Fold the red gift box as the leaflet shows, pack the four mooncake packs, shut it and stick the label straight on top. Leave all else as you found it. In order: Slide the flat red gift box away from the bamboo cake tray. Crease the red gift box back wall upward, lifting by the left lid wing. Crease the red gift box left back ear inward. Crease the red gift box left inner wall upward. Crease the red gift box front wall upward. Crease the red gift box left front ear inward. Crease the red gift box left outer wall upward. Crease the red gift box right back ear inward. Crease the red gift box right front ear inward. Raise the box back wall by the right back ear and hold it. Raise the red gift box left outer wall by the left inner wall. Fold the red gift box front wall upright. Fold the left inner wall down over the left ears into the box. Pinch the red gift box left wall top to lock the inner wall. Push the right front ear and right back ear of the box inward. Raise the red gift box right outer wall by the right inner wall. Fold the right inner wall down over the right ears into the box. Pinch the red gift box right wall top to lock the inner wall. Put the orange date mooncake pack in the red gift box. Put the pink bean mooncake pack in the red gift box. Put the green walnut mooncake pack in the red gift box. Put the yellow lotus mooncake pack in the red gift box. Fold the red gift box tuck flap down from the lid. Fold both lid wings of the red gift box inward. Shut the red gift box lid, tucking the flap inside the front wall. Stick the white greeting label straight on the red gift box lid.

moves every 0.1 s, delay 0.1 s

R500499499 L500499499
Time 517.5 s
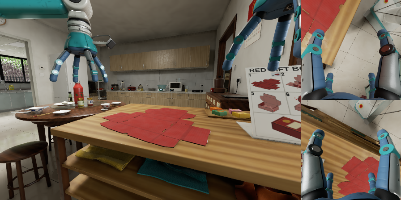C508 R552490294500600500422500563126t500427623i572500623m500572623r428500623e592449236 L446495337500600499579499438126t500573623i573500623m500427623r427500623e382456310 E539508

R499497499 L499497499
R499491499e501502503 L499492499e500495500
R499484499e501501504 L499485500e499488501
R500480500e500495504 L499479500e499482500
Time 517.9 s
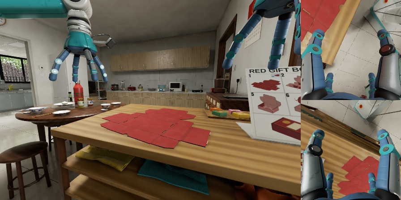C508 R552489294500600500422500563126t500427623i572500623m500572623r428500623e592451237 L446495337500600499579499438126t500573623i573500623m500427623r427500623e382457310 E539508

R500476500e498490503 L499475499e500480500
R499474499e498488502 L499474499e501480500
R499477499e498488502 L499476499e500481500
R500479500e499487502 L499478499e500480500
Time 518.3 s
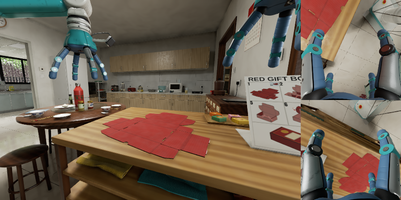C508 R552488294500600500422500563126t500427623i572500623m500572623r428500623e592456238 L446494337500600499578499438126t500573623i573500623m500427623r427500623e382457311 E539508

R500479499e499486501 L500479500e499479500
R499478499e499485501 L500478500e500478499
R499479499e499485501 L500480499501499500500e500480499
R499480499e499486501 L499480499e499481500
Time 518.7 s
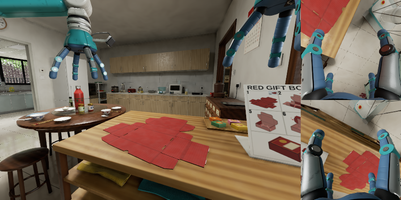C508 R552488294500600500422500563126t500427623i572500623m500572623r428500623e591458239 L446494337500600499578499438126t500573623i573500623m500427623r427500623e382457311 E539508

R500479500e499485501 L499479500500500500500e499480500
R500478500e499485501 L499478500e500479500
R500478499e499485501 L499477499e500479500
R499479499e499485501 L499478499e500479500
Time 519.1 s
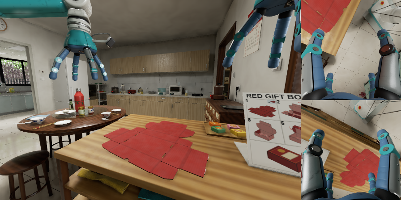C508 R552488294500600500422500563126t500427623i572500623m500572623r428500623e591461239 L446494338500600499579499438126t500573623i573500623m500427623r427500623e382458310 E539508

R499479500e499486502 L500480499e500480500
R500480500e499487502 L500480500e500481501
R500484500e500489502 L499483500e499484501
R500489499e500495502 L499489499e499490501
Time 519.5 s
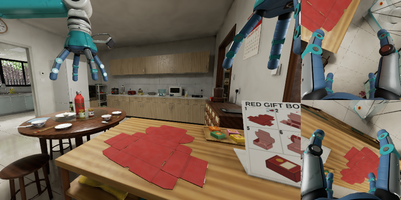C508 R552489295500600500422500563126t500427623i572500623m500572623r428500623e590464240 L447495338500600499578499438126t500573623i573500623m500427623r427500623e382458311 E539508

R499495499e500501502 Le499498501
hold
hold
hold
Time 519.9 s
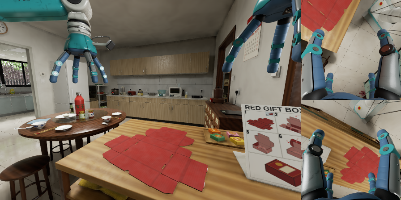C508 R552491295500600500422500563126t500427623i572500623m500572623r428500623e590466241 L447496337500600499578499438126t500573623i573500623m500427623r427500623e381459311 E539508

hold
E501512
E502539
E503571
E504597
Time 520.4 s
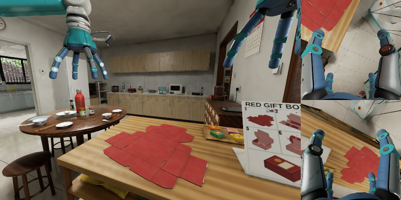C511 R552490294500600500423500563126t500427623i572500623m500572623r428500623e590464240 L447495338500600499578499438126t500573623i573500623m500427623r427500623e382457311 E539511

E504606
E504593
E503563
hold
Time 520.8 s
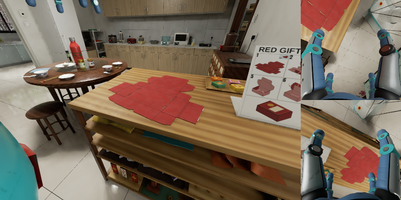C532 R553481295500600500424500565126t500427623i572500623m500572623r428500623e590456240 L449486339500600499577499437126t500573623i573500623m500427623r427500623e383449314 E540532

hold
hold
hold
hold
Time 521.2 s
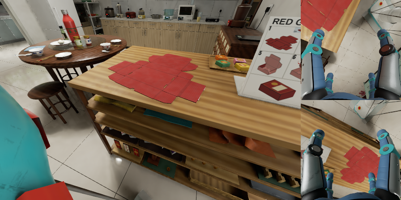C541 R554477296500600500424500565126t500427623i572500623m500572623r428500623e590452241 L450483341500600499577499436126t500573623i573500623m500427623r427500623e384445317 E540541

hold
E499500
E488500
E463498
E431497
E398495
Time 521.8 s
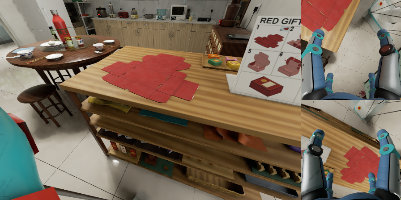C541 R550477298500600500421500561126t500427623i572500623m500572623r428500623e590452245 L444483339500600499580499440126t500573623i573500623m500427623r427500623e379445311 E537541

E373493
E357492
E354492
E363493
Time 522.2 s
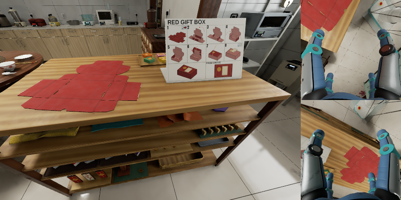C539 R504478315500600500400500508126t500427623i572500623m500572623r428500623e566453292 L393483291501600500600499493126t500573623i573500623m500427623r427500623e354446232 E504539

E384494
E415496
E450497
hold
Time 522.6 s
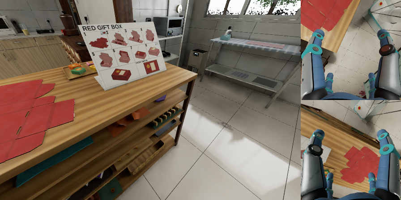C538 R466478308500600500407500464126t500427623i572500623m500572623r428500623e531453315 L376484238501600500593499537126t500573623i573500623m500427623r427500623e367446168 E478538

hold
hold
hold
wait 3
B499500504
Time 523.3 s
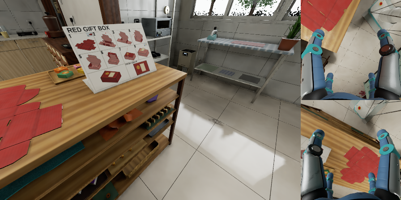C538 R459479305500600500410500456126t500427623i572500623m500572623r428500623e524453317 L376484228501600500589499545126t500573623i573500623m500427623r427500623e372446158 E474538

B498500512
B497500522
L501498497 B495501530
B494501536
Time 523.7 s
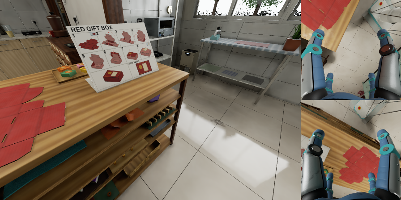C538 R459479305500600500410500456126t500427623i572500623m500572623r428500623e524453317 L376484228501600500589499545126t500573623i573500623m500427623r427500623e372446157 E474538

L500499498 B493503544
R499499500 B492503552
L500499500500499500500 B491504560
B490506567
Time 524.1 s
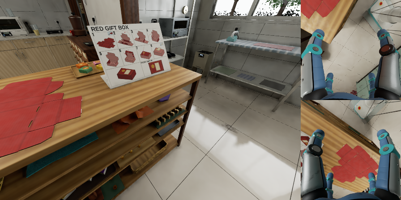C538 R459479305500600500410500456126t500427623i572500623m500572623r428500623e524453317 L376484228501600500589499545126t500573623i573500623m500427623r427500623e372447157 E474538

L500499499 B488507575
R500499499 L500499499 B487509583
B487510589
L500499499 B486512594
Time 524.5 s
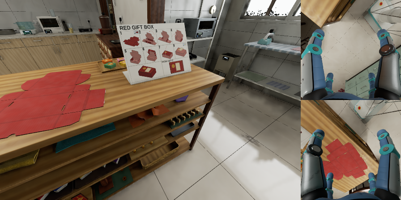C538 R459479305500600500410500456126t500427623i572500623m500572623r428500623e524453317 L376484227501600500589499546126t500573623i573500623m500427623r427500623e372447158 E474538

R500499500 B486514598
B486516602
R499499500500499500500 B486517607
B486520607
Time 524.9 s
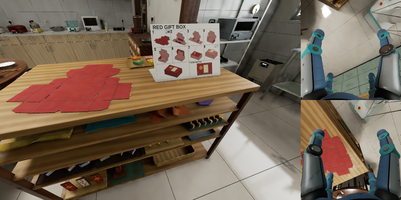C538 R459479305500600500410500456126t500427623i572500623m500572623r428500623e524453317 L376484227501600500589499546126t500573623i573500623m500427623r427500623e372448157 E474538

B487521610
L500498499 B488523610
B490525608
B492527605
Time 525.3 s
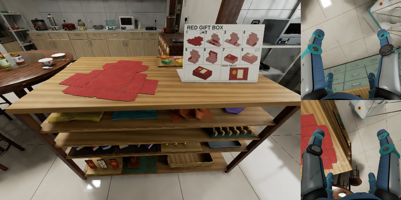C538 R459479305500600500410500456126t500427623i572500623m500572623r428500623e521453317 L376484227501600500589499546126t500573623i573500623m500427623r427500623e374448153 E474538

B493529599
B493530589
R501499500 B494532584
B495534577
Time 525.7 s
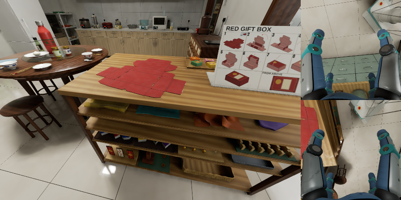C538 R459479305500600500410500456126t500427623i572500623m500572623r428500623e521453317 L376484227501600500589499546126t500573623i573500623m500427623r427500623e374448154 E474538

L500499501 B496536565
B496537550
B496538543
B496540538
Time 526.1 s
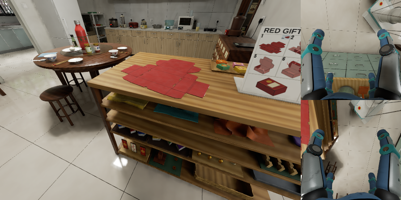C538 R459479305500600500410500456126t500427623i572500623m500572623r428500623e523453317 L376484227501600500589499546126t500573623i573500623m500427623r427500623e373448156 E474538

R500499499 B497541529
R500499501500501500500 L499500501 B498542520
B501542510
B509543503
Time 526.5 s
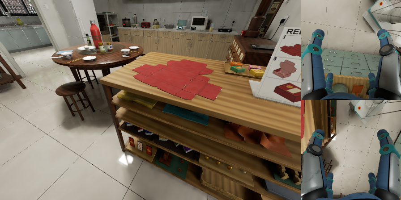C538 R459479305500600500410500456126t500427623i572500623m500572623r428500623e524453317 L376484227501600500589499546126t500573623i573500623m500427623r427500623e372447158 E474538

R500499499 L500499500500501500500 B521544493
L498500504 B533543491
B543542496
B552541500
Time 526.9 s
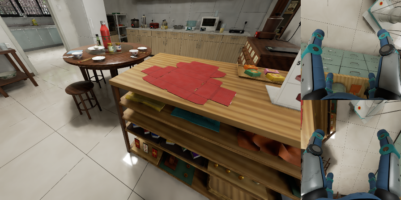C537 R459478305500600500410500456126t500427623i572500623m500572623r428500623e524453318 L376484228500600500589500545126t500573623i573500623m500427623r427500623e372447158 E473538

B558541503
B562541503
B562541503
B559540502
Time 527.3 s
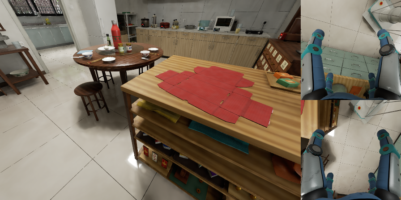C538 R459478305500600500410500456126t500427623i572500623m500572623r428500623e524453317 L376484228500600500589500545126t500573623i573500623m500427623r427500623e372447158 E474538

B553540500
B545540495
B533541490
B520541485
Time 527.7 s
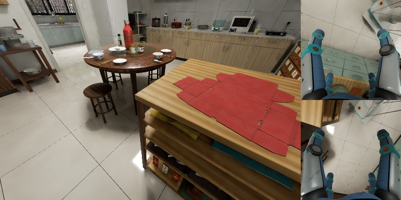C538 R459479305500600500410500456126t500427623i572500623m500572623r428500623e524453316 L376484228501600500589500545126t500573623i573500623m500427623r427500623e373447157 E474538

R502498497
B501542472
L502498499 B499541474
B500539476
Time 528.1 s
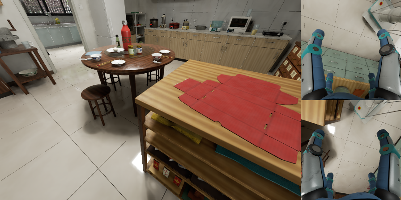C538 R459479305500600500410500456126t500427623i572500623m500572623r428500623e525453317 L376484228501600500589499545126t500573623i573500623m500427623r427500623e372447159 E474538

B501539464
R501498498 B502538450
L502498500 B503536442
B503535434
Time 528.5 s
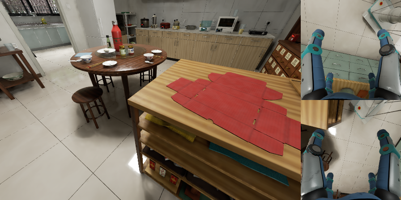C538 R459479305500600500410500456126t500427623i572500623m500572623r428500623e524453317 L376484228501600500589499545126t500573623i573500623m500427623r427500623e372446158 E474538

R500500501 B504534422
L500499501 B504532419
B505529418
B506527413
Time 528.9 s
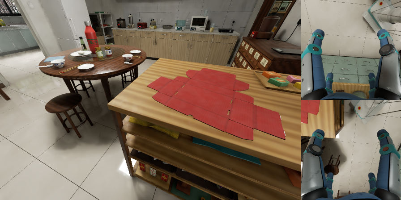C538 R460479305500600500410500456126t500427623i572500623m500572623r428500623e524454317 L376484228501600500589499545126t500573623i573500623m500427623r427500623e373446158 E474538

R500499501 B507525409
B508523405
L501499501 B509520404
B509518405
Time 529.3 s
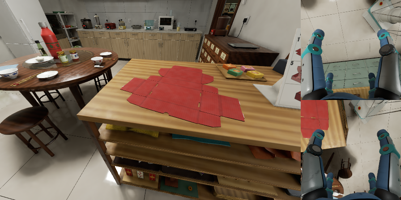C538 R460479305500600500410500456126t500427623i572500623m500572623r428500623e524454317 L376484228501600500589499545126t500573623i573500623m500427623r427500623e373445158 E474538

B509515406
R501499500 B510513411
B510510417
B510508421
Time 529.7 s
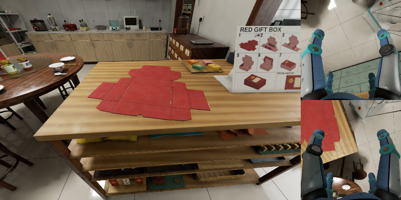C538 R460479305500600500410500456126t500427623i572500623m500572623r428500623e524454317 L376484228501600500589500545126t500573623i573500623m500427623r427500623e373445158 E474538

B510506428
B510504437
L500499499 B510502444
B509501452
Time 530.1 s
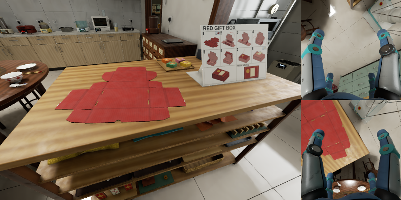C538 R460479305500600500410500456126t500427623i572500623m500572623r428500623e525454318 L376484228501600500589500545126t500573623i573500623m500427623r427500623e373445158 E474538

R499499500 B507500460
B505498471
R500498498 L501498498 B503497482
L501498497 B502496492
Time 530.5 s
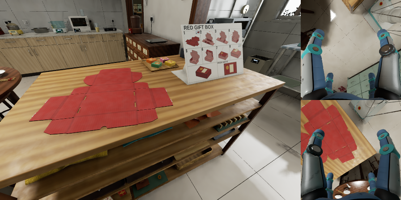C538 R460479305500600500410500456126t500427623i572500623m500572623r428500623e525453317 L376484228501600500589500545126t500573623i573500623m500427623r427500623e373445158 E474538

L501498496
hold
R500499499
hold
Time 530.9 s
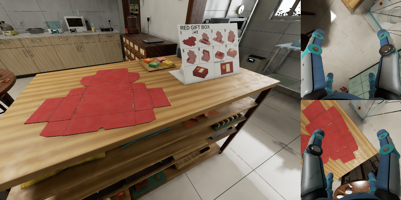C538 R460479305500600500410500456126t500427623i572500623m500572623r428500623e524453317 L376484228501600500589500545126t500573623i573500623m500427623r427500623e372446158 E474538

hold
hold
hold
B500500500 E507502
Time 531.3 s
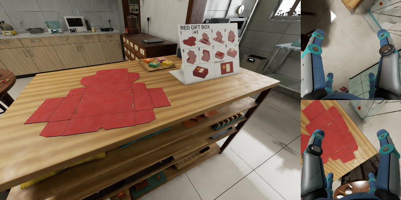C538 R459479305500600500410500456126t500427623i572500623m500572623r428500623e524453317 L376484228501600500589500545126t500573623i573500623m500427623r427500623e372446158 E474538

E529505
E557509
E578512
E579512
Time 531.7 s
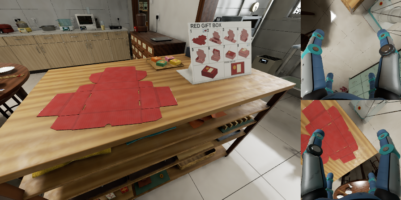C539 R467478309500600500406500465126t500427623i572500623m500572623r428500623e533453314 L376484240501600500593500536126t500573623i573500623m500427623r427500623e366446170 E479539

E557509
hold
hold
hold
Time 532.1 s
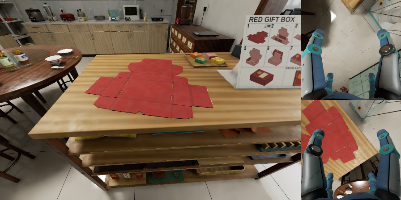C541 R490477315500600500400500492126t500427623i572500623m500572623r428500623e555452302 L384483273500600500600500509126t500573623i573500623m500427623r427500623e355445209 E495541

hold
hold
hold
hold
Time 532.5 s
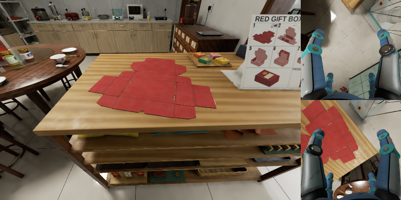C541 R491477315500600500400500494126t500427623i572500623m500572623r428500623e556452301 L385483275500600500600500508126t500573623i573500623m500427623r427500623e355445211 E496541

R500501499 L500501499
R500507499e498513501 L500507499e499512501
R500514499e497522501 L500514499e498521502
R500519500e498526501 L500519500e497527503
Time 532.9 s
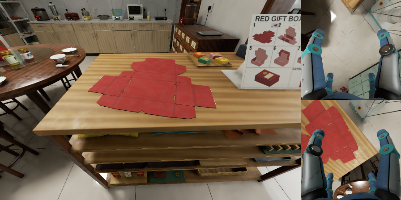C541 R491478315500600500400500494126t500427623i572500623m500572623r428500623e556453302 L385483275500600500600500508126t500573623i573500623m500427623r427500623e355446212 E496541

R500523500e500525501 L500523500e497530503
R500524499e501524501 L500523499e497531503
R500521499e500522501 L500521498e498529503
R500518499e500521501 L500519499e498526503
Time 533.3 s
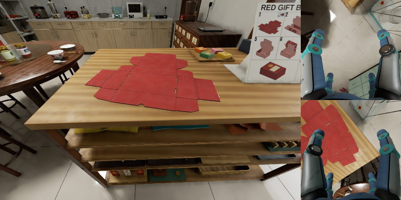C541 R491479315500600500400500494126t500427623i572500623m500572623r428500623e555455302 L385484275500600500600500508126t500573623i573500623m500427623r427500623e354449213 E496541

R500515499e500518501 L500516499e499522502
R500516499e500518501 L500516499e499523502
R501518499e501519501 L500518499e499526503
R500520499e501521501 L500519500e499528504
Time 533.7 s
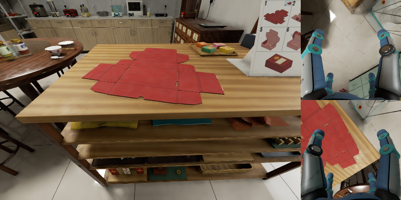C541 R491479315500600500400500494126t500427623i572500623m500572623r428500623e555455302 L385484275500600500600500507126t500573623i573500623m500427623r427500623e353452214 E496541

R500521500e500523501 L500521500e498530504
R500519500e500521502 L500520499e499527503
R500519499e500521502 L500519499e499528504
R501520499e500522502 L500519498e498531504
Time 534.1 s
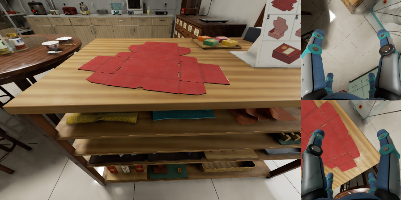C541 R491479315500600500400500494126t500427623i572500623m500572623r428500623e556455303 L385484275500600500600500508126t500573623i573500623m500427623r427500623e352454215 E496541

R501517499e500520502 L500517499e499528505
R500512499e499516501 L500513499e499524505
R500505499e499509501 L501506499e500515504
Le500505502
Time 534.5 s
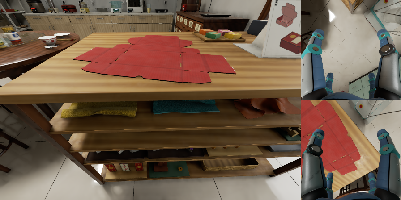C541 R492478315500600500400500494126t500427623i572500623m500572623r428500623e556455303 L385483275500600500600500507126t500573623i573500623m500427623r427500623e352458217 E496541

hold
L500499499
hold
hold
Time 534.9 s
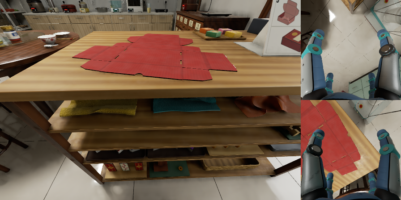C541 R492477315500600500400500494126t500427623i572500623m500572623r428500623e555454304 L385482275500600500600500508126t500573623i573500623m500427623r427500623e352457218 E496541

hold
R500500500501500500500
R499501503502501501500
R499502507504502501500
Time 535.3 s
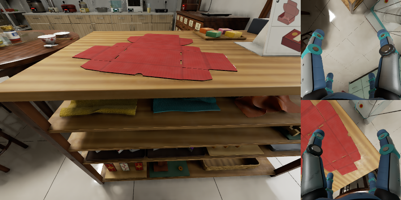C541 R491477315500600501400500494126t500427623i572500623m500572623r428500623e556454303 L385482275500600500600500507126t500573623i573500623m500427623r427500623e352457218 E496541

R499504510505503501500
R499505512506504501500
R499506516508505502500
R499506519510505503500
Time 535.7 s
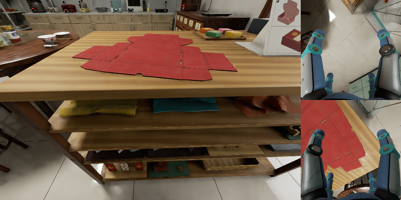C541 R491479320498600509400498499126t500427623i572500623m500572623r428500623e556454304 L385482275500600500600500507126t500573623i573500623m500427623r427500623e352457218 E496541

R499506522512505503500e503508502
R499506525513506503500
R499506527514506503500
R501505530516506503500
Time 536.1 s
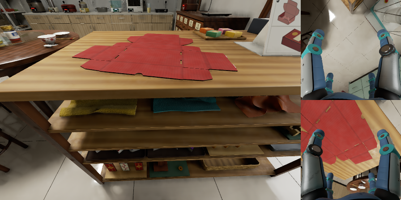C541 R490482331496596527400494507126t500427623i572500623m500572623r428500623e558457304 L385482275500600500600500507126t500573623i573500623m500427623r427500623e352457218 E496541

R502504531518505503500
R502502532519504503500e508509501
R502500534521504503500e508511501
R502498534522503503500e508510501
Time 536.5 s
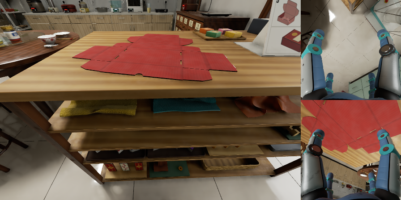C541 R491484346495585552401487511126t500427623i572500623m500572623r428500623e561459305 L385482275500600500600500507126t500573623i573500623m500427623r427500623e352458218 E496541

R503495534523502503500e509510501
R504492533524500503500e510510501
R503489530525498502500e509509501
R502487527527497501500e509510501
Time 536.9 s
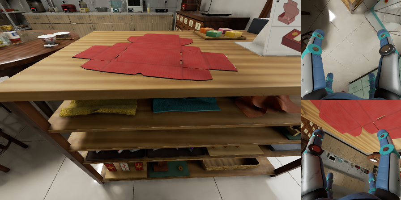C541 R493482361493562578402480507126t500427623i572500623m500572623r428500623e564463305 L385482275500600500600500507126t500573623i573500623m500427623r427500623e352457218 E496541

R500486523527496499500e510512500
R498483518527493498500e509510500
R497482512527491498500e513512499
R495484506528490496500
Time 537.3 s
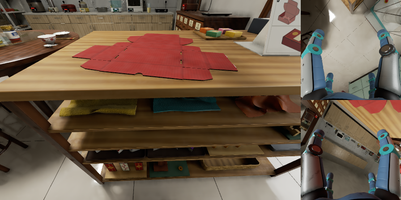C541 R492474371486527595402482491126t500427623i572500623m500572623r428500623e569467305 L385482275500600500600500507126t500573623i573500623m500427623r427500623e352457218 E496541

R491485500528489495500
R488486493527486493500
R483485485526483493500e513513498
R478476478525478497500e513512498
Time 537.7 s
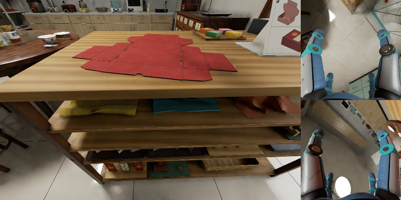C541 R487468370468491594405499468126t500427623i572500623m500572623r428500623e574471305 L385482275500600500600500507126t500573623i573500623m500427623r427500623e352458218 E496541

R475467473522473500500e514507498
R477464469518471499500e514504498
R481469465516472496500e516504497
R485477463515473493500
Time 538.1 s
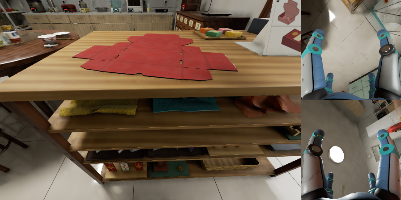C541 R477456360439468572422514439126t500427623i572500623m500572623r428500623e580475304 L385482275500600500600500507126t500573623i573500623m500427623r427500623e352457218 E496541

R490486463514476490500
R494495464514478486500
R497503467513481483500
R502512473512484481500
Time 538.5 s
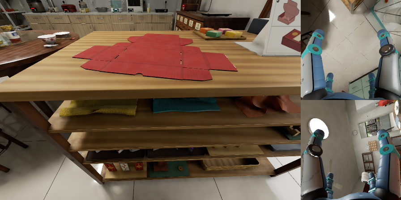C541 R471451342411470534456542421126t500427623i572500623m500572623r428500623e586476303 L385482275500600500600500507126t500573623i573500623m500427623r427500623e352457218 E496541

R506517478511487479500e513503496
R511523485510491476500e513502496
R515526492509495475500e512502496
R519529499508498475500e511503496
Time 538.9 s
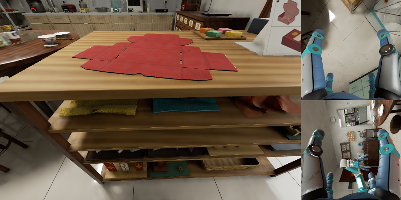C541 R474460334401498516487563424126t500427623i572500623m500572623r428500623e592476301 L385482275500600500600500507126t500573623i573500623m500427623r427500623e352457218 E496541

R525530505507501474500e513502495
R529529510505504474500e513501495
R533527514505507475500e510500496
R536525517504509476500e509501496
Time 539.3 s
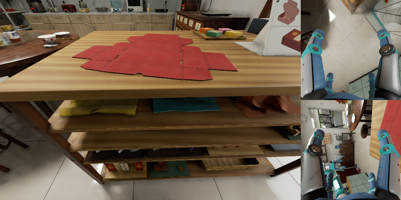C541 R486474337408534520510570430126t500427623i572500623m500572623r428500623e597477299 L385482275500600500600500507126t500573623i573500623m500427623r427500623e352457218 E496541

R540521519503512477500e509500496
R542517520503514479500e509500496
R544514520503515480500e509500496
R545510519502515482500e508500496
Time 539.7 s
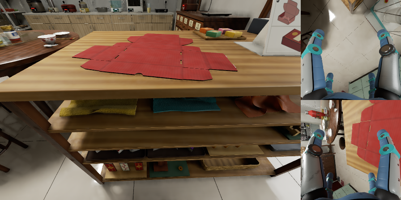C541 R504484346429560538520568430126t500427623i572500623m500572623r428500623e602478297 L385482275500600500600500507126t500573623i573500623m500427623r427500623e352457218 E496541

R544506517502516484500e508499496
R543504515502516485500e508499496
R542502512501515486500e505502497
R539500510501515488500e505501497
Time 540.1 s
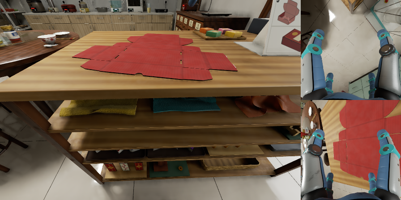C541 R524487354456572553520565427126t500427623i572500623m500572623r428500623e606478295 L385482275500600500600500507126t500573623i573500623m500427623r427500623e352457218 E496541

R536498508502515490500e506498497
R533497506502514491500e506498497
R529496504501512493500e503501498
R525496503501510494500e503501498
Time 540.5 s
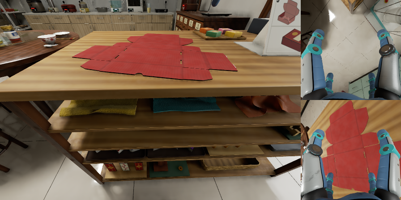C541 R540487357479576562513565425126t500427623i572500623m500572623r428500623e608478294 L385482275500600500600500507126t500573623i573500623m500427623r427500623e352458218 E496541

R521497502500508495500e503501498
R516497501500507496500e502500499
R512497500501505497500e502499499
R508497500501503498500e502499499
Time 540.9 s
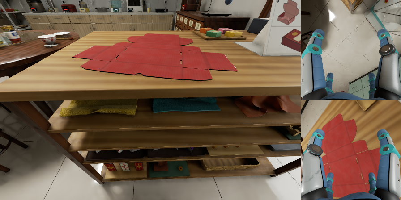C541 R548486358491577563509564424126t500427623i572500623m500572623r428500623e609478293 L385482275500600500600500507126t500573623i573500623m500427623r427500623e352457218 E496541

Re500501500
hold
hold
hold
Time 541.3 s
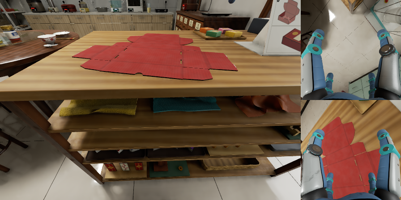C541 R551486358494576564508565424126t500427623i572500623m500572623r428500623e609478293 L385482275500600500600500507126t500573623i573500623m500427623r427500623e352457218 E496541

hold
hold
R500498499
R500497498
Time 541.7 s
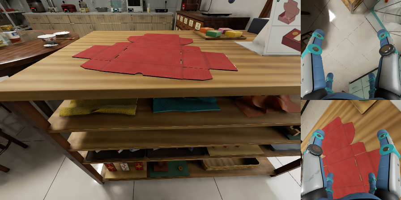C541 R551486358494576564508565424126t500427623i572500623m500572623r428500623e609478293 L385482275500600500600500507126t500573623i573500623m500427623r427500623e352457218 E496541

hold
hold
R500499500 L501499501500499500500
R501502502 L507500511503497499500e503482498
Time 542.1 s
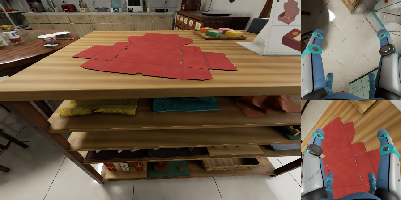C541 R550485358494576564508565424126t500427623i572500623m500572623r428500623e609477293 L385482275500600500600500508126t500573623i573500623m500427623r427500623e352457218 E496541

R501504505 L513502521506494498500e506471500
R502505506 L515503525507492498500e504484510
R501506507 L516504530508491497500e499512526
R501507509 L520505537509490496500e498528539
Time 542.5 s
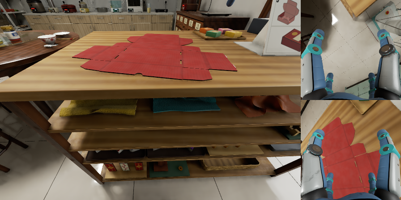C541 R551487360493576564508565424126t500427623i572500623m500572623r428500623e609478293 L390483284502600508599496517126t500573623i573500623m500427623r427500623e353450219 E496541

R502508511 L524505541509489495500
R503508511 L526504543510489494500
R503509510 L526504543511488494500
R502508510 L525504543511488494500
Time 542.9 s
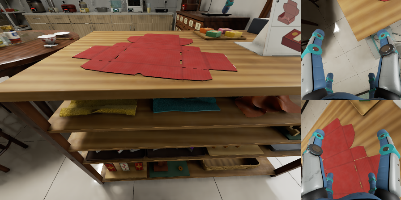C541 R552492365494576564508565424126t500427623i572500623m500572623r428500623e609480293 L401486303508597522594486531126t500573623i573500623m500427623r427500623e354461237 E496541

R502508510 L525503543511488493500
R502508510 L524503542511489493500
R502508510 L523503542510489492500
R502508511 L523503543510489491500
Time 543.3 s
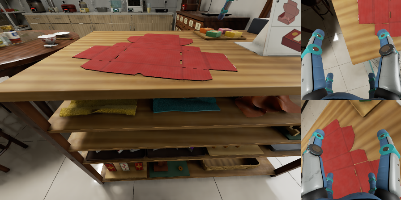C541 R553496369494576564508564424126t500427623i572500623m500572623r428500623e608482293 L411488320511592536586473543126t500573623i573500623m500427623r427500623e360469252 E496541

R502509511 L524503543511489491500
R502508510 L523503541511489491500
R502508508 L522503540510489490500
R502508504 L522504540510490489500
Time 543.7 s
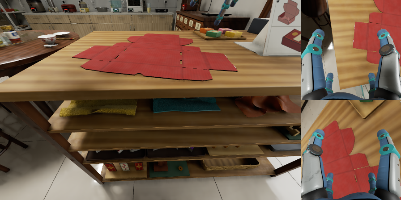C541 R554500375493576564508564424126t500427623i572500623m500572623r428500623e606483293 L423490341517583553571452552126t500573623i573500623m500427623r427500623e368475264 E496541

R501508502 L522503540510490489500
R501508502 L522503539509490489500
R501508502 L521503538509491489500
R500508502 L521504537510492488500
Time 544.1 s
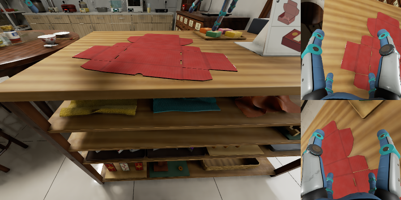C541 R554504376494576564508564424126t500427623i572500623m500572623r428500623e606485293 L432491357520573565556437554126t500573623i573500623m500427623r427500623e377482272 E496541

R500508502 L521505537510492487500
R501508502 L520506537509492487500
R501508502 L520506537509492487500
R501508502 L520506536509493487500
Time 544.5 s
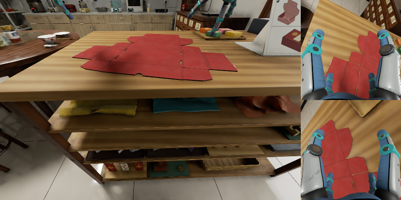C541 R555509378494576564508565424126t500427623i572500623m500572623r428500623e605487293 L443494376525558578533420549126t500573623i573500623m500427623r427500623e388488279 E496541

R501508502 L518508533508494488500
R500508502 L516512529507495490500
R500508502 L511519522505497493500
R501507502500501500500 L505526514
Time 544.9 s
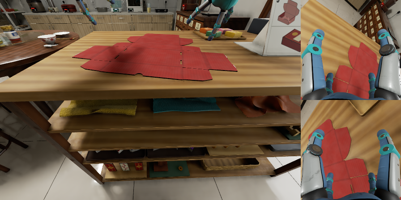C541 R555513379493576564508564424126t500427623i572500623m500572623r428500623e605489292 L450498389527546585516411543126t500573623i573500623m500427623r427500623e400494284 E496541

R501507502 L502530510
R500508502 L501531509
R500506502 L502523506
L501509502
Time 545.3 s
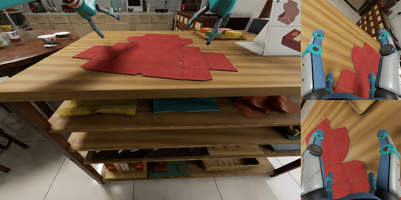C541 R555517380494576564507564424126t500427623i572500623m500572623r428500623e604490292 L452510395527544586513410542126t500573623i573500623m500427623r427500623e406498284 E496541

L500500500
L499498499
hold
hold
hold
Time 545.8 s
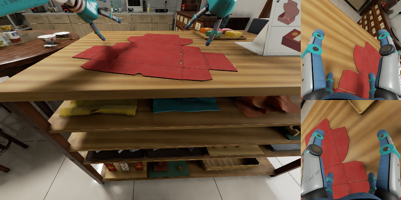C541 R555517381494577564507564424126t500427623i572500623m500572623r428500623e604491292 L452513396527544586513410542126t500573623i573500623m500427623r427500623e407499284 E496541

L500496498
hold
L499497499
hold
hold
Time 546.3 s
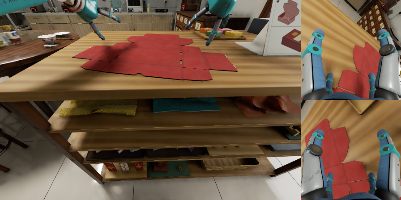C541 R555517381494577564507564424126t500427623i572500623m500572623r428500623e604491292 L452513396527544586513410542126t500573623i573500623m500427623r427500623e407499284 E496541

R501500499 L501499499
R506506499 L506507499
R511513500 L510515499
R509514500 L508515500
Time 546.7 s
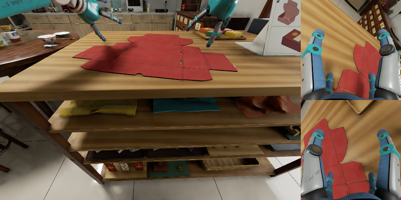C541 R557520381494577564507564424126t500427623i572500623m500572623r428500623e604491292 L453515396527544586513410542126t500573623i573500623m500427623r427500623e408499284 E496541

R504511499 L504511500
R500506498 L500507499
R500506498 L500506499
R499505496m500503499 L499505497m500496498
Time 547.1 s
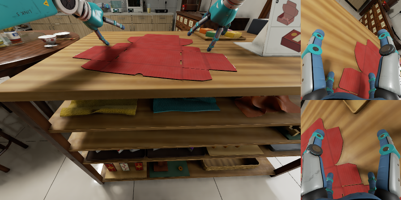C541 R558523381494576564507564424126t500427623i572500623m500570624r428500623e606493291 L455519396527544586513410541126t500573623i573500623m500431625r427500623e410501284 E496541

R498505491 L499505492m500494498
R497503487m500507498 L498504488m500491497
R496502485m500510496 L497503485m500487496
R497501487500499500500m500513495 L496504484498499500500m500485494
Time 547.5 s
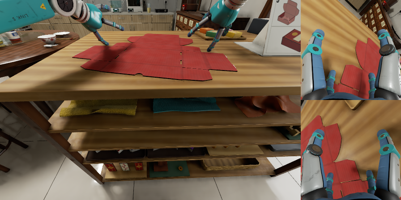C541 R558523377494577564508564424124t500427623i572500623m500565626r428500623e607494289 L454520392527543586513410541122t500573623i573500623m500437626r427500623e408503282 E496541

R496502489500498500500m500514494 L496505485497498501500m500483493
R495502488500497501500m500515494 L495506483495498501500m500481492
R494503485500497501500m500515494 L493507479494498502500m500478491
R493502483500496500500m500516493 L492507475493498502500m500476490
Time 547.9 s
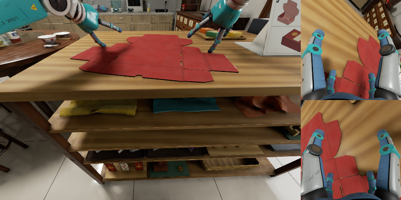C541 R556523372491576564510565424126t500427623i572500623m500567625r428500623e609495288 L452520386525547585513412545121t500573623i573500623m500438627r427500623e404507279 E496541

R492502481500495500500m500517493 L492508472492498502500m500474488
R491503480500494500500m500517492 L492508469491499502500m500472487
R490503479499493500500 L492509466491500502500m500470485
R488503478499493500500m500515492 L492508465490502503500m500467484
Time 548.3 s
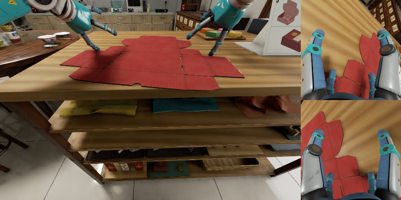C541 R552523365487576563516565426126t500427623i572500623m500571624r428500623e612496285 L449521374522555581515416553121t500573623i573500623m500439626r427500623e397509274 E496541

R488502477500492500500m500515492 L492508465490503503500m500466483
R488502477500491500500 L492507464490504503500m500464481
R488502477500491501500 L493508464490504503500m500466480
R488502478500491501500m500510494 L494508465490505503500m500466479
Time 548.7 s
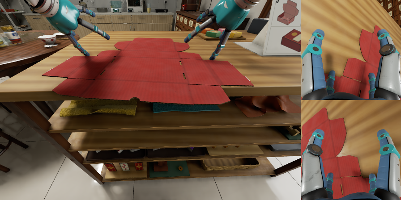C541 R547522356479576561525565428126t500427623i572500623m500576622r428500623e615496283 L446521360524565573520424561126t500573623i573500623m500433626r427500623e389509269 E496541

R489502479500491500500 L495507467491506503500m500467478
R489501481500491500500m500508495 L496507470492507503500
R490501483500492500500m500507496 L497505473493507502500
R492501486500493501500m500505498 L498504477494505502500m500478483
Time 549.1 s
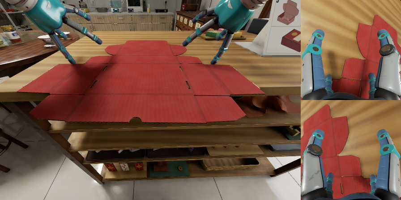C541 R543522348472576558534564432126t500427623i572500623m500578620r428500623e618496281 L445521349526572564528431566126t500573623i573500623m500421621r427500623e383507266 E496541

R493502488500494501500m500503499 L499503482496504501500m500485487
R496502492m500502499 L499501489498503501500m500494494
R498502495m500502499 L499500495m500502501
Rm500501499 Lm500508506
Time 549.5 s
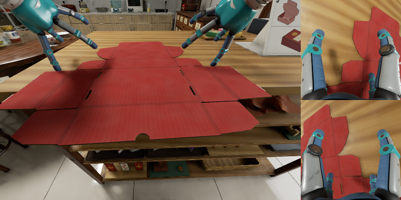C541 R540522344468576556539564434126t500427623i572500623m500577621r428500623e619496279 L444522342528577558534436569126t500573623i573500623m500404608r427500623e380505264 E496541

Rm500501500 Lm500512509
Rm500501500 Lm500516511
Rm500500501 Lm500518511
R499501500 L500499500m500517509
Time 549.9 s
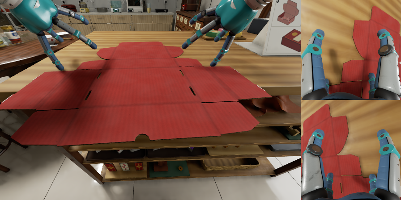C541 R540522344467577556539564434126t500427623i572500623m500576622r428500623e619496279 L444522341528577557534436569126t500573623i573500623m500412614r427500623e380505263 E496541

R499496503m500499500 L500493503
R498490506 L500487506m500505503
R499490505m500498501 L500489505m500501501
R500495501500500500500m500498501
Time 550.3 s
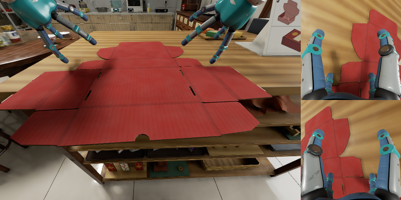C541 R540521345467577555539564434126t500427623i572500623m500575622r428500623e618495280 L444519343528577558534436569126t500573623i573500623m500428623r427500623e380504264 E496541

hold
hold
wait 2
L501499499
L501500499
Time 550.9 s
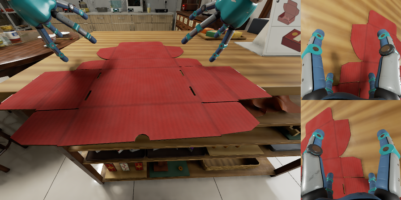C541 R540520345467577555539564434126t500427623i572500623m500573623r428500623e618495281 L444518343528577558534436569126t500573623i573500623m500427623r427500623e380503265 E496541

hold
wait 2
R500497499 L500497500
R500492499e499497499 L500493500e499493500
R500486499e498492499 L500486499e498485499
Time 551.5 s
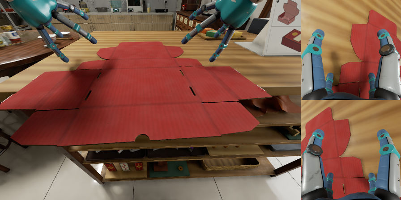C541 R540520345467577555539564434126t500427623i572500623m500573623r428500623e618495281 L444519343528577558534436569126t500573623i573500623m500427623r427500623e380504265 E496541

R500480499e498486498 L500479499e498478499
R500475499e498482499 L500475499e498474499
R500473500e498480499 L500473499e498473500
R500475499e499480499 L499474499e498475499
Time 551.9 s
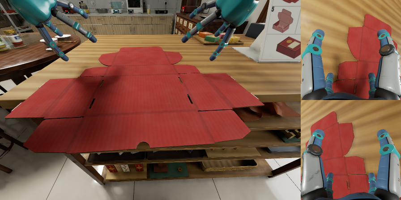C541 R540519346467576556539564434126t500427623i572500623m500573623r428500623e617496280 L444518343528577558534436568126t500573623i573500623m500427623r427500623e380502265 E496541

R500477499e499480499 L500476499e499477499
R500478499e499481499 L500478499e499478499
R500478499e499482499 L500479500e499478499
R500479499e499482499 L500479500e499479499
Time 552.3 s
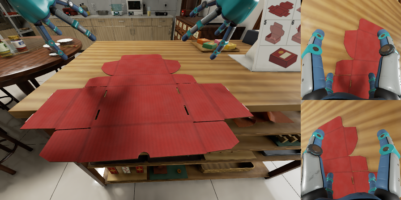C541 R540518346467577555539564434126t500427623i572500623m500573623r428500623e617497280 L444517343528577558534436569126t500573623i573500623m500427623r427500623e379500265 E496541

R500479499e499482499 L500479499e499479499
R500479499e499482499 L500479499e499480499
R500480499e499482499 L500480499e499480499
R500481500e500483498 L501481499e499480498
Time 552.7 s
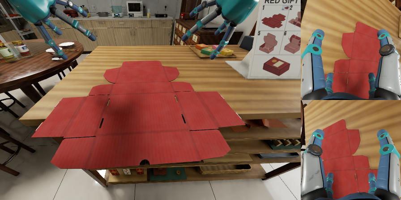C541 R540518346467577555539564434126t500427623i572500623m500573623r428500623e616497280 L444517344528577558534436569126t500573623i573500623m500427623r427500623e379500265 E496541

R500479500e499481499 L500479499e499478499
R500478499e499481499 L500479499e499479499
R500483499e499484498 L500484499e499482498
R500490499e499490497 L500490499e499487497
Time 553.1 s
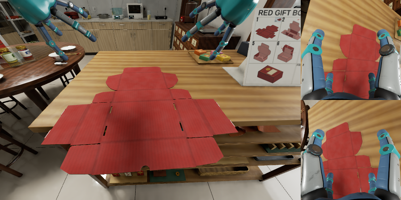C541 R540518346467577555539564434126t500427623i572500623m500573623r428500623e616498280 L444518344528577558534436569126t500573623i573500623m500427623r427500623e379499265 E496541

hold
hold
hold
hold
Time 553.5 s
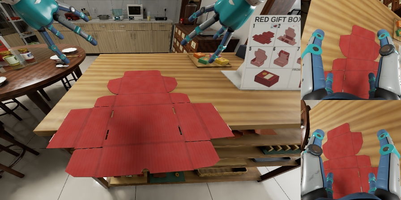C541 R540521346467577555539564434126t500427623i572500623m500573623r428500623e615500279 L444520344528577558534436569126t500573623i573500623m500427623r427500623e379500264 E496541

hold
Rt500501499i498500499m500499499r488500494
Rt500514504i484500504m500485504r485500491
Rt500526507i483500505m500483505r485500492
Rt500526506i483500504m500483504r486500491
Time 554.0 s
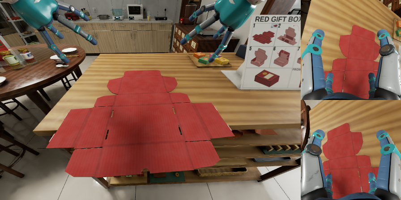C541 R540520346467577555539564434126t500430623i569500624m500570624r420500620e615500279 L444520344528577558534436569126t500573623i573500623m500427623r427500623e379500264 E496541

Rt500527503i483500502m500483503r487500490
Rt500527499i483500501m500483501r492500493
R500499499t500525498i483500500m500483501r495500495
Rt500519496i483500499m500483499r495500495
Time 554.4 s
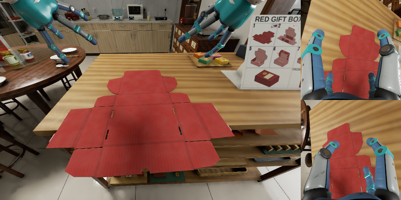C541 R540520346467577555539564434080t500459630i551500628m500552628r406500610e615500279 L444520344528577558534436569126t500573623i573500623m500427623r427500623e379500265 E496541

Rt500513496i483500498m500483498
Rt500508496i484500498m500483498
Rt500505497i486500498m500484497r495500495
Ri487500497m500486497r495500495
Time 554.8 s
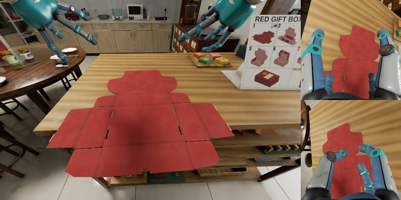C541 R540521346467577555539564434033t500484625i529500627m500530627r404500609e615500279 L444520344528577558534436569126t500573623i573500623m500427623r427500623e379500265 E496541

Ri488500497m500488496 Lt500497500i499500499m500500499r493500497
Rr497500497 Lt500492502i491500502m500508502r485500492
Rr499500499 Lt500474507i483500505m500517505r485500492
Rm500498500 Lt500474505i483500504m500517504r486500491
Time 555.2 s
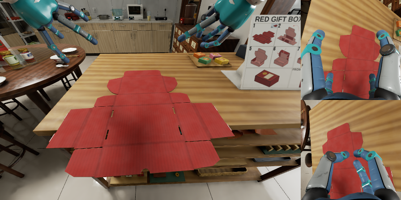C541 R540521346467577555539564434016t500487623i515500624m500515624r400500605e615500279 L444520344528577558534436569126t500570624i570500623m500429623r422500621e379500265 E496541

Rm500499500 Lt500473503i483500503m500517503r489500491
Lt500473500i483500502m500517502r491500493
Lt500473498i483500501m500517501r492500493
Lt500478496i483500500m500517500
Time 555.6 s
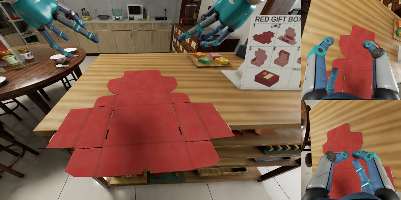C541 R540521346467577555539564434014t500487623i513500623m500514623r400500605e615500279 L444520344528577558534436569076t500538629i551500628m500448628r407500611e379500265 E496541

Li483500499m500517499
Lt500492496i483500498m500517498r496500496
Li484500497m500516497r495500495
Lt500497498i485500497m500515497
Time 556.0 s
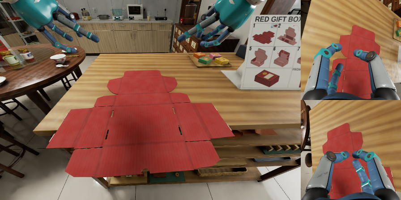C541 R540521346467577555539564434014t500487623i513500623m500514623r400500605e615500279 L444520344528577558534436569035t500516625i532500627m500468627r404500609e379500265 E496541

Li487500497m500513497r498500498
R499500497499500500500 L499501500501500499500m500510498
R493510483493502502500 L494510503507501499500i494500498
R486522469487504504500 L488521507512501498500
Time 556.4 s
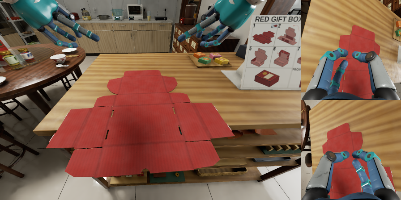C541 R540521346467577555539564434014t500487623i513500623m500514623r400500605e615500279 L444520344529577558534436568018t500513623i517500625m500482625r400500605e379500264 E496541

R483527462485506504500 L486526508514501498500
R483528462484506503500 L485526508515501498500
R484528462484506503500 L486526508516501498500
R484527463484506503500 L486525508516501498500
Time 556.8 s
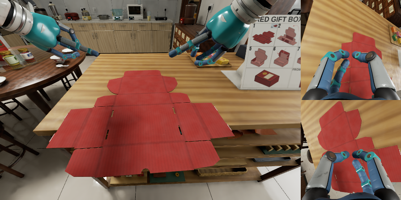C541 R534530333467584543531553421014t500487623i513500623m500514623r400500605e612507277 L440529347532565569533424556013t500513623i514500623m500487624r400500605e376509254 E496541

R483527462484506503500 L485525507515501498500
R483528462484506502500 L485526507515501498500
R483528463484506501500 L486526507515501498500
R483528463484507501500 L486526506515501498500e514524484
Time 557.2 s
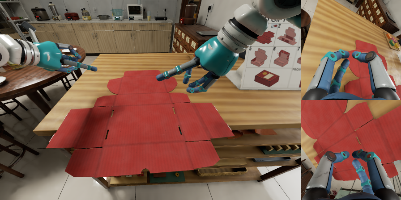C541 R526545314466591522520530407014t500487623i513500623m500514623r400500605e607516274 L433541352535544583530411534013t500513623i513500623m500487624r400500605e377518245 E496541

R484528463484507501500 L487525506515501498500e516522488
R484527463485506501500 L489525508514501497500e511511499
R484525464488505500500 L494521515510504494500e501489522
R485523467492503500500 L499518523505507491500e498471543
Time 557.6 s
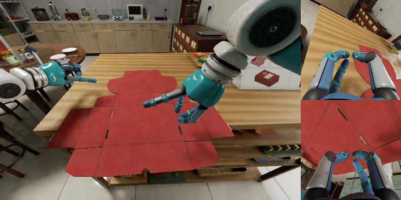C541 R520556300466594506511510401014t500487623i513500623m500514623r400500605e601525269 L428551355537526589528405516013t500513623i513500623m500487624r400500605e382525241 E496541

R487520470496501500500 L498514527504508490500e507469551
R489517472 L499513523503508490500e521480546
R493515481 L500507514502506494500
R498513492
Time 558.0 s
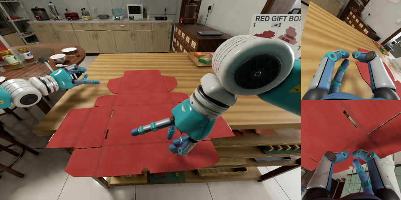C541 R513567284466594497507500400014t500487623i513500623m500514623r400500605e597531262 L428560366550512586514401505013t500513623i513500623m500487624r400500605e386514260 E496541

R500512497
R500512498
R500513499
R500513499i502500501
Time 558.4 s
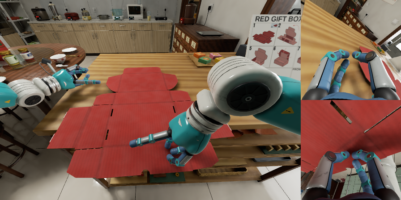C541 R512573282466594498507500400014t500487623i512500623m500514623r400500605e597533259 L428561367552510585513401504013t500513623i513500623m500487624r400500605e388514262 E496541

R500511500
R500509501i501500500 L502499499
R500506501 L515500502499501498500
R500503500 L531502504498503496500
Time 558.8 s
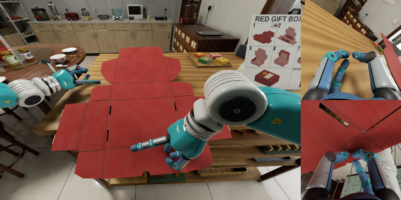C541 R512578282466594497507500400013t500487623i514500623m500514623r400500605e597534258 L428561367552510585513401504013t500513623i513500623m500487624r400500605e388514262 E496541

R500501500500501500500 L539503506497504496500
R500499500t500499501 L538502506497504497500
R500492499t500498501 L525501503499503498500
R500483498
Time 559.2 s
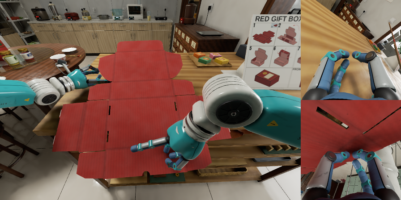C541 R512579282466594498506500400013t500487623i514500623m500514623r400500605e597534257 L443563369557511582508401508013t500513623i513500623m500487624r400500605e396515267 E496541

R500476498t500497501
R500473500501500500500
R496478511509501497500t500500499
R492486524518503494500t500501499
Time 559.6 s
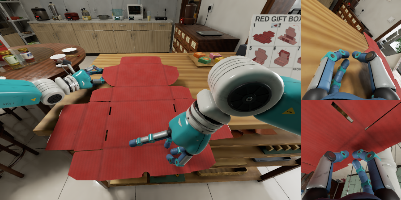C541 R512572282466594498506500400015t500485624i514500623m500514623r400500605e597533260 L445563369558510581507401507013t500513623i513500623m500487624r400500605e398515268 E496541

R489490531523504493500t500502499
R489490532524504492500t500501500
R489490531523504493500e482489522
R489491530522504493500e486473538
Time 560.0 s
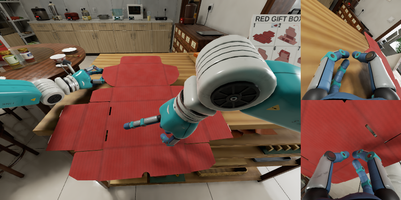C541 R508566295476593529503530405014t500486623i514500623m500514623r400500605e590531267 L445563369558510581507401507013t500513623i513500623m500487624r400500605e398515268 E496541

R493497528515503496500e491470536
R497504526507501498500e496482520
R500508517
R500508507
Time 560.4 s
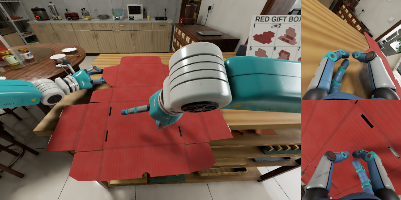C541 R505565309484585550502551414014t500486623i514500623m500514623r400500605e586522279 L445563369558510581507401507013t500513623i513500623m500487624r400500605e398515268 E496541

R499507502
R499507500
R500507499
R501507499e501500501
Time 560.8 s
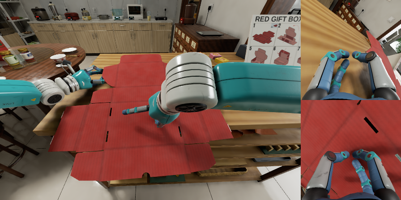C541 R505569311484585550502551414013t500486623i514500623m500512622r400500605e585522279 L445563369558510581507401507013t500513623i513500623m500487624r400500605e398515268 E496541

R501508499i500500501m500504503e501498502
R501508499m500506504e500498501
R501507499i502500502m500508504
Ri503500503m500511505
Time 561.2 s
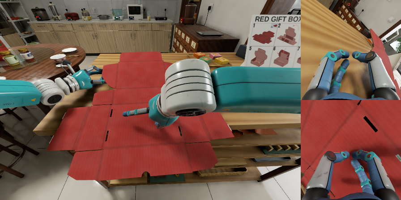C541 R505570311484585550502551414010t500486623i512500622m500510621r400500605e585521280 L445563369558510581508401507013t500513623i513500623m500487624r400500605e398515268 E496541

Ri504500503m500514505
R501506500
hold
R501507500
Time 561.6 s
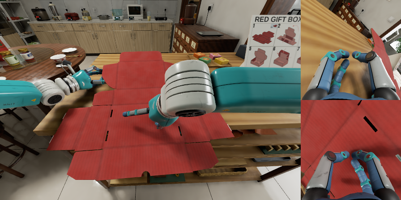C541 R505570311484585550502551414010t500486623i511500623m500510622r400500605e585521280 L445563369558510581508401507013t500513623i513500623m500487624r400500605e398516268 E496541

hold
R501508500
hold
hold
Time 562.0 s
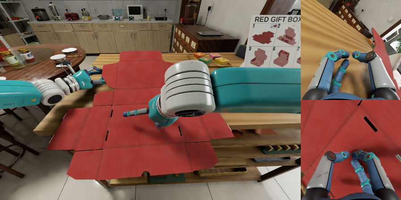C541 R505571311484585550502551414010t500486623i511500623m500510621r400500605e585521280 L445563369558510581508401507013t500513623i513500623m500487624r400500605e398516268 E496541

L503488495497503497500
R501508500 L506478488496505495500
L507476482496506494500r500500499
L507478477497506493500r499500499
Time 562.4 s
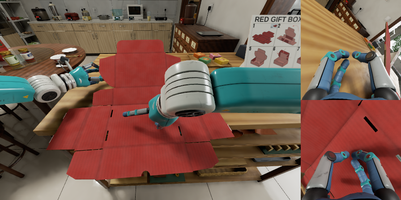C541 R505571311484585550502551414010t500486623i511500623m500510621r400500605e585521280 L446557366562510578504401509013t500513623i513500623m500487624r402500607e393513267 E496541

R501508499e500500500 L506480472498504496500r500500499
R501508499e500500501 L505481467498502498500r502500501
L504484463499501499500r501500500
R501507500 L504489463
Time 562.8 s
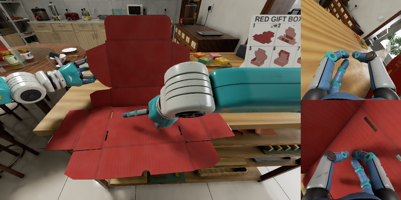C541 R505571311484585550502551414009t500486623i511500623m500509621r400500605e585521280 L448550355566509575500401512013t500513623i513500623m500487624r406500610e381511259 E496541

R501508500 L504495465r495500496
L503500468r494500495
L503503473r494500495
L502504480r494500495
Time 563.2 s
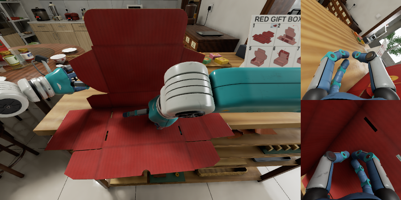C541 R505571311484585550502551414009t500486623i511500623m500509621r400500605e585521281 L449547340566509575500401512013t500513623i513500623m500487624r406500610e374515245 E496541

L501502489
L500500500r494500495
L498497520r496500496
L497496539r499500499e509486536
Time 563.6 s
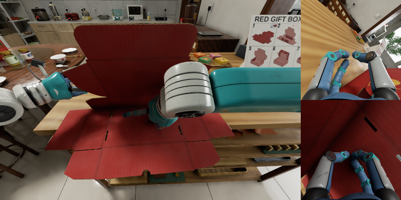C541 R505571311484585550502552414009t500486623i511500623m500509621r400500605e585521281 L450548336566508575499401512013t500513623i513500623m500487624r401500606e374517240 E496541

L496500549r499500499e516483545
R501509500 L495508550e523485546
L495514545500499501500
Ri503500500m500505503 L496518537500498501500
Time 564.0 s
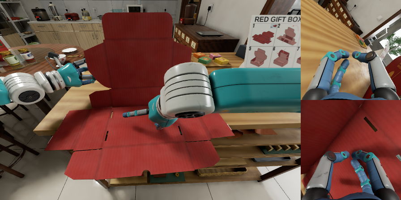C541 R505571311484585550502552414009t500486623i511500623m500509621r400500605e585521280 L448550353566508574500401512013t500513623i513500623m500487624r402500606e380511258 E496541

Ri505500500m500509504 L496516524501497502500
Ri506500501m500511505 L495511514502497503500
Ri508500503m500514506 L497506506501497502500
Ri510500504m500515506 L499501502
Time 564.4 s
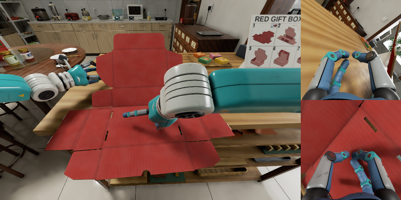C541 R505571311484585550502551414008t500486623i512500621m500507620r400500605e585521280 L447556365564509577502401510013t500513623i513500623m500487624r400500605e391512267 E496541

Ri509500504
R501508499
R501509499
hold
Ri502500502m500507504 L499500501
Ri502500503m500509505
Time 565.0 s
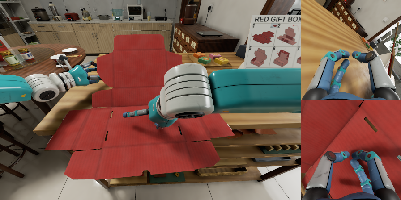C541 R505571311484585551503552414008t500486623i512500621m500508620r400500605e585521280 L447557366562509578502401510013t500513623i513500623m500487624r400500605e391512267 E496541

Ri501500502m500512505
Ri500500502m500515506
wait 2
L491505499499507508500
L482510497499513515500e497472518
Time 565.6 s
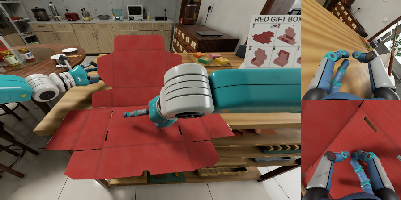C541 R505571311484585551502552414008t500486623i510500621m500508620r400500605e585521280 L446557366562509578502401510013t500513623i513500623m500487624r400500605e391512267 E496541

L479509495500514517500e498470519
L484508492501514517500e500477514
L490506489503513517500e496481508
Re500501500 L497504485505511516500e490483502
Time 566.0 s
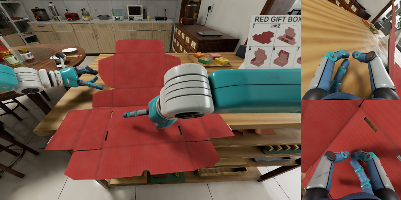C541 R505572311484585551502552414008t500486623i510500621m500508620r400500605e585521280 L439562362573527562531405505013t500513623i513500623m500487624r400500605e391501274 E496541

L499503482507510515500e487483499
L500501483506509514500e489483500
L501497485503506509500e489485499
L502491488
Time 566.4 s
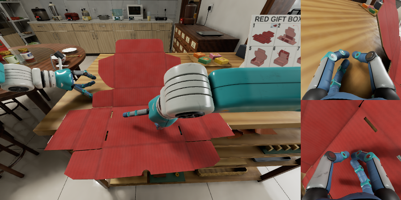C541 R505571311484585551502552414008t500486623i510500621m500508620r400500605e585520281 L438564355575537556549413492013t500513623i513500623m500487624r400500605e386494274 E496541

L505487486499499501500
L509482484498498501500
L514482482497497501500
L518484483497496501500
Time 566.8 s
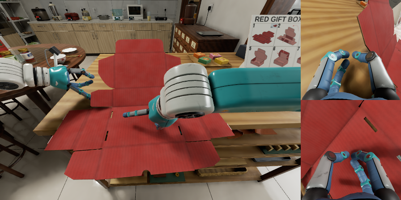C541 R505571311484585551502552414008t500486623i510500621m500508620r400500605e585520281 L441558348573540555552415493013t500513623i513500623m500487624r400500605e379487271 E496541

L516489486499494501500
L513493489500491502500
L511495489500489503500
L511495489501488504500e501560458
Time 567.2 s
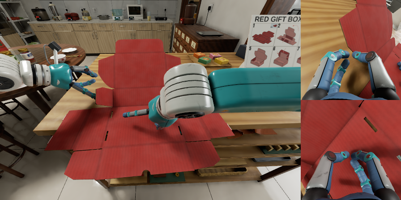C541 R505571311484585551502552414008t500486623i510500621m500508620r400500605e585520281 L447554343567542561555416498013t500513623i513500623m500487624r400500605e372492262 E496541

L513495493501487505500e515562463
L515496498501485506500e527558472
L514500500500485506500e533550480
L512501502500487505500e533538487
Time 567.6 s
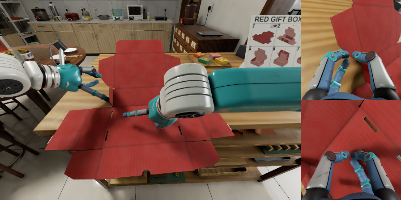C541 R505571311484585551502552414008t500486623i510500621m500508620r400500605e585520281 L453552339548547574561421510013t500513623i513500623m500487624r399500604e377517247 E496541

L509502502500491503500e530530489
L506503502500495502500e524523490
Le514513494
L498500501500502499500
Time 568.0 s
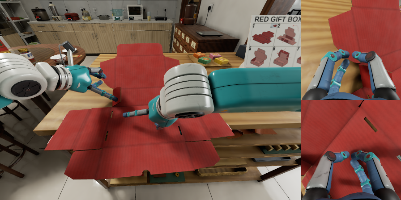C541 R505571311484585551502552414008t500486623i510500621m500508620r400500605e585520281 L456552340538549579563424517013t500513623i513500623m500487624r399500604e389530242 E496541

L490497500500508496500
L485495500500513494500
L485497502500512495500
L489500504500510496500
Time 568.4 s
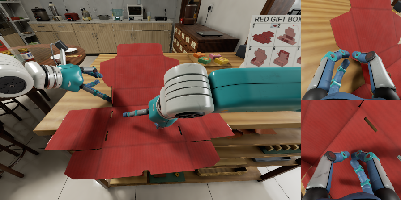C541 R505571311484585551502552414008t500486623i510500621m500508620r400500605e585520281 L452552340550546573560420509013t500513623i513500623m500487624r400500604e382524243 E496541

L491501504500509496500
L494501504500510496500
L492501505499508496500
L488501507499505497500
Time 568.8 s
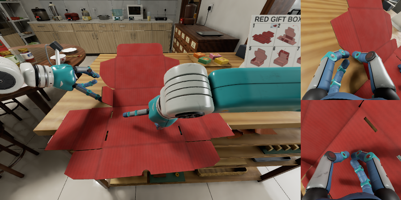C541 R505571311484585551502552414008t500486623i510500621m500508620r400500605e585520281 L449553341563543565556417500013t500513623i513500623m500487624r400500604e373508251 E496541

L485502507500503499500
L485503506500503500500
L489504504499504499500
L491504504499504499500
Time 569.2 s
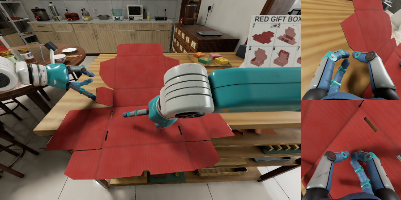C541 R505571311484585551502552414008t500486623i510500621m500508620r400500605e585520281 L444554343567542562555416498013t500513623i513500623m500487624r400500604e373485265 E496541

L494503503499503499500
L497502502
hold
L500500500
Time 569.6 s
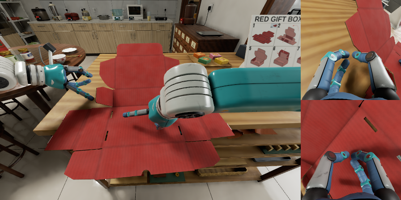C541 R505571311484585551502552414008t500486623i510500621m500508620r400500605e585520281 L441555345570542558553415497013t500513623i513500623m500487624r400500604e376481270 E496541

hold
hold
hold
Re499491508
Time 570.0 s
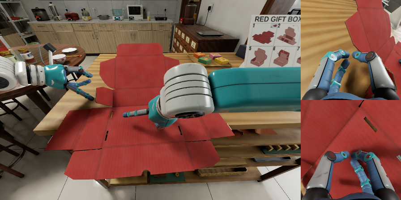C541 R505571311484585551502552414008t500486623i510500621m500508620r400500605e585520281 L441555344570542558553415497013t500513623i513500623m500487624r400500604e376481270 E496541

Re497479518
Re495474521
Re493474520
Re490473519
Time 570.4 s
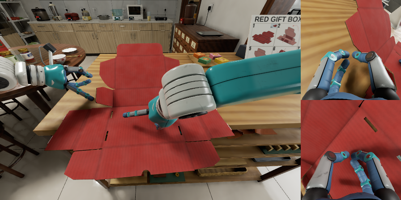C541 R505571311484585551502552414008t500486623i510500621m500508620r400500605e584512288 L441555344570542558553415497013t500513623i513500623m500487624r400500604e375481270 E496541

R501509498e488472518
Re486474515 L498499499498499500500
R501505498e490481510 L490500490490491500500
R501501498e495488506 L483501481483484500500
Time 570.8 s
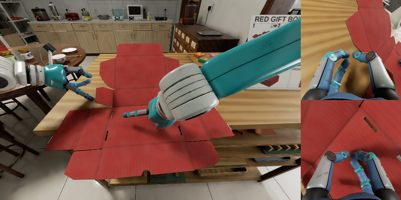C541 R505571311484585551502552414008t500486623i510500621m500508620r400500605e579499296 L440556344568544559554416501013t500513623i513500623m500487624r400500604e375481270 E496541

R501499498 L486501479484486500500
R501499498i506500502m500507504 L491499483490491500500
R502498498i504500501m500508504 L492498486493493500500
R501498498i502500500m500508504 L490498489494492501500
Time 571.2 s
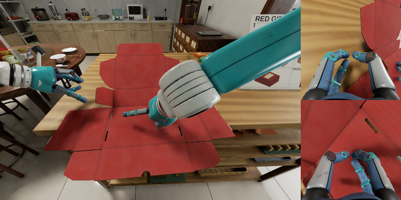C541 R505570311484585550502551414011t500486623i513500623m500510621r400500605e578495298 L435556336557556560551418527013t500513623i513500623m500487624r400500604e366489254 E496541

R501498499m500509504 L493497492495494500500
Rm500509504 L497498496498497500500
Rm500509504
Rm500509504
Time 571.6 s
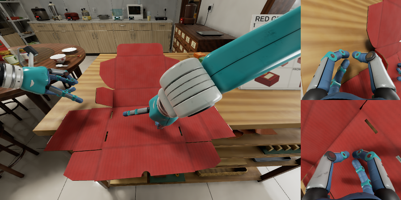C541 R505570311484585550502551414013t500486623i514500623m500513623r400500605e578494298 L432556333552560561549421535013t500513623i513500623m500487624r400500604e364495247 E496541

R500499499
hold
hold
R500500499m500507502
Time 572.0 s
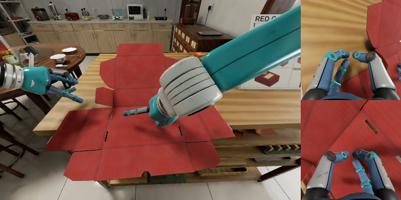C541 R505569311484585550502551414014t500486623i513500623m500514624r400500605e578494298 L432556333552560561549420535013t500513623i513500623m500487624r400500604e364495247 E496541

Rm500507501
Rm500506500
R500498498m500505500 L498499496498498500500
R500494498m500503500 L495498492495495500500
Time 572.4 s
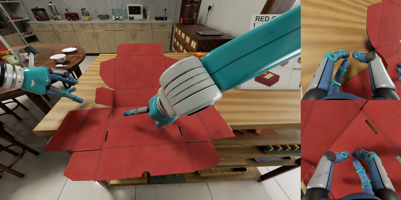C541 R505569311484585550502551414015t500486623i513500623m500515623r400500605e578494298 L432556334552560561549420535013t500513623i513500623m500487624r400500604e364495247 E496541

R500491498m500501501 L489497480491488500500
R500489499m500497500 L483495467487479500500
R499488499m500496500 L480496461484476498500
R499489499499500499500 L482501462482477495500
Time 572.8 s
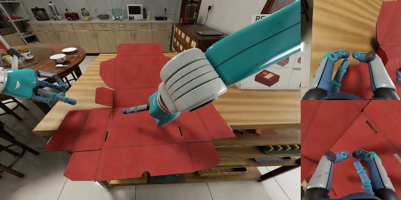C541 R505566311484585550502551414017t500486623i513500623m500516624r400500605e579493298 L426555323539569561538428558013t500513623i513500623m500487624r400500604e361498238 E496541

R495493498497500497500 L486508463480480491500
R490496497495501496500 L489513464478483488500
R486498496493501495500 L491514462476484488500
R486498497492501494500 L492512460476483489500e493487489
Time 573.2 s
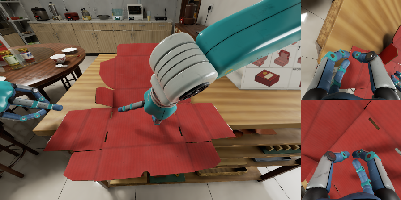C541 R502564310488588545503546411014t500486623i513500623m500514623r400500605e575491299 L419559307533582546509448585013t500513623i513500623m500487624r400500604e358497228 E496541

R487498497493500494500 L494509459476483490500
R487498496493500494500 L495506458476483491500
R487499496493501494500 L496502457475482493500
R487498496493501494500e477497499 L498500457475482494500
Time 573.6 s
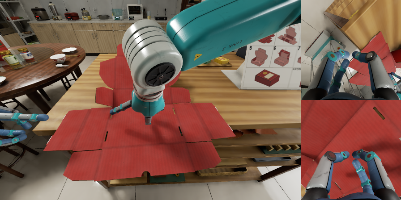C541 R497564309495593536506536407014t500486623i513500623m500514623r400500605e567489300 L417563291536589526484478596013t500513623i513500623m500487624r400500604e355491223 E496541

R488498497493501494500e477496499 L501506461478483491500
R487499497493501494500 L505516465481483486500
R487499496493500494500 L507524468483483483500
R487498496493500494500 L510527470484483480500
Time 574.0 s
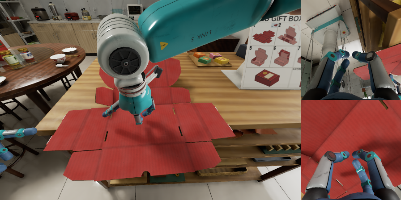C541 R491564307506597524508524403014t500486623i513500623m500514623r400500605e557488299 L418568272548588504456520588013t500513623i513500623m500487624r400500604e353489217 E496541

R487498497493501494500 L512526472484484479500
R486499497493501494500 L513525473483485479500
R486499497493501494500 L512528480489488480500
R487498497493501494500 L510532490499492482500
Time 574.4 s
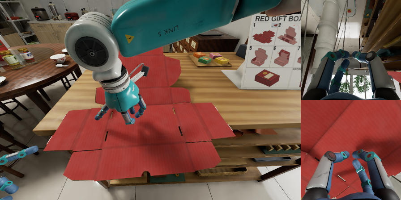C541 R485564306515598513509512401014t500486623i513500623m500514623r400500605e547489297 L423579260572569498450554567013t500513623i513500623m500487624r400500604e356498209 E496541

R487498496493501494500 L509539501512497484500
R488499496493500494500 L508544511522499486500
R491506498495500496500 L506534521520499491500
R496514499 L503518530512499496500
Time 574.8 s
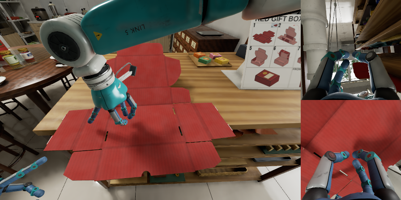C541 R481564304523597504508502400014t500486623i513500623m500514623r400500605e537490293 L427594262585551512458553573013t500513623i513500623m500487624r400500604e368518202 E496541

R500517500 L500506537
R501514500 L499501539502500500500
R500507499 L499499528
R500502499 L500498511
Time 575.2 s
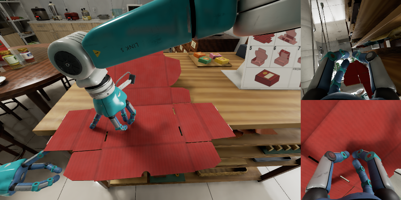C541 R480570304524597502508500400014t500486623i513500623m500514623r399500604e533493289 L428599278587545518460546579013t500513623i513500623m500487624r400500604e376527212 E496541

Rr501500501
R500500499500500499500
hold
Rr502500502
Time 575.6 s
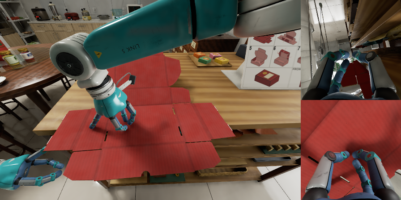C541 R480571304523597502508500400014t500486623i513500623m500514623r399500604e533494290 L428599280587546518459546579013t500513623i513500623m500487624r400500604e376527215 E496541

R500501499r503500502
R500502499r503500503
R501503499r504500504
Rr504500504
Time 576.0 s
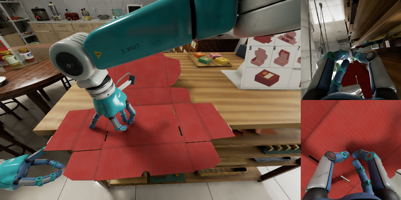C541 R479571304523597502508500400014t500486623i513500623m500514623r400500605e533494290 L428599280587546518459546579013t500513623i513500623m500487624r400500604e376527215 E496541

R501503499m500499500r504500503
R501503499
hold
Rr504500503
Rm500501500r504500503
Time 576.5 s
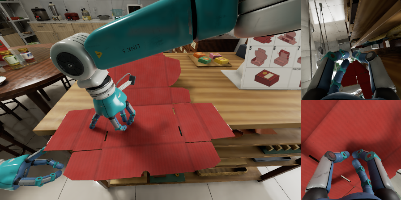C541 R479571304522598502508500400013t500487623i513500623m500513623r402500606e534494290 L428599280587546518459546579013t500513623i513500623m500487624r400500604e376527215 E496541

L500494500500500501500
R503504499m500502501 L499487500499500501500
L499482499498500502500
Rr503500502 L499478499498500503500
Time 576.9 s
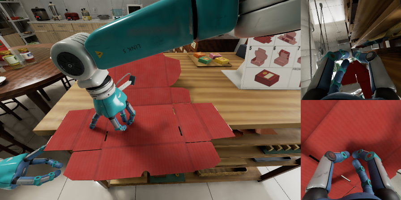C541 R479571304521598502508500400013t500487623i513500623m500513623r402500606e534494290 L428596280587547518459546578013t500513623i513500623m500487624r400500604e374526214 E496541

Rt500500501 L502475499497500505500
R503505499 L505472498496500505500r500500499
L511471498495500506500
R503504499t500499500m500501500r499500500 L515472498493500508500e484476508
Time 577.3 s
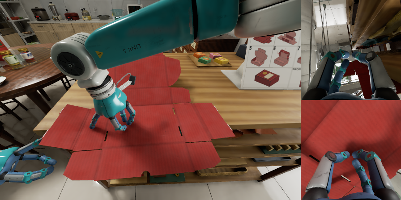C541 R479571304521598502508500400013t500487623i513500623m500513623r402500606e534494290 L428587279583553515456548576013t500513623i513500623m500487624r402500607e367517212 E496541

L519476498491500509500r496500496
Rt500499499 L522481498491501509500
Rt500498499 L522487499492500509500
Rt500497500m500502501r500500499 L520492500492500508500r498500498
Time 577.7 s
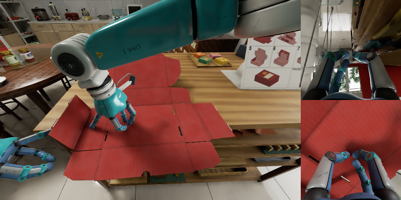C541 R479571304522598502509500400012t500487623i513500623m500513623r400500605e534494290 L435577277576565508450550570013t500513623i513500623m500487624r402500606e361508218 E496541

R501504499t500498501m500502502 L516496500494500506500
L512500500496500504500r501500500
Rt500501501m500501501r499500498 L507501500
Rt500503501 Lr502500501
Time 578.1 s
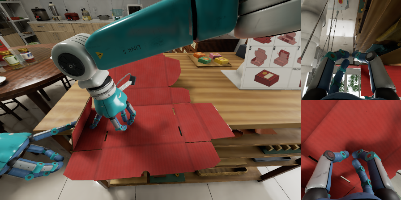C541 R479571305522598502508500400014t500485623i513500623m500513623r400500605e534494290 L442575277570572503445551565013t500513623i513500623m500487624r400500604e361507225 E496541

Rt500504501m500502501 L492501500502501498500r504500503
Rm500503501 L481501500506501494500r503500502
Rm500502501 L474506501508501491500r501500500
L474512502509501491500r497500498
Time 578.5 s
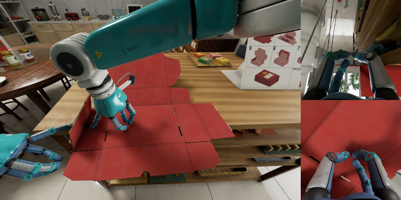C541 R479571305522597503509501400013t500488624i513500623m500514623r400500605e533494289 L439576277573569505447551568013t500513623i513500623m500487624r405500608e361506222 E496541

R502504497t500500498m500500501 L480514502509500492500
L486513501507500494500r496500497
Rt500498499m500499499 L488512495504500496500
L488510487
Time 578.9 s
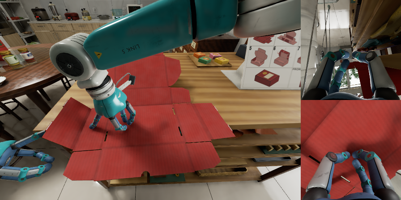C541 R479571304523597503509501400011t500488623i513500623m500513623r400500605e533494290 L431581278580558513453549574013t500513623i513500623m500487624r402500606e363512214 E496541

Rt500499501m500501500 L490507488
R501504499m500502500
Rm500502501 L499499499
Rt500499501
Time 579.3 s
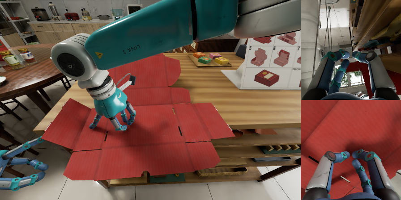C541 R479571305522597502508500400012t500487623i513500623m500513623r400500604e534494290 L427585274581557514454548574013t500513623i513500623m500487624r402500606e363513211 E496541

Rt500498502m500502502 L500499499
R501498498 L504496486494501499500
R501491498t500499500m500500501 L508491466485501498500
R501484499 L511486455480500497500
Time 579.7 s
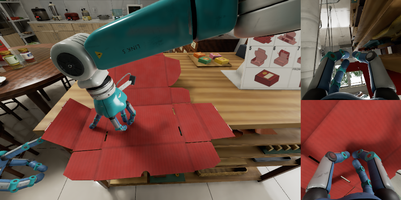C541 R479571304522597502508500400014t500487624i513500623m500514624r400500605e534494290 L428584272581557511454551573013t500513623i513500623m500487624r402500606e363511210 E496541

R501480499 L512485451479500497500
R506485499498500502500m500499499 L511489459482501496500
R507494500498500503500 L506496479490500497500
hold
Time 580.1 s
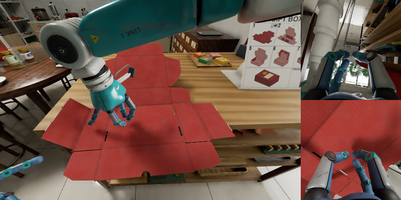C541 R481564304523597501508499400013t500487623i513500623m500514624r402500606e536490292 L432579253584554494458572555013t500513623i513500623m500487624r402500606e359504206 E496541

hold
hold
R507498499498501504500 L504499490496500498500
R515498500495501509500 L508503482492500495500
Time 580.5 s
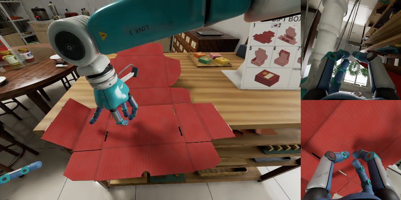C541 R481564304521598500508499400013t500487623i513500623m500513623r402500606e538490293 L433579251585553493458574553013t500513623i513500623m500487624r402500606e359504206 E496541

R522499500493501513500 L512522487494499489500
R524499500492501514500 L517537496499497485500
R525500500492501515500 L531528501501497488500
R525500500492501515500 L544512503
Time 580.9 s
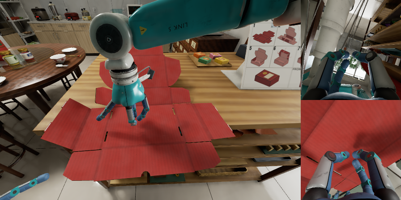C541 R489564304505600491508491401013t500487623i513500623m500513623r402500606e555492298 L438587246592539491469583547013t500513623i513500623m500487624r402500606e366515204 E496541

R526500500492501515500 L550502505
R524501500493501514500 L551500505
R514509500496501509500 L551500505
R505516499 L552499504
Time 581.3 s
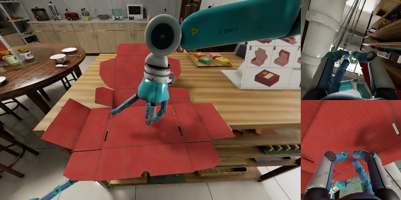C541 R499565303482596480509482402013t500487623i513500623m500513623r402500606e577497297 L458590248593535492472584547013t500513623i513500623m500487624r402500606e374525207 E496541

R500516499 L551499504
R499512500 L548500504
R500506500 L530499503
Rt500497502i502500502 L509499501
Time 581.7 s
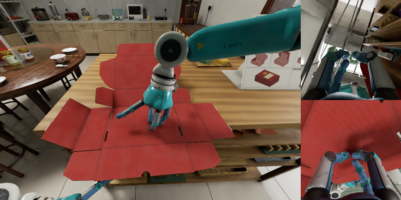C541 R500571303479596479509481402012t500488622i513500623m500513623r402500606e578500295 L478590250593535492473584547013t500513623i513500623m500487624r402500606e383533215 E496541

Rt500495503i504500503
Rt500493504
Rt500491505i506500504
R501506498t500488505i508500504
R501507498t500486506i510500504 L500499500
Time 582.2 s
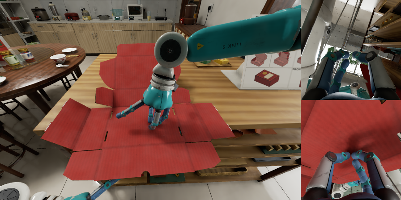C541 R500571304479596480509481402011t500489623i511500623m500513623r402500606e578500295 L483590251593535492472584547013t500513623i513500623m500487624r402500606e384533216 E496541

hold
R501508498
Rt500497500i503500500 L500499500
Rt500496500i505500501
Rt500495499i507500501
Rt500493501i509500503
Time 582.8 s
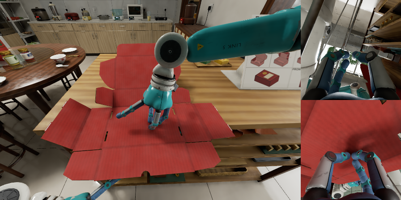C541 R500571304479596480509482402011t500489621i511500621m500513623r402500606e578501295 L483590250593535492472584547013t500513623i513500623m500487624r402500606e384533216 E496541

R501506498t500491503i511500505 L501498500
R501506498t500490506i508500504 L505493500
R501507498 L508487501
R501508498 L506483502
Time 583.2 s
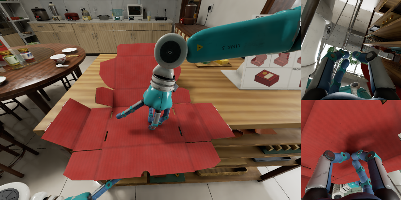C541 R500571304479596480509482402011t500489620i511500621m500513623r402500606e578501295 L484588250593535492472584547013t500513623i513500623m500487624r402500606e383533216 E496541

Rt500496505i501500503 L502480502e493495502
Rt500495506i500500502 L500478505e492494503
Ri499500502 L501476509r500500499e492492508
Rt500489507i502500503 L501475515r497500497e492491514
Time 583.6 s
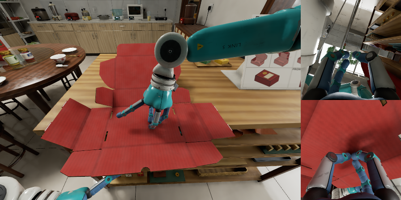C541 R500571305479596481509482402008t500492622i510500621m500513623r402500606e578501295 L485581252593536492472584546013t500513623i513500623m500487624r406500610e381531218 E496541

R501508495t500484507i505500503 L501477519502500499500r494500494e494493516
Rt500479506i509500504 L500481523r492500494e497495516
L499486526r492500494
R500509496t500492500i506500501 L499492525r492500494
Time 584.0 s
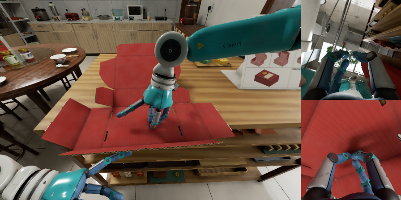C541 R500571305479596481509482402010t500490623i510500623m500513623r402500606e578500296 L485573259593535492472584546013t500513623i513500623m500487624r411500613e378528224 E496541

Rt500492500i509500501 L499496524r490500492
Rt500491501 L499498519
Rt500490503i513500504 L499499513
Rt500489507i512500505 Lr490500491
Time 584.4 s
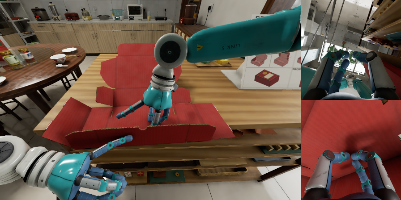C541 R500571304479596480509482402012t500488619i511500620m500513623r402500606e578501295 L484571266593535492473584547013t500513623i513500623m500487624r410500613e379527229 E496541

R501507497t500494507i510500505 L500499503
R501508497 L501500493
Rt500498505i499500502 L501501483r492500493
Rt500495505i496500501 L500504479
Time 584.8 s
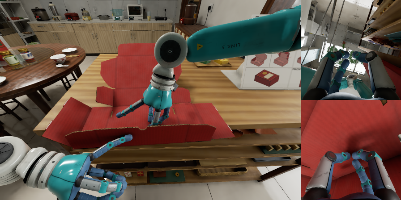C541 R500571305479596481509482402010t500489621i513500621m500513623r401500606e578501295 L484571265593535492473584547013t500513623i513500623m500487624r408500611e379528229 E496541

R501509495t500492505i494500500 L500507478
R501508494t500488505i496500501 L501510480
Rt500483505i501500502 L501511483r496500497
Rt500480505i504500502r497500497 L501507490r496500497
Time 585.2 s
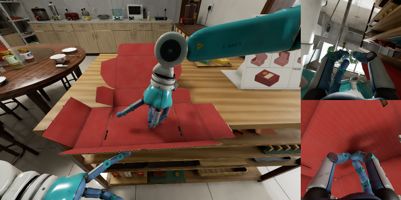C541 R500571305479596481509482402009t500491622i508500622m500513623r401500606e578500295 L485575255593535493472584547013t500513623i513500623m500487624r404500608e378528223 E496541

Rt500478505i508500501 Lr498500498
Rt500477505 L500500500
Rt500478506i507500500r500500499 Lr501500501
Rt500481508i510500502r501500501 L497499500499500501500
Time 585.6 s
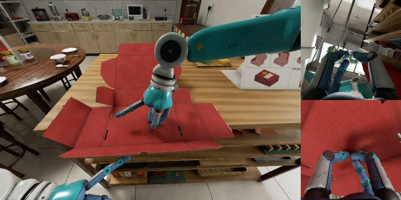C541 R500571304479596480509482402014t500486621i511500622m500513623r399500604e578501295 L485576254593535493472584547013t500513623i513500623m500487624r402500607e379529221 E496541

Rt500488507i512500503r502500502 L483498500497500505500
Rt500494506i511500505r501500501 L469496501494500509500
L462496501492500511500
Rt500500501i497500501 L461496500492501511500
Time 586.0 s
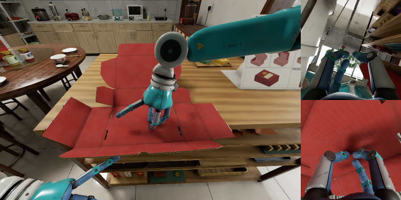C541 R500571304479596480509482402013t500487622i515500622m500513623r401500605e578501295 L478576254591541491466584543013t500513623i513500623m500487624r401500606e373524222 E496541

R500508497i494500500 L462495499492501511500
Ri493500500 L463495500492500512500
Rt500497501i493500500 L464495500492499512500
R501507495t500493503i499500502 L465495500493499511500
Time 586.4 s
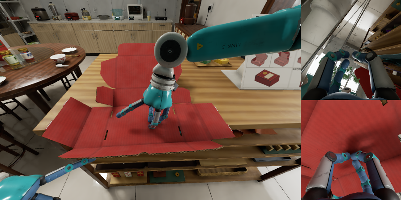C541 R500571305479596480509482402010t500490621i508500622m500513623r402500606e578500295 L460575253581557484450580532013t500513623i513500623m500487624r402500606e364511225 E496541

Rt500490505i505500503 L465495500493500511500
R501508495 L468495501493500511500
L480493505496500507500
L494490509
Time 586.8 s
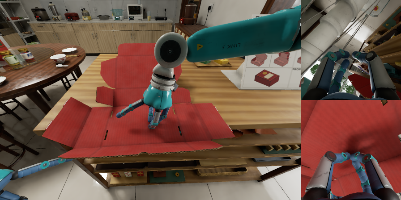C541 R500571305479596481509482402010t500490621i507500622m500513623r402500606e578501295 L445574254571567478437574524013t500513623i513500623m500487624r402500606e358500226 E496541

L503486515
L508482520
L513481522r502500501
L518483522
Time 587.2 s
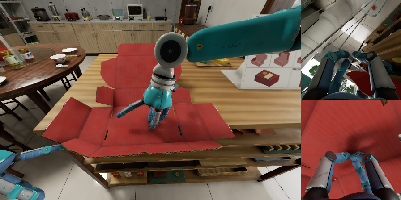C541 R500571305479596481509482402010t500490621i507500622m500513623r402500606e578501295 L447568260570568478437574524013t500513623i513500623m500487624r403500607e358498230 E496541

L523486518r502500501
L527490513
L528495507r498500498
L527498503r496500497
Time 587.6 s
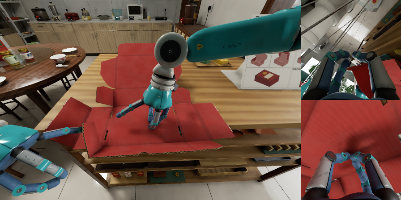C541 R500571305479596481509482402010t500490621i507500622m500513623r402500606e578501295 L457563267570568478437574524013t500513623i513500623m500487624r405500609e362500239 E496541

L524501499
L520504497r496500497
L514504496r496500496
L508503497r498500498
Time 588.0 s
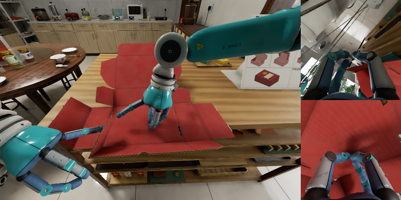C541 R500571305479596481509482402010t500490621i507500622m500513623r402500606e578501295 L466564267570567478437574524013t500513623i513500623m500487624r401500605e367505244 E496541

L504501498r501500501
L500499500r504500504
L488495503
L477493505500500500500
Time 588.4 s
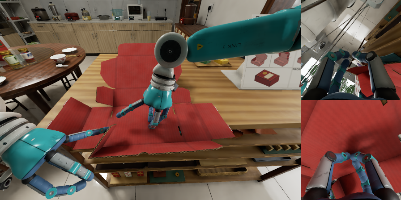C541 R500571305479596481509482402010t500490621i507500622m500513623r402500606e578501295 L467564266570567478437574524013t500513623i513500623m500487624r400500605e368507245 E496541

L469495501
L465499497r502500501
L466504491r501500500
L470507488r499500499
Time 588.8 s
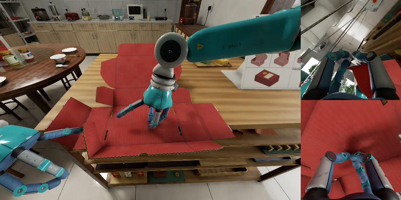C541 R500571305479596481509482402010t500490621i507500622m500513623r402500606e578501295 L453563266570568478437574524013t500513623i513500623m500487624r404500608e362500239 E496541

L482505492
L494501498r498500498
hold
hold
hold
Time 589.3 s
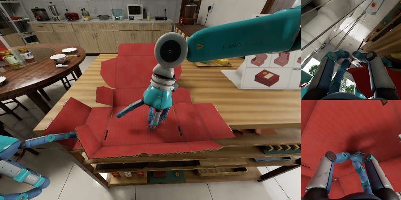C541 R500571305479596481509482402010t500490621i507500622m500513623r402500606e578501295 L447565264570567478437574524013t500513623i513500623m500487624r404500608e359497233 E496541

L493514494510504496500
L487529488521507493500
L485534487525508492500
L487535491526508492500
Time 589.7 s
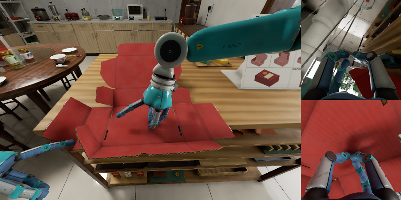C541 R500571305479596481509482402010t500490621i507500622m500513623r402500606e578501295 L445571261573566484443573538013t500513623i513500623m500487624r404500608e358499227 E496541

L493539499526506491500
L500542506526503490500
L505542511526501489500
L507539515524500489500
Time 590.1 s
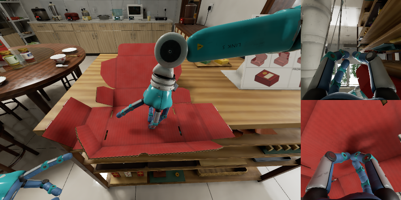C541 R500571305479596481509482402010t500489621i507500622m500513623r402500606e578501295 L442588262582557503456559567013t500513623i513500623m500487624r404500608e364512214 E496541

L505524523515499493500
L502508531506499498500
L500500537
L500498534
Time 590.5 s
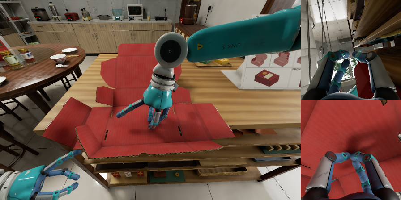C541 R500571305479596481509482402010t500489621i507500622m500513623r402500606e578501295 L444599272588545516461547579013t500513623i513500623m500487624r404500608e376527212 E496541

L499491521500500501500
L499484506
L499479499499500503500
L499476498497500504500
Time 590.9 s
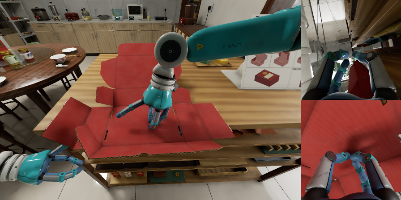C541 R500571305479596481509482402010t500489621i507500622m500513623r402500606e578501295 L444595281587547516460547579013t500513623i513500623m500487624r404500608e376526219 E496541

L503473499497500505500r496500497
L508471499497500506500
L513470498495500507500r495500496e484475515
L517471498492500508500r495500495
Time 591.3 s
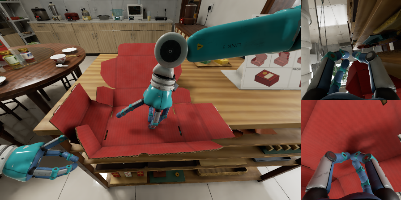C541 R500571305479596481509482402010t500489621i507500622m500513623r402500606e578501295 L445585280583554514457547577013t500513623i513500623m500487624r404500608e367517221 E496541

L519477499492500508500r498500497
L519483500493500507500
L518488499494500506500r497500497
L515493499495500505500r496500496
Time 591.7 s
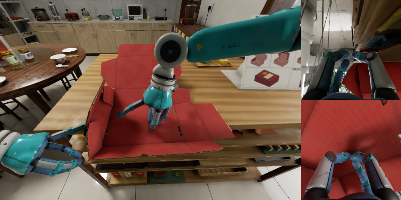C541 R500571305479596481509482402010t500489621i507500622m500513623r402500606e578501295 L452576279576564508451550572013t500513623i513500623m500487624r403500607e363507231 E496541

L509497500497500503500
L502500500r498500498
L490506500503501496500
L478512502507501492500
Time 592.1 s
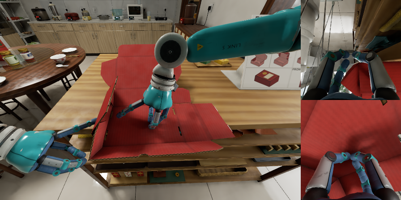C541 R500571305479596481509482402010t500489621i507500622m500513623r402500606e578501295 L456574278574567505449551570013t500513623i513500623m500487624r400500605e364506236 E496541

L475518502509501491500
L480520502508501492500
L487517501506500494500
L492512500504500497500
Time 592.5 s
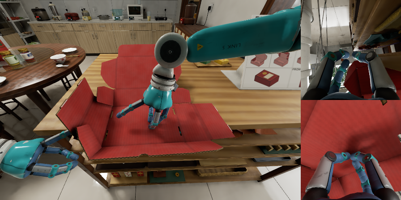C541 R500571305479596481509482402010t500489621i507500622m500513623r402500606e578501295 L447582280582556512456549575013t500513623i513500623m500487624r400500605e365512225 E496541

L492511493502500499500
L491511487
L493507489
L497502496
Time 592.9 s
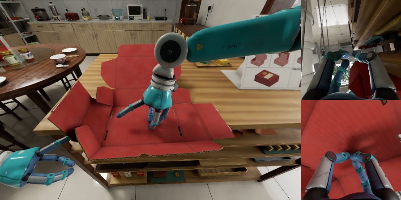C541 R500571305479596481509482402010t500489621i507500622m500513623r402500606e578501295 L444587277583554514457547577013t500513623i513500623m500487624r400500605e367516219 E496541

hold
hold
L485495488
L471488478500501501500
L469473487501503503500
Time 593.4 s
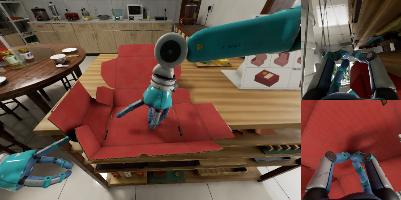C541 R500571305479596481509482402010t500489621i507500622m500513623r402500606e578501295 L442587276583554514457547577013t500513623i513500623m500487624r400500605e365515216 E496541

L475460505501505504500
L478454514500505504500
L479452515500505505500
L485454515500506506500
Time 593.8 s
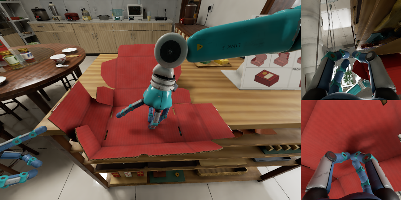C541 R500571304479596481509482402010t500489621i507500622m500513623r402500606e578501295 L428572274581558510458544580013t500513623i513500623m500487624r400500605e357500215 E496541

L494455519501506507500
L508457523502506509500
L519459525502506511500
L523458527502507512500
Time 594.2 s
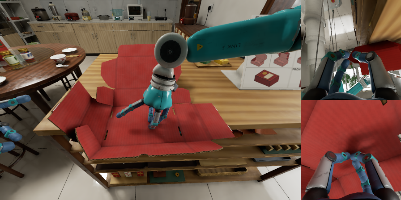C541 R500571305479596481509482402010t500489621i507500622m500513623r402500606e578501295 L426553281574567504461538584013t500513623i513500623m500487624r400500605e353486222 E496541

R501506496 L524459528501507512500
R501496496 L526461527501507512500
R504486498500499499500 L529466525503508511500
R518483510509494501500t500499500i504500500 L537480520507508510500
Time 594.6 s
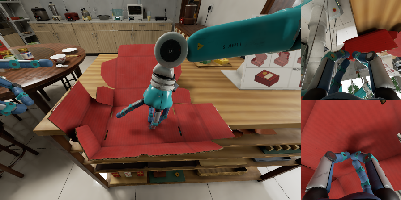C541 R500570304479596480509481402013t500486623i510500624m500513623r402500606e578500295 L436537293560580498464529589013t500513623i513500623m500487624r400500605e356481239 E496541

R534485520518489503500t500504498i502500499 L546495515511508510500
R534489519518489503500t500505498 L542501510511507508500
R517494510 L522500505
hold
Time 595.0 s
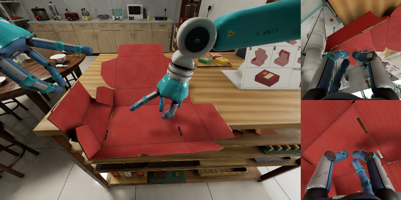C541 R511565311478597497522501402014t500485624i513500623m500513623r402500606e590494295 L452533300548588503472512595013t500513623i513500623m500487624r400500605e366484257 E496541

hold
hold
L501499499
R504497502502499500500 L505499501501501501500
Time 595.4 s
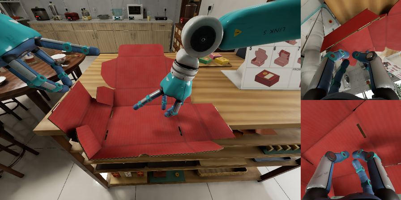C541 R512564311478597498523503403013t500487623i513500623m500513623r402500606e591494295 L454533300548588504473511596013t500513623i513500623m500487624r400500605e367484258 E496541

R514492509509495501500 L517501504504503504500
R527487516516491501500 L533503508508506506500
R537483522521488500500 L545503512511508509500
R539481524523487499500 L546508513511508510500
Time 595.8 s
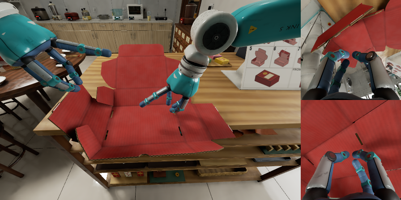C541 R518562315477597508529515406013t500487623i513500623m500513623r402500606e598491294 L461534302544590507477504597013t500513623i513500623m500487624r400500605e373486265 E496541

R539478523524486499500 L535525512510505509500
R540477521524487497500 L524540510510503508500
R539477520524487496500 L519547508510501507500
R537481522521488497500e530483479 L518547508510501507500
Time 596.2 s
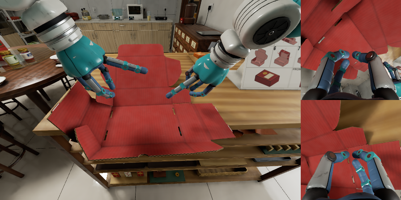C541 R535553326475590537548545424013t500487623i513500623m500513623r402500606e614483287 L476544308532593518486486598013t500513623i513500623m500487624r400500605e389493276 E496541

R535493529516488498500e522487483 L518547509510501507500
R533505535511489499500e513492489 L516543508508501506500
R532510536509490499500 L508531504504500503500
R529509536509490500500 L501519501502500501500
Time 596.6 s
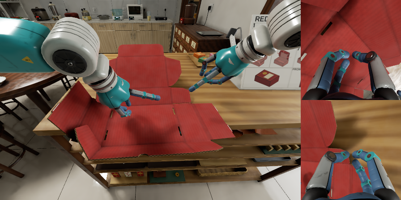C541 R551550339470579553561559447013t500487623i513500623m500513623r402500606e624477280 L484565312524592530490472595013t500513623i513500623m500487624r400500605e401504278 E496541

R525512535508490500500 L499513499
R518516535508492499500 L500509499
R505523538506495499500 Li501500501m500497501
R493528535503497500500 L499506500i504500503m500492503
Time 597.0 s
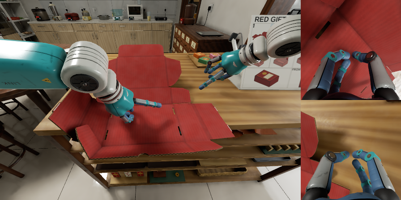C541 R561554353463574557568563462013t500487623i513500623m500513623r402500606e623478281 L485570313523592532490470595010t500513623i512500622m500490622r400500605e403507277 E496541

R483525524502498500500 Li506500504m500488505
R482519512 Li508500504m500486505
R490509504 Li510500505m500485506
R497502502 Li512500505
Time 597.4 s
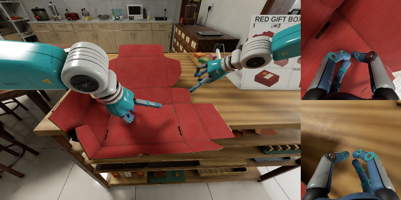C541 R557566365460571558570564469013t500487623i513500623m500513623r402500606e612485288 L485571313523592532490470595009t500513623i510500621m500490621r400500605e403507277 E496541

hold
hold
hold
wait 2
R501499501
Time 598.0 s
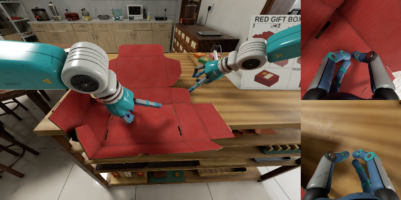C541 R555567366461571559570564469013t500487623i513500623m500513623r402500606e611486288 L485570313523592532490469595009t500513623i510500621m500490621r400500605e403507277 E496541

hold
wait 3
L499507500
L499508500
hold
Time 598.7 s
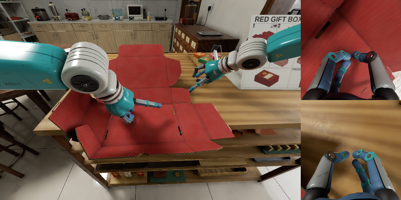C541 R556567366461571559570564469013t500487623i513500623m500513623r402500606e611486289 L485571313523592532490469595009t500513623i510500621m500490621r400500605e403507277 E496541

hold
R488500499e497505500 Li504500502m500496502
R477500497e493509502 Li507500504m500494504
R472500496e492512501 L498508499i509500504m500493504
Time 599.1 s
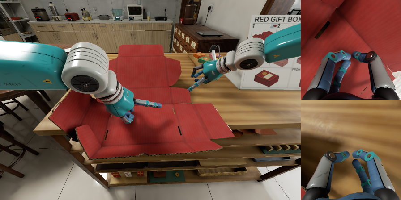C541 R552567366461571558570564469013t500487623i513500623m500513623r402500606e610487289 L485571313523592532490469595009t500513623i510500621m500490620r400500605e403507277 E496541

R475498495e493510501 Li510500505
R491495491499502500500 Li511500505m500490505
R506493486497505500500 Li512500505m500489505
R512494484494507500500r501500501 L499508499i514500505m500488505
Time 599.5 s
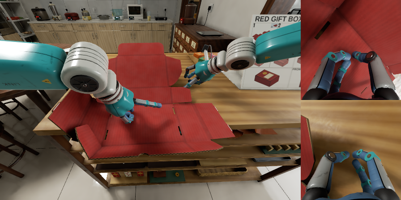C541 R545566362462572559569564466013t500487623i513500623m500513623r402500607e609490289 L485570313524592532490469595009t500513623i510500621m500491620r400500605e403507277 E496541

R510495484491508500500
R507494480488511500500r502500501
R504492476485513500500r502500501 L498508499
R497490475486511500500
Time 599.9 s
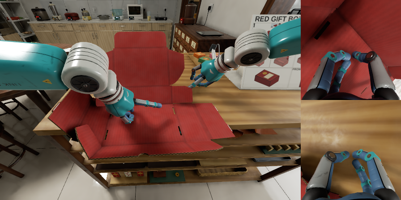C541 R550564354470580552563558447013t500487623i513500623m500513623r405500609e614487286 L485571313523592532490469595009t500513623i510500620m500491620r400500605e403507277 E496541

R490489476489509500500r499500499e499492503
R485491476493511501500r495500496e496499503
R482493477497515501500e495506502 L498509499
R480497480499516501500
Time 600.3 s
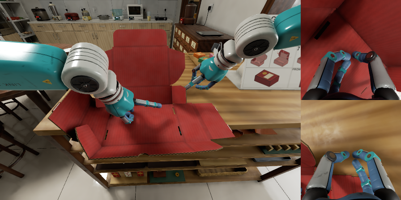C541 R545560344478586545551550430013t500487623i513500623m500513623r406500610e614484287 L485571313523592532490469595009t500513623i510500620m500491620r400500605e403508277 E496541

R479500486499514503500r494500495
R481504492499512503500r494500495
R484507495500511502500
R488507497500508502500r500500499
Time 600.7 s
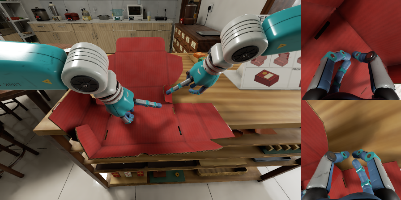C541 R537561338485586548534550421013t500487623i513500623m500513623r400500604e609490288 L485571313523592532490469595009t500513623i510500620m500491620r400500605e403508277 E496541

R492504499500505501500
R497502500r499500499
R500500500500499500500r497500497
R510494503500494499500
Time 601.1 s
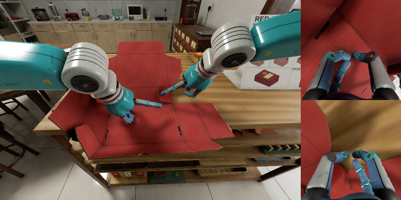C541 R534563337487586550529551419013t500487623i513500623m500513623r402500607e606494289 L485571313524592532490469595009t500513623i510500620m500491620r400500605e403508277 E496541

R519490507500488497500r499500499
R525492513501483496500
R526497518501482497500e516478496
R527503520501485498500e513482496
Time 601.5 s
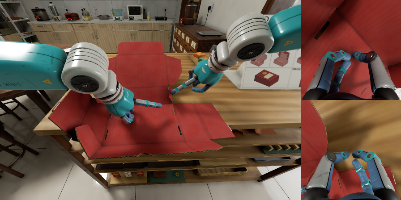C541 R542560341481586547546550427013t500487623i513500623m500513623r400500604e612488287 L485571313524592532490469595009t500513623i510500620m500491620r400500605e403508277 E496541

R525506520501490500500
R516506512501495500500
hold
hold
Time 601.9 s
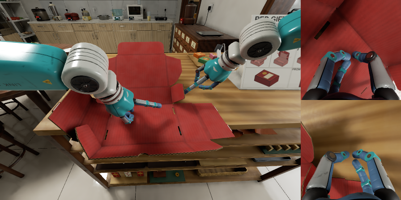C541 R551562347476586545555551434013t500487623i513500623m500513623r400500605e616483286 L485571313523592532490469595009t500513623i510500620m500491620r400500605e403508277 E496541

hold
R500499501
R502499498498501501500
R513495484491509504500
R526491469484517507500
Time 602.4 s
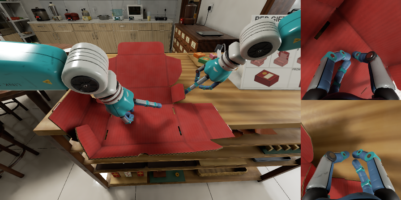C541 R551562347476586545555550433013t500487623i513500623m500513623r400500605e616483286 L485571313524592532490469595009t500513623i510500620m500491620r400500605e403508277 E496541

R531488461480521507500
R529488458479522506500
R521494455480519507500e522483479
R515502452480517509500
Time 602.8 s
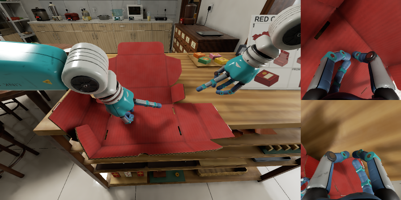C541 R563558331477593528527534410013t500487623i513500623m500513623r400500605e627477277 L485571313523592532490469595009t500513623i510500620m500491620r400500605e403508277 E496541

R511506450480516509500
R508507450480515509500
R506505449480514508500
R506503449480514507500
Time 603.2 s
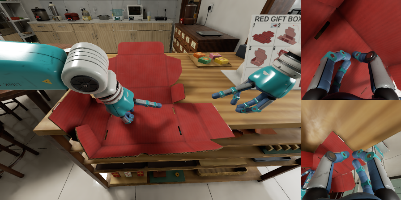C541 R568560308469595507501507400013t500487623i513500623m500513623r400500605e635474268 L485571313524592532490469595009t500513623i510500620m500491620r400500605e403508277 E496541

R504504449479515507500
R502506451480516507500
R498513455481519508500e508503484
R494518459482522509500e505509487
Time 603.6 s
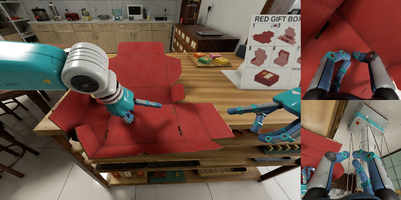C541 R569562286458590487478477405013t500487623i513500623m500513623r400500605e640473258 L485571313524592532490469595009t500513623i510500620m500491620r400500605e403508277 E496541

R492519461481523509500
R491518462480522509500
R490515465480521508500
R488512469479520507500
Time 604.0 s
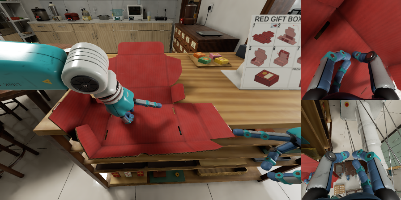C541 R565570268441578480455448428013t500487623i513500623m500513623r400500605e642478252 L485571313524592532490469595009t500513623i510500620m500491620r400500605e403508277 E496541

R479508483476516502500
R470506498475512497500
R465503503484506496500
R466501501494502498500
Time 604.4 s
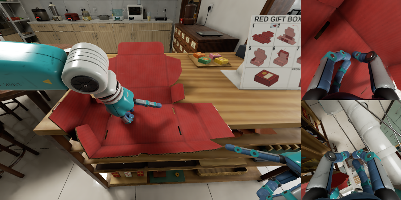C541 R558573259432568474444428459013t500487623i513500623m500513623r400500605e639487255 L485571313523592533490469595009t500513623i510500620m500491620r400500605e403508277 E496541

R479496503
R491491509
R494486515
R491482519
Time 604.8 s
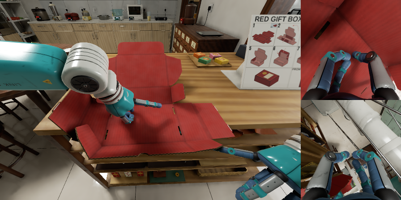C541 R547573261433567469441426468013t500487623i513500623m500513623r400500605e635490262 L485571313524592532490469595009t500513623i510500620m500491620r400500605e403508277 E496541

R485481520
R480482519500500500500r499500499
R475485515
R472489510
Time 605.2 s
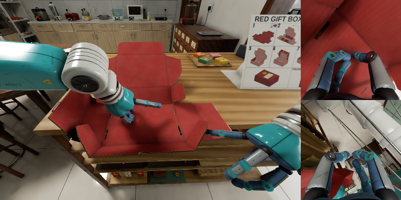C541 R542566268433567470440426468013t500487623i513500623m500513623r402500607e632487268 L485571313523592532490469595009t500513623i510500620m500491620r400500605e403508277 E496541

R472494504
R473498500
R477502496r499500499
R480503495
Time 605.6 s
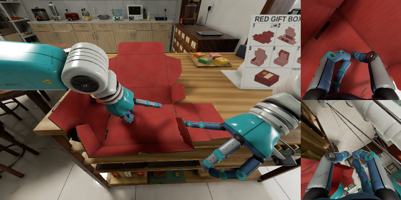C541 R529563271433567470440426469013t500487623i513500623m500513623r401500606e625488276 L485571313523592532490469595009t500513623i510500620m500491620r400500605e403508277 E496541

R487504495
R492503496e491502507
hold
R500499501
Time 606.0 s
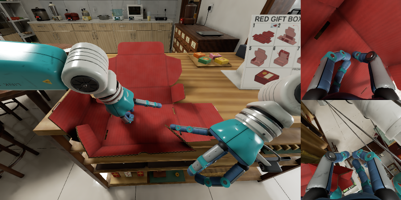C541 R523565269433567470440426469013t500487623i513500623m500513623r400500605e619490281 L485571313523592532490469595009t500513623i510500620m500491620r400500605e403508277 E496541

R511496505
R522493508
R530495506
R534500502
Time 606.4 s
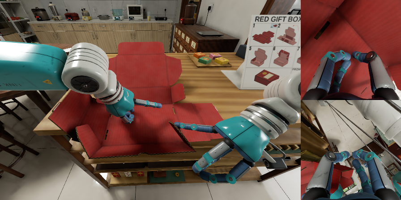C541 R527563271433567470440426468013t500487623i513500623m500513623r400500605e623488278 L485571313524592532490469595009t500513623i510500620m500491620r400500605e403508277 E496541

R534505497
R531507494
R519505496
R507502499
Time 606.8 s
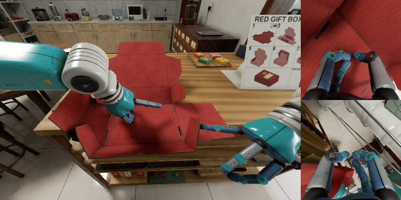C541 R541565270433567470440426468013t500487623i513500623m500513623r400500605e632486268 L485571313523592532490469595009t500513623i510500620m500491620r400500605e403508277 E496541

hold
hold
hold
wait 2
R499499501
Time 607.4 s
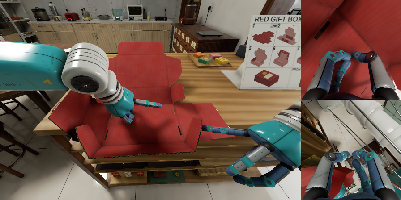C541 R543566269433567470440426468013t500487623i513500623m500513623r400500605e633486267 L485571313524592532490469595009t500513623i510500620m500491620r400500605e403508277 E496541

hold
hold
hold
R506483514508490500500t500484500i516500500m500517500r556500521
R513467528517481499500r568500520
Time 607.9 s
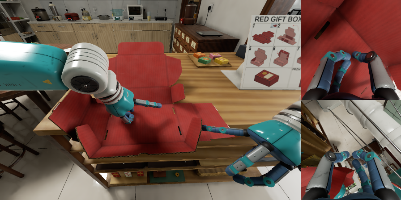C541 R543566269433567470440426468013t500487623i513500623m500513623r400500605e633486267 L485571313524592532490469595009t500513623i510500620m500491620r400500605e403508277 E496541

R515460534520477499500r561500513
R513462532519476499500r534500499
R502471527518475499500r514500497
R491481523518474500500
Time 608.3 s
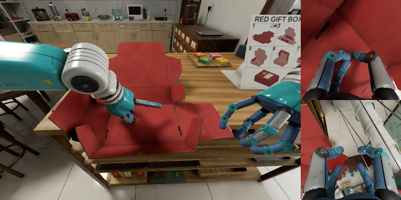C541 R549551282443576469455440433044t500471623i528500623m500529623r464500625e634474269 L485571313524592532490469595009t500513623i510500620m500491620r400500605e403508277 E496541

R485486520516474500500i501500500
R484486520515474499500
R485486520514474499500
R485486520513473499500
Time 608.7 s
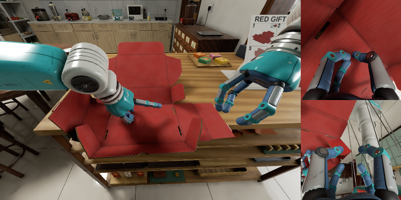C541 R545544290455584469483458411046t500471623i529500623m500530623r470500623e627472278 L485571313524592532490469595009t500513623i510500620m500491620r400500605e403508277 E496541

R484486519512472499500e474492524
R484487520511472499500
R484491524510471499500
R483496528509470499500
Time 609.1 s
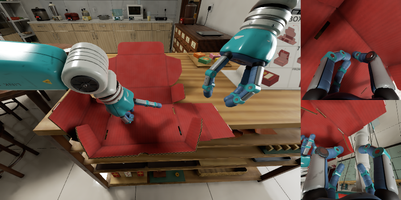C541 R538538300471591470526478406046t500471623i530500623m500530623r470500623e616469288 L485571313524592532490469595009t500513623i510500620m500491620r400500605e403508277 E496541

R482503533508470499500
R481508537507470499500
R482510538505470499500
R481510539504469499500
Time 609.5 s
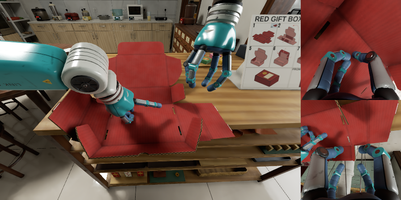C541 R532539312483594471560486421046t500471623i530500623m500530623r470500623e600471297 L485571313524592532490469595009t500513623i510500620m500491620r400500605e403508277 E496541

R481511539504470498500
R483511536503472498500
R492513524501482499500
R500517511
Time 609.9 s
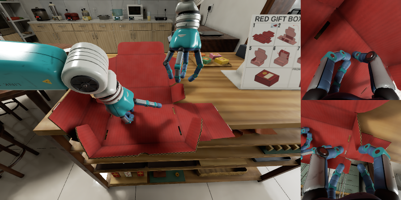C541 R524543328499596472588488455046t500471623i530500623m500530623r470500623e578475303 L485571313524592532490469595009t500513623i510500620m500491620r400500605e403508277 E496541

R505518504
R504518503
R504518504
R503517503
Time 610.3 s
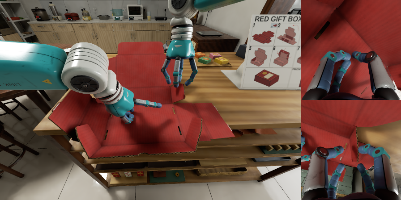C541 R524552333502596472593487465046t500471623i530500623m500530623r470500623e574479302 L485571313523592532490469595009t500513623i510500620m500491620r400500605e403508277 E496541

R502510501
hold
hold
R500499501t500505500i495500500m500496500r504500500
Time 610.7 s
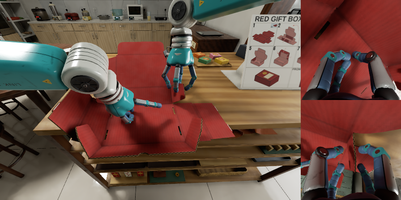C541 R525557334502596472593487465046t500471623i530500623m500530623r470500623e573482302 L485571313524592532490469595009t500513623i510500620m500491620r400500605e403508277 E496541

Rt500506500m500495500r505500500
Rt500506500i494500500r505500500
Rt500506500i494500500m500495500r505500500
Rt500506500i494500500m500495500r505500500
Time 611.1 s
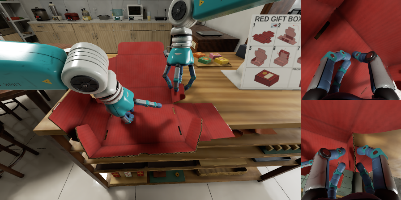C541 R525556334502596472593488464036t500476623i525500623m500526623r475500623e573482302 L485571313524592532490469595009t500513623i510500620m500491620r400500605e403508277 E496541

Rt500506500i494500500m500495500r505500500
Rt500506500i494500500m500495500r505500500
Rt500506500i494500500m500495500r505500500
Rt500506500i494500500m500495500r505500500
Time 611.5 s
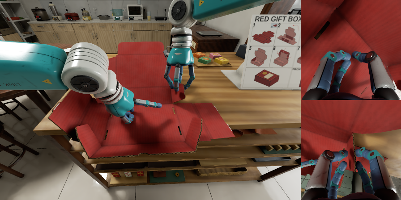C541 R525556334502596472593488464025t500483624i519500624m500521623r479500623e573482302 L485571313524592532490469595009t500513623i510500620m500491620r400500605e403508277 E496541

Rt500506500i494500500m500495500r505500500
Rt500506500i493500500m500495500r505500500
Rt500506500i493500499m500495500r506500500
Rt500506500i493500499m500495500r506500500
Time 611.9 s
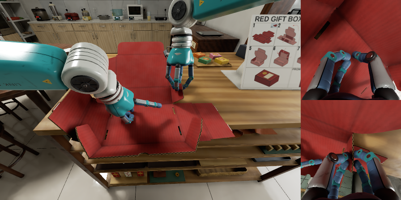C541 R525556334502596472593488464011t500491624i513500624m500515623r485500623e573482302 L485571313524592532490469595009t500513623i510500620m500491620r400500605e403508277 E496541

Rt500501500i498500499m500494500r506500500
Rt500500499m500494500r506500500
Rm500494500r506500500
R500500500t500505498i493500497m500496498r505500498
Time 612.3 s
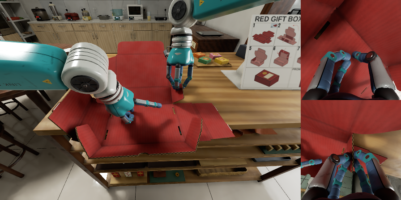C541 R525556334502596472593488464006t500492624i512500624m500510624r490500624e573482302 L485571313524592532490469595009t500513623i510500620m500491620r400500605e403508277 E496541

Rt500512494i484500491m500488492r513500491
Rt500517490i476500485m500480486r520500485
Rt500517489i474500483m500478484r523500483
Ri476500484
hold
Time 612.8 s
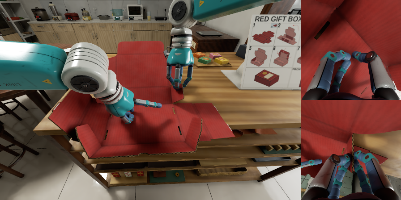C541 R525557334502596472593488464001t500494623i510500623m500509623r491500623e574482302 L485571313524592532490469595009t500513623i510500620m500491620r400500605e403508277 E496541

Rm500479486
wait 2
R496497495506506498500
R493495489511513497500
R491495486513516496500
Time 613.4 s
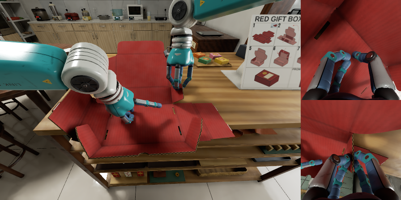C541 R524556333502597475591488460001t500494623i510500623m500508623r491500623e575481302 L485571313524592532490469595009t500513623i510500620m500491620r400500605e403508277 E496541

R491496486513517495500
R490498487513517495500
R490498487513517496500
R490499488514518498500
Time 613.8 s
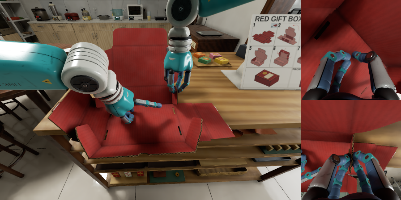C541 R521556328505600494577492437000t500494623i509500623m500508622r492500623e579477302 L485571313524592532490469595009t500513623i510500620m500491620r400500605e403508277 E496541

R490500488515518499500
R489501489515518501500
R488502489516519502500
R488503490517519503500
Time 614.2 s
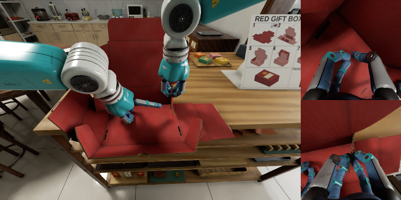C541 R518557324509598515558507419001t500494623i510500623m500508623r492500623e577475303 L485571313523592532490469595009t500513623i510500620m500491620r400500605e403507277 E496541

R488503491516517504500
R491501493509510503500i477499485m500480486r523499484
R494499496503503502500
R495498498500500502500i477499485r523499483
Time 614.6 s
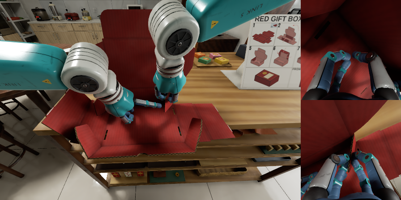C541 R515558321513593534537527411002t500493624i510500623m500508623r492500623e573478303 L485571313523592532490469595009t500513623i510500620m500491620r400500605e403507277 E496541

R495498498i477499485r523499483
Ri477499485r523499483
R495499498i478499486r523499483
R495501498i478498486r523499483
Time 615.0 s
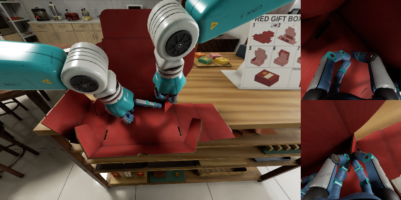C541 R515558321513593534536528411002t500493624i510500623m500508623r491500623e573478303 L485571313523592532490469595009t500513623i510500620m500491620r400500605e403507277 E496541

R495503498i478498486r523498483
R495505499i478498486r523498483
R496505499i478498486r523498483
Ri477498486m500481487r523498483
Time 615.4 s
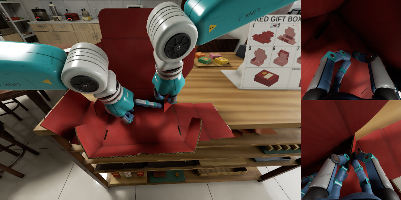C541 R514559321513593535536528411001t500493624i510500623m500508622r491500623e573478303 L485571313523592532490469595009t500513623i510500620m500491620r400500605e403508277 E496541

Ri477498486r523498483
Ri477498486r524498483
Ri477498486r524498483
Ri477498486r524498483
Ri478497486r524498483
Ri478497486r524497483 L499505498
Ri478497486r524497483 L498497494
Ri478497486r524497482 L497490488496500499500
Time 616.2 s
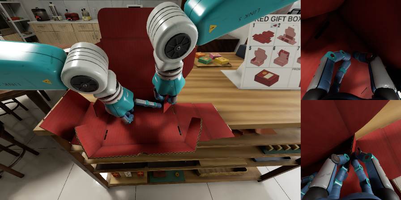C541 R514559321512593535536529411001t500493624i510500623m500508622r491500623e573478303 L485570313523592532490469595010t500513623i511500620m500490620r400500605e403507277 E496541

Ri478497486r524497482 L495486485488501498500i500500502m500497503
Ri478497486r524497482 L495484484481502496500i494500500
Ri478497486r524497482 L496484483477502495500i493500499m500505499
Ri478497486r524497482 L496487486481502496500i496500499
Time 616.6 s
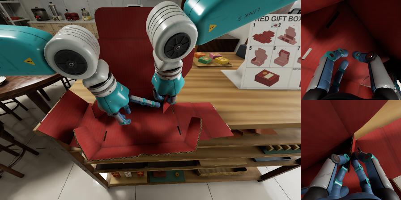C541 R514559321512593535536528411001t500493624i510500623m500508622r492500623e573478303 L483566306526595517491485598017t500513623i517500624m500483625r400500605e400504277 E496541

Ri478497486r524497482 L498492493490502498500
Ri478496486r524497482
Ri478496487r524497482 Lm500501499
R499504500i478496487r524497482 L500499500
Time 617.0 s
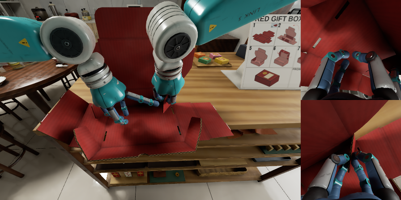C541 R514559321512593535536528411001t500493624i510500623m500508622r492500623e573478302 L482562302529596499493503600014t500513623i513500624m500486624r400500605e398502277 E496541

Ri478496487r524497482 L500498499
Ri478496487r524496482 L499497499499500500500
Ri478496487r524496482 L499498499
Ri478496487m500481488r524496482
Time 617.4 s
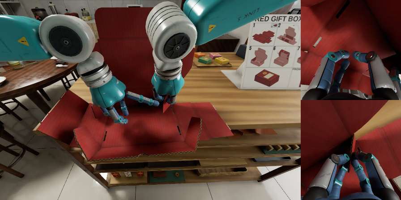C541 R514559321512593535536528411001t500493624i510500623m500508622r492500623e572478303 L482562302529596498493504600013t500513623i513500624m500487623r400500605e398502278 E496541

Ri478496487r524496482
Ri478496487r524496482
Ri479496487m500482488r524496482 Lt500510500i507500500m500493500
Ri479496487r524496482 Lm500493499
Rt500518489i479496487r524496482 Li507500499m500490501
Ri479496487r524496482 Li507500499m500488502
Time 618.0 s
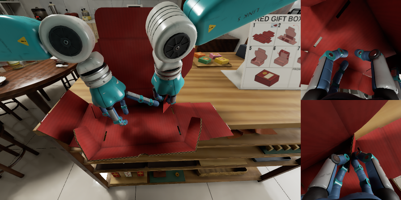C541 R514559321512593535536528411001t500493624i510500623m500508622r492500623e572478303 L482562302529596498493504600026t500521623i518500623m500482622r400500605e398502277 E496541

Ri479496487r524496482 Li508500499m500487502
Ri479496487r524496481 Li509500500m500487502
Ri479496487r524496481 Li511500501m500488501
Ri479496487r524496481 Li511500501m500488500
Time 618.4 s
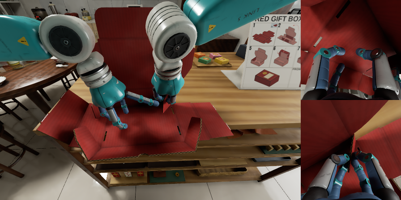C541 R514559321512593535536528411001t500493624i510500623m500508622r492500623e572478303 L482562302529596498493504600041t500523623i526500623m500468625r400500605e398502277 E496541

Ri479495487r524496481 Li511500500m500489499
Ri479495487r524496481 Li509500500m500489499
Ri479495487r524496481 Lm500488499
Ri479495487r524496481 Lm500490499
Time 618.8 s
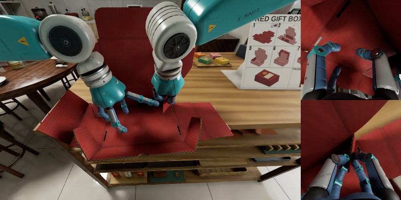C541 R514559321512593535536528411001t500493624i510500623m500508622r492500623e572478303 L482562302529596498493504600052t500523623i537500623m500457625r400500605e398502277 E496541

Rt500518488i479495487r524496481 Lm500493499
Ri479495487r524496481 L499496499
Ri479495487m500483489r525496481 L493479495501498499500
Ri479495487r525496481 L487460491501496499500
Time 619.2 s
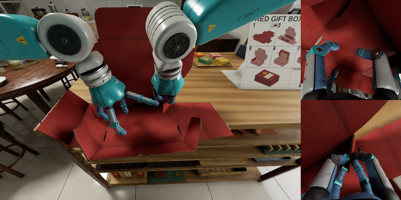C541 R514559321512593535536528411001t500493624i510500623m500508622r492500623e572478302 L482561301529596498493504600062t500523623i540500623m500448623r400500605e398502277 E496541

Ri479495487r525496481 L484451489501496499500
Ri479495487r525495481 L482453489501496499500
Ri479495487r525495481 L475463489501495499500
Ri479495487r525495481 L466474489501495499500
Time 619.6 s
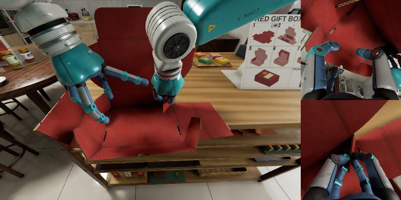C541 R514559321512593535536528411001t500493624i510500623m500508622r492500623e572478303 L474541297531595503487502599062t500523623i540500623m500447623r400500605e388493276 E496541

Ri479495487r525495481 L457486489502494499500
Ri479495487r525495481 L451494489502494499500
Ri479495487r525495481 L449497490501494499500
Ri479495487r525495481 L449498490502494498500
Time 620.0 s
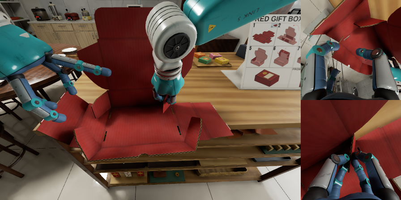C541 R514559321512593535536528411001t500493624i510500623m500508622r492500623e572478303 L455536293532594508478499597062t500523623i540500623m500447623r400500605e372487264 E496541

Ri479495488r525495481 L452504487503491497500e465478448
Ri479495488m500484490r525495481 L454511483503488496500
Ri480495488r525495481 L459520480504484495500
Ri480494488r525495481 L462526478505481493500
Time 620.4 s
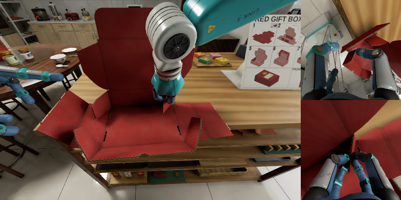C541 R514559321512593535536528411001t500493624i510500623m500508622r492500623e572479303 L437539288535593515465497594062t500523623i540500623m500447623r400500605e357478242 E496541

Ri480494488r525495481 L463529476506480492500
Ri480494488r525495481 L467530477506482491500
Ri480494488r525495481 L480538484504486492500
Ri480494488r525495481 L493546493502490494500
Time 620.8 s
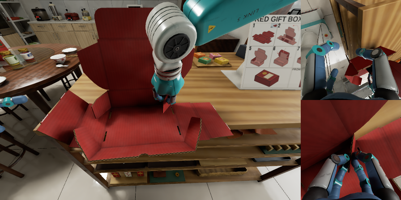C541 R514559321512593535536529411001t500493624i510500623m500508622r492500623e572479303 L420553278539585535438497578062t500523623i540500623m500447623r400500605e351471220 E496541

Ri480494488r525495481 L501550499502492495500
Ri480494488r525495481 L503547501502493496500e508546493
Ri480494488r525495481 L502529501501496498500e506528497
R500503500i480494488r525495481 L501509501
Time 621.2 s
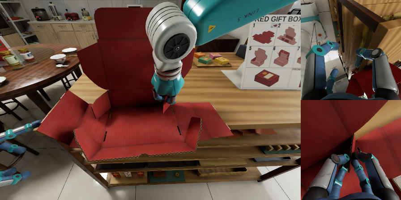C541 R514559321512593535536529411001t500493624i510500623m500508622r492500623e572479303 L421573278541581541429500570062t500523623i540500623m500447623r400500605e353488214 E496541

Ri480494488r525495481
R500504500i480494488r525495481
Ri480494489r525495481
Ri480494489r525495481
Ri480494489m500485491r525495481 L506499498500499500500
Ri480494489r525495481 L516500494500498500500
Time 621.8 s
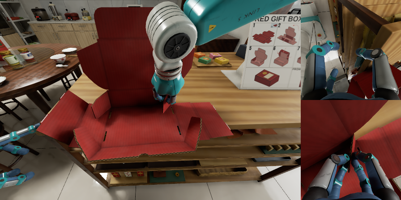C541 R514559321512593535536529411001t500493624i510500623m500508622r492500623e572478303 L421574278541581542429500570062t500523623i540500623m500447623r400500605e354490214 E496541

Ri480494489r525494481 L523499494500498500500
Ri480494489r525494481 L524497499
Ri480494488r525494481 L524495502
Ri480494488r525494481 L524492503e508517508
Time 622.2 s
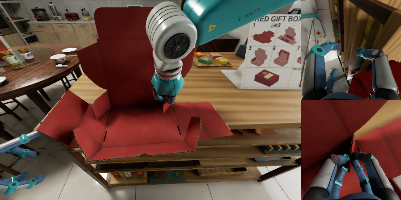C541 R514559321512593535536529411001t500493624i509500623m500508622r492500623e572478303 L429573276539581543427500568062t500523623i540500623m500447623r400500605e356499212 E496541

Ri480494488r525494481 L524490503e508516510
Ri480494488r525494480 L524490503e509518509
R500504499i480493488r525494480 L525490503e511519509
Ri480493488r525494480 L525489503500500500500e512519511
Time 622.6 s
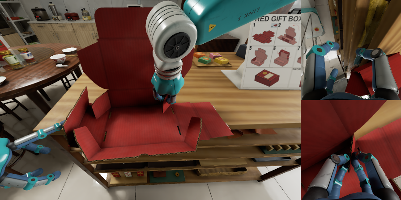C541 R514559321512593535536529411001t500493624i509500623m500508622r492500623e573478303 L438570277539581543427500568062t500523623i540500623m500447623r400500605e360506215 E496541

Ri481493488r525494480 L524490502e513519512
Rt500519487i481493488r525494480 L525490502e514519513
Ri481493488r525494480 L520492502
R501503499i481493488r525494480 L510496501
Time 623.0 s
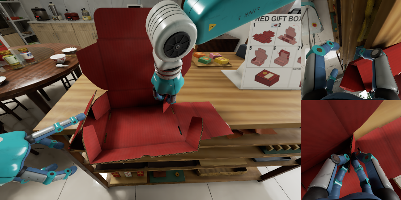C541 R514559321512593535537528411002t500493624i509500623m500508622r492500623e573478303 L450565279540581543427500568062t500523623i540500623m500447623r400500605e365514220 E496541

R500503500i481493488r525494480
R500504500i481493489r525494481
Ri481493489r525494481
Ri480493489r525494481
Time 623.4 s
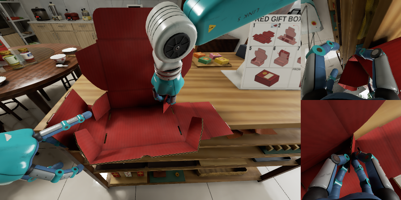C541 R514559321512593535537528411002t500493624i509500623m500508622r492500623e573479303 L452565279540581543427500568062t500523623i540500623m500447623r400500605e367516221 E496541

R501508498503500501500i481493489r525494481
R501512496507500501500i481493489r525494481
R502514494509499501500i480493488r525494481
R502515494509499502500t500517489i476500484m500479486r522500485 Lt500497499
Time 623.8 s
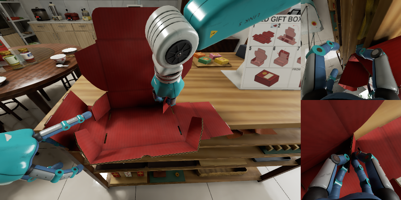C541 R513560321511591540536534413002t500493624i510500623m500508622r492500623e572479303 L452565279539581543427500568063t500524623i540500623m500447623r400500605e367516222 E496541

R502515494507500502500 Lt500495497
R501515495505500501500 Lt500492496
R500513497502499501500 Lt500490495
Lt500491495
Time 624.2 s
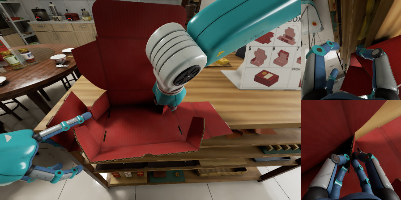C541 R514561319511585552535546418001t500493623i510500623m500508622r492500623e571482302 L452565279539582543427500568062t500523622i540500623m500447623r400500605e367516222 E496541

Lt500493496
R501509500499499500500 Lt500498499
Lt500503502
Lt500508505
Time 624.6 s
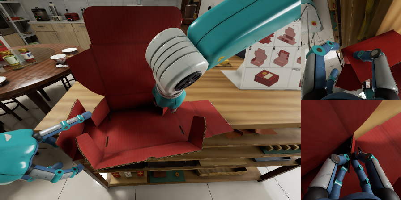C541 R514561318510584553536547419002t500493624i509500623m500508622r492500623e571483302 L452565279539581543427500568055t500516619i540500623m500447623r400500605e367516222 E496541

L499499501t500513507
R500506501 L483498498t500516507
R500502501 L462496494t500513504
R499501502497499500500 L451497488500498500500t500502500e471451475
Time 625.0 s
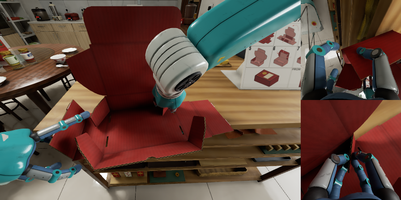C541 R514561318510584553536547419002t500493624i509500623m500508622r492500623e571483302 L449564278539581543427499568067t500528626i540500623m500447623r400500605e365514220 E496541

R499500503495499499500 L450498484500497500500t500493497e476450471
R499498505491500499500 L453500482500496500500t500491497e485460464
R499497508487500498500 L454501481500495500500t500493497e492467459
R499497509485500497500 L469501487500496500500e497480473
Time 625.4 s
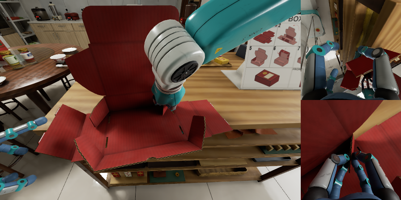C541 R513561319510587548537542417002t500493623i509500623m500508622r492500623e571481302 L431564273538581544425500566068t500529625i540500623m500447623r400500605e355494207 E496541

R499497510484500497500 L488500495t500498499e499493488
R499497511484500498500
R499498510485500498500
R499499508487500498500
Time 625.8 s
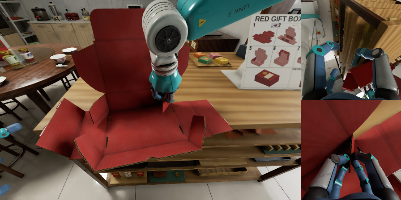C541 R513559322515596526537519409002t500493623i509500623m500508622r492500623e570478303 L420564269536581546422500562063t500524623i540500623m500447623r400500605e354488199 E496541

R499500506489499499500
R500501504
R500501501497500500500
hold
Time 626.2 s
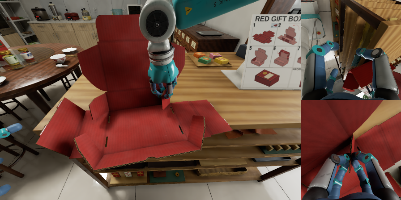C541 R512558325517598512538505408002t500493623i509500623m500508622r492500623e568479303 L420565269536581546422500562063t500524623i540500623m500447623r400500605e354489199 E496541

hold
hold
R500503500
R500504500
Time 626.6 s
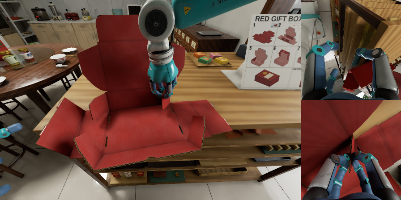C541 R512558325517598511538504408002t500493623i509500623m500508622r492500623e568479303 L420565269536581546422500562063t500524623i540500623m500447623r400500605e354489200 E496541

R501505499
hold
hold
R501505500
hold
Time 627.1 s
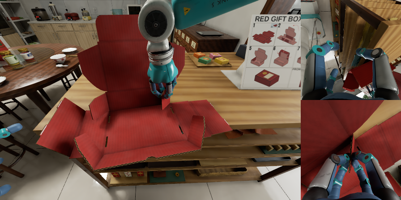C541 R512558325517598511538504407001t500493623i509500623m500508622r492500623e568479303 L420565269536581546422500562063t500524623i540500623m500447623r400500605e354489200 E496541

hold
L506513488499513500500
L513527478499526500500
L520531483500527500500
L526529494500521500500e505523528
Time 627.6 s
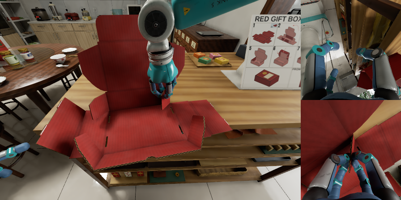C541 R512558325517598511538504407001t500493623i509500623m500508622r492500623e568479303 L424572263546582535439500579063t500524623i540500623m500447623r400500605e354488203 E496541

R501504500 L529522506500515500500
R501502500 L526514514500509500500
L516507517499504500500
L505501518
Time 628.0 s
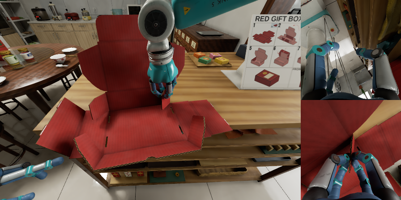C541 R512558325517598511538504408002t500493623i509500623m500508622r492500623e568479302 L436581266552581526456500590063t500524623i540500623m500447623r400500605e357499214 E496541

R502502501500501501500m500478484 L499499516500501500500
R503502502500502501500 L497499513500502500500
R503502503499503500500 L496498512500503500500
R504502504499504500500 L495498514500504500500
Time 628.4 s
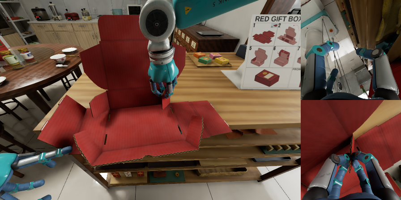C541 R513558325517598511536504407002t500493623i509500623m500508622r492500623e568479303 L436581272553582524458500591063t500524623i540500623m500447623r400500605e358501220 E496541

R504503504500504500500 L495499514500504500500
R505503504500505500500 L495499515500504500500e500493517
R506503504500505500500 L496498515500504500500e501493517
R506503504500504500500 L497498515500503500500e501494515
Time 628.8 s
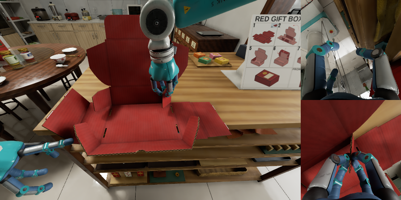C541 R514558327518598510530504405002t500493623i509500623m500508622r492500623e568479303 L434581278554581521464500593063t500524623i540500623m500447623r400500605e358498227 E496541

R505503504500504500500 L497499513500503500500
R504503503499503500500 L497499511500503500500
R504503503499503500500 L498499509500503500500
R504503502 L499499508
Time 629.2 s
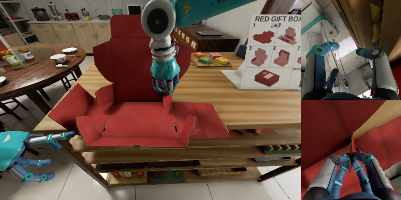C541 R515558328518598508526503403002t500493623i509500623m500508622r492500623e568479303 L433581284555581518468500595063t500524623i540500623m500447623r400500605e359496233 E496541

R504503501500501500500 L500498504500501500500
hold
R503503501500501500500
L500499500
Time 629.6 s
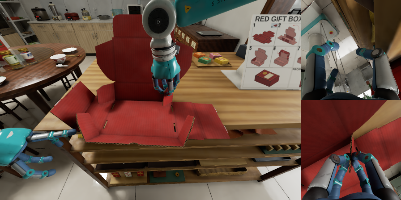C541 R515558328518598508524504403002t500493623i509500623m500508622r492500623e569479303 L433581285555581517470500595063t500524623i540500623m500447623r400500605e359496234 E496541

Ri477501485r521501486
R503505500
hold
R503506500
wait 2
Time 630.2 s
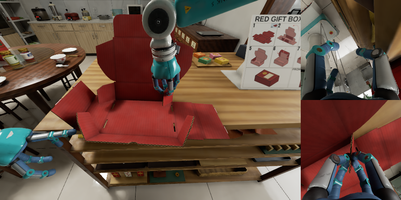C541 R515558328518598508524504403001t500493623i509500623m500508622r492500623e569479303 L432581285555581518470500595063t500524623i540500623m500447623r400500605e359496234 E496541

L477495499500503500500
L455489499500504500500
Ri477501485r521501486 L455486501500493500500
Ri477501485r521501486 L468487503500481500500
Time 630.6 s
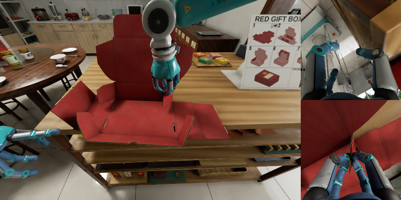C541 R515558328518598508524504403001t500493623i509500623m500508622r492500623e569479303 L420579285556581517471500596063t500524623i540500623m500447623r400500605e356491232 E496541

Ri477501485r521501486 L485489507500477500500
Ri477501485r521501486 L498491510500479500500
Ri477501485r521501486 L513494510500485500500
Ri477501485r521501486 L522496508500490500500
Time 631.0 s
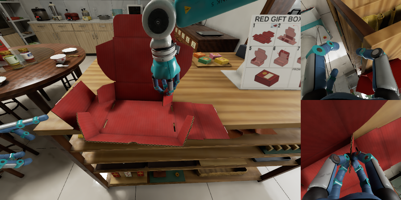C541 R515558328518598508524504403001t500493623i509500623m500508622r492500623e569479303 L415575289548582532444500583063t500524623i540500623m500447623r400500605e354484228 E496541

Rt500516490i477501485r521501486 L526497505500494500500
Ri477501485r521501486 L525497503
Ri477501485r521501486 L525496503
Ri477501485r521501486 L524495503
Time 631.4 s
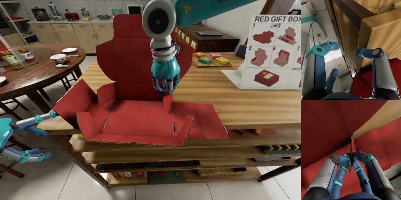C541 R515558328518598508524504403001t500493623i509500623m500508622r492500623e569479303 L426574291546581536438500578063t500524623i540500623m500447623r400500605e356492227 E496541

Ri477501484r521501486 L524493504
Ri477501484r521501486 L525492505e507513510
Ri477501484r521501486 L525491507e508513512
Ri477501485r521501486 L525491508500500500500e510514513
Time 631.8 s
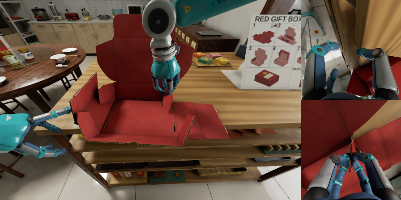C541 R515558328518598509524504403001t500493623i509500623m500508622r492500623e569479303 L436571292546581536438500578063t500524623i540500623m500447623r400500605e359498230 E496541

Ri477501485r521502486 L525492505e510514511
Ri477502485r521502486 L524492502e510514510
Ri477502484r521502486 L522492499e509513508
R503507500i477502484r521502486 L520493497e508511507
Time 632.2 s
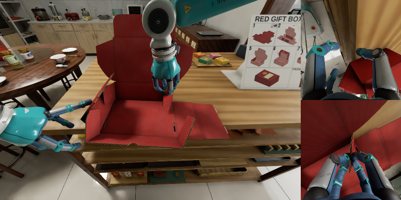C541 R515558328518598509524504403001t500493623i509500623m500508622r492500623e569479303 L446567294546581536438500578063t500524623i540500623m500447623r399500604e363504235 E496541

Ri477502485r521502486 L518492496
R503506500i477502485r521502486 L515493496
Ri477502485r521502486 L510495498
Ri477502485r521502486
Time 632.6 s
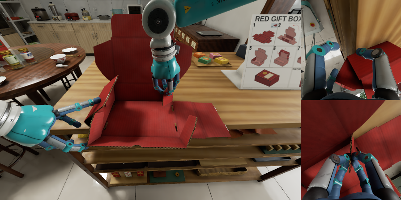C541 R515558328518598509524504403002t500493623i509500623m500508622r492500623e569479303 L453564292546581536438500578063t500524623i540500623m500447623r399500604e366508237 E496541

Ri477502485r521502486
Ri477502485r521502486
R503506500500500500500i477502485r521502486
R503509497505500500500i477502485r521502486
R503512494510500500500i477502485r521502486
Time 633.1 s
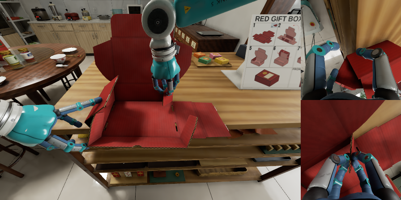C541 R515558328519598509524504403002t500493623i509500623m500508622r492500623e568479303 L453564292546581536438500578063t500524623i540500623m500447623r399500604e366509237 E496541

R504514492514500500500t500517489m500479486r522500485
R504515492515500500500
R504516493515500501500
R504515494515500501500
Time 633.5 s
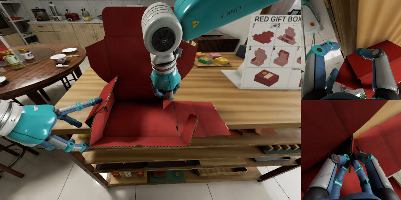C541 R515560325519593531524526406001t500494623i509500623m500508622r492500623e569479303 L453564292546581536438500578063t500524623i540500623m500447623r399500604e366509237 E496541

R503513494512500500500
R503513496508500500500
R503513497503500500500
R503513497
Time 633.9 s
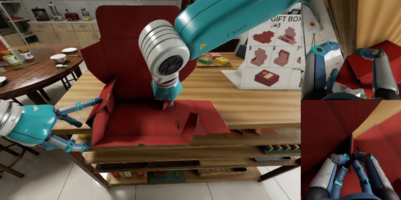C541 R515561324519586547524543413002t500493623i508500623m500508622r492500623e568481303 L453564292546581536438500578063t500524623i540500623m500447623r399500604e366509237 E496541

R502513498
hold
hold
L506500498500498500500
R503514498 L512501495500496500500
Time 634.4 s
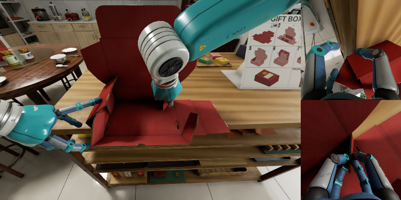C541 R515561324519586547524543413002t500493623i508500623m500508622r492500623e568481303 L453564292546581536438500578063t500524623i540500623m500447623r399500604e366509237 E496541

L515501493500495501500
L514501494500495501500
L511500500
L508498506
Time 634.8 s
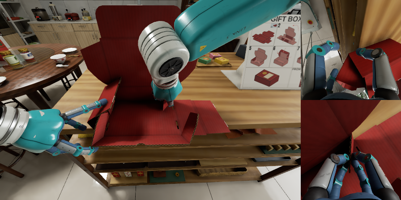C541 R515561324519586548524543413002t500493623i508500623m500508622r492500623e568481303 L458564290543581540432500574063t500524623i540500623m500447623r399500603e370516236 E496541

L504495510
L501493511
L500492512
L500491513e500492513
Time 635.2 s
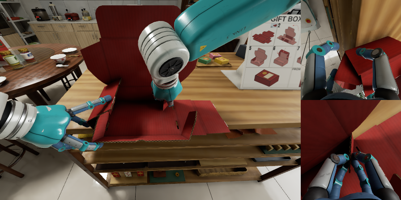C541 R515561324519586548524543413002t500493623i508500623m500508622r492500623e568481303 L460563292543581540432500573063t500523623i540500623m500447623r399500604e372516239 E496541

L500492514m500502500
L500493515m500503499
L500494514m500505499
L500495513t500499500m500506500
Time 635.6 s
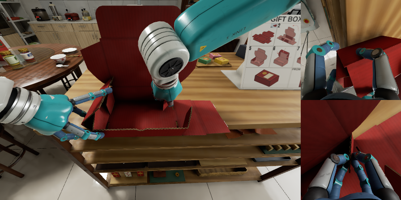C541 R515561324519586548524543413002t500493623i508500623m500508622r492500623e568481303 L460560298543581540432499574065t500523623i540500623m500445623r399500604e372514243 E496541

L501496510t500497499m500506500
L501497508
L505498505
L510498503
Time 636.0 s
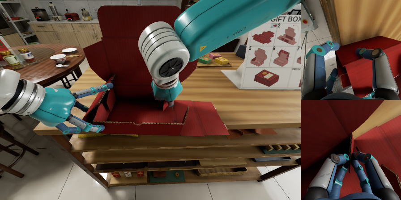C541 R515561324519586548524543413002t500493623i508500623m500508622r492500623e568481303 L460559301542582539433499574060t500523623i540500623m500449622r399500604e373513246 E496541

L512498502
L513499502t500501501m500496501
L513500502
L512500503t500499500m500496501
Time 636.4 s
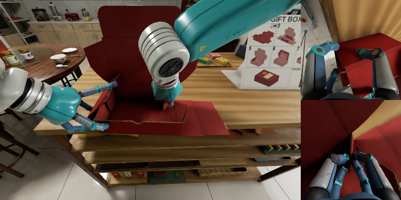C541 R515561324519586548524543413002t500493623i508500623m500508622r492500623e568481303 L463559302542581540432499574060t500523623i540500623m500449622r399500604e376515248 E496541

L510500503t500497499m500496501
Lt500495498m500499501
L507501502t500494497m500502501
hold
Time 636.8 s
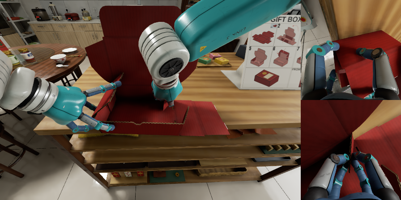C541 R515561324519586548524543413002t500493623i508500623m500508622r492500623e568481303 L465559302542582540432499573067t500524623i540500623m500443624r398500603e378516249 E496541

L506500502
hold
L504500502499501499500
L497501503499504499500
L490502504499507499500e488485500
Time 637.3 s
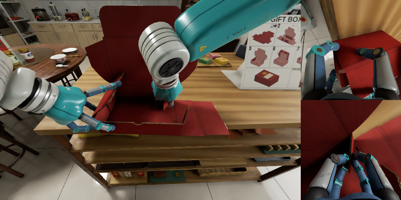C541 R515561324519586548524543413002t500493623i508500623m500508622r492500623e568481303 L466559302542582540432499573067t500524622i540500623m500443624r398500603e378516249 E496541

L487503505500505500500t500500502m500505499
L488502505
L494500505t500505503m500507499
L498498508m500510500
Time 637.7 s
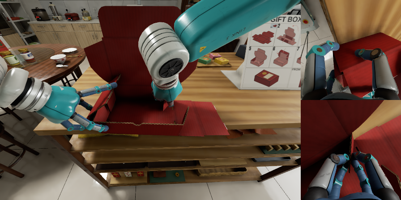C541 R515562324519586548524543413002t500493623i508500623m500508622r492500623e568481303 L461560303545581537437499578066t500521623i540500623m500442623r399500604e373512248 E496541

L499497510t500501499m500513500
L501497510t500498498m500515500
L505497507t500495496m500514501
L508498503t500492495
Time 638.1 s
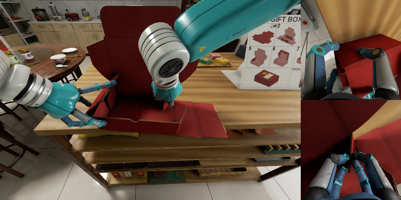C541 R515562324519586548524543413002t500493623i508500623m500508622r492500623e568481303 L461559306545582537437499578062t500525623i540500623m500449623r399500604e374511250 E496541

L511498501500500499500t500490494m500505502
L513498500t500488494m500496502
L511498500
L509499500t500501503m500491498
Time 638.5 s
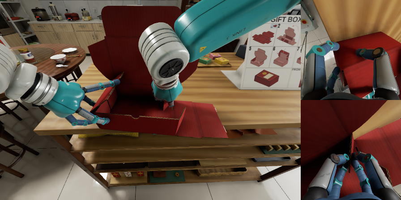C541 R515562324520586548524543413002t500493623i508500623m500508622r492500623e568481303 L463559306545582537437499578055t500522621i540500623m500454624r399500603e376512251 E496541

Lt500503506m500492497
Lt500501505m500494496
Lt500501504m500495496
L506499502t500499501m500500498
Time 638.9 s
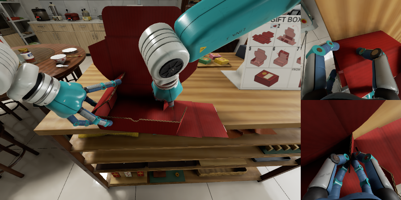C541 R515562324520586548524543413002t500493623i508500623m500508622r492500623e568481303 L464559306544582537437499578068t500525625i540500623m500444622r399500604e377513251 E496541

Lt500497499m500505501
hold
Lt500498496m500509503r504500504
Lt500500496m500510503r512500511
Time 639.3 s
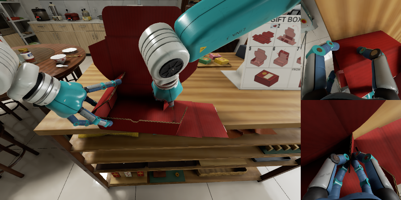C541 R515562324520586548524543413002t500493623i508500623m500508622r492500623e568481303 L464559306544582537437499577070t500526626i540500623m500443621r399500604e377513251 E496541

Lt500500496m500510502
Lt500495496r510500509
Lt500487494m499507501r507500506
Lt500479492m498506501
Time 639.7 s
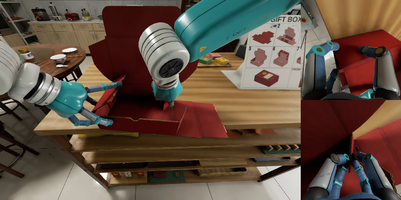C541 R515562324520586548524543413002t500493623i508500623m500508622r492500623e568481303 L465559306545581537437500578068t500529623i540500623m500447623r404500609e377513251 E496541

Lt500478491m498505501r506501505
hold
Lt500499502r506500505
Lt500503504m500509501r501500501
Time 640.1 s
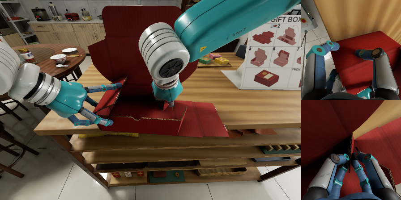C541 R515562324520586548524543413001t500493623i508500623m500508622r492500623e568481302 L464559306545581537437500578062t500520620i540500623m500445623r408500612e377513251 E496541

Lt500505505r499499500
Lm500509501r499499499
Lm501508501r499499499
Lt500498499m500507501r501500501
Lt500495496r503500502
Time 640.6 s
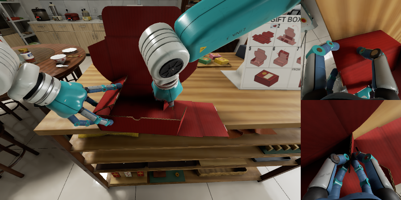C541 R515562324520586548524543413002t500493623i508500623m500508622r492500623e568481303 L465559306545581537437500578065t500526626i540500623m500448624r409500613e377513251 E496541

Lt500494495
Lt500494495
Lt500492494
Lt500490494
Lt500488494
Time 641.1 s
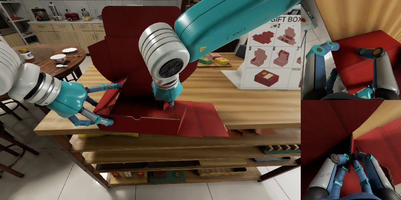C541 R515562324520586548524543413002t500493623i508500623m500508622r492500623e568481303 L465559306545581537437500578063t500524621i540500623m500448624r409500613e377513251 E496541

hold
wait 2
L504502501
L504505501
L504509500t500501503
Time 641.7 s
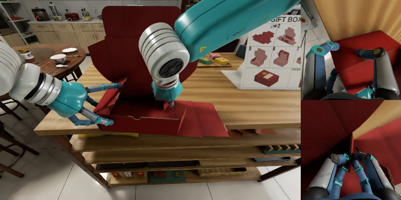C541 R515562324520586548524543413002t500493623i508500623m500508622r492500623e568481303 L465559306545581537437500578062t500522620i540500623m500447624r409500612e377513251 E496541

L504512500t500501505
L504513500t500498505r504500503
L503511501t500497504r506500504e503503502
L502508501t500494501m500506501
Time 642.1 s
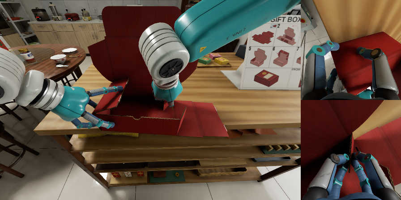C541 R515562324520586548524543413002t500493623i508500623m500508622r492500623e568481303 L465562306546581537437500578065t500525626i540500623m500447624r407500611e377515250 E496541

Lt500492497
hold
hold
L503504500t500499496r505500504
Lt500501496r512500508
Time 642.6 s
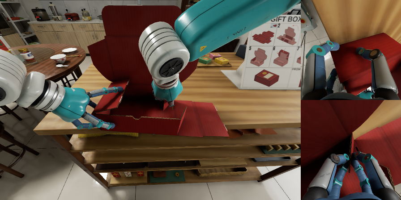C541 R515561324520586548524543413002t500493623i508500623m500508622r492500623e568481303 L465563306546581537437499578064t500524626i540500623m500446624r407500611e377514251 E496541

Lt500503496
Lt500498495r510500506
Lt500493495r505500503
Lt500487496m500506501
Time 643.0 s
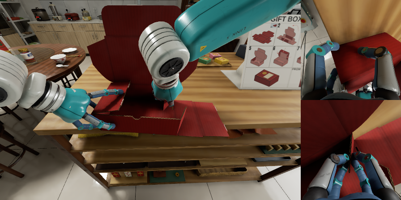C541 R515561324519586548524543413002t500493623i508500623m500508622r492500623e568481303 L465563306546581537438500578066t500527621i540500623m500448625r413500615e377514251 E496541

Lt500485498
hold
Lm500508501r505500503
Lt500490497m500511501r507500504
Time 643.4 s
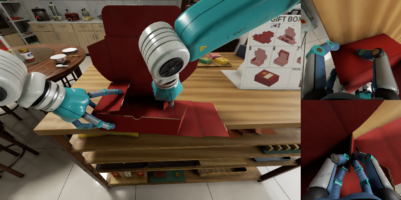C541 R515561324520586548524543413002t500493623i508500623m500508622r492500623e568481303 L465563306545581537437500578062t500521622i540500623m500445625r414500616e377514251 E496541

Lr508499505
Lr508499505
L504503500498500501500r508498504
L505502501493498504500m500512500r508498504
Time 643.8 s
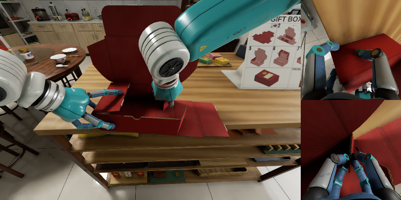C541 R515561324520586548524543413002t500493623i508500623m500508622r492500623e568481303 L465563306545581537437499578062t500521622i540500623m500445625r415500617e377514251 E496541

L507502501488496507500r507498504
L507502502486497508500m501512501r506497503
L506501503485499508500m501511501r504497502
L505501503485500508500m501511501r506496503
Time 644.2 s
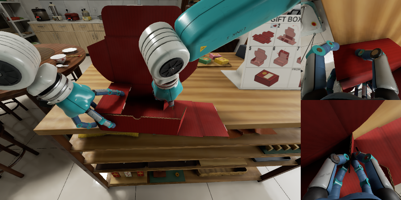C541 R515561324520586548524543413002t500493623i508500623m500508622r492500623e568481303 L465563306536590525435505576061t500521622i540500623m500447625r415500616e381513257 E496541

L505502503485500508500
L505503503487500507500
L505503503489500507500
Lm500512500r506500503
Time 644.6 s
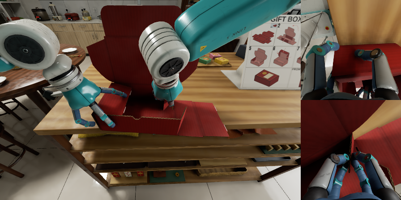C541 R515561324520586548524543413002t500493623i508500623m500508622r492500623e568481303 L465563306526596509435510575060t500520622i540500623m500446625r415500616e386510265 E496541

L505501501497499502500r504500502
Lm500513500r502500501
Lt500493497
Lm501513500r506500504
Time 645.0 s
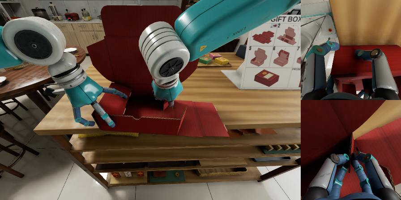C541 R515561324520586548524543413002t500493623i508500623m500508622r492500623e568481303 L465563306523597507435510575060t500519622i540500623m500446625r415500616e389509267 E496541

Lm501513500r513500507
Lm501513500
hold
Lm501513500r508500504
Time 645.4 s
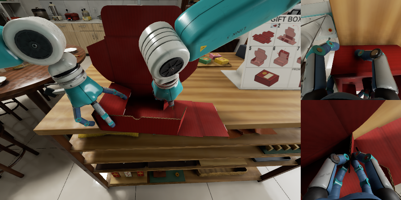C541 R515561324520586548524543413002t500493623i508500623m500508622r492500623e568481303 L465563306523597507435510575060t500520622i540500623m500447625r418500618e389509268 E496541

Lm501513500r506500503
Lm501513500
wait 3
Lr510500504
hold
Lr509500504
Lr507500503
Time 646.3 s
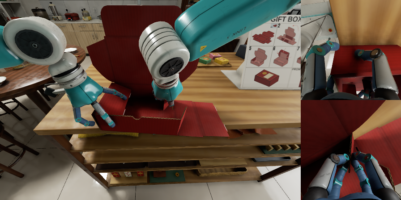C541 R515561324520586548524543413002t500493623i508500623m500508622r492500623e568481303 L465563306523597506435510575060t500520622i540500623m500447625r420500619e389509268 E496541

Lr506500503
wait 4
Lr510500504
hold
hold
Lr508500503
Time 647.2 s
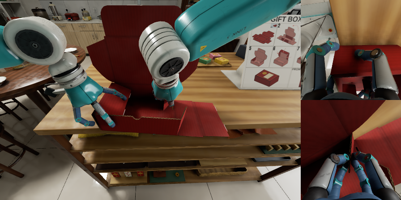C541 R515561324520586548524543413002t500493623i508500623m500508622r492500623e568481303 L465563306523597506435510575060t500520622i540500623m500447625r421500619e389509268 E496541

Lr506500503
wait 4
Lm500497500r509500503
Lm500495500
Lm500494500
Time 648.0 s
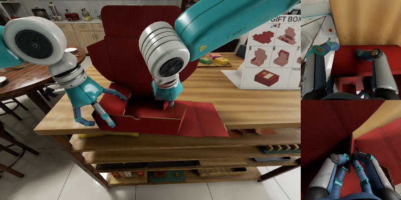C541 R515561324520586548524543413002t500493623i508500623m500508622r492500623e568481303 L465563306523597506435510575061t500520622i540500623m500445625r422500620e389509268 E496541

Lr507500503
Lm500502500
Lm500507500r505500502
Lm500508500
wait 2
Lt500490501m500508501r510500503
Lm500512502r511500504
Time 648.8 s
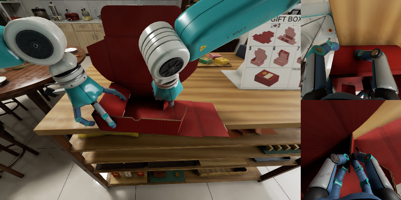C541 R515561324520586548524543413002t500493623i508500623m500508622r492500623e568481303 L465563306523597507434510575065t500519621i540500623m500441624r423500620e389509268 E496541

Lm500515502
L505503500t500490498m500516501r508500503
Lm500517501r507500502
Lt500490497r506500502
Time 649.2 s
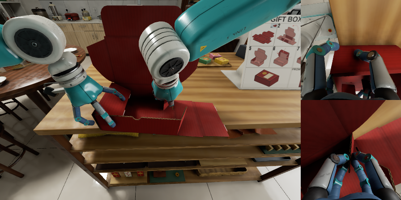C541 R515561324520586548524543413002t500493623i508500623m500508622r492500623e568481303 L465563307522597507434510575062t500518625i540500623m500443625r426500621e389509268 E496541

Lm500516501
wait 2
Lt500479491m500502499r511500503
Lm500503500r513500504
Lm500505499
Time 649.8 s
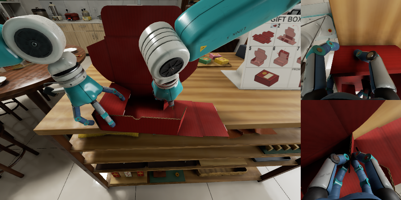C541 R515561324520586548524543413002t500493623i508500623m500508622r492500623e568481303 L464563307522597507434509574061t500516625i540500623m500442625r427500621e389509268 E496541

Lt500483492m500510500r510500503
Lt500485493m500515501r507501502
Lm500516502
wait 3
L506503499496500501500
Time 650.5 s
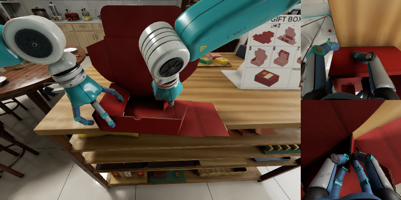C541 R515561324520586548524543413002t500493623i508500623m500508622r492500623e568481303 L464563307522597507434510574059t500513624i540500623m500440624r430500622e389509268 E496541

L504502499493499504500
L503502498492500505500
L502503498492500505500
L501503498492500505500t500486493m500508502
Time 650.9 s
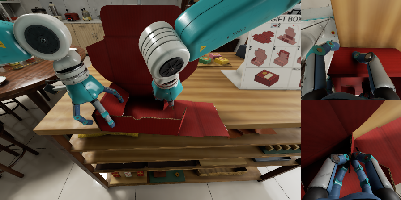C541 R515561324520586548524543413002t500493623i508500623m500508622r492500623e568481303 L464563307517599501433511574058t500511624i540500623m500440624r431500622e391508270 E496541

L501502499492500506500t500485493m500513502
L501502499492500506500t500485493m500515502r506500502
L501502499493501506500t500486492m500517501r507500502
L501502499495500506500t500486492
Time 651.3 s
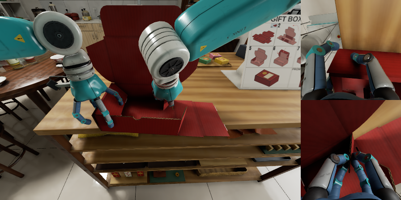C541 R515561324520586548524543413002t500493623i508500623m500508622r492500623e568481303 L463564306509599492432512573053t500507623i540500623m500441624r431500622e395506274 E496541

L501502500497500507500t499486492m500516501r508500502
hold
L501502500499499502500
hold
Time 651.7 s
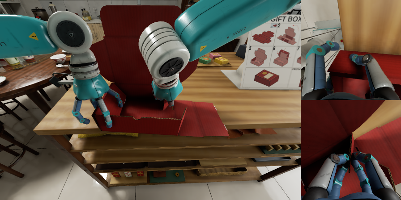C541 R515561324519586548524543413002t500493623i508500623m500508622r492500623e568481303 L463564306501599488433510573048t500505622i540500623m500444624r432500622e399505276 E496541

hold
Lt500485488m500501501r512500502
Lm500502502r514500502
Lt500485488m500504503r514500503
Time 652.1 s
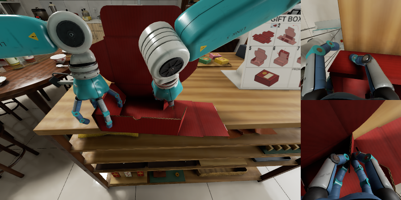C541 R515561324520586548524543413002t500493623i508500623m500508622r492500623e568481303 L462564306501599488433509573048t500504621i540500623m500442624r433500622e399505276 E496541

Lr511500502
Lm500510503r509501502
Lm500516502r507501501
Lm500517502r507501502
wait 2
Lt500489492m500505500r513500502
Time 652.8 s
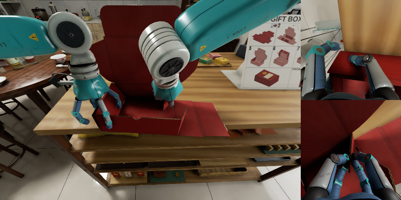C541 R515561324520586548524543413002t500493623i508500623m500508622r492500623e568481303 L462564306501599488433509573047t500503620i540500623m500443625r436500623e399505276 E496541

Lt500488492m500507501r515500502
Lm500509501r514500502
Lm500512501r511500501
Lt500488491m500515501r507501501
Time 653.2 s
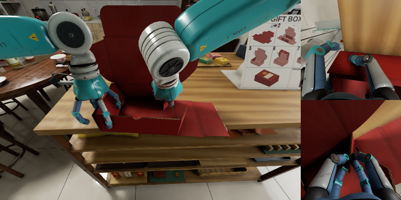C541 R515561324520586548524543413002t500493623i508500623m500508622r492500623e568481303 L462564306501599488433509573047t500503620i540500623m500442624r440500624e399505276 E496541

Lm500514502r506501501
Lt500487491m500511502r505501501
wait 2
Lt500489492m500502501r514500501
Lt500488492m500504502r515500501
Lm500506502
Lm500510503r510500501
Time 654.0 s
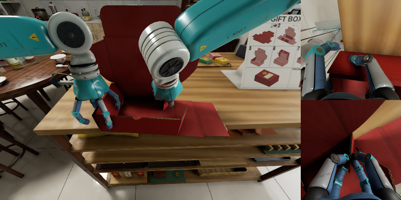C541 R515561324520586548524543413002t500493623i508500623m500508622r492500623e568481303 L462564306501599488433509573049t500503620i540500623m500441625r443500624e399505276 E496541

Lm500512502r507501501
Lt500488491m500514502r506501501
Lt500487491m500517501r506501501
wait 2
L502502498499497501500
L502503496499494502500
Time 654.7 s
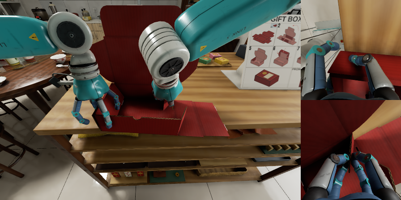C541 R515561324520586548524543413002t500493623i508500623m500508622r492500623e568481303 L462564306501599488432509573045t500503620i540500623m500445625r444500624e399505276 E496541

L502504494499493502500
L503505493499493502500
L503505493499494502500
L503505493499495502500
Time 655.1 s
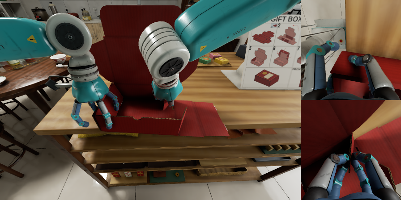C541 R515561324520586548524543413002t500493623i508500623m500508622r492500623e568481303 L462564304500599488427508568041t500502620i540500623m500448625r443500624e398506276 E496541

L503505495499496501500
hold
hold
Lt500495497m500493499r506500499
Lt500487490m500489499r516500501
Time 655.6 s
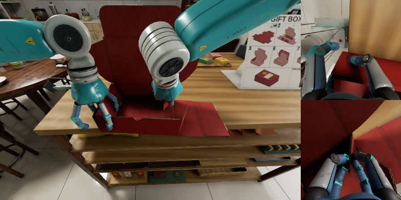C541 R515561324520586548524543413002t500493623i508500623m500508622r492500623e568481303 L462564303500599488424507565038t500502619i540500623m500450625r443500624e398507275 E496541

Lm500486498
Lm500489498
Lt500491493m500497500r510501501
Lm500508502r508502500
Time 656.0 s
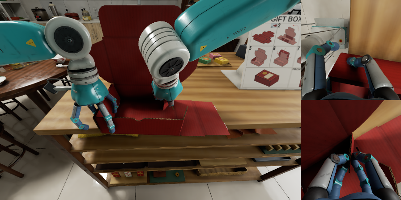C541 R515561324519586548524543413002t500493623i508500623m500508622r492500623e568481303 L462565303500599488424507565049t500498616i540500623m500435623r448500625e398507275 E496541

Lm500513503r507502500
hold
L503501499
Lm500506501
Lm500504501
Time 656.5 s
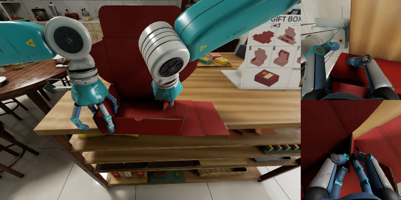C541 R515561324519586548524543413002t500493623i508500623m500508622r492500623e568481303 L462565303499599488424507565044t500498617i540500623m500441625r448500625e398507275 E496541

Lm499503501
Lt500496497m500506501r507500499
Lt500488490r516500500
hold
Lm500505501
Lr510500500
Lr508501500
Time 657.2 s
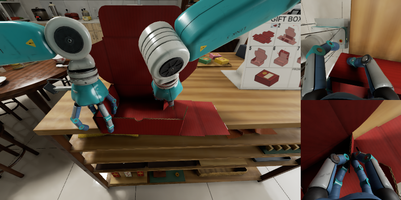C541 R515561324519586548524543413002t500493623i508500623m500508622r492500623e568481303 L462565303499599488424507565042t500498616i540500623m500442624r452500625e398507275 E496541

Lr507501500
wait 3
Lt500489491r516500499
Lt500488490
hold
Lr513500499
Lr512500499
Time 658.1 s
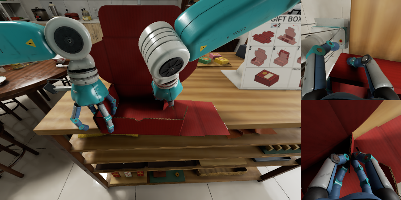C541 R515561324519586548524543413002t500493623i508500623m500508622r492500623e568481303 L462565303499599488424507565042t500498616i540500623m500442624r454500625e398507275 E496541

Lm500506501r511501499
Lr511501499
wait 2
Lt500489491r516500498
hold
Lt500488490
Lr514500499
Lr513500499
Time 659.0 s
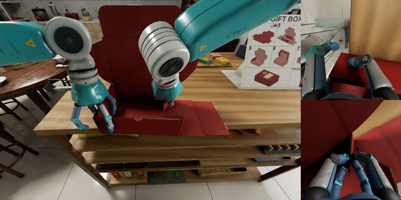C541 R515561324519586548524543413002t500493623i508500623m500508622r492500623e568481303 L462565303499599488424507565042t500498616i540500623m500443624r456500625e398507275 E496541

Lr512500499
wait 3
Lm500498501r515500498
Lm500500502r515500499
Lm500503503
Lr514500499
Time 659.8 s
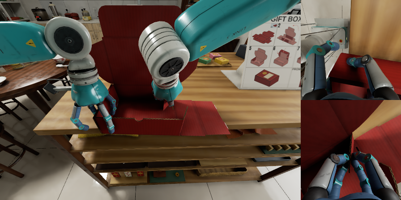C541 R515561324519586548524543413002t500493623i508500623m500508622r492500623e568481303 L462565303500599488424508565047t500498616i540500623m500437625r457500626e398507275 E496541

Lm500506503
Lm500506503
Lm500506503
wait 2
Lm500496499r507500498
Lm500486494r515500498
Lm500484493
Lm500484492r516500498
Lm500485491
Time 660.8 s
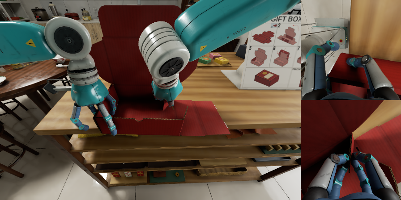C541 R515561324519586548524543413002t500493623i508500623m500508622r492500623e568481302 L462565303500599488424508565061t500497616i540500623m500423621r457500625e398507275 E496541

Lm500486490
Lm500487490
Lm500492493
Lm500496497
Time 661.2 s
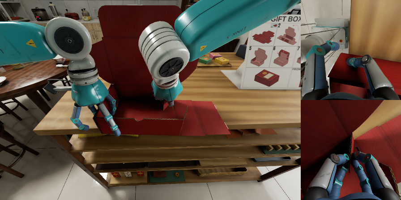C541 R515561324519586548524543413002t500493623i508500623m500508622r492500623e568481302 L462565303500599488424508565077t500497616i540500623m500407611r458500625e398507275 E496541

hold
hold
R500507499 L503501499500499497500
R500500501499500500500 L502501499500499493500
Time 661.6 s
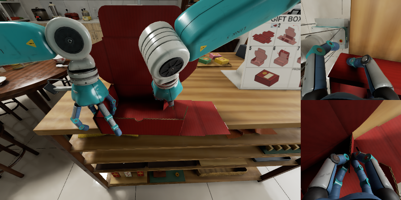C541 R515561324519586547524543413002t500493623i508500623m500508622r492500623e568481302 L462565303500599488424508565081t500497616i540500623m500402607r458500625e398507275 E496541

R499498503497500500500 L502501500499499490500
R499498503495500501500 L501500500499499490500
R499497502495500501500 L501500500500499491500
R499497501496499501500 L501499499500498492500
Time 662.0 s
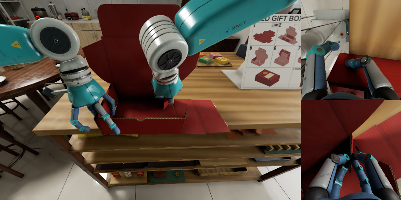C541 R515561325520588543523538411002t500493623i508500623m500508622r492500623e568480302 L463565302514598487427519565078t500494614i540500623m500403607r459500625e394508271 E496541

R498497500497499501500 L501499499
hold
hold
R499499498
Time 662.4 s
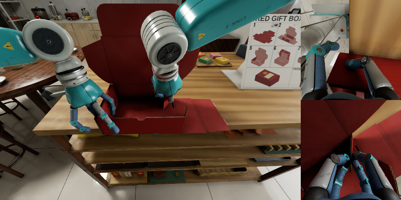C541 R515560326519590540524536410002t500493623i508500623m500508622r492500623e569479302 L463566302519597487427523565077t500494613i540500623m500403608r459500625e392509269 E496541

R499499498 Lt500494495m500501501r509500498
Lt500489489r513500499
hold
hold
Lt500490490
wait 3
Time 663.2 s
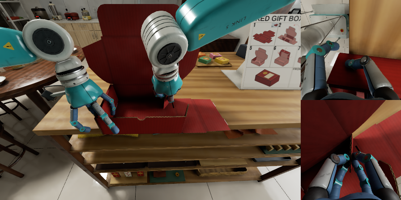C541 R515560326519590540524536410002t500493623i508500623m500508622r492500623e569479302 L463566302519597487428523565076t500493613i540500623m500404608r459500626e392509269 E496541

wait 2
L501499500500498506500
L501499500500498512500
L502499499500498515500
Ri478501484m500478484r521501485 L502500499500498516500
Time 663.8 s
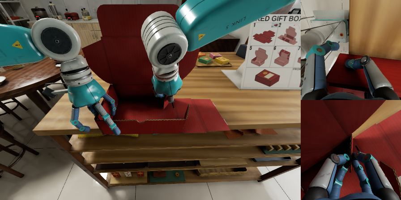C541 R515560326519590540524536410002t500493623i508500623m500508622r492500623e569479302 L463566302509599487426515565077t500493613i540500623m500403608r459500626e394508271 E496541

L501500500500498517500
L501500500500498517500m500501500
L500502500500497516500m500501501
L500502500500497514500m500503503
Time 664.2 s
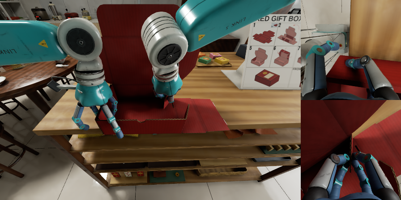C541 R515561326519589540524536410002t500493623i508500623m500508622r492500623e569480302 L463565302488599489425498566079t500494614i540500623m500402606r459500625e402506277 E496541

L500501500500497510500m500505505r512500499
L500502500
hold
hold
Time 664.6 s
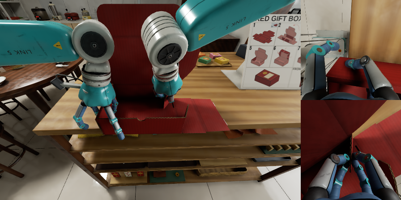C541 R515560326519589540524536410001t500493623i508500623m500508622r492500623e569479302 L463565302480597489425492566079t500493613i540500623m500400605r460500626e407505279 E496541

Lt500515508i516500500r483500500
Lt500511502m500508507
Lt500515506m500509508
Lt500519507m500509507r486500498
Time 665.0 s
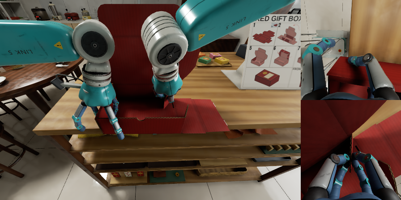C541 R515560326519589540524536410001t500493623i508500623m500508622r492500623e569479302 L463565302479597488425492565085t500503617i552500624m500404609r448500626e407505279 E496541

Lt500522508i503500500r496500499
Lt500521506m500504503r501500500
Lt500519502m500499500
Lt500519500m500499500
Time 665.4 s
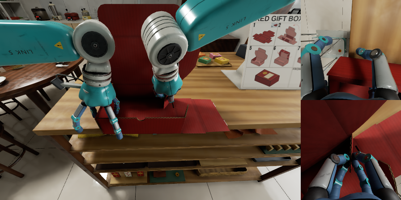C541 R515560326519589540524536410001t500493623i508500623m500508622r492500623e569479302 L463565302479597488424492565105t500526625i556500623m500408612r442500625e407505279 E496541

Lt500518499r502500500
Lt500519498m500499500
Lt500514498
hold
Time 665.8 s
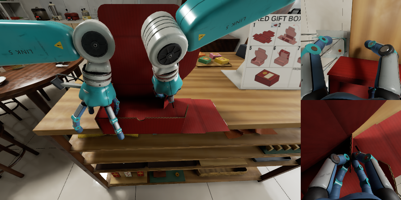C541 R515560326519589540524536410002t500493623i508500623m500508622r492500623e569479302 L463565302479597488425492565126t500548624i556500623m500403607r445500625e407505279 E496541

Rt500517490i478501484r521501485 L500502499t500503499
Ri478501484r521501485 L502498496501499502500t500499500
Ri478501484r521501485 L505493492501499500500m500500499e501493504
Ri478501485r521501486 L507485491501500499500t500498500m500497497e498485507
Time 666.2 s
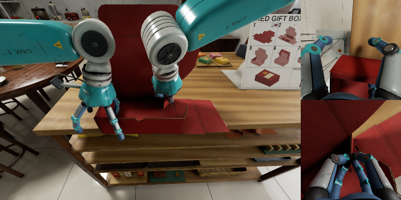C541 R515560325519590540524535410002t500493624i508500623m500508622r492500623e569479302 L464564301479597489424491565126t500553623i556500623m500404609r445500625e407505279 E496541

Ri478501485r521501486 L505480493501501498500t500499500m500495495e496486506
Ri478501485r521501486 L503487495t500502500r499500499e496493502
Ri478501485r521501486 Lt500503500r499500498
Ri478501485r521501486 L500498499500500500500t500503500
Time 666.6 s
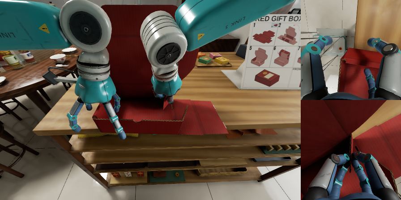C541 R515560325519590540524535409002t500493624i508500623m500508622r492500623e569480302 L465559299481598490425492565126t500552623i556500623m500402607r445500625e406500281 E496541

Ri478501484r521501485 Lt500503500
Ri478501484r521501485 Lm500499499
Ri478501485r521501486 Lm500508507
Ri478501485r521501486 Lm500514511
Ri478501485r521501486
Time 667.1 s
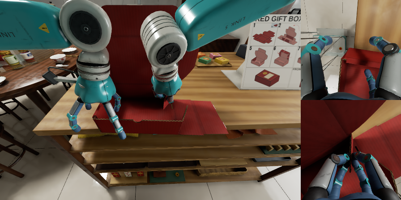C541 R515560325519590540524535409002t500493624i508500623m500508622r492500623e569480302 L465559299481598490425492565126t500556623i556500623m500404609r444500624e406500281 E496541

Ri478502484m500477483r521502485 Lt500499500m500506505
Ri478502484r521502485
Ri478502485r521502486
Ri478502485r521502486 Lm500498499
Ri478502485r521502486 Lt500501500
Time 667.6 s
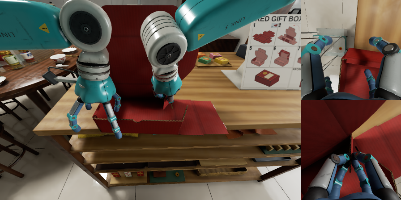C541 R515560325519590540524535409002t500493624i508500623m500508622r492500623e569480302 L465559299481598490425492565126t500555623i556500623m500415618r444500624e406500281 E496541

Ri478502484r521502485 Lm500500499
Ri478502485r521502486 Lm500501501
Ri478502485r521502486 Lm500503502
Ri478502485r521502486 Lm500506503
Ri478502485r521502486 Lm500504502
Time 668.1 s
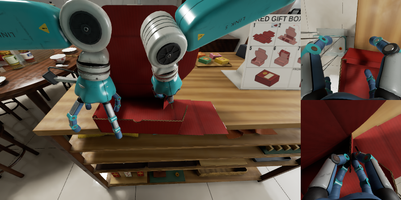C541 R515560325519590540524535409002t500493624i508500623m500508622r492500623e569480302 L465559299481598490425492565126t500556623i556500623m500416618r444500624e406500281 E496541

Ri478502485r521502486 Lm500501500
Ri478502485r521502486 Lm500503501
Ri478502485r521502486 L501498498m500504501
Ri478502485r521502486 Lm500505502
Ri478502485r521502486 Lm500505502
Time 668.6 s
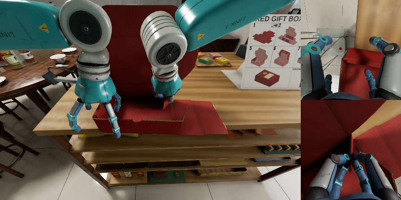C541 R515560325519590540524535409002t500493624i508500623m500508622r492500623e569480302 L465559299481598490425492565119t500556623i556500623m500423621r444500624e406500281 E496541

Ri478502485r521502486 Lm500506502
Ri478502485r521502486 Lm500505501
Ri478502485r521502486 L497491500501501498500m500504501
Ri478502485r521502486 L493477499503503495500m500504500
Ri478502485r521502486 L488473509504504493500m500505501
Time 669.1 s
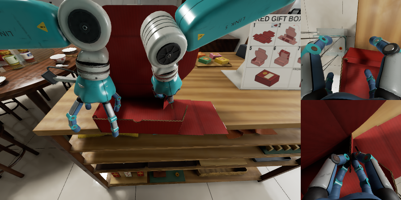C541 R515560325519590540524535409002t500493624i508500623m500508622r492500623e569480302 L465558298482598490425493566113t500556623i556500623m500429623r444500624e405500281 E496541

Ri478502485r521502486 L483481527504505491500
Ri479502485r521502486 L481489542503505491500m500505500
Ri479502485r521502486 L480493548504505492500m500505500
Ri479502485r521502486 L484496537504504494500m500504500
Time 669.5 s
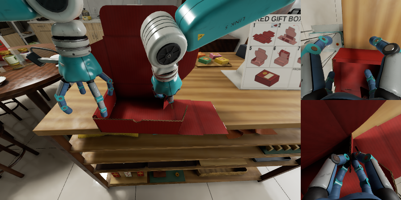C541 R515560325519590540524535409002t500493624i508500623m500508622r492500623e569480302 L459550309494600497429498571108t500556623i556500623m500434624r444500624e396494280 E496541

Ri479502485r521502485 L492498517m500505500
Ri479502485r521502485 Lm500505500
Ri479502485r521502485 Lm500505500
Ri479502485r521502485 L500498499
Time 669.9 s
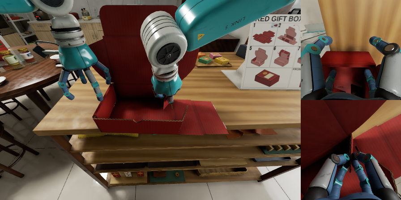C541 R515560325519590540524535409002t500493624i508500623m500508622r492500623e569480302 L455549320500600500432500573101t500556623i556500623m500441624r444500624e394492280 E496541

Ri479502486r521502486 L499500500
Ri479502486r521502486 L498504500
Ri479502485r521502485 L498507500
Ri479502485r521502485 L499508499
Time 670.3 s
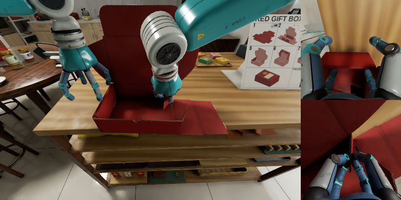C541 R515560325519590540524535409002t500493624i508500623m500508622r492500623e569480302 L454550320499600500432500573099t500556623i556500623m500443624r444500624e394493279 E496541

Ri479502485r521502485 L500508499
Ri479502485r521502485 L501506499
Ri479502485r521502485 L500508499500500500500m500502499
Ri479502486r521502486 L500509499r499500499
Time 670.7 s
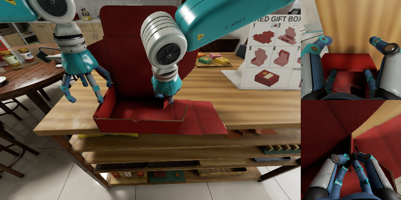C541 R515561325519590540524535410002t500493624i508500623m500508622r492500623e569480302 L455552320501600500432500573100t500556623i556500623m500443623r444500623e394494279 E496541

Ri479502486r521502486 L500509499m500504500
Ri479502485m501477482r521502485 Lm500505501r498500500
Ri479502485r521502485 Lm500506503r497500501
Ri479502485r521502485 Lm500506504r499500502
Ri479502486r521502486
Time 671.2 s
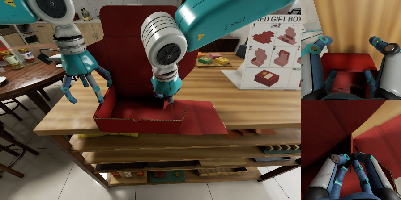C541 R515561325519590540524535410002t500493624i508500623m500508622r492500623e569480302 L455553320502600500432501573100t500556623i556500623m500443622r444500622e393494279 E496541

Ri479502486r521502486
Ri479503486r521503486
Ri479503486r521503486
Ri479503486r521503486 L500508498
Ri479503486r521503486 L500507498
Ri479503486r521503486
Ri479503486r521503486
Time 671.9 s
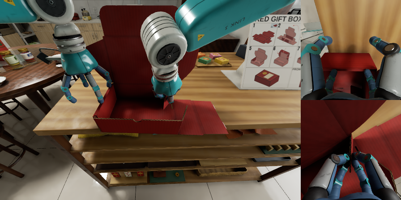C541 R515561325519590540524535410002t500493624i508500623m500508622r492500623e569480302 L455553320502600499432502573099t500556623i556500623m500443624r445500624e393494279 E496541

Ri479503486r521503486
Ri479503486r521503486
Rt500514492i483502489m500480486r517502489
Rt500505497i493501496m500492495r507501496
Rt500499500i501500500m500501500r499500500
Rt500498500i502500500m500502500r498500500
Rt500497500i503500500m500503500r497500500
Rt500496500i504500500m500504500r496500500 Lm500501499r499500499
Rt500487499i511500499m500513500r488500499 Lm500500498
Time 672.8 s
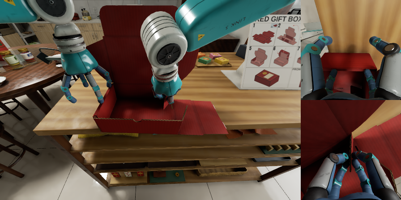C541 R515560325518590540524535410008t500490624i511500623m500511623r490500623e569480302 L455553320502600499432502573099t500556623i556500623m500443624r444500624e394494279 E496541

Rt500480499i520500499m500524500r481500500 Lm500499497r498500498
Ri517500500m500527499 Lm500500498r497500499
Rt500490500 L499507499m500501500r497500500
Rt500497500i505500500m500506500 Lm500503502r498500502
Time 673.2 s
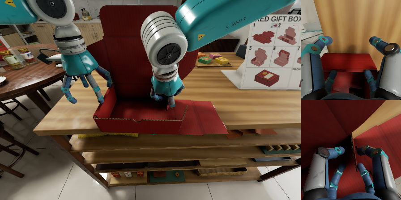C541 R515560325518590540524535410048t500471623i527500623m500532622r473500623e569480302 L455553320502600500432501573100t500556623i556500623m500442621r444500621e394494279 E496541

Rm500498501 L499507499
Rm500495501
Rm500495501
Rm500496500 Lm500502503r499500501
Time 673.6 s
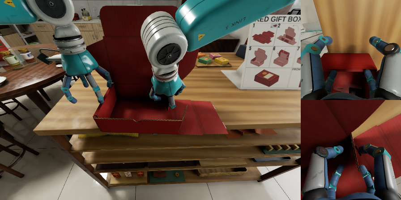C541 R515560325518590540524535410051t500470623i530500623m500535623r470500623e569480303 L455553321502600501432501573100t500556623i556500623m500443622r444500623e393494279 E496541

Rm500496500 Lm500504503
Lm500506503r498500501
R500498500 Lm500506503r497500501
R498488496 Lm500507503
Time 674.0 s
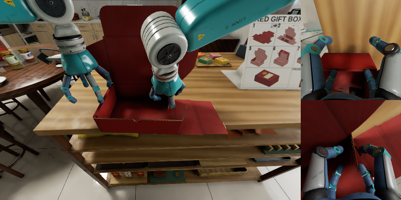C541 R515560325518590540524535410048t500470623i530500623m500532623r470500623e569480303 L455553321503600500432502573100t500556623i556500623m500443623r445500623e393494279 E496541

R496477490 Lm500508503r496500501
R496473487499496500500m500501500
R498474487497491500500m500501500 L500508498
R501476486495482500500m500499500
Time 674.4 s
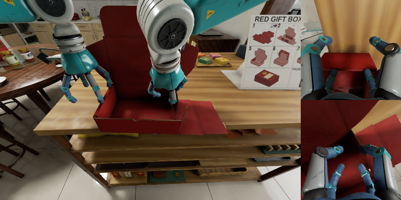C541 R513551321517590540528535410048t500470623i530500623m500531623r470500623e570475303 L455553321503600500432502573099t500556623i556500623m500443625r445500624e393494279 E496541

R505479485494475501500
R508482485495472501500
R510485488496471502500e530480496 L499508499
R515491494497470502500
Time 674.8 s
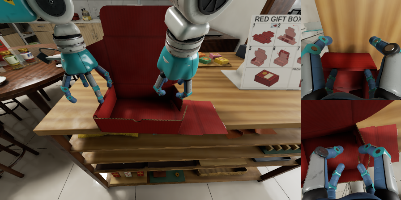C541 R515543314501593537558529424047t500470623i530500623m500530623r470500623e579467303 L455553320503600499432502573098t500556623i556500623m500444625r444500624e393494279 E496541

R519498499498470503500
R522502500499471503500 Lm500497497r499500498
R522501501501471503500 Lm500494496r496500497
R521501502503471504500 Lr494500496
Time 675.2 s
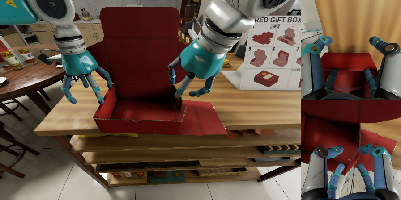C541 R522543313484594531582530451047t500470623i530500623m500530623r470500623e596462299 L455553320502600499432502573099t500556623i556500623m500444625r443500624e394495279 E496541

R521501502505470504500e534490482 Lm500495497r497500497
R522502501506471504500e529489482 L500506498m500498499r499500499
R522501500507472505500e527489481 L500506498m500500502r502500502
R522501501508472506500 L500506498
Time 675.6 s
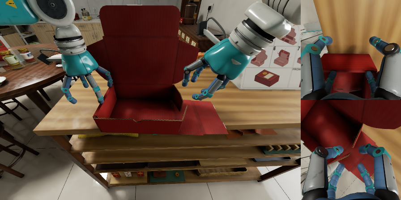C541 R532543313464590526592538498047t500470623i530500623m500530623r470500623e610458291 L455554320502600500432501573101t500556623i556500623m500441620r441500620e394495279 E496541

R521502501510472506500 L500507498
R521502501511472506500 L500508498
R520502501511474506500 Lm500503502r504500502
R513500502508484504500 Lm500505504r506500503
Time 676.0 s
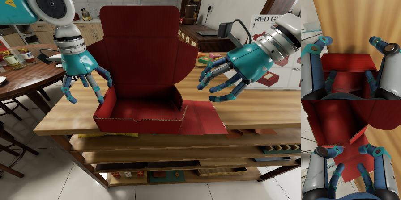C541 R540544313448583520583543536047t500470623i530500623m500530623r470500623e619452284 L454553321502600500432501573101t500556623i556500623m500442621r441500622e393495279 E496541

R505499502504494502500 L500509498m500506504r507500504
Lr508500503
L500509498m500508503r510500502
R499500500t500504500i497500500m500497500r504500500 L500507498t500498500i497500500m500502500r501500499
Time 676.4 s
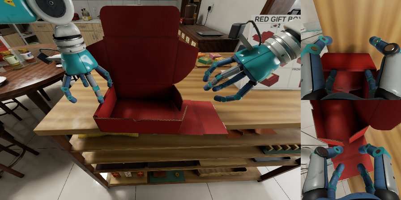C541 R543544314442579519575543550047t500470623i530500623m500530623r470500623e617447284 L454553321503600500432502573100t500556623i556500623m500442624r442500624e393494279 E496541

R502507500500501502500t500512500i489500500m500488500r512500500 L500498498t500489500i489500500m500510499r509500499
R506514501501501504500t500512500r512500500 L503487498i489500500
R509518501502502505500t500513500i489500500m500488500r513500500 L519484498501500500500i489500500m500511500r511500500
R509518500502502505500t500511500i488500500m500487500r512500500 L538489496501500496500t500495500i496500500m500511500r512500500
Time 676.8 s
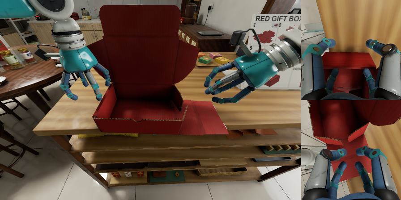C541 R545548314440577520574545550027t500481623i522500623m500521623r479500624e620452282 L456550320501600500432501573083t500547623i547500623m500450623r449500623e394493279 E496541

R510519500502502505500t500506500i489500500m500494500r506500500 L548496495500500494500i495500500m500505500r510500500
R509518501502502505500t500504500i495500500m500494500r506500500 L549498497500500493500t500496500i495500500m500505500r505500500
R507518500502502505500t500502499m500497499r503500499 L549498497500500493500t500502500i494500499m500505499r505500499
R506517500501502504500t500505497i495500497m500492496r508500496 L550498496500500493500t500496499i487500498m500513498r512500498
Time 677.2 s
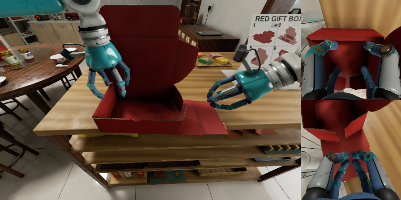C541 R549557314435572524572549549011t500489624i512500623m500513624r488500624e626464279 L476548318510599499432507573072t500543623i542500623m500458623r459500623e404495283 E496541

R503514500501501502500t500501500i498500500m500498500r502500500 L550498495500500493500t500498500i497500500m500503500r503500500
R498511501 L549498495500500492500t500490499i490500499m500510499r510500499
R496509501i500500501 L549498496500501492500t500499501i505500501m500495501r495500501
R496509501r499500500 L549499496500501493500
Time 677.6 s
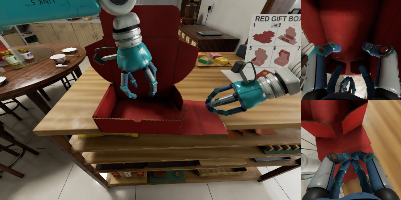C541 R549563315433570526571551549006t500490623i510500623m500510623r490500623e627471277 L498548316521598499434515573058t500538623i533500623m500466622r466500622e418498286 E496541

R496509501 L549503496500500494500
R496509500 L546508497501500495500t500501500
R496508501 L538517498501500497500
R495508501 L531526498
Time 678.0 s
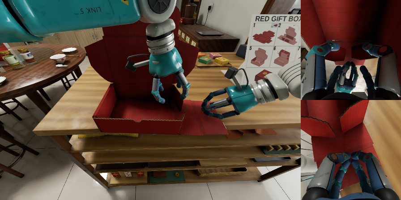C541 R547568315433570526571551549007t500490623i510500623m500510624r490500623e626476278 L519550315529596499436520574066t500540623i539500623m500461623r461500623e434499286 E496541

R497509500 L519530498
R499509499 L507530498
R500506499m500501500 L492523499
L480516500
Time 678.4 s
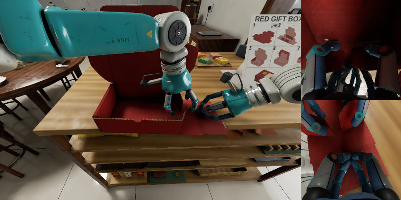C541 R546571316433569526571551549004t500490623i510500623m500508622r492500622e624480279 L525563314529596499436521574066t500540623i539500623m500460623r461500623e445503283 E496541

Rm500503501r497500502 L477508502500500502500
Rm500504502 L479504501500500505500
Rr496500503 L481501500500500507500
Rm500505502r495500503 L482502500500500507500
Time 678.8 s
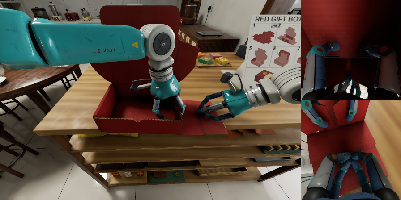C541 R546571316433569526571551549004t500490623i510500623m500508622r493500622e624480279 L516567315525597499435518574066t500540623i539500623m500460623r460500623e439506283 E496541

Rm500505503 L488505501
Rm500506503r494500503 L495509501m500501500
L499510500500500501500
R501503497499500501500m500507503r493500503 L500511500
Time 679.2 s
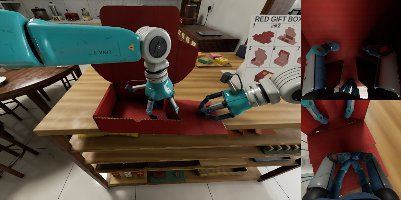C541 R546571316433569526571550549004t500490623i510500623m500508622r493500622e624480279 L512569315520598499434514574066t500540623i539500623m500460623r460500623e437505283 E496541

R501495487501502506500 L500511500
R502485475504505512500m500507503r493500503
R505483471506506514500
R505492472507506513500m500498499r502500499 Li501500502
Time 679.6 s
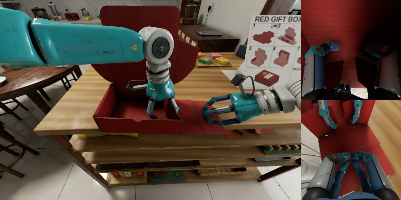C541 R546567309427560532567557548011t500490623i510500623m500514625r486500625e631486269 L512569316518598500433512574066t500540623i539500622m500460623r460500623e438505283 E496541

R503502473506506512500m500496498r504500498
R504506472506506512500 Lt500500501
R505508464508507514500e505524455
R505512459509508517500 Li501500503r501500500
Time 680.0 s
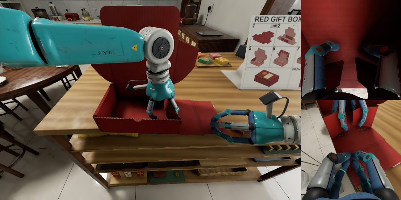C541 R548567299421545542561562548008t500490623i510500623m500511623r489500623e638499246 L512569316518598500434512574066t500540623i539500622m500460623r460500623e438505283 E496541

R504520471508507516500
R501528487507505513500
R499533497507504511500 Lt500500501
R498534501506503510500
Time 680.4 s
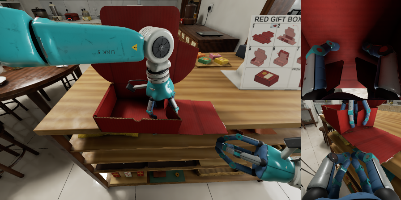C541 R549577286418519555551569551007t500490623i510500623m500511623r490500623e636510236 L512569316517598499434512574066t500540623i539500623m500460623r461500623e438505283 E496541

R497525510505502507500 Li502500502
R496516520503501505500
R496507529 Lt500501501
R497502532
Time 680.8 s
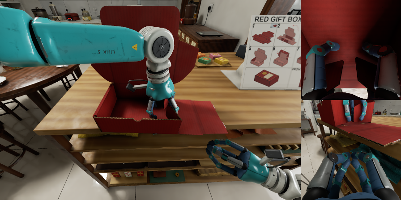C541 R548586292418507557545571555007t500490623i510500623m500511623r490500623e626522239 L512569316517598499434512574066t500539623i539500623m500460623r461500623e439505283 E496541

R499499522
R499499508
Li503500503
Lm500500501
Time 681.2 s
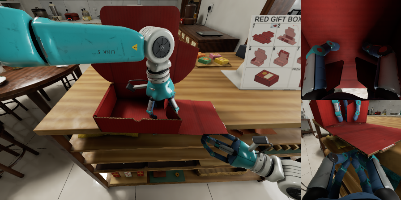C541 R547586299418507557545571555007t500490623i510500623m500511623r490500623e623523244 L512569316517598500433512574066t500539624i539500623m500460623r461500623e438505283 E496541

Lr499500500
L499510500t500501500i503500502
L499508500
Li504500502
L499507500m500500499
Lt500501500
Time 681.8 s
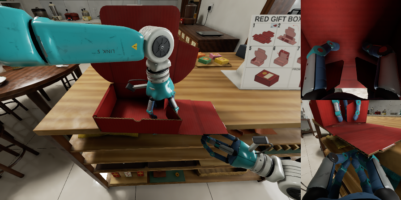C541 R547586299419507558545571555007t500490623i510500623m500511623r490500623e623523244 L512569315518598499434513574066t500540623i539500623m500460624r460500623e438505283 E496541

hold
hold
R501489501
R501478501499500499500 Li505500502
R500469500498500497500 Lt500501500
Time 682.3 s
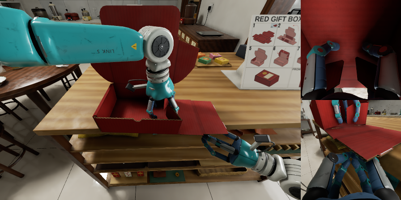C541 R547585299419507558545571555007t500490623i510500623m500511623r490500623e624522244 L512569315518598499434513574066t500540623i539500623m500460623r460500623e438505283 E496541

R498465500498499496500 Li505500501
R493463503498496496500
R487462506497493495500
R479463510496490494500 Lt500501500
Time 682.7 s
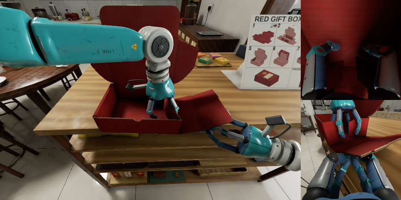C541 R546571299418513555547570554007t500490623i510500623m500511623r490500623e632512243 L512569316518598499434513574066t500540623i539500623m500460623r460500623e438505283 E496541

R472465513496488493500 Li506500502
R470474514496488493500t500499500 Lr501500500
R470482513497489494500
R473489510498490494500
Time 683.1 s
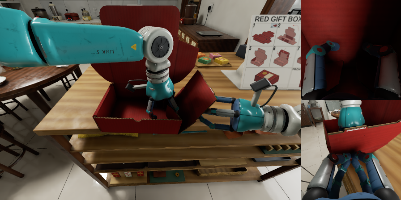C541 R534557304411526539545568558006t500492622i510500623m500511623r490500623e634502254 L512569315518598499434513574066t500540623i539500623m500460623r460500623e438505283 E496541

R478494508498492495500t500497501 L499508499
R485497506499495497500
R491498504 L499507499
R495498502t500498501
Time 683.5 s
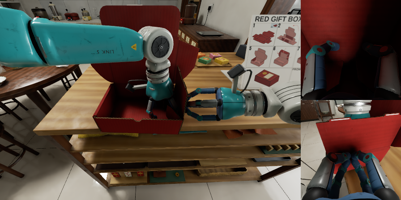C541 R525554307410532529543567561007t500490623i510500623m500511623r490500623e628498267 L512569315518598499434513574066t500540623i539500623m500460623r461500623e438505283 E496541

R499499501500501501500 Li507500502
R508501497500503502500
R519503493501506503500t500497502 Lr499500500
R527507490502508505500
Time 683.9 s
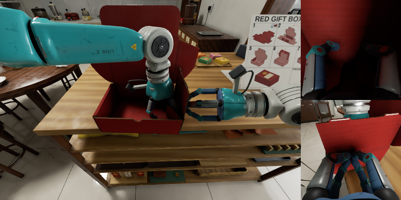C541 R527555306410530532544568559007t500490623i510500623m500511623r490500623e629499265 L512569315518598499434513574066t500540623i539500623m500460623r461500623e438505283 E496541

R528511490502508505500
R519511500501499500500
R510510512499488494500
R507509519498482492500 Li508500502
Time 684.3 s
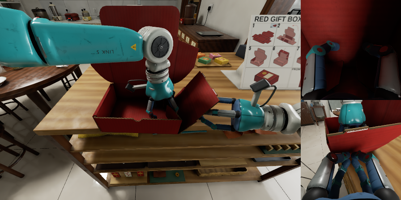C541 R536559304411526537544568558009t500489624i510500623m500511623r490500623e633500258 L512569316518598499434513574066t500540623i539500623m500460623r460500623e438505283 E496541

R506509517497482492500 L500508500
R505505510498489495500t500501499 Lr501500500
R502501503499496498500 L499507499t500501501
Lm500501501
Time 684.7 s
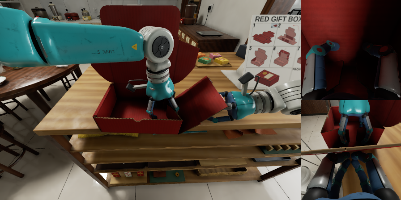C541 R539562310408536516537566566008t500489624i510500623m500511623r490500623e626487275 L512569315518598499434513574066t500540623i539500623m500460623r460500623e438505283 E496541

Rt500501500 Li508500502
L499506499
L500503499m500501500
L500500499
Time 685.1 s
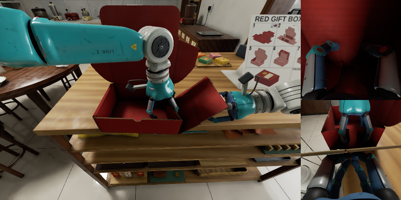C541 R539562310408536515537566566007t500490623i510500623m500511623r490500623e625487276 L512569315518598499434513574066t500540623i539500623m500461624r460500623e438505283 E496541

L501498499
L503496499m500500499
L507495498t500499499
L510493499i499500499
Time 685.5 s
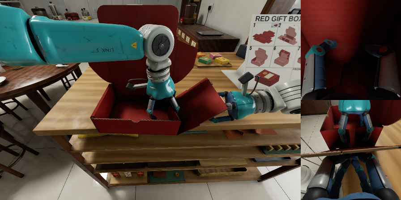C541 R539562310408536515537566566007t500490623i510500623m500511623r490500623e625487276 L513568315519598499434513574066t500541624i545500625m500461624r461500623e438505283 E496541

L510488499i495500499m500499500
L510482499500500499500i494500498
L507475499i495500499
L501471499
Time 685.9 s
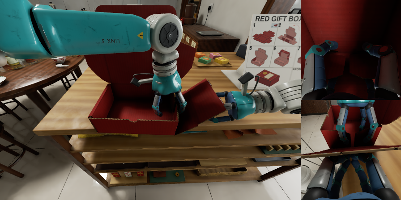C541 R539562310408536515537566566007t500490623i510500623m500511623r490500623e625487275 L517562315520598499434514574065t500539623i542500623m500461623r461500623e441502284 E496541

L486472500
L471477500
L461495500500500502500
L457512499500500503500
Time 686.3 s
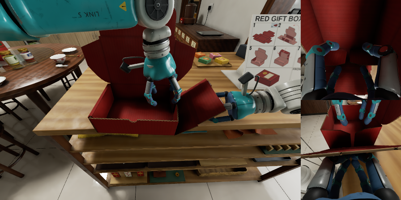C541 R539563310408536515537566566007t500490623i510500623m500511623r490500623e625487275 L509552315520598499434514574066t500539623i540500623m500460623r461500623e433498286 E496541

L456520498500500503500
L458521498500500503500
L469519499
L481518499
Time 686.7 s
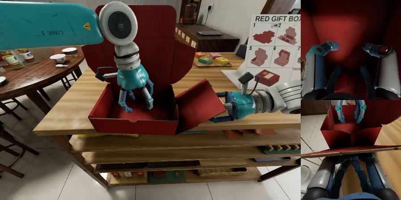C541 R539563310408536515537566566007t500490623i510500623m500511623r490500623e626487275 L491561315515599500433511574066t500539623i540500623m500460623r461500623e418502284 E496541

L488518499
L489518500
L493515500
L498511499
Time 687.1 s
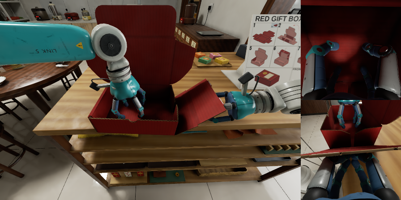C541 R539563310408536515537566566007t500490623i510500623m500511623r490500623e625487275 L485569315515599499433511574066t500539623i540500623m500460623r461500623e414505281 E496541

L500508499
hold
Lt500500501
Li500500502
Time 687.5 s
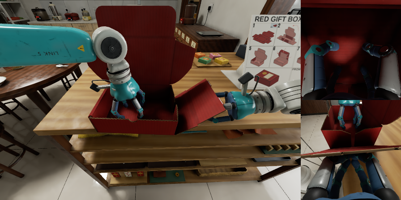C541 R539563310408536515537566566007t500490623i510500623m500511623r490500623e625487276 L485570316514599500433510574066t500539622i540500622m500460623r461500623e414505281 E496541

hold
hold
Lt500501501i500500502
hold
hold
Li500500502
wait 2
R500498503500499499500t500491500i509500500m500508500r492500500 Li500500502
R501497505500497499500t500483500i517500500m500516500r483500500e494492509 L500507499
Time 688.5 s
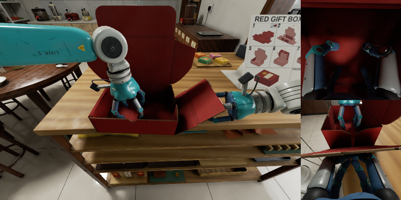C541 R539562310408536515537566566007t500490623i510500623m500511623r490500623e625487276 L485570316514599500433510574065t500539623i540500623m500460623r461500623e414505282 E496541

R502497505500496499500t500479500i524500500m500524500r476500500e491489513
R502496505500496499500t500473500i528500500m500528500r472500500e492491511
R502496505500496499500t500469499i529500500m500529500r471500500e493492509
R502497504500496499500t500471498e492491510 Li501500502
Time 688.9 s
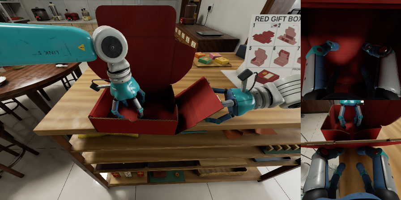C541 R540562311408537511535565567040t500473623i526500623m500526623r474500623e623483280 L485569316514599499433510574065t500539623i540500623m500460623r461500623e414505282 E496541

R501497504499496500500t500477497e491492510 Lt500502500
R501496505499496500500t500486498e491494509
R497495503500498499500e494495506
R493494502t500498500
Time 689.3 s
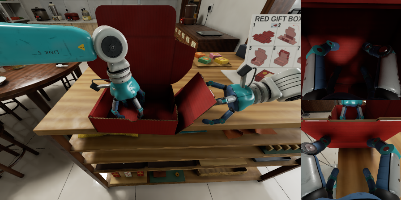C541 R541560313408538505530566569097t500440621i550500623m500550623r449500623e619480284 L485570316514599499433510574066t500539623i540500623m500460623r461500623e414505282 E496541

R491494500500500499500t500502500
R490493501500500498500t500504501
R490493501t500506501
R490494500500500499500t500507501
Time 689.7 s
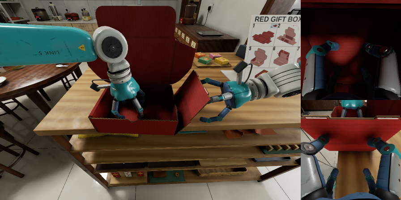C541 R537558314408540505532565569098t500439621i551500623m500551623r449500623e618478285 L485570316514599499433510574066t500540623i540500623m500460623r461500623e414505282 E496541

R489494500t500507501 Lt500502500
R488493501t500506501
R487493501t500504501
R487493501t500503501
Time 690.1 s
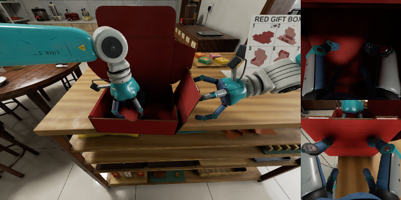C541 R533556314409540505532564570091t500447623i551500623m500551623r449500623e617476286 L485570316514599499433510574066t500540623i539500623m500460623r461500623e414505282 E496541

R487494501
R487494501t500500501 Li502500502
R489496501499500498500t500499500
R490498501499500497500
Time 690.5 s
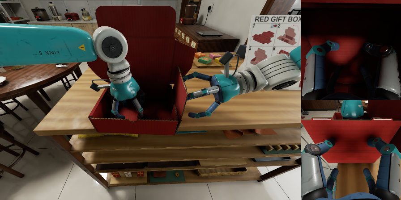C541 R528554314409541505532564569088t500450623i551500623m500551623r449500623e615476288 L485570316514599499433510574066t500540623i539500623m500460623r461500623e414505282 E496541

R490500500500500497500t500498499
R491501500500500497500
R491500501500500496500
R490500501500500496500
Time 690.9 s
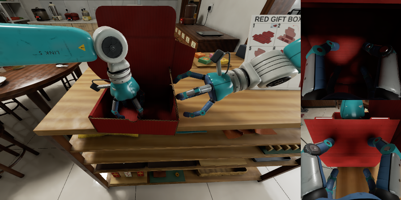C541 R524553314410544505535564569089t500449623i552500623m500551623r449500623e612475290 L485570316514599499433510574066t500540623i540500623m500460623r461500623e414505282 E496541

R490500500500500496500
R489500500500499496500i501500501 Lt500501500
R489502500499499493500
R491505500499500488500
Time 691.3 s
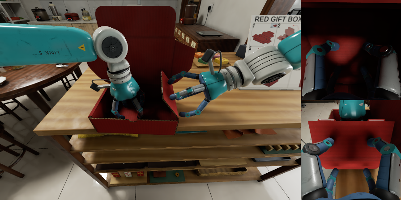C541 R520554315413549505539561569090t500448623i551500623m500551623r449500623e609474292 L485570316514599499433510574066t500540623i540500623m500460623r461500623e414505282 E496541

R492506500499500486500i501500501
R492506501499500486500i501500501 Lt500500501
R492506501499499486500
R493506500499499487500 Li503500502
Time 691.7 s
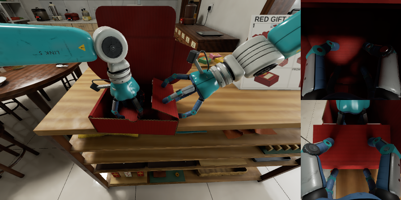C541 R517556315422562504548555568090t500448623i552500623m500551623r449500623e602468296 L485570316514599499433510574066t500540623i540500623m500460623r461500623e414505282 E496541

R496504500499500492500i499500500 L500507499
Ri498500500
R499501500500500499500
Ri497500499
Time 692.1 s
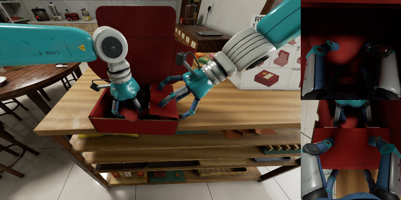C541 R515558315431573504555549568091t500448623i554500624m500552623r448500623e594462299 L485570316514599499433510574066t500540624i540500623m500460623r461500623e414505282 E496541

Rt500501501i497500500
Ri496500500
hold
Ri496500500e494497502 Lt500500499e499506497
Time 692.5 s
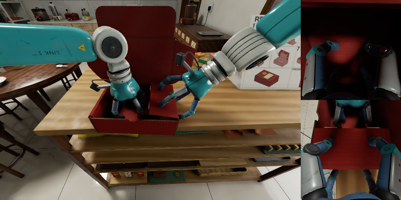C541 R515558315432573504555548568090t500448623i553500623m500552623r448500623e594462300 L485570316514599499433510574066t500540624i540500623m500460623r461500623e414505282 E496541

Rm500499501
Re493497502
Re489495503
Ri497500500
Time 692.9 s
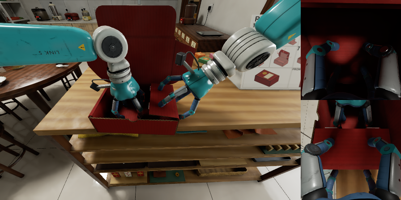C541 R515558315432573504555548568090t500449624i552500623m500552623r448500623e592460300 L485570316514599499433510574066t500540623i540500623m500460623r461500623e414505282 E496541

R498502500501501499500t500504499i494500500m500501500r506500500e496501501
R497505498503503495500r501500500e519522495 Le497507497
R496506498504504491500e539545487 Le498505497
R497505503505505488500t500503500i495500500e531545488
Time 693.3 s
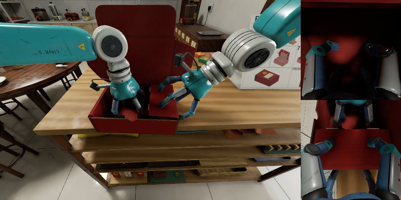C541 R515559314435575505557546568088t500451623i549500623m500553624r449500623e592461300 L485569316514599499433510574066t500540623i540500623m500460623r461500623e414505282 E496541

R499506503502502487500i495500500r502500500e505523497 Li503500502
R498508503500500487500i495500500r501500500e484502506
R498508502498499487500t500497500i495500500e476494509
R499508501496499486500t500498500i499500500r502500500
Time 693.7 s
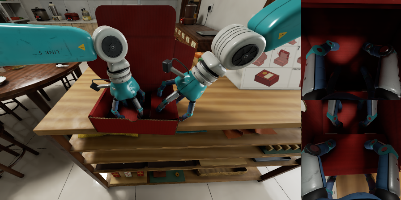C541 R514562315450586510567531568087t500452623i544500623m500553624r448500623e596471299 L485569316514599499433510574066t500540623i540500623m500460623r461500623e414505282 E496541

R500508501496499486500t500505500i491500499m500491500r511500500
R499508501496499486500
R500508500496499486500
R501505499497500490500
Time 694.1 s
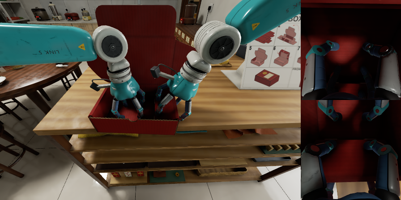C541 R514565315468595504571521567079t500455623i541500623m500548624r455500623e585468302 L485569316514599499433510574066t500540623i540500623m500460623r461500623e414505282 E496541

R502501500498500495500t500507499i489500499m500492499r508500499 L500506499501500499500i504500502
R503500500499500497500t500507499i489500499
R503500500500500498500t500507500i488500499m500493499r507500500 L500507499
R503500499500500498500t500507499i487500498m500493499r507500499
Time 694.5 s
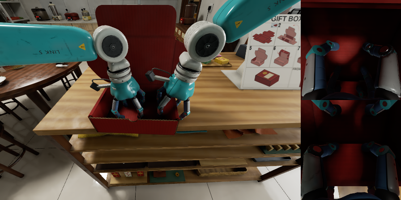C541 R515567315478597501572516567065t500461622i536500622m500540623r463500622e580468303 L485569316514599498433510574066t500540623i540500623m500460623r461500623e414505282 E496541

R503499499t500507500i486500498m500492499r508500499
R503499500500500499500t500508499i485500497m500490498r510500498 Lt500500501
R503499500500500499500t500508499i485500496m500490498r510500498
R503498500t500509498i484500495m500489497r511500497
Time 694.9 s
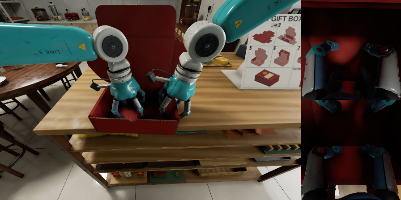C541 R516567315480598501573514567049t500470622i528500622m500532622r470500621e580467303 L485569316514599499433510574066t500540623i540500623m500460623r461500623e415505282 E496541

R503498500500500499500t500509498i484500495m500490498r512500497
R503498500t500508498i483500494m500490498r512500497
R504498500t500507497i481500492m500491497r512500496
R504498500t500508497i480500491m500490496r513500495
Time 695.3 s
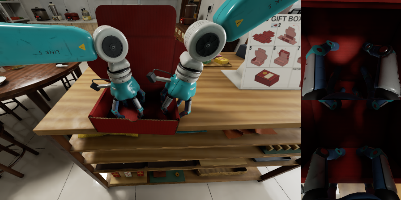C541 R517567315481598501572513568035t500476621i524500622m500525621r476500621e580467303 L485569316514599499433510574066t500540623i540500623m500460623r461500623e414505282 E496541

R505498500500501499500t500509497i478500490m500489496r514500495
Rt500510496i477500489m500488495r514500494
R504497501i476500488m500488495r515500493
R504497501500500499500t500511495i474500486m501487494r516500492
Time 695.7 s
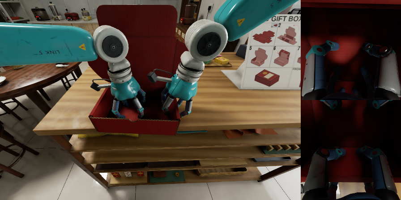C541 R518567314482598501573513567033t500476621i523500623m500523621r477500621e580466303 L486569316514599499433510574066t500540623i540500623m500460623r461500623e415505282 E496541

R505497501t500512494i473500485m501486493r517500491 Li504500503
Rt500513494i473500485m501486494r517500492
R503497500500501499500i473500484m501487494r516500492
Rt500511495m501487494r515499492
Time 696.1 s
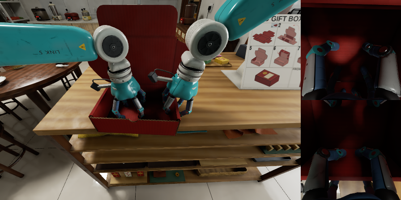C541 R518567314482598501573512568027t500479620i520500622m500519619r481500619e581466303 L486569316514599499433510574065t500539623i539500623m500460623r461500623e415505282 E496541

Rt500510495i475499484m501488494r515499492 Li505500502
Rt500509495i477499484m501487493r516499491
R500497501t500508496i478499485m501487493r516499491 L498507500t500501500
Rm501487492r516499490
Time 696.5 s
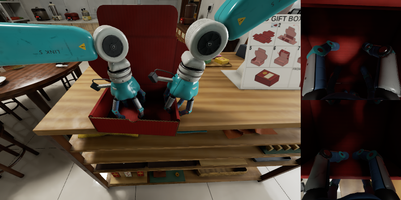C541 R519567314484599501573512567016t500486617i512500619m500515618r485500618e580466303 L486569315514599498433510574065t500539623i539500624m500460623r461500623e415505282 E496541

Ri480499486m501486492r517499490
Ri480499486m501486492r517499490 L498506500
Rm501486492r517499490 L497498499i505500501
Rm501486492 L496487499
Rm501487492 L495476500
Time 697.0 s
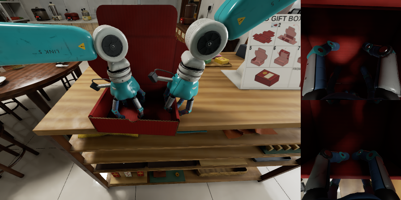C541 R519566315484599501573512567015t500486617i512500619m500515618r486500618e580466303 L485569315514599498433510574066t500540623i540500624m500460623r461500623e414505281 E496541

Rt500501499i485499490m501492496r510499494 L494469499i500500499
Rt500499501i489499493m501496498r506499497 L488464497i497500499
Rm501496498 L480460496i496500499
R499499499500500497500m501496498 L472464496500500499500
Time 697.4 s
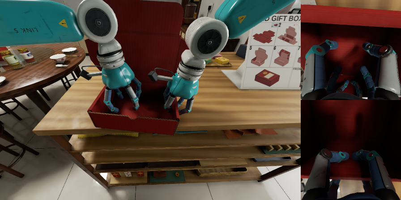C541 R519566315483599501573512567016t500486618i512500619m500515618r486500618e580465303 L481557315515599499433510574066t500540623i543500624m500460623r461500623e408500282 E496541

R499500499500500492500t500501499m501496498 L465472496
R499500499500500489500m501496498r506499497 L457481495500500498500
R499500499500500489500i488499493m501496498r506499497 L453487496500500497500
R499500499500500488500m501496498r506499497 L451489496499500497500
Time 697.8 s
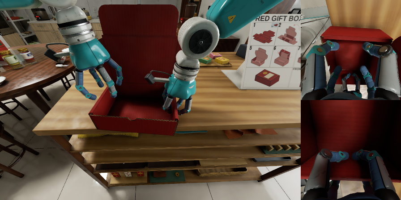C541 R519566315491600500574506567017t500485618i512500619m500515618r486500618e575465303 L469546314516599500433511574066t500540623i540500623m500460623r461500623e393494279 E496541

R498500499499500486500i489499494m501496498r506499497 L453490496499501498500
R498501499499500485500t500500501i489499494m501496498 L468493498
R498501499500500486500t500502499i486499491m501492495r510499494 L488497499
R500501499500500491500t500506497i483500490m500488493r513500492 L499499499500500500500
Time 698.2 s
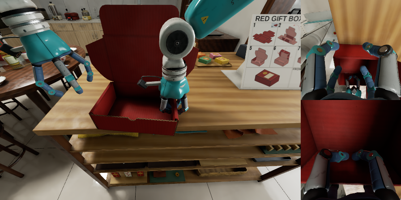C541 R519567315513599499574491567017t500486618i512500618m500516618r486500618e564466303 L448542313520598499434514574066t500540623i540500623m500460623r461500623e379490270 E496541

R501501499500500496500t500508495i481500487m500484490r516500489
Rt500506496i480500487
R501500499t500504497r517500489
Rt500504498r516500489
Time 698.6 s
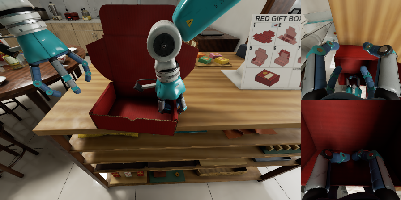C541 R518567315521598499572484567014t500488616i512500618m500516618r486500618e559466303 L448542313520598499434514574066t500540623i540500623m500460623r461500623e379490269 E496541

R502500499500503505500
R503500499500506511500
R505499500500505514500
R508498501501503514500e527495501
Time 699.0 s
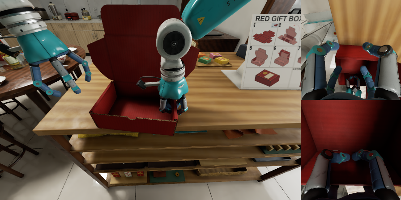C541 R519567315511599499577492564014t500488617i512500618m500515618r486500618e564466303 L448542313520598499434514574066t500540623i540500623m500460623r461500623e379490270 E496541

R512498504501501509500m500486491r516501490e522494500
R516498506500499503500t500505497e517499499
R521498508i482500488m500488493r514500492
R527498510500498500500t500499500i489500494m500495498r506500497
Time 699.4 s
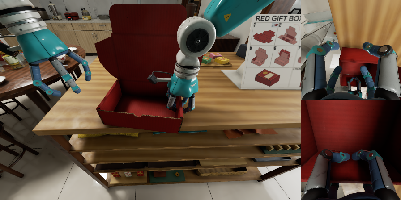C541 R524567317500600500577500564014t500487617i512500618m500515618r487500618e574464303 L448542313520598499434514574066t500540623i540500623m500460623r461500623e379490269 E496541

R532499512t500501499i486500492m500492496r509500495 L501499499
R535499513500498500500t500504497i483500489m500489494r512500493
R538498514501497500500t500507495i481500486m500486491r515500490
R540498515501497500500t500507496
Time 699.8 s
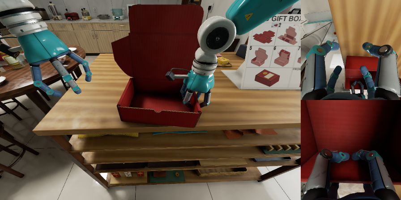C541 R538567322500600500575500566015t500487617i512500618m500515618r487500618e584463302 L448542313520598499434514574066t500540623i540500623m500460623r461500623e379490269 E496541

R540499515500497500500t500502499i486500491m500492496r510500495
R540499515500497500500t500499501i489500494m500495498r506500497
R538498515500497500500t500501500i487500493m500493497r508500496e521499492
R537498515500497500500t500503498i485500490m500490495r511500494e519500492
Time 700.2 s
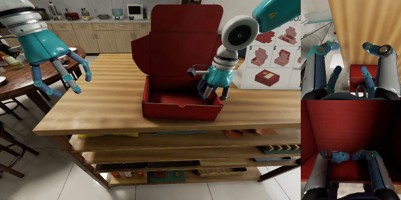C541 R553567328500600500572500569015t500487617i512500618m500515618r487500618e596463298 L448542313520598499434514574066t500540623i540500623m500460623r461500623e379490270 E496541

R534499513t500501499i489500493m500495497r506500496e516502493
R530499511500498500500
R526498509
R520499507501499500500
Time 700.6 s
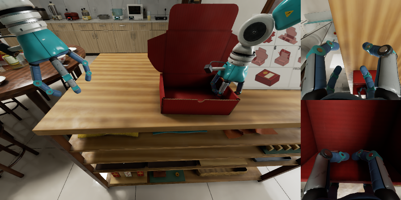C541 R570566334500600500569500572016t500486617i512500618m500515618r486500617e604463295 L448541313520598499434514574066t500540623i540500623m500460623r461500623e379490270 E496541

R514499505501499500500
R510498503
R504498501
R501498500r506500497
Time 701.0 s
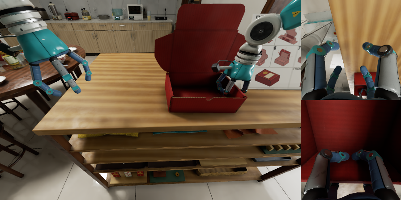C541 R576567337500600500568500573016t500486617i511500618m500515618r486500617e607464293 L448541313520598499434514574066t500540623i540500623m500460623r461500623e379490270 E496541

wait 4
R500498498
hold
hold
Ri491500495m500495498r505500498
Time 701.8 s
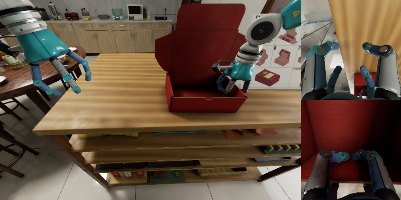C541 R576566336500600500569500573016t500486617i512500619m500516618r486500617e607464293 L448541313520598499434514574066t500540623i540500623m500460623r461500623e379490270 E496541

Ri496500498m500498499r502500499
Rt500499500i501500500m500501500r499500500
Rt500498500i502500500m500502500r498500500
Rt500497500i503500500m500503500r497500500
Rt500496500i504500500m500504500r496500500
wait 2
Rt500495503i509500503m500504503r495500503
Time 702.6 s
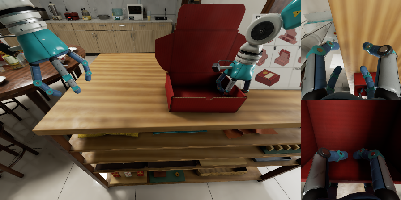C541 R576566336500600500569500573025t500482617i516500619m500520618r482500618e607464293 L448541313520598499434514574066t500540623i540500623m500460623r461500623e379490270 E496541

Rt500492504i511500503m500507504r492500504
Rt500491504i511500503m500507504r491500504
R500492499t500493503i507500502m500506503r493500503
R500484499i504500502m500504502r495500502
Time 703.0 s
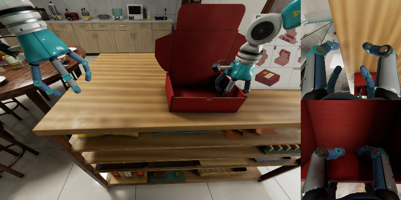C541 R576566336500600500569500573039t500474621i526500622m500526622r474500621e607464293 L448541313520598499434514574066t500540623i540500623m500460623r461500623e379490270 E496541

R500475499t500498501i503500501m500503501
R501470499
R508469499
R515473498499499500500t500499500
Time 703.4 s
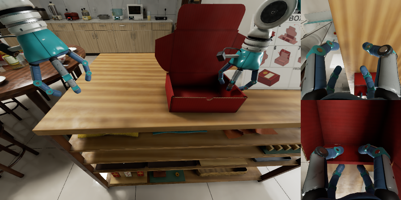C541 R576556336500600501568500573045t500471623i529500623m500529623r471500623e610458291 L448541313520598499434514574066t500540623i540500623m500460623r461500623e379490270 E496541

R513485498
R506500499
R501507500
R499508500
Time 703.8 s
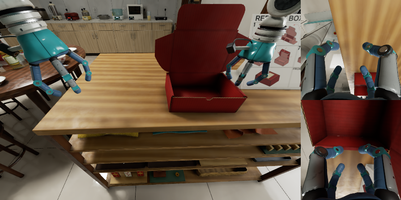C541 R580552336500600500568500573046t500470623i530500623m500529623r471500623e614455288 L448541313520598499434514574066t500540623i540500623m500460623r461500623e379490270 E496541

R500508499
R501510498t500500501
Rt500498501i502500501
Rt500502501i496500500m500494499r505500499
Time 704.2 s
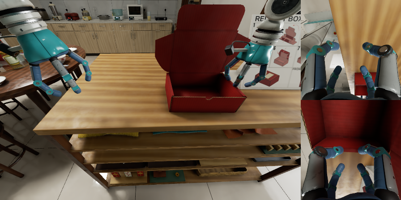C541 R580553337499600500568501573045t500471622i529500622m500529623r471500623e613456289 L448541313520598499434514574066t500540623i540500623m500460623r461500623e379490270 E496541

R502509498t500505499i491500498m500489497r510500497
Rt500507498i489500497m500488496r512500496
Rt500505499i492500498m500494498r506500498
Rt500502500i499500500m500501500r499500500
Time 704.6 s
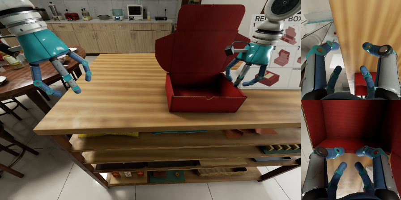C541 R580553336498600499568501574033t500474621i521500620m500520620r480500620e613456289 L448541313520598499434514574066t500540623i540500623m500460623r461500623e379490270 E496541

Rt500496503i510500503m500511503r490500503
Rt500495503r490500503
Rt500495503i511500503 L501499502
Rt500495503i510500503
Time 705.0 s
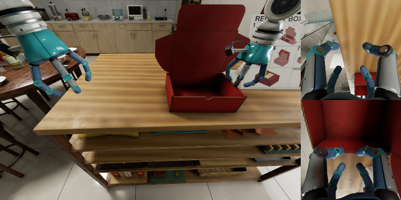C541 R580553336499600499568502573040t500473621i523500621m500526622r474500622e613456289 L448541313520598499434514574066t500540623i540500623m500460623r461500623e379490270 E496541

Rt500495503i510500503 L501499502
Rt500494503i510500503
Rt500494503i510500503
Rt500494503i510500503
R502504499501501498500t500494503
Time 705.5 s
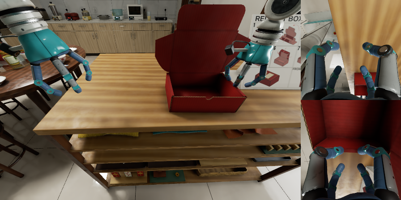C541 R580553337498600500568501573045t500471622i528500622m500530623r471500623e613456289 L448541314520598499434514574066t500540623i540500623m500460623r461500623e379490270 E496541

R502491498502503498500t500494503i509500503e501490498
R495481497503505499500e500482497
R478479495506509500500t500499500i497500499
R463484492508513501500t500503498i494500498
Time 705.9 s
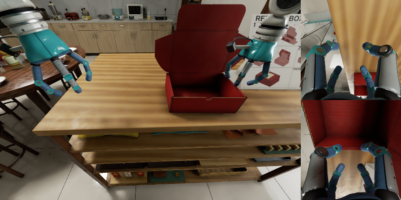C541 R579549336499600502571499571050t500466625i536500625m500530623r471500623e613453288 L448542314520598499434514574066t500540623i540500623m500460623r461500623e379490270 E496541

R453489491509515502500t500504498
R449492491509516503500i496500499
R448493490509517503500
R448492490510517504500
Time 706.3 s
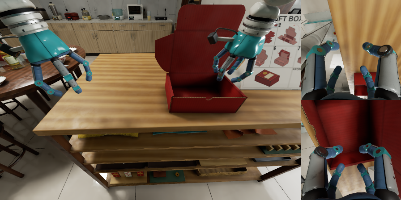C541 R560545333499599515584493554047t500469624i531500623m500530623r471500623e607447291 L448542314520598499434514574066t500540623i540500623m500460623r461500623e379490270 E496541

R449492490510516505500e468496513
R449492490509516506500e466499513 L500499499
R449493490509517506500e464504513
R449493490509516506500e462507512
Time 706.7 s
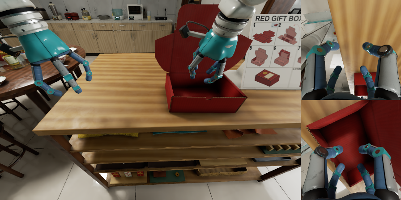C541 R538542330498596529595493531047t500470623i530500623m500530623r471500623e593445297 L448542313520598499434514574066t500540623i540500623m500460623r461500623e379490270 E496541

R449493490509516507500e461509510
R457493492508513507500e466508507
R477496495505507504500
R494498498
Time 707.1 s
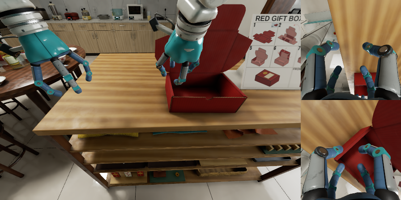C541 R517539327497591542600499509047t500470623i530500623m500530623r471500623e577448301 L448542313520598499434514574066t500540623i540500623m500460623r461500623e379490270 E496541

hold
hold
hold
Rt500494500i495500500m500507500r504500500
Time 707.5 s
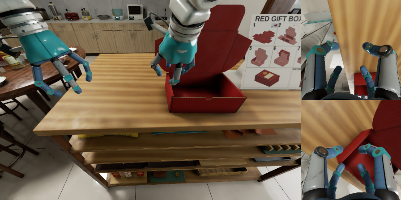C541 R515539326497590544600500507047t500470623i530500623m500530623r471500623e575449301 L448542314520598499434514574066t500540623i540500623m500460623r461500623e379490270 E496541

Rt500482500i494500501m500512501r506500500
Rt500483500i487500496m500512501
Ri487500495m500512500
Ri487500495m500509499
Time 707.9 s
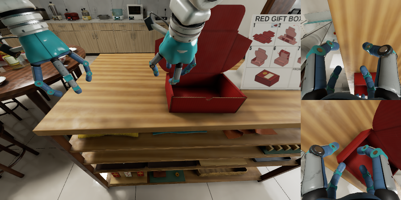C541 R515539326497590544600500507069t500456624i524500623m500539624r475500623e575449301 L448542314520598499434514574066t500540623i540500623m500460623r461500623e379490270 E496541

Ri488500494
Ri488500493
Ri488500493m500502500
Ri489500492
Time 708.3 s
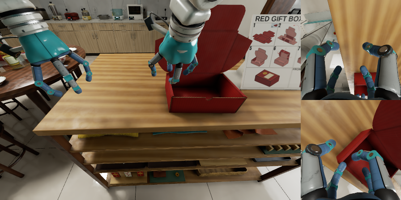C541 R515539326497590543600500507082t500452623i509500616m500547623r477500623e575449301 L448542314520598499434514574066t500540623i540500623m500460623r461500623e379490270 E496541

Ri490500491
Ri490500491
Ri491500491
Ri492500490
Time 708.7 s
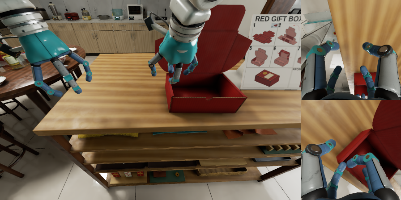C541 R515539326497590543600500507083t500452623i498500608m500548623r477500623e575449301 L448542314520598499434514574066t500540623i540500623m500460623r461500623e379490270 E496541

Ri492500490 B500500503
Ri493500490 B499500508
Ri494500489 B499500515
Ri494500489 B499500521
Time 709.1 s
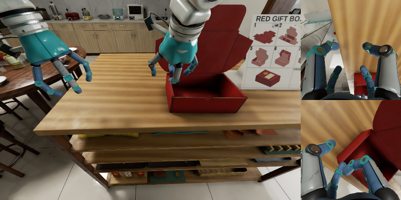C541 R515539326497590543600500507083t500452623i488500596m500548623r477500623e575449301 L448542313520598499434514574066t500540623i540500623m500460623r461500623e379490269 E496541

R499498499i496500490 B498501527
Ri498500492 B498502532
Ri499500494 L499499499 B498503537
Ri500500495 B497504542
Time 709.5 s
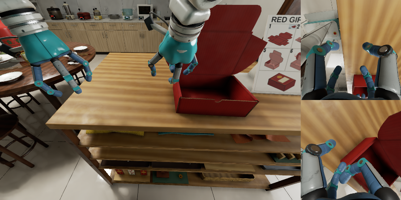C541 R515539327497590544600500507083t500452623i483500584m500548623r477500623e575449302 L448542313520598499434514574066t500540623i540500623m500460623r461500623e379490270 E496541

B497506547
B497507552
R499499500 B496509558
B496511563
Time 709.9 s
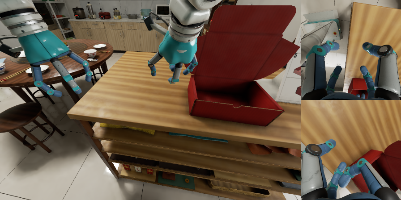C541 R515539327497590544600500507083t500452623i483500579m500548623r477500623e575449302 L448542314520598499434514574066t500540623i540500623m500460623r461500623e379490270 E496541

L499499499 B496512569
L499499499500499500500 B496514573
B497516579
R499499499 B498518584
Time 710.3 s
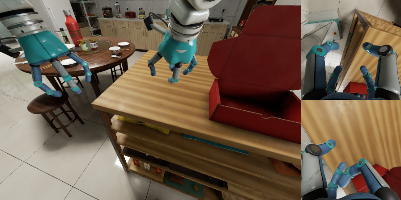C541 R514539327497590544600500507083t500452623i483500579m500548623r477500623e573449303 L447542313520598499434514574066t500540623i540500623m500460623r461500623e378490266 E496541

B499521585
B499523585
B498526583
L500499500 B498528581
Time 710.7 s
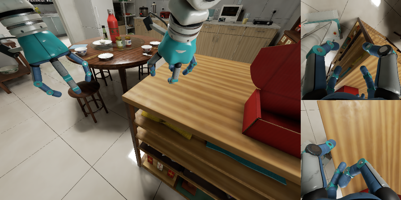C541 R514539327497590544600500507083t500452623i483500579m500548623r477500623e575449302 L447542313520598499434514574066t500540623i540500623m500460623r461500623e379490270 E496541

B497531588
L498499500 B498533587
B497536583
R500499500 B497539580
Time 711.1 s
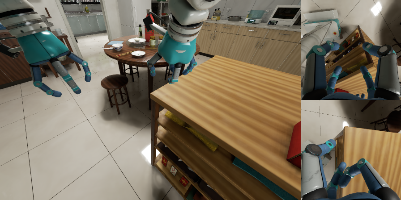C541 R514539327497590544600500507083t500452623i483500579m500548623r477500623e575449302 L447542313520598499434514574066t500540623i540500623m500460623r461500623e379490270 E496541

B496542578
B496545580
B496548575
B496551574
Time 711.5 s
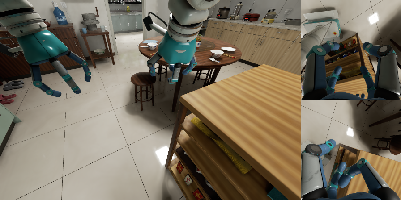C541 R514539327497590544600500507083t500452623i483500579m500548623r477500623e572449304 L447542313520598499434514574066t500540623i540500623m500460623r461500623e377490266 E496541

B496554567
B496557560
B496560556
B495563552
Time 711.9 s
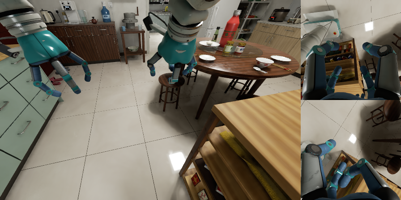C541 R514539327497590544600500507083t500452623i483500579m500548623r477500623e575449302 L447542313520598499434514574066t500540623i540500623m500460623r461500623e379490270 E496541

B495566546
B494568545
B494570545
B494573544
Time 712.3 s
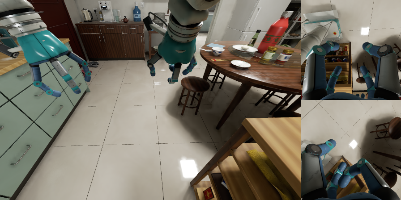C541 R514539327497590544600500507083t500452623i483500579m500548623r477500623e573449303 L447542313520598499434514574066t500540623i540500623m500460623r461500623e378490268 E496541

B494573564
B496573574
R496499499 L496500499 B500576561
B503577535
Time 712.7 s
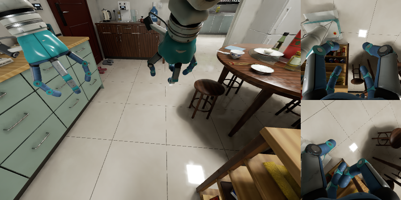C541 R514539327496590544600500507083t500452623i483500579m500548623r477500623e574449302 L447542313519598499434514574066t500540623i540500623m500460623r461500623e378490270 E496541

B506579513
R504498499 L504497500500501500500 B506581502
B505581499
B505582498
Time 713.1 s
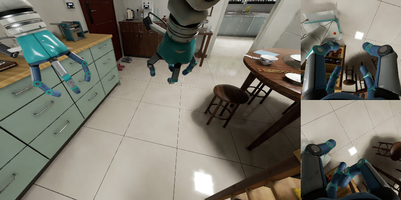C541 R514539327497590543600500507083t500452623i483500579m500548623r477500623e574449302 L447542313520598499434514574066t500540623i540500623m500460623r461500623e378490269 E496541

B503581506
L500499498
B498581506
B490581507
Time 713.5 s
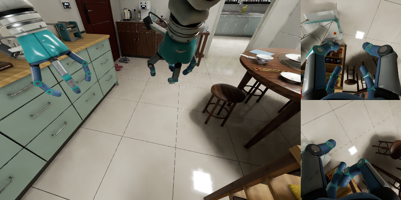C541 R514539326497590544600500507083t500452623i483500579m500548623r477500623e575449302 L447542313520598499434514574066t500540623i540500623m500460623r461500623e379490269 E496541

B481579511
B473578512
B465577510
B458576507
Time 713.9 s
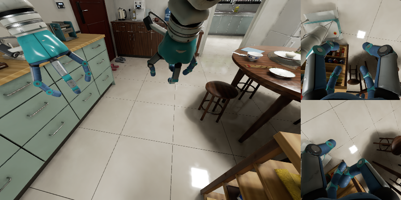C541 R514539326497590543600500507083t500452623i483500579m500548623r477500623e575449299 L447542313520598499434514574066t500540623i540500623m500460623r461500623e379490268 E496541

B452575505
B446573503
B441571502
B437569501
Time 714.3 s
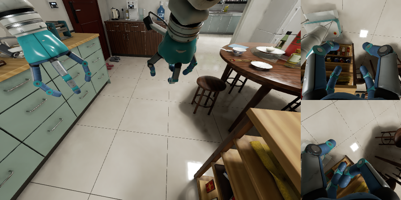C541 R514539326497590543600500507083t500452623i483500579m500548623r477500623e576449297 L447542313520598499434514574066t500540623i540500623m500460623r461500623e379490266 E496541

B434568499
B432566499
R501499499 B431564498
B431562498
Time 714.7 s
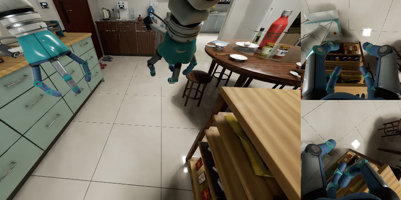C541 R514539326497590544600500507083t500452623i483500579m500548623r477500623e576449297 L447542313520598499434514574066t500540623i540500623m500460623r461500623e379490266 E496541

B433559498
L501499500 B435557499
B439556500
L500499500 B443554501
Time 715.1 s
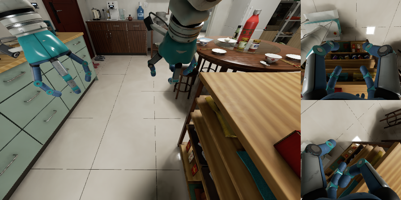C541 R514539326497590544600500507083t500452623i483500579m500548623r477500623e575449302 L447542314520598499434514574066t500540623i540500623m500460623r461500623e379490270 E496541

B449552504
B455551506
B463549507
B471548509
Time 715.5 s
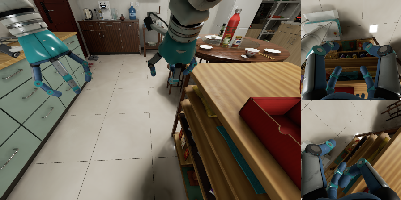C541 R514539327497590544600500507083t500452623i483500579m500548623r477500623e576449299 L448542314520598499434514574066t500540623i540500623m500460623r461500623e379490268 E496541

B478548512
B486547515
B494546518
hold
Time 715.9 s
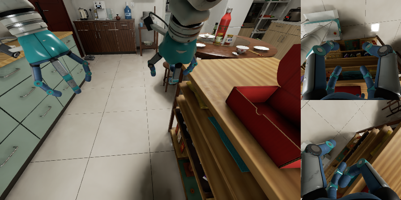C541 R514539326497590544600500507083t500452623i483500579m500548623r477500623e575449301 L448542313520598499434514574066t500540623i540500623m500460623r461500623e379490269 E496541

hold
hold
hold
hold
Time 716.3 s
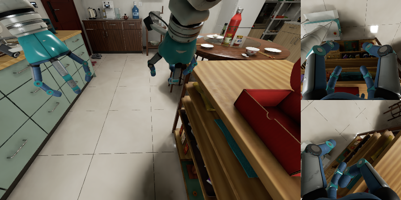C541 R514539326497590543600500507083t500452623i483500579m500548623r477500623e575449301 L448542313520598499434514574066t500540623i540500623m500460623r461500623e379490269 E496541

hold
hold
hold
hold
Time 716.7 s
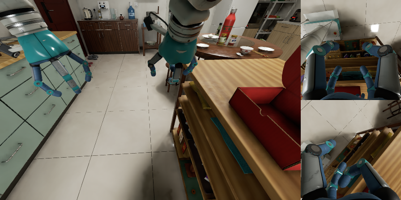C541 R514539326497590544600500507083t500452623i483500579m500548623r477500623e575449302 L448542313520598499434514574066t500540623i540500623m500460623r461500623e379490270 E496541

B500500499
E487500
R500498498 L500499499 E461500
R502499500 L502499501 E428500
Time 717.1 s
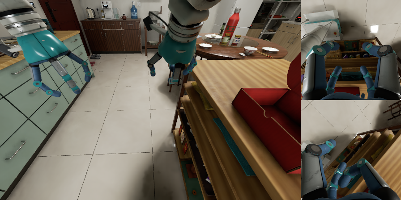C541 R513539326496590543600500508083t500452623i483500579m500548623r477500623e574449302 L446542313520598499433514573066t500540623i540500623m500460623r461500623e378490268 E495541

R503500500500501500500 L502499502500501500500 E396500
E374500
R499497498 L500498496500500500500 E366500
R498498498500499500500 E374500
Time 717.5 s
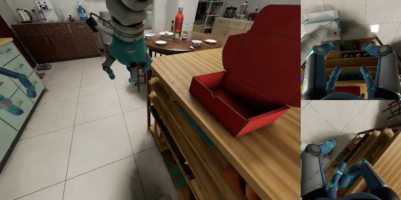C541 R477539325481590539590500544083t500452623i483500579m500548623r477500623e542449325 L419542288519598506411514544066t500540623i540500623m500460623r461500623e373490221 E473541

R498499499 L499499499500499500500 E397500
E430500
hold
hold
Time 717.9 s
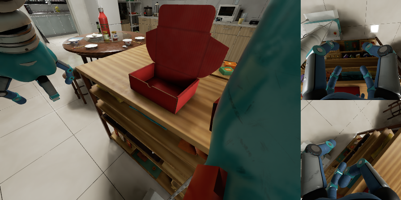C541 R434539304465590525559500581083t500452623i483500579m500548623r477500623e492449334 L401542244514598514401514497066t500540623i540500623m500460623r461500623e391490163 E446541

hold
hold
hold
hold
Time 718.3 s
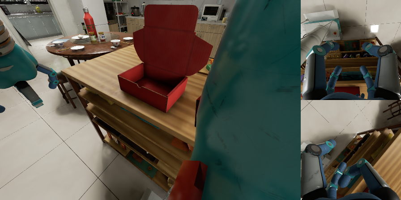C541 R430539300463590524554500584083t500452623i483500579m500548623r477500623e486449333 L400542239513598515401514492066t500540623i540500623m500460623r461500623e394490157 E443541

R499495501500501500500
R491480508499505499500
R482463515498509499500
R478454517498510499500
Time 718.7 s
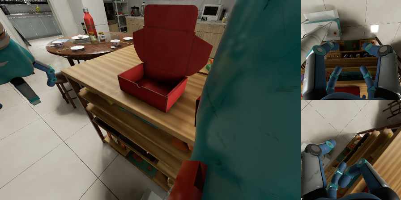C541 R428536301465590524557500582083t500452623i483500579m500548623r477500623e487447333 L400542239513598515401514491066t500540623i540500623m500460623r461500623e394490157 E443541

R477452517498511499500
R478453517498511498500
R477453518498511498500
R477454518499511499500
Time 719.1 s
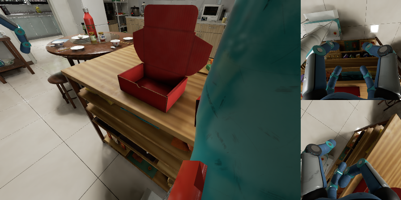C541 R418516309471592526569501572083t500452623i483500579m500548623r477500623e489439333 L400542239513598515401514491066t500540623i540500623m500460623r461500623e394490157 E443541

R480456518499511499500
R493461523499510499500
R508467528500509499500e513485505
R522474534500509499500e522484513
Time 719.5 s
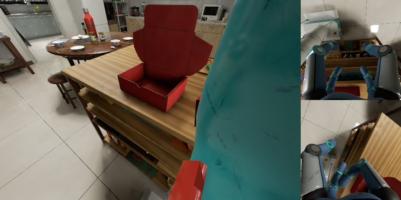C541 R411498318477593528580501560083t500452623i483500579m500548623r477500623e489434330 L400542239513598515401514491066t500540623i540500623m500460623r461500623e394490157 E443541

R530479537500509500500
R533482538500508500500
R534481538500508499500
R534481537500508499500
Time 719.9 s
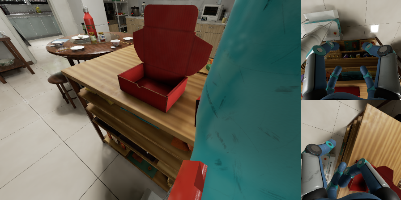C541 R422489334482593531587501549083t500452623i483500579m500548623r477500623e501428337 L400542239513598515401514491066t500540623i540500623m500460623r461500623e394490157 E443541

R535482538500508499500
R538489536500506499500
R540497533500505500500
R543503531501504500500e541501515
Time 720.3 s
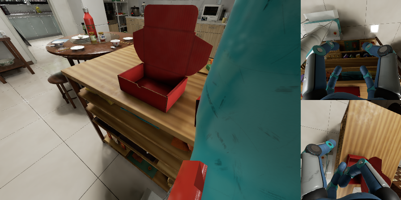C541 R438482350486594532592500539083t500452623i483500579m500548623r477500623e516426345 L400542239513598515401514491066t500540623i540500623m500460623r461500623e394490157 E443541

R544506529501503499500e542502512
R545507529500503499500e543505511
R545507530500503500500
R544507530500503500500
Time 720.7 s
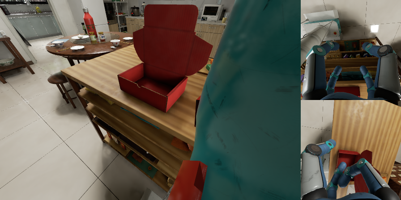C541 R454484362488593533594499535083t500452623i483500579m500548623r477500623e534427351 L400542239513598515401514492066t500540623i540500623m500460623r461500623e394490157 E443541

R545508529500503500500
R544507529500503499500
R544507529500503499500
R544507529500503500500
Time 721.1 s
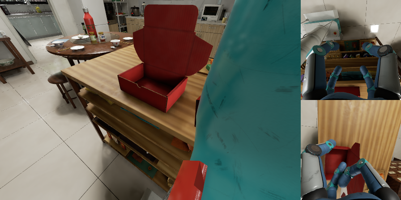C541 R476489376490594534595499530083t500452623i483500579m500548623r477500623e553432353 L400542239513598515401514491066t500540623i540500623m500460623r461500623e394490157 E443541

R544507530501503500500
R544507530501503500500
R545507529500503500500
R544507529500503500500
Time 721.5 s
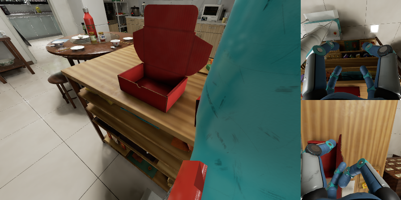C541 R493492387491593535596499527083t500452623i483500579m500548623r477500623e569438351 L400542239513598515401514491066t500540623i540500623m500460623r461500623e394490157 E443541

R544507530500503500500
R544507529501503499500
R544507529501503500500
R544508530500503500500
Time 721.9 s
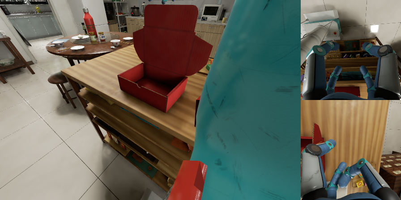C541 R514496402493593535598499522083t500452623i483500579m500548623r477500623e580442347 L400542239513598515401514491066t500540623i540500623m500460623r461500623e394490157 E443541

R544508530500503500500
R544508528501503500500
R545509526501504500500
R546513519501505499500e513508493
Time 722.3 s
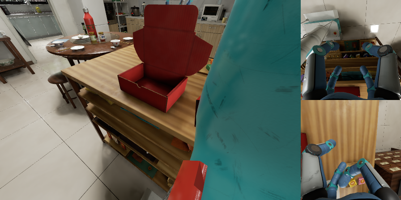C541 R533500415495593536598499518083t500452623i483500579m500548623r477500623e586444344 L400542239513598515401514491066t500540623i540500623m500460623r461500623e394490157 E443541

R547518512501505499500
R547521508501506500500
R550521507501506500500
R549520507501506500500
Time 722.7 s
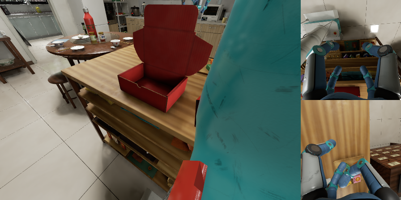C541 R554508421498593537600498510083t500452623i483500579m500548623r477500623e592447341 L400542239513598515401514491066t500540623i540500623m500460623r461500623e394490157 E443541

R548521507501506500500
R548522507501506500500
R548522507501506500500
R548521508501506500500e495497504
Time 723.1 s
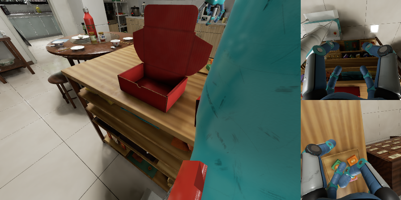C541 R575518424502592538600498501083t500452623i483500579m500548623r477500623e596448338 L400542239513598515401514491066t500540623i540500623m500460623r461500623e394490157 E443541

R546523507501506500500e489495508
R537532500502509500500e486496511
R525540493503513500500e484499513
R518547489503515500500
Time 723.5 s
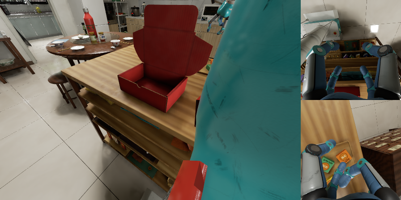C541 R594529426506592540599498490083t500452623i483500579m500548623r477500623e592447341 L400542239513598515401514491066t500540623i540500623m500460623r461500623e394490157 E443541

R515549488504515500500
R512546490504513500500e481518518
R508540493503511501500e485521514
R505525495
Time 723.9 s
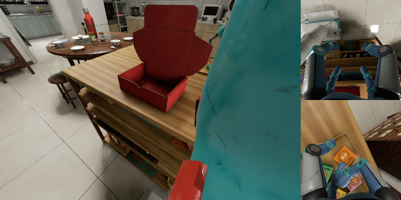C541 R601549422514589543595499469083t500452623i483500579m500548623r477500623e584451348 L400542239513598515401514491066t500540623i540500623m500460623r461500623e394490157 E443541

R502507498501502500500
hold
R500498499
hold
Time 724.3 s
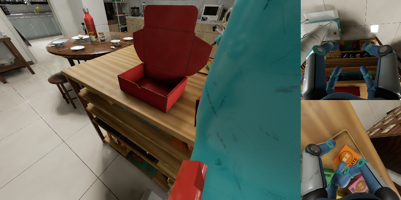C541 R602556421516589543593501464083t500452623i483500579m500548623r477500623e581455350 L400542239513598515401514491066t500540623i540500623m500460623r461500623e394490157 E443541

hold
hold
Rr506500501
Rr513500495
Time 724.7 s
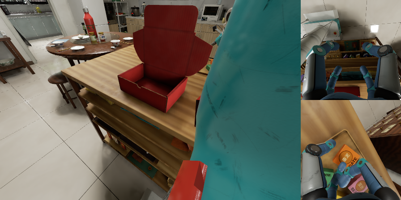C541 R602556421516589543593500464083t500452623i483500579m500548623r477500623e581455350 L400542239513598515401514491066t500540623i540500623m500460623r461500623e394490157 E443541

hold
Rr513500494
Rr512500493
Rr512500493
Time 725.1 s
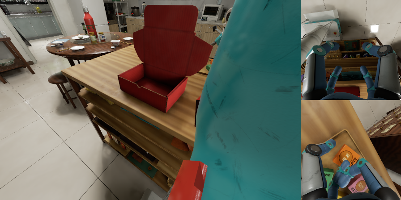C541 R602556421516589543593500464083t500452623i483500579m500548623r489500619e582455350 L400542239513598515401514491066t500540623i540500623m500460623r461500623e394490157 E443541

Rr511500492
Rr511500492
Rr510500491
Rr509500491
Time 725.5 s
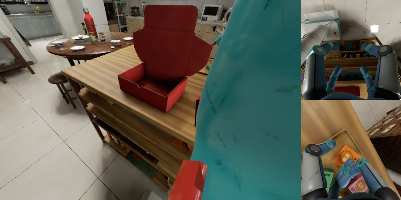C541 R602556421516589543593500464083t500452623i483500579m500548623r502500611e582455350 L400542239513598515401514491066t500540623i540500623m500460623r461500623e394490157 E443541

Rr508500492
hold
R501500499
R503506497500499500500
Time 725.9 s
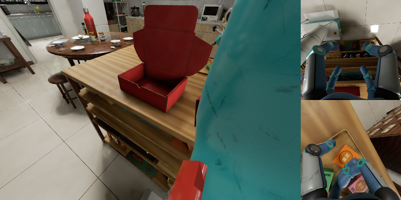C541 R602556421516589543593500464083t500452623i483500579m500548623r510500603e582455350 L400542239513598515401514491066t500540623i540500623m500460623r461500623e394490157 E443541

R505513495500497500500
R507517494500496500500
R507517494500496500500
R505516496
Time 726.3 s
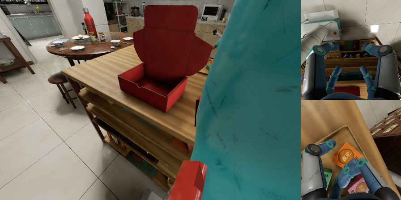C541 R604561419515589544595500467083t500452623i483500579m500548623r510500603e582458351 L400542239513598515401514491066t500540623i540500623m500460623r461500623e394490157 E443541

R501516498
R499512499
R500506500
R501502500
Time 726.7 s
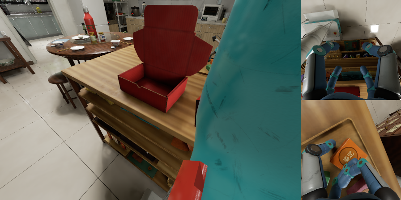C541 R604567418514589544595500469083t500452623i483500579m500548623r510500603e583464351 L400542239513598515401514491066t500540623i540500623m500460623r461500623e394490157 E443541

Rr504500496
hold
Rr504500496
hold
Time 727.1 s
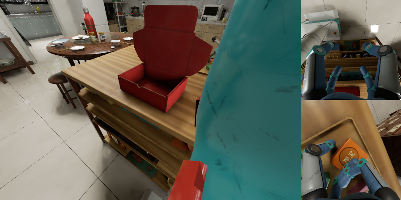C541 R605568419514589544595500469083t500452623i483500579m500548623r511500602e583465351 L400542239513598515401514491066t500540623i540500623m500460623r461500623e394490157 E443541

R500498500r503500497
R500496500
hold
hold
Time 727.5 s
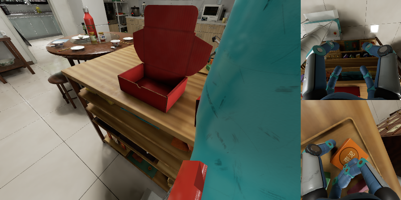C541 R604568418514589544595500469083t500452623i483500578m500548623r511500602e583464351 L400542239513598515401514491066t500540623i540500623m500460623r461500623e394490157 E443541

hold
Rt500508500m500493500
Rt500511500m500497502
Rt500511500
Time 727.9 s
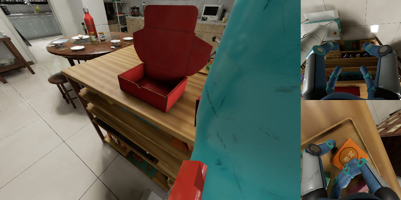C541 R604567418514589544595500469083t500452623i483500578m500548623r511500602e583464351 L400542239513598515401514491066t500540623i540500623m500460623r461500623e394490157 E443541

Rt500510500m500497502
Rt500509500
Rm500496501
Rm500496501
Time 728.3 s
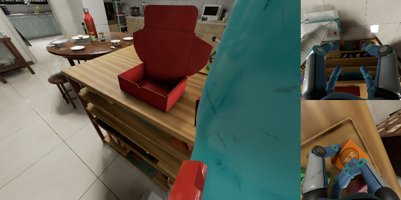C541 R604567419514589544595500469066t500465624i483500578m500544625r511500602e583464351 L400542239513598515401514491066t500540623i540500623m500460623r461500623e394490157 E443541

Rm500496501
Rm500495501
Rm500495501
Rt500501499m500494500
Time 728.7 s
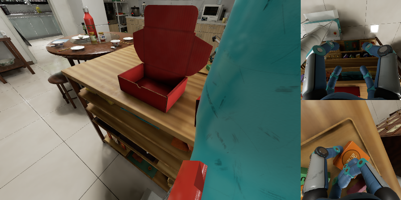C541 R604567419514589544595500469057t500470624i483500578m500540626r511500602e583464351 L400542239513598515401514491066t500540623i540500623m500460623r461500623e394490157 E443541

Rt500503498m500493499
Rt500508499m500496499
Rt500503503m500493499
Rm500492499
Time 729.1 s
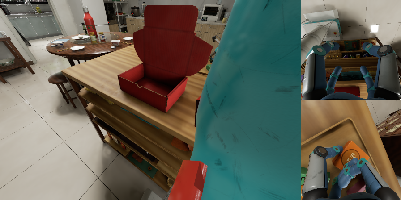C541 R604567419514589544595500469055t500470623i483500578m500538627r511500602e583464351 L400542239513598515401514491066t500540623i540500623m500460623r461500623e394490157 E443541

hold
Rt500502500m500492499
Rt500503499m500493499
Rt500504499m500494499
hold
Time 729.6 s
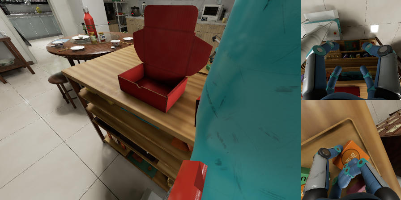C541 R604567419514589544595500469054t500469626i483500578m500537627r511500602e583464351 L400542239513598515401514491066t500540623i540500623m500460623r461500623e394490157 E443541

hold
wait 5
R500489501
R500476501
R500460501
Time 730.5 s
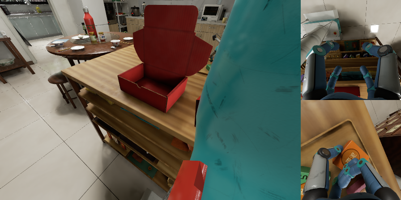C541 R604564419514589544595500469055t500469626i483500578m500537627r511500602e583463351 L400542239513598515401514491066t500540623i540500623m500460623r461500623e394490157 E443541

R498449501
R492446505499502501500
R487447509499505500500
R485448512500506500500
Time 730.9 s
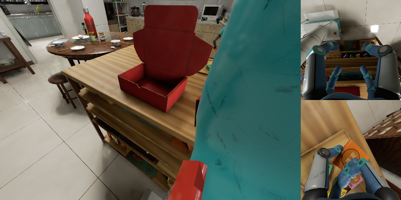C541 R602544420514589543594501467054t500469626i483500578m500537626r511500602e587449346 L400542239513598515401514491066t500540623i540500623m500460623r461500623e394490157 E443541

R483448513500505500500
R472457510500504500500
R461465507500503500500
R455469505500502500500
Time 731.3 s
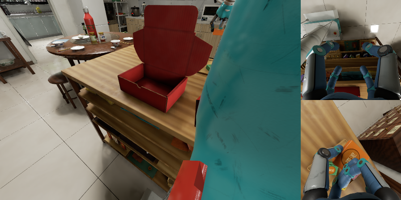C541 R591524425518589542592500460054t500469626i483500578m500537626r511500602e591442340 L400542239513598515401514491066t500540623i540500623m500460623r461500623e394490157 E443541

R454470504
R453471504500501500500
R453471504500502500500
R453472504500502500500
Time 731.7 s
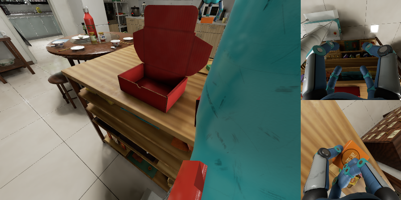C541 R571512427519589542591500458054t500469626i483500578m500537626r511500602e589441342 L400542239513598515401514491066t500540623i540500623m500460623r461500623e394490157 E443541

R454472502500502500500
R453475495
R454479487500501500500
R453482481500501500500
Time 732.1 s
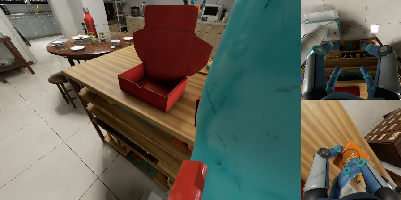C541 R553502427520589541590500456054t500469626i483500578m500537626r511500602e583444346 L400542239513598515401514491066t500540623i540500623m500460623r461500623e394490157 E443541

R453483478500501500500
R453484476500501500500
R454485476500501500500
R453485476500501500500
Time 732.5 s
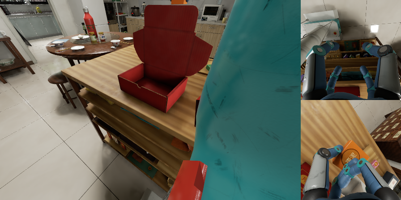C541 R530494417521589541589500454054t500469626i483500578m500537626r511500602e577445350 L400542239513598515401514491066t500540623i540500623m500460623r461500623e394490157 E443541

R453484477499502500500
R453484476e467501511
R453484476500501500500
R454484476
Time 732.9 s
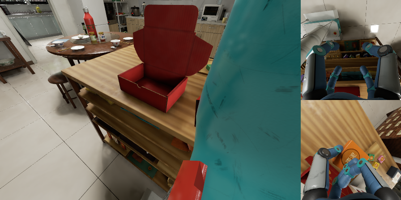C541 R509488407522589540588500452054t500469626i483500578m500537626r511500602e564446355 L400542239513598515401514491066t500540623i540500623m500460623r461500623e394490157 E443541

R454485476500501500500
R456491474500502500500
R459499472500502500500
R464511467500502500500
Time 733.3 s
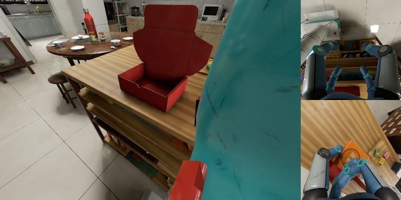C541 R489484397523589540587500450054t500469626i483500578m500537626r511500602e548447358 L400542239513598515401514491066t500540623i540500623m500460623r461500623e394490157 E443541

R470520464500503500500e475501499
R472525463500503500500e475497497
R474526464500503501500e475503498
R489534470500503500500e488511501
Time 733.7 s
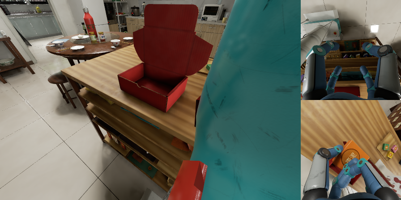C541 R475493382524589539585500447054t500469626i483500578m500537626r511500602e535447358 L400542239513598515401514491066t500540623i540500623m500460623r461500623e394490157 E443541

R507541478500502500500e502514503
R519545483499502500500
R523546485499502501500
R523546485500502500500
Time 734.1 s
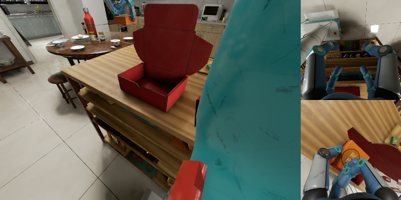C541 R477508373526589538583500444054t500469626i483500578m500537626r511500602e534453359 L400542239513598515401514492066t500540623i540500623m500460623r461500623e394490157 E443541

R523546485500502500500
R523546485500502500500
R523547485500502500500
R522546485500502500500
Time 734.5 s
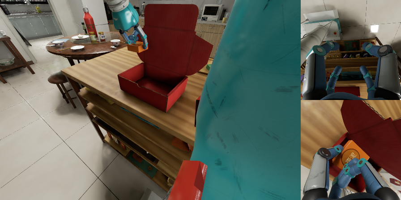C541 R486529367527589538581500442054t500469626i483500578m500537626r511500602e540461361 L400542239513598515401514492066t500540623i540500623m500460623r461500623e394490157 E443541

R521543485500502500500
R513526490
R505507497
R501499499
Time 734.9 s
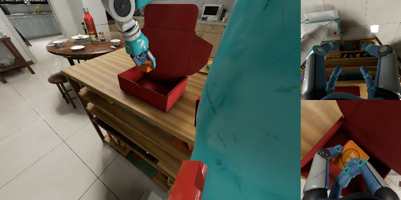C541 R494547361528589537580500440054t500469626i483500578m500537626r511500602e542468361 L400542239513598515401514491066t500540623i540500623m500460623r461500623e394490157 E443541

hold
hold
hold
hold
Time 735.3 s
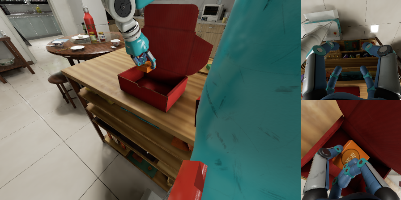C541 R495547361528589537580500440054t500469626i483500578m500537626r511500602e542469361 L400542239513598515401514491066t500540623i540500623m500460623r461500623e394490157 E443541

hold
hold
Re496492500
Re491483500 Le500498500
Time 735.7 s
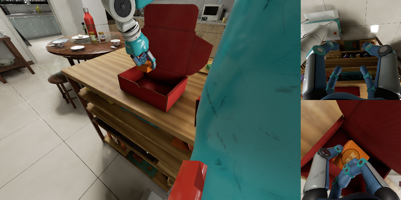C541 R495547361528589537580500440054t500469626i483500578m500537626r511500602e542469361 L400542239513598515401514491066t500540623i540500623m500460623r461500623e394490157 E443541

R500497500e488479499 Le500500500
Re488479498
Re486478497
Re485479496
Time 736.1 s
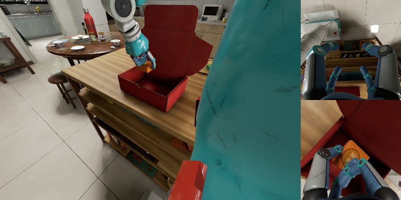C541 R494547361528589537580500440054t500469626i483500578m500537626r511500602e538461360 L400542239513598515401514491066t500540623i540500623m500460623r461500623e394490157 E443541

Re484480495
Re484479494
Re483478493
Re480477491
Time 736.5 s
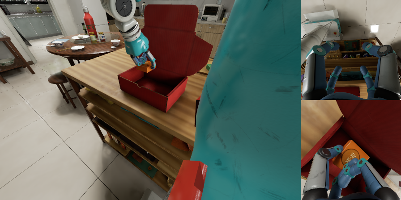C541 R494547361528589537580500440054t500469626i483500578m500537626r511500602e531451358 L400542239513598515401514492066t500540623i540500623m500460623r461500623e394490157 E443541

R501498500e479479490
Re479481489
Re477481487
Re476482485
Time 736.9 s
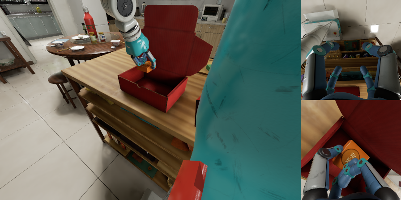C541 R494547361528589537580500440054t500469626i483500578m500537626r511500602e522442354 L400542239513598515401514491066t500540623i540500623m500460623r461500623e394490157 E443541

Re480486487
hold
hold
R503502501
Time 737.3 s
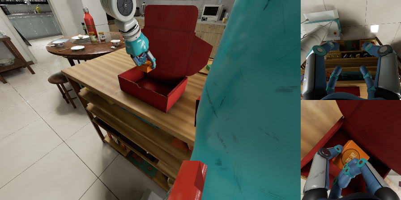C541 R494547361527589537580500440054t500469626i483500578m500537626r511500602e515436350 L400542239513598515401514491066t500540623i540500623m500460623r461500623e394490157 E443541

R507518507e506521510
R510536512e511539517
R508541510e511544516
R504536503e507541511
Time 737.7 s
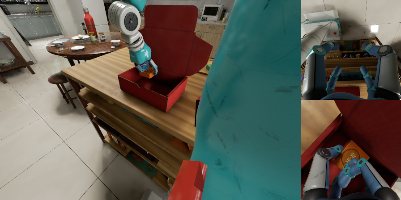C541 R497555364528589537580500440054t500469626i483500578m500537626r511500602e517445353 L400542239513598515401514491066t500540623i540500623m500460623r461500623e394490157 E443541

R501525499e506531507
R500516499e504522504
R500507500e503511502
Re502504501
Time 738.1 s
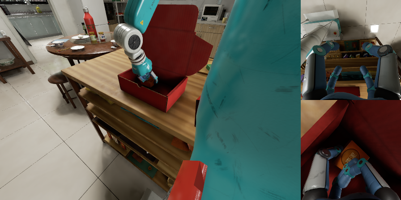C541 R498568365528589537580500440054t500469626i483500578m500537626r511500602e520459357 L400542239513598515401514491066t500540623i540500623m500460623r461500623e394490157 E443541

hold
R501499499
Rt500493500m500507500
Rt500492500
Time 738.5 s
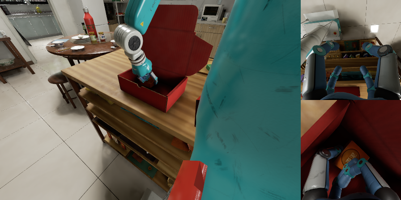C541 R498568365528589537580500440055t500469626i483500578m500537626r511500602e520460357 L400542239513598515401514491066t500540623i540500623m500460623r461500623e394490157 E443541

Rt500492500m500508501
Rt500494499m500504499
Rt500496498m500503499
Rt500496498m500503499
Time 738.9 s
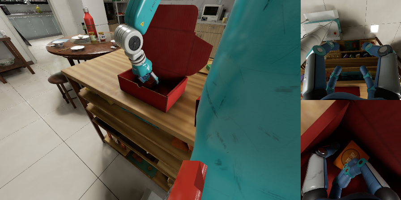C541 R498568365528589537580500440070t500461626i483500578m500544627r511500602e520460357 L400542239513598515401514491066t500540623i540500623m500460623r461500623e394490157 E443541

Rt500496498m500503499
Rt500496498m500503499
Rt500496498
Rt500496498m500500499
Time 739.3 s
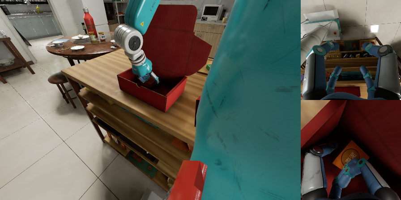C541 R498568365528589537580500440078t500456623i483500578m500547625r511500602e520460357 L400542239513598515401514491066t500540623i540500623m500460623r461500623e394490157 E443541

Rt500496498
Rt500498499m500499499
Rt500501500m500499499
Rt500503501m500498499
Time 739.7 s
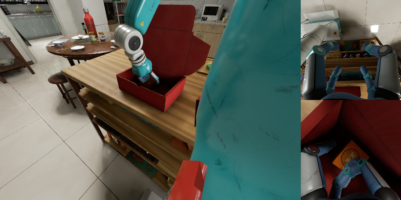C541 R498568365528589537580500440081t500452622i483500578m500547624r511500602e520460357 L400542239513598515401514491066t500540623i540500623m500460623r461500623e394490157 E443541

R501492499
R501479499t500501501e516494504
R499467495e526491506
R498460486t500500501e520486503
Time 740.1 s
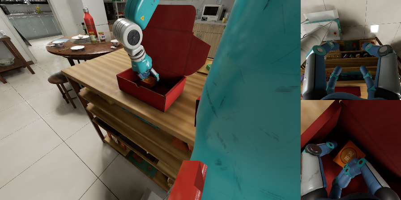C541 R497564365528589537580500440077t500455623i483500578m500545624r511500602e523458358 L400542239513598515401514491066t500540623i540500623m500460623r461500623e394490157 E443541

R494455483500501500500
R492451489
R491448496499502500500
R491447502499502501500
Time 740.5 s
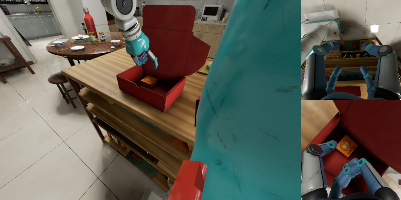C541 R494543360528589537579500439076t500455623i483500578m500545624r511500602e531450358 L400542239513598515401514491066t500540623i540500623m500460623r461500623e394490157 E443541

R490447505499502501500e513474494
R490446506499502501500e511476493
R490446506500502500500e510479494
R490446506500502501500e508482494
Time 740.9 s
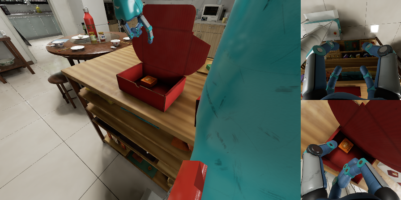C541 R490520362527590534577501437076t500455624i483500578m500545624r511500602e537438356 L400542239513598515401514492066t500540623i540500623m500460623r461500623e394490157 E443541

R491448506499502501500e507482493
R493448507499502501500
R503453511500502500500
R522464519499502500500
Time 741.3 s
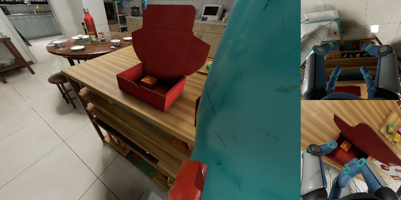C541 R486500364527591533576501435076t500455624i483500578m500545624r511500602e541431353 L400542239513598515401514491066t500540623i540500623m500460623r461500623e394490157 E443541

R537471525499502501500
R543474526500503501500
R543476524500502501500
R542482522499502501500
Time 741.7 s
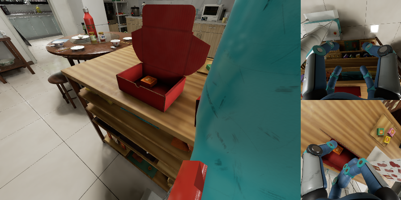C541 R501486375527591530573501432076t500455624i483500578m500545624r511500602e556431352 L400542239513598515401514491066t500540623i540500623m500460623r461500623e394490157 E443541

R545492521
R548503519500501500500
R551510517
R551512515500501500500
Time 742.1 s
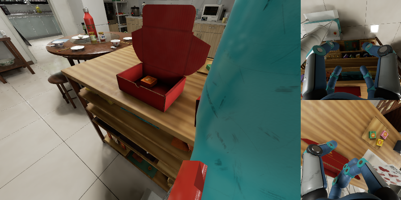C541 R521484384526592529572501430076t500455624i483500578m500545624r511500602e574437349 L400542239513598515401514491066t500540623i540500623m500460623r461500623e394490157 E443541

R550512515
R550512516500501500500
R550512516500501500500e529521483
R549512516500501500500e527521482
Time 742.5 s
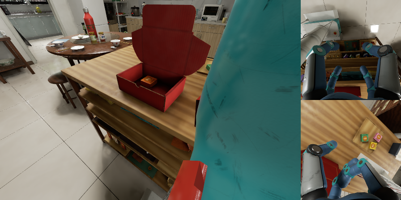C541 R540490390526592528571501430076t500455624i483500578m500545624r511500602e590446342 L400542239513598515401514491066t500540623i540500623m500460623r461500623e394490157 E443541

R549512516500501500500e524519482
R550512516500501500500
R550512516
R550512515500501500500
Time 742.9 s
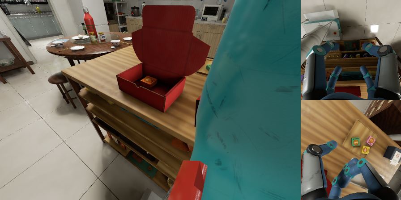C541 R565496397526592527570501429076t500455624i483500578m500545624r511500602e601454334 L400542239513598515401514491066t500540623i540500623m500460623r461500623e394490157 E443541

R550513514e513510485
R548516512499501500500e510511488
R547521509499501501500e510506487
R545526505500502501500e509493486
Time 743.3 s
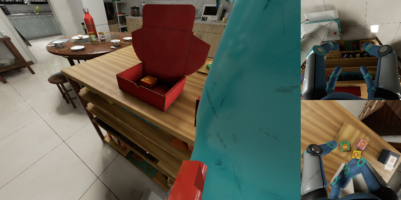C541 R584502403526593526569501428076t500455624i483500578m500545624r511500602e607458327 L400542239513598515401514492066t500540623i540500623m500460623r461500623e394490157 E443541

R545530502e507487488
R544530501500501500500e503484492
R544530501499502501500e499483497
R544530501e495484503
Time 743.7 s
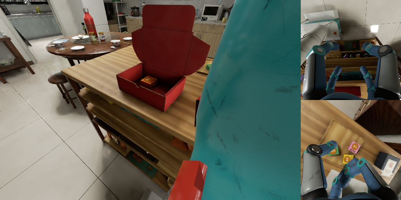C541 R605516404526593525567501426076t500455624i483500578m500545624r511500602e610454322 L400542239513598515401514491066t500540623i540500623m500460623r461500623e394490157 E443541

R539532500500502501500e492488509
R530538498500502501500e490495514
R519536498499502501500e491503513
R509523498
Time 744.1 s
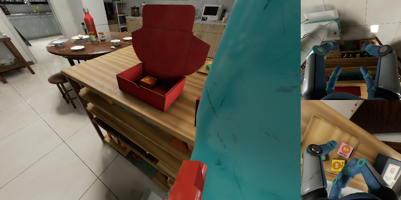C541 R620529403526594523565501424076t500455624i483500578m500545624r511500602e606449326 L400542239513598515401514491066t500540623i540500623m500460623r461500623e394490157 E443541

R503512498500501500500
R501509498
R501508499500501500500
R501507499
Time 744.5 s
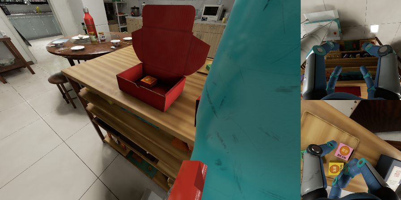C541 R622538403526594522564501423076t500455624i483500578m500545624r511500602e605451329 L400542239513598515401514491066t500540623i540500623m500460623r461500623e394490157 E443541

R501504500500500501500e487488512
R501506499e475480523
R501513497499501500500e473487524
R501515497e481498518
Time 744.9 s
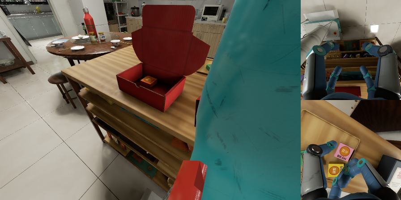C541 R623541403525594522563501423076t500455624i483500578m500545624r511500602e599446335 L400542239513598515401514491066t500540623i540500623m500460623r461500623e394490157 E443541

R503511498500501500500
R503514498500501501500
R502524498499501501500
R502528498499502500500
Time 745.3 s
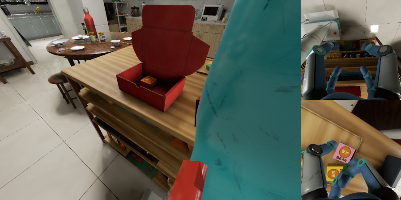C541 R623547402525595521562501422076t500455624i483500578m500545624r511500602e592447341 L400542239513598515401514492066t500540623i540500623m500460623r461500623e394490158 E443541

R502519498
R501505499
hold
hold
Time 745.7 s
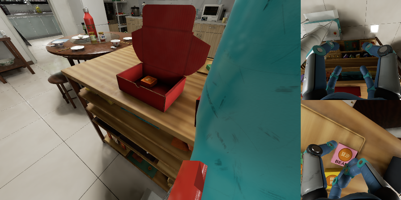C541 R624555401526595520561500421076t500455624i483500578m500545624r511500602e585452348 L400542239513598515401514491066t500540623i540500623m500460623r461500623e394490157 E443541

hold
R500499500
R500499499
hold
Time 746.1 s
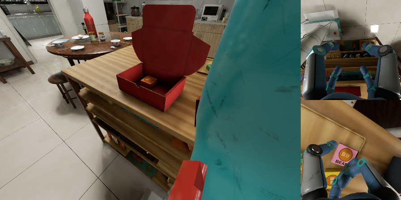C541 R624555401526595520561500421076t500455624i483500578m500545624r511500602e585452348 L400542239513598515401514491066t500540623i540500623m500460623r461500623e394490157 E443541

hold
R499500500500499500500
R498506497500492500500
R497513494500484500500
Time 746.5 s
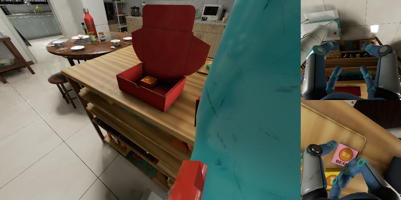C541 R624556401525595520562500422076t500455624i483500578m500545624r511500602e585452348 L400542239513598515401514491066t500540623i540500623m500460623r461500623e394490157 E443541

R496517492500481500500
R496517492500482500500
R498516495500489500500
R500515498500496500500
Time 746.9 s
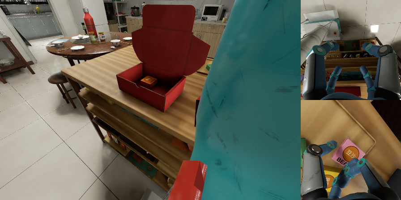C541 R622563398519595526580500440076t500455624i483500578m500545624r511500602e585455348 L400542239513598515401514491066t500540623i540500623m500460623r461500623e394490157 E443541

R500512500
R500507500
hold
hold
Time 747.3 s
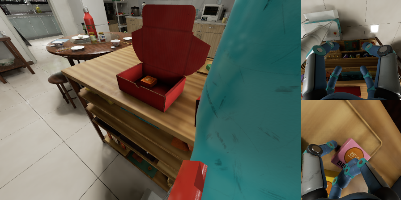C541 R622568398519595526581500442076t500455624i483500578m500545624r511500602e585460349 L400542239513598515401514491066t500540623i540500623m500460623r461500623e394490157 E443541

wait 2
Rt500510500m500493500
Rm500497502
Rt500510500m500497502
Rt500509500m500497502
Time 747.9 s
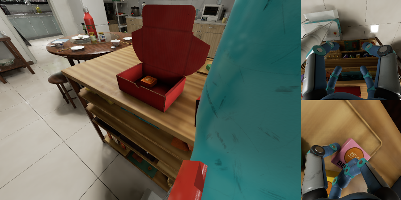C541 R622568398519595526581500442067t500462624i483500578m500542624r511500602e585460350 L400542239513598515401514491066t500540623i540500623m500460623r461500623e394490157 E443541

hold
Rm500497501
R500500500m500497501
Rm500497501
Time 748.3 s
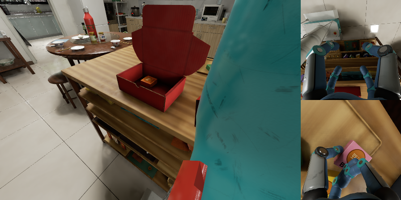C541 R622567398519595526581500441057t500470624i483500578m500540626r511500602e585460350 L400542239513598515401514491066t500540623i540500623m500460623r461500623e394490157 E443541

Rt500501499m500497501
Rt500501498m500496501
hold
Rt500502498
Rt500504498
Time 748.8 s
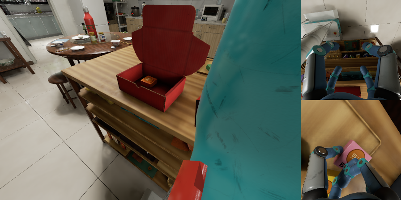C541 R622567398519595526581499441056t500470623i483500578m500539627r511500602e585460350 L400542239513598515401514491066t500540623i540500623m500460623r461500623e394490158 E443541

Rt500503503m500492499
Rt500502503
hold
hold
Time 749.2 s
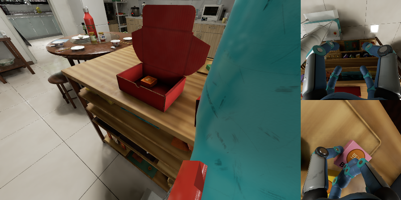C541 R622567398520595526581499441055t500470624i483500578m500539627r511500602e585460350 L400542239513598515401514491066t500540623i540500623m500460623r461500623e394490157 E443541

Rm500494500
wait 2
Rt500503499
Rm500494499
Rm500495499
hold
Rm501495500
Rm501495500
R499496501m501495500
R499486501m501496500
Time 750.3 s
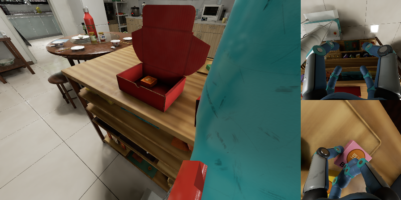C541 R622567398519595526581500441055t500471625i483500578m500539627r511500602e585460350 L400542239513598515401514491066t500540623i540500623m500460623r461500623e394490157 E443541

R499471501m501495500
R499458500m501496500
R498451501m501496500e516464478
R493449505m501496500
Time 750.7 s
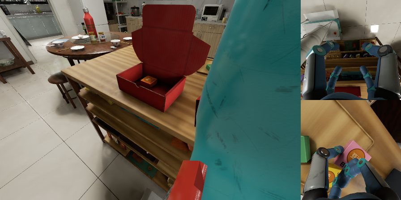C541 R621559399519595526581500442055t500471625i483500578m500539627r511500602e588450345 L400542239513598515401514491066t500540623i540500623m500460623r461500623e394490157 E443541

R487443511m501496500
R483444513t500503499m501496500
R480451512
R471459510
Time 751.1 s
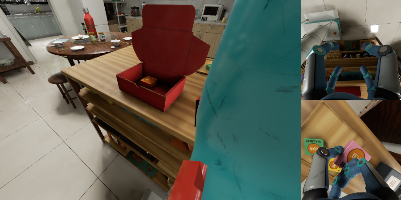C541 R617537402519595526581500441055t500471625i483500578m500539627r511500602e592436337 L400542239513598515401514491066t500540623i540500623m500460623r461500623e394490157 E443541

R461466508500501501500
R455470506
R453471506
R453471506
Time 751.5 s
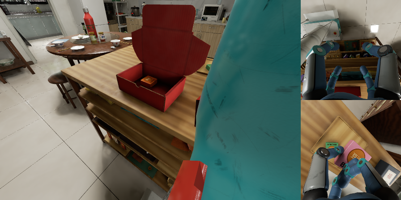C541 R603520406519595526581500441055t500471625i483500578m500540628r511500602e590428333 L400542239513598515401514491066t500540623i540500623m500460623r461500623e394490157 E443541

R454472506
R453471506
R453472504
R453476497
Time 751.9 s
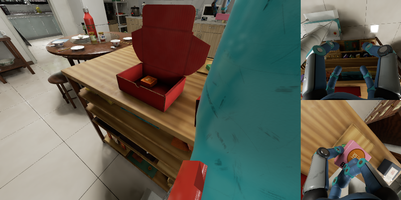C541 R583508409519595526581500441055t500471625i483500578m500540628r511500602e587425332 L400542239513598515401514491066t500540623i540500623m500460623r461500623e394490157 E443541

R452479490e498501503
R452482484
R451483482
R452484480
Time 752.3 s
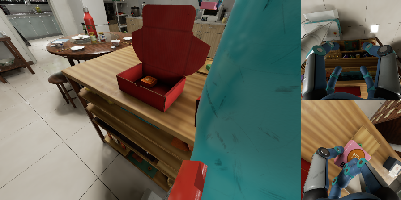C541 R562499407519595526581500441055t500471625i483500578m500540628r511500602e586425334 L400542239513598515401514491066t500540623i540500623m500460623r461500623e394490157 E443541

R452484480
R452485480
R452485480
R455485482
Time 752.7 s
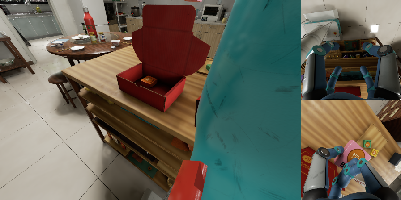C541 R538492397519594526581500441055t500471625i483500578m500540628r511500602e583430339 L400542239513598515401514491066t500540623i540500623m500460623r461500623e394490157 E443541

R458486483e478571540
R461486485
R460485483e461527522
R461488482e464501513
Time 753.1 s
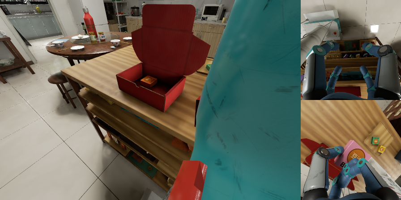C541 R519486390518595526580501441055t500471625i483500578m500540628r511500602e574455353 L400542239513598515401514492066t500540623i540500623m500460623r461500623e394490157 E443541

R461492479e467489508
R461500474e468489506
R463512469500500500500e474492504
R467522466e476494503
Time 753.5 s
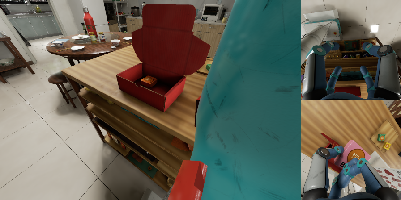C541 R504483383519595526580500440055t500471625i483500578m500540628r511500602e560454358 L400542239513598515401514491066t500540623i540500623m500460623r461500623e394490157 E443541

R469526465e475497503
R475528466e476498502
R493535473
R511542480
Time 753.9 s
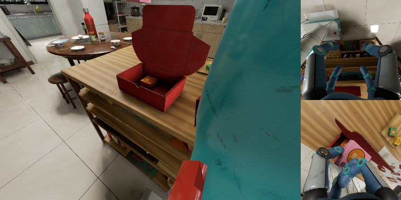C541 R488495367519594527580500440055t500471625i483500578m500540628r511500602e549452359 L400542239513598515401514491066t500540623i540500623m500460623r461500623e394490157 E443541

R521547484
R523546486
R523546485499501500500
R523546485
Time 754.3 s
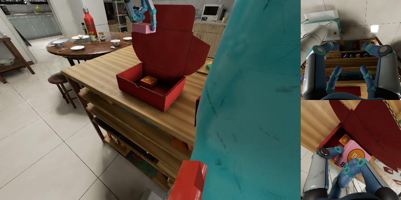C541 R493513360519595526580500440055t500471625i483500578m500540628r511500602e554457360 L400542239513598515401514491066t500540623i540500623m500460623r461500623e394490157 E443541

R523546485
R520541486
R511523492
hold
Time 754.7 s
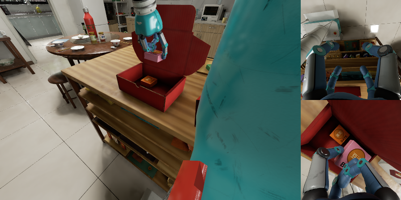C541 R504535353520595526580500440055t500471625i483500578m500540628r511500602e559463359 L400542239513598515401514491066t500540623i540500623m500460623r461500623e394490157 E443541

hold
hold
R501498500
hold
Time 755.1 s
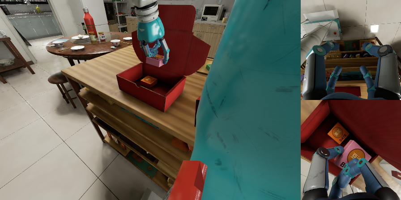C541 R504537353520595526580500440055t500471625i483500578m500540628r511500602e559464359 L400542239513598515401514491066t500540623i540500623m500460623r461500623e394490157 E443541

R502498500
hold
hold
hold
Re498495500
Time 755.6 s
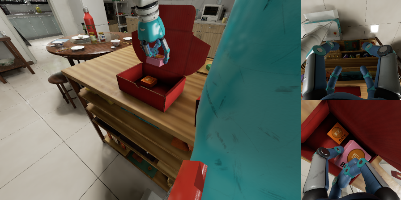C541 R505537353519595526580500440055t500471625i483500578m500540628r511500602e560464359 L400542239513598515401514491066t500540623i540500623m500460623r461500623e394490157 E443541

Re495488500
Re495484500
Re492484499
Re492484499
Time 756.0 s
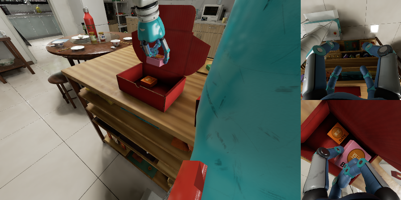C541 R505537353519595526580500440055t500471625i483500578m500540628r511500602e558460359 L400542239513598515401514491066t500540623i540500623m500460623r461500623e394490157 E443541

Re493484499
Re493485499
Re490485498
R500498500501500500500e491484498
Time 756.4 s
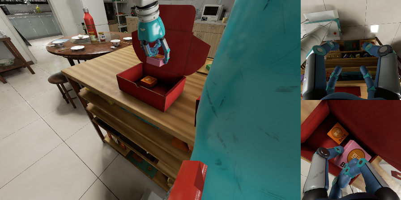C541 R505537353519595525580500440055t500471625i483500578m500540628r511500602e555453359 L400542239513598515401514491066t500540623i540500623m500460623r461500623e394490157 E443541

Re491485498
R501498499e490484497
Re490483497
Re488483496
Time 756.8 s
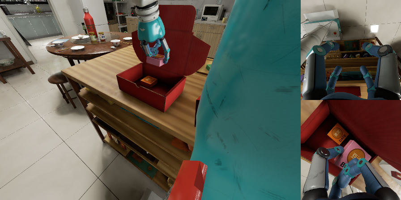C541 R505537353519595526580500440055t500471625i483500578m500540628r511500602e551446358 L400542239513598515401514491066t500540623i540500623m500460623r461500623e394490157 E443541

Re486481495
Re485481494
R501498500e484480493
Re483480492
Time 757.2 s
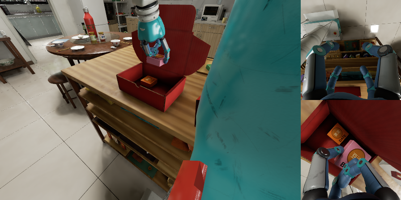C541 R505537353519595526580500440055t500471625i483500578m500540628r511500602e545438356 L400542239513598515401514491066t500540623i540500623m500460623r461500623e394490157 E443541

R501498500e487486494
hold
hold
hold
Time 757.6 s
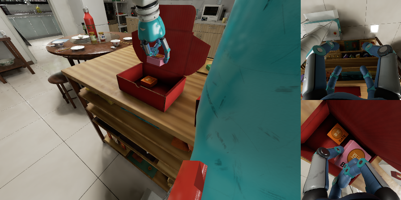C541 R505537353519595526580500440055t500471625i483500578m500540628r511500602e540432353 L400542239513598515401514491066t500540623i540500623m500460623r461500623e394490157 E443541

hold
R509519493504500497500e490518507
R517539489506500495500e483538513
R517547498504500497500e492548514
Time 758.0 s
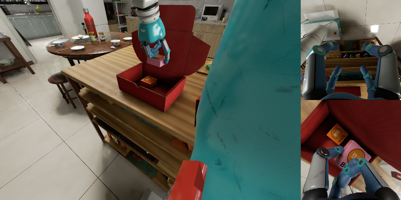C541 R505538353520594527580501440055t500471625i483500578m500540628r511500602e539435355 L400542239513598515401514491066t500540623i540500623m500460623r461500623e394490157 E443541

R513544509e506545512
R509540508e507540509
R504535503e500537505
R500525500e499526503
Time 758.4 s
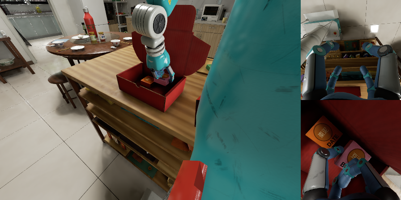C541 R512560353524592531580500439055t500471625i483500578m500540628r511500602e538454360 L400542239513598515401514491066t500540623i540500623m500460623r461500623e394490157 E443541

R499515499e498517501
R500506499e501508501
hold
hold
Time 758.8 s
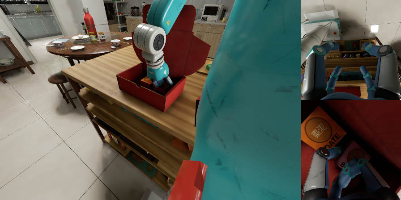C541 R512568353524592531580500440055t500471625i483500578m500540628r511500602e538462360 L400542239513598515401514491066t500540623i540500623m500460623r461500623e394490157 E443541

hold
Rt500492500m500502500
Rt500490501m500504500
Rt500490501m500505500
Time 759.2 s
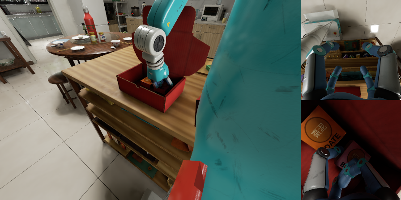C541 R512569353524592531580500440056t500470625i483500578m500540628r511500602e538463361 L400543239513598515401514491066t500540623i540500623m500460623r461500623e394490157 E443541

Rt500491500m500503499
Rt500492499m500500499
Rt500493499
hold
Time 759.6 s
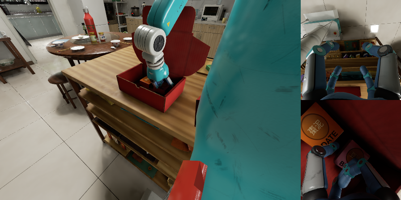C541 R512568353524592531580500440071t500459625i483500578m500543627r511500602e538463361 L400543239513598515401514491066t500540623i540500623m500460623r461500623e394490157 E443541

Rt500498500
hold
hold
R501485500
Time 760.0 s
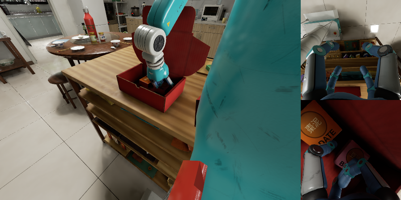C541 R512568353524592531580500440074t500455624i483500578m500542627r511500602e538463361 L400543239513598515401514491066t500540623i540500623m500460623r461500623e394490157 E443541

R500470498
R499460489t500500499m500502499
R496456483m500503499
R489453490500499499500t500501499
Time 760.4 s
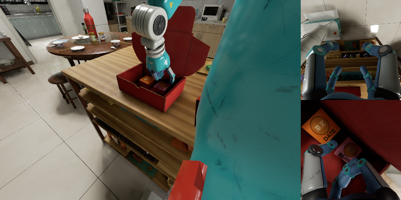C541 R511555351523592531580500440075t500455624i483500578m500543626r511500602e542457360 L400543239513598515401514491066t500540623i540500623m500460623r461500623e394490157 E443541

R484453501499497499500m500503499e506473494
R481452509498496500500m500503499
R480451512497496500500m500503499
R479451514497496500500m500502499
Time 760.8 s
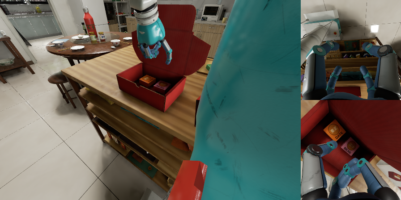C541 R504534352522593531582499443077t500455623i483500578m500546625r511500602e546445358 L400542239513598515401514492066t500540623i540500623m500460623r461500623e394490157 E443541

R478451514497495500500m500500499
R479452514498495500500
R479450514498495501500m500499499
R479451514498495501500m500499499e497484494
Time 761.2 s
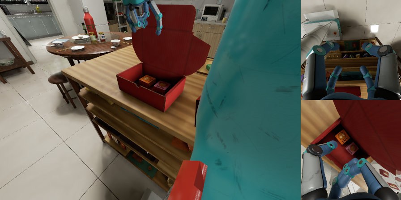C541 R494514358520594528586497449078t500456623i483500578m500546624r511500602e550438355 L400542239513598515401514491066t500540623i540500623m500460623r461500623e394490157 E443541

R481452515498495500500m500498499
R492456521497495500500
R506462529497495500500
R517466535497494501500
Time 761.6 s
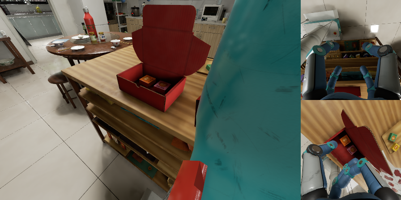C541 R489494366517595525590495456076t500456623i483500578m500545623r511500602e550432353 L400542239513598515401514491066t500540623i540500623m500460623r461500623e395490157 E443541

R522469537497493501500
R527478537498494501500
R531490534498495501500
R538504531499495500500
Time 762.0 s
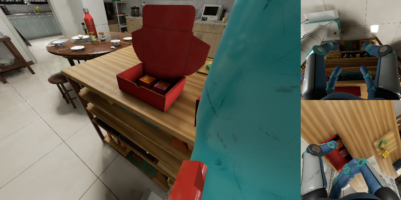C541 R498484382513597522593495465076t500456623i483500578m500544623r511500602e560433352 L400542239513598515401514491066t500540623i540500623m500460623r461500623e394490157 E443541

R543514527499496500500
R544519525499497500500
R544519525499497500500
R544519526499497501500
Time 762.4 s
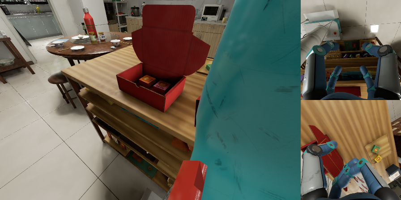C541 R516490394512597521595495470076t500456623i483500578m500544623r511500602e572438350 L400542239513598515401514491066t500540623i540500623m500460623r461500623e394490157 E443541

R544519526499497501500
R544519526499497500500
R543519525499497500500
R543521521499497501500
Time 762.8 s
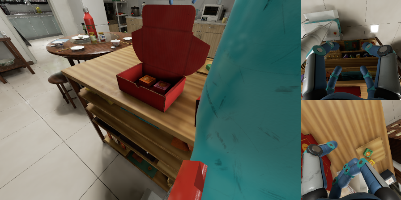C541 R533498404510598519596495474076t500456623i483500578m500544623r511500602e582443347 L400542239513598515401514491066t500540623i540500623m500460623r461500623e394490157 E443541

R544523515499497501500
R545525505499496501500e521510488
R545527497499496501500
R544529494499496501500
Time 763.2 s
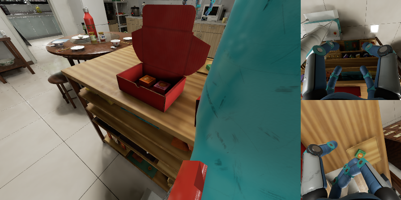C541 R555510410508598518598496480076t500456623i483500578m500544623r511500602e590445342 L400542239513598515401514491066t500540623i540500623m500460623r461500623e394490157 E443541

R546530494498496500500
R545529494498496501500
R544530493499495501500
R538534491498494501500
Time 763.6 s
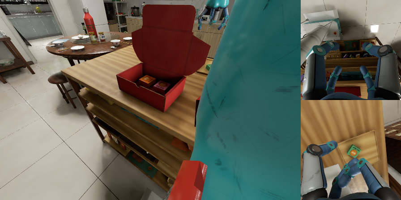C541 R574523407506599516599497486076t500456623i483500578m500544623r511500602e598448336 L400542239513598515401514491066t500540623i540500623m500460623r461500623e394490157 E443541

R531539490498494501500e498496501
R524544489497492502500e489493509
R519547488497492502500e482497517
R513543490498493502500e476500522
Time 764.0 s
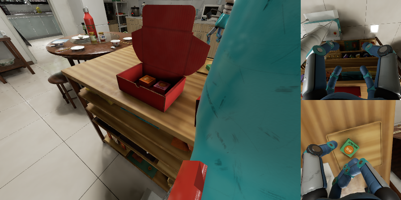C541 R587542402502599512600499497076t500456623i483500578m500544623r511500602e598448336 L400542239513598515401514491066t500540623i540500623m500460623r461500623e394490157 E443541

R509536494498494502500
R505524497499496501500
R501508499
hold
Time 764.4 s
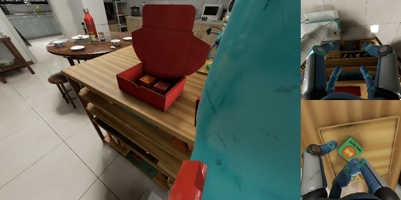C541 R590555400499599510600500504076t500456623i483500578m500544623r511500602e587448345 L400542239513598515401514491066t500540623i540500623m500460623r461500623e394490157 E443541

hold
hold
hold
R499499500
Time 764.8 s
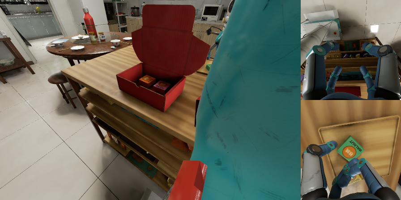C541 R590555400499599510600500504076t500456623i483500578m500544623r511500602e587448345 L400542239513598515401514491066t500540623i540500623m500460623r461500623e394490157 E443541

hold
hold
R502513499
R504527499
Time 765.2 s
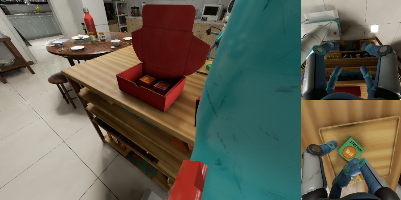C541 R590555400499599510600500504076t500456623i483500578m500544623r511500602e587448346 L400542239513598515401514491066t500540623i540500623m500460623r461500623e394490157 E443541

R504528500e482519515
R502521499e491517509
R502512498500501500500e497511504
R500506499
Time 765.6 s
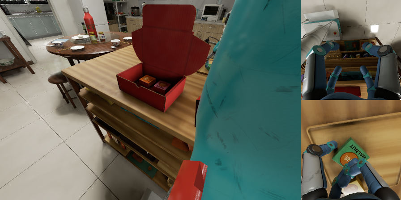C541 R591566399499600510600500504076t500456623i483500578m500544623r511500602e580455351 L400542239513598515401514491066t500540623i540500623m500460623r461500623e394490157 E443541

R500502500
hold
hold
hold
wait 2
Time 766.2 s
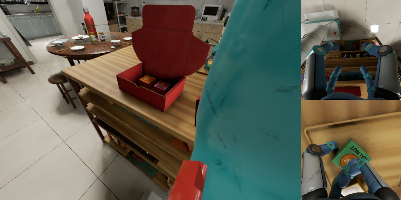C541 R591568400499599510600500504076t500456623i483500578m500544623r511500602e579457352 L400542239513598515401514491066t500540623i540500623m500460623r461500623e394490157 E443541

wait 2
R501499500
hold
R501499499
hold
Rt500510500m500495501
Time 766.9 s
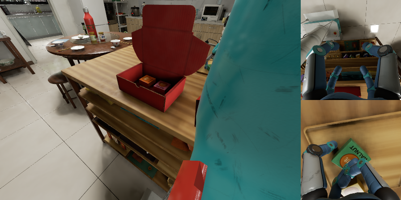C541 R591568399499599510600500504076t500456623i483500578m500544623r511500602e579457352 L400542239513598515401514491066t500540623i540500623m500460623r461500623e394490157 E443541

Rm500497502
Rt500509500
Rt500508500m500497502
hold
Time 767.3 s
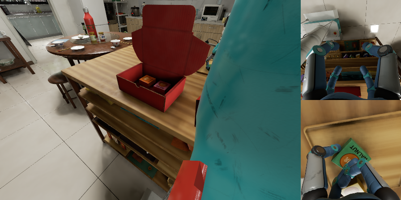C541 R591568399499599510600500504064t500464623i483500578m500542625r511500602e579457352 L400542239513598515401514491066t500540623i540500623m500460623r461500623e394490157 E443541

Rm500497501
Rm500496501
Rm500495501
Rt500502499m500495500
Rt500504498m500494500
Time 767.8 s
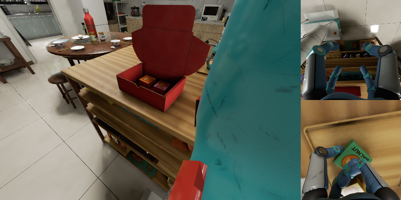C541 R591568399499599510600500504056t500469624i483500578m500539626r511500602e579457352 L400542239513598515401514491066t500540623i540500623m500460623r461500623e394490157 E443541

hold
Rt500505498
Rt500505498
Rt500503503m500492499
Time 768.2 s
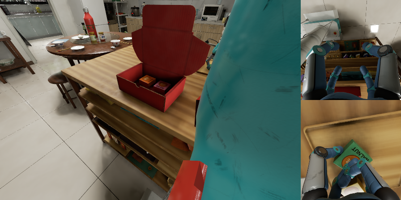C541 R591568399500599510600500504054t500471623i483500578m500538627r511500602e579457352 L400542239513598515401514491066t500540623i540500623m500460623r461500623e394490157 E443541

Rt500502503
Rt500503502
R500499500m500493499
Rt500504499
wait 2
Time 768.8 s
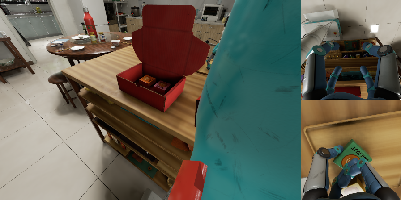C541 R591568400499599510600500504054t500470626i483500578m500538627r511500602e579457352 L400542239513598515401514491066t500540623i540500623m500460623r461500623e394490157 E443541

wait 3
R500489500
R500477500
R501462499
R500452500500501500500
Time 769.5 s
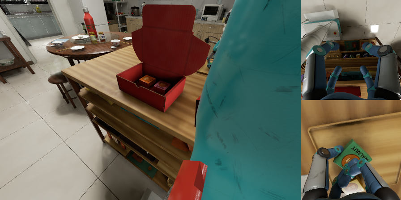C541 R591563400499600510600500504054t500470626i483500578m500538627r511500602e581453350 L400542239513598515401514491066t500540623i540500623m500460623r461500623e394490157 E443541

R494449505500505500500e523478477
R488449510499509500500e512481484
R483446513499512500500e508483487
R479448514500511500500e506489490
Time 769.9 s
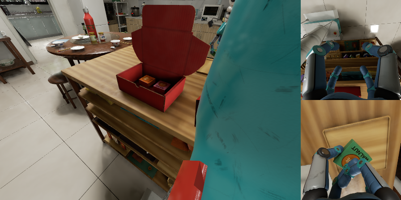C541 R588543401500600509600500497054t500470626i483500578m500538627r511500602e591444341 L400542239513598515401514491066t500540623i540500623m500460623r461500623e394490157 E443541

R471458511500508500500
R463465509500506500500
R456470507500504500500
R454472507500504501500
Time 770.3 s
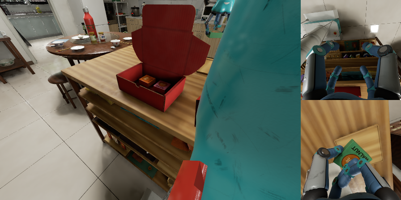C541 R579526406502600510599500484054t500470626i483500578m500538627r511500602e592440339 L400542239513598515401514492066t500540623i540500623m500460623r461500623e394490157 E443541

R455472506500504501500
R456472506500504500500
R456471506500503500500
R455472505500503500500
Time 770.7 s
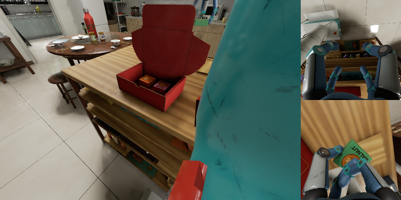C541 R557512410502600510597500478054t500470626i483500578m500538627r511500602e588441343 L400542239513598515401514491066t500540623i540500623m500460623r461500623e394490157 E443541

R455475499500503500500
R455478492500503500500
R454479486500503500500
R454481482500503500500
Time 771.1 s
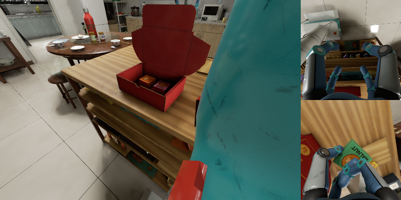C541 R539503410503600509596500474054t500470626i483500578m500538627r511500602e580444348 L400542239513598515401514491066t500540623i540500623m500460623r461500623e394490157 E443541

R454482480500502500500
R454482480500502500500
R454482481499502501500e474499510
R455482481499503501500e471496509
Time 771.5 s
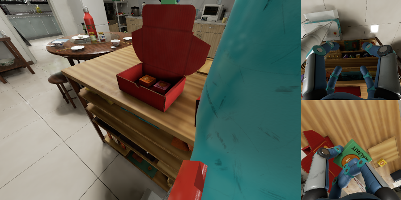C541 R516494402503599509595500469054t500470626i483500578m500538627r511500602e571446353 L400542239513598515401514491066t500540623i540500623m500460623r461500623e394490157 E443541

R454481480500503500500
R455482480500502500500
R454481481500502500500
R455483480500503500500
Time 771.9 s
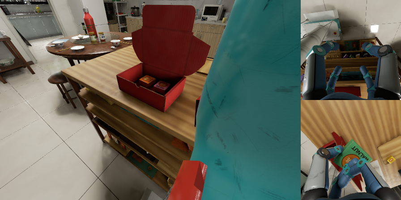C541 R496487394503600509594500466054t500470626i483500578m500538627r511500602e558445357 L400542239513598515401514491066t500540623i540500623m500460623r461500623e394490157 E443541

R458491477500503500500
R462502474500504500500
R467514470500505500500
R471523467500506501500
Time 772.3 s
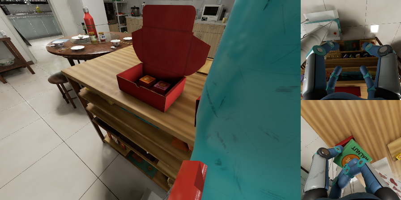C541 R477484385504600509592500461054t500470626i483500578m500538627r511500602e542445358 L400542239513598515401514491066t500540623i540500623m500460623r461500623e394490157 E443541

R474527466500506500500e482506500
R478529467500506500500
R494535474500505500500
R513542482500505500500
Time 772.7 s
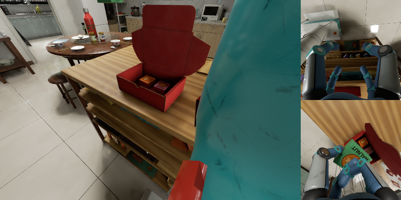C541 R465496371505600509588500453054t500470626i483500578m500538627r511500602e534448358 L400542239513598515401514491066t500540623i540500623m500460623r461500623e394490157 E443541

R523545486500504501500
R524545486500504501500
R523544485500504500500
R521544485500504500500
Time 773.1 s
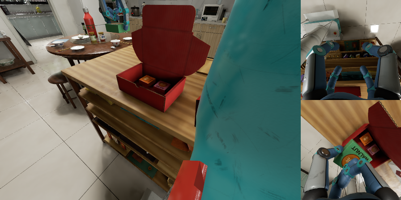C541 R471513364505600509586500448054t500470626i483500578m500538627r511500602e541455360 L400542239513598515401514491066t500540623i540500623m500460623r461500623e394490157 E443541

R522545486500504500500
R523545486499504500500
R522544486499504500500
R520541487500504500500
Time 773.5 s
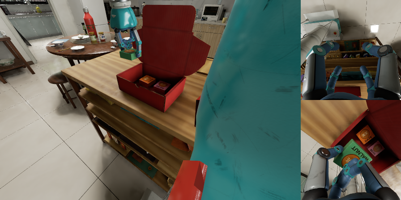C541 R482536357506600508582500442054t500470626i483500578m500538627r511500602e547461361 L400542239513598515401514491066t500540623i540500623m500460623r461500623e394490157 E443541

R513526491
hold
hold
hold
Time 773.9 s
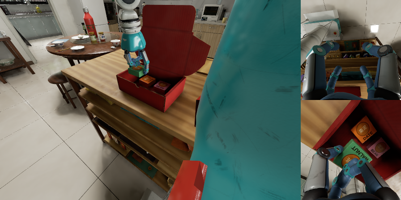C541 R487548354506600508580500439054t500470626i483500578m500538627r511500602e549466361 L400542239513598515401514491066t500540623i540500623m500460623r461500623e394490157 E443541

hold
hold
Re496493500 Le500501500
Re494484500
Re491481499
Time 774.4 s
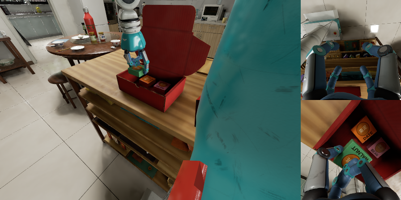C541 R487547354506600508580500440054t500470626i483500578m500538627r511500602e548465361 L400542239513598515401514491066t500540623i540500623m500460623r461500623e394490157 E443541

Re491481499
Re490482498
Re488480497
R501499500e489482497
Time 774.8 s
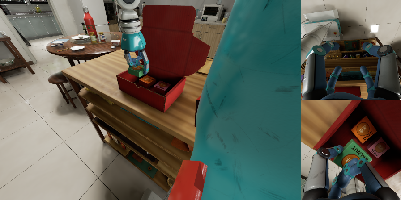C541 R487548354506600508580500439054t500470626i483500578m500538627r511500602e544457360 L400542239513598515401514491066t500540623i540500623m500460623r461500623e394490157 E443541

Re489484497
Re486482496
Re485482495
Re485481494
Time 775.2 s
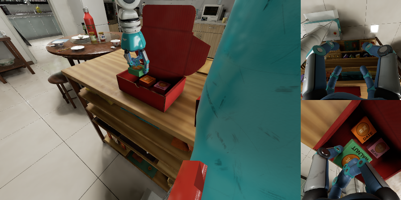C541 R487548354506600508580500439054t500470626i483500578m500538627r511500602e539449359 L400542239513598515401514491066t500540623i540500623m500460623r461500623e394490157 E443541

Re481481492
R501498500e481480491
R501498500501500500500e482483491
Re489490495
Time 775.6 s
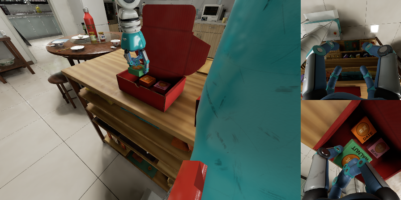C541 R487547354506600507580500439054t500470626i483500578m500538627r511500602e532440356 L400542239513598515401514491066t500540623i540500623m500460623r461500623e394490157 E443541

hold
hold
hold
hold
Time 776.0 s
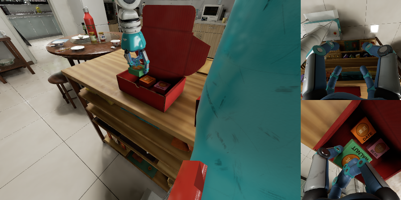C541 R487548354506600508580501439054t500470626i483500578m500538627r511500602e529438354 L400542239513598515401514491066t500540623i540500623m500460623r461500623e394490157 E443541

R501519499e498520506
R501539499e497539511
R501542500e497542510
R500535500e498537507
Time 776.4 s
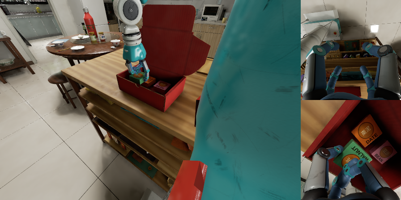C541 R487556354506599508580500439054t500470626i483500578m500538627r511500602e528446357 L400542239513598515401514491066t500540623i540500623m500460623r461500623e394490157 E443541

R500524499e499527504
R501515499e499519502
R500506499
hold
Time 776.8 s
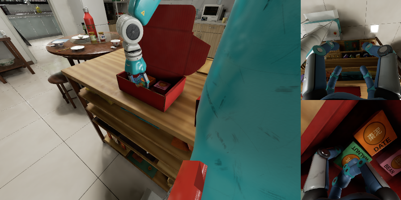C541 R487568354506599508580500439054t500470626i483500578m500538627r511500602e527458359 L400542239513598515401514491066t500540623i540500623m500460623r461500623e394490157 E443541

hold
hold
R501499500t500493500m500507500
Rt500492500m500508500
Rt500492500
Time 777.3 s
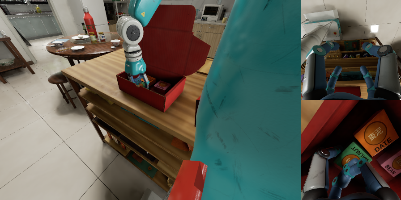C541 R487569354506599508580501439059t500468626i483500578m500540627r511500602e527458359 L400542239513598515401514491066t500540623i540500623m500460623r461500623e394490157 E443541

Rt500493499m500504499
Rt500494499m500503499
Rt500495499m500503499
Rt500495498m500503499
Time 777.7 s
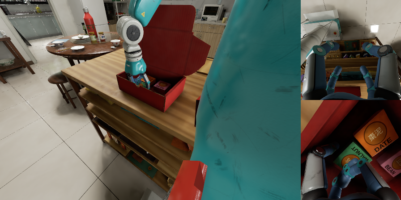C541 R487569354506599508580500439073t500459625i483500578m500545626r511500602e527458359 L400542239513598515401514491066t500540623i540500623m500460623r461500623e394490157 E443541

Rt500496498m500502499
Rt500496498
Rt500496498m500500499
Rt500496498m500499499
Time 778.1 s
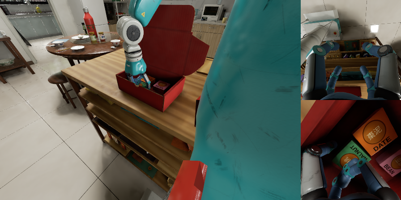C541 R487569354506599508580500439080t500455623i483500578m500548625r511500602e527458359 L400542239513598515401514491066t500540623i540500623m500460623r461500623e394490157 E443541

Rt500498499
Rt500501500m500498499
Rt500502501m500498499
R500492500
R501479500
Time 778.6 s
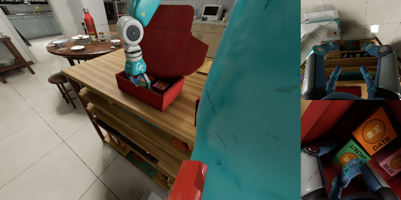C541 R487569354506599508580501439079t500453622i483500578m500546624r511500602e527458359 L400542239513598515401514491066t500540623i540500623m500460623r461500623e394490157 E443541

R503465498
R506455496
R503450498500501500500
R494449504499504500500e515474495
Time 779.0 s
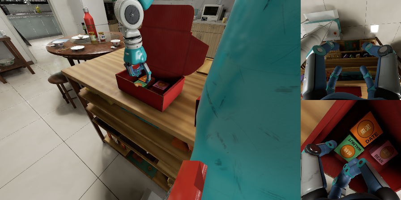C541 R488556353505599509580501440077t500454622i483500578m500545624r511500602e534450359 L400542239513598515401514491066t500540623i540500623m500460623r461500623e394490157 E443541

R485449510499507499500
R480450513500508499500
R479450513500508500500
R480451513500508500500
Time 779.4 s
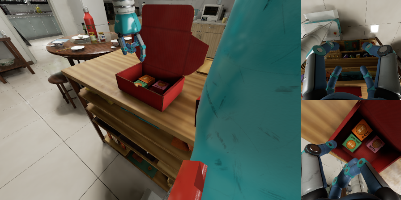C541 R483536356506600507575500434077t500454622i483500578m500545624r511500602e539440356 L400542239513598515401514491066t500540623i540500623m500460623r461500623e394490157 E443541

R480450513500507500500
R479451513500507500500e490484493
R479450514500508500500
R480450514500508500500
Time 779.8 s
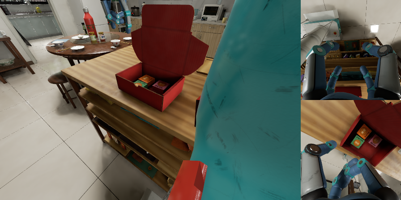C541 R473513363507600506566500425077t500454622i483500578m500545624r511500602e537434354 L400542239513598515401514491066t500540623i540500623m500460623r461500623e394490157 E443541

R490453516500508500500
R510461521500509500500
R528467526500510500500
R537470529500511499500
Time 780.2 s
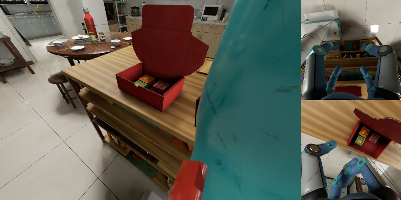C541 R470493370508600505556500417077t500454622i483500578m500545624r511500602e536429352 L400542239513598515401514491066t500540623i540500623m500460623r461500623e395490157 E443541

R540474528500510499500
R542484524500508499500
R546495520500507500500e535503499
R550506515500505500500
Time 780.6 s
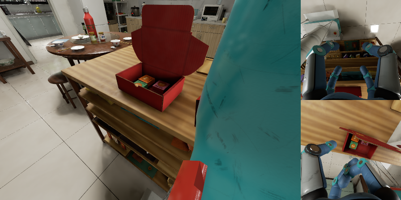C541 R486483382509600503543499410077t500454622i483500578m500545624r511500602e548429352 L400542239513598515401514491066t500540623i540500623m500460623r461500623e394490157 E443541

R551512511501504500500
R552515511501504499500
R552515511500504499500
R553515511500504500500
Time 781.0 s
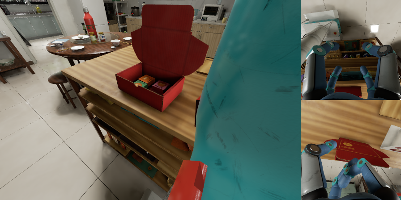C541 R508488388509600503536500407077t500454622i483500578m500545624r511500602e566434351 L400542239513598515401514492066t500540623i540500623m500460623r461500623e394490157 E443541

R552515511500503500500
R552515511500503500500
R552514511500504499500
R551514511500504499500
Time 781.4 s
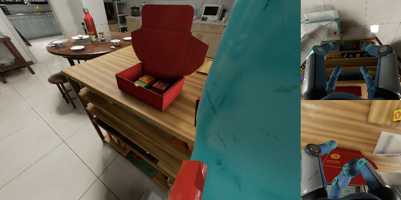C541 R531495392509600502532499405077t500454622i483500578m500545624r511500602e582442346 L400542239513598515401514492066t500540623i540500623m500460623r461500623e394490157 E443541

R551514511500504500500
R551514511500504500500e522516487
R551517508500504499500e522517485
R549521499500505499500
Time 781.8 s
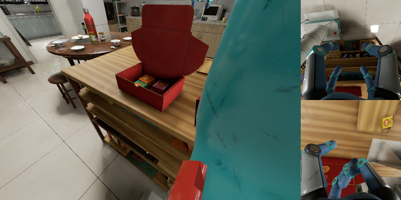C541 R553502397510599501526499403077t500454622i483500578m500545624r511500602e593449341 L400542239513598515401514491066t500540623i540500623m500460623r461500623e394490157 E443541

R548524492501505500500
R548525490501505500500
R547525490500506499500
R547526490500506499500e516502480
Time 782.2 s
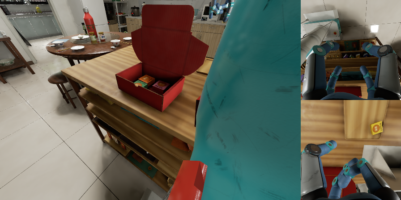C541 R574512395510599501519499402077t500454622i483500578m500545624r511500602e603455332 L400542239513598515401514491066t500540623i540500623m500460623r461500623e394490157 E443541

R547526490500505500500e512491482
R547525490500506500500e507483486
R544528489500507499500e503484491
R537534489500509499500e498485498
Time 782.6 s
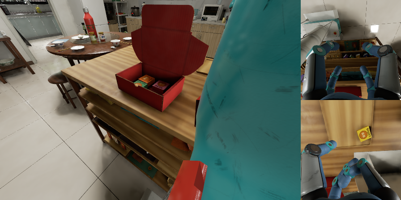C541 R592522391511599500511499401077t500454622i483500578m500545624r511500602e609453324 L400542239513598515401514491066t500540623i540500623m500460623r461500623e394490157 E443541

R529540488500510499500e492487507
R522544487501512499500e486489516
R516543488501512499500e483494521
R511536492501510500500e480498525
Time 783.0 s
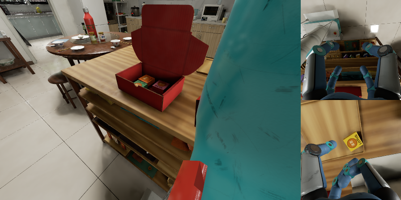C541 R608541385513599498495499400077t500454622i483500578m500545624r511500602e605447327 L400542239513598515401514492066t500540623i540500623m500460623r461500623e394490157 E443541

R506528496500508500500e474498529
R504521497500506499500e473498527
R502511498
hold
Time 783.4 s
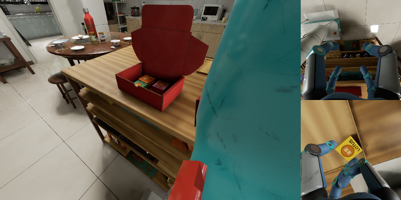C541 R611554382514599497482500402077t500454622i483500578m500545624r511500602e595446338 L400542239513598515401514491066t500540623i540500623m500460623r461500623e394490157 E443541

hold
hold
R498513500500504500500
R498527500500508500500
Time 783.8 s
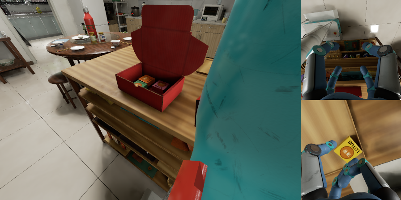C541 R611555382514599497482500402077t500454622i483500578m500545624r511500602e594446339 L400542239513598515401514491066t500540623i540500623m500460623r461500623e394490157 E443541

R499528500500507500500
R500520500
R501511499
R500506499e500507502
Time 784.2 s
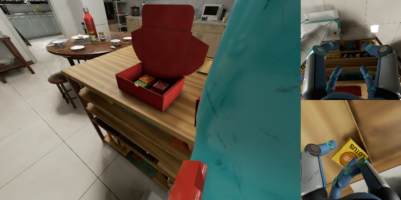C541 R611566382513599496473500404077t500454622i483500578m500545624r511500602e584453349 L400542239513598515401514491066t500540623i540500623m500460623r461500623e394490157 E443541

R499503500
hold
hold
hold
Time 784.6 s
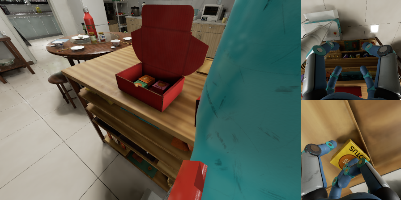C541 R611568382513599497473500404077t500454622i483500578m500545624r511500602e584455349 L400542239513598515401514491066t500540623i540500623m500460623r461500623e394490157 E443541

Rt500507501m500493500
Rt500508501m500497502
Rt500508501
Rt500508500m500497501
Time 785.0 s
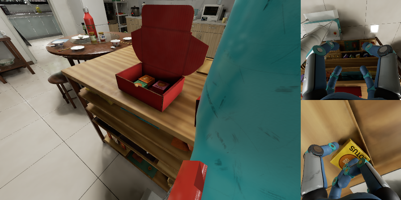C541 R611568382513599497473500404068t500460623i483500578m500541624r511500602e584455349 L400542239513598515401514491066t500540623i540500623m500460623r461500623e394490157 E443541

Rt500509500m500497501
Rm500496501
Rm500496501
Rm500495501
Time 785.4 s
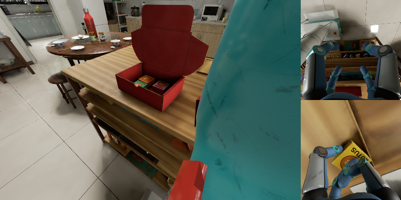C541 R611568382513599497473500404057t500469624i483500578m500539626r511500602e584455349 L400542239513598515401514491066t500540623i540500623m500460623r461500623e394490157 E443541

Rt500503499m500495500
Rt500505498m500494500
Rt500506498
Rt500506498
Rt500507500m500494499
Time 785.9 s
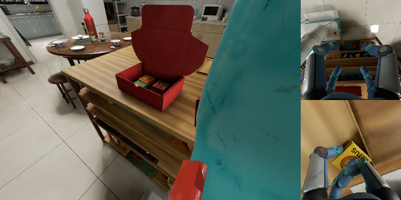C541 R611568382513599496473500404054t500470623i483500578m500538627r511500602e584455349 L400542239513598515401514491066t500540623i540500623m500460623r461500623e394490157 E443541

Rt500503503m500492499
Rt500502502
Rt500503501
hold
Rt500504499m500493499
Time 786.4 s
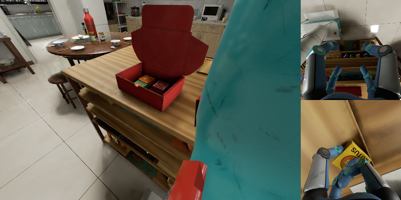C541 R611568382513599497473500404054t500470626i483500578m500538627r511500602e584455349 L400542239513598515401514491066t500540623i540500623m500460623r461500623e394490157 E443541

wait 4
R501489499
R500476499
R500460500500499501500
R499449500500497501500e528469468
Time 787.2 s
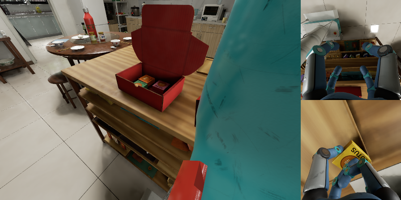C541 R611563382513599497473500404054t500470626i483500578m500538627r511500602e586451346 L400542239513598515401514491066t500540623i540500623m500460623r461500623e394490157 E443541

R497444503500490500500
R494443506500482500500
R489447506500479501500
R485450505500480501500
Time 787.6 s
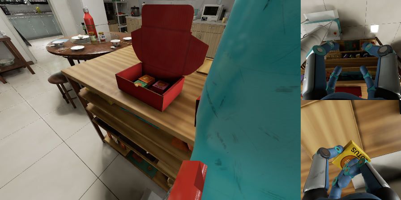C541 R608537384513599499492500400054t500470626i483500578m500538627r511500602e597438333 L400542239513598515401514491066t500540623i540500623m500460623r461500623e394490157 E443541

R474456503500485501500
R463462500499490501500e504489486
R457465499499492501500e503492490
R457466499500493501500e500494494
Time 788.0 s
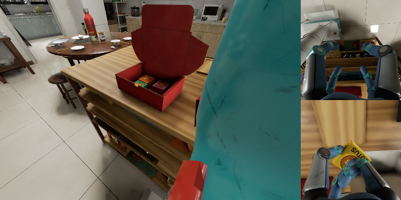C541 R596519385512599501513500401054t500470626i483500578m500538627r511500602e600431324 L400542239513598515401514491066t500540623i540500623m500460623r461500623e394490157 E443541

R457466499500493500500e498495497
R457466498500493500500
R455470494500493501500
R454476488500494501500
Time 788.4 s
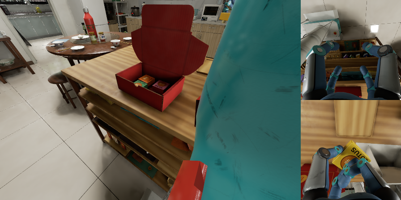C541 R579507385512599503522500402054t500470626i483500578m500538627r511500602e600428322 L400542239513598515401514491066t500540623i540500623m500460623r461500623e394490157 E443541

R452479484500495500500
R452481482500496500500
R452482482500496501500
R451482482499495501500
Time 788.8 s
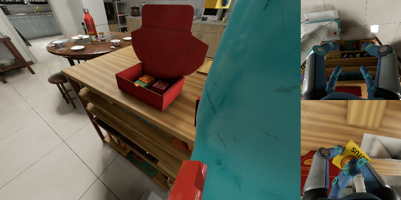C541 R555497378511599504530501405054t500470626i483500578m500538627r511500602e598427324 L400542239513598515401514491066t500540623i540500623m500460623r461500623e394490157 E443541

R452482483499495500500
R452482483500496500500
R452482482500496501500
R452481482500496501500
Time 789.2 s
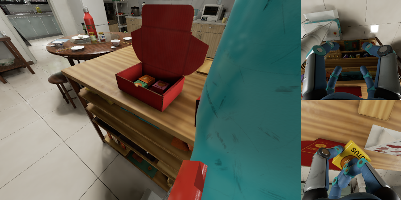C541 R534489371511599505537500407054t500470626i483500578m500538627r511500602e592431332 L400542239513598515401514491066t500540623i540500623m500460623r461500623e394490157 E443541

R452481482500496500500
R452484481500495500500
R454496479500493500500e460526532
R459510476500492500500e462521524
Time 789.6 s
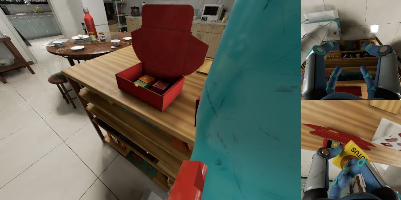C541 R513483363510599506544501410054t500470626i483500578m500538627r511500602e580442348 L400542239513598515401514491066t500540623i540500623m500460623r461500623e394490157 E443541

R462519473500490500500e461521520
R464526472500489500500e463522517
R469531475500490500500e468522513
R478535479500490500500e477519508
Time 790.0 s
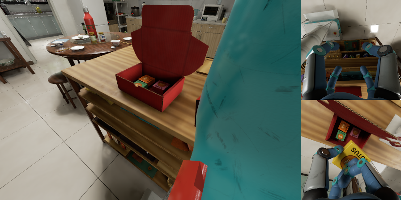C541 R496493352510599508557501418054t500470626i483500578m500538627r511500602e563452357 L400542239513598515401514491066t500540623i540500623m500460623r461500623e394490157 E443541

R493542484500491500500
R507548489500492500500
R514552492500492500500
R514552493500492500500
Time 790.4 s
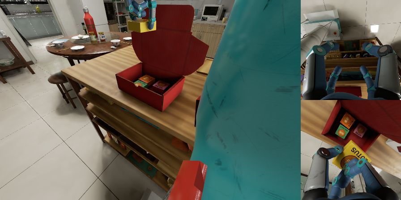C541 R494512346509599509567500426054t500470626i483500578m500538627r511500602e558459359 L400542239513598515401514491066t500540623i540500623m500460623r461500623e394490157 E443541

R512551493500492500500
R512551493500492500500
R513551493501493500500
R512547493501493500500
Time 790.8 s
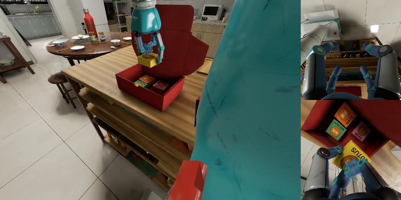C541 R499533344509599510574500433054t500470626i483500578m500538627r511500602e562467359 L400542239513598515401514491066t500540623i540500623m500460623r461500623e394490157 E443541

R507528495
R503508498500499500500
R501499500
hold
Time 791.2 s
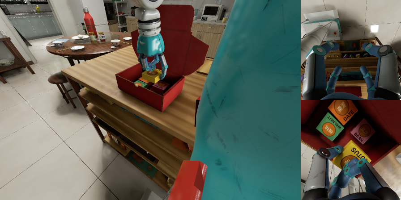C541 R502546342508599511579500438054t500470626i483500578m500538627r511500602e563474359 L400542239513598515401514491066t500540623i540500623m500460623r461500623e394490157 E443541

hold
Re498493501
Re495485502
Re492480503
Re491481502 Le500501499
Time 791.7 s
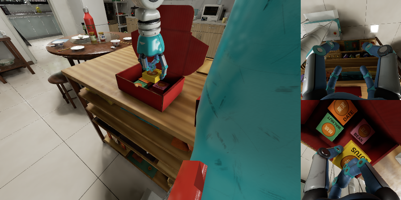C541 R502546342508599511579500438054t500470626i483500578m500538627r511500602e562471359 L400542239513598515401514491066t500540623i540500623m500460623r461500623e394490157 E443541

Re492482501
Re493482501
Re490484500
Re491485500
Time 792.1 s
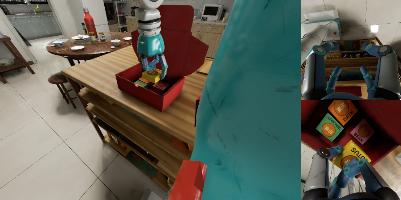C541 R502546342508599511578500438054t500470626i483500578m500538627r511500602e558463360 L400542239513598515401514491066t500540623i540500623m500460623r461500623e394490157 E443541

Re492484500
Re489484499
Re489484499
Re488485498
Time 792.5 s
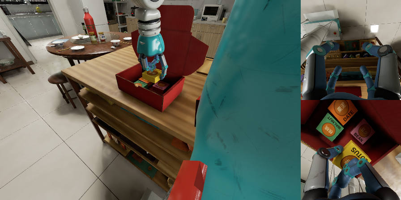C541 R502546342508599511578500438054t500470626i483500578m500538627r511500602e554456359 L400542239513598515401514491066t500540623i540500623m500460623r461500623e394490157 E443541

Re488484498
R501498500e487484497
Re487483497
Re485483496
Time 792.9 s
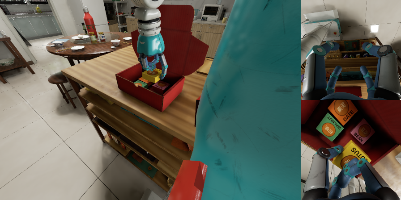C541 R502546342508599511578500438054t500470626i483500578m500538627r511500602e549448359 L400542239513598515401514491066t500540623i540500623m500460623r461500623e394490157 E443541

Re483482495
R501499500e481482494
Re484485495
R501498500
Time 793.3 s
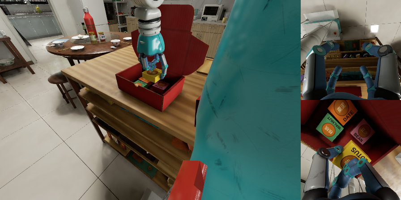C541 R502546342508599511578500438054t500470626i483500578m500538627r511500602e542440357 L400542239513598515401514491066t500540623i540500623m500460623r461500623e394490157 E443541

hold
hold
hold
R500502499
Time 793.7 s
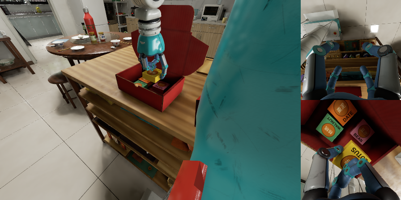C541 R502546342508599510578500438054t500470626i483500578m500538627r511500602e541439356 L400542239513598515401514491066t500540623i540500623m500460623r461500623e394490157 E443541

R501521499501499500500e493520506
R501539499e491539510
R501543500e494543510
R500536500e497537507
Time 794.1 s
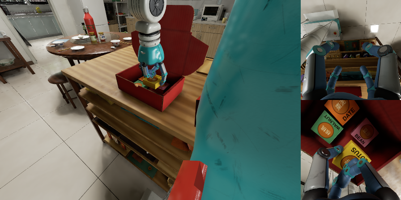C541 R502553342508599511579500439054t500470626i483500578m500538627r511500602e538447358 L400542239513598515401514491066t500540623i540500623m500460623r461500623e394490157 E443541

R500526499e499530504
R501517499500500500500
R501507499
R500501499
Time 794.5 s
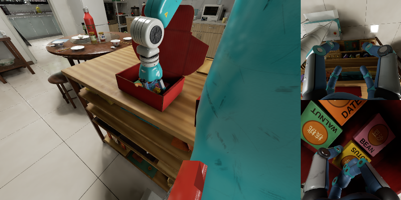C541 R502568342509599511579500439054t500470626i483500578m500538627r511500602e537460360 L400542239513598515401514491066t500540623i540500623m500460623r461500623e394490157 E443541

hold
hold
Rt500493500m500507500
Rt500492500m500508500
Rt500492500
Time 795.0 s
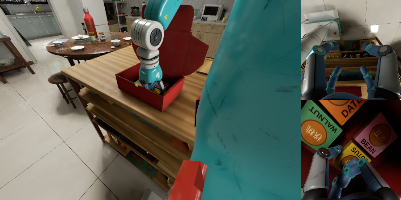C541 R502569342509599511579500439054t500470626i483500578m500538627r511500602e537460360 L400542239513598515401514491066t500540623i540500623m500460623r461500623e394490157 E443541

Rt500493499m500504499
Rt500494499m500503499
Rt500495498m500503499
Rt500495499m500503499
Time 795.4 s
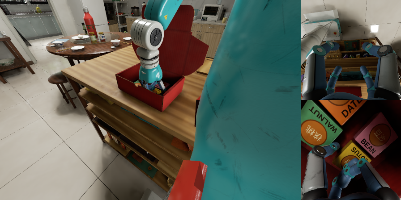C541 R502569342509599511579500439072t500460625i483500578m500545626r511500602e537460360 L400542239513598515401514491066t500540623i540500623m500460623r461500623e394490157 E443541

Rt500496499m500502499
Rm500501499
Rm500500499
Rm500499499
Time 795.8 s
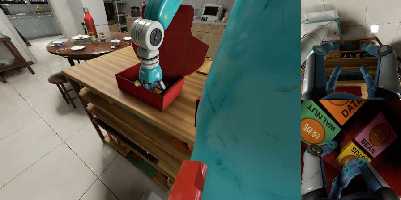C541 R502569342509599511579500439079t500455624i483500578m500548625r511500602e537460360 L400542239513598515401514491066t500540623i540500623m500460623r461500623e394490157 E443541

hold
R501497500m500498499
R502488501
R502477501
R502469501t500501500
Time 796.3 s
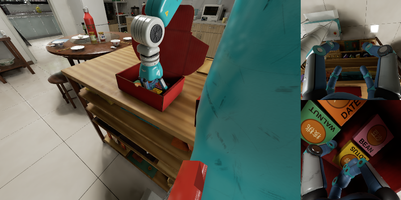C541 R502565342509599511579500439077t500454624i483500578m500545624r511500602e538459360 L400542239513598515401514491066t500540623i540500623m500460623r461500623e394490157 E443541

R502464501
R502461501
R502462501
R501475500e510486496
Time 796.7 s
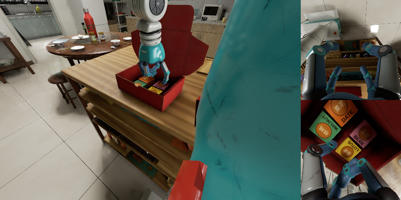C541 R503550343508599511579500439077t500455624i483500578m500545624r511500602e546450359 L400542239513598515401514491066t500540623i540500623m500460623r461500623e394490157 E443541

R501491499
hold
hold
R501499500
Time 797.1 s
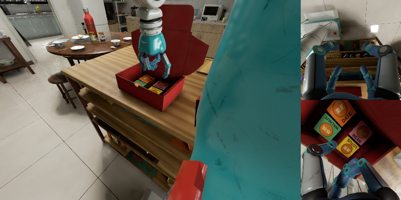C541 R503546343508599511579500439076t500455624i483500578m500545624r511500602e549446358 L400542239513598515401514491066t500540623i540500623m500460623r461500623e394490157 E443541

hold
R495491501500494501500t500508499i528500538m500492499r469500519
R486477502500483503500t500511499i542500544m500488499r464500521
R480467502501475504500t500511500m500488500r467500518
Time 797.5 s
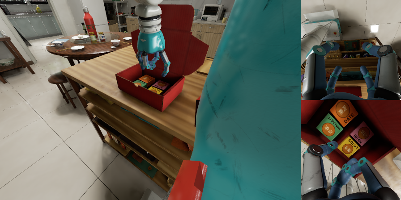C541 R501544343507599512583501444070t500459623i488500593m500542623r500500612e550446358 L400542239513598515401514491066t500540623i540500623m500460623r461500623e394490157 E443541

R478463503502472504500t500512500i530500519m500488500
R478464503503472504500t500506500i512500505m500494500r494500502
R478464503503472504500t500503499i499500500m500495499r504500499
R479465502504472503500t500503500i502500501m500497500r498500500e503487495
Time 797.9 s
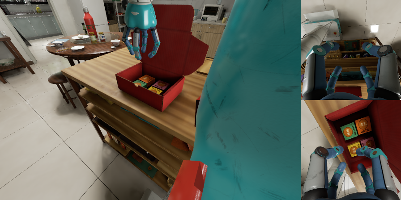C541 R491529345495599515598508482046t500471623i523500622m500530623r476500623e553440356 L400542239513598515401514491066t500540623i540500623m500460623r461500623e394490157 E443541

R479465502505472503500t500503499i498500499m500496499r502500499
R478464503506472503500t500508498i492500497m500490497r508500497
R478464503507473503500t500502500i502500500m500498500r498500500
R479465503507473502500t500502500i498500500m500497500r502500500
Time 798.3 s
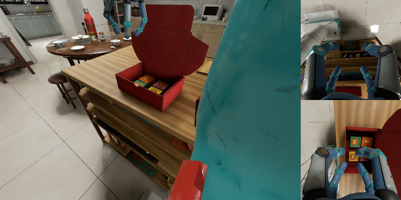C541 R481514346484597518596512524035t500476622i519500621m500524622r481500621e555436354 L400542239513598515401514491066t500540623i540500623m500460623r461500623e394490157 E443541

R479465503508473502500t500498502i506500503m500502502r493500502
R478464503509473502500t500499501
R478464502510473502500i504500501r496500501e496489496
R478465502511474502500e495489496
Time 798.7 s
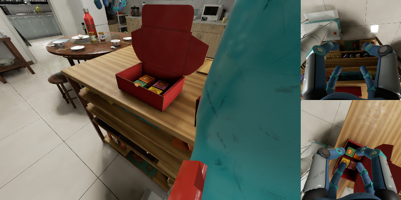C541 R471499348473594521578509561037t500475623i524500623m500525623r476500623e554432353 L400542239513598515401514491066t500540623i540500623m500460623r461500623e394490157 E443541

R478465502511474502500e495490496
R483473502509480501500
R492485501505490501500
hold
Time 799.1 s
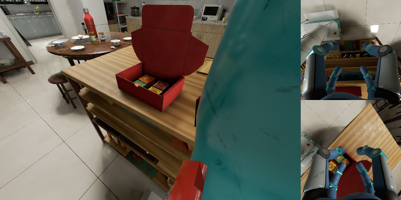C541 R462486349464590524554500584037t500475623i525500623m500525623r475500623e552428351 L400542239513598515401514491066t500540623i540500623m500460623r461500623e394490157 E443541

hold
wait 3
R501500500
hold
hold
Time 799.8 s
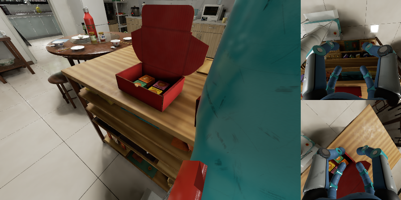C541 R462486349463590524554500584037t500475623i525500623m500525623r475500623e552428351 L400542239513598515401514491066t500540623i540500623m500460623r461500623e394490157 E443541

hold
B502500500
B507500501
B515500502
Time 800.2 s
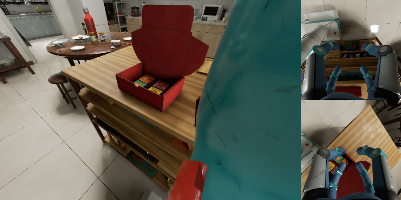C541 R462486349463590524554500584037t500475623i525500623m500525623r475500623e552428351 L400542239513598515401514491066t500540623i540500623m500460623r461500623e394490157 E443541

B524500503
B532500505
B539500508
B546501510
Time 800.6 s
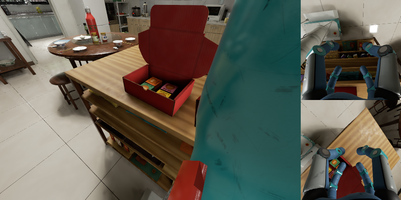C541 R462486349463590524554500584037t500475623i525500623m500525623r475500623e552428351 L400542239513598515401514491066t500540623i540500623m500460623r461500623e394490157 E443541

B553501511
B558502510
B563502509
B567502507
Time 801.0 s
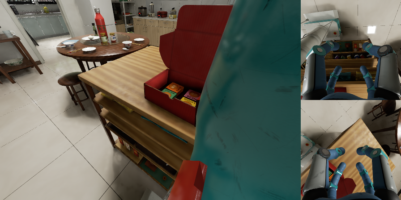C541 R462486349463590524554500584037t500475623i525500623m500525623r475500623e552428351 L400542239513598515401514491066t500540623i540500623m500460623r461500623e394490157 E443541

B569503506
B570503506
B571503502
B571503500
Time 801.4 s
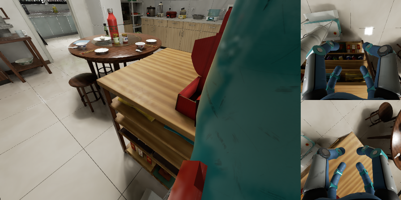C541 R463486349463590524554500584037t500475623i525500623m500525623r475500623e556428349 L400542239513598515401514491066t500540623i540500623m500460623r461500623e398490155 E443541

B568503501
B565503500
B562503497
B559503495
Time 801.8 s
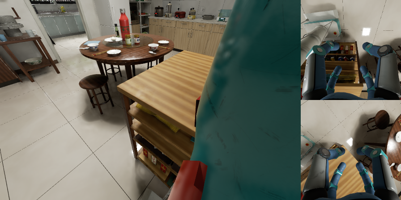C541 R463487349463590524554500584037t500475623i525500623m500525623r475500623e553428351 L400542239513598515401514491066t500540623i540500623m500460623r461500623e395490157 E443541

B553503494
R502498499 B546502492
B540502490
B533502490
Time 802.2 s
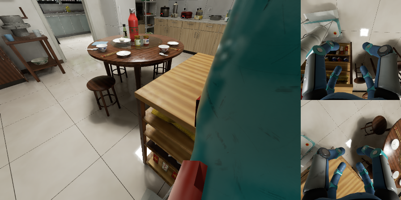C541 R463486349463590524554500584037t500475623i525500623m500525623r475500623e554428350 L400542239513598515401514492066t500540623i540500623m500460623r461500623e396490156 E443541

B524502491
B516502490
B508502490
B500502489
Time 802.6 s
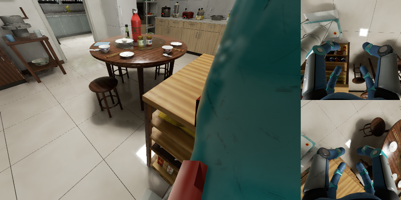C541 R463486349463590524554500584037t500475623i525500623m500525623r475500623e553428351 L400542239513598515401515491066t500540623i540500623m500460623r461500623e395490156 E443541

L502498499 B494501484
B489501478
R502498499 B484500469
L501498500 B480499461
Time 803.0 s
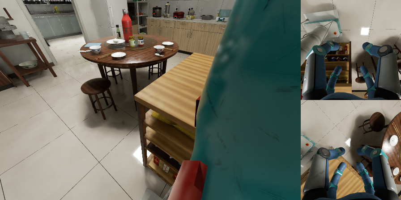C541 R463486349463590524554500584037t500475623i525500623m500525623r475500623e550428352 L400542239513598515401514492066t500540623i540500623m500460623r461500623e395490156 E443541

R502499500 B476498451
R502499500 L501499500 B472497439
L501499501 B469496427
R502498499 L501499501500501500500 B467495417
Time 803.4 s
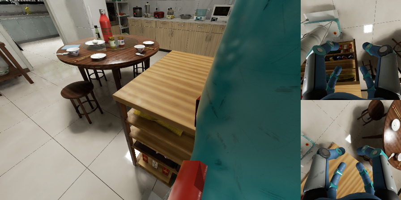C541 R463487349463590524554500584037t500475623i525500623m500525623r475500623e548428353 L400542239513598515401514491066t500540623i540500623m500460623r461500623e394490156 E443541

B466494407
R501499500 B465494396
L501498500 B464493392
R501499500 L501498500 B465491394
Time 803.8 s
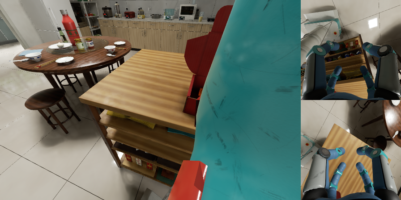C541 R463486349463590524554500584037t500475623i525500623m500525623r475500623e547428354 L400542239513598515401514492066t500540623i540500623m500460623r461500623e395490156 E443541

B467488399
B470487402
B474486407
B478484414
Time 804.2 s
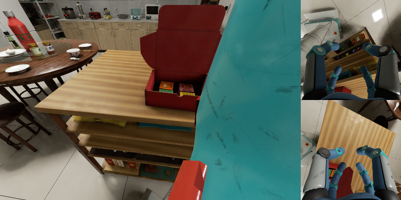C541 R463486349463590524554500584037t500475623i525500623m500525623r475500623e549428353 L400542239513598515401514492066t500540623i540500623m500460623r461500623e394490156 E443541

B482483421
B486482431
R498499500 B491481443
L499500499 B495480455
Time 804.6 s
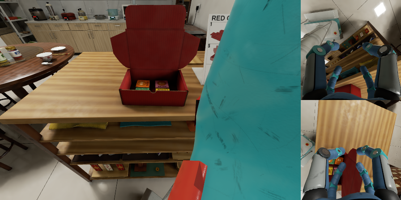C541 R463486349463590524554500584037t500475623i525500623m500525623r475500623e553429351 L400542239513598515401514492066t500540623i540500623m500460623r461500623e394490158 E443541

B499479470
B502478482
R499499499 L500499499 B503478481
B504477480
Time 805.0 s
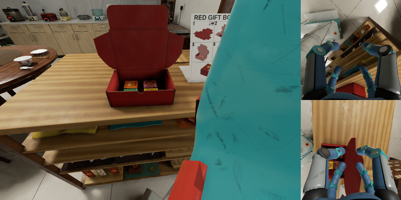C541 R463486349463590524554500584037t500475623i525500623m500525623r475500623e551428352 L400542239513598515401514492066t500540623i540500623m500460623r461500623e395490157 E443541

B505476472
B506475464
B507473462
B508472455
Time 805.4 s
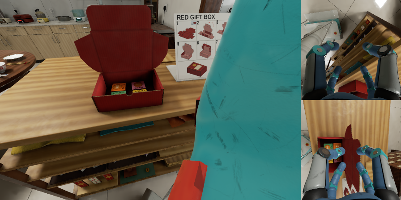C541 R463486349463590524554500584037t500475623i525500623m500525623r475500623e552428351 L400542239513598515401514492066t500540623i540500623m500460623r461500623e394490158 E443541

B508471452
R501499501 B509469450
L500499501 B509466447
B509464442
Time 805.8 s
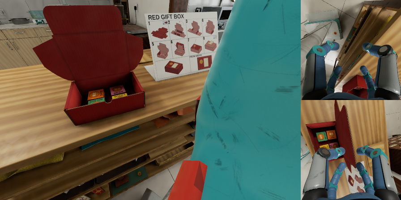C541 R463486349463590524554500584037t500475623i525500623m500525623r475500623e552428351 L400542239513598515401514492066t500540623i540500623m500460623r461500623e394490158 E443541

B509462440
B510460441
B509458442
B508456443
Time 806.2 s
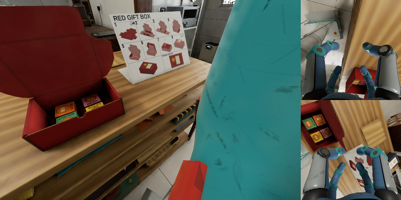C541 R463486349463590524554500584037t500475623i525500623m500525623r475500623e550428352 L400542239513598515401514492066t500540623i540500623m500460623r461500623e397490155 E443541

B508453445
B508450451
B506448456
B505446461
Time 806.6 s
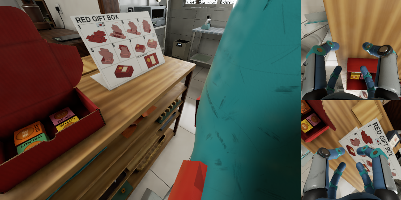C541 R463486349463590524554500584037t500475623i525500623m500525623r475500623e550428352 L400542239513598515401514492066t500540623i540500623m500460623r461500623e396490155 E443541

B504444468
B503442477
B501440485
L501499499 B500439494
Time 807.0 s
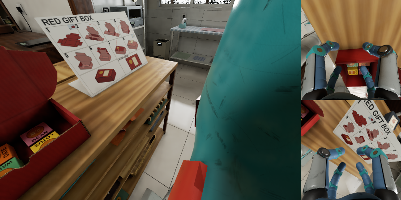C541 R463486349463590524554500584037t500475623i525500623m500525623r475500623e553428351 L400542239513598515401514492066t500540623i540500623m500460623r461500623e394490158 E443541

R501498498 B500438499
B499438496
hold
hold
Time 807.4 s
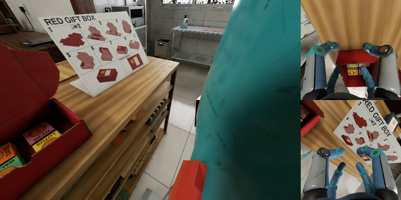C541 R463486349463590524554500584037t500475623i525500623m500525623r475500623e553428351 L401542239513598515401514492066t500540623i540500623m500460623r461500623e394490159 E443541

hold
L501498501
L500499500500499500500
R498499499
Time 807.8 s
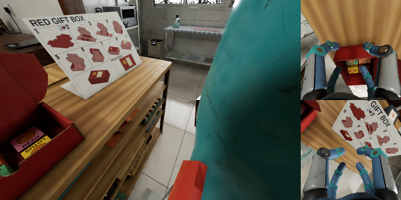C541 R463486349463590524554500584037t500475623i525500623m500525623r475500623e552428351 L401542239513598515401514492066t500540623i540500623m500460623r461500623e394490158 E443541

hold
hold
hold
R501499501 L501499501 B500500502 E501500
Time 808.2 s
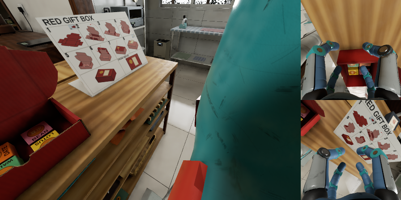C541 R463486349463590524554500584037t500475623i525500623m500525623r475500623e553428351 L401542239513598515401515491066t500540623i540500623m500460623r461500623e394490158 E443541

R497500500 L499500498 E513500
R495498496500499500500 L501499493500499500500 E539500
R494498495 L499498492500498500500 E572500
R498500500 L499499499 E603500
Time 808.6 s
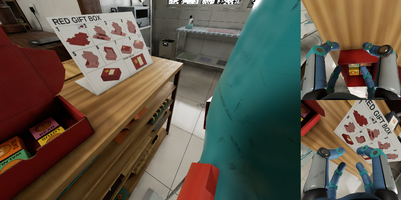C541 R472486352465590526560500580037t500475623i525500623m500525623r475500623e563428346 L402542246514598514401514499066t500540623i540500623m500460623r461500623e388490167 E448541

R504499500 L501498502 E626500
R506497498 L503498502500501500500 E636500
R505498498500501500500 L503498501 E632500
R503499499 L501499502 E612500
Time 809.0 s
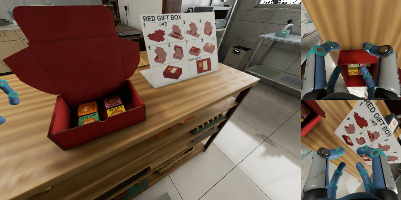C541 R538486348483590541592500538037t500475623i525500623m500525623r475500623e613428298 L424542293520598505414515550066t500540623i540500623m500460623r461500623e372490231 E478541

R503499499 L501499502 E581500
hold
hold
R500499499
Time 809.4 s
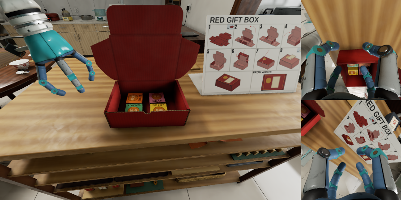C541 R577486327498590544600500505037t500475623i525500623m500525623r475500623e630428255 L450542315520598498436515575066t500540623i540500623m500460623r461500623e380490273 E497541

hold
R500499500
hold
hold
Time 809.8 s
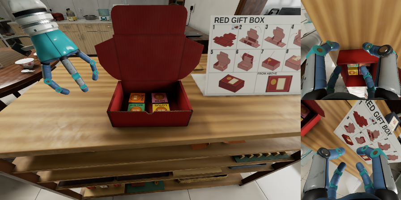C541 R578486327498590544600500503037t500475623i525500623m500525623r475500623e630428254 L452542316520598498437515576066t500540623i540500623m500460623r461500623e381490275 E498541

R486503501496504510500 L503485505501500493500t500493500i493500500m500507500r507500500
R473507504492508521500 L507472511501499486500t500488500i488500500m500512500r512500500
R468508506489509525500 L507468513500498484500t500487500i487500500m500512500r512500500
R468508506488509525500 L507468513500498484500t500497499i495500499m500504499r504500499
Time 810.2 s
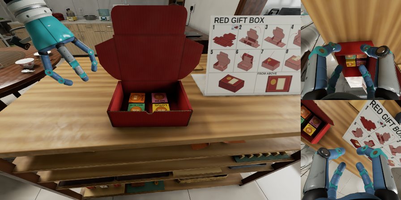C541 R570489328484591537598520495037t500475623i525500623m500525623r475500623e629429256 L454535319533594498439523576052t500532624i533500624m500467623r467500623e380489274 E498541

R468509505487509525500 L508467513500498483500t500488496i482500494m500517494r517500494
R469509504486509524500 L509467513500498483500t500497499i496500499m500503499r503500499
R469509505486509523500e494511517 L509468513500499484500t500487496i483500494m500516495r516500495
R468509505485509523500e493514518 L508468513500499484500t500502502i504500503m500497503r496500503
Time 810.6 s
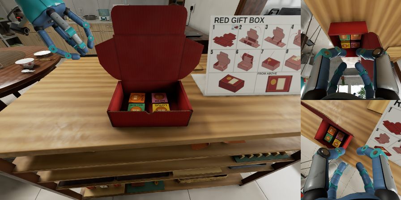C541 R556493330455586523583550475037t500475623i525500623m500525623r475500623e627434263 L458521325555584499444538574032t500523621i521500621m500478621r478500621e378489273 E498541

R468510505483508523500e493520520 L508468513500498483500t500496499i493500498m500506498r507500498
R469510505483507523500 L508469513500498483500t500506502i508500503m500493503r493500503
R471510509482506522500 L509472516500499483500
R475510515481506521500 L510477520499499483500t500504502
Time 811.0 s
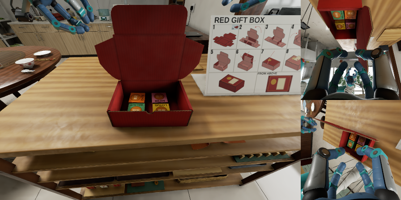C541 R541497333430571510559565452037t500475623i525500623m500525623r475500623e624441272 L462507331574568500453551572029t500522622i519500621m500480621r480500621e380489274 E498541

R481509523480505521500 L510485525499498484500
R487508527482504520500 L509491527500498485500
R494505518489502512500 L506495518500499490500
R498500505496501504500
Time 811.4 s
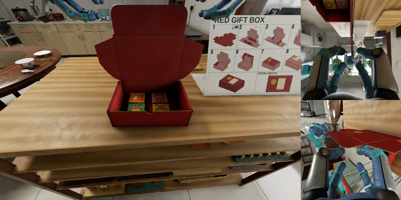C541 R534501341414551500538563432037t500475623i525500623m500525623r475500623e618457282 L466502340586551501464561571036t500525623i524500623m500475623r475500623e387493278 E498541

hold
hold
hold
hold
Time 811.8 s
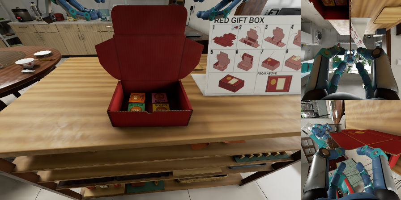C541 R533501343412548499535562430037t500475623i525500623m500525623r475500623e617459284 L466501342588548501465562570037t500525623i525500623m500475623r475500623e388494279 E498541

R500499500
L499498498
hold
hold
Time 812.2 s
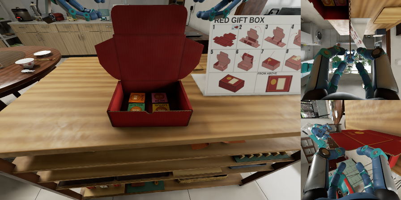C541 R533501343412548499535562430037t500475623i525500623m500525623r475500623e616460284 L466501342588548501465562570037t500525623i525500623m500475623r475500623e388494279 E498541

hold
R492502501496500500500 L508503501496500500500
R484507502493500500500 L516507503493500500500
R478511502495500500500 L521510503495501500500
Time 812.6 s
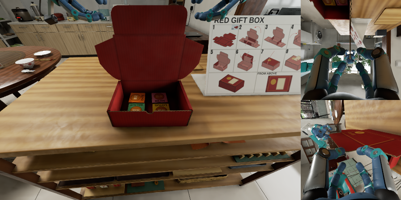C541 R531502344412548497535559427037t500475623i525500623m500525623r475500623e615460285 L468502343588548499465565568037t500525623i525500623m500475623r475500623e389494280 E498541

R477512500 L523512500498500500500
R478510497 L523511498
R480509496 L520509497500500500500
R485507498 L515507499
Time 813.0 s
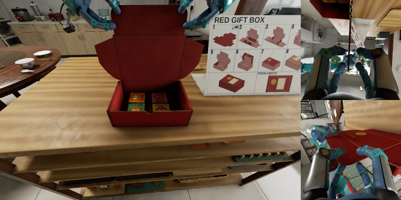C541 R522508344412548496535557426037t500475623i525500623m500525623r475500623e609463289 L478508343588548497466567566037t500525623i525500623m500475623r475500623e395496282 E498541

R490504498502499500500 L510504499503501500500
R496501494517494500500e504499498 L505501494518506500500
R499499488534489501500 L502500488533512501500
R501499483542487500500 L499500483541514502500
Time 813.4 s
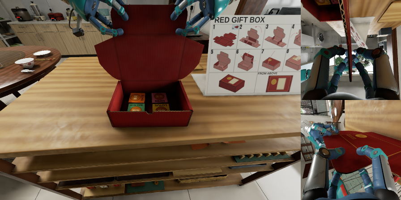C541 R518510342412548498539569439037t500475623i525500623m500525623r475500623e608464290 L482510341588548500470554579037t500525623i525500623m500475623r475500623e397498282 E498541

R501500479544486499500 L500500479544514503500e483518480
R500502476546489499500 L500503476546512504500e481522475
R500504474546492499500 L501504475546508503500
R500506475545496499500 L501507475545505503500
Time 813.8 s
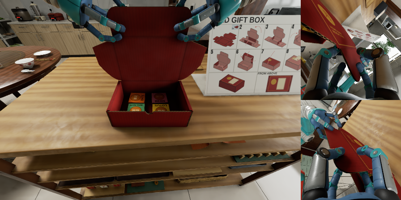C541 R518511334412545515546589502038t500474623i525500623m500525623r475500623e617467283 L482511333587546516486491599037t500525623i524500623m500475623r475500623e389505274 E498541

R500507479542499500500t500501500 L500508479542502502500i501500501
R500508483540500502500 L501510483540501500500
R500509487538501502500 L501511486538500499500
R501510489539502502500 L501513488538500500500
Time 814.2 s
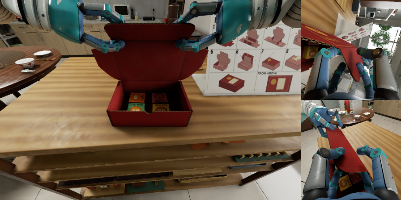C541 R518514327412532535546574549038t500475623i525500623m500526623r475500623e625473276 L482513326588532537488441580037t500525623i525500623m500475623r475500623e383515260 E498541

R500509491538501502500e504554479 L502513489537500500500i502500500
R500507494530500502500t500501499e502549480 L502510493529501500500e492500488
R501505498521500501500e498525491 L501508496520501500500e490490500
R500503499516500500500t500500499m500500499e497510499 L500507498516501501500e494494500
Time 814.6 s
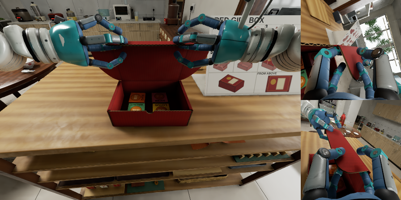C541 R518518323412506547545538580036t500475623i525500623m500525623r475500623e627492269 L482517322587506548486408536037t500525623i524500623m500475623r476500623e380522249 E498541

R499503498515500500500t500499500 L500508498514500502500i503500501e508514489
R500504497515500500500 L501508497514500501500e523533476
R500505498519500500500 L501509497518501501500r499500501e539545467
R500507499524500501500 L501511498523502501500i504500501
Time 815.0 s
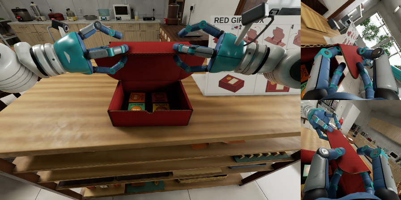C541 R518521322412495547545519587037t500475623i525500623m500526623r475500623e626496268 L482520321587495549486402514037t500525623i524500623m500475623r476500623e383526245 E498541

R500508499527500501500 L501513498526502501500r498500501
R500509499529500500500m500499500 L501513498529502500500r498500500
R500509500530500500500 L501513500530501500500
R500507501526500500500 L500511501526501500500
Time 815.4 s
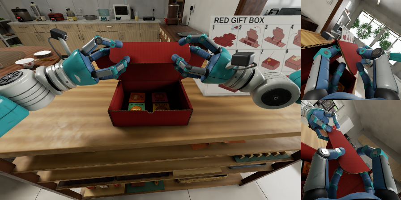C541 R518525322412476541545483587038t500475623i525500623m500526623r475500623e621502269 L482524321587477543487404474037t500525623i527500624m500475623r475500624e404542232 E498541

R499503502516500500500m500498499 L500506502516501500500i501500500r498500500
R499494503492500500500 L500496504492501499500i499500500e479492509
R499485503470499500500 L500488505470500499500r498500500e442478517
R499482503460498500500m500497498 L499484505460500499500e429462530
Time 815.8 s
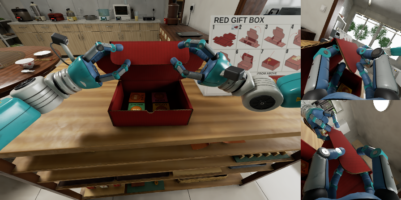C541 R518525323412474540546478586039t500475623i525500623m500527624r475500623e618505270 L482524322587474541487406468037t500525623i527500624m500475623r475500623e409543233 E498541

R500482505459499501500m500497499e514473501 L500482507458500498500i499500500e430442546
R500483508459499501500m500497499 L500481510458500497500e437420560
R499484510459499501500 L498482513458499496500
R500485511460500502500 L497484514459498496500
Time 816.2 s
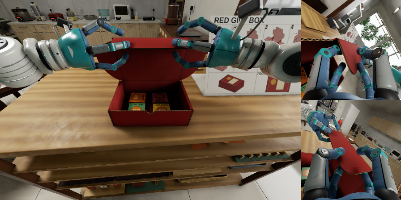C541 R518519326412497547545527585037t500475623i525500623m500525623r475500623e624494270 L483518325588497547485403521037t500525623i526500624m500475623r473500623e380519252 E498541

R501486512457501504500m500499500 L497485515457497494500r501500500
R500489512454502507500m500501501 L498487514454496491500r502500500
R500492510458504509500 L499491511458495489500
R500495507465506510500 L500494507466494489500
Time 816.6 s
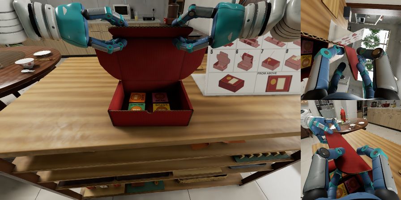C541 R518514332412522541541580544036t500475623i525500623m500524623r475500623e625485273 L482514331587522543475444579037t500525623i526500624m500475623r474500623e374485270 E498541

R507495500478505508500 L494495499478495491500
R517493493489503504500 L484492491488498495500
R527492487496501501500 L475491485496499498500
R533489484 L469489483
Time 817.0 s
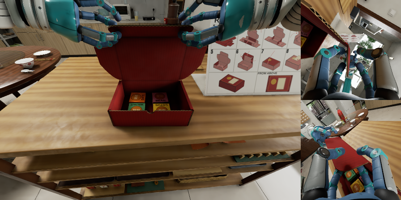C541 R523512331412526540534593516037t500475623i525500623m500525623r475500623e627482272 L477512330587526541466472590037t500525623i526500624m500475623r474500623e372477270 E498541

R526491487 L475491486
R511495494 L489495493
hold
L500499501
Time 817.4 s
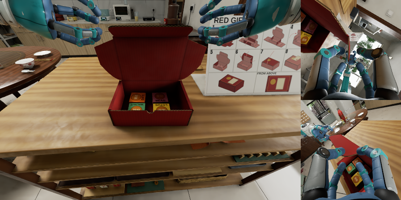C541 R531509327412526540534593516037t500475623i525500623m500525623r475500623e634484262 L469509326587525542465472590037t500525623i526500624m500475623r474500623e365475262 E498541

R500499499
hold
L500498499
L500498499
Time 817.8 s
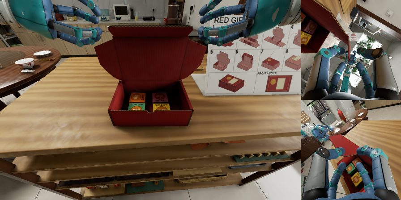C541 R531509327412526540534593516037t500475623i525500623m500525623r475500623e634484262 L469509326587525542465472590037t500525623i526500624m500475623r474500623e365475262 E498541

hold
hold
R503499500498500500500 L497499499498500501500
R517501504487501498500 L484500504487500502500
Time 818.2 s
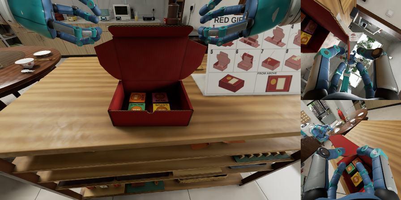C541 R531509327412526539534593516037t500475623i525500623m500525623r475500623e634484262 L468509326587525542465472590037t500525623i526500624m500475623r474500623e365475262 E498541

R532504508476501496500 L470502509476500503500
R540504510471502495500 L462502511471498504500
R539504510471503494500 L462504510470497505500
R534506511471504493500 L467505511471496506500e514465512
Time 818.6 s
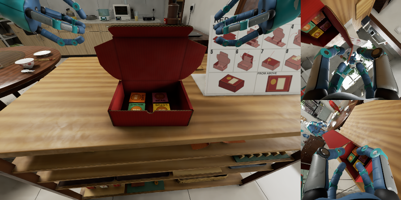C541 R545512331415543530539590483037t500475623i525500623m500525623r475500623e636478260 L456511330585543531465503594037t500525623i526500624m500475623r474500623e365461263 E498541

R525510513470505492500 L476508513471495506500
R502517516471505492500 L499516516471495507500
R483521517474506491500 L518522518473495508500
R484514511484504494500 L517514513483496505500
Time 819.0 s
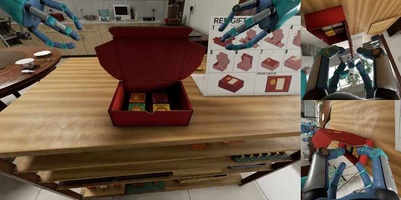C541 R553517336421560515545572448037t500475623i525500623m500525623r475500623e632473268 L448517335579560515458534584037t500525623i526500624m500475623r474500623e374450271 E498541

R494504503 L507504504494498502500
hold
hold
R500499500
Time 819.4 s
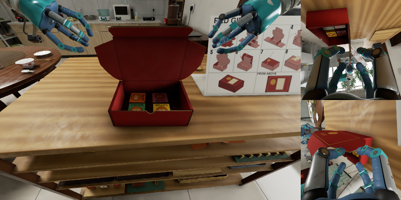C541 R549521338425565509546562436037t500475623i525500623m500525623r475500623e627473274 L453521338575566509453544577037t500525623i526500624m500475623r474500623e381449278 E498541

hold
hold
R499498499500500500500 L500500499
L500500500
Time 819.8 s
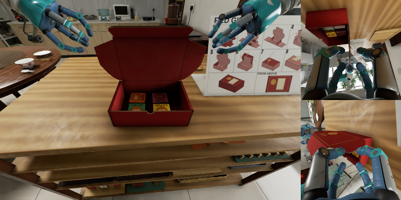C541 R549521338425565509546562436037t500475623i525500623m500525623r475500623e627473274 L453521338575566509453544577037t500525623i526500624m500475623r474500623e381449277 E498541

hold
hold
hold
R494503499 L505503499
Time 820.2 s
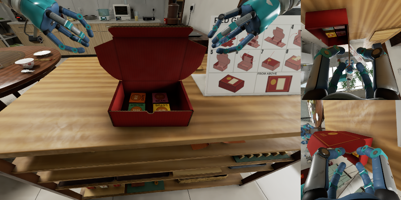C541 R548522339425565509546562436037t500475623i525500623m500525623r475500623e627473274 L453521338575566509453544577037t500525623i526500624m500475623r474500623e382449278 E498541

R489508500 L511508500
R485513501 L515512502
R483514502 L518514502
R481514501 L519515501
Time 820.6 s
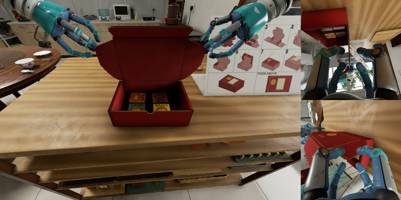C541 R544525339425565509546562436037t500475623i525500623m500525623r475500623e624475276 L457525339575566509453544577037t500525623i526500624m500475623r474500623e384452280 E498541

R481514500 L518514501
R485512501501500500500 L514511501
R489509501499501500500 L511509500499499500500
R494504499491508501500 L506504500491492499500
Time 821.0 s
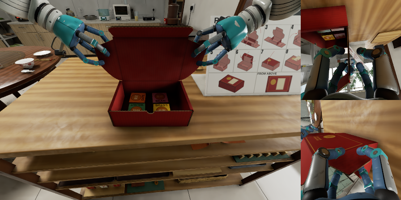C541 R536532340425565509546562436037t500475623i525500623m500525623r475500623e620479280 L465532339575565509453544577037t500525623i526500624m500475623r474500623e388456284 E498541

R499500499482516502500 L502500499482484497500
R500498498478522503500 L501498498479478496500
R500498497478525504500 L500499497479475495500
R500499494482529505500 L500499495482471494500
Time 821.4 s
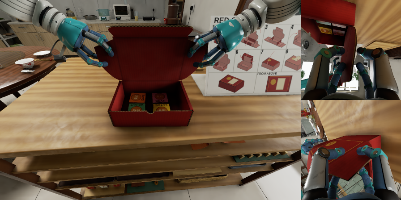C541 R535533340425565510529547417037t500475623i525500623m500525623r475500623e619478281 L466533339575565510441560554037t500525623i526500624m500475623r474500623e391456285 E498541

R499499492487531506500 L500499492487470494500
R499499492492524504500 L501499492493476495500
R499499494497515502500 L501499494498484497500
R499500496500511502500 L501499496500489498500
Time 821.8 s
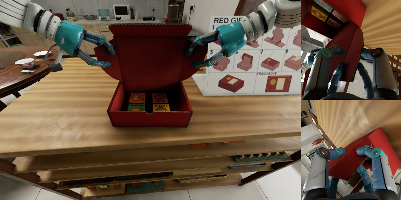C541 R535533338428563529487529405037t500475623i525500623m500525623r475500623e622469280 L466533337572563529432572513037t500525623i526500624m500474623r474500623e386454282 E498541

R496500495500510502500 L501499496500491499500
R496500494500509502500 L501499496500491499500
R496499493499509502500 L501500496501490498500
R497499494499512501500 L502500495501488498500
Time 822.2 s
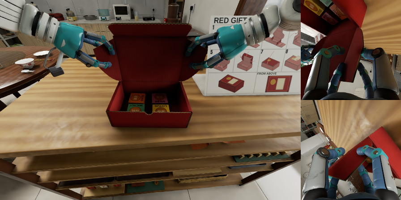C541 R534533337431560540473529408037t500475623i525500623m500525623r475500623e617456283 L466533336568562539432573503037t500525623i526500624m500474623r474500623e384455281 E498541

R497500495501517501500 L504500493501483498500
R496500495502522501500 L505500492501478498500
R495500493501525501500 L506501492501476498500
R493501493501530502500e464499513 L509501492501471497500m500501501
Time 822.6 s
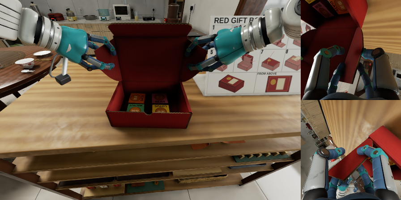C541 R533533335443558557449529419037t500475623i526500623m500525623r475500623e599440290 L468533334556559558435575486037t500525623i526500624m500474623r474500623e380462279 E498541

R491501493501534503500e475515513 L510501492502467496500
R489501493500535504500e482528514 L512501492501465496500t500500499m500502500
R489501495500534505500i500500501e484535513 L513500495501466495500
R489501496500532505500e477531512 L513500496501468495500m500503499
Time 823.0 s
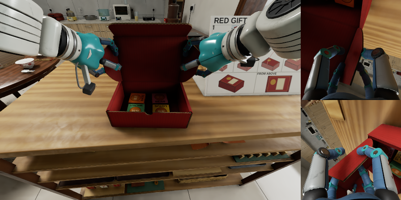C541 R530534333474556579416527453037t500475623i525500623m500525623r474500623e587444295 L471534332526556578452578460038t500525623i526500624m500474624r474500623e387475283 E498541

R490500497499527504500i500500501 L511500497500473496500
R489499500500516502500 L511499500500484498500
R489499502r502500499 L512499502500494499500t500500501
R489498503500501501500 L512498503t500501501m500501500
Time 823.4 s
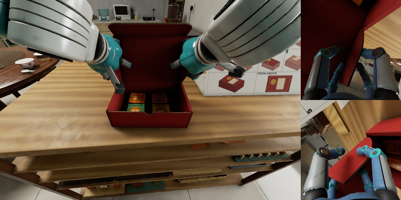C541 R526534332498555583404524482037t500475623i525500624m500525623r474500623e578453299 L475534332503556583470580447036t500525622i526500624m500476623r474500623e402484289 E498541

R490498503r501500500 L509498503m500499500
R498499500500498500500 L500498501501501501500
R507499497500496498500 L493499497501504502500
R513499497501489496500i501500499 L488499496500511504500
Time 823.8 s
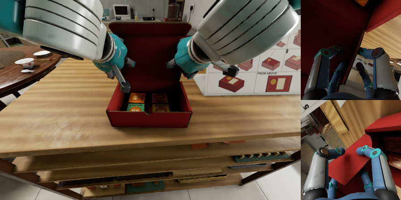C541 R524534333498556583404523482037t500475623i525500624m500525623r475500623e576453299 L477534332502555583470580448036t500525623i526500624m500476623r474500623e405485290 E498541

R514499499501481495500 L485499498500519506500
R513498501501470491500 L486498501501530509500
R512498502502462487500e550491485 L488498503503538513500e461466484
R510498502505461484500r499500500e551499483 L490497503505539516500e472464486
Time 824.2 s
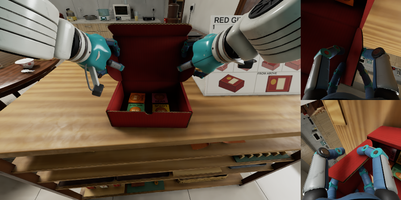C541 R530534333475556579420534451037t500475623i526500623m500525623r475500623e586448297 L471534332525556579445576464037t500526623i526500624m500475623r474500623e392478286 E498541

R509498503508465482500i499500500e534498486 L493498503506535518500e484468491
R505498502510471481500e518496491 L496498502508528519500t500499500e495475497
R503497499510479483500e510497494 L496496499510521518500e500480501
R507493491507488489500e513496492 L494491491507512511500e495484497
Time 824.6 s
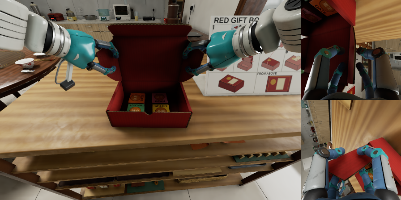C541 R532534334454557568463558427037t500475623i525500623m500525623r474500623e601447291 L469534333545557568419558505037t500525623i526500624m500475623r474500623e384464282 E498541

R511485484e519494488 L491485483503505505500
R514479478501499499500e524489483 L487481477
R514480477e523490482 L486481477
R509488486e515495488 L491487486
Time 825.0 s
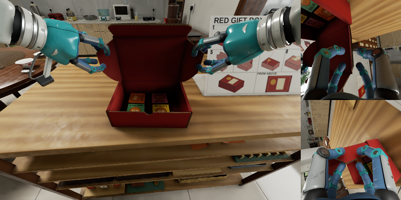C541 R537528327454557567473563427037t500475623i525500623m500525623r474500623e609444286 L464528326546558567415552514036t500525623i526500624m500475623r474500623e380457278 E498541

hold
L500499500
R500499500
hold
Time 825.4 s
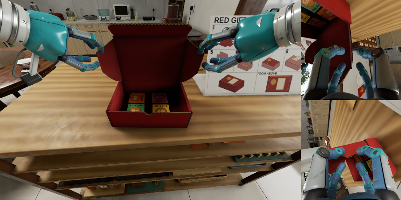C541 R538526325454557567473563427037t500475623i525500623m500525623r474500623e613443282 L463526324546558567415552514036t500525623i526500624m500475623r474500623e378455275 E498541

hold
R501498498
R501498497 L500498498
hold
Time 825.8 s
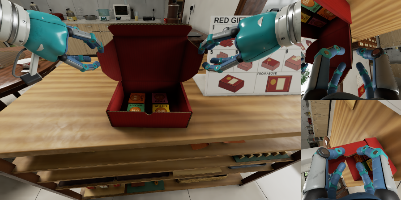C541 R539526324454557567472563427037t500475623i525500623m500525623r474500623e613443282 L463526324546558567416552514036t500525623i526500624m500475623r474500623e377455275 E498541

hold
hold
hold
R502495505493497506500t500491500i509500500m500509500r491500500 L497495505500512503500t500508500i507500500m500492500r492500500
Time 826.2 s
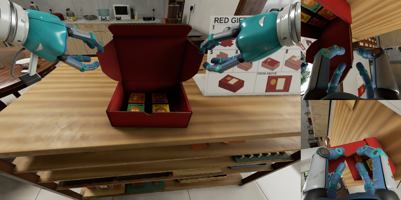C541 R539526324454557567473563427037t500475623i525500623m500525623r474500623e613442282 L463525323546558567416552514036t500525623i526500624m500475623r474500623e377455275 E498541

R505492510486495513500t500488500i513500500m500513500r488500500 L494491511500523506500t500513500i512500500m500487500r488500500
R507490512483494515500 L493489514501528505500
R507491511482493515500t500494500i507500500 L493490513503528504500
R505491511482493515500 L492491513505528502500
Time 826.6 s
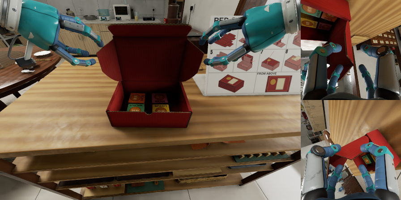C541 R540524327441560555469546417057t500465623i535500623m500535623r465500623e620443276 L461523327559560553420547537056t500535623i534500624m500466623r466500624e376448272 E498541

R505491511482493515500 L493491513506529500500
R506491511483493515500 L493492512507528498500
R505492511482493515500 L493493512508527496500
R501494508482493515500 L497495509510526494500
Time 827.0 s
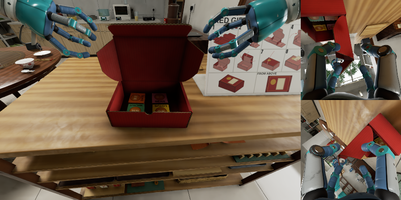C541 R543520333422555529472511405062t500462623i537500623m500538623r462500623e627451272 L458519334579555527447540574062t500538623i537500624m500462623r463500624e375450272 E498541

R496496505483493515500 L502498506511525492500
R491500502483493515500 L508501502512523490500
R486502499484493514500 L514503499512521489500
R481502498490495509500 L519502498508513492500
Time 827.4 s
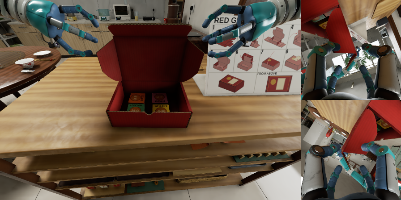C541 R540519335409541508483480404062t500462623i537500623m500538623r462500623e624461277 L460519336591541504482530594062t500538623i538500624m500462623r463500624e377463276 E498541

R479500498 L521499498
R483499495 L517498495
R488498493 L512498492
R489499493 L510499492
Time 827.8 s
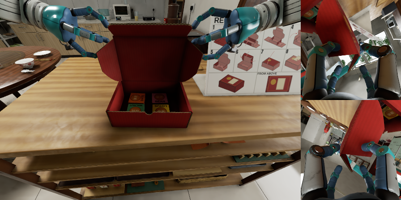C541 R533520333407536503487474404062t500462623i538500623m500538623r462500623e620465281 L468519334593536499491527596062t500538623i538500624m500462623r463500624e381469279 E498541

R489499494 L510499494
R489499495 L511499495
R489498496 L512499496i500500499
R489498498 L512499497
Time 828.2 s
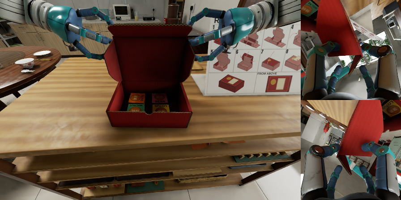C541 R528520332407536503487474404062t500462623i538500623m500538623r462500623e619466282 L472519332593537499491527596062t500538623i538500624m500462623r463500624e381469280 E498541

R490499499 L511500499
R493503499 L506503500i499500500
R497507498501500500500 L502506499502500500500
R499510491507500500500 L500509491508500500500
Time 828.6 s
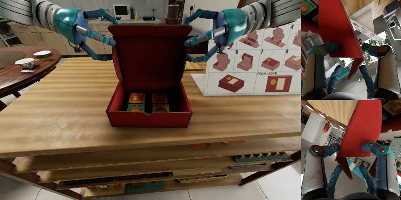C541 R525521331407536503487474404063t500462623i538500623m500538623r462500623e617466283 L475521332593537499491527596062t500538623i538500622m500462623r463500624e383470281 E498541

R499510483514500500500i500500501 L500511482514500500500
R500511478518500500500 L500511478518500500500
R500511478518501500500i500500501 L500511479519501500500
R500512480518501500500r503500500 L500511481518500500500i501500501
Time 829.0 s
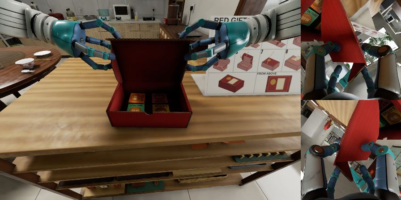C541 R525525325407535510487494401063t500462623i537500623m500538623r460500623e622471280 L475525326593536506491506599062t500538623i537500623m500462623r460500624e378474277 E498541

R500513481518500500500 L500513481518500500500r503500499
R500514482518500500500 L501514481518500500500
R500515483519500500500r504500499 L500516482518501500500r504500499
R500516484519500500500t500501500r504500499 L500517484518501500500r505500500
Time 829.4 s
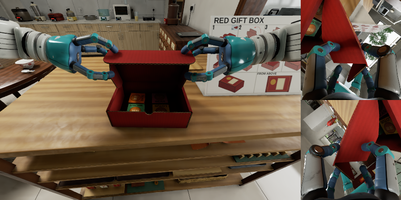C541 R524531317407532519487520403063t500462623i537500623m500538623r461500623e627481272 L475530318593532516491479597062t500538623i538500623m500462623r460500623e372482269 E498541

R500517486518501500500 L500518485518500500500
R499517487518501500500r504500499 L500519486518500500500r506500500
R500516489517500500500 L500519488516500500500r507500499
R500510494510500500500r504500500 L501512493510500500500
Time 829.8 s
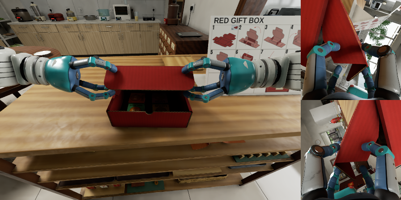C541 R524538311408526528487546412062t500462623i538500624m500538623r462500623e630496262 L475538312594526523491454588062t500538623i538500623m500462623r459500623e370495261 E498541

R500503498 L501505498r508500499
R499499500i499500499 Li499500500r508500499
Rr502500500 Lr508500499
Ri498500499 Li498500500
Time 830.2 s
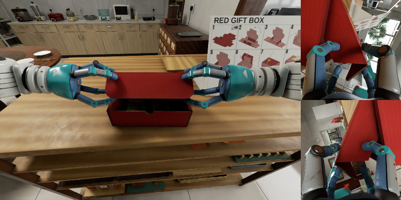C541 R524540310408525529487551415062t500462623i540500624m500538623r464500623e630501258 L475540311594524525491449585062t500538623i539500623m500462623r460500623e370500257 E498541

Ri497500499r501500500 L500500500r509500499
hold
R502499499i496500500 L500499500500502505500i497500500r509500499
R507498499r501500500 L499496500499506514500r509500499
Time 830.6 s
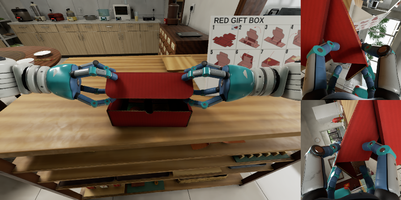C541 R524540310408525529487551415062t500462623i539500623m500538623r464500623e630501259 L475540311594525525491449585062t500538623i539500624m500462623r461500623e370500257 E498541

R513496500501500500500i496500500r499500500 L497493501498509521500e506437538
R519495500r498500500 L497492501497510524500i497500499e514429539
R524494500i499500500 L497492500498509525500i498500499e524429537
R523497500501498497500i501500500e510483495 L498491500499509526500i501500500e531430532
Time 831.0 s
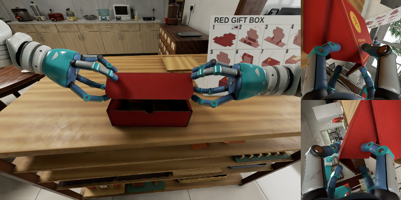C541 R529539310408524529487552415062t500462623i536500623m500538623r464500623e633499255 L474538310586549513515451586062t500538623i537500623m500462623r464500623e372477270 E498541

R516503502502495491500e505474510 L499490499500510528500r505500499e542430529
R508507504503493486500 L500490500500510530500r503500499e553429525
R504512505504491482500i501500500 L501490500501509531500r501500500
R502514506505488480500 L502489499502508532500
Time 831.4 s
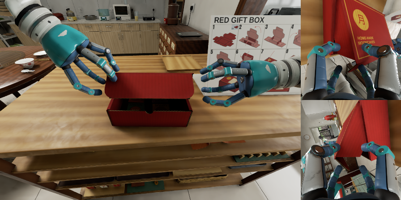C541 R536540311409534524498555416062t500462623i537500623m500538623r463500623e635489258 L472536310560580502545463581062t500538623i537500623m500462623r467500623e389447283 E498541

R502514506504486480500 L504489498503507532500r500500501
R501514506503485481500 L505489497504507533500r499500501
R501515506503485481500 L506489497505506533500r498500500
R499516505502486484500 L511491496505505528500r497500500
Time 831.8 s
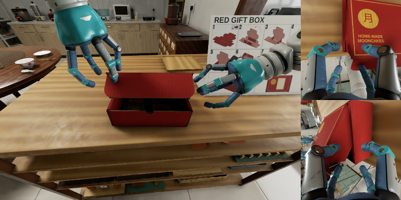C541 R538549314421561508535555424062t500462623i537500623m500538623r463500623e628475273 L472532309510599503568491573062t500538623i538500623m500462623r466500623e421425285 E498541

R494517502501492491500 L527494497503503515500r497500500
R490518500 L542497498501501505500r496500500
R493515500 L550499499
R498510499500500500500 L550500498500500498500r497500500
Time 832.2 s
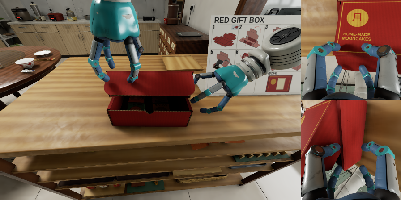C541 R535557315428569501548551429062t500462623i537500623m500538623r463500623e619472282 L484531309489599507572502570062t500538623i538500623m500462623r464500623e445422283 E498541

R500507499 L542500498500500492500
R499506499 L531501499500501490500r498500501
L515500501500501493500
hold
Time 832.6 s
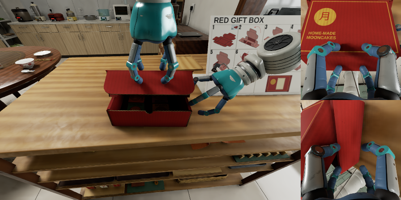C541 R536559316428569501548551429062t500462623i537500623m500538623r460500622e618475282 L501531309499600507572496569062t500538623i538500623m500462623r461500623e452427284 E498541

Rr503500501 L500499500r501500500
Lm500502500
Rr504500501
Le491507506
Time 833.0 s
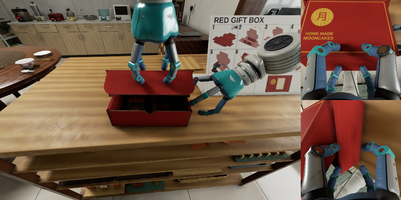C541 R536559316427569501547551428062t500462623i537500623m500538623r460500623e618476282 L501531309500600507572495569063t500538623i538500623m500461623r461500623e452427284 E498541

Rt500500501r505500501 L499500500e481515513
Le477520515
Rr506500501 Lm500502500e477524515
Rt500499500 L499500500e477528514
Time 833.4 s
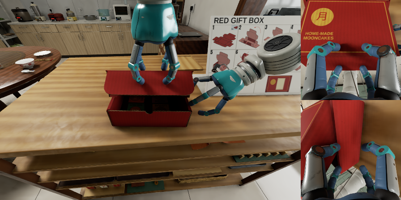C541 R536559316427569501547551428062t500463623i537500623m500538623r460500623e618476282 L501532308500600507572495569062t500538623i538500623m500462623r462500623e445433289 E498541

R498504497r507500501 L498500500500499500500e478531513
Le481531511
Rr507500500 L499502501506500500500e491519506
Rr507500500 L499505502512500500500
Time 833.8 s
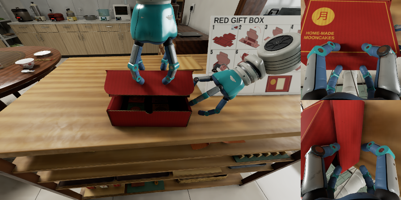C541 R536559315427569501547551428063t500462623i537500623m500538623r461500624e619476282 L501532309500600508571494570061t500538623i538500623m500463623r462500623e436445294 E498541

Rt500501500r508500500 L500507502515500500500m500500499
L500509502515500500500
L500509504512500500500m500499500r501500500
L500509507508500500500
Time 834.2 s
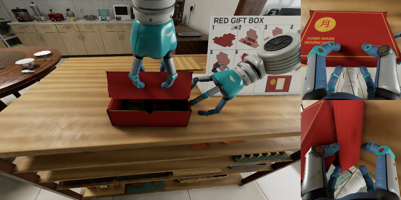C541 R535559316427568501547551428062t500462623i537500623m500538623r461500623e618476282 L501534310500596526572481567061t500538623i538500623m500463623r462500623e438445294 E498541

Rr508500500 L500509509502500500500
L499509511497500500500
L499508512494500500500
L499506512492500501500
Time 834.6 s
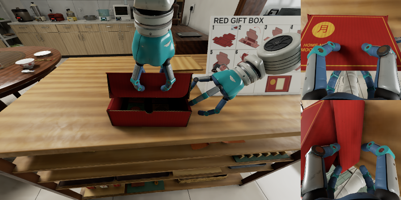C541 R535559316427568501547551428062t500462623i537500623m500538623r461500623e618476282 L501539313501596529572479566063t500538623i538500623m500462623r461500623e439447294 E498541

L499508508494500501500
L499511502r503500500
Rr509500499 L499513497505499500500
Rt500500499 L499513495511499500500r504500500
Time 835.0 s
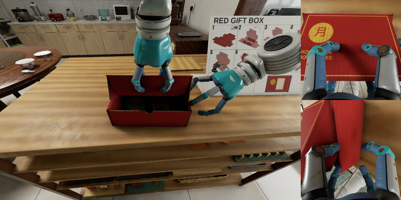C541 R535559316427568501547551428062t500462623i537500623m500538623r461500623e618476282 L501542315500597524572483567063t500538623i539500623m500461623r460500623e439451295 E498541

L499512493514500500500i498500500m500502501e516496497
L500510492514500500500
L500507494510499500500m500503500
Rt500500501 Li496500500r504500500
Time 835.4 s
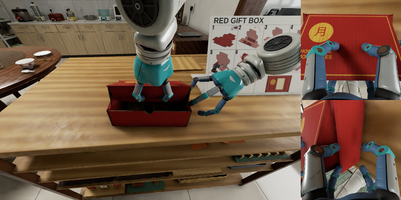C541 R535559315427568501547551428062t500462622i537500623m500538623r462500623e618476282 L501546312500591541572472563063t500538623i540500624m500461624r461500623e444450294 E498541

Li495500499
Lr504500499
L499500500500500500500t500499500i494500499
Rr509500500 L500501497503500500500
L500503493507500500500i493500499
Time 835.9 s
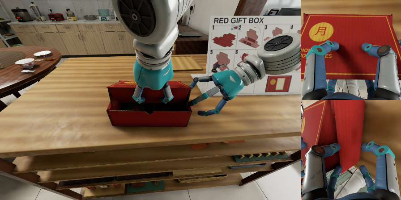C541 R535559315427568501547551428062t500463623i537500623m500538623r462500623e618476282 L501547312501589545572468562063t500538623i540500623m500462624r462500623e446450294 E498541

L500502490503500500500m500503499r504500500
L499499489496499500500i492500499
R502503498r510500499 L499497489492499500500r504500500
R507500498 L500497490490500500500t500498500i491500499
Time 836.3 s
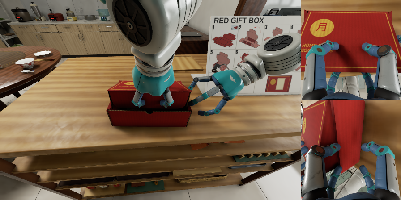C541 R535559315427568501547551428062t500462623i537500623m500538623r461500623e618476282 L501547308500589546572468562062t500539623i540500623m500463623r462500623e447450293 E498541

R512498498 L500499492491500499500m500501500
R516494499r502500500 L501500493492500499500i491500498
R519485499r495500501 L500503492493500500500t500501500m500498501r499500500
R520476499r493500501 L500506492495499500500t500501500r497500500
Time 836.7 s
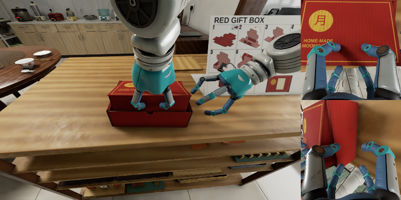C541 R541558315428569501548551428062t500462623i537500623m500538623r469500623e621475279 L501547304501594535572475565059t500537623i536500623m500464623r465500623e444450294 E498541

R516469499r494500500 L500508493496499500500i495500499
R512465499 L500509495497500500500i496500500m500499500
R507475499 L500509497498500500500i498500500
R502490499 L500510497
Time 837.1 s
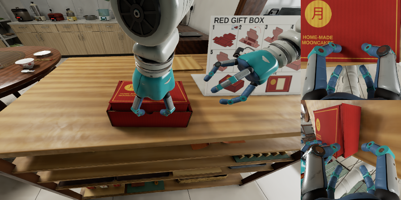C541 R548545315428569501548551429062t500462623i537500623m500538623r463500623e627466274 L501550302500595530572479566062t500538623i534500622m500463623r463500623e444453294 E498541

R500498499 L500510497i499500500e504506500
L499509498i500500501
L500505499
L500504499i501500501
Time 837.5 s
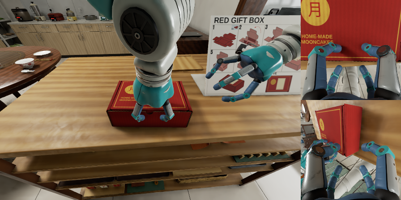C541 R548544315428569501548551429062t500462623i537500623m500538623r462500623e628464273 L501554301500596530572479567062t500538623i534500622m500462623r463500623e445455294 E498541

L499502500i502500501
hold
Li503500501
hold
Li504500501
Li505500501
hold
R499499500 Li505500500
hold
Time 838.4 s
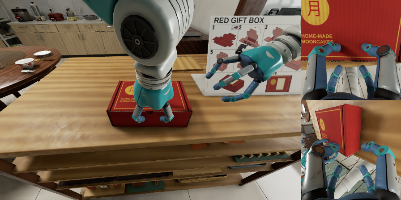C541 R548544315428569501548551429062t500462623i537500623m500538623r462500623e628464273 L501555301500596530572479567062t500538623i536500623m500462623r463500623e446456294 E498541

Li504500500
R500499500 Li502500500
hold
R499498500504500499500t500507500i494500500m500493500r507500500 L500497499t500495500i494500500m500505500r505500500
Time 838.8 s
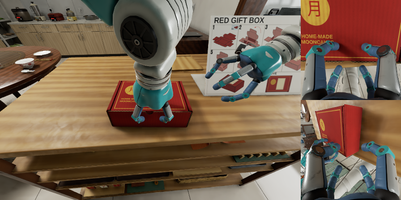C541 R548544315428569501548551429062t500462623i537500623m500538623r462500623e627464274 L501556302500596530572479567062t500538623i540500623m500462623r463500623e446456294 E498541

R495496502512502498500t500512500i488500500m500488500r512500500 L501494498i488500500
R492493504519503498500t500513500m500488500r512500500 L500490497t500495500m500505500
R491492505522503498500t500511500i488500500m500488500r512500500 L499488497t500495500i495500500m500506500r505500500
R490493504522503498500t500506500i495500500m500494500r505500500 L496485497t500495500i497500500m500505500r505500500
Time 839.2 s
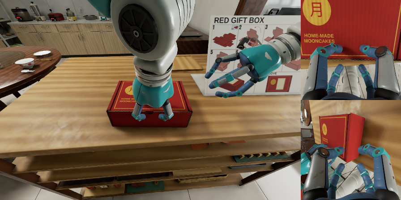C541 R546543317430570514548561436043t500472624i529500623m500529623r471500623e628462273 L501554301500596530572479567053t500533623i532500623m500466623r467500623e445455294 E498541

R489493504521503497500i495500500m500495500r505500500e479474517 L491481496t500494498i492500498m500508498r508500498
R490492505521503497500t500504498i496500498m500495498r505500498e475476519 L486477495t500498500i498500500m500502500r501500500
R491493506522504497500t500501500i498500500m500498500r502500500e476483518 L484475495r501500500
R492493505522504497500e480497515 L483478498r499500501
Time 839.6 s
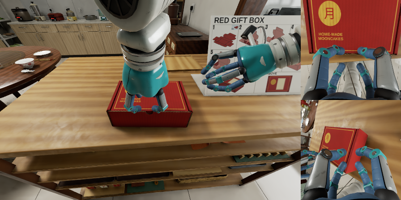C541 R541540320434563541548578459028t500480623i522500622m500521623r479500623e620452279 L496545300500596530572479567042t500528623i526500623m500473623r472500622e441449294 E498541

R492493506522504496500e490508510 L481485505
R491493506522504496500e496519507 L477491511
R491494505522505496500e497524507 L475494513
R490494505522505496500e494524509 L475495513
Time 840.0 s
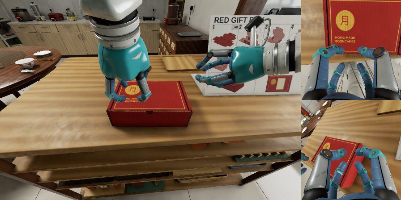C541 R537537323441549564551584483029t500479623i522500623m500521623r478500623e615454284 L487539303500596530572479567043t500528623i528500623m500472623r472500623e432442293 E498541

R490493505521505496500e488522511 L476495513
R490493506522505496500 L476495513
R490494506521505496500 L475494513e478493495
R491494506521505496500 L475494513e479492495
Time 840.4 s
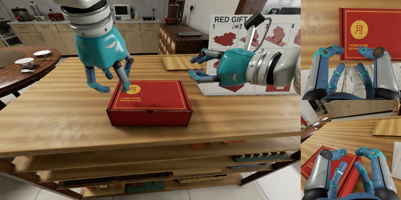C541 R533534326448530580557582506029t500479623i522500623m500521623r478500623e610463288 L477537309500596529572479567043t500528623i528500623m500472623r472500623e421440292 E498541

R491493505522506496500 L476494513
R492494504518505497500 L479496511
R495496502509503498500 L489497506
R499498500503501500500 L497498501
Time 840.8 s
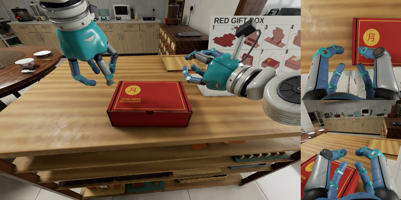C541 R530533329455509589562575523029t500479623i522500623m500521623r478500623e603474292 L467536314500596529572479567043t500528623i528500623m500472623r472500623e412438290 E498541

R501499499
hold
B500500501
B499500504
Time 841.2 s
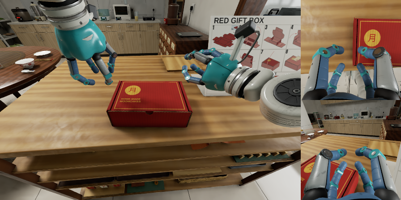C541 R530532329456508589562575524029t500479623i522500623m500521623r478500623e602475292 L467536315500596529572479567043t500528623i528500623m500472623r472500623e411438289 E498541

B498500510
B497500518
B496501524
R499498499 B495501530
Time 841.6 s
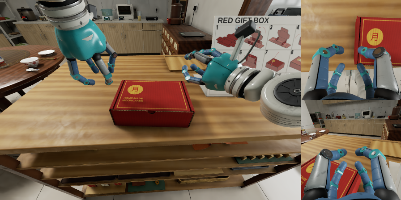C541 R530532329456508589562575524029t500479623i522500623m500521623r478500623e602475291 L467536314500596529572479567043t500528623i528500623m500472623r472500623e412438290 E498541

B494502536
L499499499 B493503541
R499499499 B493505546
B492506553
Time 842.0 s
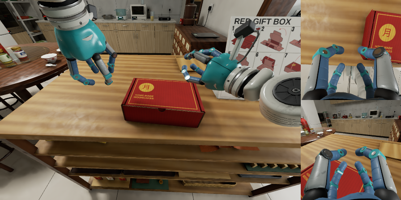C541 R530532329456508589562575524029t500479623i522500623m500521623r478500623e603475291 L467536314500596530572479567043t500528623i528500623m500472623r472500623e412438291 E498541

B490507559
B489508566
L499498499 B489510574
R499499500 B489512580
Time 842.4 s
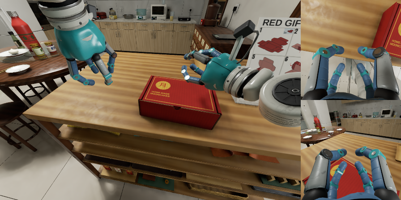C541 R529532329456508589562575524029t500479623i522500623m500521623r478500623e603476291 L467536314500596530572479567043t500528623i528500623m500472623r472500623e413438292 E498541

B489513585
B488515591
R500498499500499500500 B488516597
B488518603
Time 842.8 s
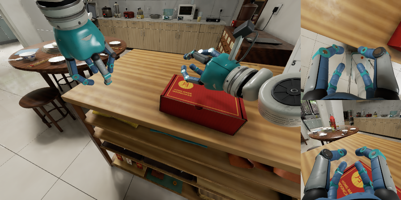C541 R529532329456508589562575524029t500479623i522500623m500521623r478500623e601476293 L467536314500596529572479567043t500528623i528500623m500472623r472500623e411438289 E498541

R499499500 L499499500 B489520607
B489522611
B489524613
R500499500 L500499500 B489526614
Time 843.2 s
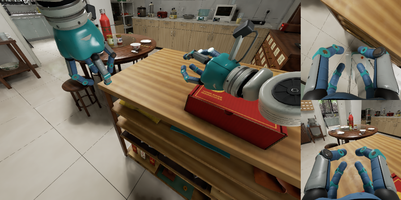C541 R529532329455508589562575524029t500479623i522500623m500521623r478500623e601475293 L466536314500596530572479567043t500528623i528500623m500472623r472500623e411438289 E498541

B488528614
B487530614
B487533614
B487535612
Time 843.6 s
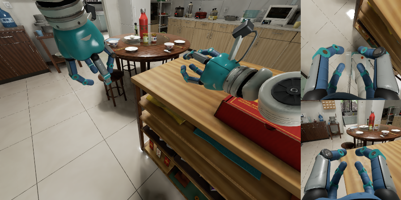C541 R529532329455508589562575524029t500479623i522500623m500521623r478500623e603475290 L466536314500596530572479567043t500528623i528500623m500472623r472500623e413438293 E498541

B487538613
R499499500 L499499500 B487540611
B487542609
B487545607
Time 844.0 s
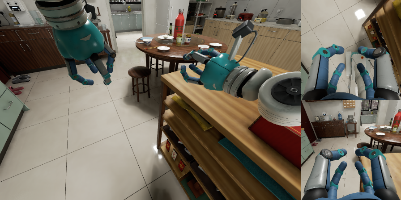C541 R529532329455508589562575524029t500479623i522500623m500521623r478500623e603475290 L466536314500596529572479567043t500528623i528500623m500472623r472500623e413438292 E498541

B487547604
B487549601
B487552597
B487554594
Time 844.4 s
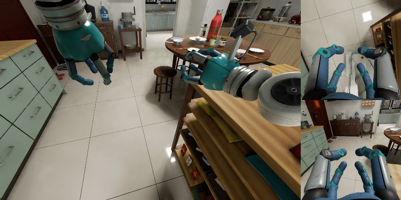C541 R529532329455508589562575524029t500479623i522500623m500521623r478500623e603476290 L466536314500596530572479567043t500528623i528500623m500472623r472500623e413438292 E498541

B488557586
B488559581
B488561574
B489564561
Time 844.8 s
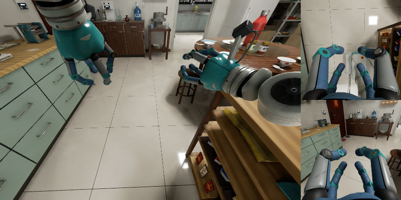C541 R529532329455508589562575525029t500479623i522500623m500521623r478500623e603476291 L466536314500596530572479567043t500528623i528500623m500472623r472500623e412438291 E498541

B489565564
B490566567
B492568563
R500499500 B494569558
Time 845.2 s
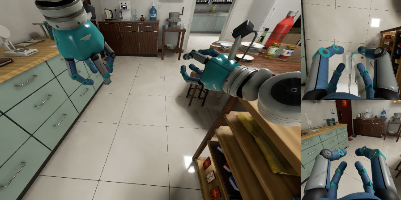C541 R529532329455508589562575524029t500479623i522500623m500521623r478500623e602476292 L466536314500596530572479567043t500528623i528500623m500472623r472500623e412438291 E498541

B497570553
L501499499 B500571547
B503572539
R499499501 B506574513
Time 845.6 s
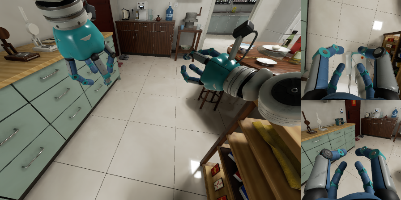C541 R529532329455508589562575525029t500479623i522500623m500521623r478500623e603476290 L466536314500595530572479567043t500528623i528500623m500472623r472500623e412438292 E498541

R501500501500501500500 L501500502 B506575486
R504499498 B501575477
B492572502
B486569526
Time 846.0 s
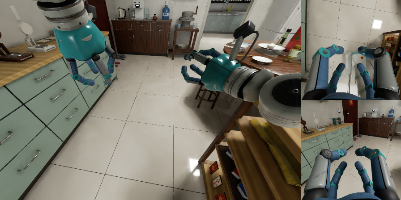C541 R529533329456509589562575523029t500479623i522500623m500521623r478500623e601476291 L467536314500596529572480567043t500528623i528500623m500472623r472500623e411438288 E498541

R496498500 B482568524
B477568523
B471567521
B466567519
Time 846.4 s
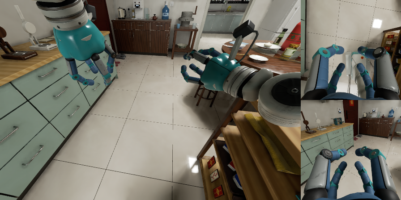C541 R529533329456508589562575524029t500479623i522500623m500521623r478500623e601476292 L467536314500596529572480567043t500528623i528500623m500472623r472500623e411438288 E498541

B462566517
B457565516
B452564515
B448563515
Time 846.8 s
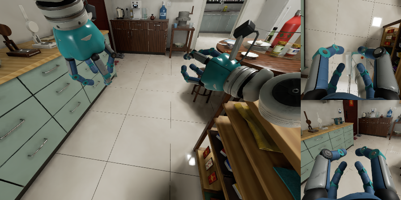C541 R529533329456508589562575524029t500479623i522500623m500521623r478500623e601476295 L467536314500596529572480567043t500528623i528500623m500472623r472500623e411438291 E498541

B444561515
B440560514
B438558513
B435557513
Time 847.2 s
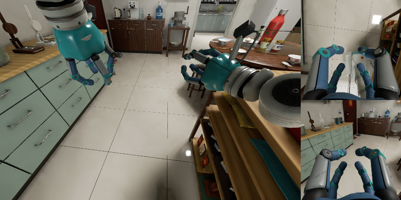C541 R529532329456508589562575524029t500479623i522500623m500521623r478500623e601476296 L467536314500596529572479567043t500528623i528500623m500472623r472500623e411438292 E498541

B433555513
L500498499 B431554512
B430552512
B429551512
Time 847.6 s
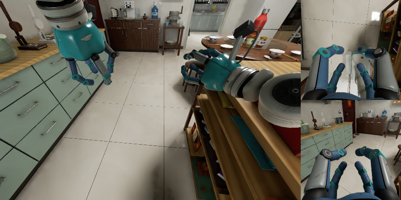C541 R529532329456508589562575524029t500479623i522500623m500521623r478500623e601476297 L467536314500596529572479567043t500528623i528500623m500472623r472500623e411438293 E498541

B428549512
B428548512
R501499499 B429546512
B430544511
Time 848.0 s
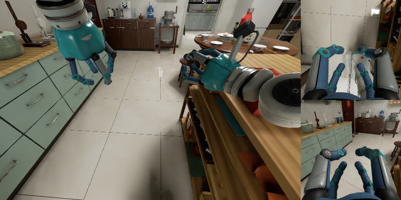C541 R529532329456508589562575524029t500479623i522500623m500521623r478500623e601476292 L467536314500596529572479567043t500528623i528500623m500472623r472500623e411438289 E498541

B432543512
R500498499 B434541512
B437540512
B439538513
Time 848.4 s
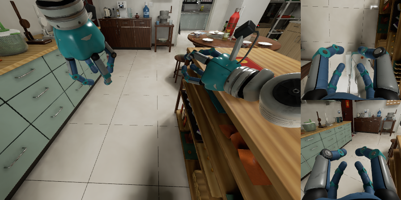C541 R529532329456508589562575524029t500479623i522500623m500521623r478500623e601476296 L467536314500596529572479567043t500528623i528500623m500472623r472500623e411438292 E498541

B442537513
B445536513
L501499499 B448535514
B453533515
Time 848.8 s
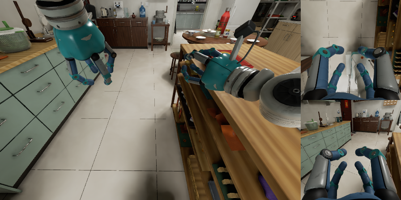C541 R529532329456508589562575524029t500479623i522500623m500521623r478500623e601476296 L467536314500596530572479567043t500528623i528500623m500472623r472500623e411438292 E498541

B457532515
B462531516
B465531517
B470530518
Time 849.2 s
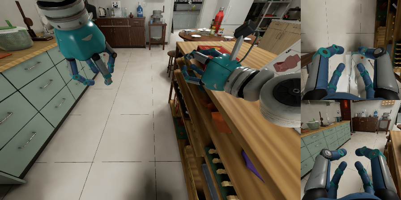C541 R529532329456508589562575524029t500479623i522500623m500521623r478500623e601476294 L467536314500596529572479567043t500528623i528500623m500472623r472500623e411438291 E498541

B476529518
B481529519
B487528520
B493528521
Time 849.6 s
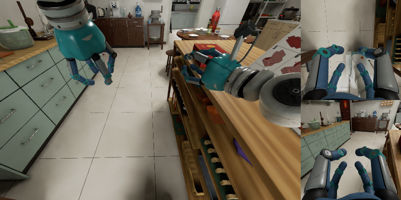C541 R529532329456508589562575524029t500479623i522500623m500521623r478500623e602476292 L467536314500596530572479567043t500528623i528500623m500472623r472500623e411438289 E498541

hold
hold
hold
hold
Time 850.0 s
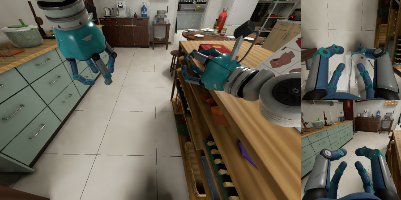C541 R529532329456508589562575524029t500479623i522500623m500521623r478500623e602476292 L467536314500596529572479567043t500528623i528500623m500472623r472500623e411438289 E498541

hold
L500498499
hold
hold
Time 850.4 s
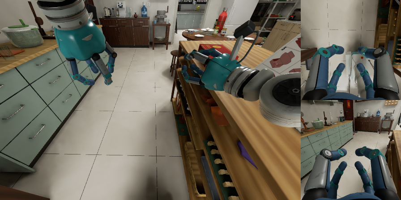C541 R529532329456508589562575524029t500479623i522500623m500521623r478500623e602476293 L467536314500596530572479567043t500528623i528500623m500472623r472500623e411438290 E498541

hold
hold
R516502484498507499500 B500500500
R533506469495514497500
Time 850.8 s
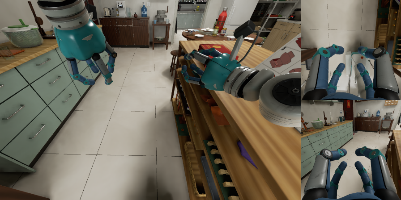C541 R530532329457508590562575523029t500479623i522500623m500521623r478500623e602476292 L467536315500596529572479567043t500528623i528500623m500472623r472500623e411438289 E498541

R540507460495517497500e521521485
R540507462497517498500e528533475
R538508464499517498500e532542466
R538508465500518498500e530544460
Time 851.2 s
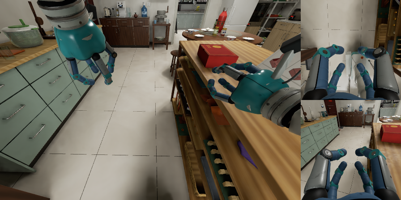C541 R547536313481516597568573502029t500479623i522500623m500521623r478500623e611485285 L467536315500596529572479567043t500528623i528500623m500472623r472500623e411438289 E498541

R539507463502518499500e527542455
R539507463503517499500e524538451
R538509463505517499500e522536447
R539509464506517499500e519531444
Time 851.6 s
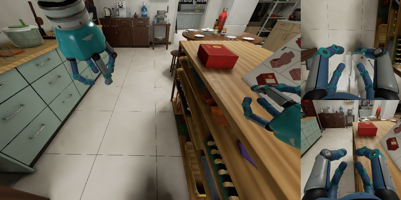C541 R565540297507513599568572486029t500479623i522500623m500521623r478500623e623502266 L467536315500596529572479567043t500528623i528500623m500472623r472500623e411438289 E498541

R539509464507516499500e517524442
R540508463507515498500e516516441
R540505463504513499500e517505443
R541503465500512500500e518494445
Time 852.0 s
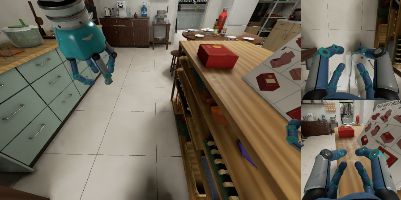C541 R582544281530504595566572477029t500479623i522500623m500521623r478500623e631513242 L467536315500596529572479567043t500528623i528500623m500472623r472500623e411438289 E498541

R541501465499512501500e517487446
R541501465499511501500e513483449
R541502465499511500500e511481452
R541501465500511500500e508479455
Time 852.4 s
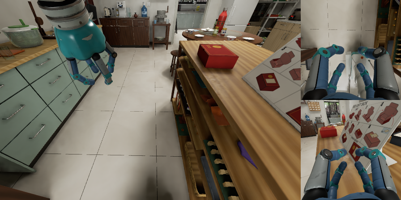C541 R601544266545505589560572465029t500479623i522500623m500521623r478500623e639507218 L467536315500596529572479567043t500528623i528500623m500472623r472500623e411438289 E498541

R541501465501512499500e505479458
R541501467501511499500e502479462
R543501475501510500500e503476469
R547500485501509501500e503474478
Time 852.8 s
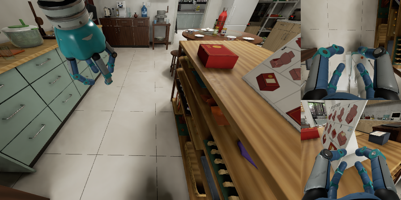C541 R619545252559504581555572457029t500479623i522500623m500521623r478500623e641498200 L467536315500596529572479567043t500528623i528500623m500472623r472500623e411438290 E498541

R551499497500507502500e504471485
R553499506499506502500e507469495
R553498510499506503500
R552498512500506503500
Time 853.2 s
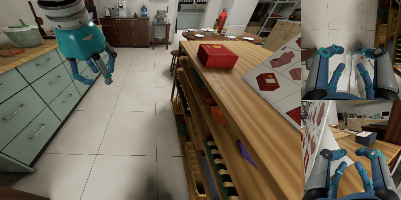C541 R641545251567506574548573452029t500479623i522500623m500521623r478500623e643485194 L467536315500596530572479567043t500528623i528500623m500472623r472500623e411438290 E498541

R549498518500505503500
R544498524499504503500
R540498533499504504500
R536498539499504504500
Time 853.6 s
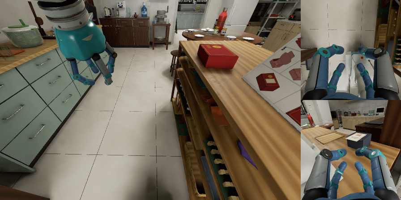C541 R662545260571509570541575448029t500479623i522500623m500521623r478500623e646476201 L467536315500596530572479567043t500528623i528500623m500472623r472500623e411438290 E498541

R535498541499503504500
R535498541499503504500
R534498541499503504500
R531498538500503504500
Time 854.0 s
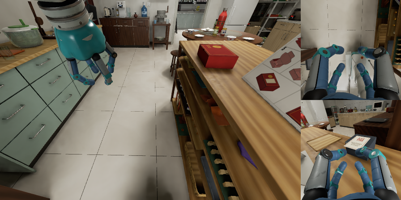C541 R678545278574514566534577445029t500479623i522500623m500521623r478500623e648474208 L467536315500596530572479567043t500528623i528500623m500472623r472500623e411438289 E498541

R519499523
R506499507
hold
hold
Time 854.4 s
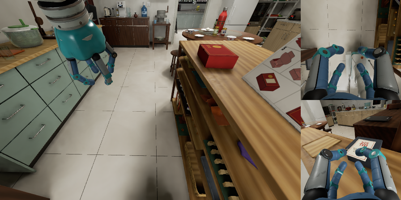C541 R685545287575516564531577445029t500479623i522500623m500521623r478500623e648476212 L467536315500596529572479567043t500528623i528500623m500472623r472500623e411438289 E498541

hold
hold
R505509502500500494500
R510519505501500488500
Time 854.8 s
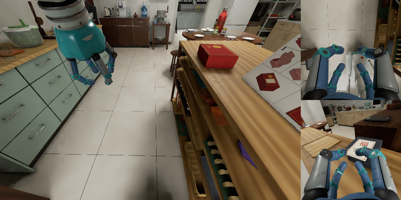C541 R685545287575515564532577445029t500479623i522500623m500521623r478500623e648476212 L467536315500596529572479567043t500528623i528500623m500472623r472500623e411438289 E498541

R512522507501500487500
R512517507501500490500
R511509506501501494500
R510503505
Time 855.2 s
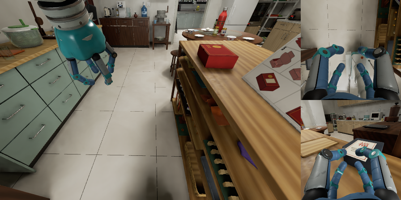C541 R690553290577502564544572446029t500479623i522500623m500521623r478500623e644493213 L467536315500596529572479567043t500528623i528500623m500472623r472500623e411438289 E498541

R511500505500500499500
R511500505
R506500503500500499500
hold
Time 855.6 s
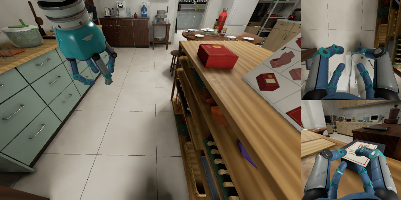C541 R694554292577500564545571446029t500479623i522500623m500521623r478500623e643496215 L467536315500596530572479567043t500528623i528500623m500472623r472500623e411438289 E498541

hold
R500498499
hold
hold
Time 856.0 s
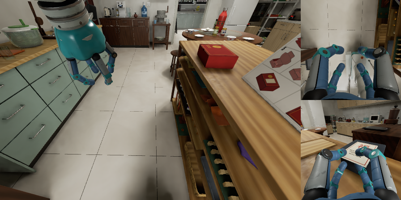C541 R695554292577500564545571446029t500479623i522500623m500521623r478500623e643497215 L467536315500596530572479567043t500528623i528500623m500472623r472500623e411438289 E498541

R501499499
hold
hold
hold
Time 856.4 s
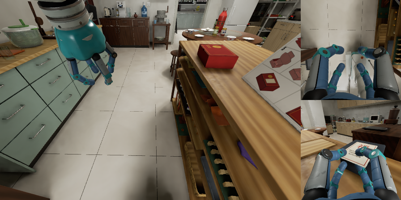C541 R695554292577500564545571446029t500479623i522500623m500521623r478500623e643497215 L467536315500596529572479567043t500528623i528500623m500472623r472500623e411438289 E498541

R500498500t500506500i495500500m500494500r505500500
hold
Rt500506500m500494500r505500500
Rt500506500i495500500m500494500r506500500
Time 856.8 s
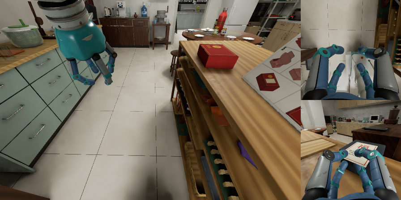C541 R695554292577500564545571446020t500484624i518500623m500517624r482500623e643497215 L467536315500596529572479567043t500528623i528500623m500472623r472500623e411438289 E498541

Rt500506500i495500500m500494500r505500500
Rt500506500i495500500m500494500r506500500
Rt500506500i495500500m500493500r506500500
Rt500506500i495500500m500493499r506500500
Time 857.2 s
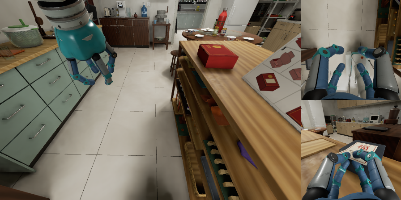C541 R695554292577500564545571446007t500490624i513500623m500511624r487500624e643497215 L467536315500596529572479567043t500528623i528500623m500472623r472500623e411438289 E498541

Rt500506499i495500500m500493499r506500499
Rt500500499i495500500m500498499r506500500
Ri494500499r506500499
Ri494500499r501500499
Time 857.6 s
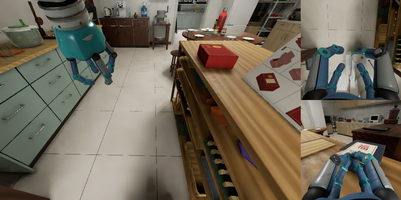C541 R695554292577500564545571446004t500492624i509500624m500509625r492500624e643497215 L467536315500596529572479567043t500528623i528500623m500472623r472500623e411438289 E498541

Rt500506498i495500498m500492497r505500497
Rt500510496i491500494m500486493r510500494
Rt500513493i485500490m500481489r517500490
Rt500510495i489500493m500485492r512500493
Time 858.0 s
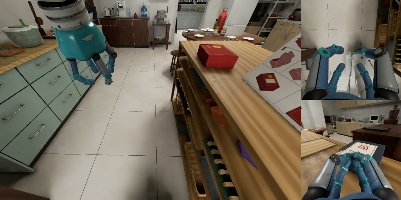C541 R695554292577500564545571446002t500493624i507500624m500508624r493500623e643497215 L467536315500596529572479567043t500528623i528500623m500472623r472500623e411438289 E498541

hold
Rm500487493
Rm500486492
hold
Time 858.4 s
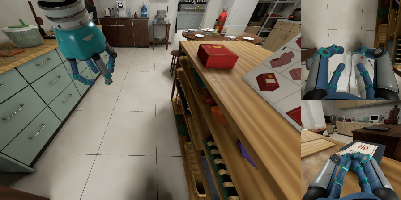C541 R695554292577500564545571446001t500493624i507500623m500508624r494500623e643497215 L467536315500596529572479567043t500528623i528500623m500472623r472500623e411438289 E498541

hold
R496497498
R491495496
R488494495
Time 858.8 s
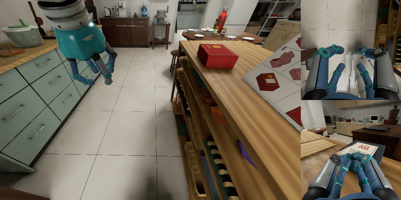C541 R694553292577500564545571446000t500494624i507500623m500507624r494500623e643496215 L467536315500596529572479567043t500528623i528500623m500472623r472500623e411438289 E498541

R489492494t500509495
R491486491500499501500i489500493r511500493
R493479488500498502500t500510494i488500493m500485491r512500493
R493475486500497502500
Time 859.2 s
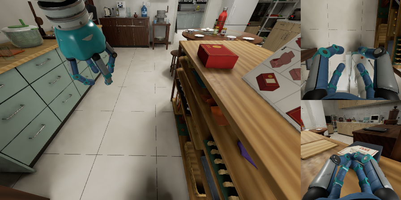C541 R690550289577500564545571446000t500494624i507500623m500507624r494500623e645492212 L467536315500596529572479567043t500528623i528500623m500472623r472500623e411438289 E498541

R493474486500497502500
R493475486500497502500
R493477488500498502500i487500492r513500492
R496485492500499501500t500510494m500484490
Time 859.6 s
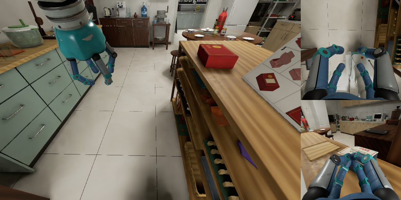C541 R686539283573504568545572448000t500494624i507500623m500507624r494500623e648476210 L467536315500596529572479567043t500528623i528500623m500472623r472500623e411438289 E498541

Rt500511494
hold
R500499500r514500492
R497499497
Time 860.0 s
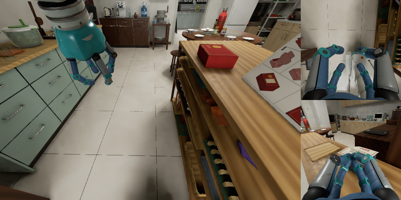C541 R685536282573504568545573448000t500494624i507500623m500507624r494500623e648471211 L467536315500596529572479567043t500528623i528500623m500472623r472500623e411438289 E498541

R484499483
R472499468500499499500
R465498461r514500491
R464498460500499499500t500511493i486500491m500483490r515500491
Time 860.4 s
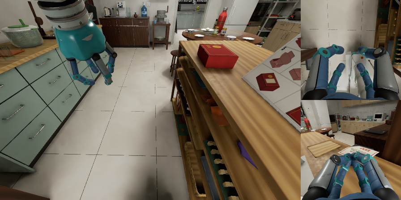C541 R677536273572504569546572448000t500494624i507500623m500507624r494500623e648469209 L467536315500596529572479567043t500528623i528500623m500472623r472500623e411438289 E498541

R465498461500499499500
R464499462501499499500
R462500465501498499500
R460501469500497499500
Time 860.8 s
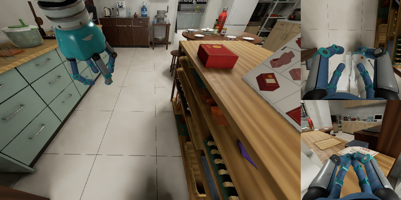C541 R661536257571503570547572449000t500494623i507500623m500507624r495500623e647468204 L467536315500596529572479567043t500528623i528500623m500472623r472500623e411438289 E498541

R457502475500496499500
R453503479500495499500
R451504481500494499500
R451504481501494499500e487528469
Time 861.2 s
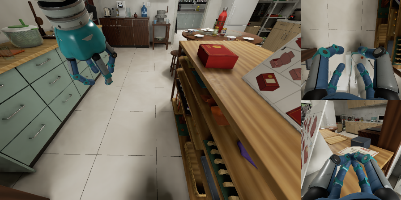C541 R641538246567502574551571452000t500494623i507500623m500507624r495500623e645475195 L467536315500596529572479567043t500528623i528500623m500472623r472500623e411438289 E498541

R452504481501494498500e483529467
R453504483501494498500
R451503491500492499500
R449502500499490500500
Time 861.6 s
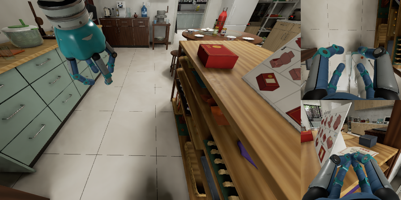C541 R620540239560500580556571457000t500494623i507500623m500507624r495500623e638488182 L467536315500596530572479567043t500528623i528500623m500472623r472500623e411438290 E498541

R450501506499489501500
R450500507500488501500
R449500507500488500500e486525496
R450500508500488500500
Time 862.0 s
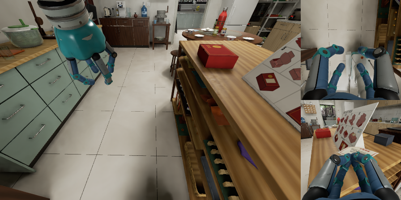C541 R598540241546501589562571466000t500494623i507500623m500507624r495500623e631499176 L467536315500596530572479567043t500528623i528500623m500472623r472500623e411438289 E498541

R453500513501488500500
R458499519501488500500
R464497530499487500500
R470495539498486500500
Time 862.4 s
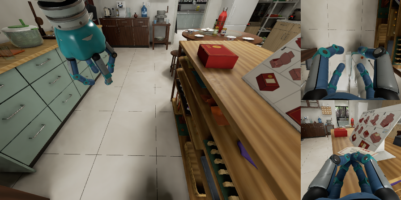C541 R580541247532501595567571477000t500494623i507500623m500507624r495500623e624510176 L467536315500596530572479567043t500528623i528500623m500472623r472500623e411438290 E498541

R473493543499486500500e503518529
R473493544500487500500e502519533
R473494543501487500500e500519534
R473494544501486500500e500517536
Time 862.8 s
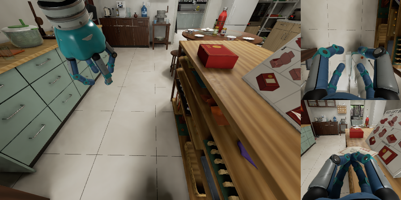C541 R565539267511502599570571491000t500494623i507500623m500507624r495500623e624518187 L467536315500596530572479567043t500528623i528500623m500472623r472500623e411438289 E498541

R473493543499487501500e499515537
R473491543497488501500e498514539
R473490543496488500500
R473490543496487500500
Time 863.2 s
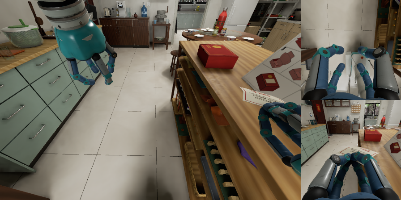C541 R553536286492504600570571503000t500494623i507500623m500507624r495500623e623526203 L467536315500596530572479567043t500528623i528500623m500472623r472500623e411438289 E498541

R473489543496487501500e500502555
R473490543497487501500e500497559
R473490543497487501500
R474490543498487502500
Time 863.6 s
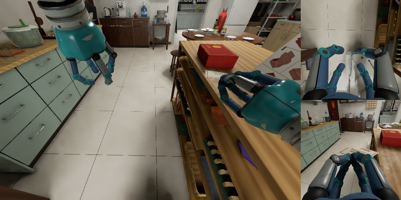C541 R541532306473508596568572513000t500494623i507500623m500507624r495500623e622527226 L467536315500596530572479567043t500528623i528500623m500472623r472500623e411438289 E498541

R473491542499487502500
R475491539500488502500
R485493524500493501500
R495497508
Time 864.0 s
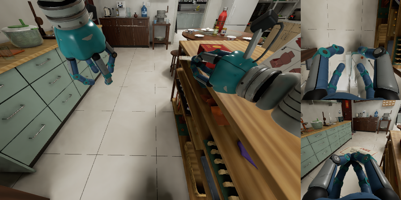C541 R530529322458508590563574523000t500494623i507500623m500507624r495500623e619524246 L467536315500596530572479567043t500528623i528500623m500472623r472500623e411438289 E498541

R500499499
hold
hold
hold
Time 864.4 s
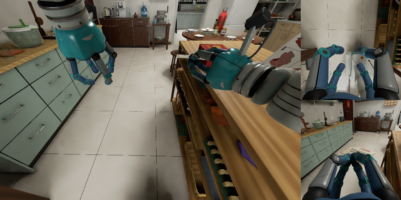C541 R529528324456508589563574524000t500494623i507500623m500507624r495500623e619523249 L467536315500596530572479567043t500528623i528500623m500472623r472500623e411438290 E498541

B496500505
B486500518
B472499536
R499497495 L499497495 B460499551
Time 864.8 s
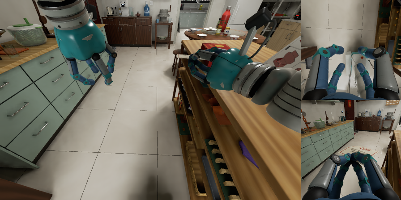C541 R529529324456509589563574524000t500494623i507500623m500507624r495500623e619523247 L467536314500596529572480567043t500528623i528500623m500472623r472500623e412438291 E498541

R499497495500499500500 L499497495 B454500559
B454501565
R500499502 B460502564
B471503556
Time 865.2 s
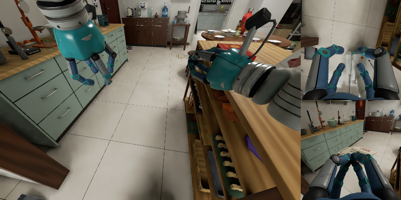C541 R529528324455509589563574524000t500494623i507500623m500507624r495500623e620523250 L467536315500595530572479567043t500528623i528500623m500472623r472500623e412438293 E498541

B485504541
B497504525
L500500503 B505504510
R502500501 B511503500
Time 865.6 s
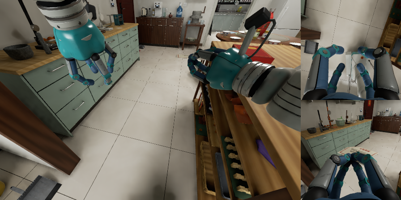C541 R529528324455509589563574524000t500494623i507500623m500507624r495500623e619522248 L467536314500596530572479567043t500528623i528500623m500472623r472500623e411438290 E498541

L502498499 B516504494
B521504488
B526504484
B531503482
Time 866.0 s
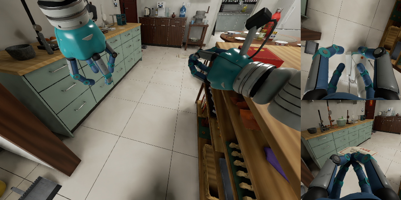C541 R529528324455509589563574524000t500494623i507500623m500507624r495500623e619522249 L467536315500596530572479567043t500528623i528500623m500472623r472500623e411438290 E498541

B535503479
B540502476
R500499499 B545501473
B548500473
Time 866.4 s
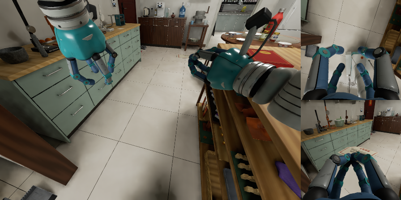C541 R529528324455509589563574524000t500494623i507500623m500507624r495500623e619522249 L467536315500596530572479567043t500528623i528500623m500472623r472500623e411438290 E498541

B551499474
B555498476
B558497479
B561496481
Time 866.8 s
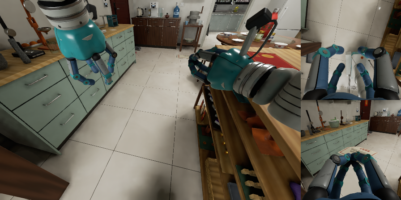C541 R529528324455509589563574524000t500494623i507500623m500507624r495500623e619522249 L467536315500596530572479567043t500528623i528500623m500472623r472500623e411438290 E498541

B564495484
B567495488
B568495493
B571495495
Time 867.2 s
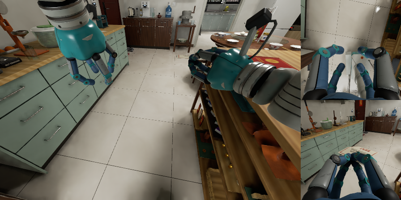C541 R529529324455509589563574524000t500494623i507500623m500507624r495500623e619522249 L467536315500596529572479567043t500528623i528500623m500472623r472500623e411438289 E498541

B572495497
B574495499
B574495500
R500499500 B574495502
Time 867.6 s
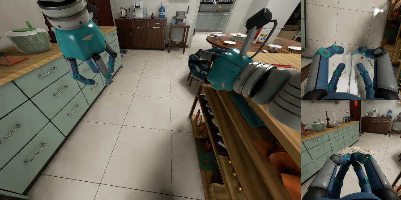C541 R529529324455509589563574524000t500494623i507500623m500507624r495500623e619522249 L467536315500596530572479567043t500528623i528500623m500472623r472500623e411438290 E498541

B575496506
B574496507
B574497505
B573497504
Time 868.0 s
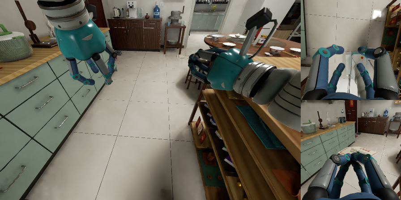C541 R529529324455509589563574524000t500494623i507500623m500507624r495500623e619522248 L467536314500596529572479567043t500528623i528500623m500472623r472500623e411438289 E498541

B572497503
B571497502
B569498503
B567498503
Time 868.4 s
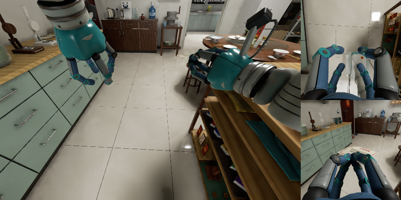C541 R529529324455509589563574524000t500494623i507500623m500507624r495500623e619522248 L467536314500596529572479567043t500528623i528500623m500472623r472500623e411438289 E498541

B564498502
R500498498 B563498501
B560498502
B557498502
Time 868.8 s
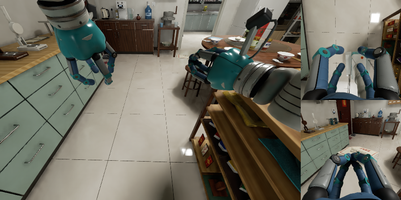C541 R529529323455509589563574524000t500494623i507500623m500507624r495500623e619522248 L467536314500596529572479567043t500528623i528500623m500472623r472500623e411438289 E498541

B553498503
B550498504
B546498505
B542498505
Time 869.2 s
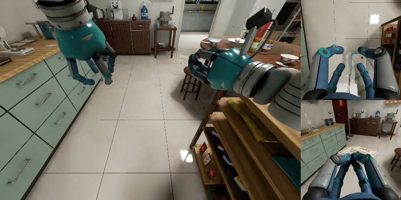C541 R529529323455509589563574524000t500494623i507500623m500507624r495500623e619522246 L467536314500596529572479567043t500528623i528500623m500472623r472500623e411438286 E498541

B538498506
B533498506
B529498507
B525498508
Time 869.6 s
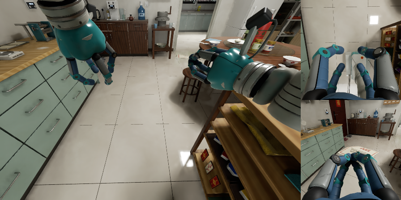C541 R529529323455509589563574524000t500494623i507500623m500507624r495500623e619522247 L467536314500596529572479567043t500528623i528500623m500472623r472500623e411438287 E498541

B520498509
B515498509
B510498508
B505499507
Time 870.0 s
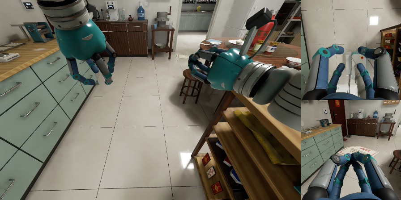C541 R529529324455509589563574524000t500494623i507500623m500507624r495500623e619522248 L467536314500596529572479567043t500528623i528500623m500472623r472500623e411438289 E498541

B502499503
B501499496
B501499488
B502499479
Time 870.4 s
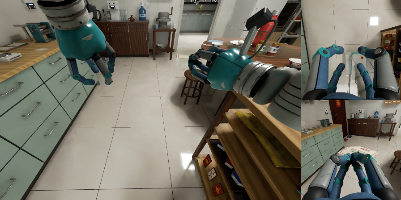C541 R529528324455509589563574524000t500494623i507500623m500507624r495500623e619522249 L467536315500596530572479567043t500528623i528500623m500472623r472500623e411438290 E498541

B504499471
B505498466
R501499499 B506496463
R501499500500501500500 B507495459
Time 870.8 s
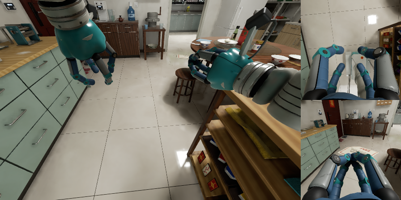C541 R529529324455509589563574524000t500494623i507500623m500507624r495500623e619522251 L467536315500596530572479567043t500528623i528500623m500472623r472500623e410438288 E498541

L501499500 B507494455
L501499500 B508493451
B509491447
B510489443
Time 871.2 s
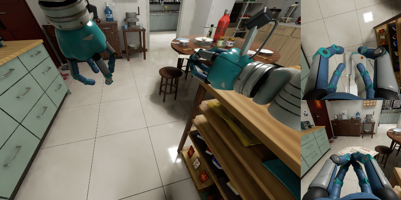C541 R529528324456509589563574524000t500494623i507500623m500507624r495500623e619523251 L467536315500596530572479567043t500528623i528500623m500472623r472500623e410438287 E498541

B511488440
B512486439
B514483440
R501499500 L501499500 B515481437
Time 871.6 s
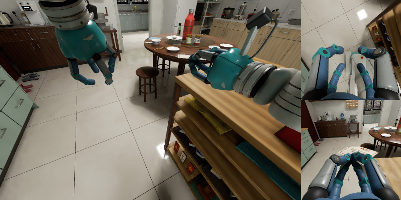C541 R529528324456509589563574524000t500494623i507500623m500507624r495500623e618523252 L467536315500596530572479567043t500528623i528500623m500472623r472500623e410438286 E498541

B516479438
B517477438
B518475438
B518473436
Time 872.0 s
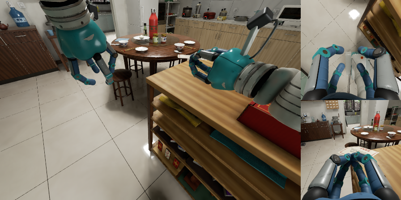C541 R530528324456509589563574524000t500494623i507500623m500507624r495500623e619522251 L468536315500596530572479567043t500528623i528500623m500472623r472500623e410438286 E498541

B517471435
B517468435
B517466437
B516464438
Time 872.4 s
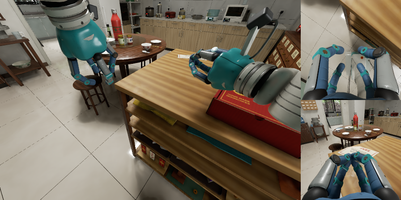C541 R530528324456509589563574524000t500494623i507500623m500507624r495500623e619522251 L468536315500596530572479567043t500528623i528500623m500472623r472500623e410438286 E498541

B515462438
B515459440
B514457444
B513455445
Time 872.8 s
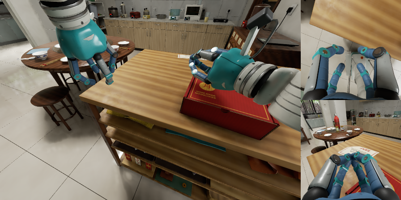C541 R530528324456509589563574524000t500494623i507500623m500507624r495500623e619522251 L467536315500596530572479567043t500528623i528500623m500472623r472500623e410438286 E498541

B512453448
B512450453
B511448456
B509447460
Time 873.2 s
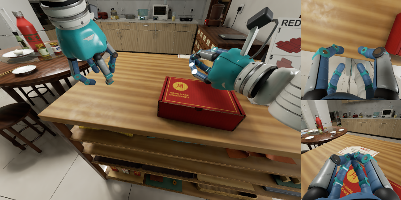C541 R530528324456509589563574524000t500494623i507500623m500507624r495500623e619522251 L468536315500596530572479567043t500528623i528500623m500472623r472500623e410438287 E498541

B508445465
Rm500483489 B507443471
B505441476
B504439480
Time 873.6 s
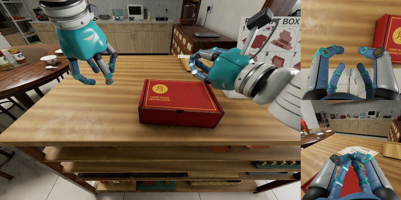C541 R530528324456509589563574524000t500494623i507500623m500507624r495500623e619522250 L467536315500596529572479567043t500528623i528500623m500472623r472500623e410438287 E498541

B503438488
R500499500 B502436494
B501435499
B501434503
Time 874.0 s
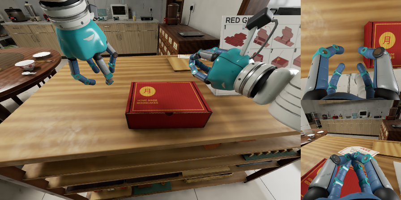C541 R530529324456509589563574523000t500494623i507500623m500507624r495500623e619522248 L468536315500596529572479567043t500528623i528500623m500472623r472500623e412438289 E498541

B500435494
hold
R501499499
hold
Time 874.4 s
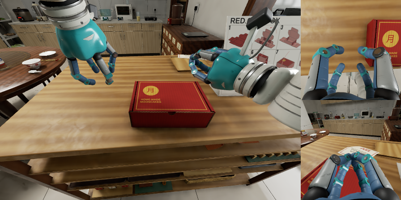C541 R530528324456509589563574524000t500494623i507500623m500507624r495500623e619522250 L467536315500596530572479567043t500528623i528500623m500472623r472500623e411438289 E498541

hold
hold
hold
hold
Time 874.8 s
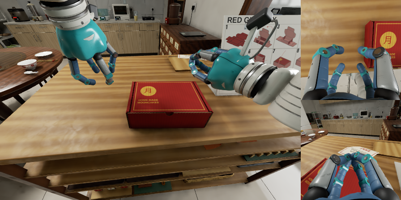C541 R530529324456509589563574523000t500494623i507500623m500507624r495500623e619522248 L468536315500596529572480567043t500528623i528500623m500472623r472500623e412438289 E498541

hold
hold
hold
R496502498500499500500 L506500507500512503500 B499499509
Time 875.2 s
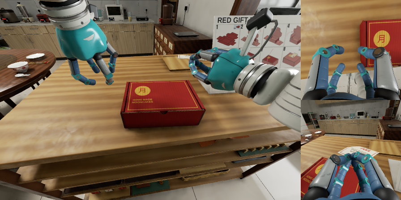C541 R530529324456509589563574524000t500494623i507500623m500507624r495500623e619523249 L468536315500596530572479567043t500528623i528500623m500472623r472500623e411438290 E498541

R491503493500498500500 L511500510500523507500
R494506487500498500500 L520498509501529508500
R493504493500497500500 L516500515501527509500
R490509499499497500500 L513504520499528509500
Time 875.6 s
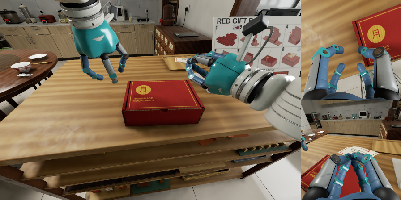C541 R527530322454508589562574525000t500494623i507500623m500507624r495500623e618524249 L472536319500595530588486544043t500528623i528500623m500472623r472500623e416439293 E498541

R493506495500498500500 L516502517500529509500e521504504
R497504487 L522499511501529508500e522505504
R498504487501499500500 L522498510501529508500
R496506493500498500500 L519501515500529509500
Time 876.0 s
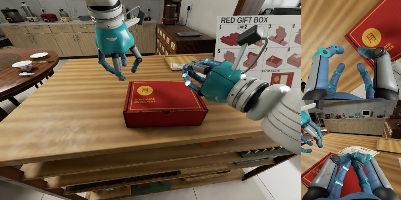C541 R524534318452509587562574527000t500494623i507500623m500507624r495500623e617526246 L481538326501596530600499499043t500528623i528500623m500472623r472500623e424440293 E498541

R495506495 L517502516500529509500
R495506493500499500500 L518501514501529508500
R494505490500498500500 L518499512501529508500
R493505491500498500500 L517500513501528509500
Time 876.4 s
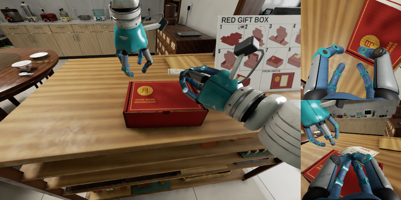C541 R522537315450509586561574528000t500494623i507500623m500507624r495500623e616528243 L489539332502596529589511457043t500528623i528500623m500472623r472500623e431445294 E498541

R494506493500498500500 L518501514501526508500
R497509492499499500500 L520502509501517505500
R499512491498499500500 L522503502
R500512493496500500500 L523503498
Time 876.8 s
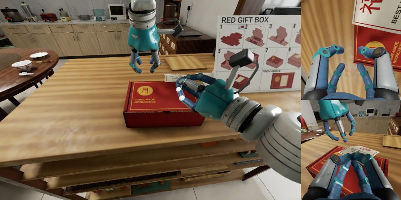C541 R520540312448510585560574529000t500494623i507500623m500507624r495500623e615529241 L496540337502596529571519433043t500528623i528500623m500472623r472500623e438450294 E498541

R500511497494500500500 L523503499
R500508499491500500500 L523504500
R500505499489500500500 L522504500
R500503498488500500500 L523505499501500500500
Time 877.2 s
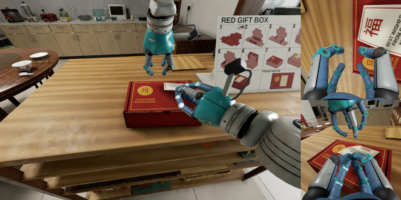C541 R520546310448519583560577520000t500494623i507500623m500507624r495500623e615529241 L508542336502596529571519432043t500528623i528500623m500472623r472500623e447455294 E498541

R500503497488500500500 L523505499502500500500
R500502498489500500500 L522505500502500500500
R500502499491500500500 L520505500502500500500
R500501499495500500500 L513503499
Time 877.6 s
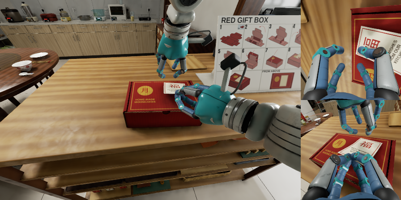C541 R520548310448533579560580507000t500494623i507500623m500507624r495500623e617526247 L517545337502595531571521432043t500528623i528500623m500472623r472500623e456460292 E498541

hold
hold
L499499500
R500497500501500500500 L499499500
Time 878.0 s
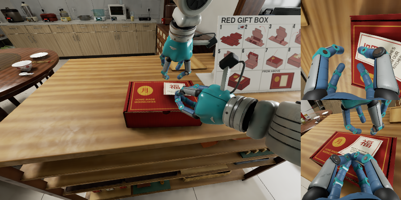C541 R520548310448535578560580505000t500494623i507500623m500507624r495500623e617524248 L520546336502595532571521433043t500528623i528500623m500472623r472500623e460462291 E498541

R500493500507500500500 L497497499500499500500
R499489501513499500500 L494494499500498500500
R497488499515495501500 L492493499
R496489497514492502500 L492494499500498500500
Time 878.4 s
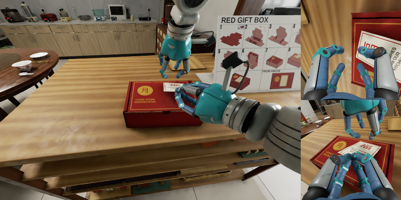C541 R520545310446525581560579516000t500494623i507500623m500507624r495500623e617526246 L518545337501595532572521434043t500528623i528500623m500472623r472500623e459461291 E498541

R494494497509490502500 L492495499
R493498499505490502500 L493495499500498500500
R495502500502493501500 L496497499
R497505499499497500500 L499501498
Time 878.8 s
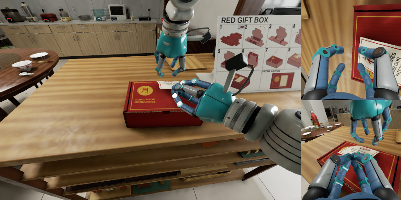C541 R517543309436514575555577532000t500494623i507500623m500507624r495500623e618526243 L515543336501595532573521435043t500528623i528500623m500472623r472500623e455458292 E498541

R499506498495500500500 L500503498
R500505498491500500500 L500503497
R500503498488500499500 L500502498
R500502498488500499500 L500503498
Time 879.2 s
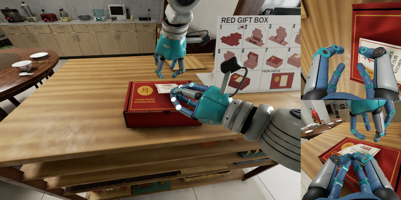C541 R517546309434521572554580526000t500494623i507500623m500507624r495500623e619525246 L515544336501595532574521436043t500528623i528500623m500472623r472500623e455459292 E498541

R500502498490500500500 L500503498
R500502499492500500500 L500502497
R500500499495500500500
R500499499
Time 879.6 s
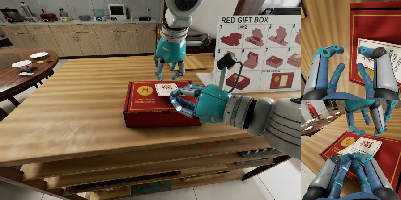C541 R517548308434530569554583515000t500494623i507500623m500507624r495500623e620520252 L515546335501595532574521436043t500528623i528500623m500472623r472500623e456460292 E498541

L500499499
hold
hold
hold
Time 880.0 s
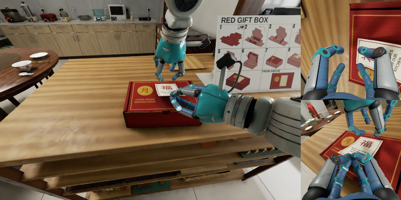C541 R517548308434532568554583514000t500494623i507500623m500507624r495500623e620519253 L515546335501595532574521436043t500528623i528500623m500472623r472500623e456460292 E498541

L500499500
hold
hold
hold
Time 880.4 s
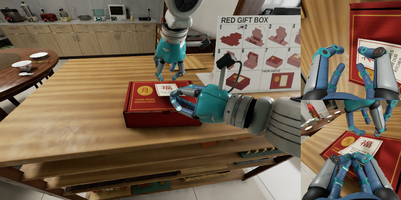C541 R517548308434532568554583514000t500494623i507500623m500507624r495500623e620519252 L515546335501595532574521436043t500528623i528500623m500472623r472500623e456460292 E498541

L498503498
L496506497
L496507497
R499499500 L498507498
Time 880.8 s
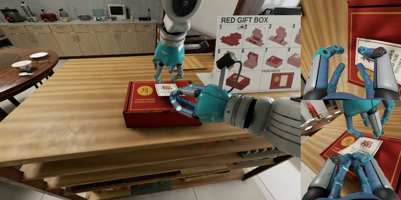C541 R517548308434532568554583514000t500494623i507500623m500507624r495500623e620519252 L514548335501595532574521436043t500528623i528500623m500472623r472500623e455460292 E498541

R499499501 L500507499
R500498502 L500506500
R500498502 L500505500
L500505499
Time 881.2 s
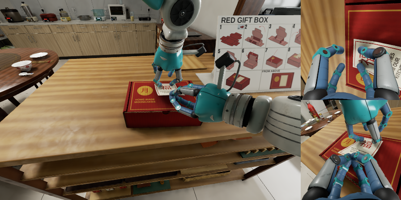C541 R516548309434531568554583514000t500494623i507500623m500507624r495500623e620519253 L513552335501595532574521436043t500528623i528500623m500472623r472500623e455463292 E498541

R500499500 L500503499
Lr499500501
Lt500501500
Lr498500501
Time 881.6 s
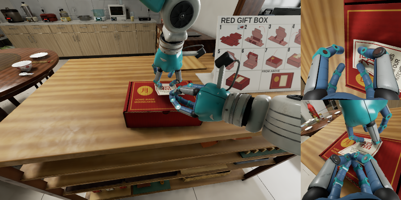C541 R516548310434531568554583514000t500494623i507500623m500507624r495500623e620519254 L513552335501595532574521436043t500528623i528500623m500472623r473500622e456463292 E498541

hold
L500504500
L500505500r497500502
L500505499t500502501
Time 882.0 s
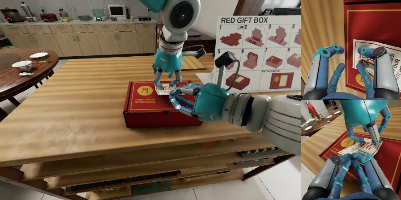C541 R516548310434532569554583514000t500494623i507500623m500507624r495500623e620519254 L513553335501595532574521436043t500528623i528500623m500472623r473500622e456464292 E498541

R500499500 L500505499r496500502
hold
hold
Rt500508495i489500494m500487492r511500493 Lr495500502
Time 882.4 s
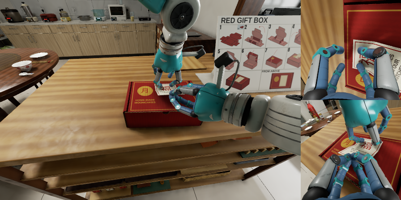C541 R516548310434532568554583514000t500494623i507500623m500507624r495500623e620519254 L514553335501595532574521436043t500528623i528500623m500472623r473500622e456464292 E498541

Rt500503498i497500498m500495497r504500498 L500506500t500503501
Rt500496500i505500500m500504499r495500500
Rt500491500i509500500m500508499r490500500 Lr494500503
Ri507500500r490500500
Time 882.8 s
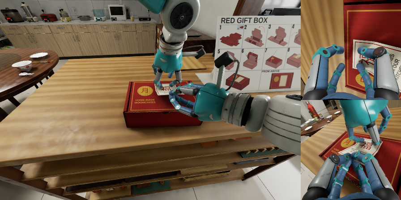C541 R516548310434532569554583514004t500492623i509500623m500509624r493500623e620519254 L514553335501595532574521436043t500528623i528500623m500472623r473500622e456464292 E498541

R500498499500500500500r489500501 Lt500504501
Rr490500501 Lr493500503
R499498498r491500501
Rr498500501 Lt500504502
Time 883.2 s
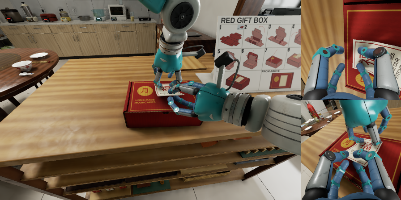C541 R516548310434532569554583514016t500485623i515500623m500515623r484500623e620519254 L514553335501595532574521436043t500528623i528500623m500472623r473500623e456464292 E498541

Rr502500500 Lr492500503
hold
Lr491500503
Lt500505502
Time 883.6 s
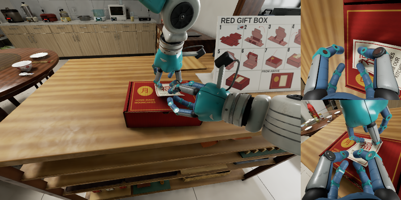C541 R516548310434532569554583514017t500485623i515500623m500515623r483500623e620519254 L514553335501595532574521436043t500528623i528500623m500472623r473500623e456464292 E498541

Rr501500500
Lr490500503
R500500501
R500500502 Lt500506501
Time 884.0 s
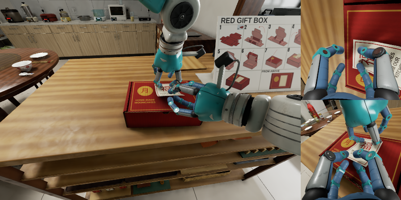C541 R516548310434532569554583514017t500485623i515500623m500515623r484500623e620519254 L514552335501595532574521435043t500528623i528500623m500472623r473500623e456464293 E498541

Lr490500503
hold
Lr489500503
hold
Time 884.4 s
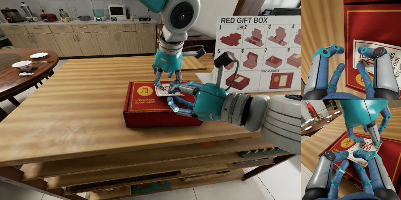C541 R516548310434532569554583514017t500485623i515500623m500515623r485500623e619519254 L514552335501595532574521436043t500528623i528500623m500472623r473500623e456464292 E498541

R501499499
R501499497
R501499496 Lr488500503
R500498494
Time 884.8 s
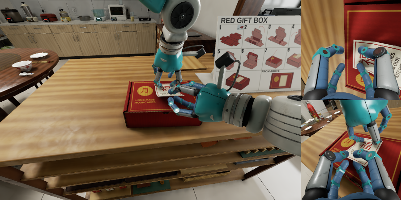C541 R517548309434532569554583514017t500485623i515500623m500515623r485500623e620519254 L514552335501595532574521436044t500529623i528500623m500472623r473500623e456464292 E498541

R500498492
R500499491 L499507499
R501499491
R501498490 Lr487500503
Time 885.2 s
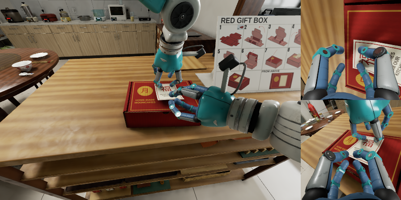C541 R517548306434532569554583514017t500485623i515500623m500515623r485500623e620520252 L514552335501595532574521436044t500529623i528500623m500472623r472500623e456464292 E498541

R500498492
hold
hold
R500499500 Lr486500503
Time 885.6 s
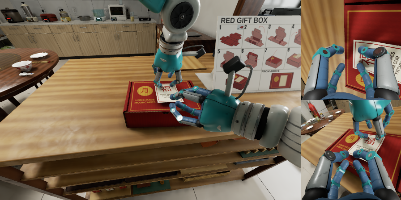C541 R517547303434532569554583514017t500485623i515500623m500515623r485500623e621520250 L514552335501595532574521436044t500529623i528500623m500472623r472500623e456464292 E498541

hold
R507499498
R518498496
R531496495
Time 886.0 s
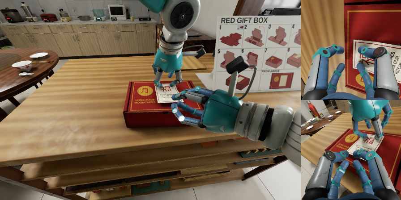C541 R518547302434532569554583514017t500485623i515500623m500515623r485500623e622520249 L514552335501595532574521436044t500529623i528500623m500472623r472500623e456464292 E498541

R540495496e529478474 Lr485500503
R546495500 L499503498
R550494504 L500496495
R552493507 L500493489
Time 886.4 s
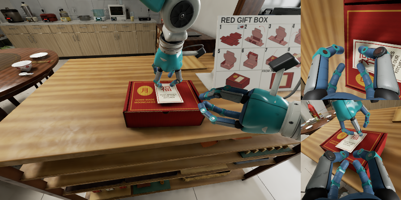C541 R534545301434532568554583514017t500485623i515500623m500515623r485500623e634510239 L513552335501595532574521436045t500529623i528500623m500472623r472500623e456464292 E498541

R551493508 L500494482t500498500
R548493508 L501500483t500496499r496500500
R540494507 L501508491t500496499r509500498
R528495505500501500500 L500511498r512500498
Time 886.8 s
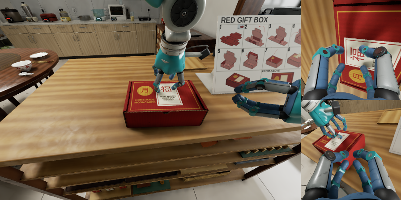C541 R558542304434532568554583514017t500485623i515500623m500515623r485500623e642498226 L513551329500595532574522436045t500530624i528500623m500472623r460500625e455460292 E498541

R513497503 L501511499r513500498
L502505499t500499500r510500499
L501496497r506500500
L501491491
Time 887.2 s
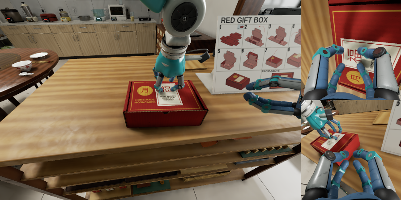C541 R563542305435532568555583513017t500485623i515500623m500515623r485500623e643497220 L514553328500595532573521436042t500527623i528500623m500472623r473500622e456461292 E498541

L501492481r499500501
L501499480r497500501
L501508490
L500511498
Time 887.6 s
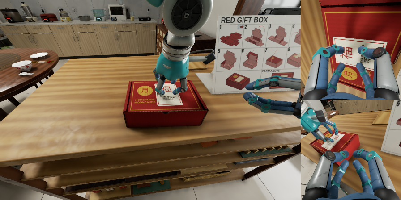C541 R563542305435532569555583513017t500485623i515500623m500515623r485500623e643497220 L514551322501595532574521436043t500528623i528500623m500472623r474500623e455457292 E498541

L500507500
L500502498r498500501
L500494496
L500490489t500502501r497500501
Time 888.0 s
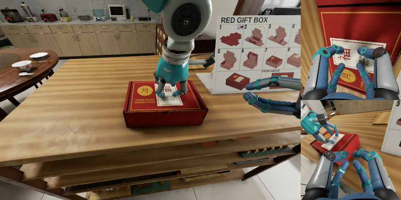C541 R563542305435532569555583513017t500485623i515500623m500515623r485500623e643497220 L514553321501595532574521436042t500527623i528500623m500472623r474500622e456458292 E498541

L501492480
L501500480
L501508490
L500510498
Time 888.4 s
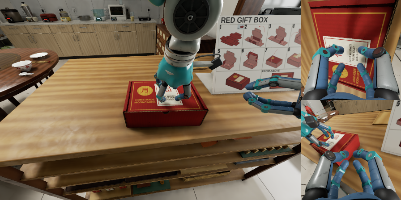C541 R563542305435532569555583513017t500485623i515500623m500515623r485500623e643497220 L514551315501595532574521436044t500529624i528500623m500472623r471500623e456455291 E498541

L500507500
L499501504
L499494512500500500500t500501500r499500501
L497490533
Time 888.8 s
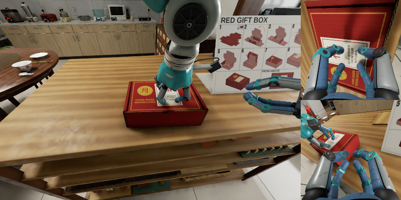C541 R563542305435532569555583513017t500485623i515500623m500515623r485500623e643497220 L514553315501595532574521436043t500528623i528500623m500472623r472500623e457456292 E498541

L496492557
L495500555
L497507528
L500509507
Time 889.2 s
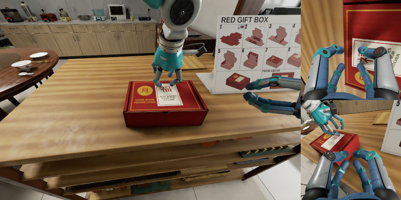C541 R563542305435532569555583513017t500485623i515500623m500515623r485500623e643497220 L513552335501595532574521436044t500529623i528500623m500472623r471500623e455462292 E498541

L501506499
L501507499
hold
L500506500r497500501
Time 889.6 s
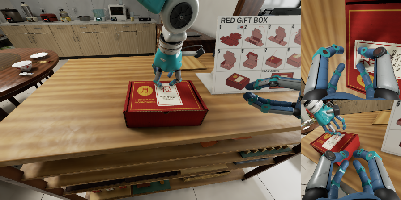C541 R563542305435532569555583513017t500485623i515500623m500515623r485500623e643497220 L513553336501595532574521436042t500527622i528500623m500472623r473500622e455465293 E498541

Lt500502501r497500502
Lr496500502
Rt500491500i508500500m500508500r492500500 L500501500t500512502i509500500m500491500r486500502
Rt500483500i517500500m500517500r483500500 L500493500t500517502i512500500m500489500r481500502
Rt500477500i524500500m500524500r476500500 L491485497t500519501r479500501
Rr481500500 L475479492500500500500t500509500r485500500
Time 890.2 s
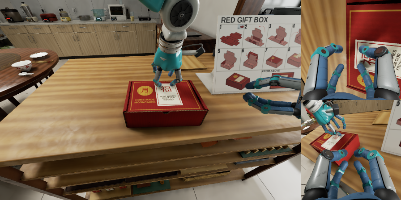C541 R563542305435532569555583513023t500481623i518500623m500518623r482500623e643497220 L513552336501595532574521435049t500531623i531500623m500468623r471500623e455464292 E498541

Ri512500500m500512500 L463478490499500500500t500499499r498500499e467468506
L460480490498500500500r504500500e465469503
L461480490497500500500t500496500r506500500
L461480489497500500500t500498500
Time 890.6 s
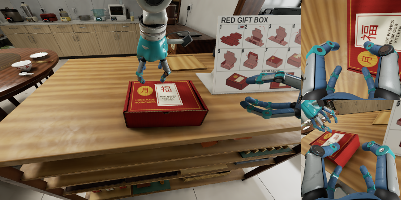C541 R563542305435532569555583513065t500461623i539500623m500539623r461500623e643497220 L500543333501595531574520435068t500542623i540500623m500461623r456500623e442451294 E498541

L460480489498500500500
L459480490498500500500
L461481490498500500500
L461481490498500500500
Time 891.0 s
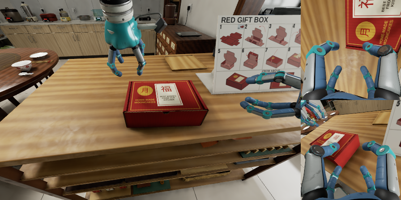C541 R563542305435532569555583513065t500461623i539500623m500539623r460500623e643497220 L482535328501596527574518435066t500540623i540500623m500461623r459500623e425441293 E498541

L470485492498500500500
L485492496
hold
hold
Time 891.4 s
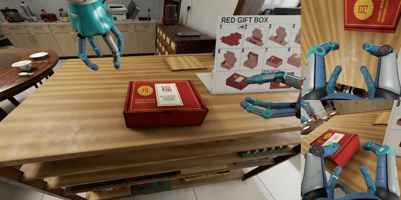C541 R563542305435532569555583513065t500461623i539500623m500539623r460500623e644497220 L470529326502597525574516434066t500540623i540500623m500461623r459500623e413436289 E498541

hold
hold
L500499499
R499499499
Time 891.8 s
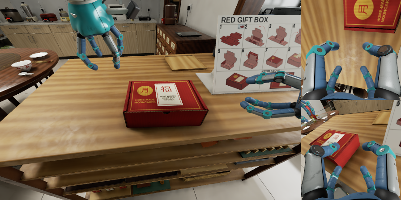C541 R563542305435532569555583513065t500461623i539500623m500539623r460500623e643497220 L470529326501597525574516434066t500540623i540500623m500461623r459500623e413436289 E498541

R499498499
hold
R500499499
hold
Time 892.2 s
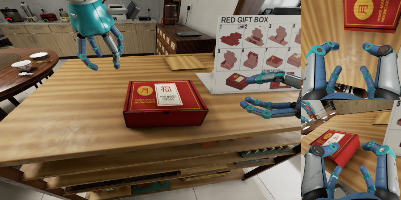C541 R563541305435532569555583513065t500461623i539500623m500539623r460500623e643497220 L470530326501597525574516434066t500540623i540500623m500461623r459500623e413436289 E498541

R500499499
hold
hold
hold
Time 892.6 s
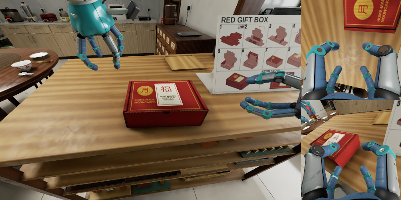C541 R563541305435532569555583513065t500461623i539500623m500539623r460500623e643497220 L470530326501597525574516434066t500540623i540500623m500461623r459500623e413436289 E498541

hold
hold
hold
hold
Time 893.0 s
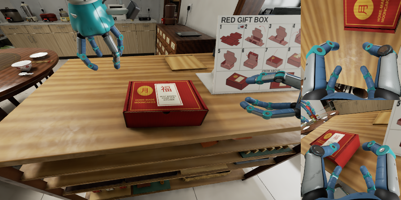C541 R563541305435532569555583513065t500461623i539500623m500539623r460500623e643497220 L470530326501597525574516434066t500540623i540500623m500461623r459500623e413436289 E498541

hold
hold
hold
hold
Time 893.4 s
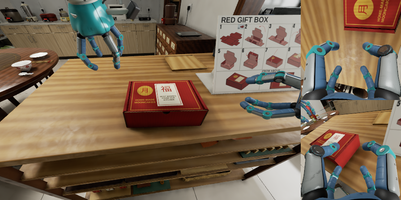C541 R563541305435532569555583513065t500461623i539500623m500539623r460500623e643497220 L470530326501597525574516434066t500540623i540500623m500461623r459500623e413436289 E498541

hold
hold
hold
hold
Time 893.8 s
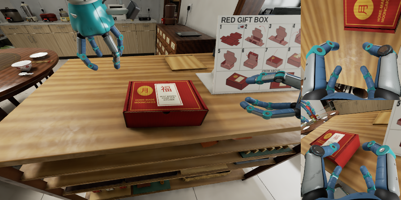C541 R563541305435532569555583513065t500461623i539500623m500539623r460500623e643497220 L470530326501597525574516434066t500540623i540500623m500461623r459500623e413436289 E498541

done
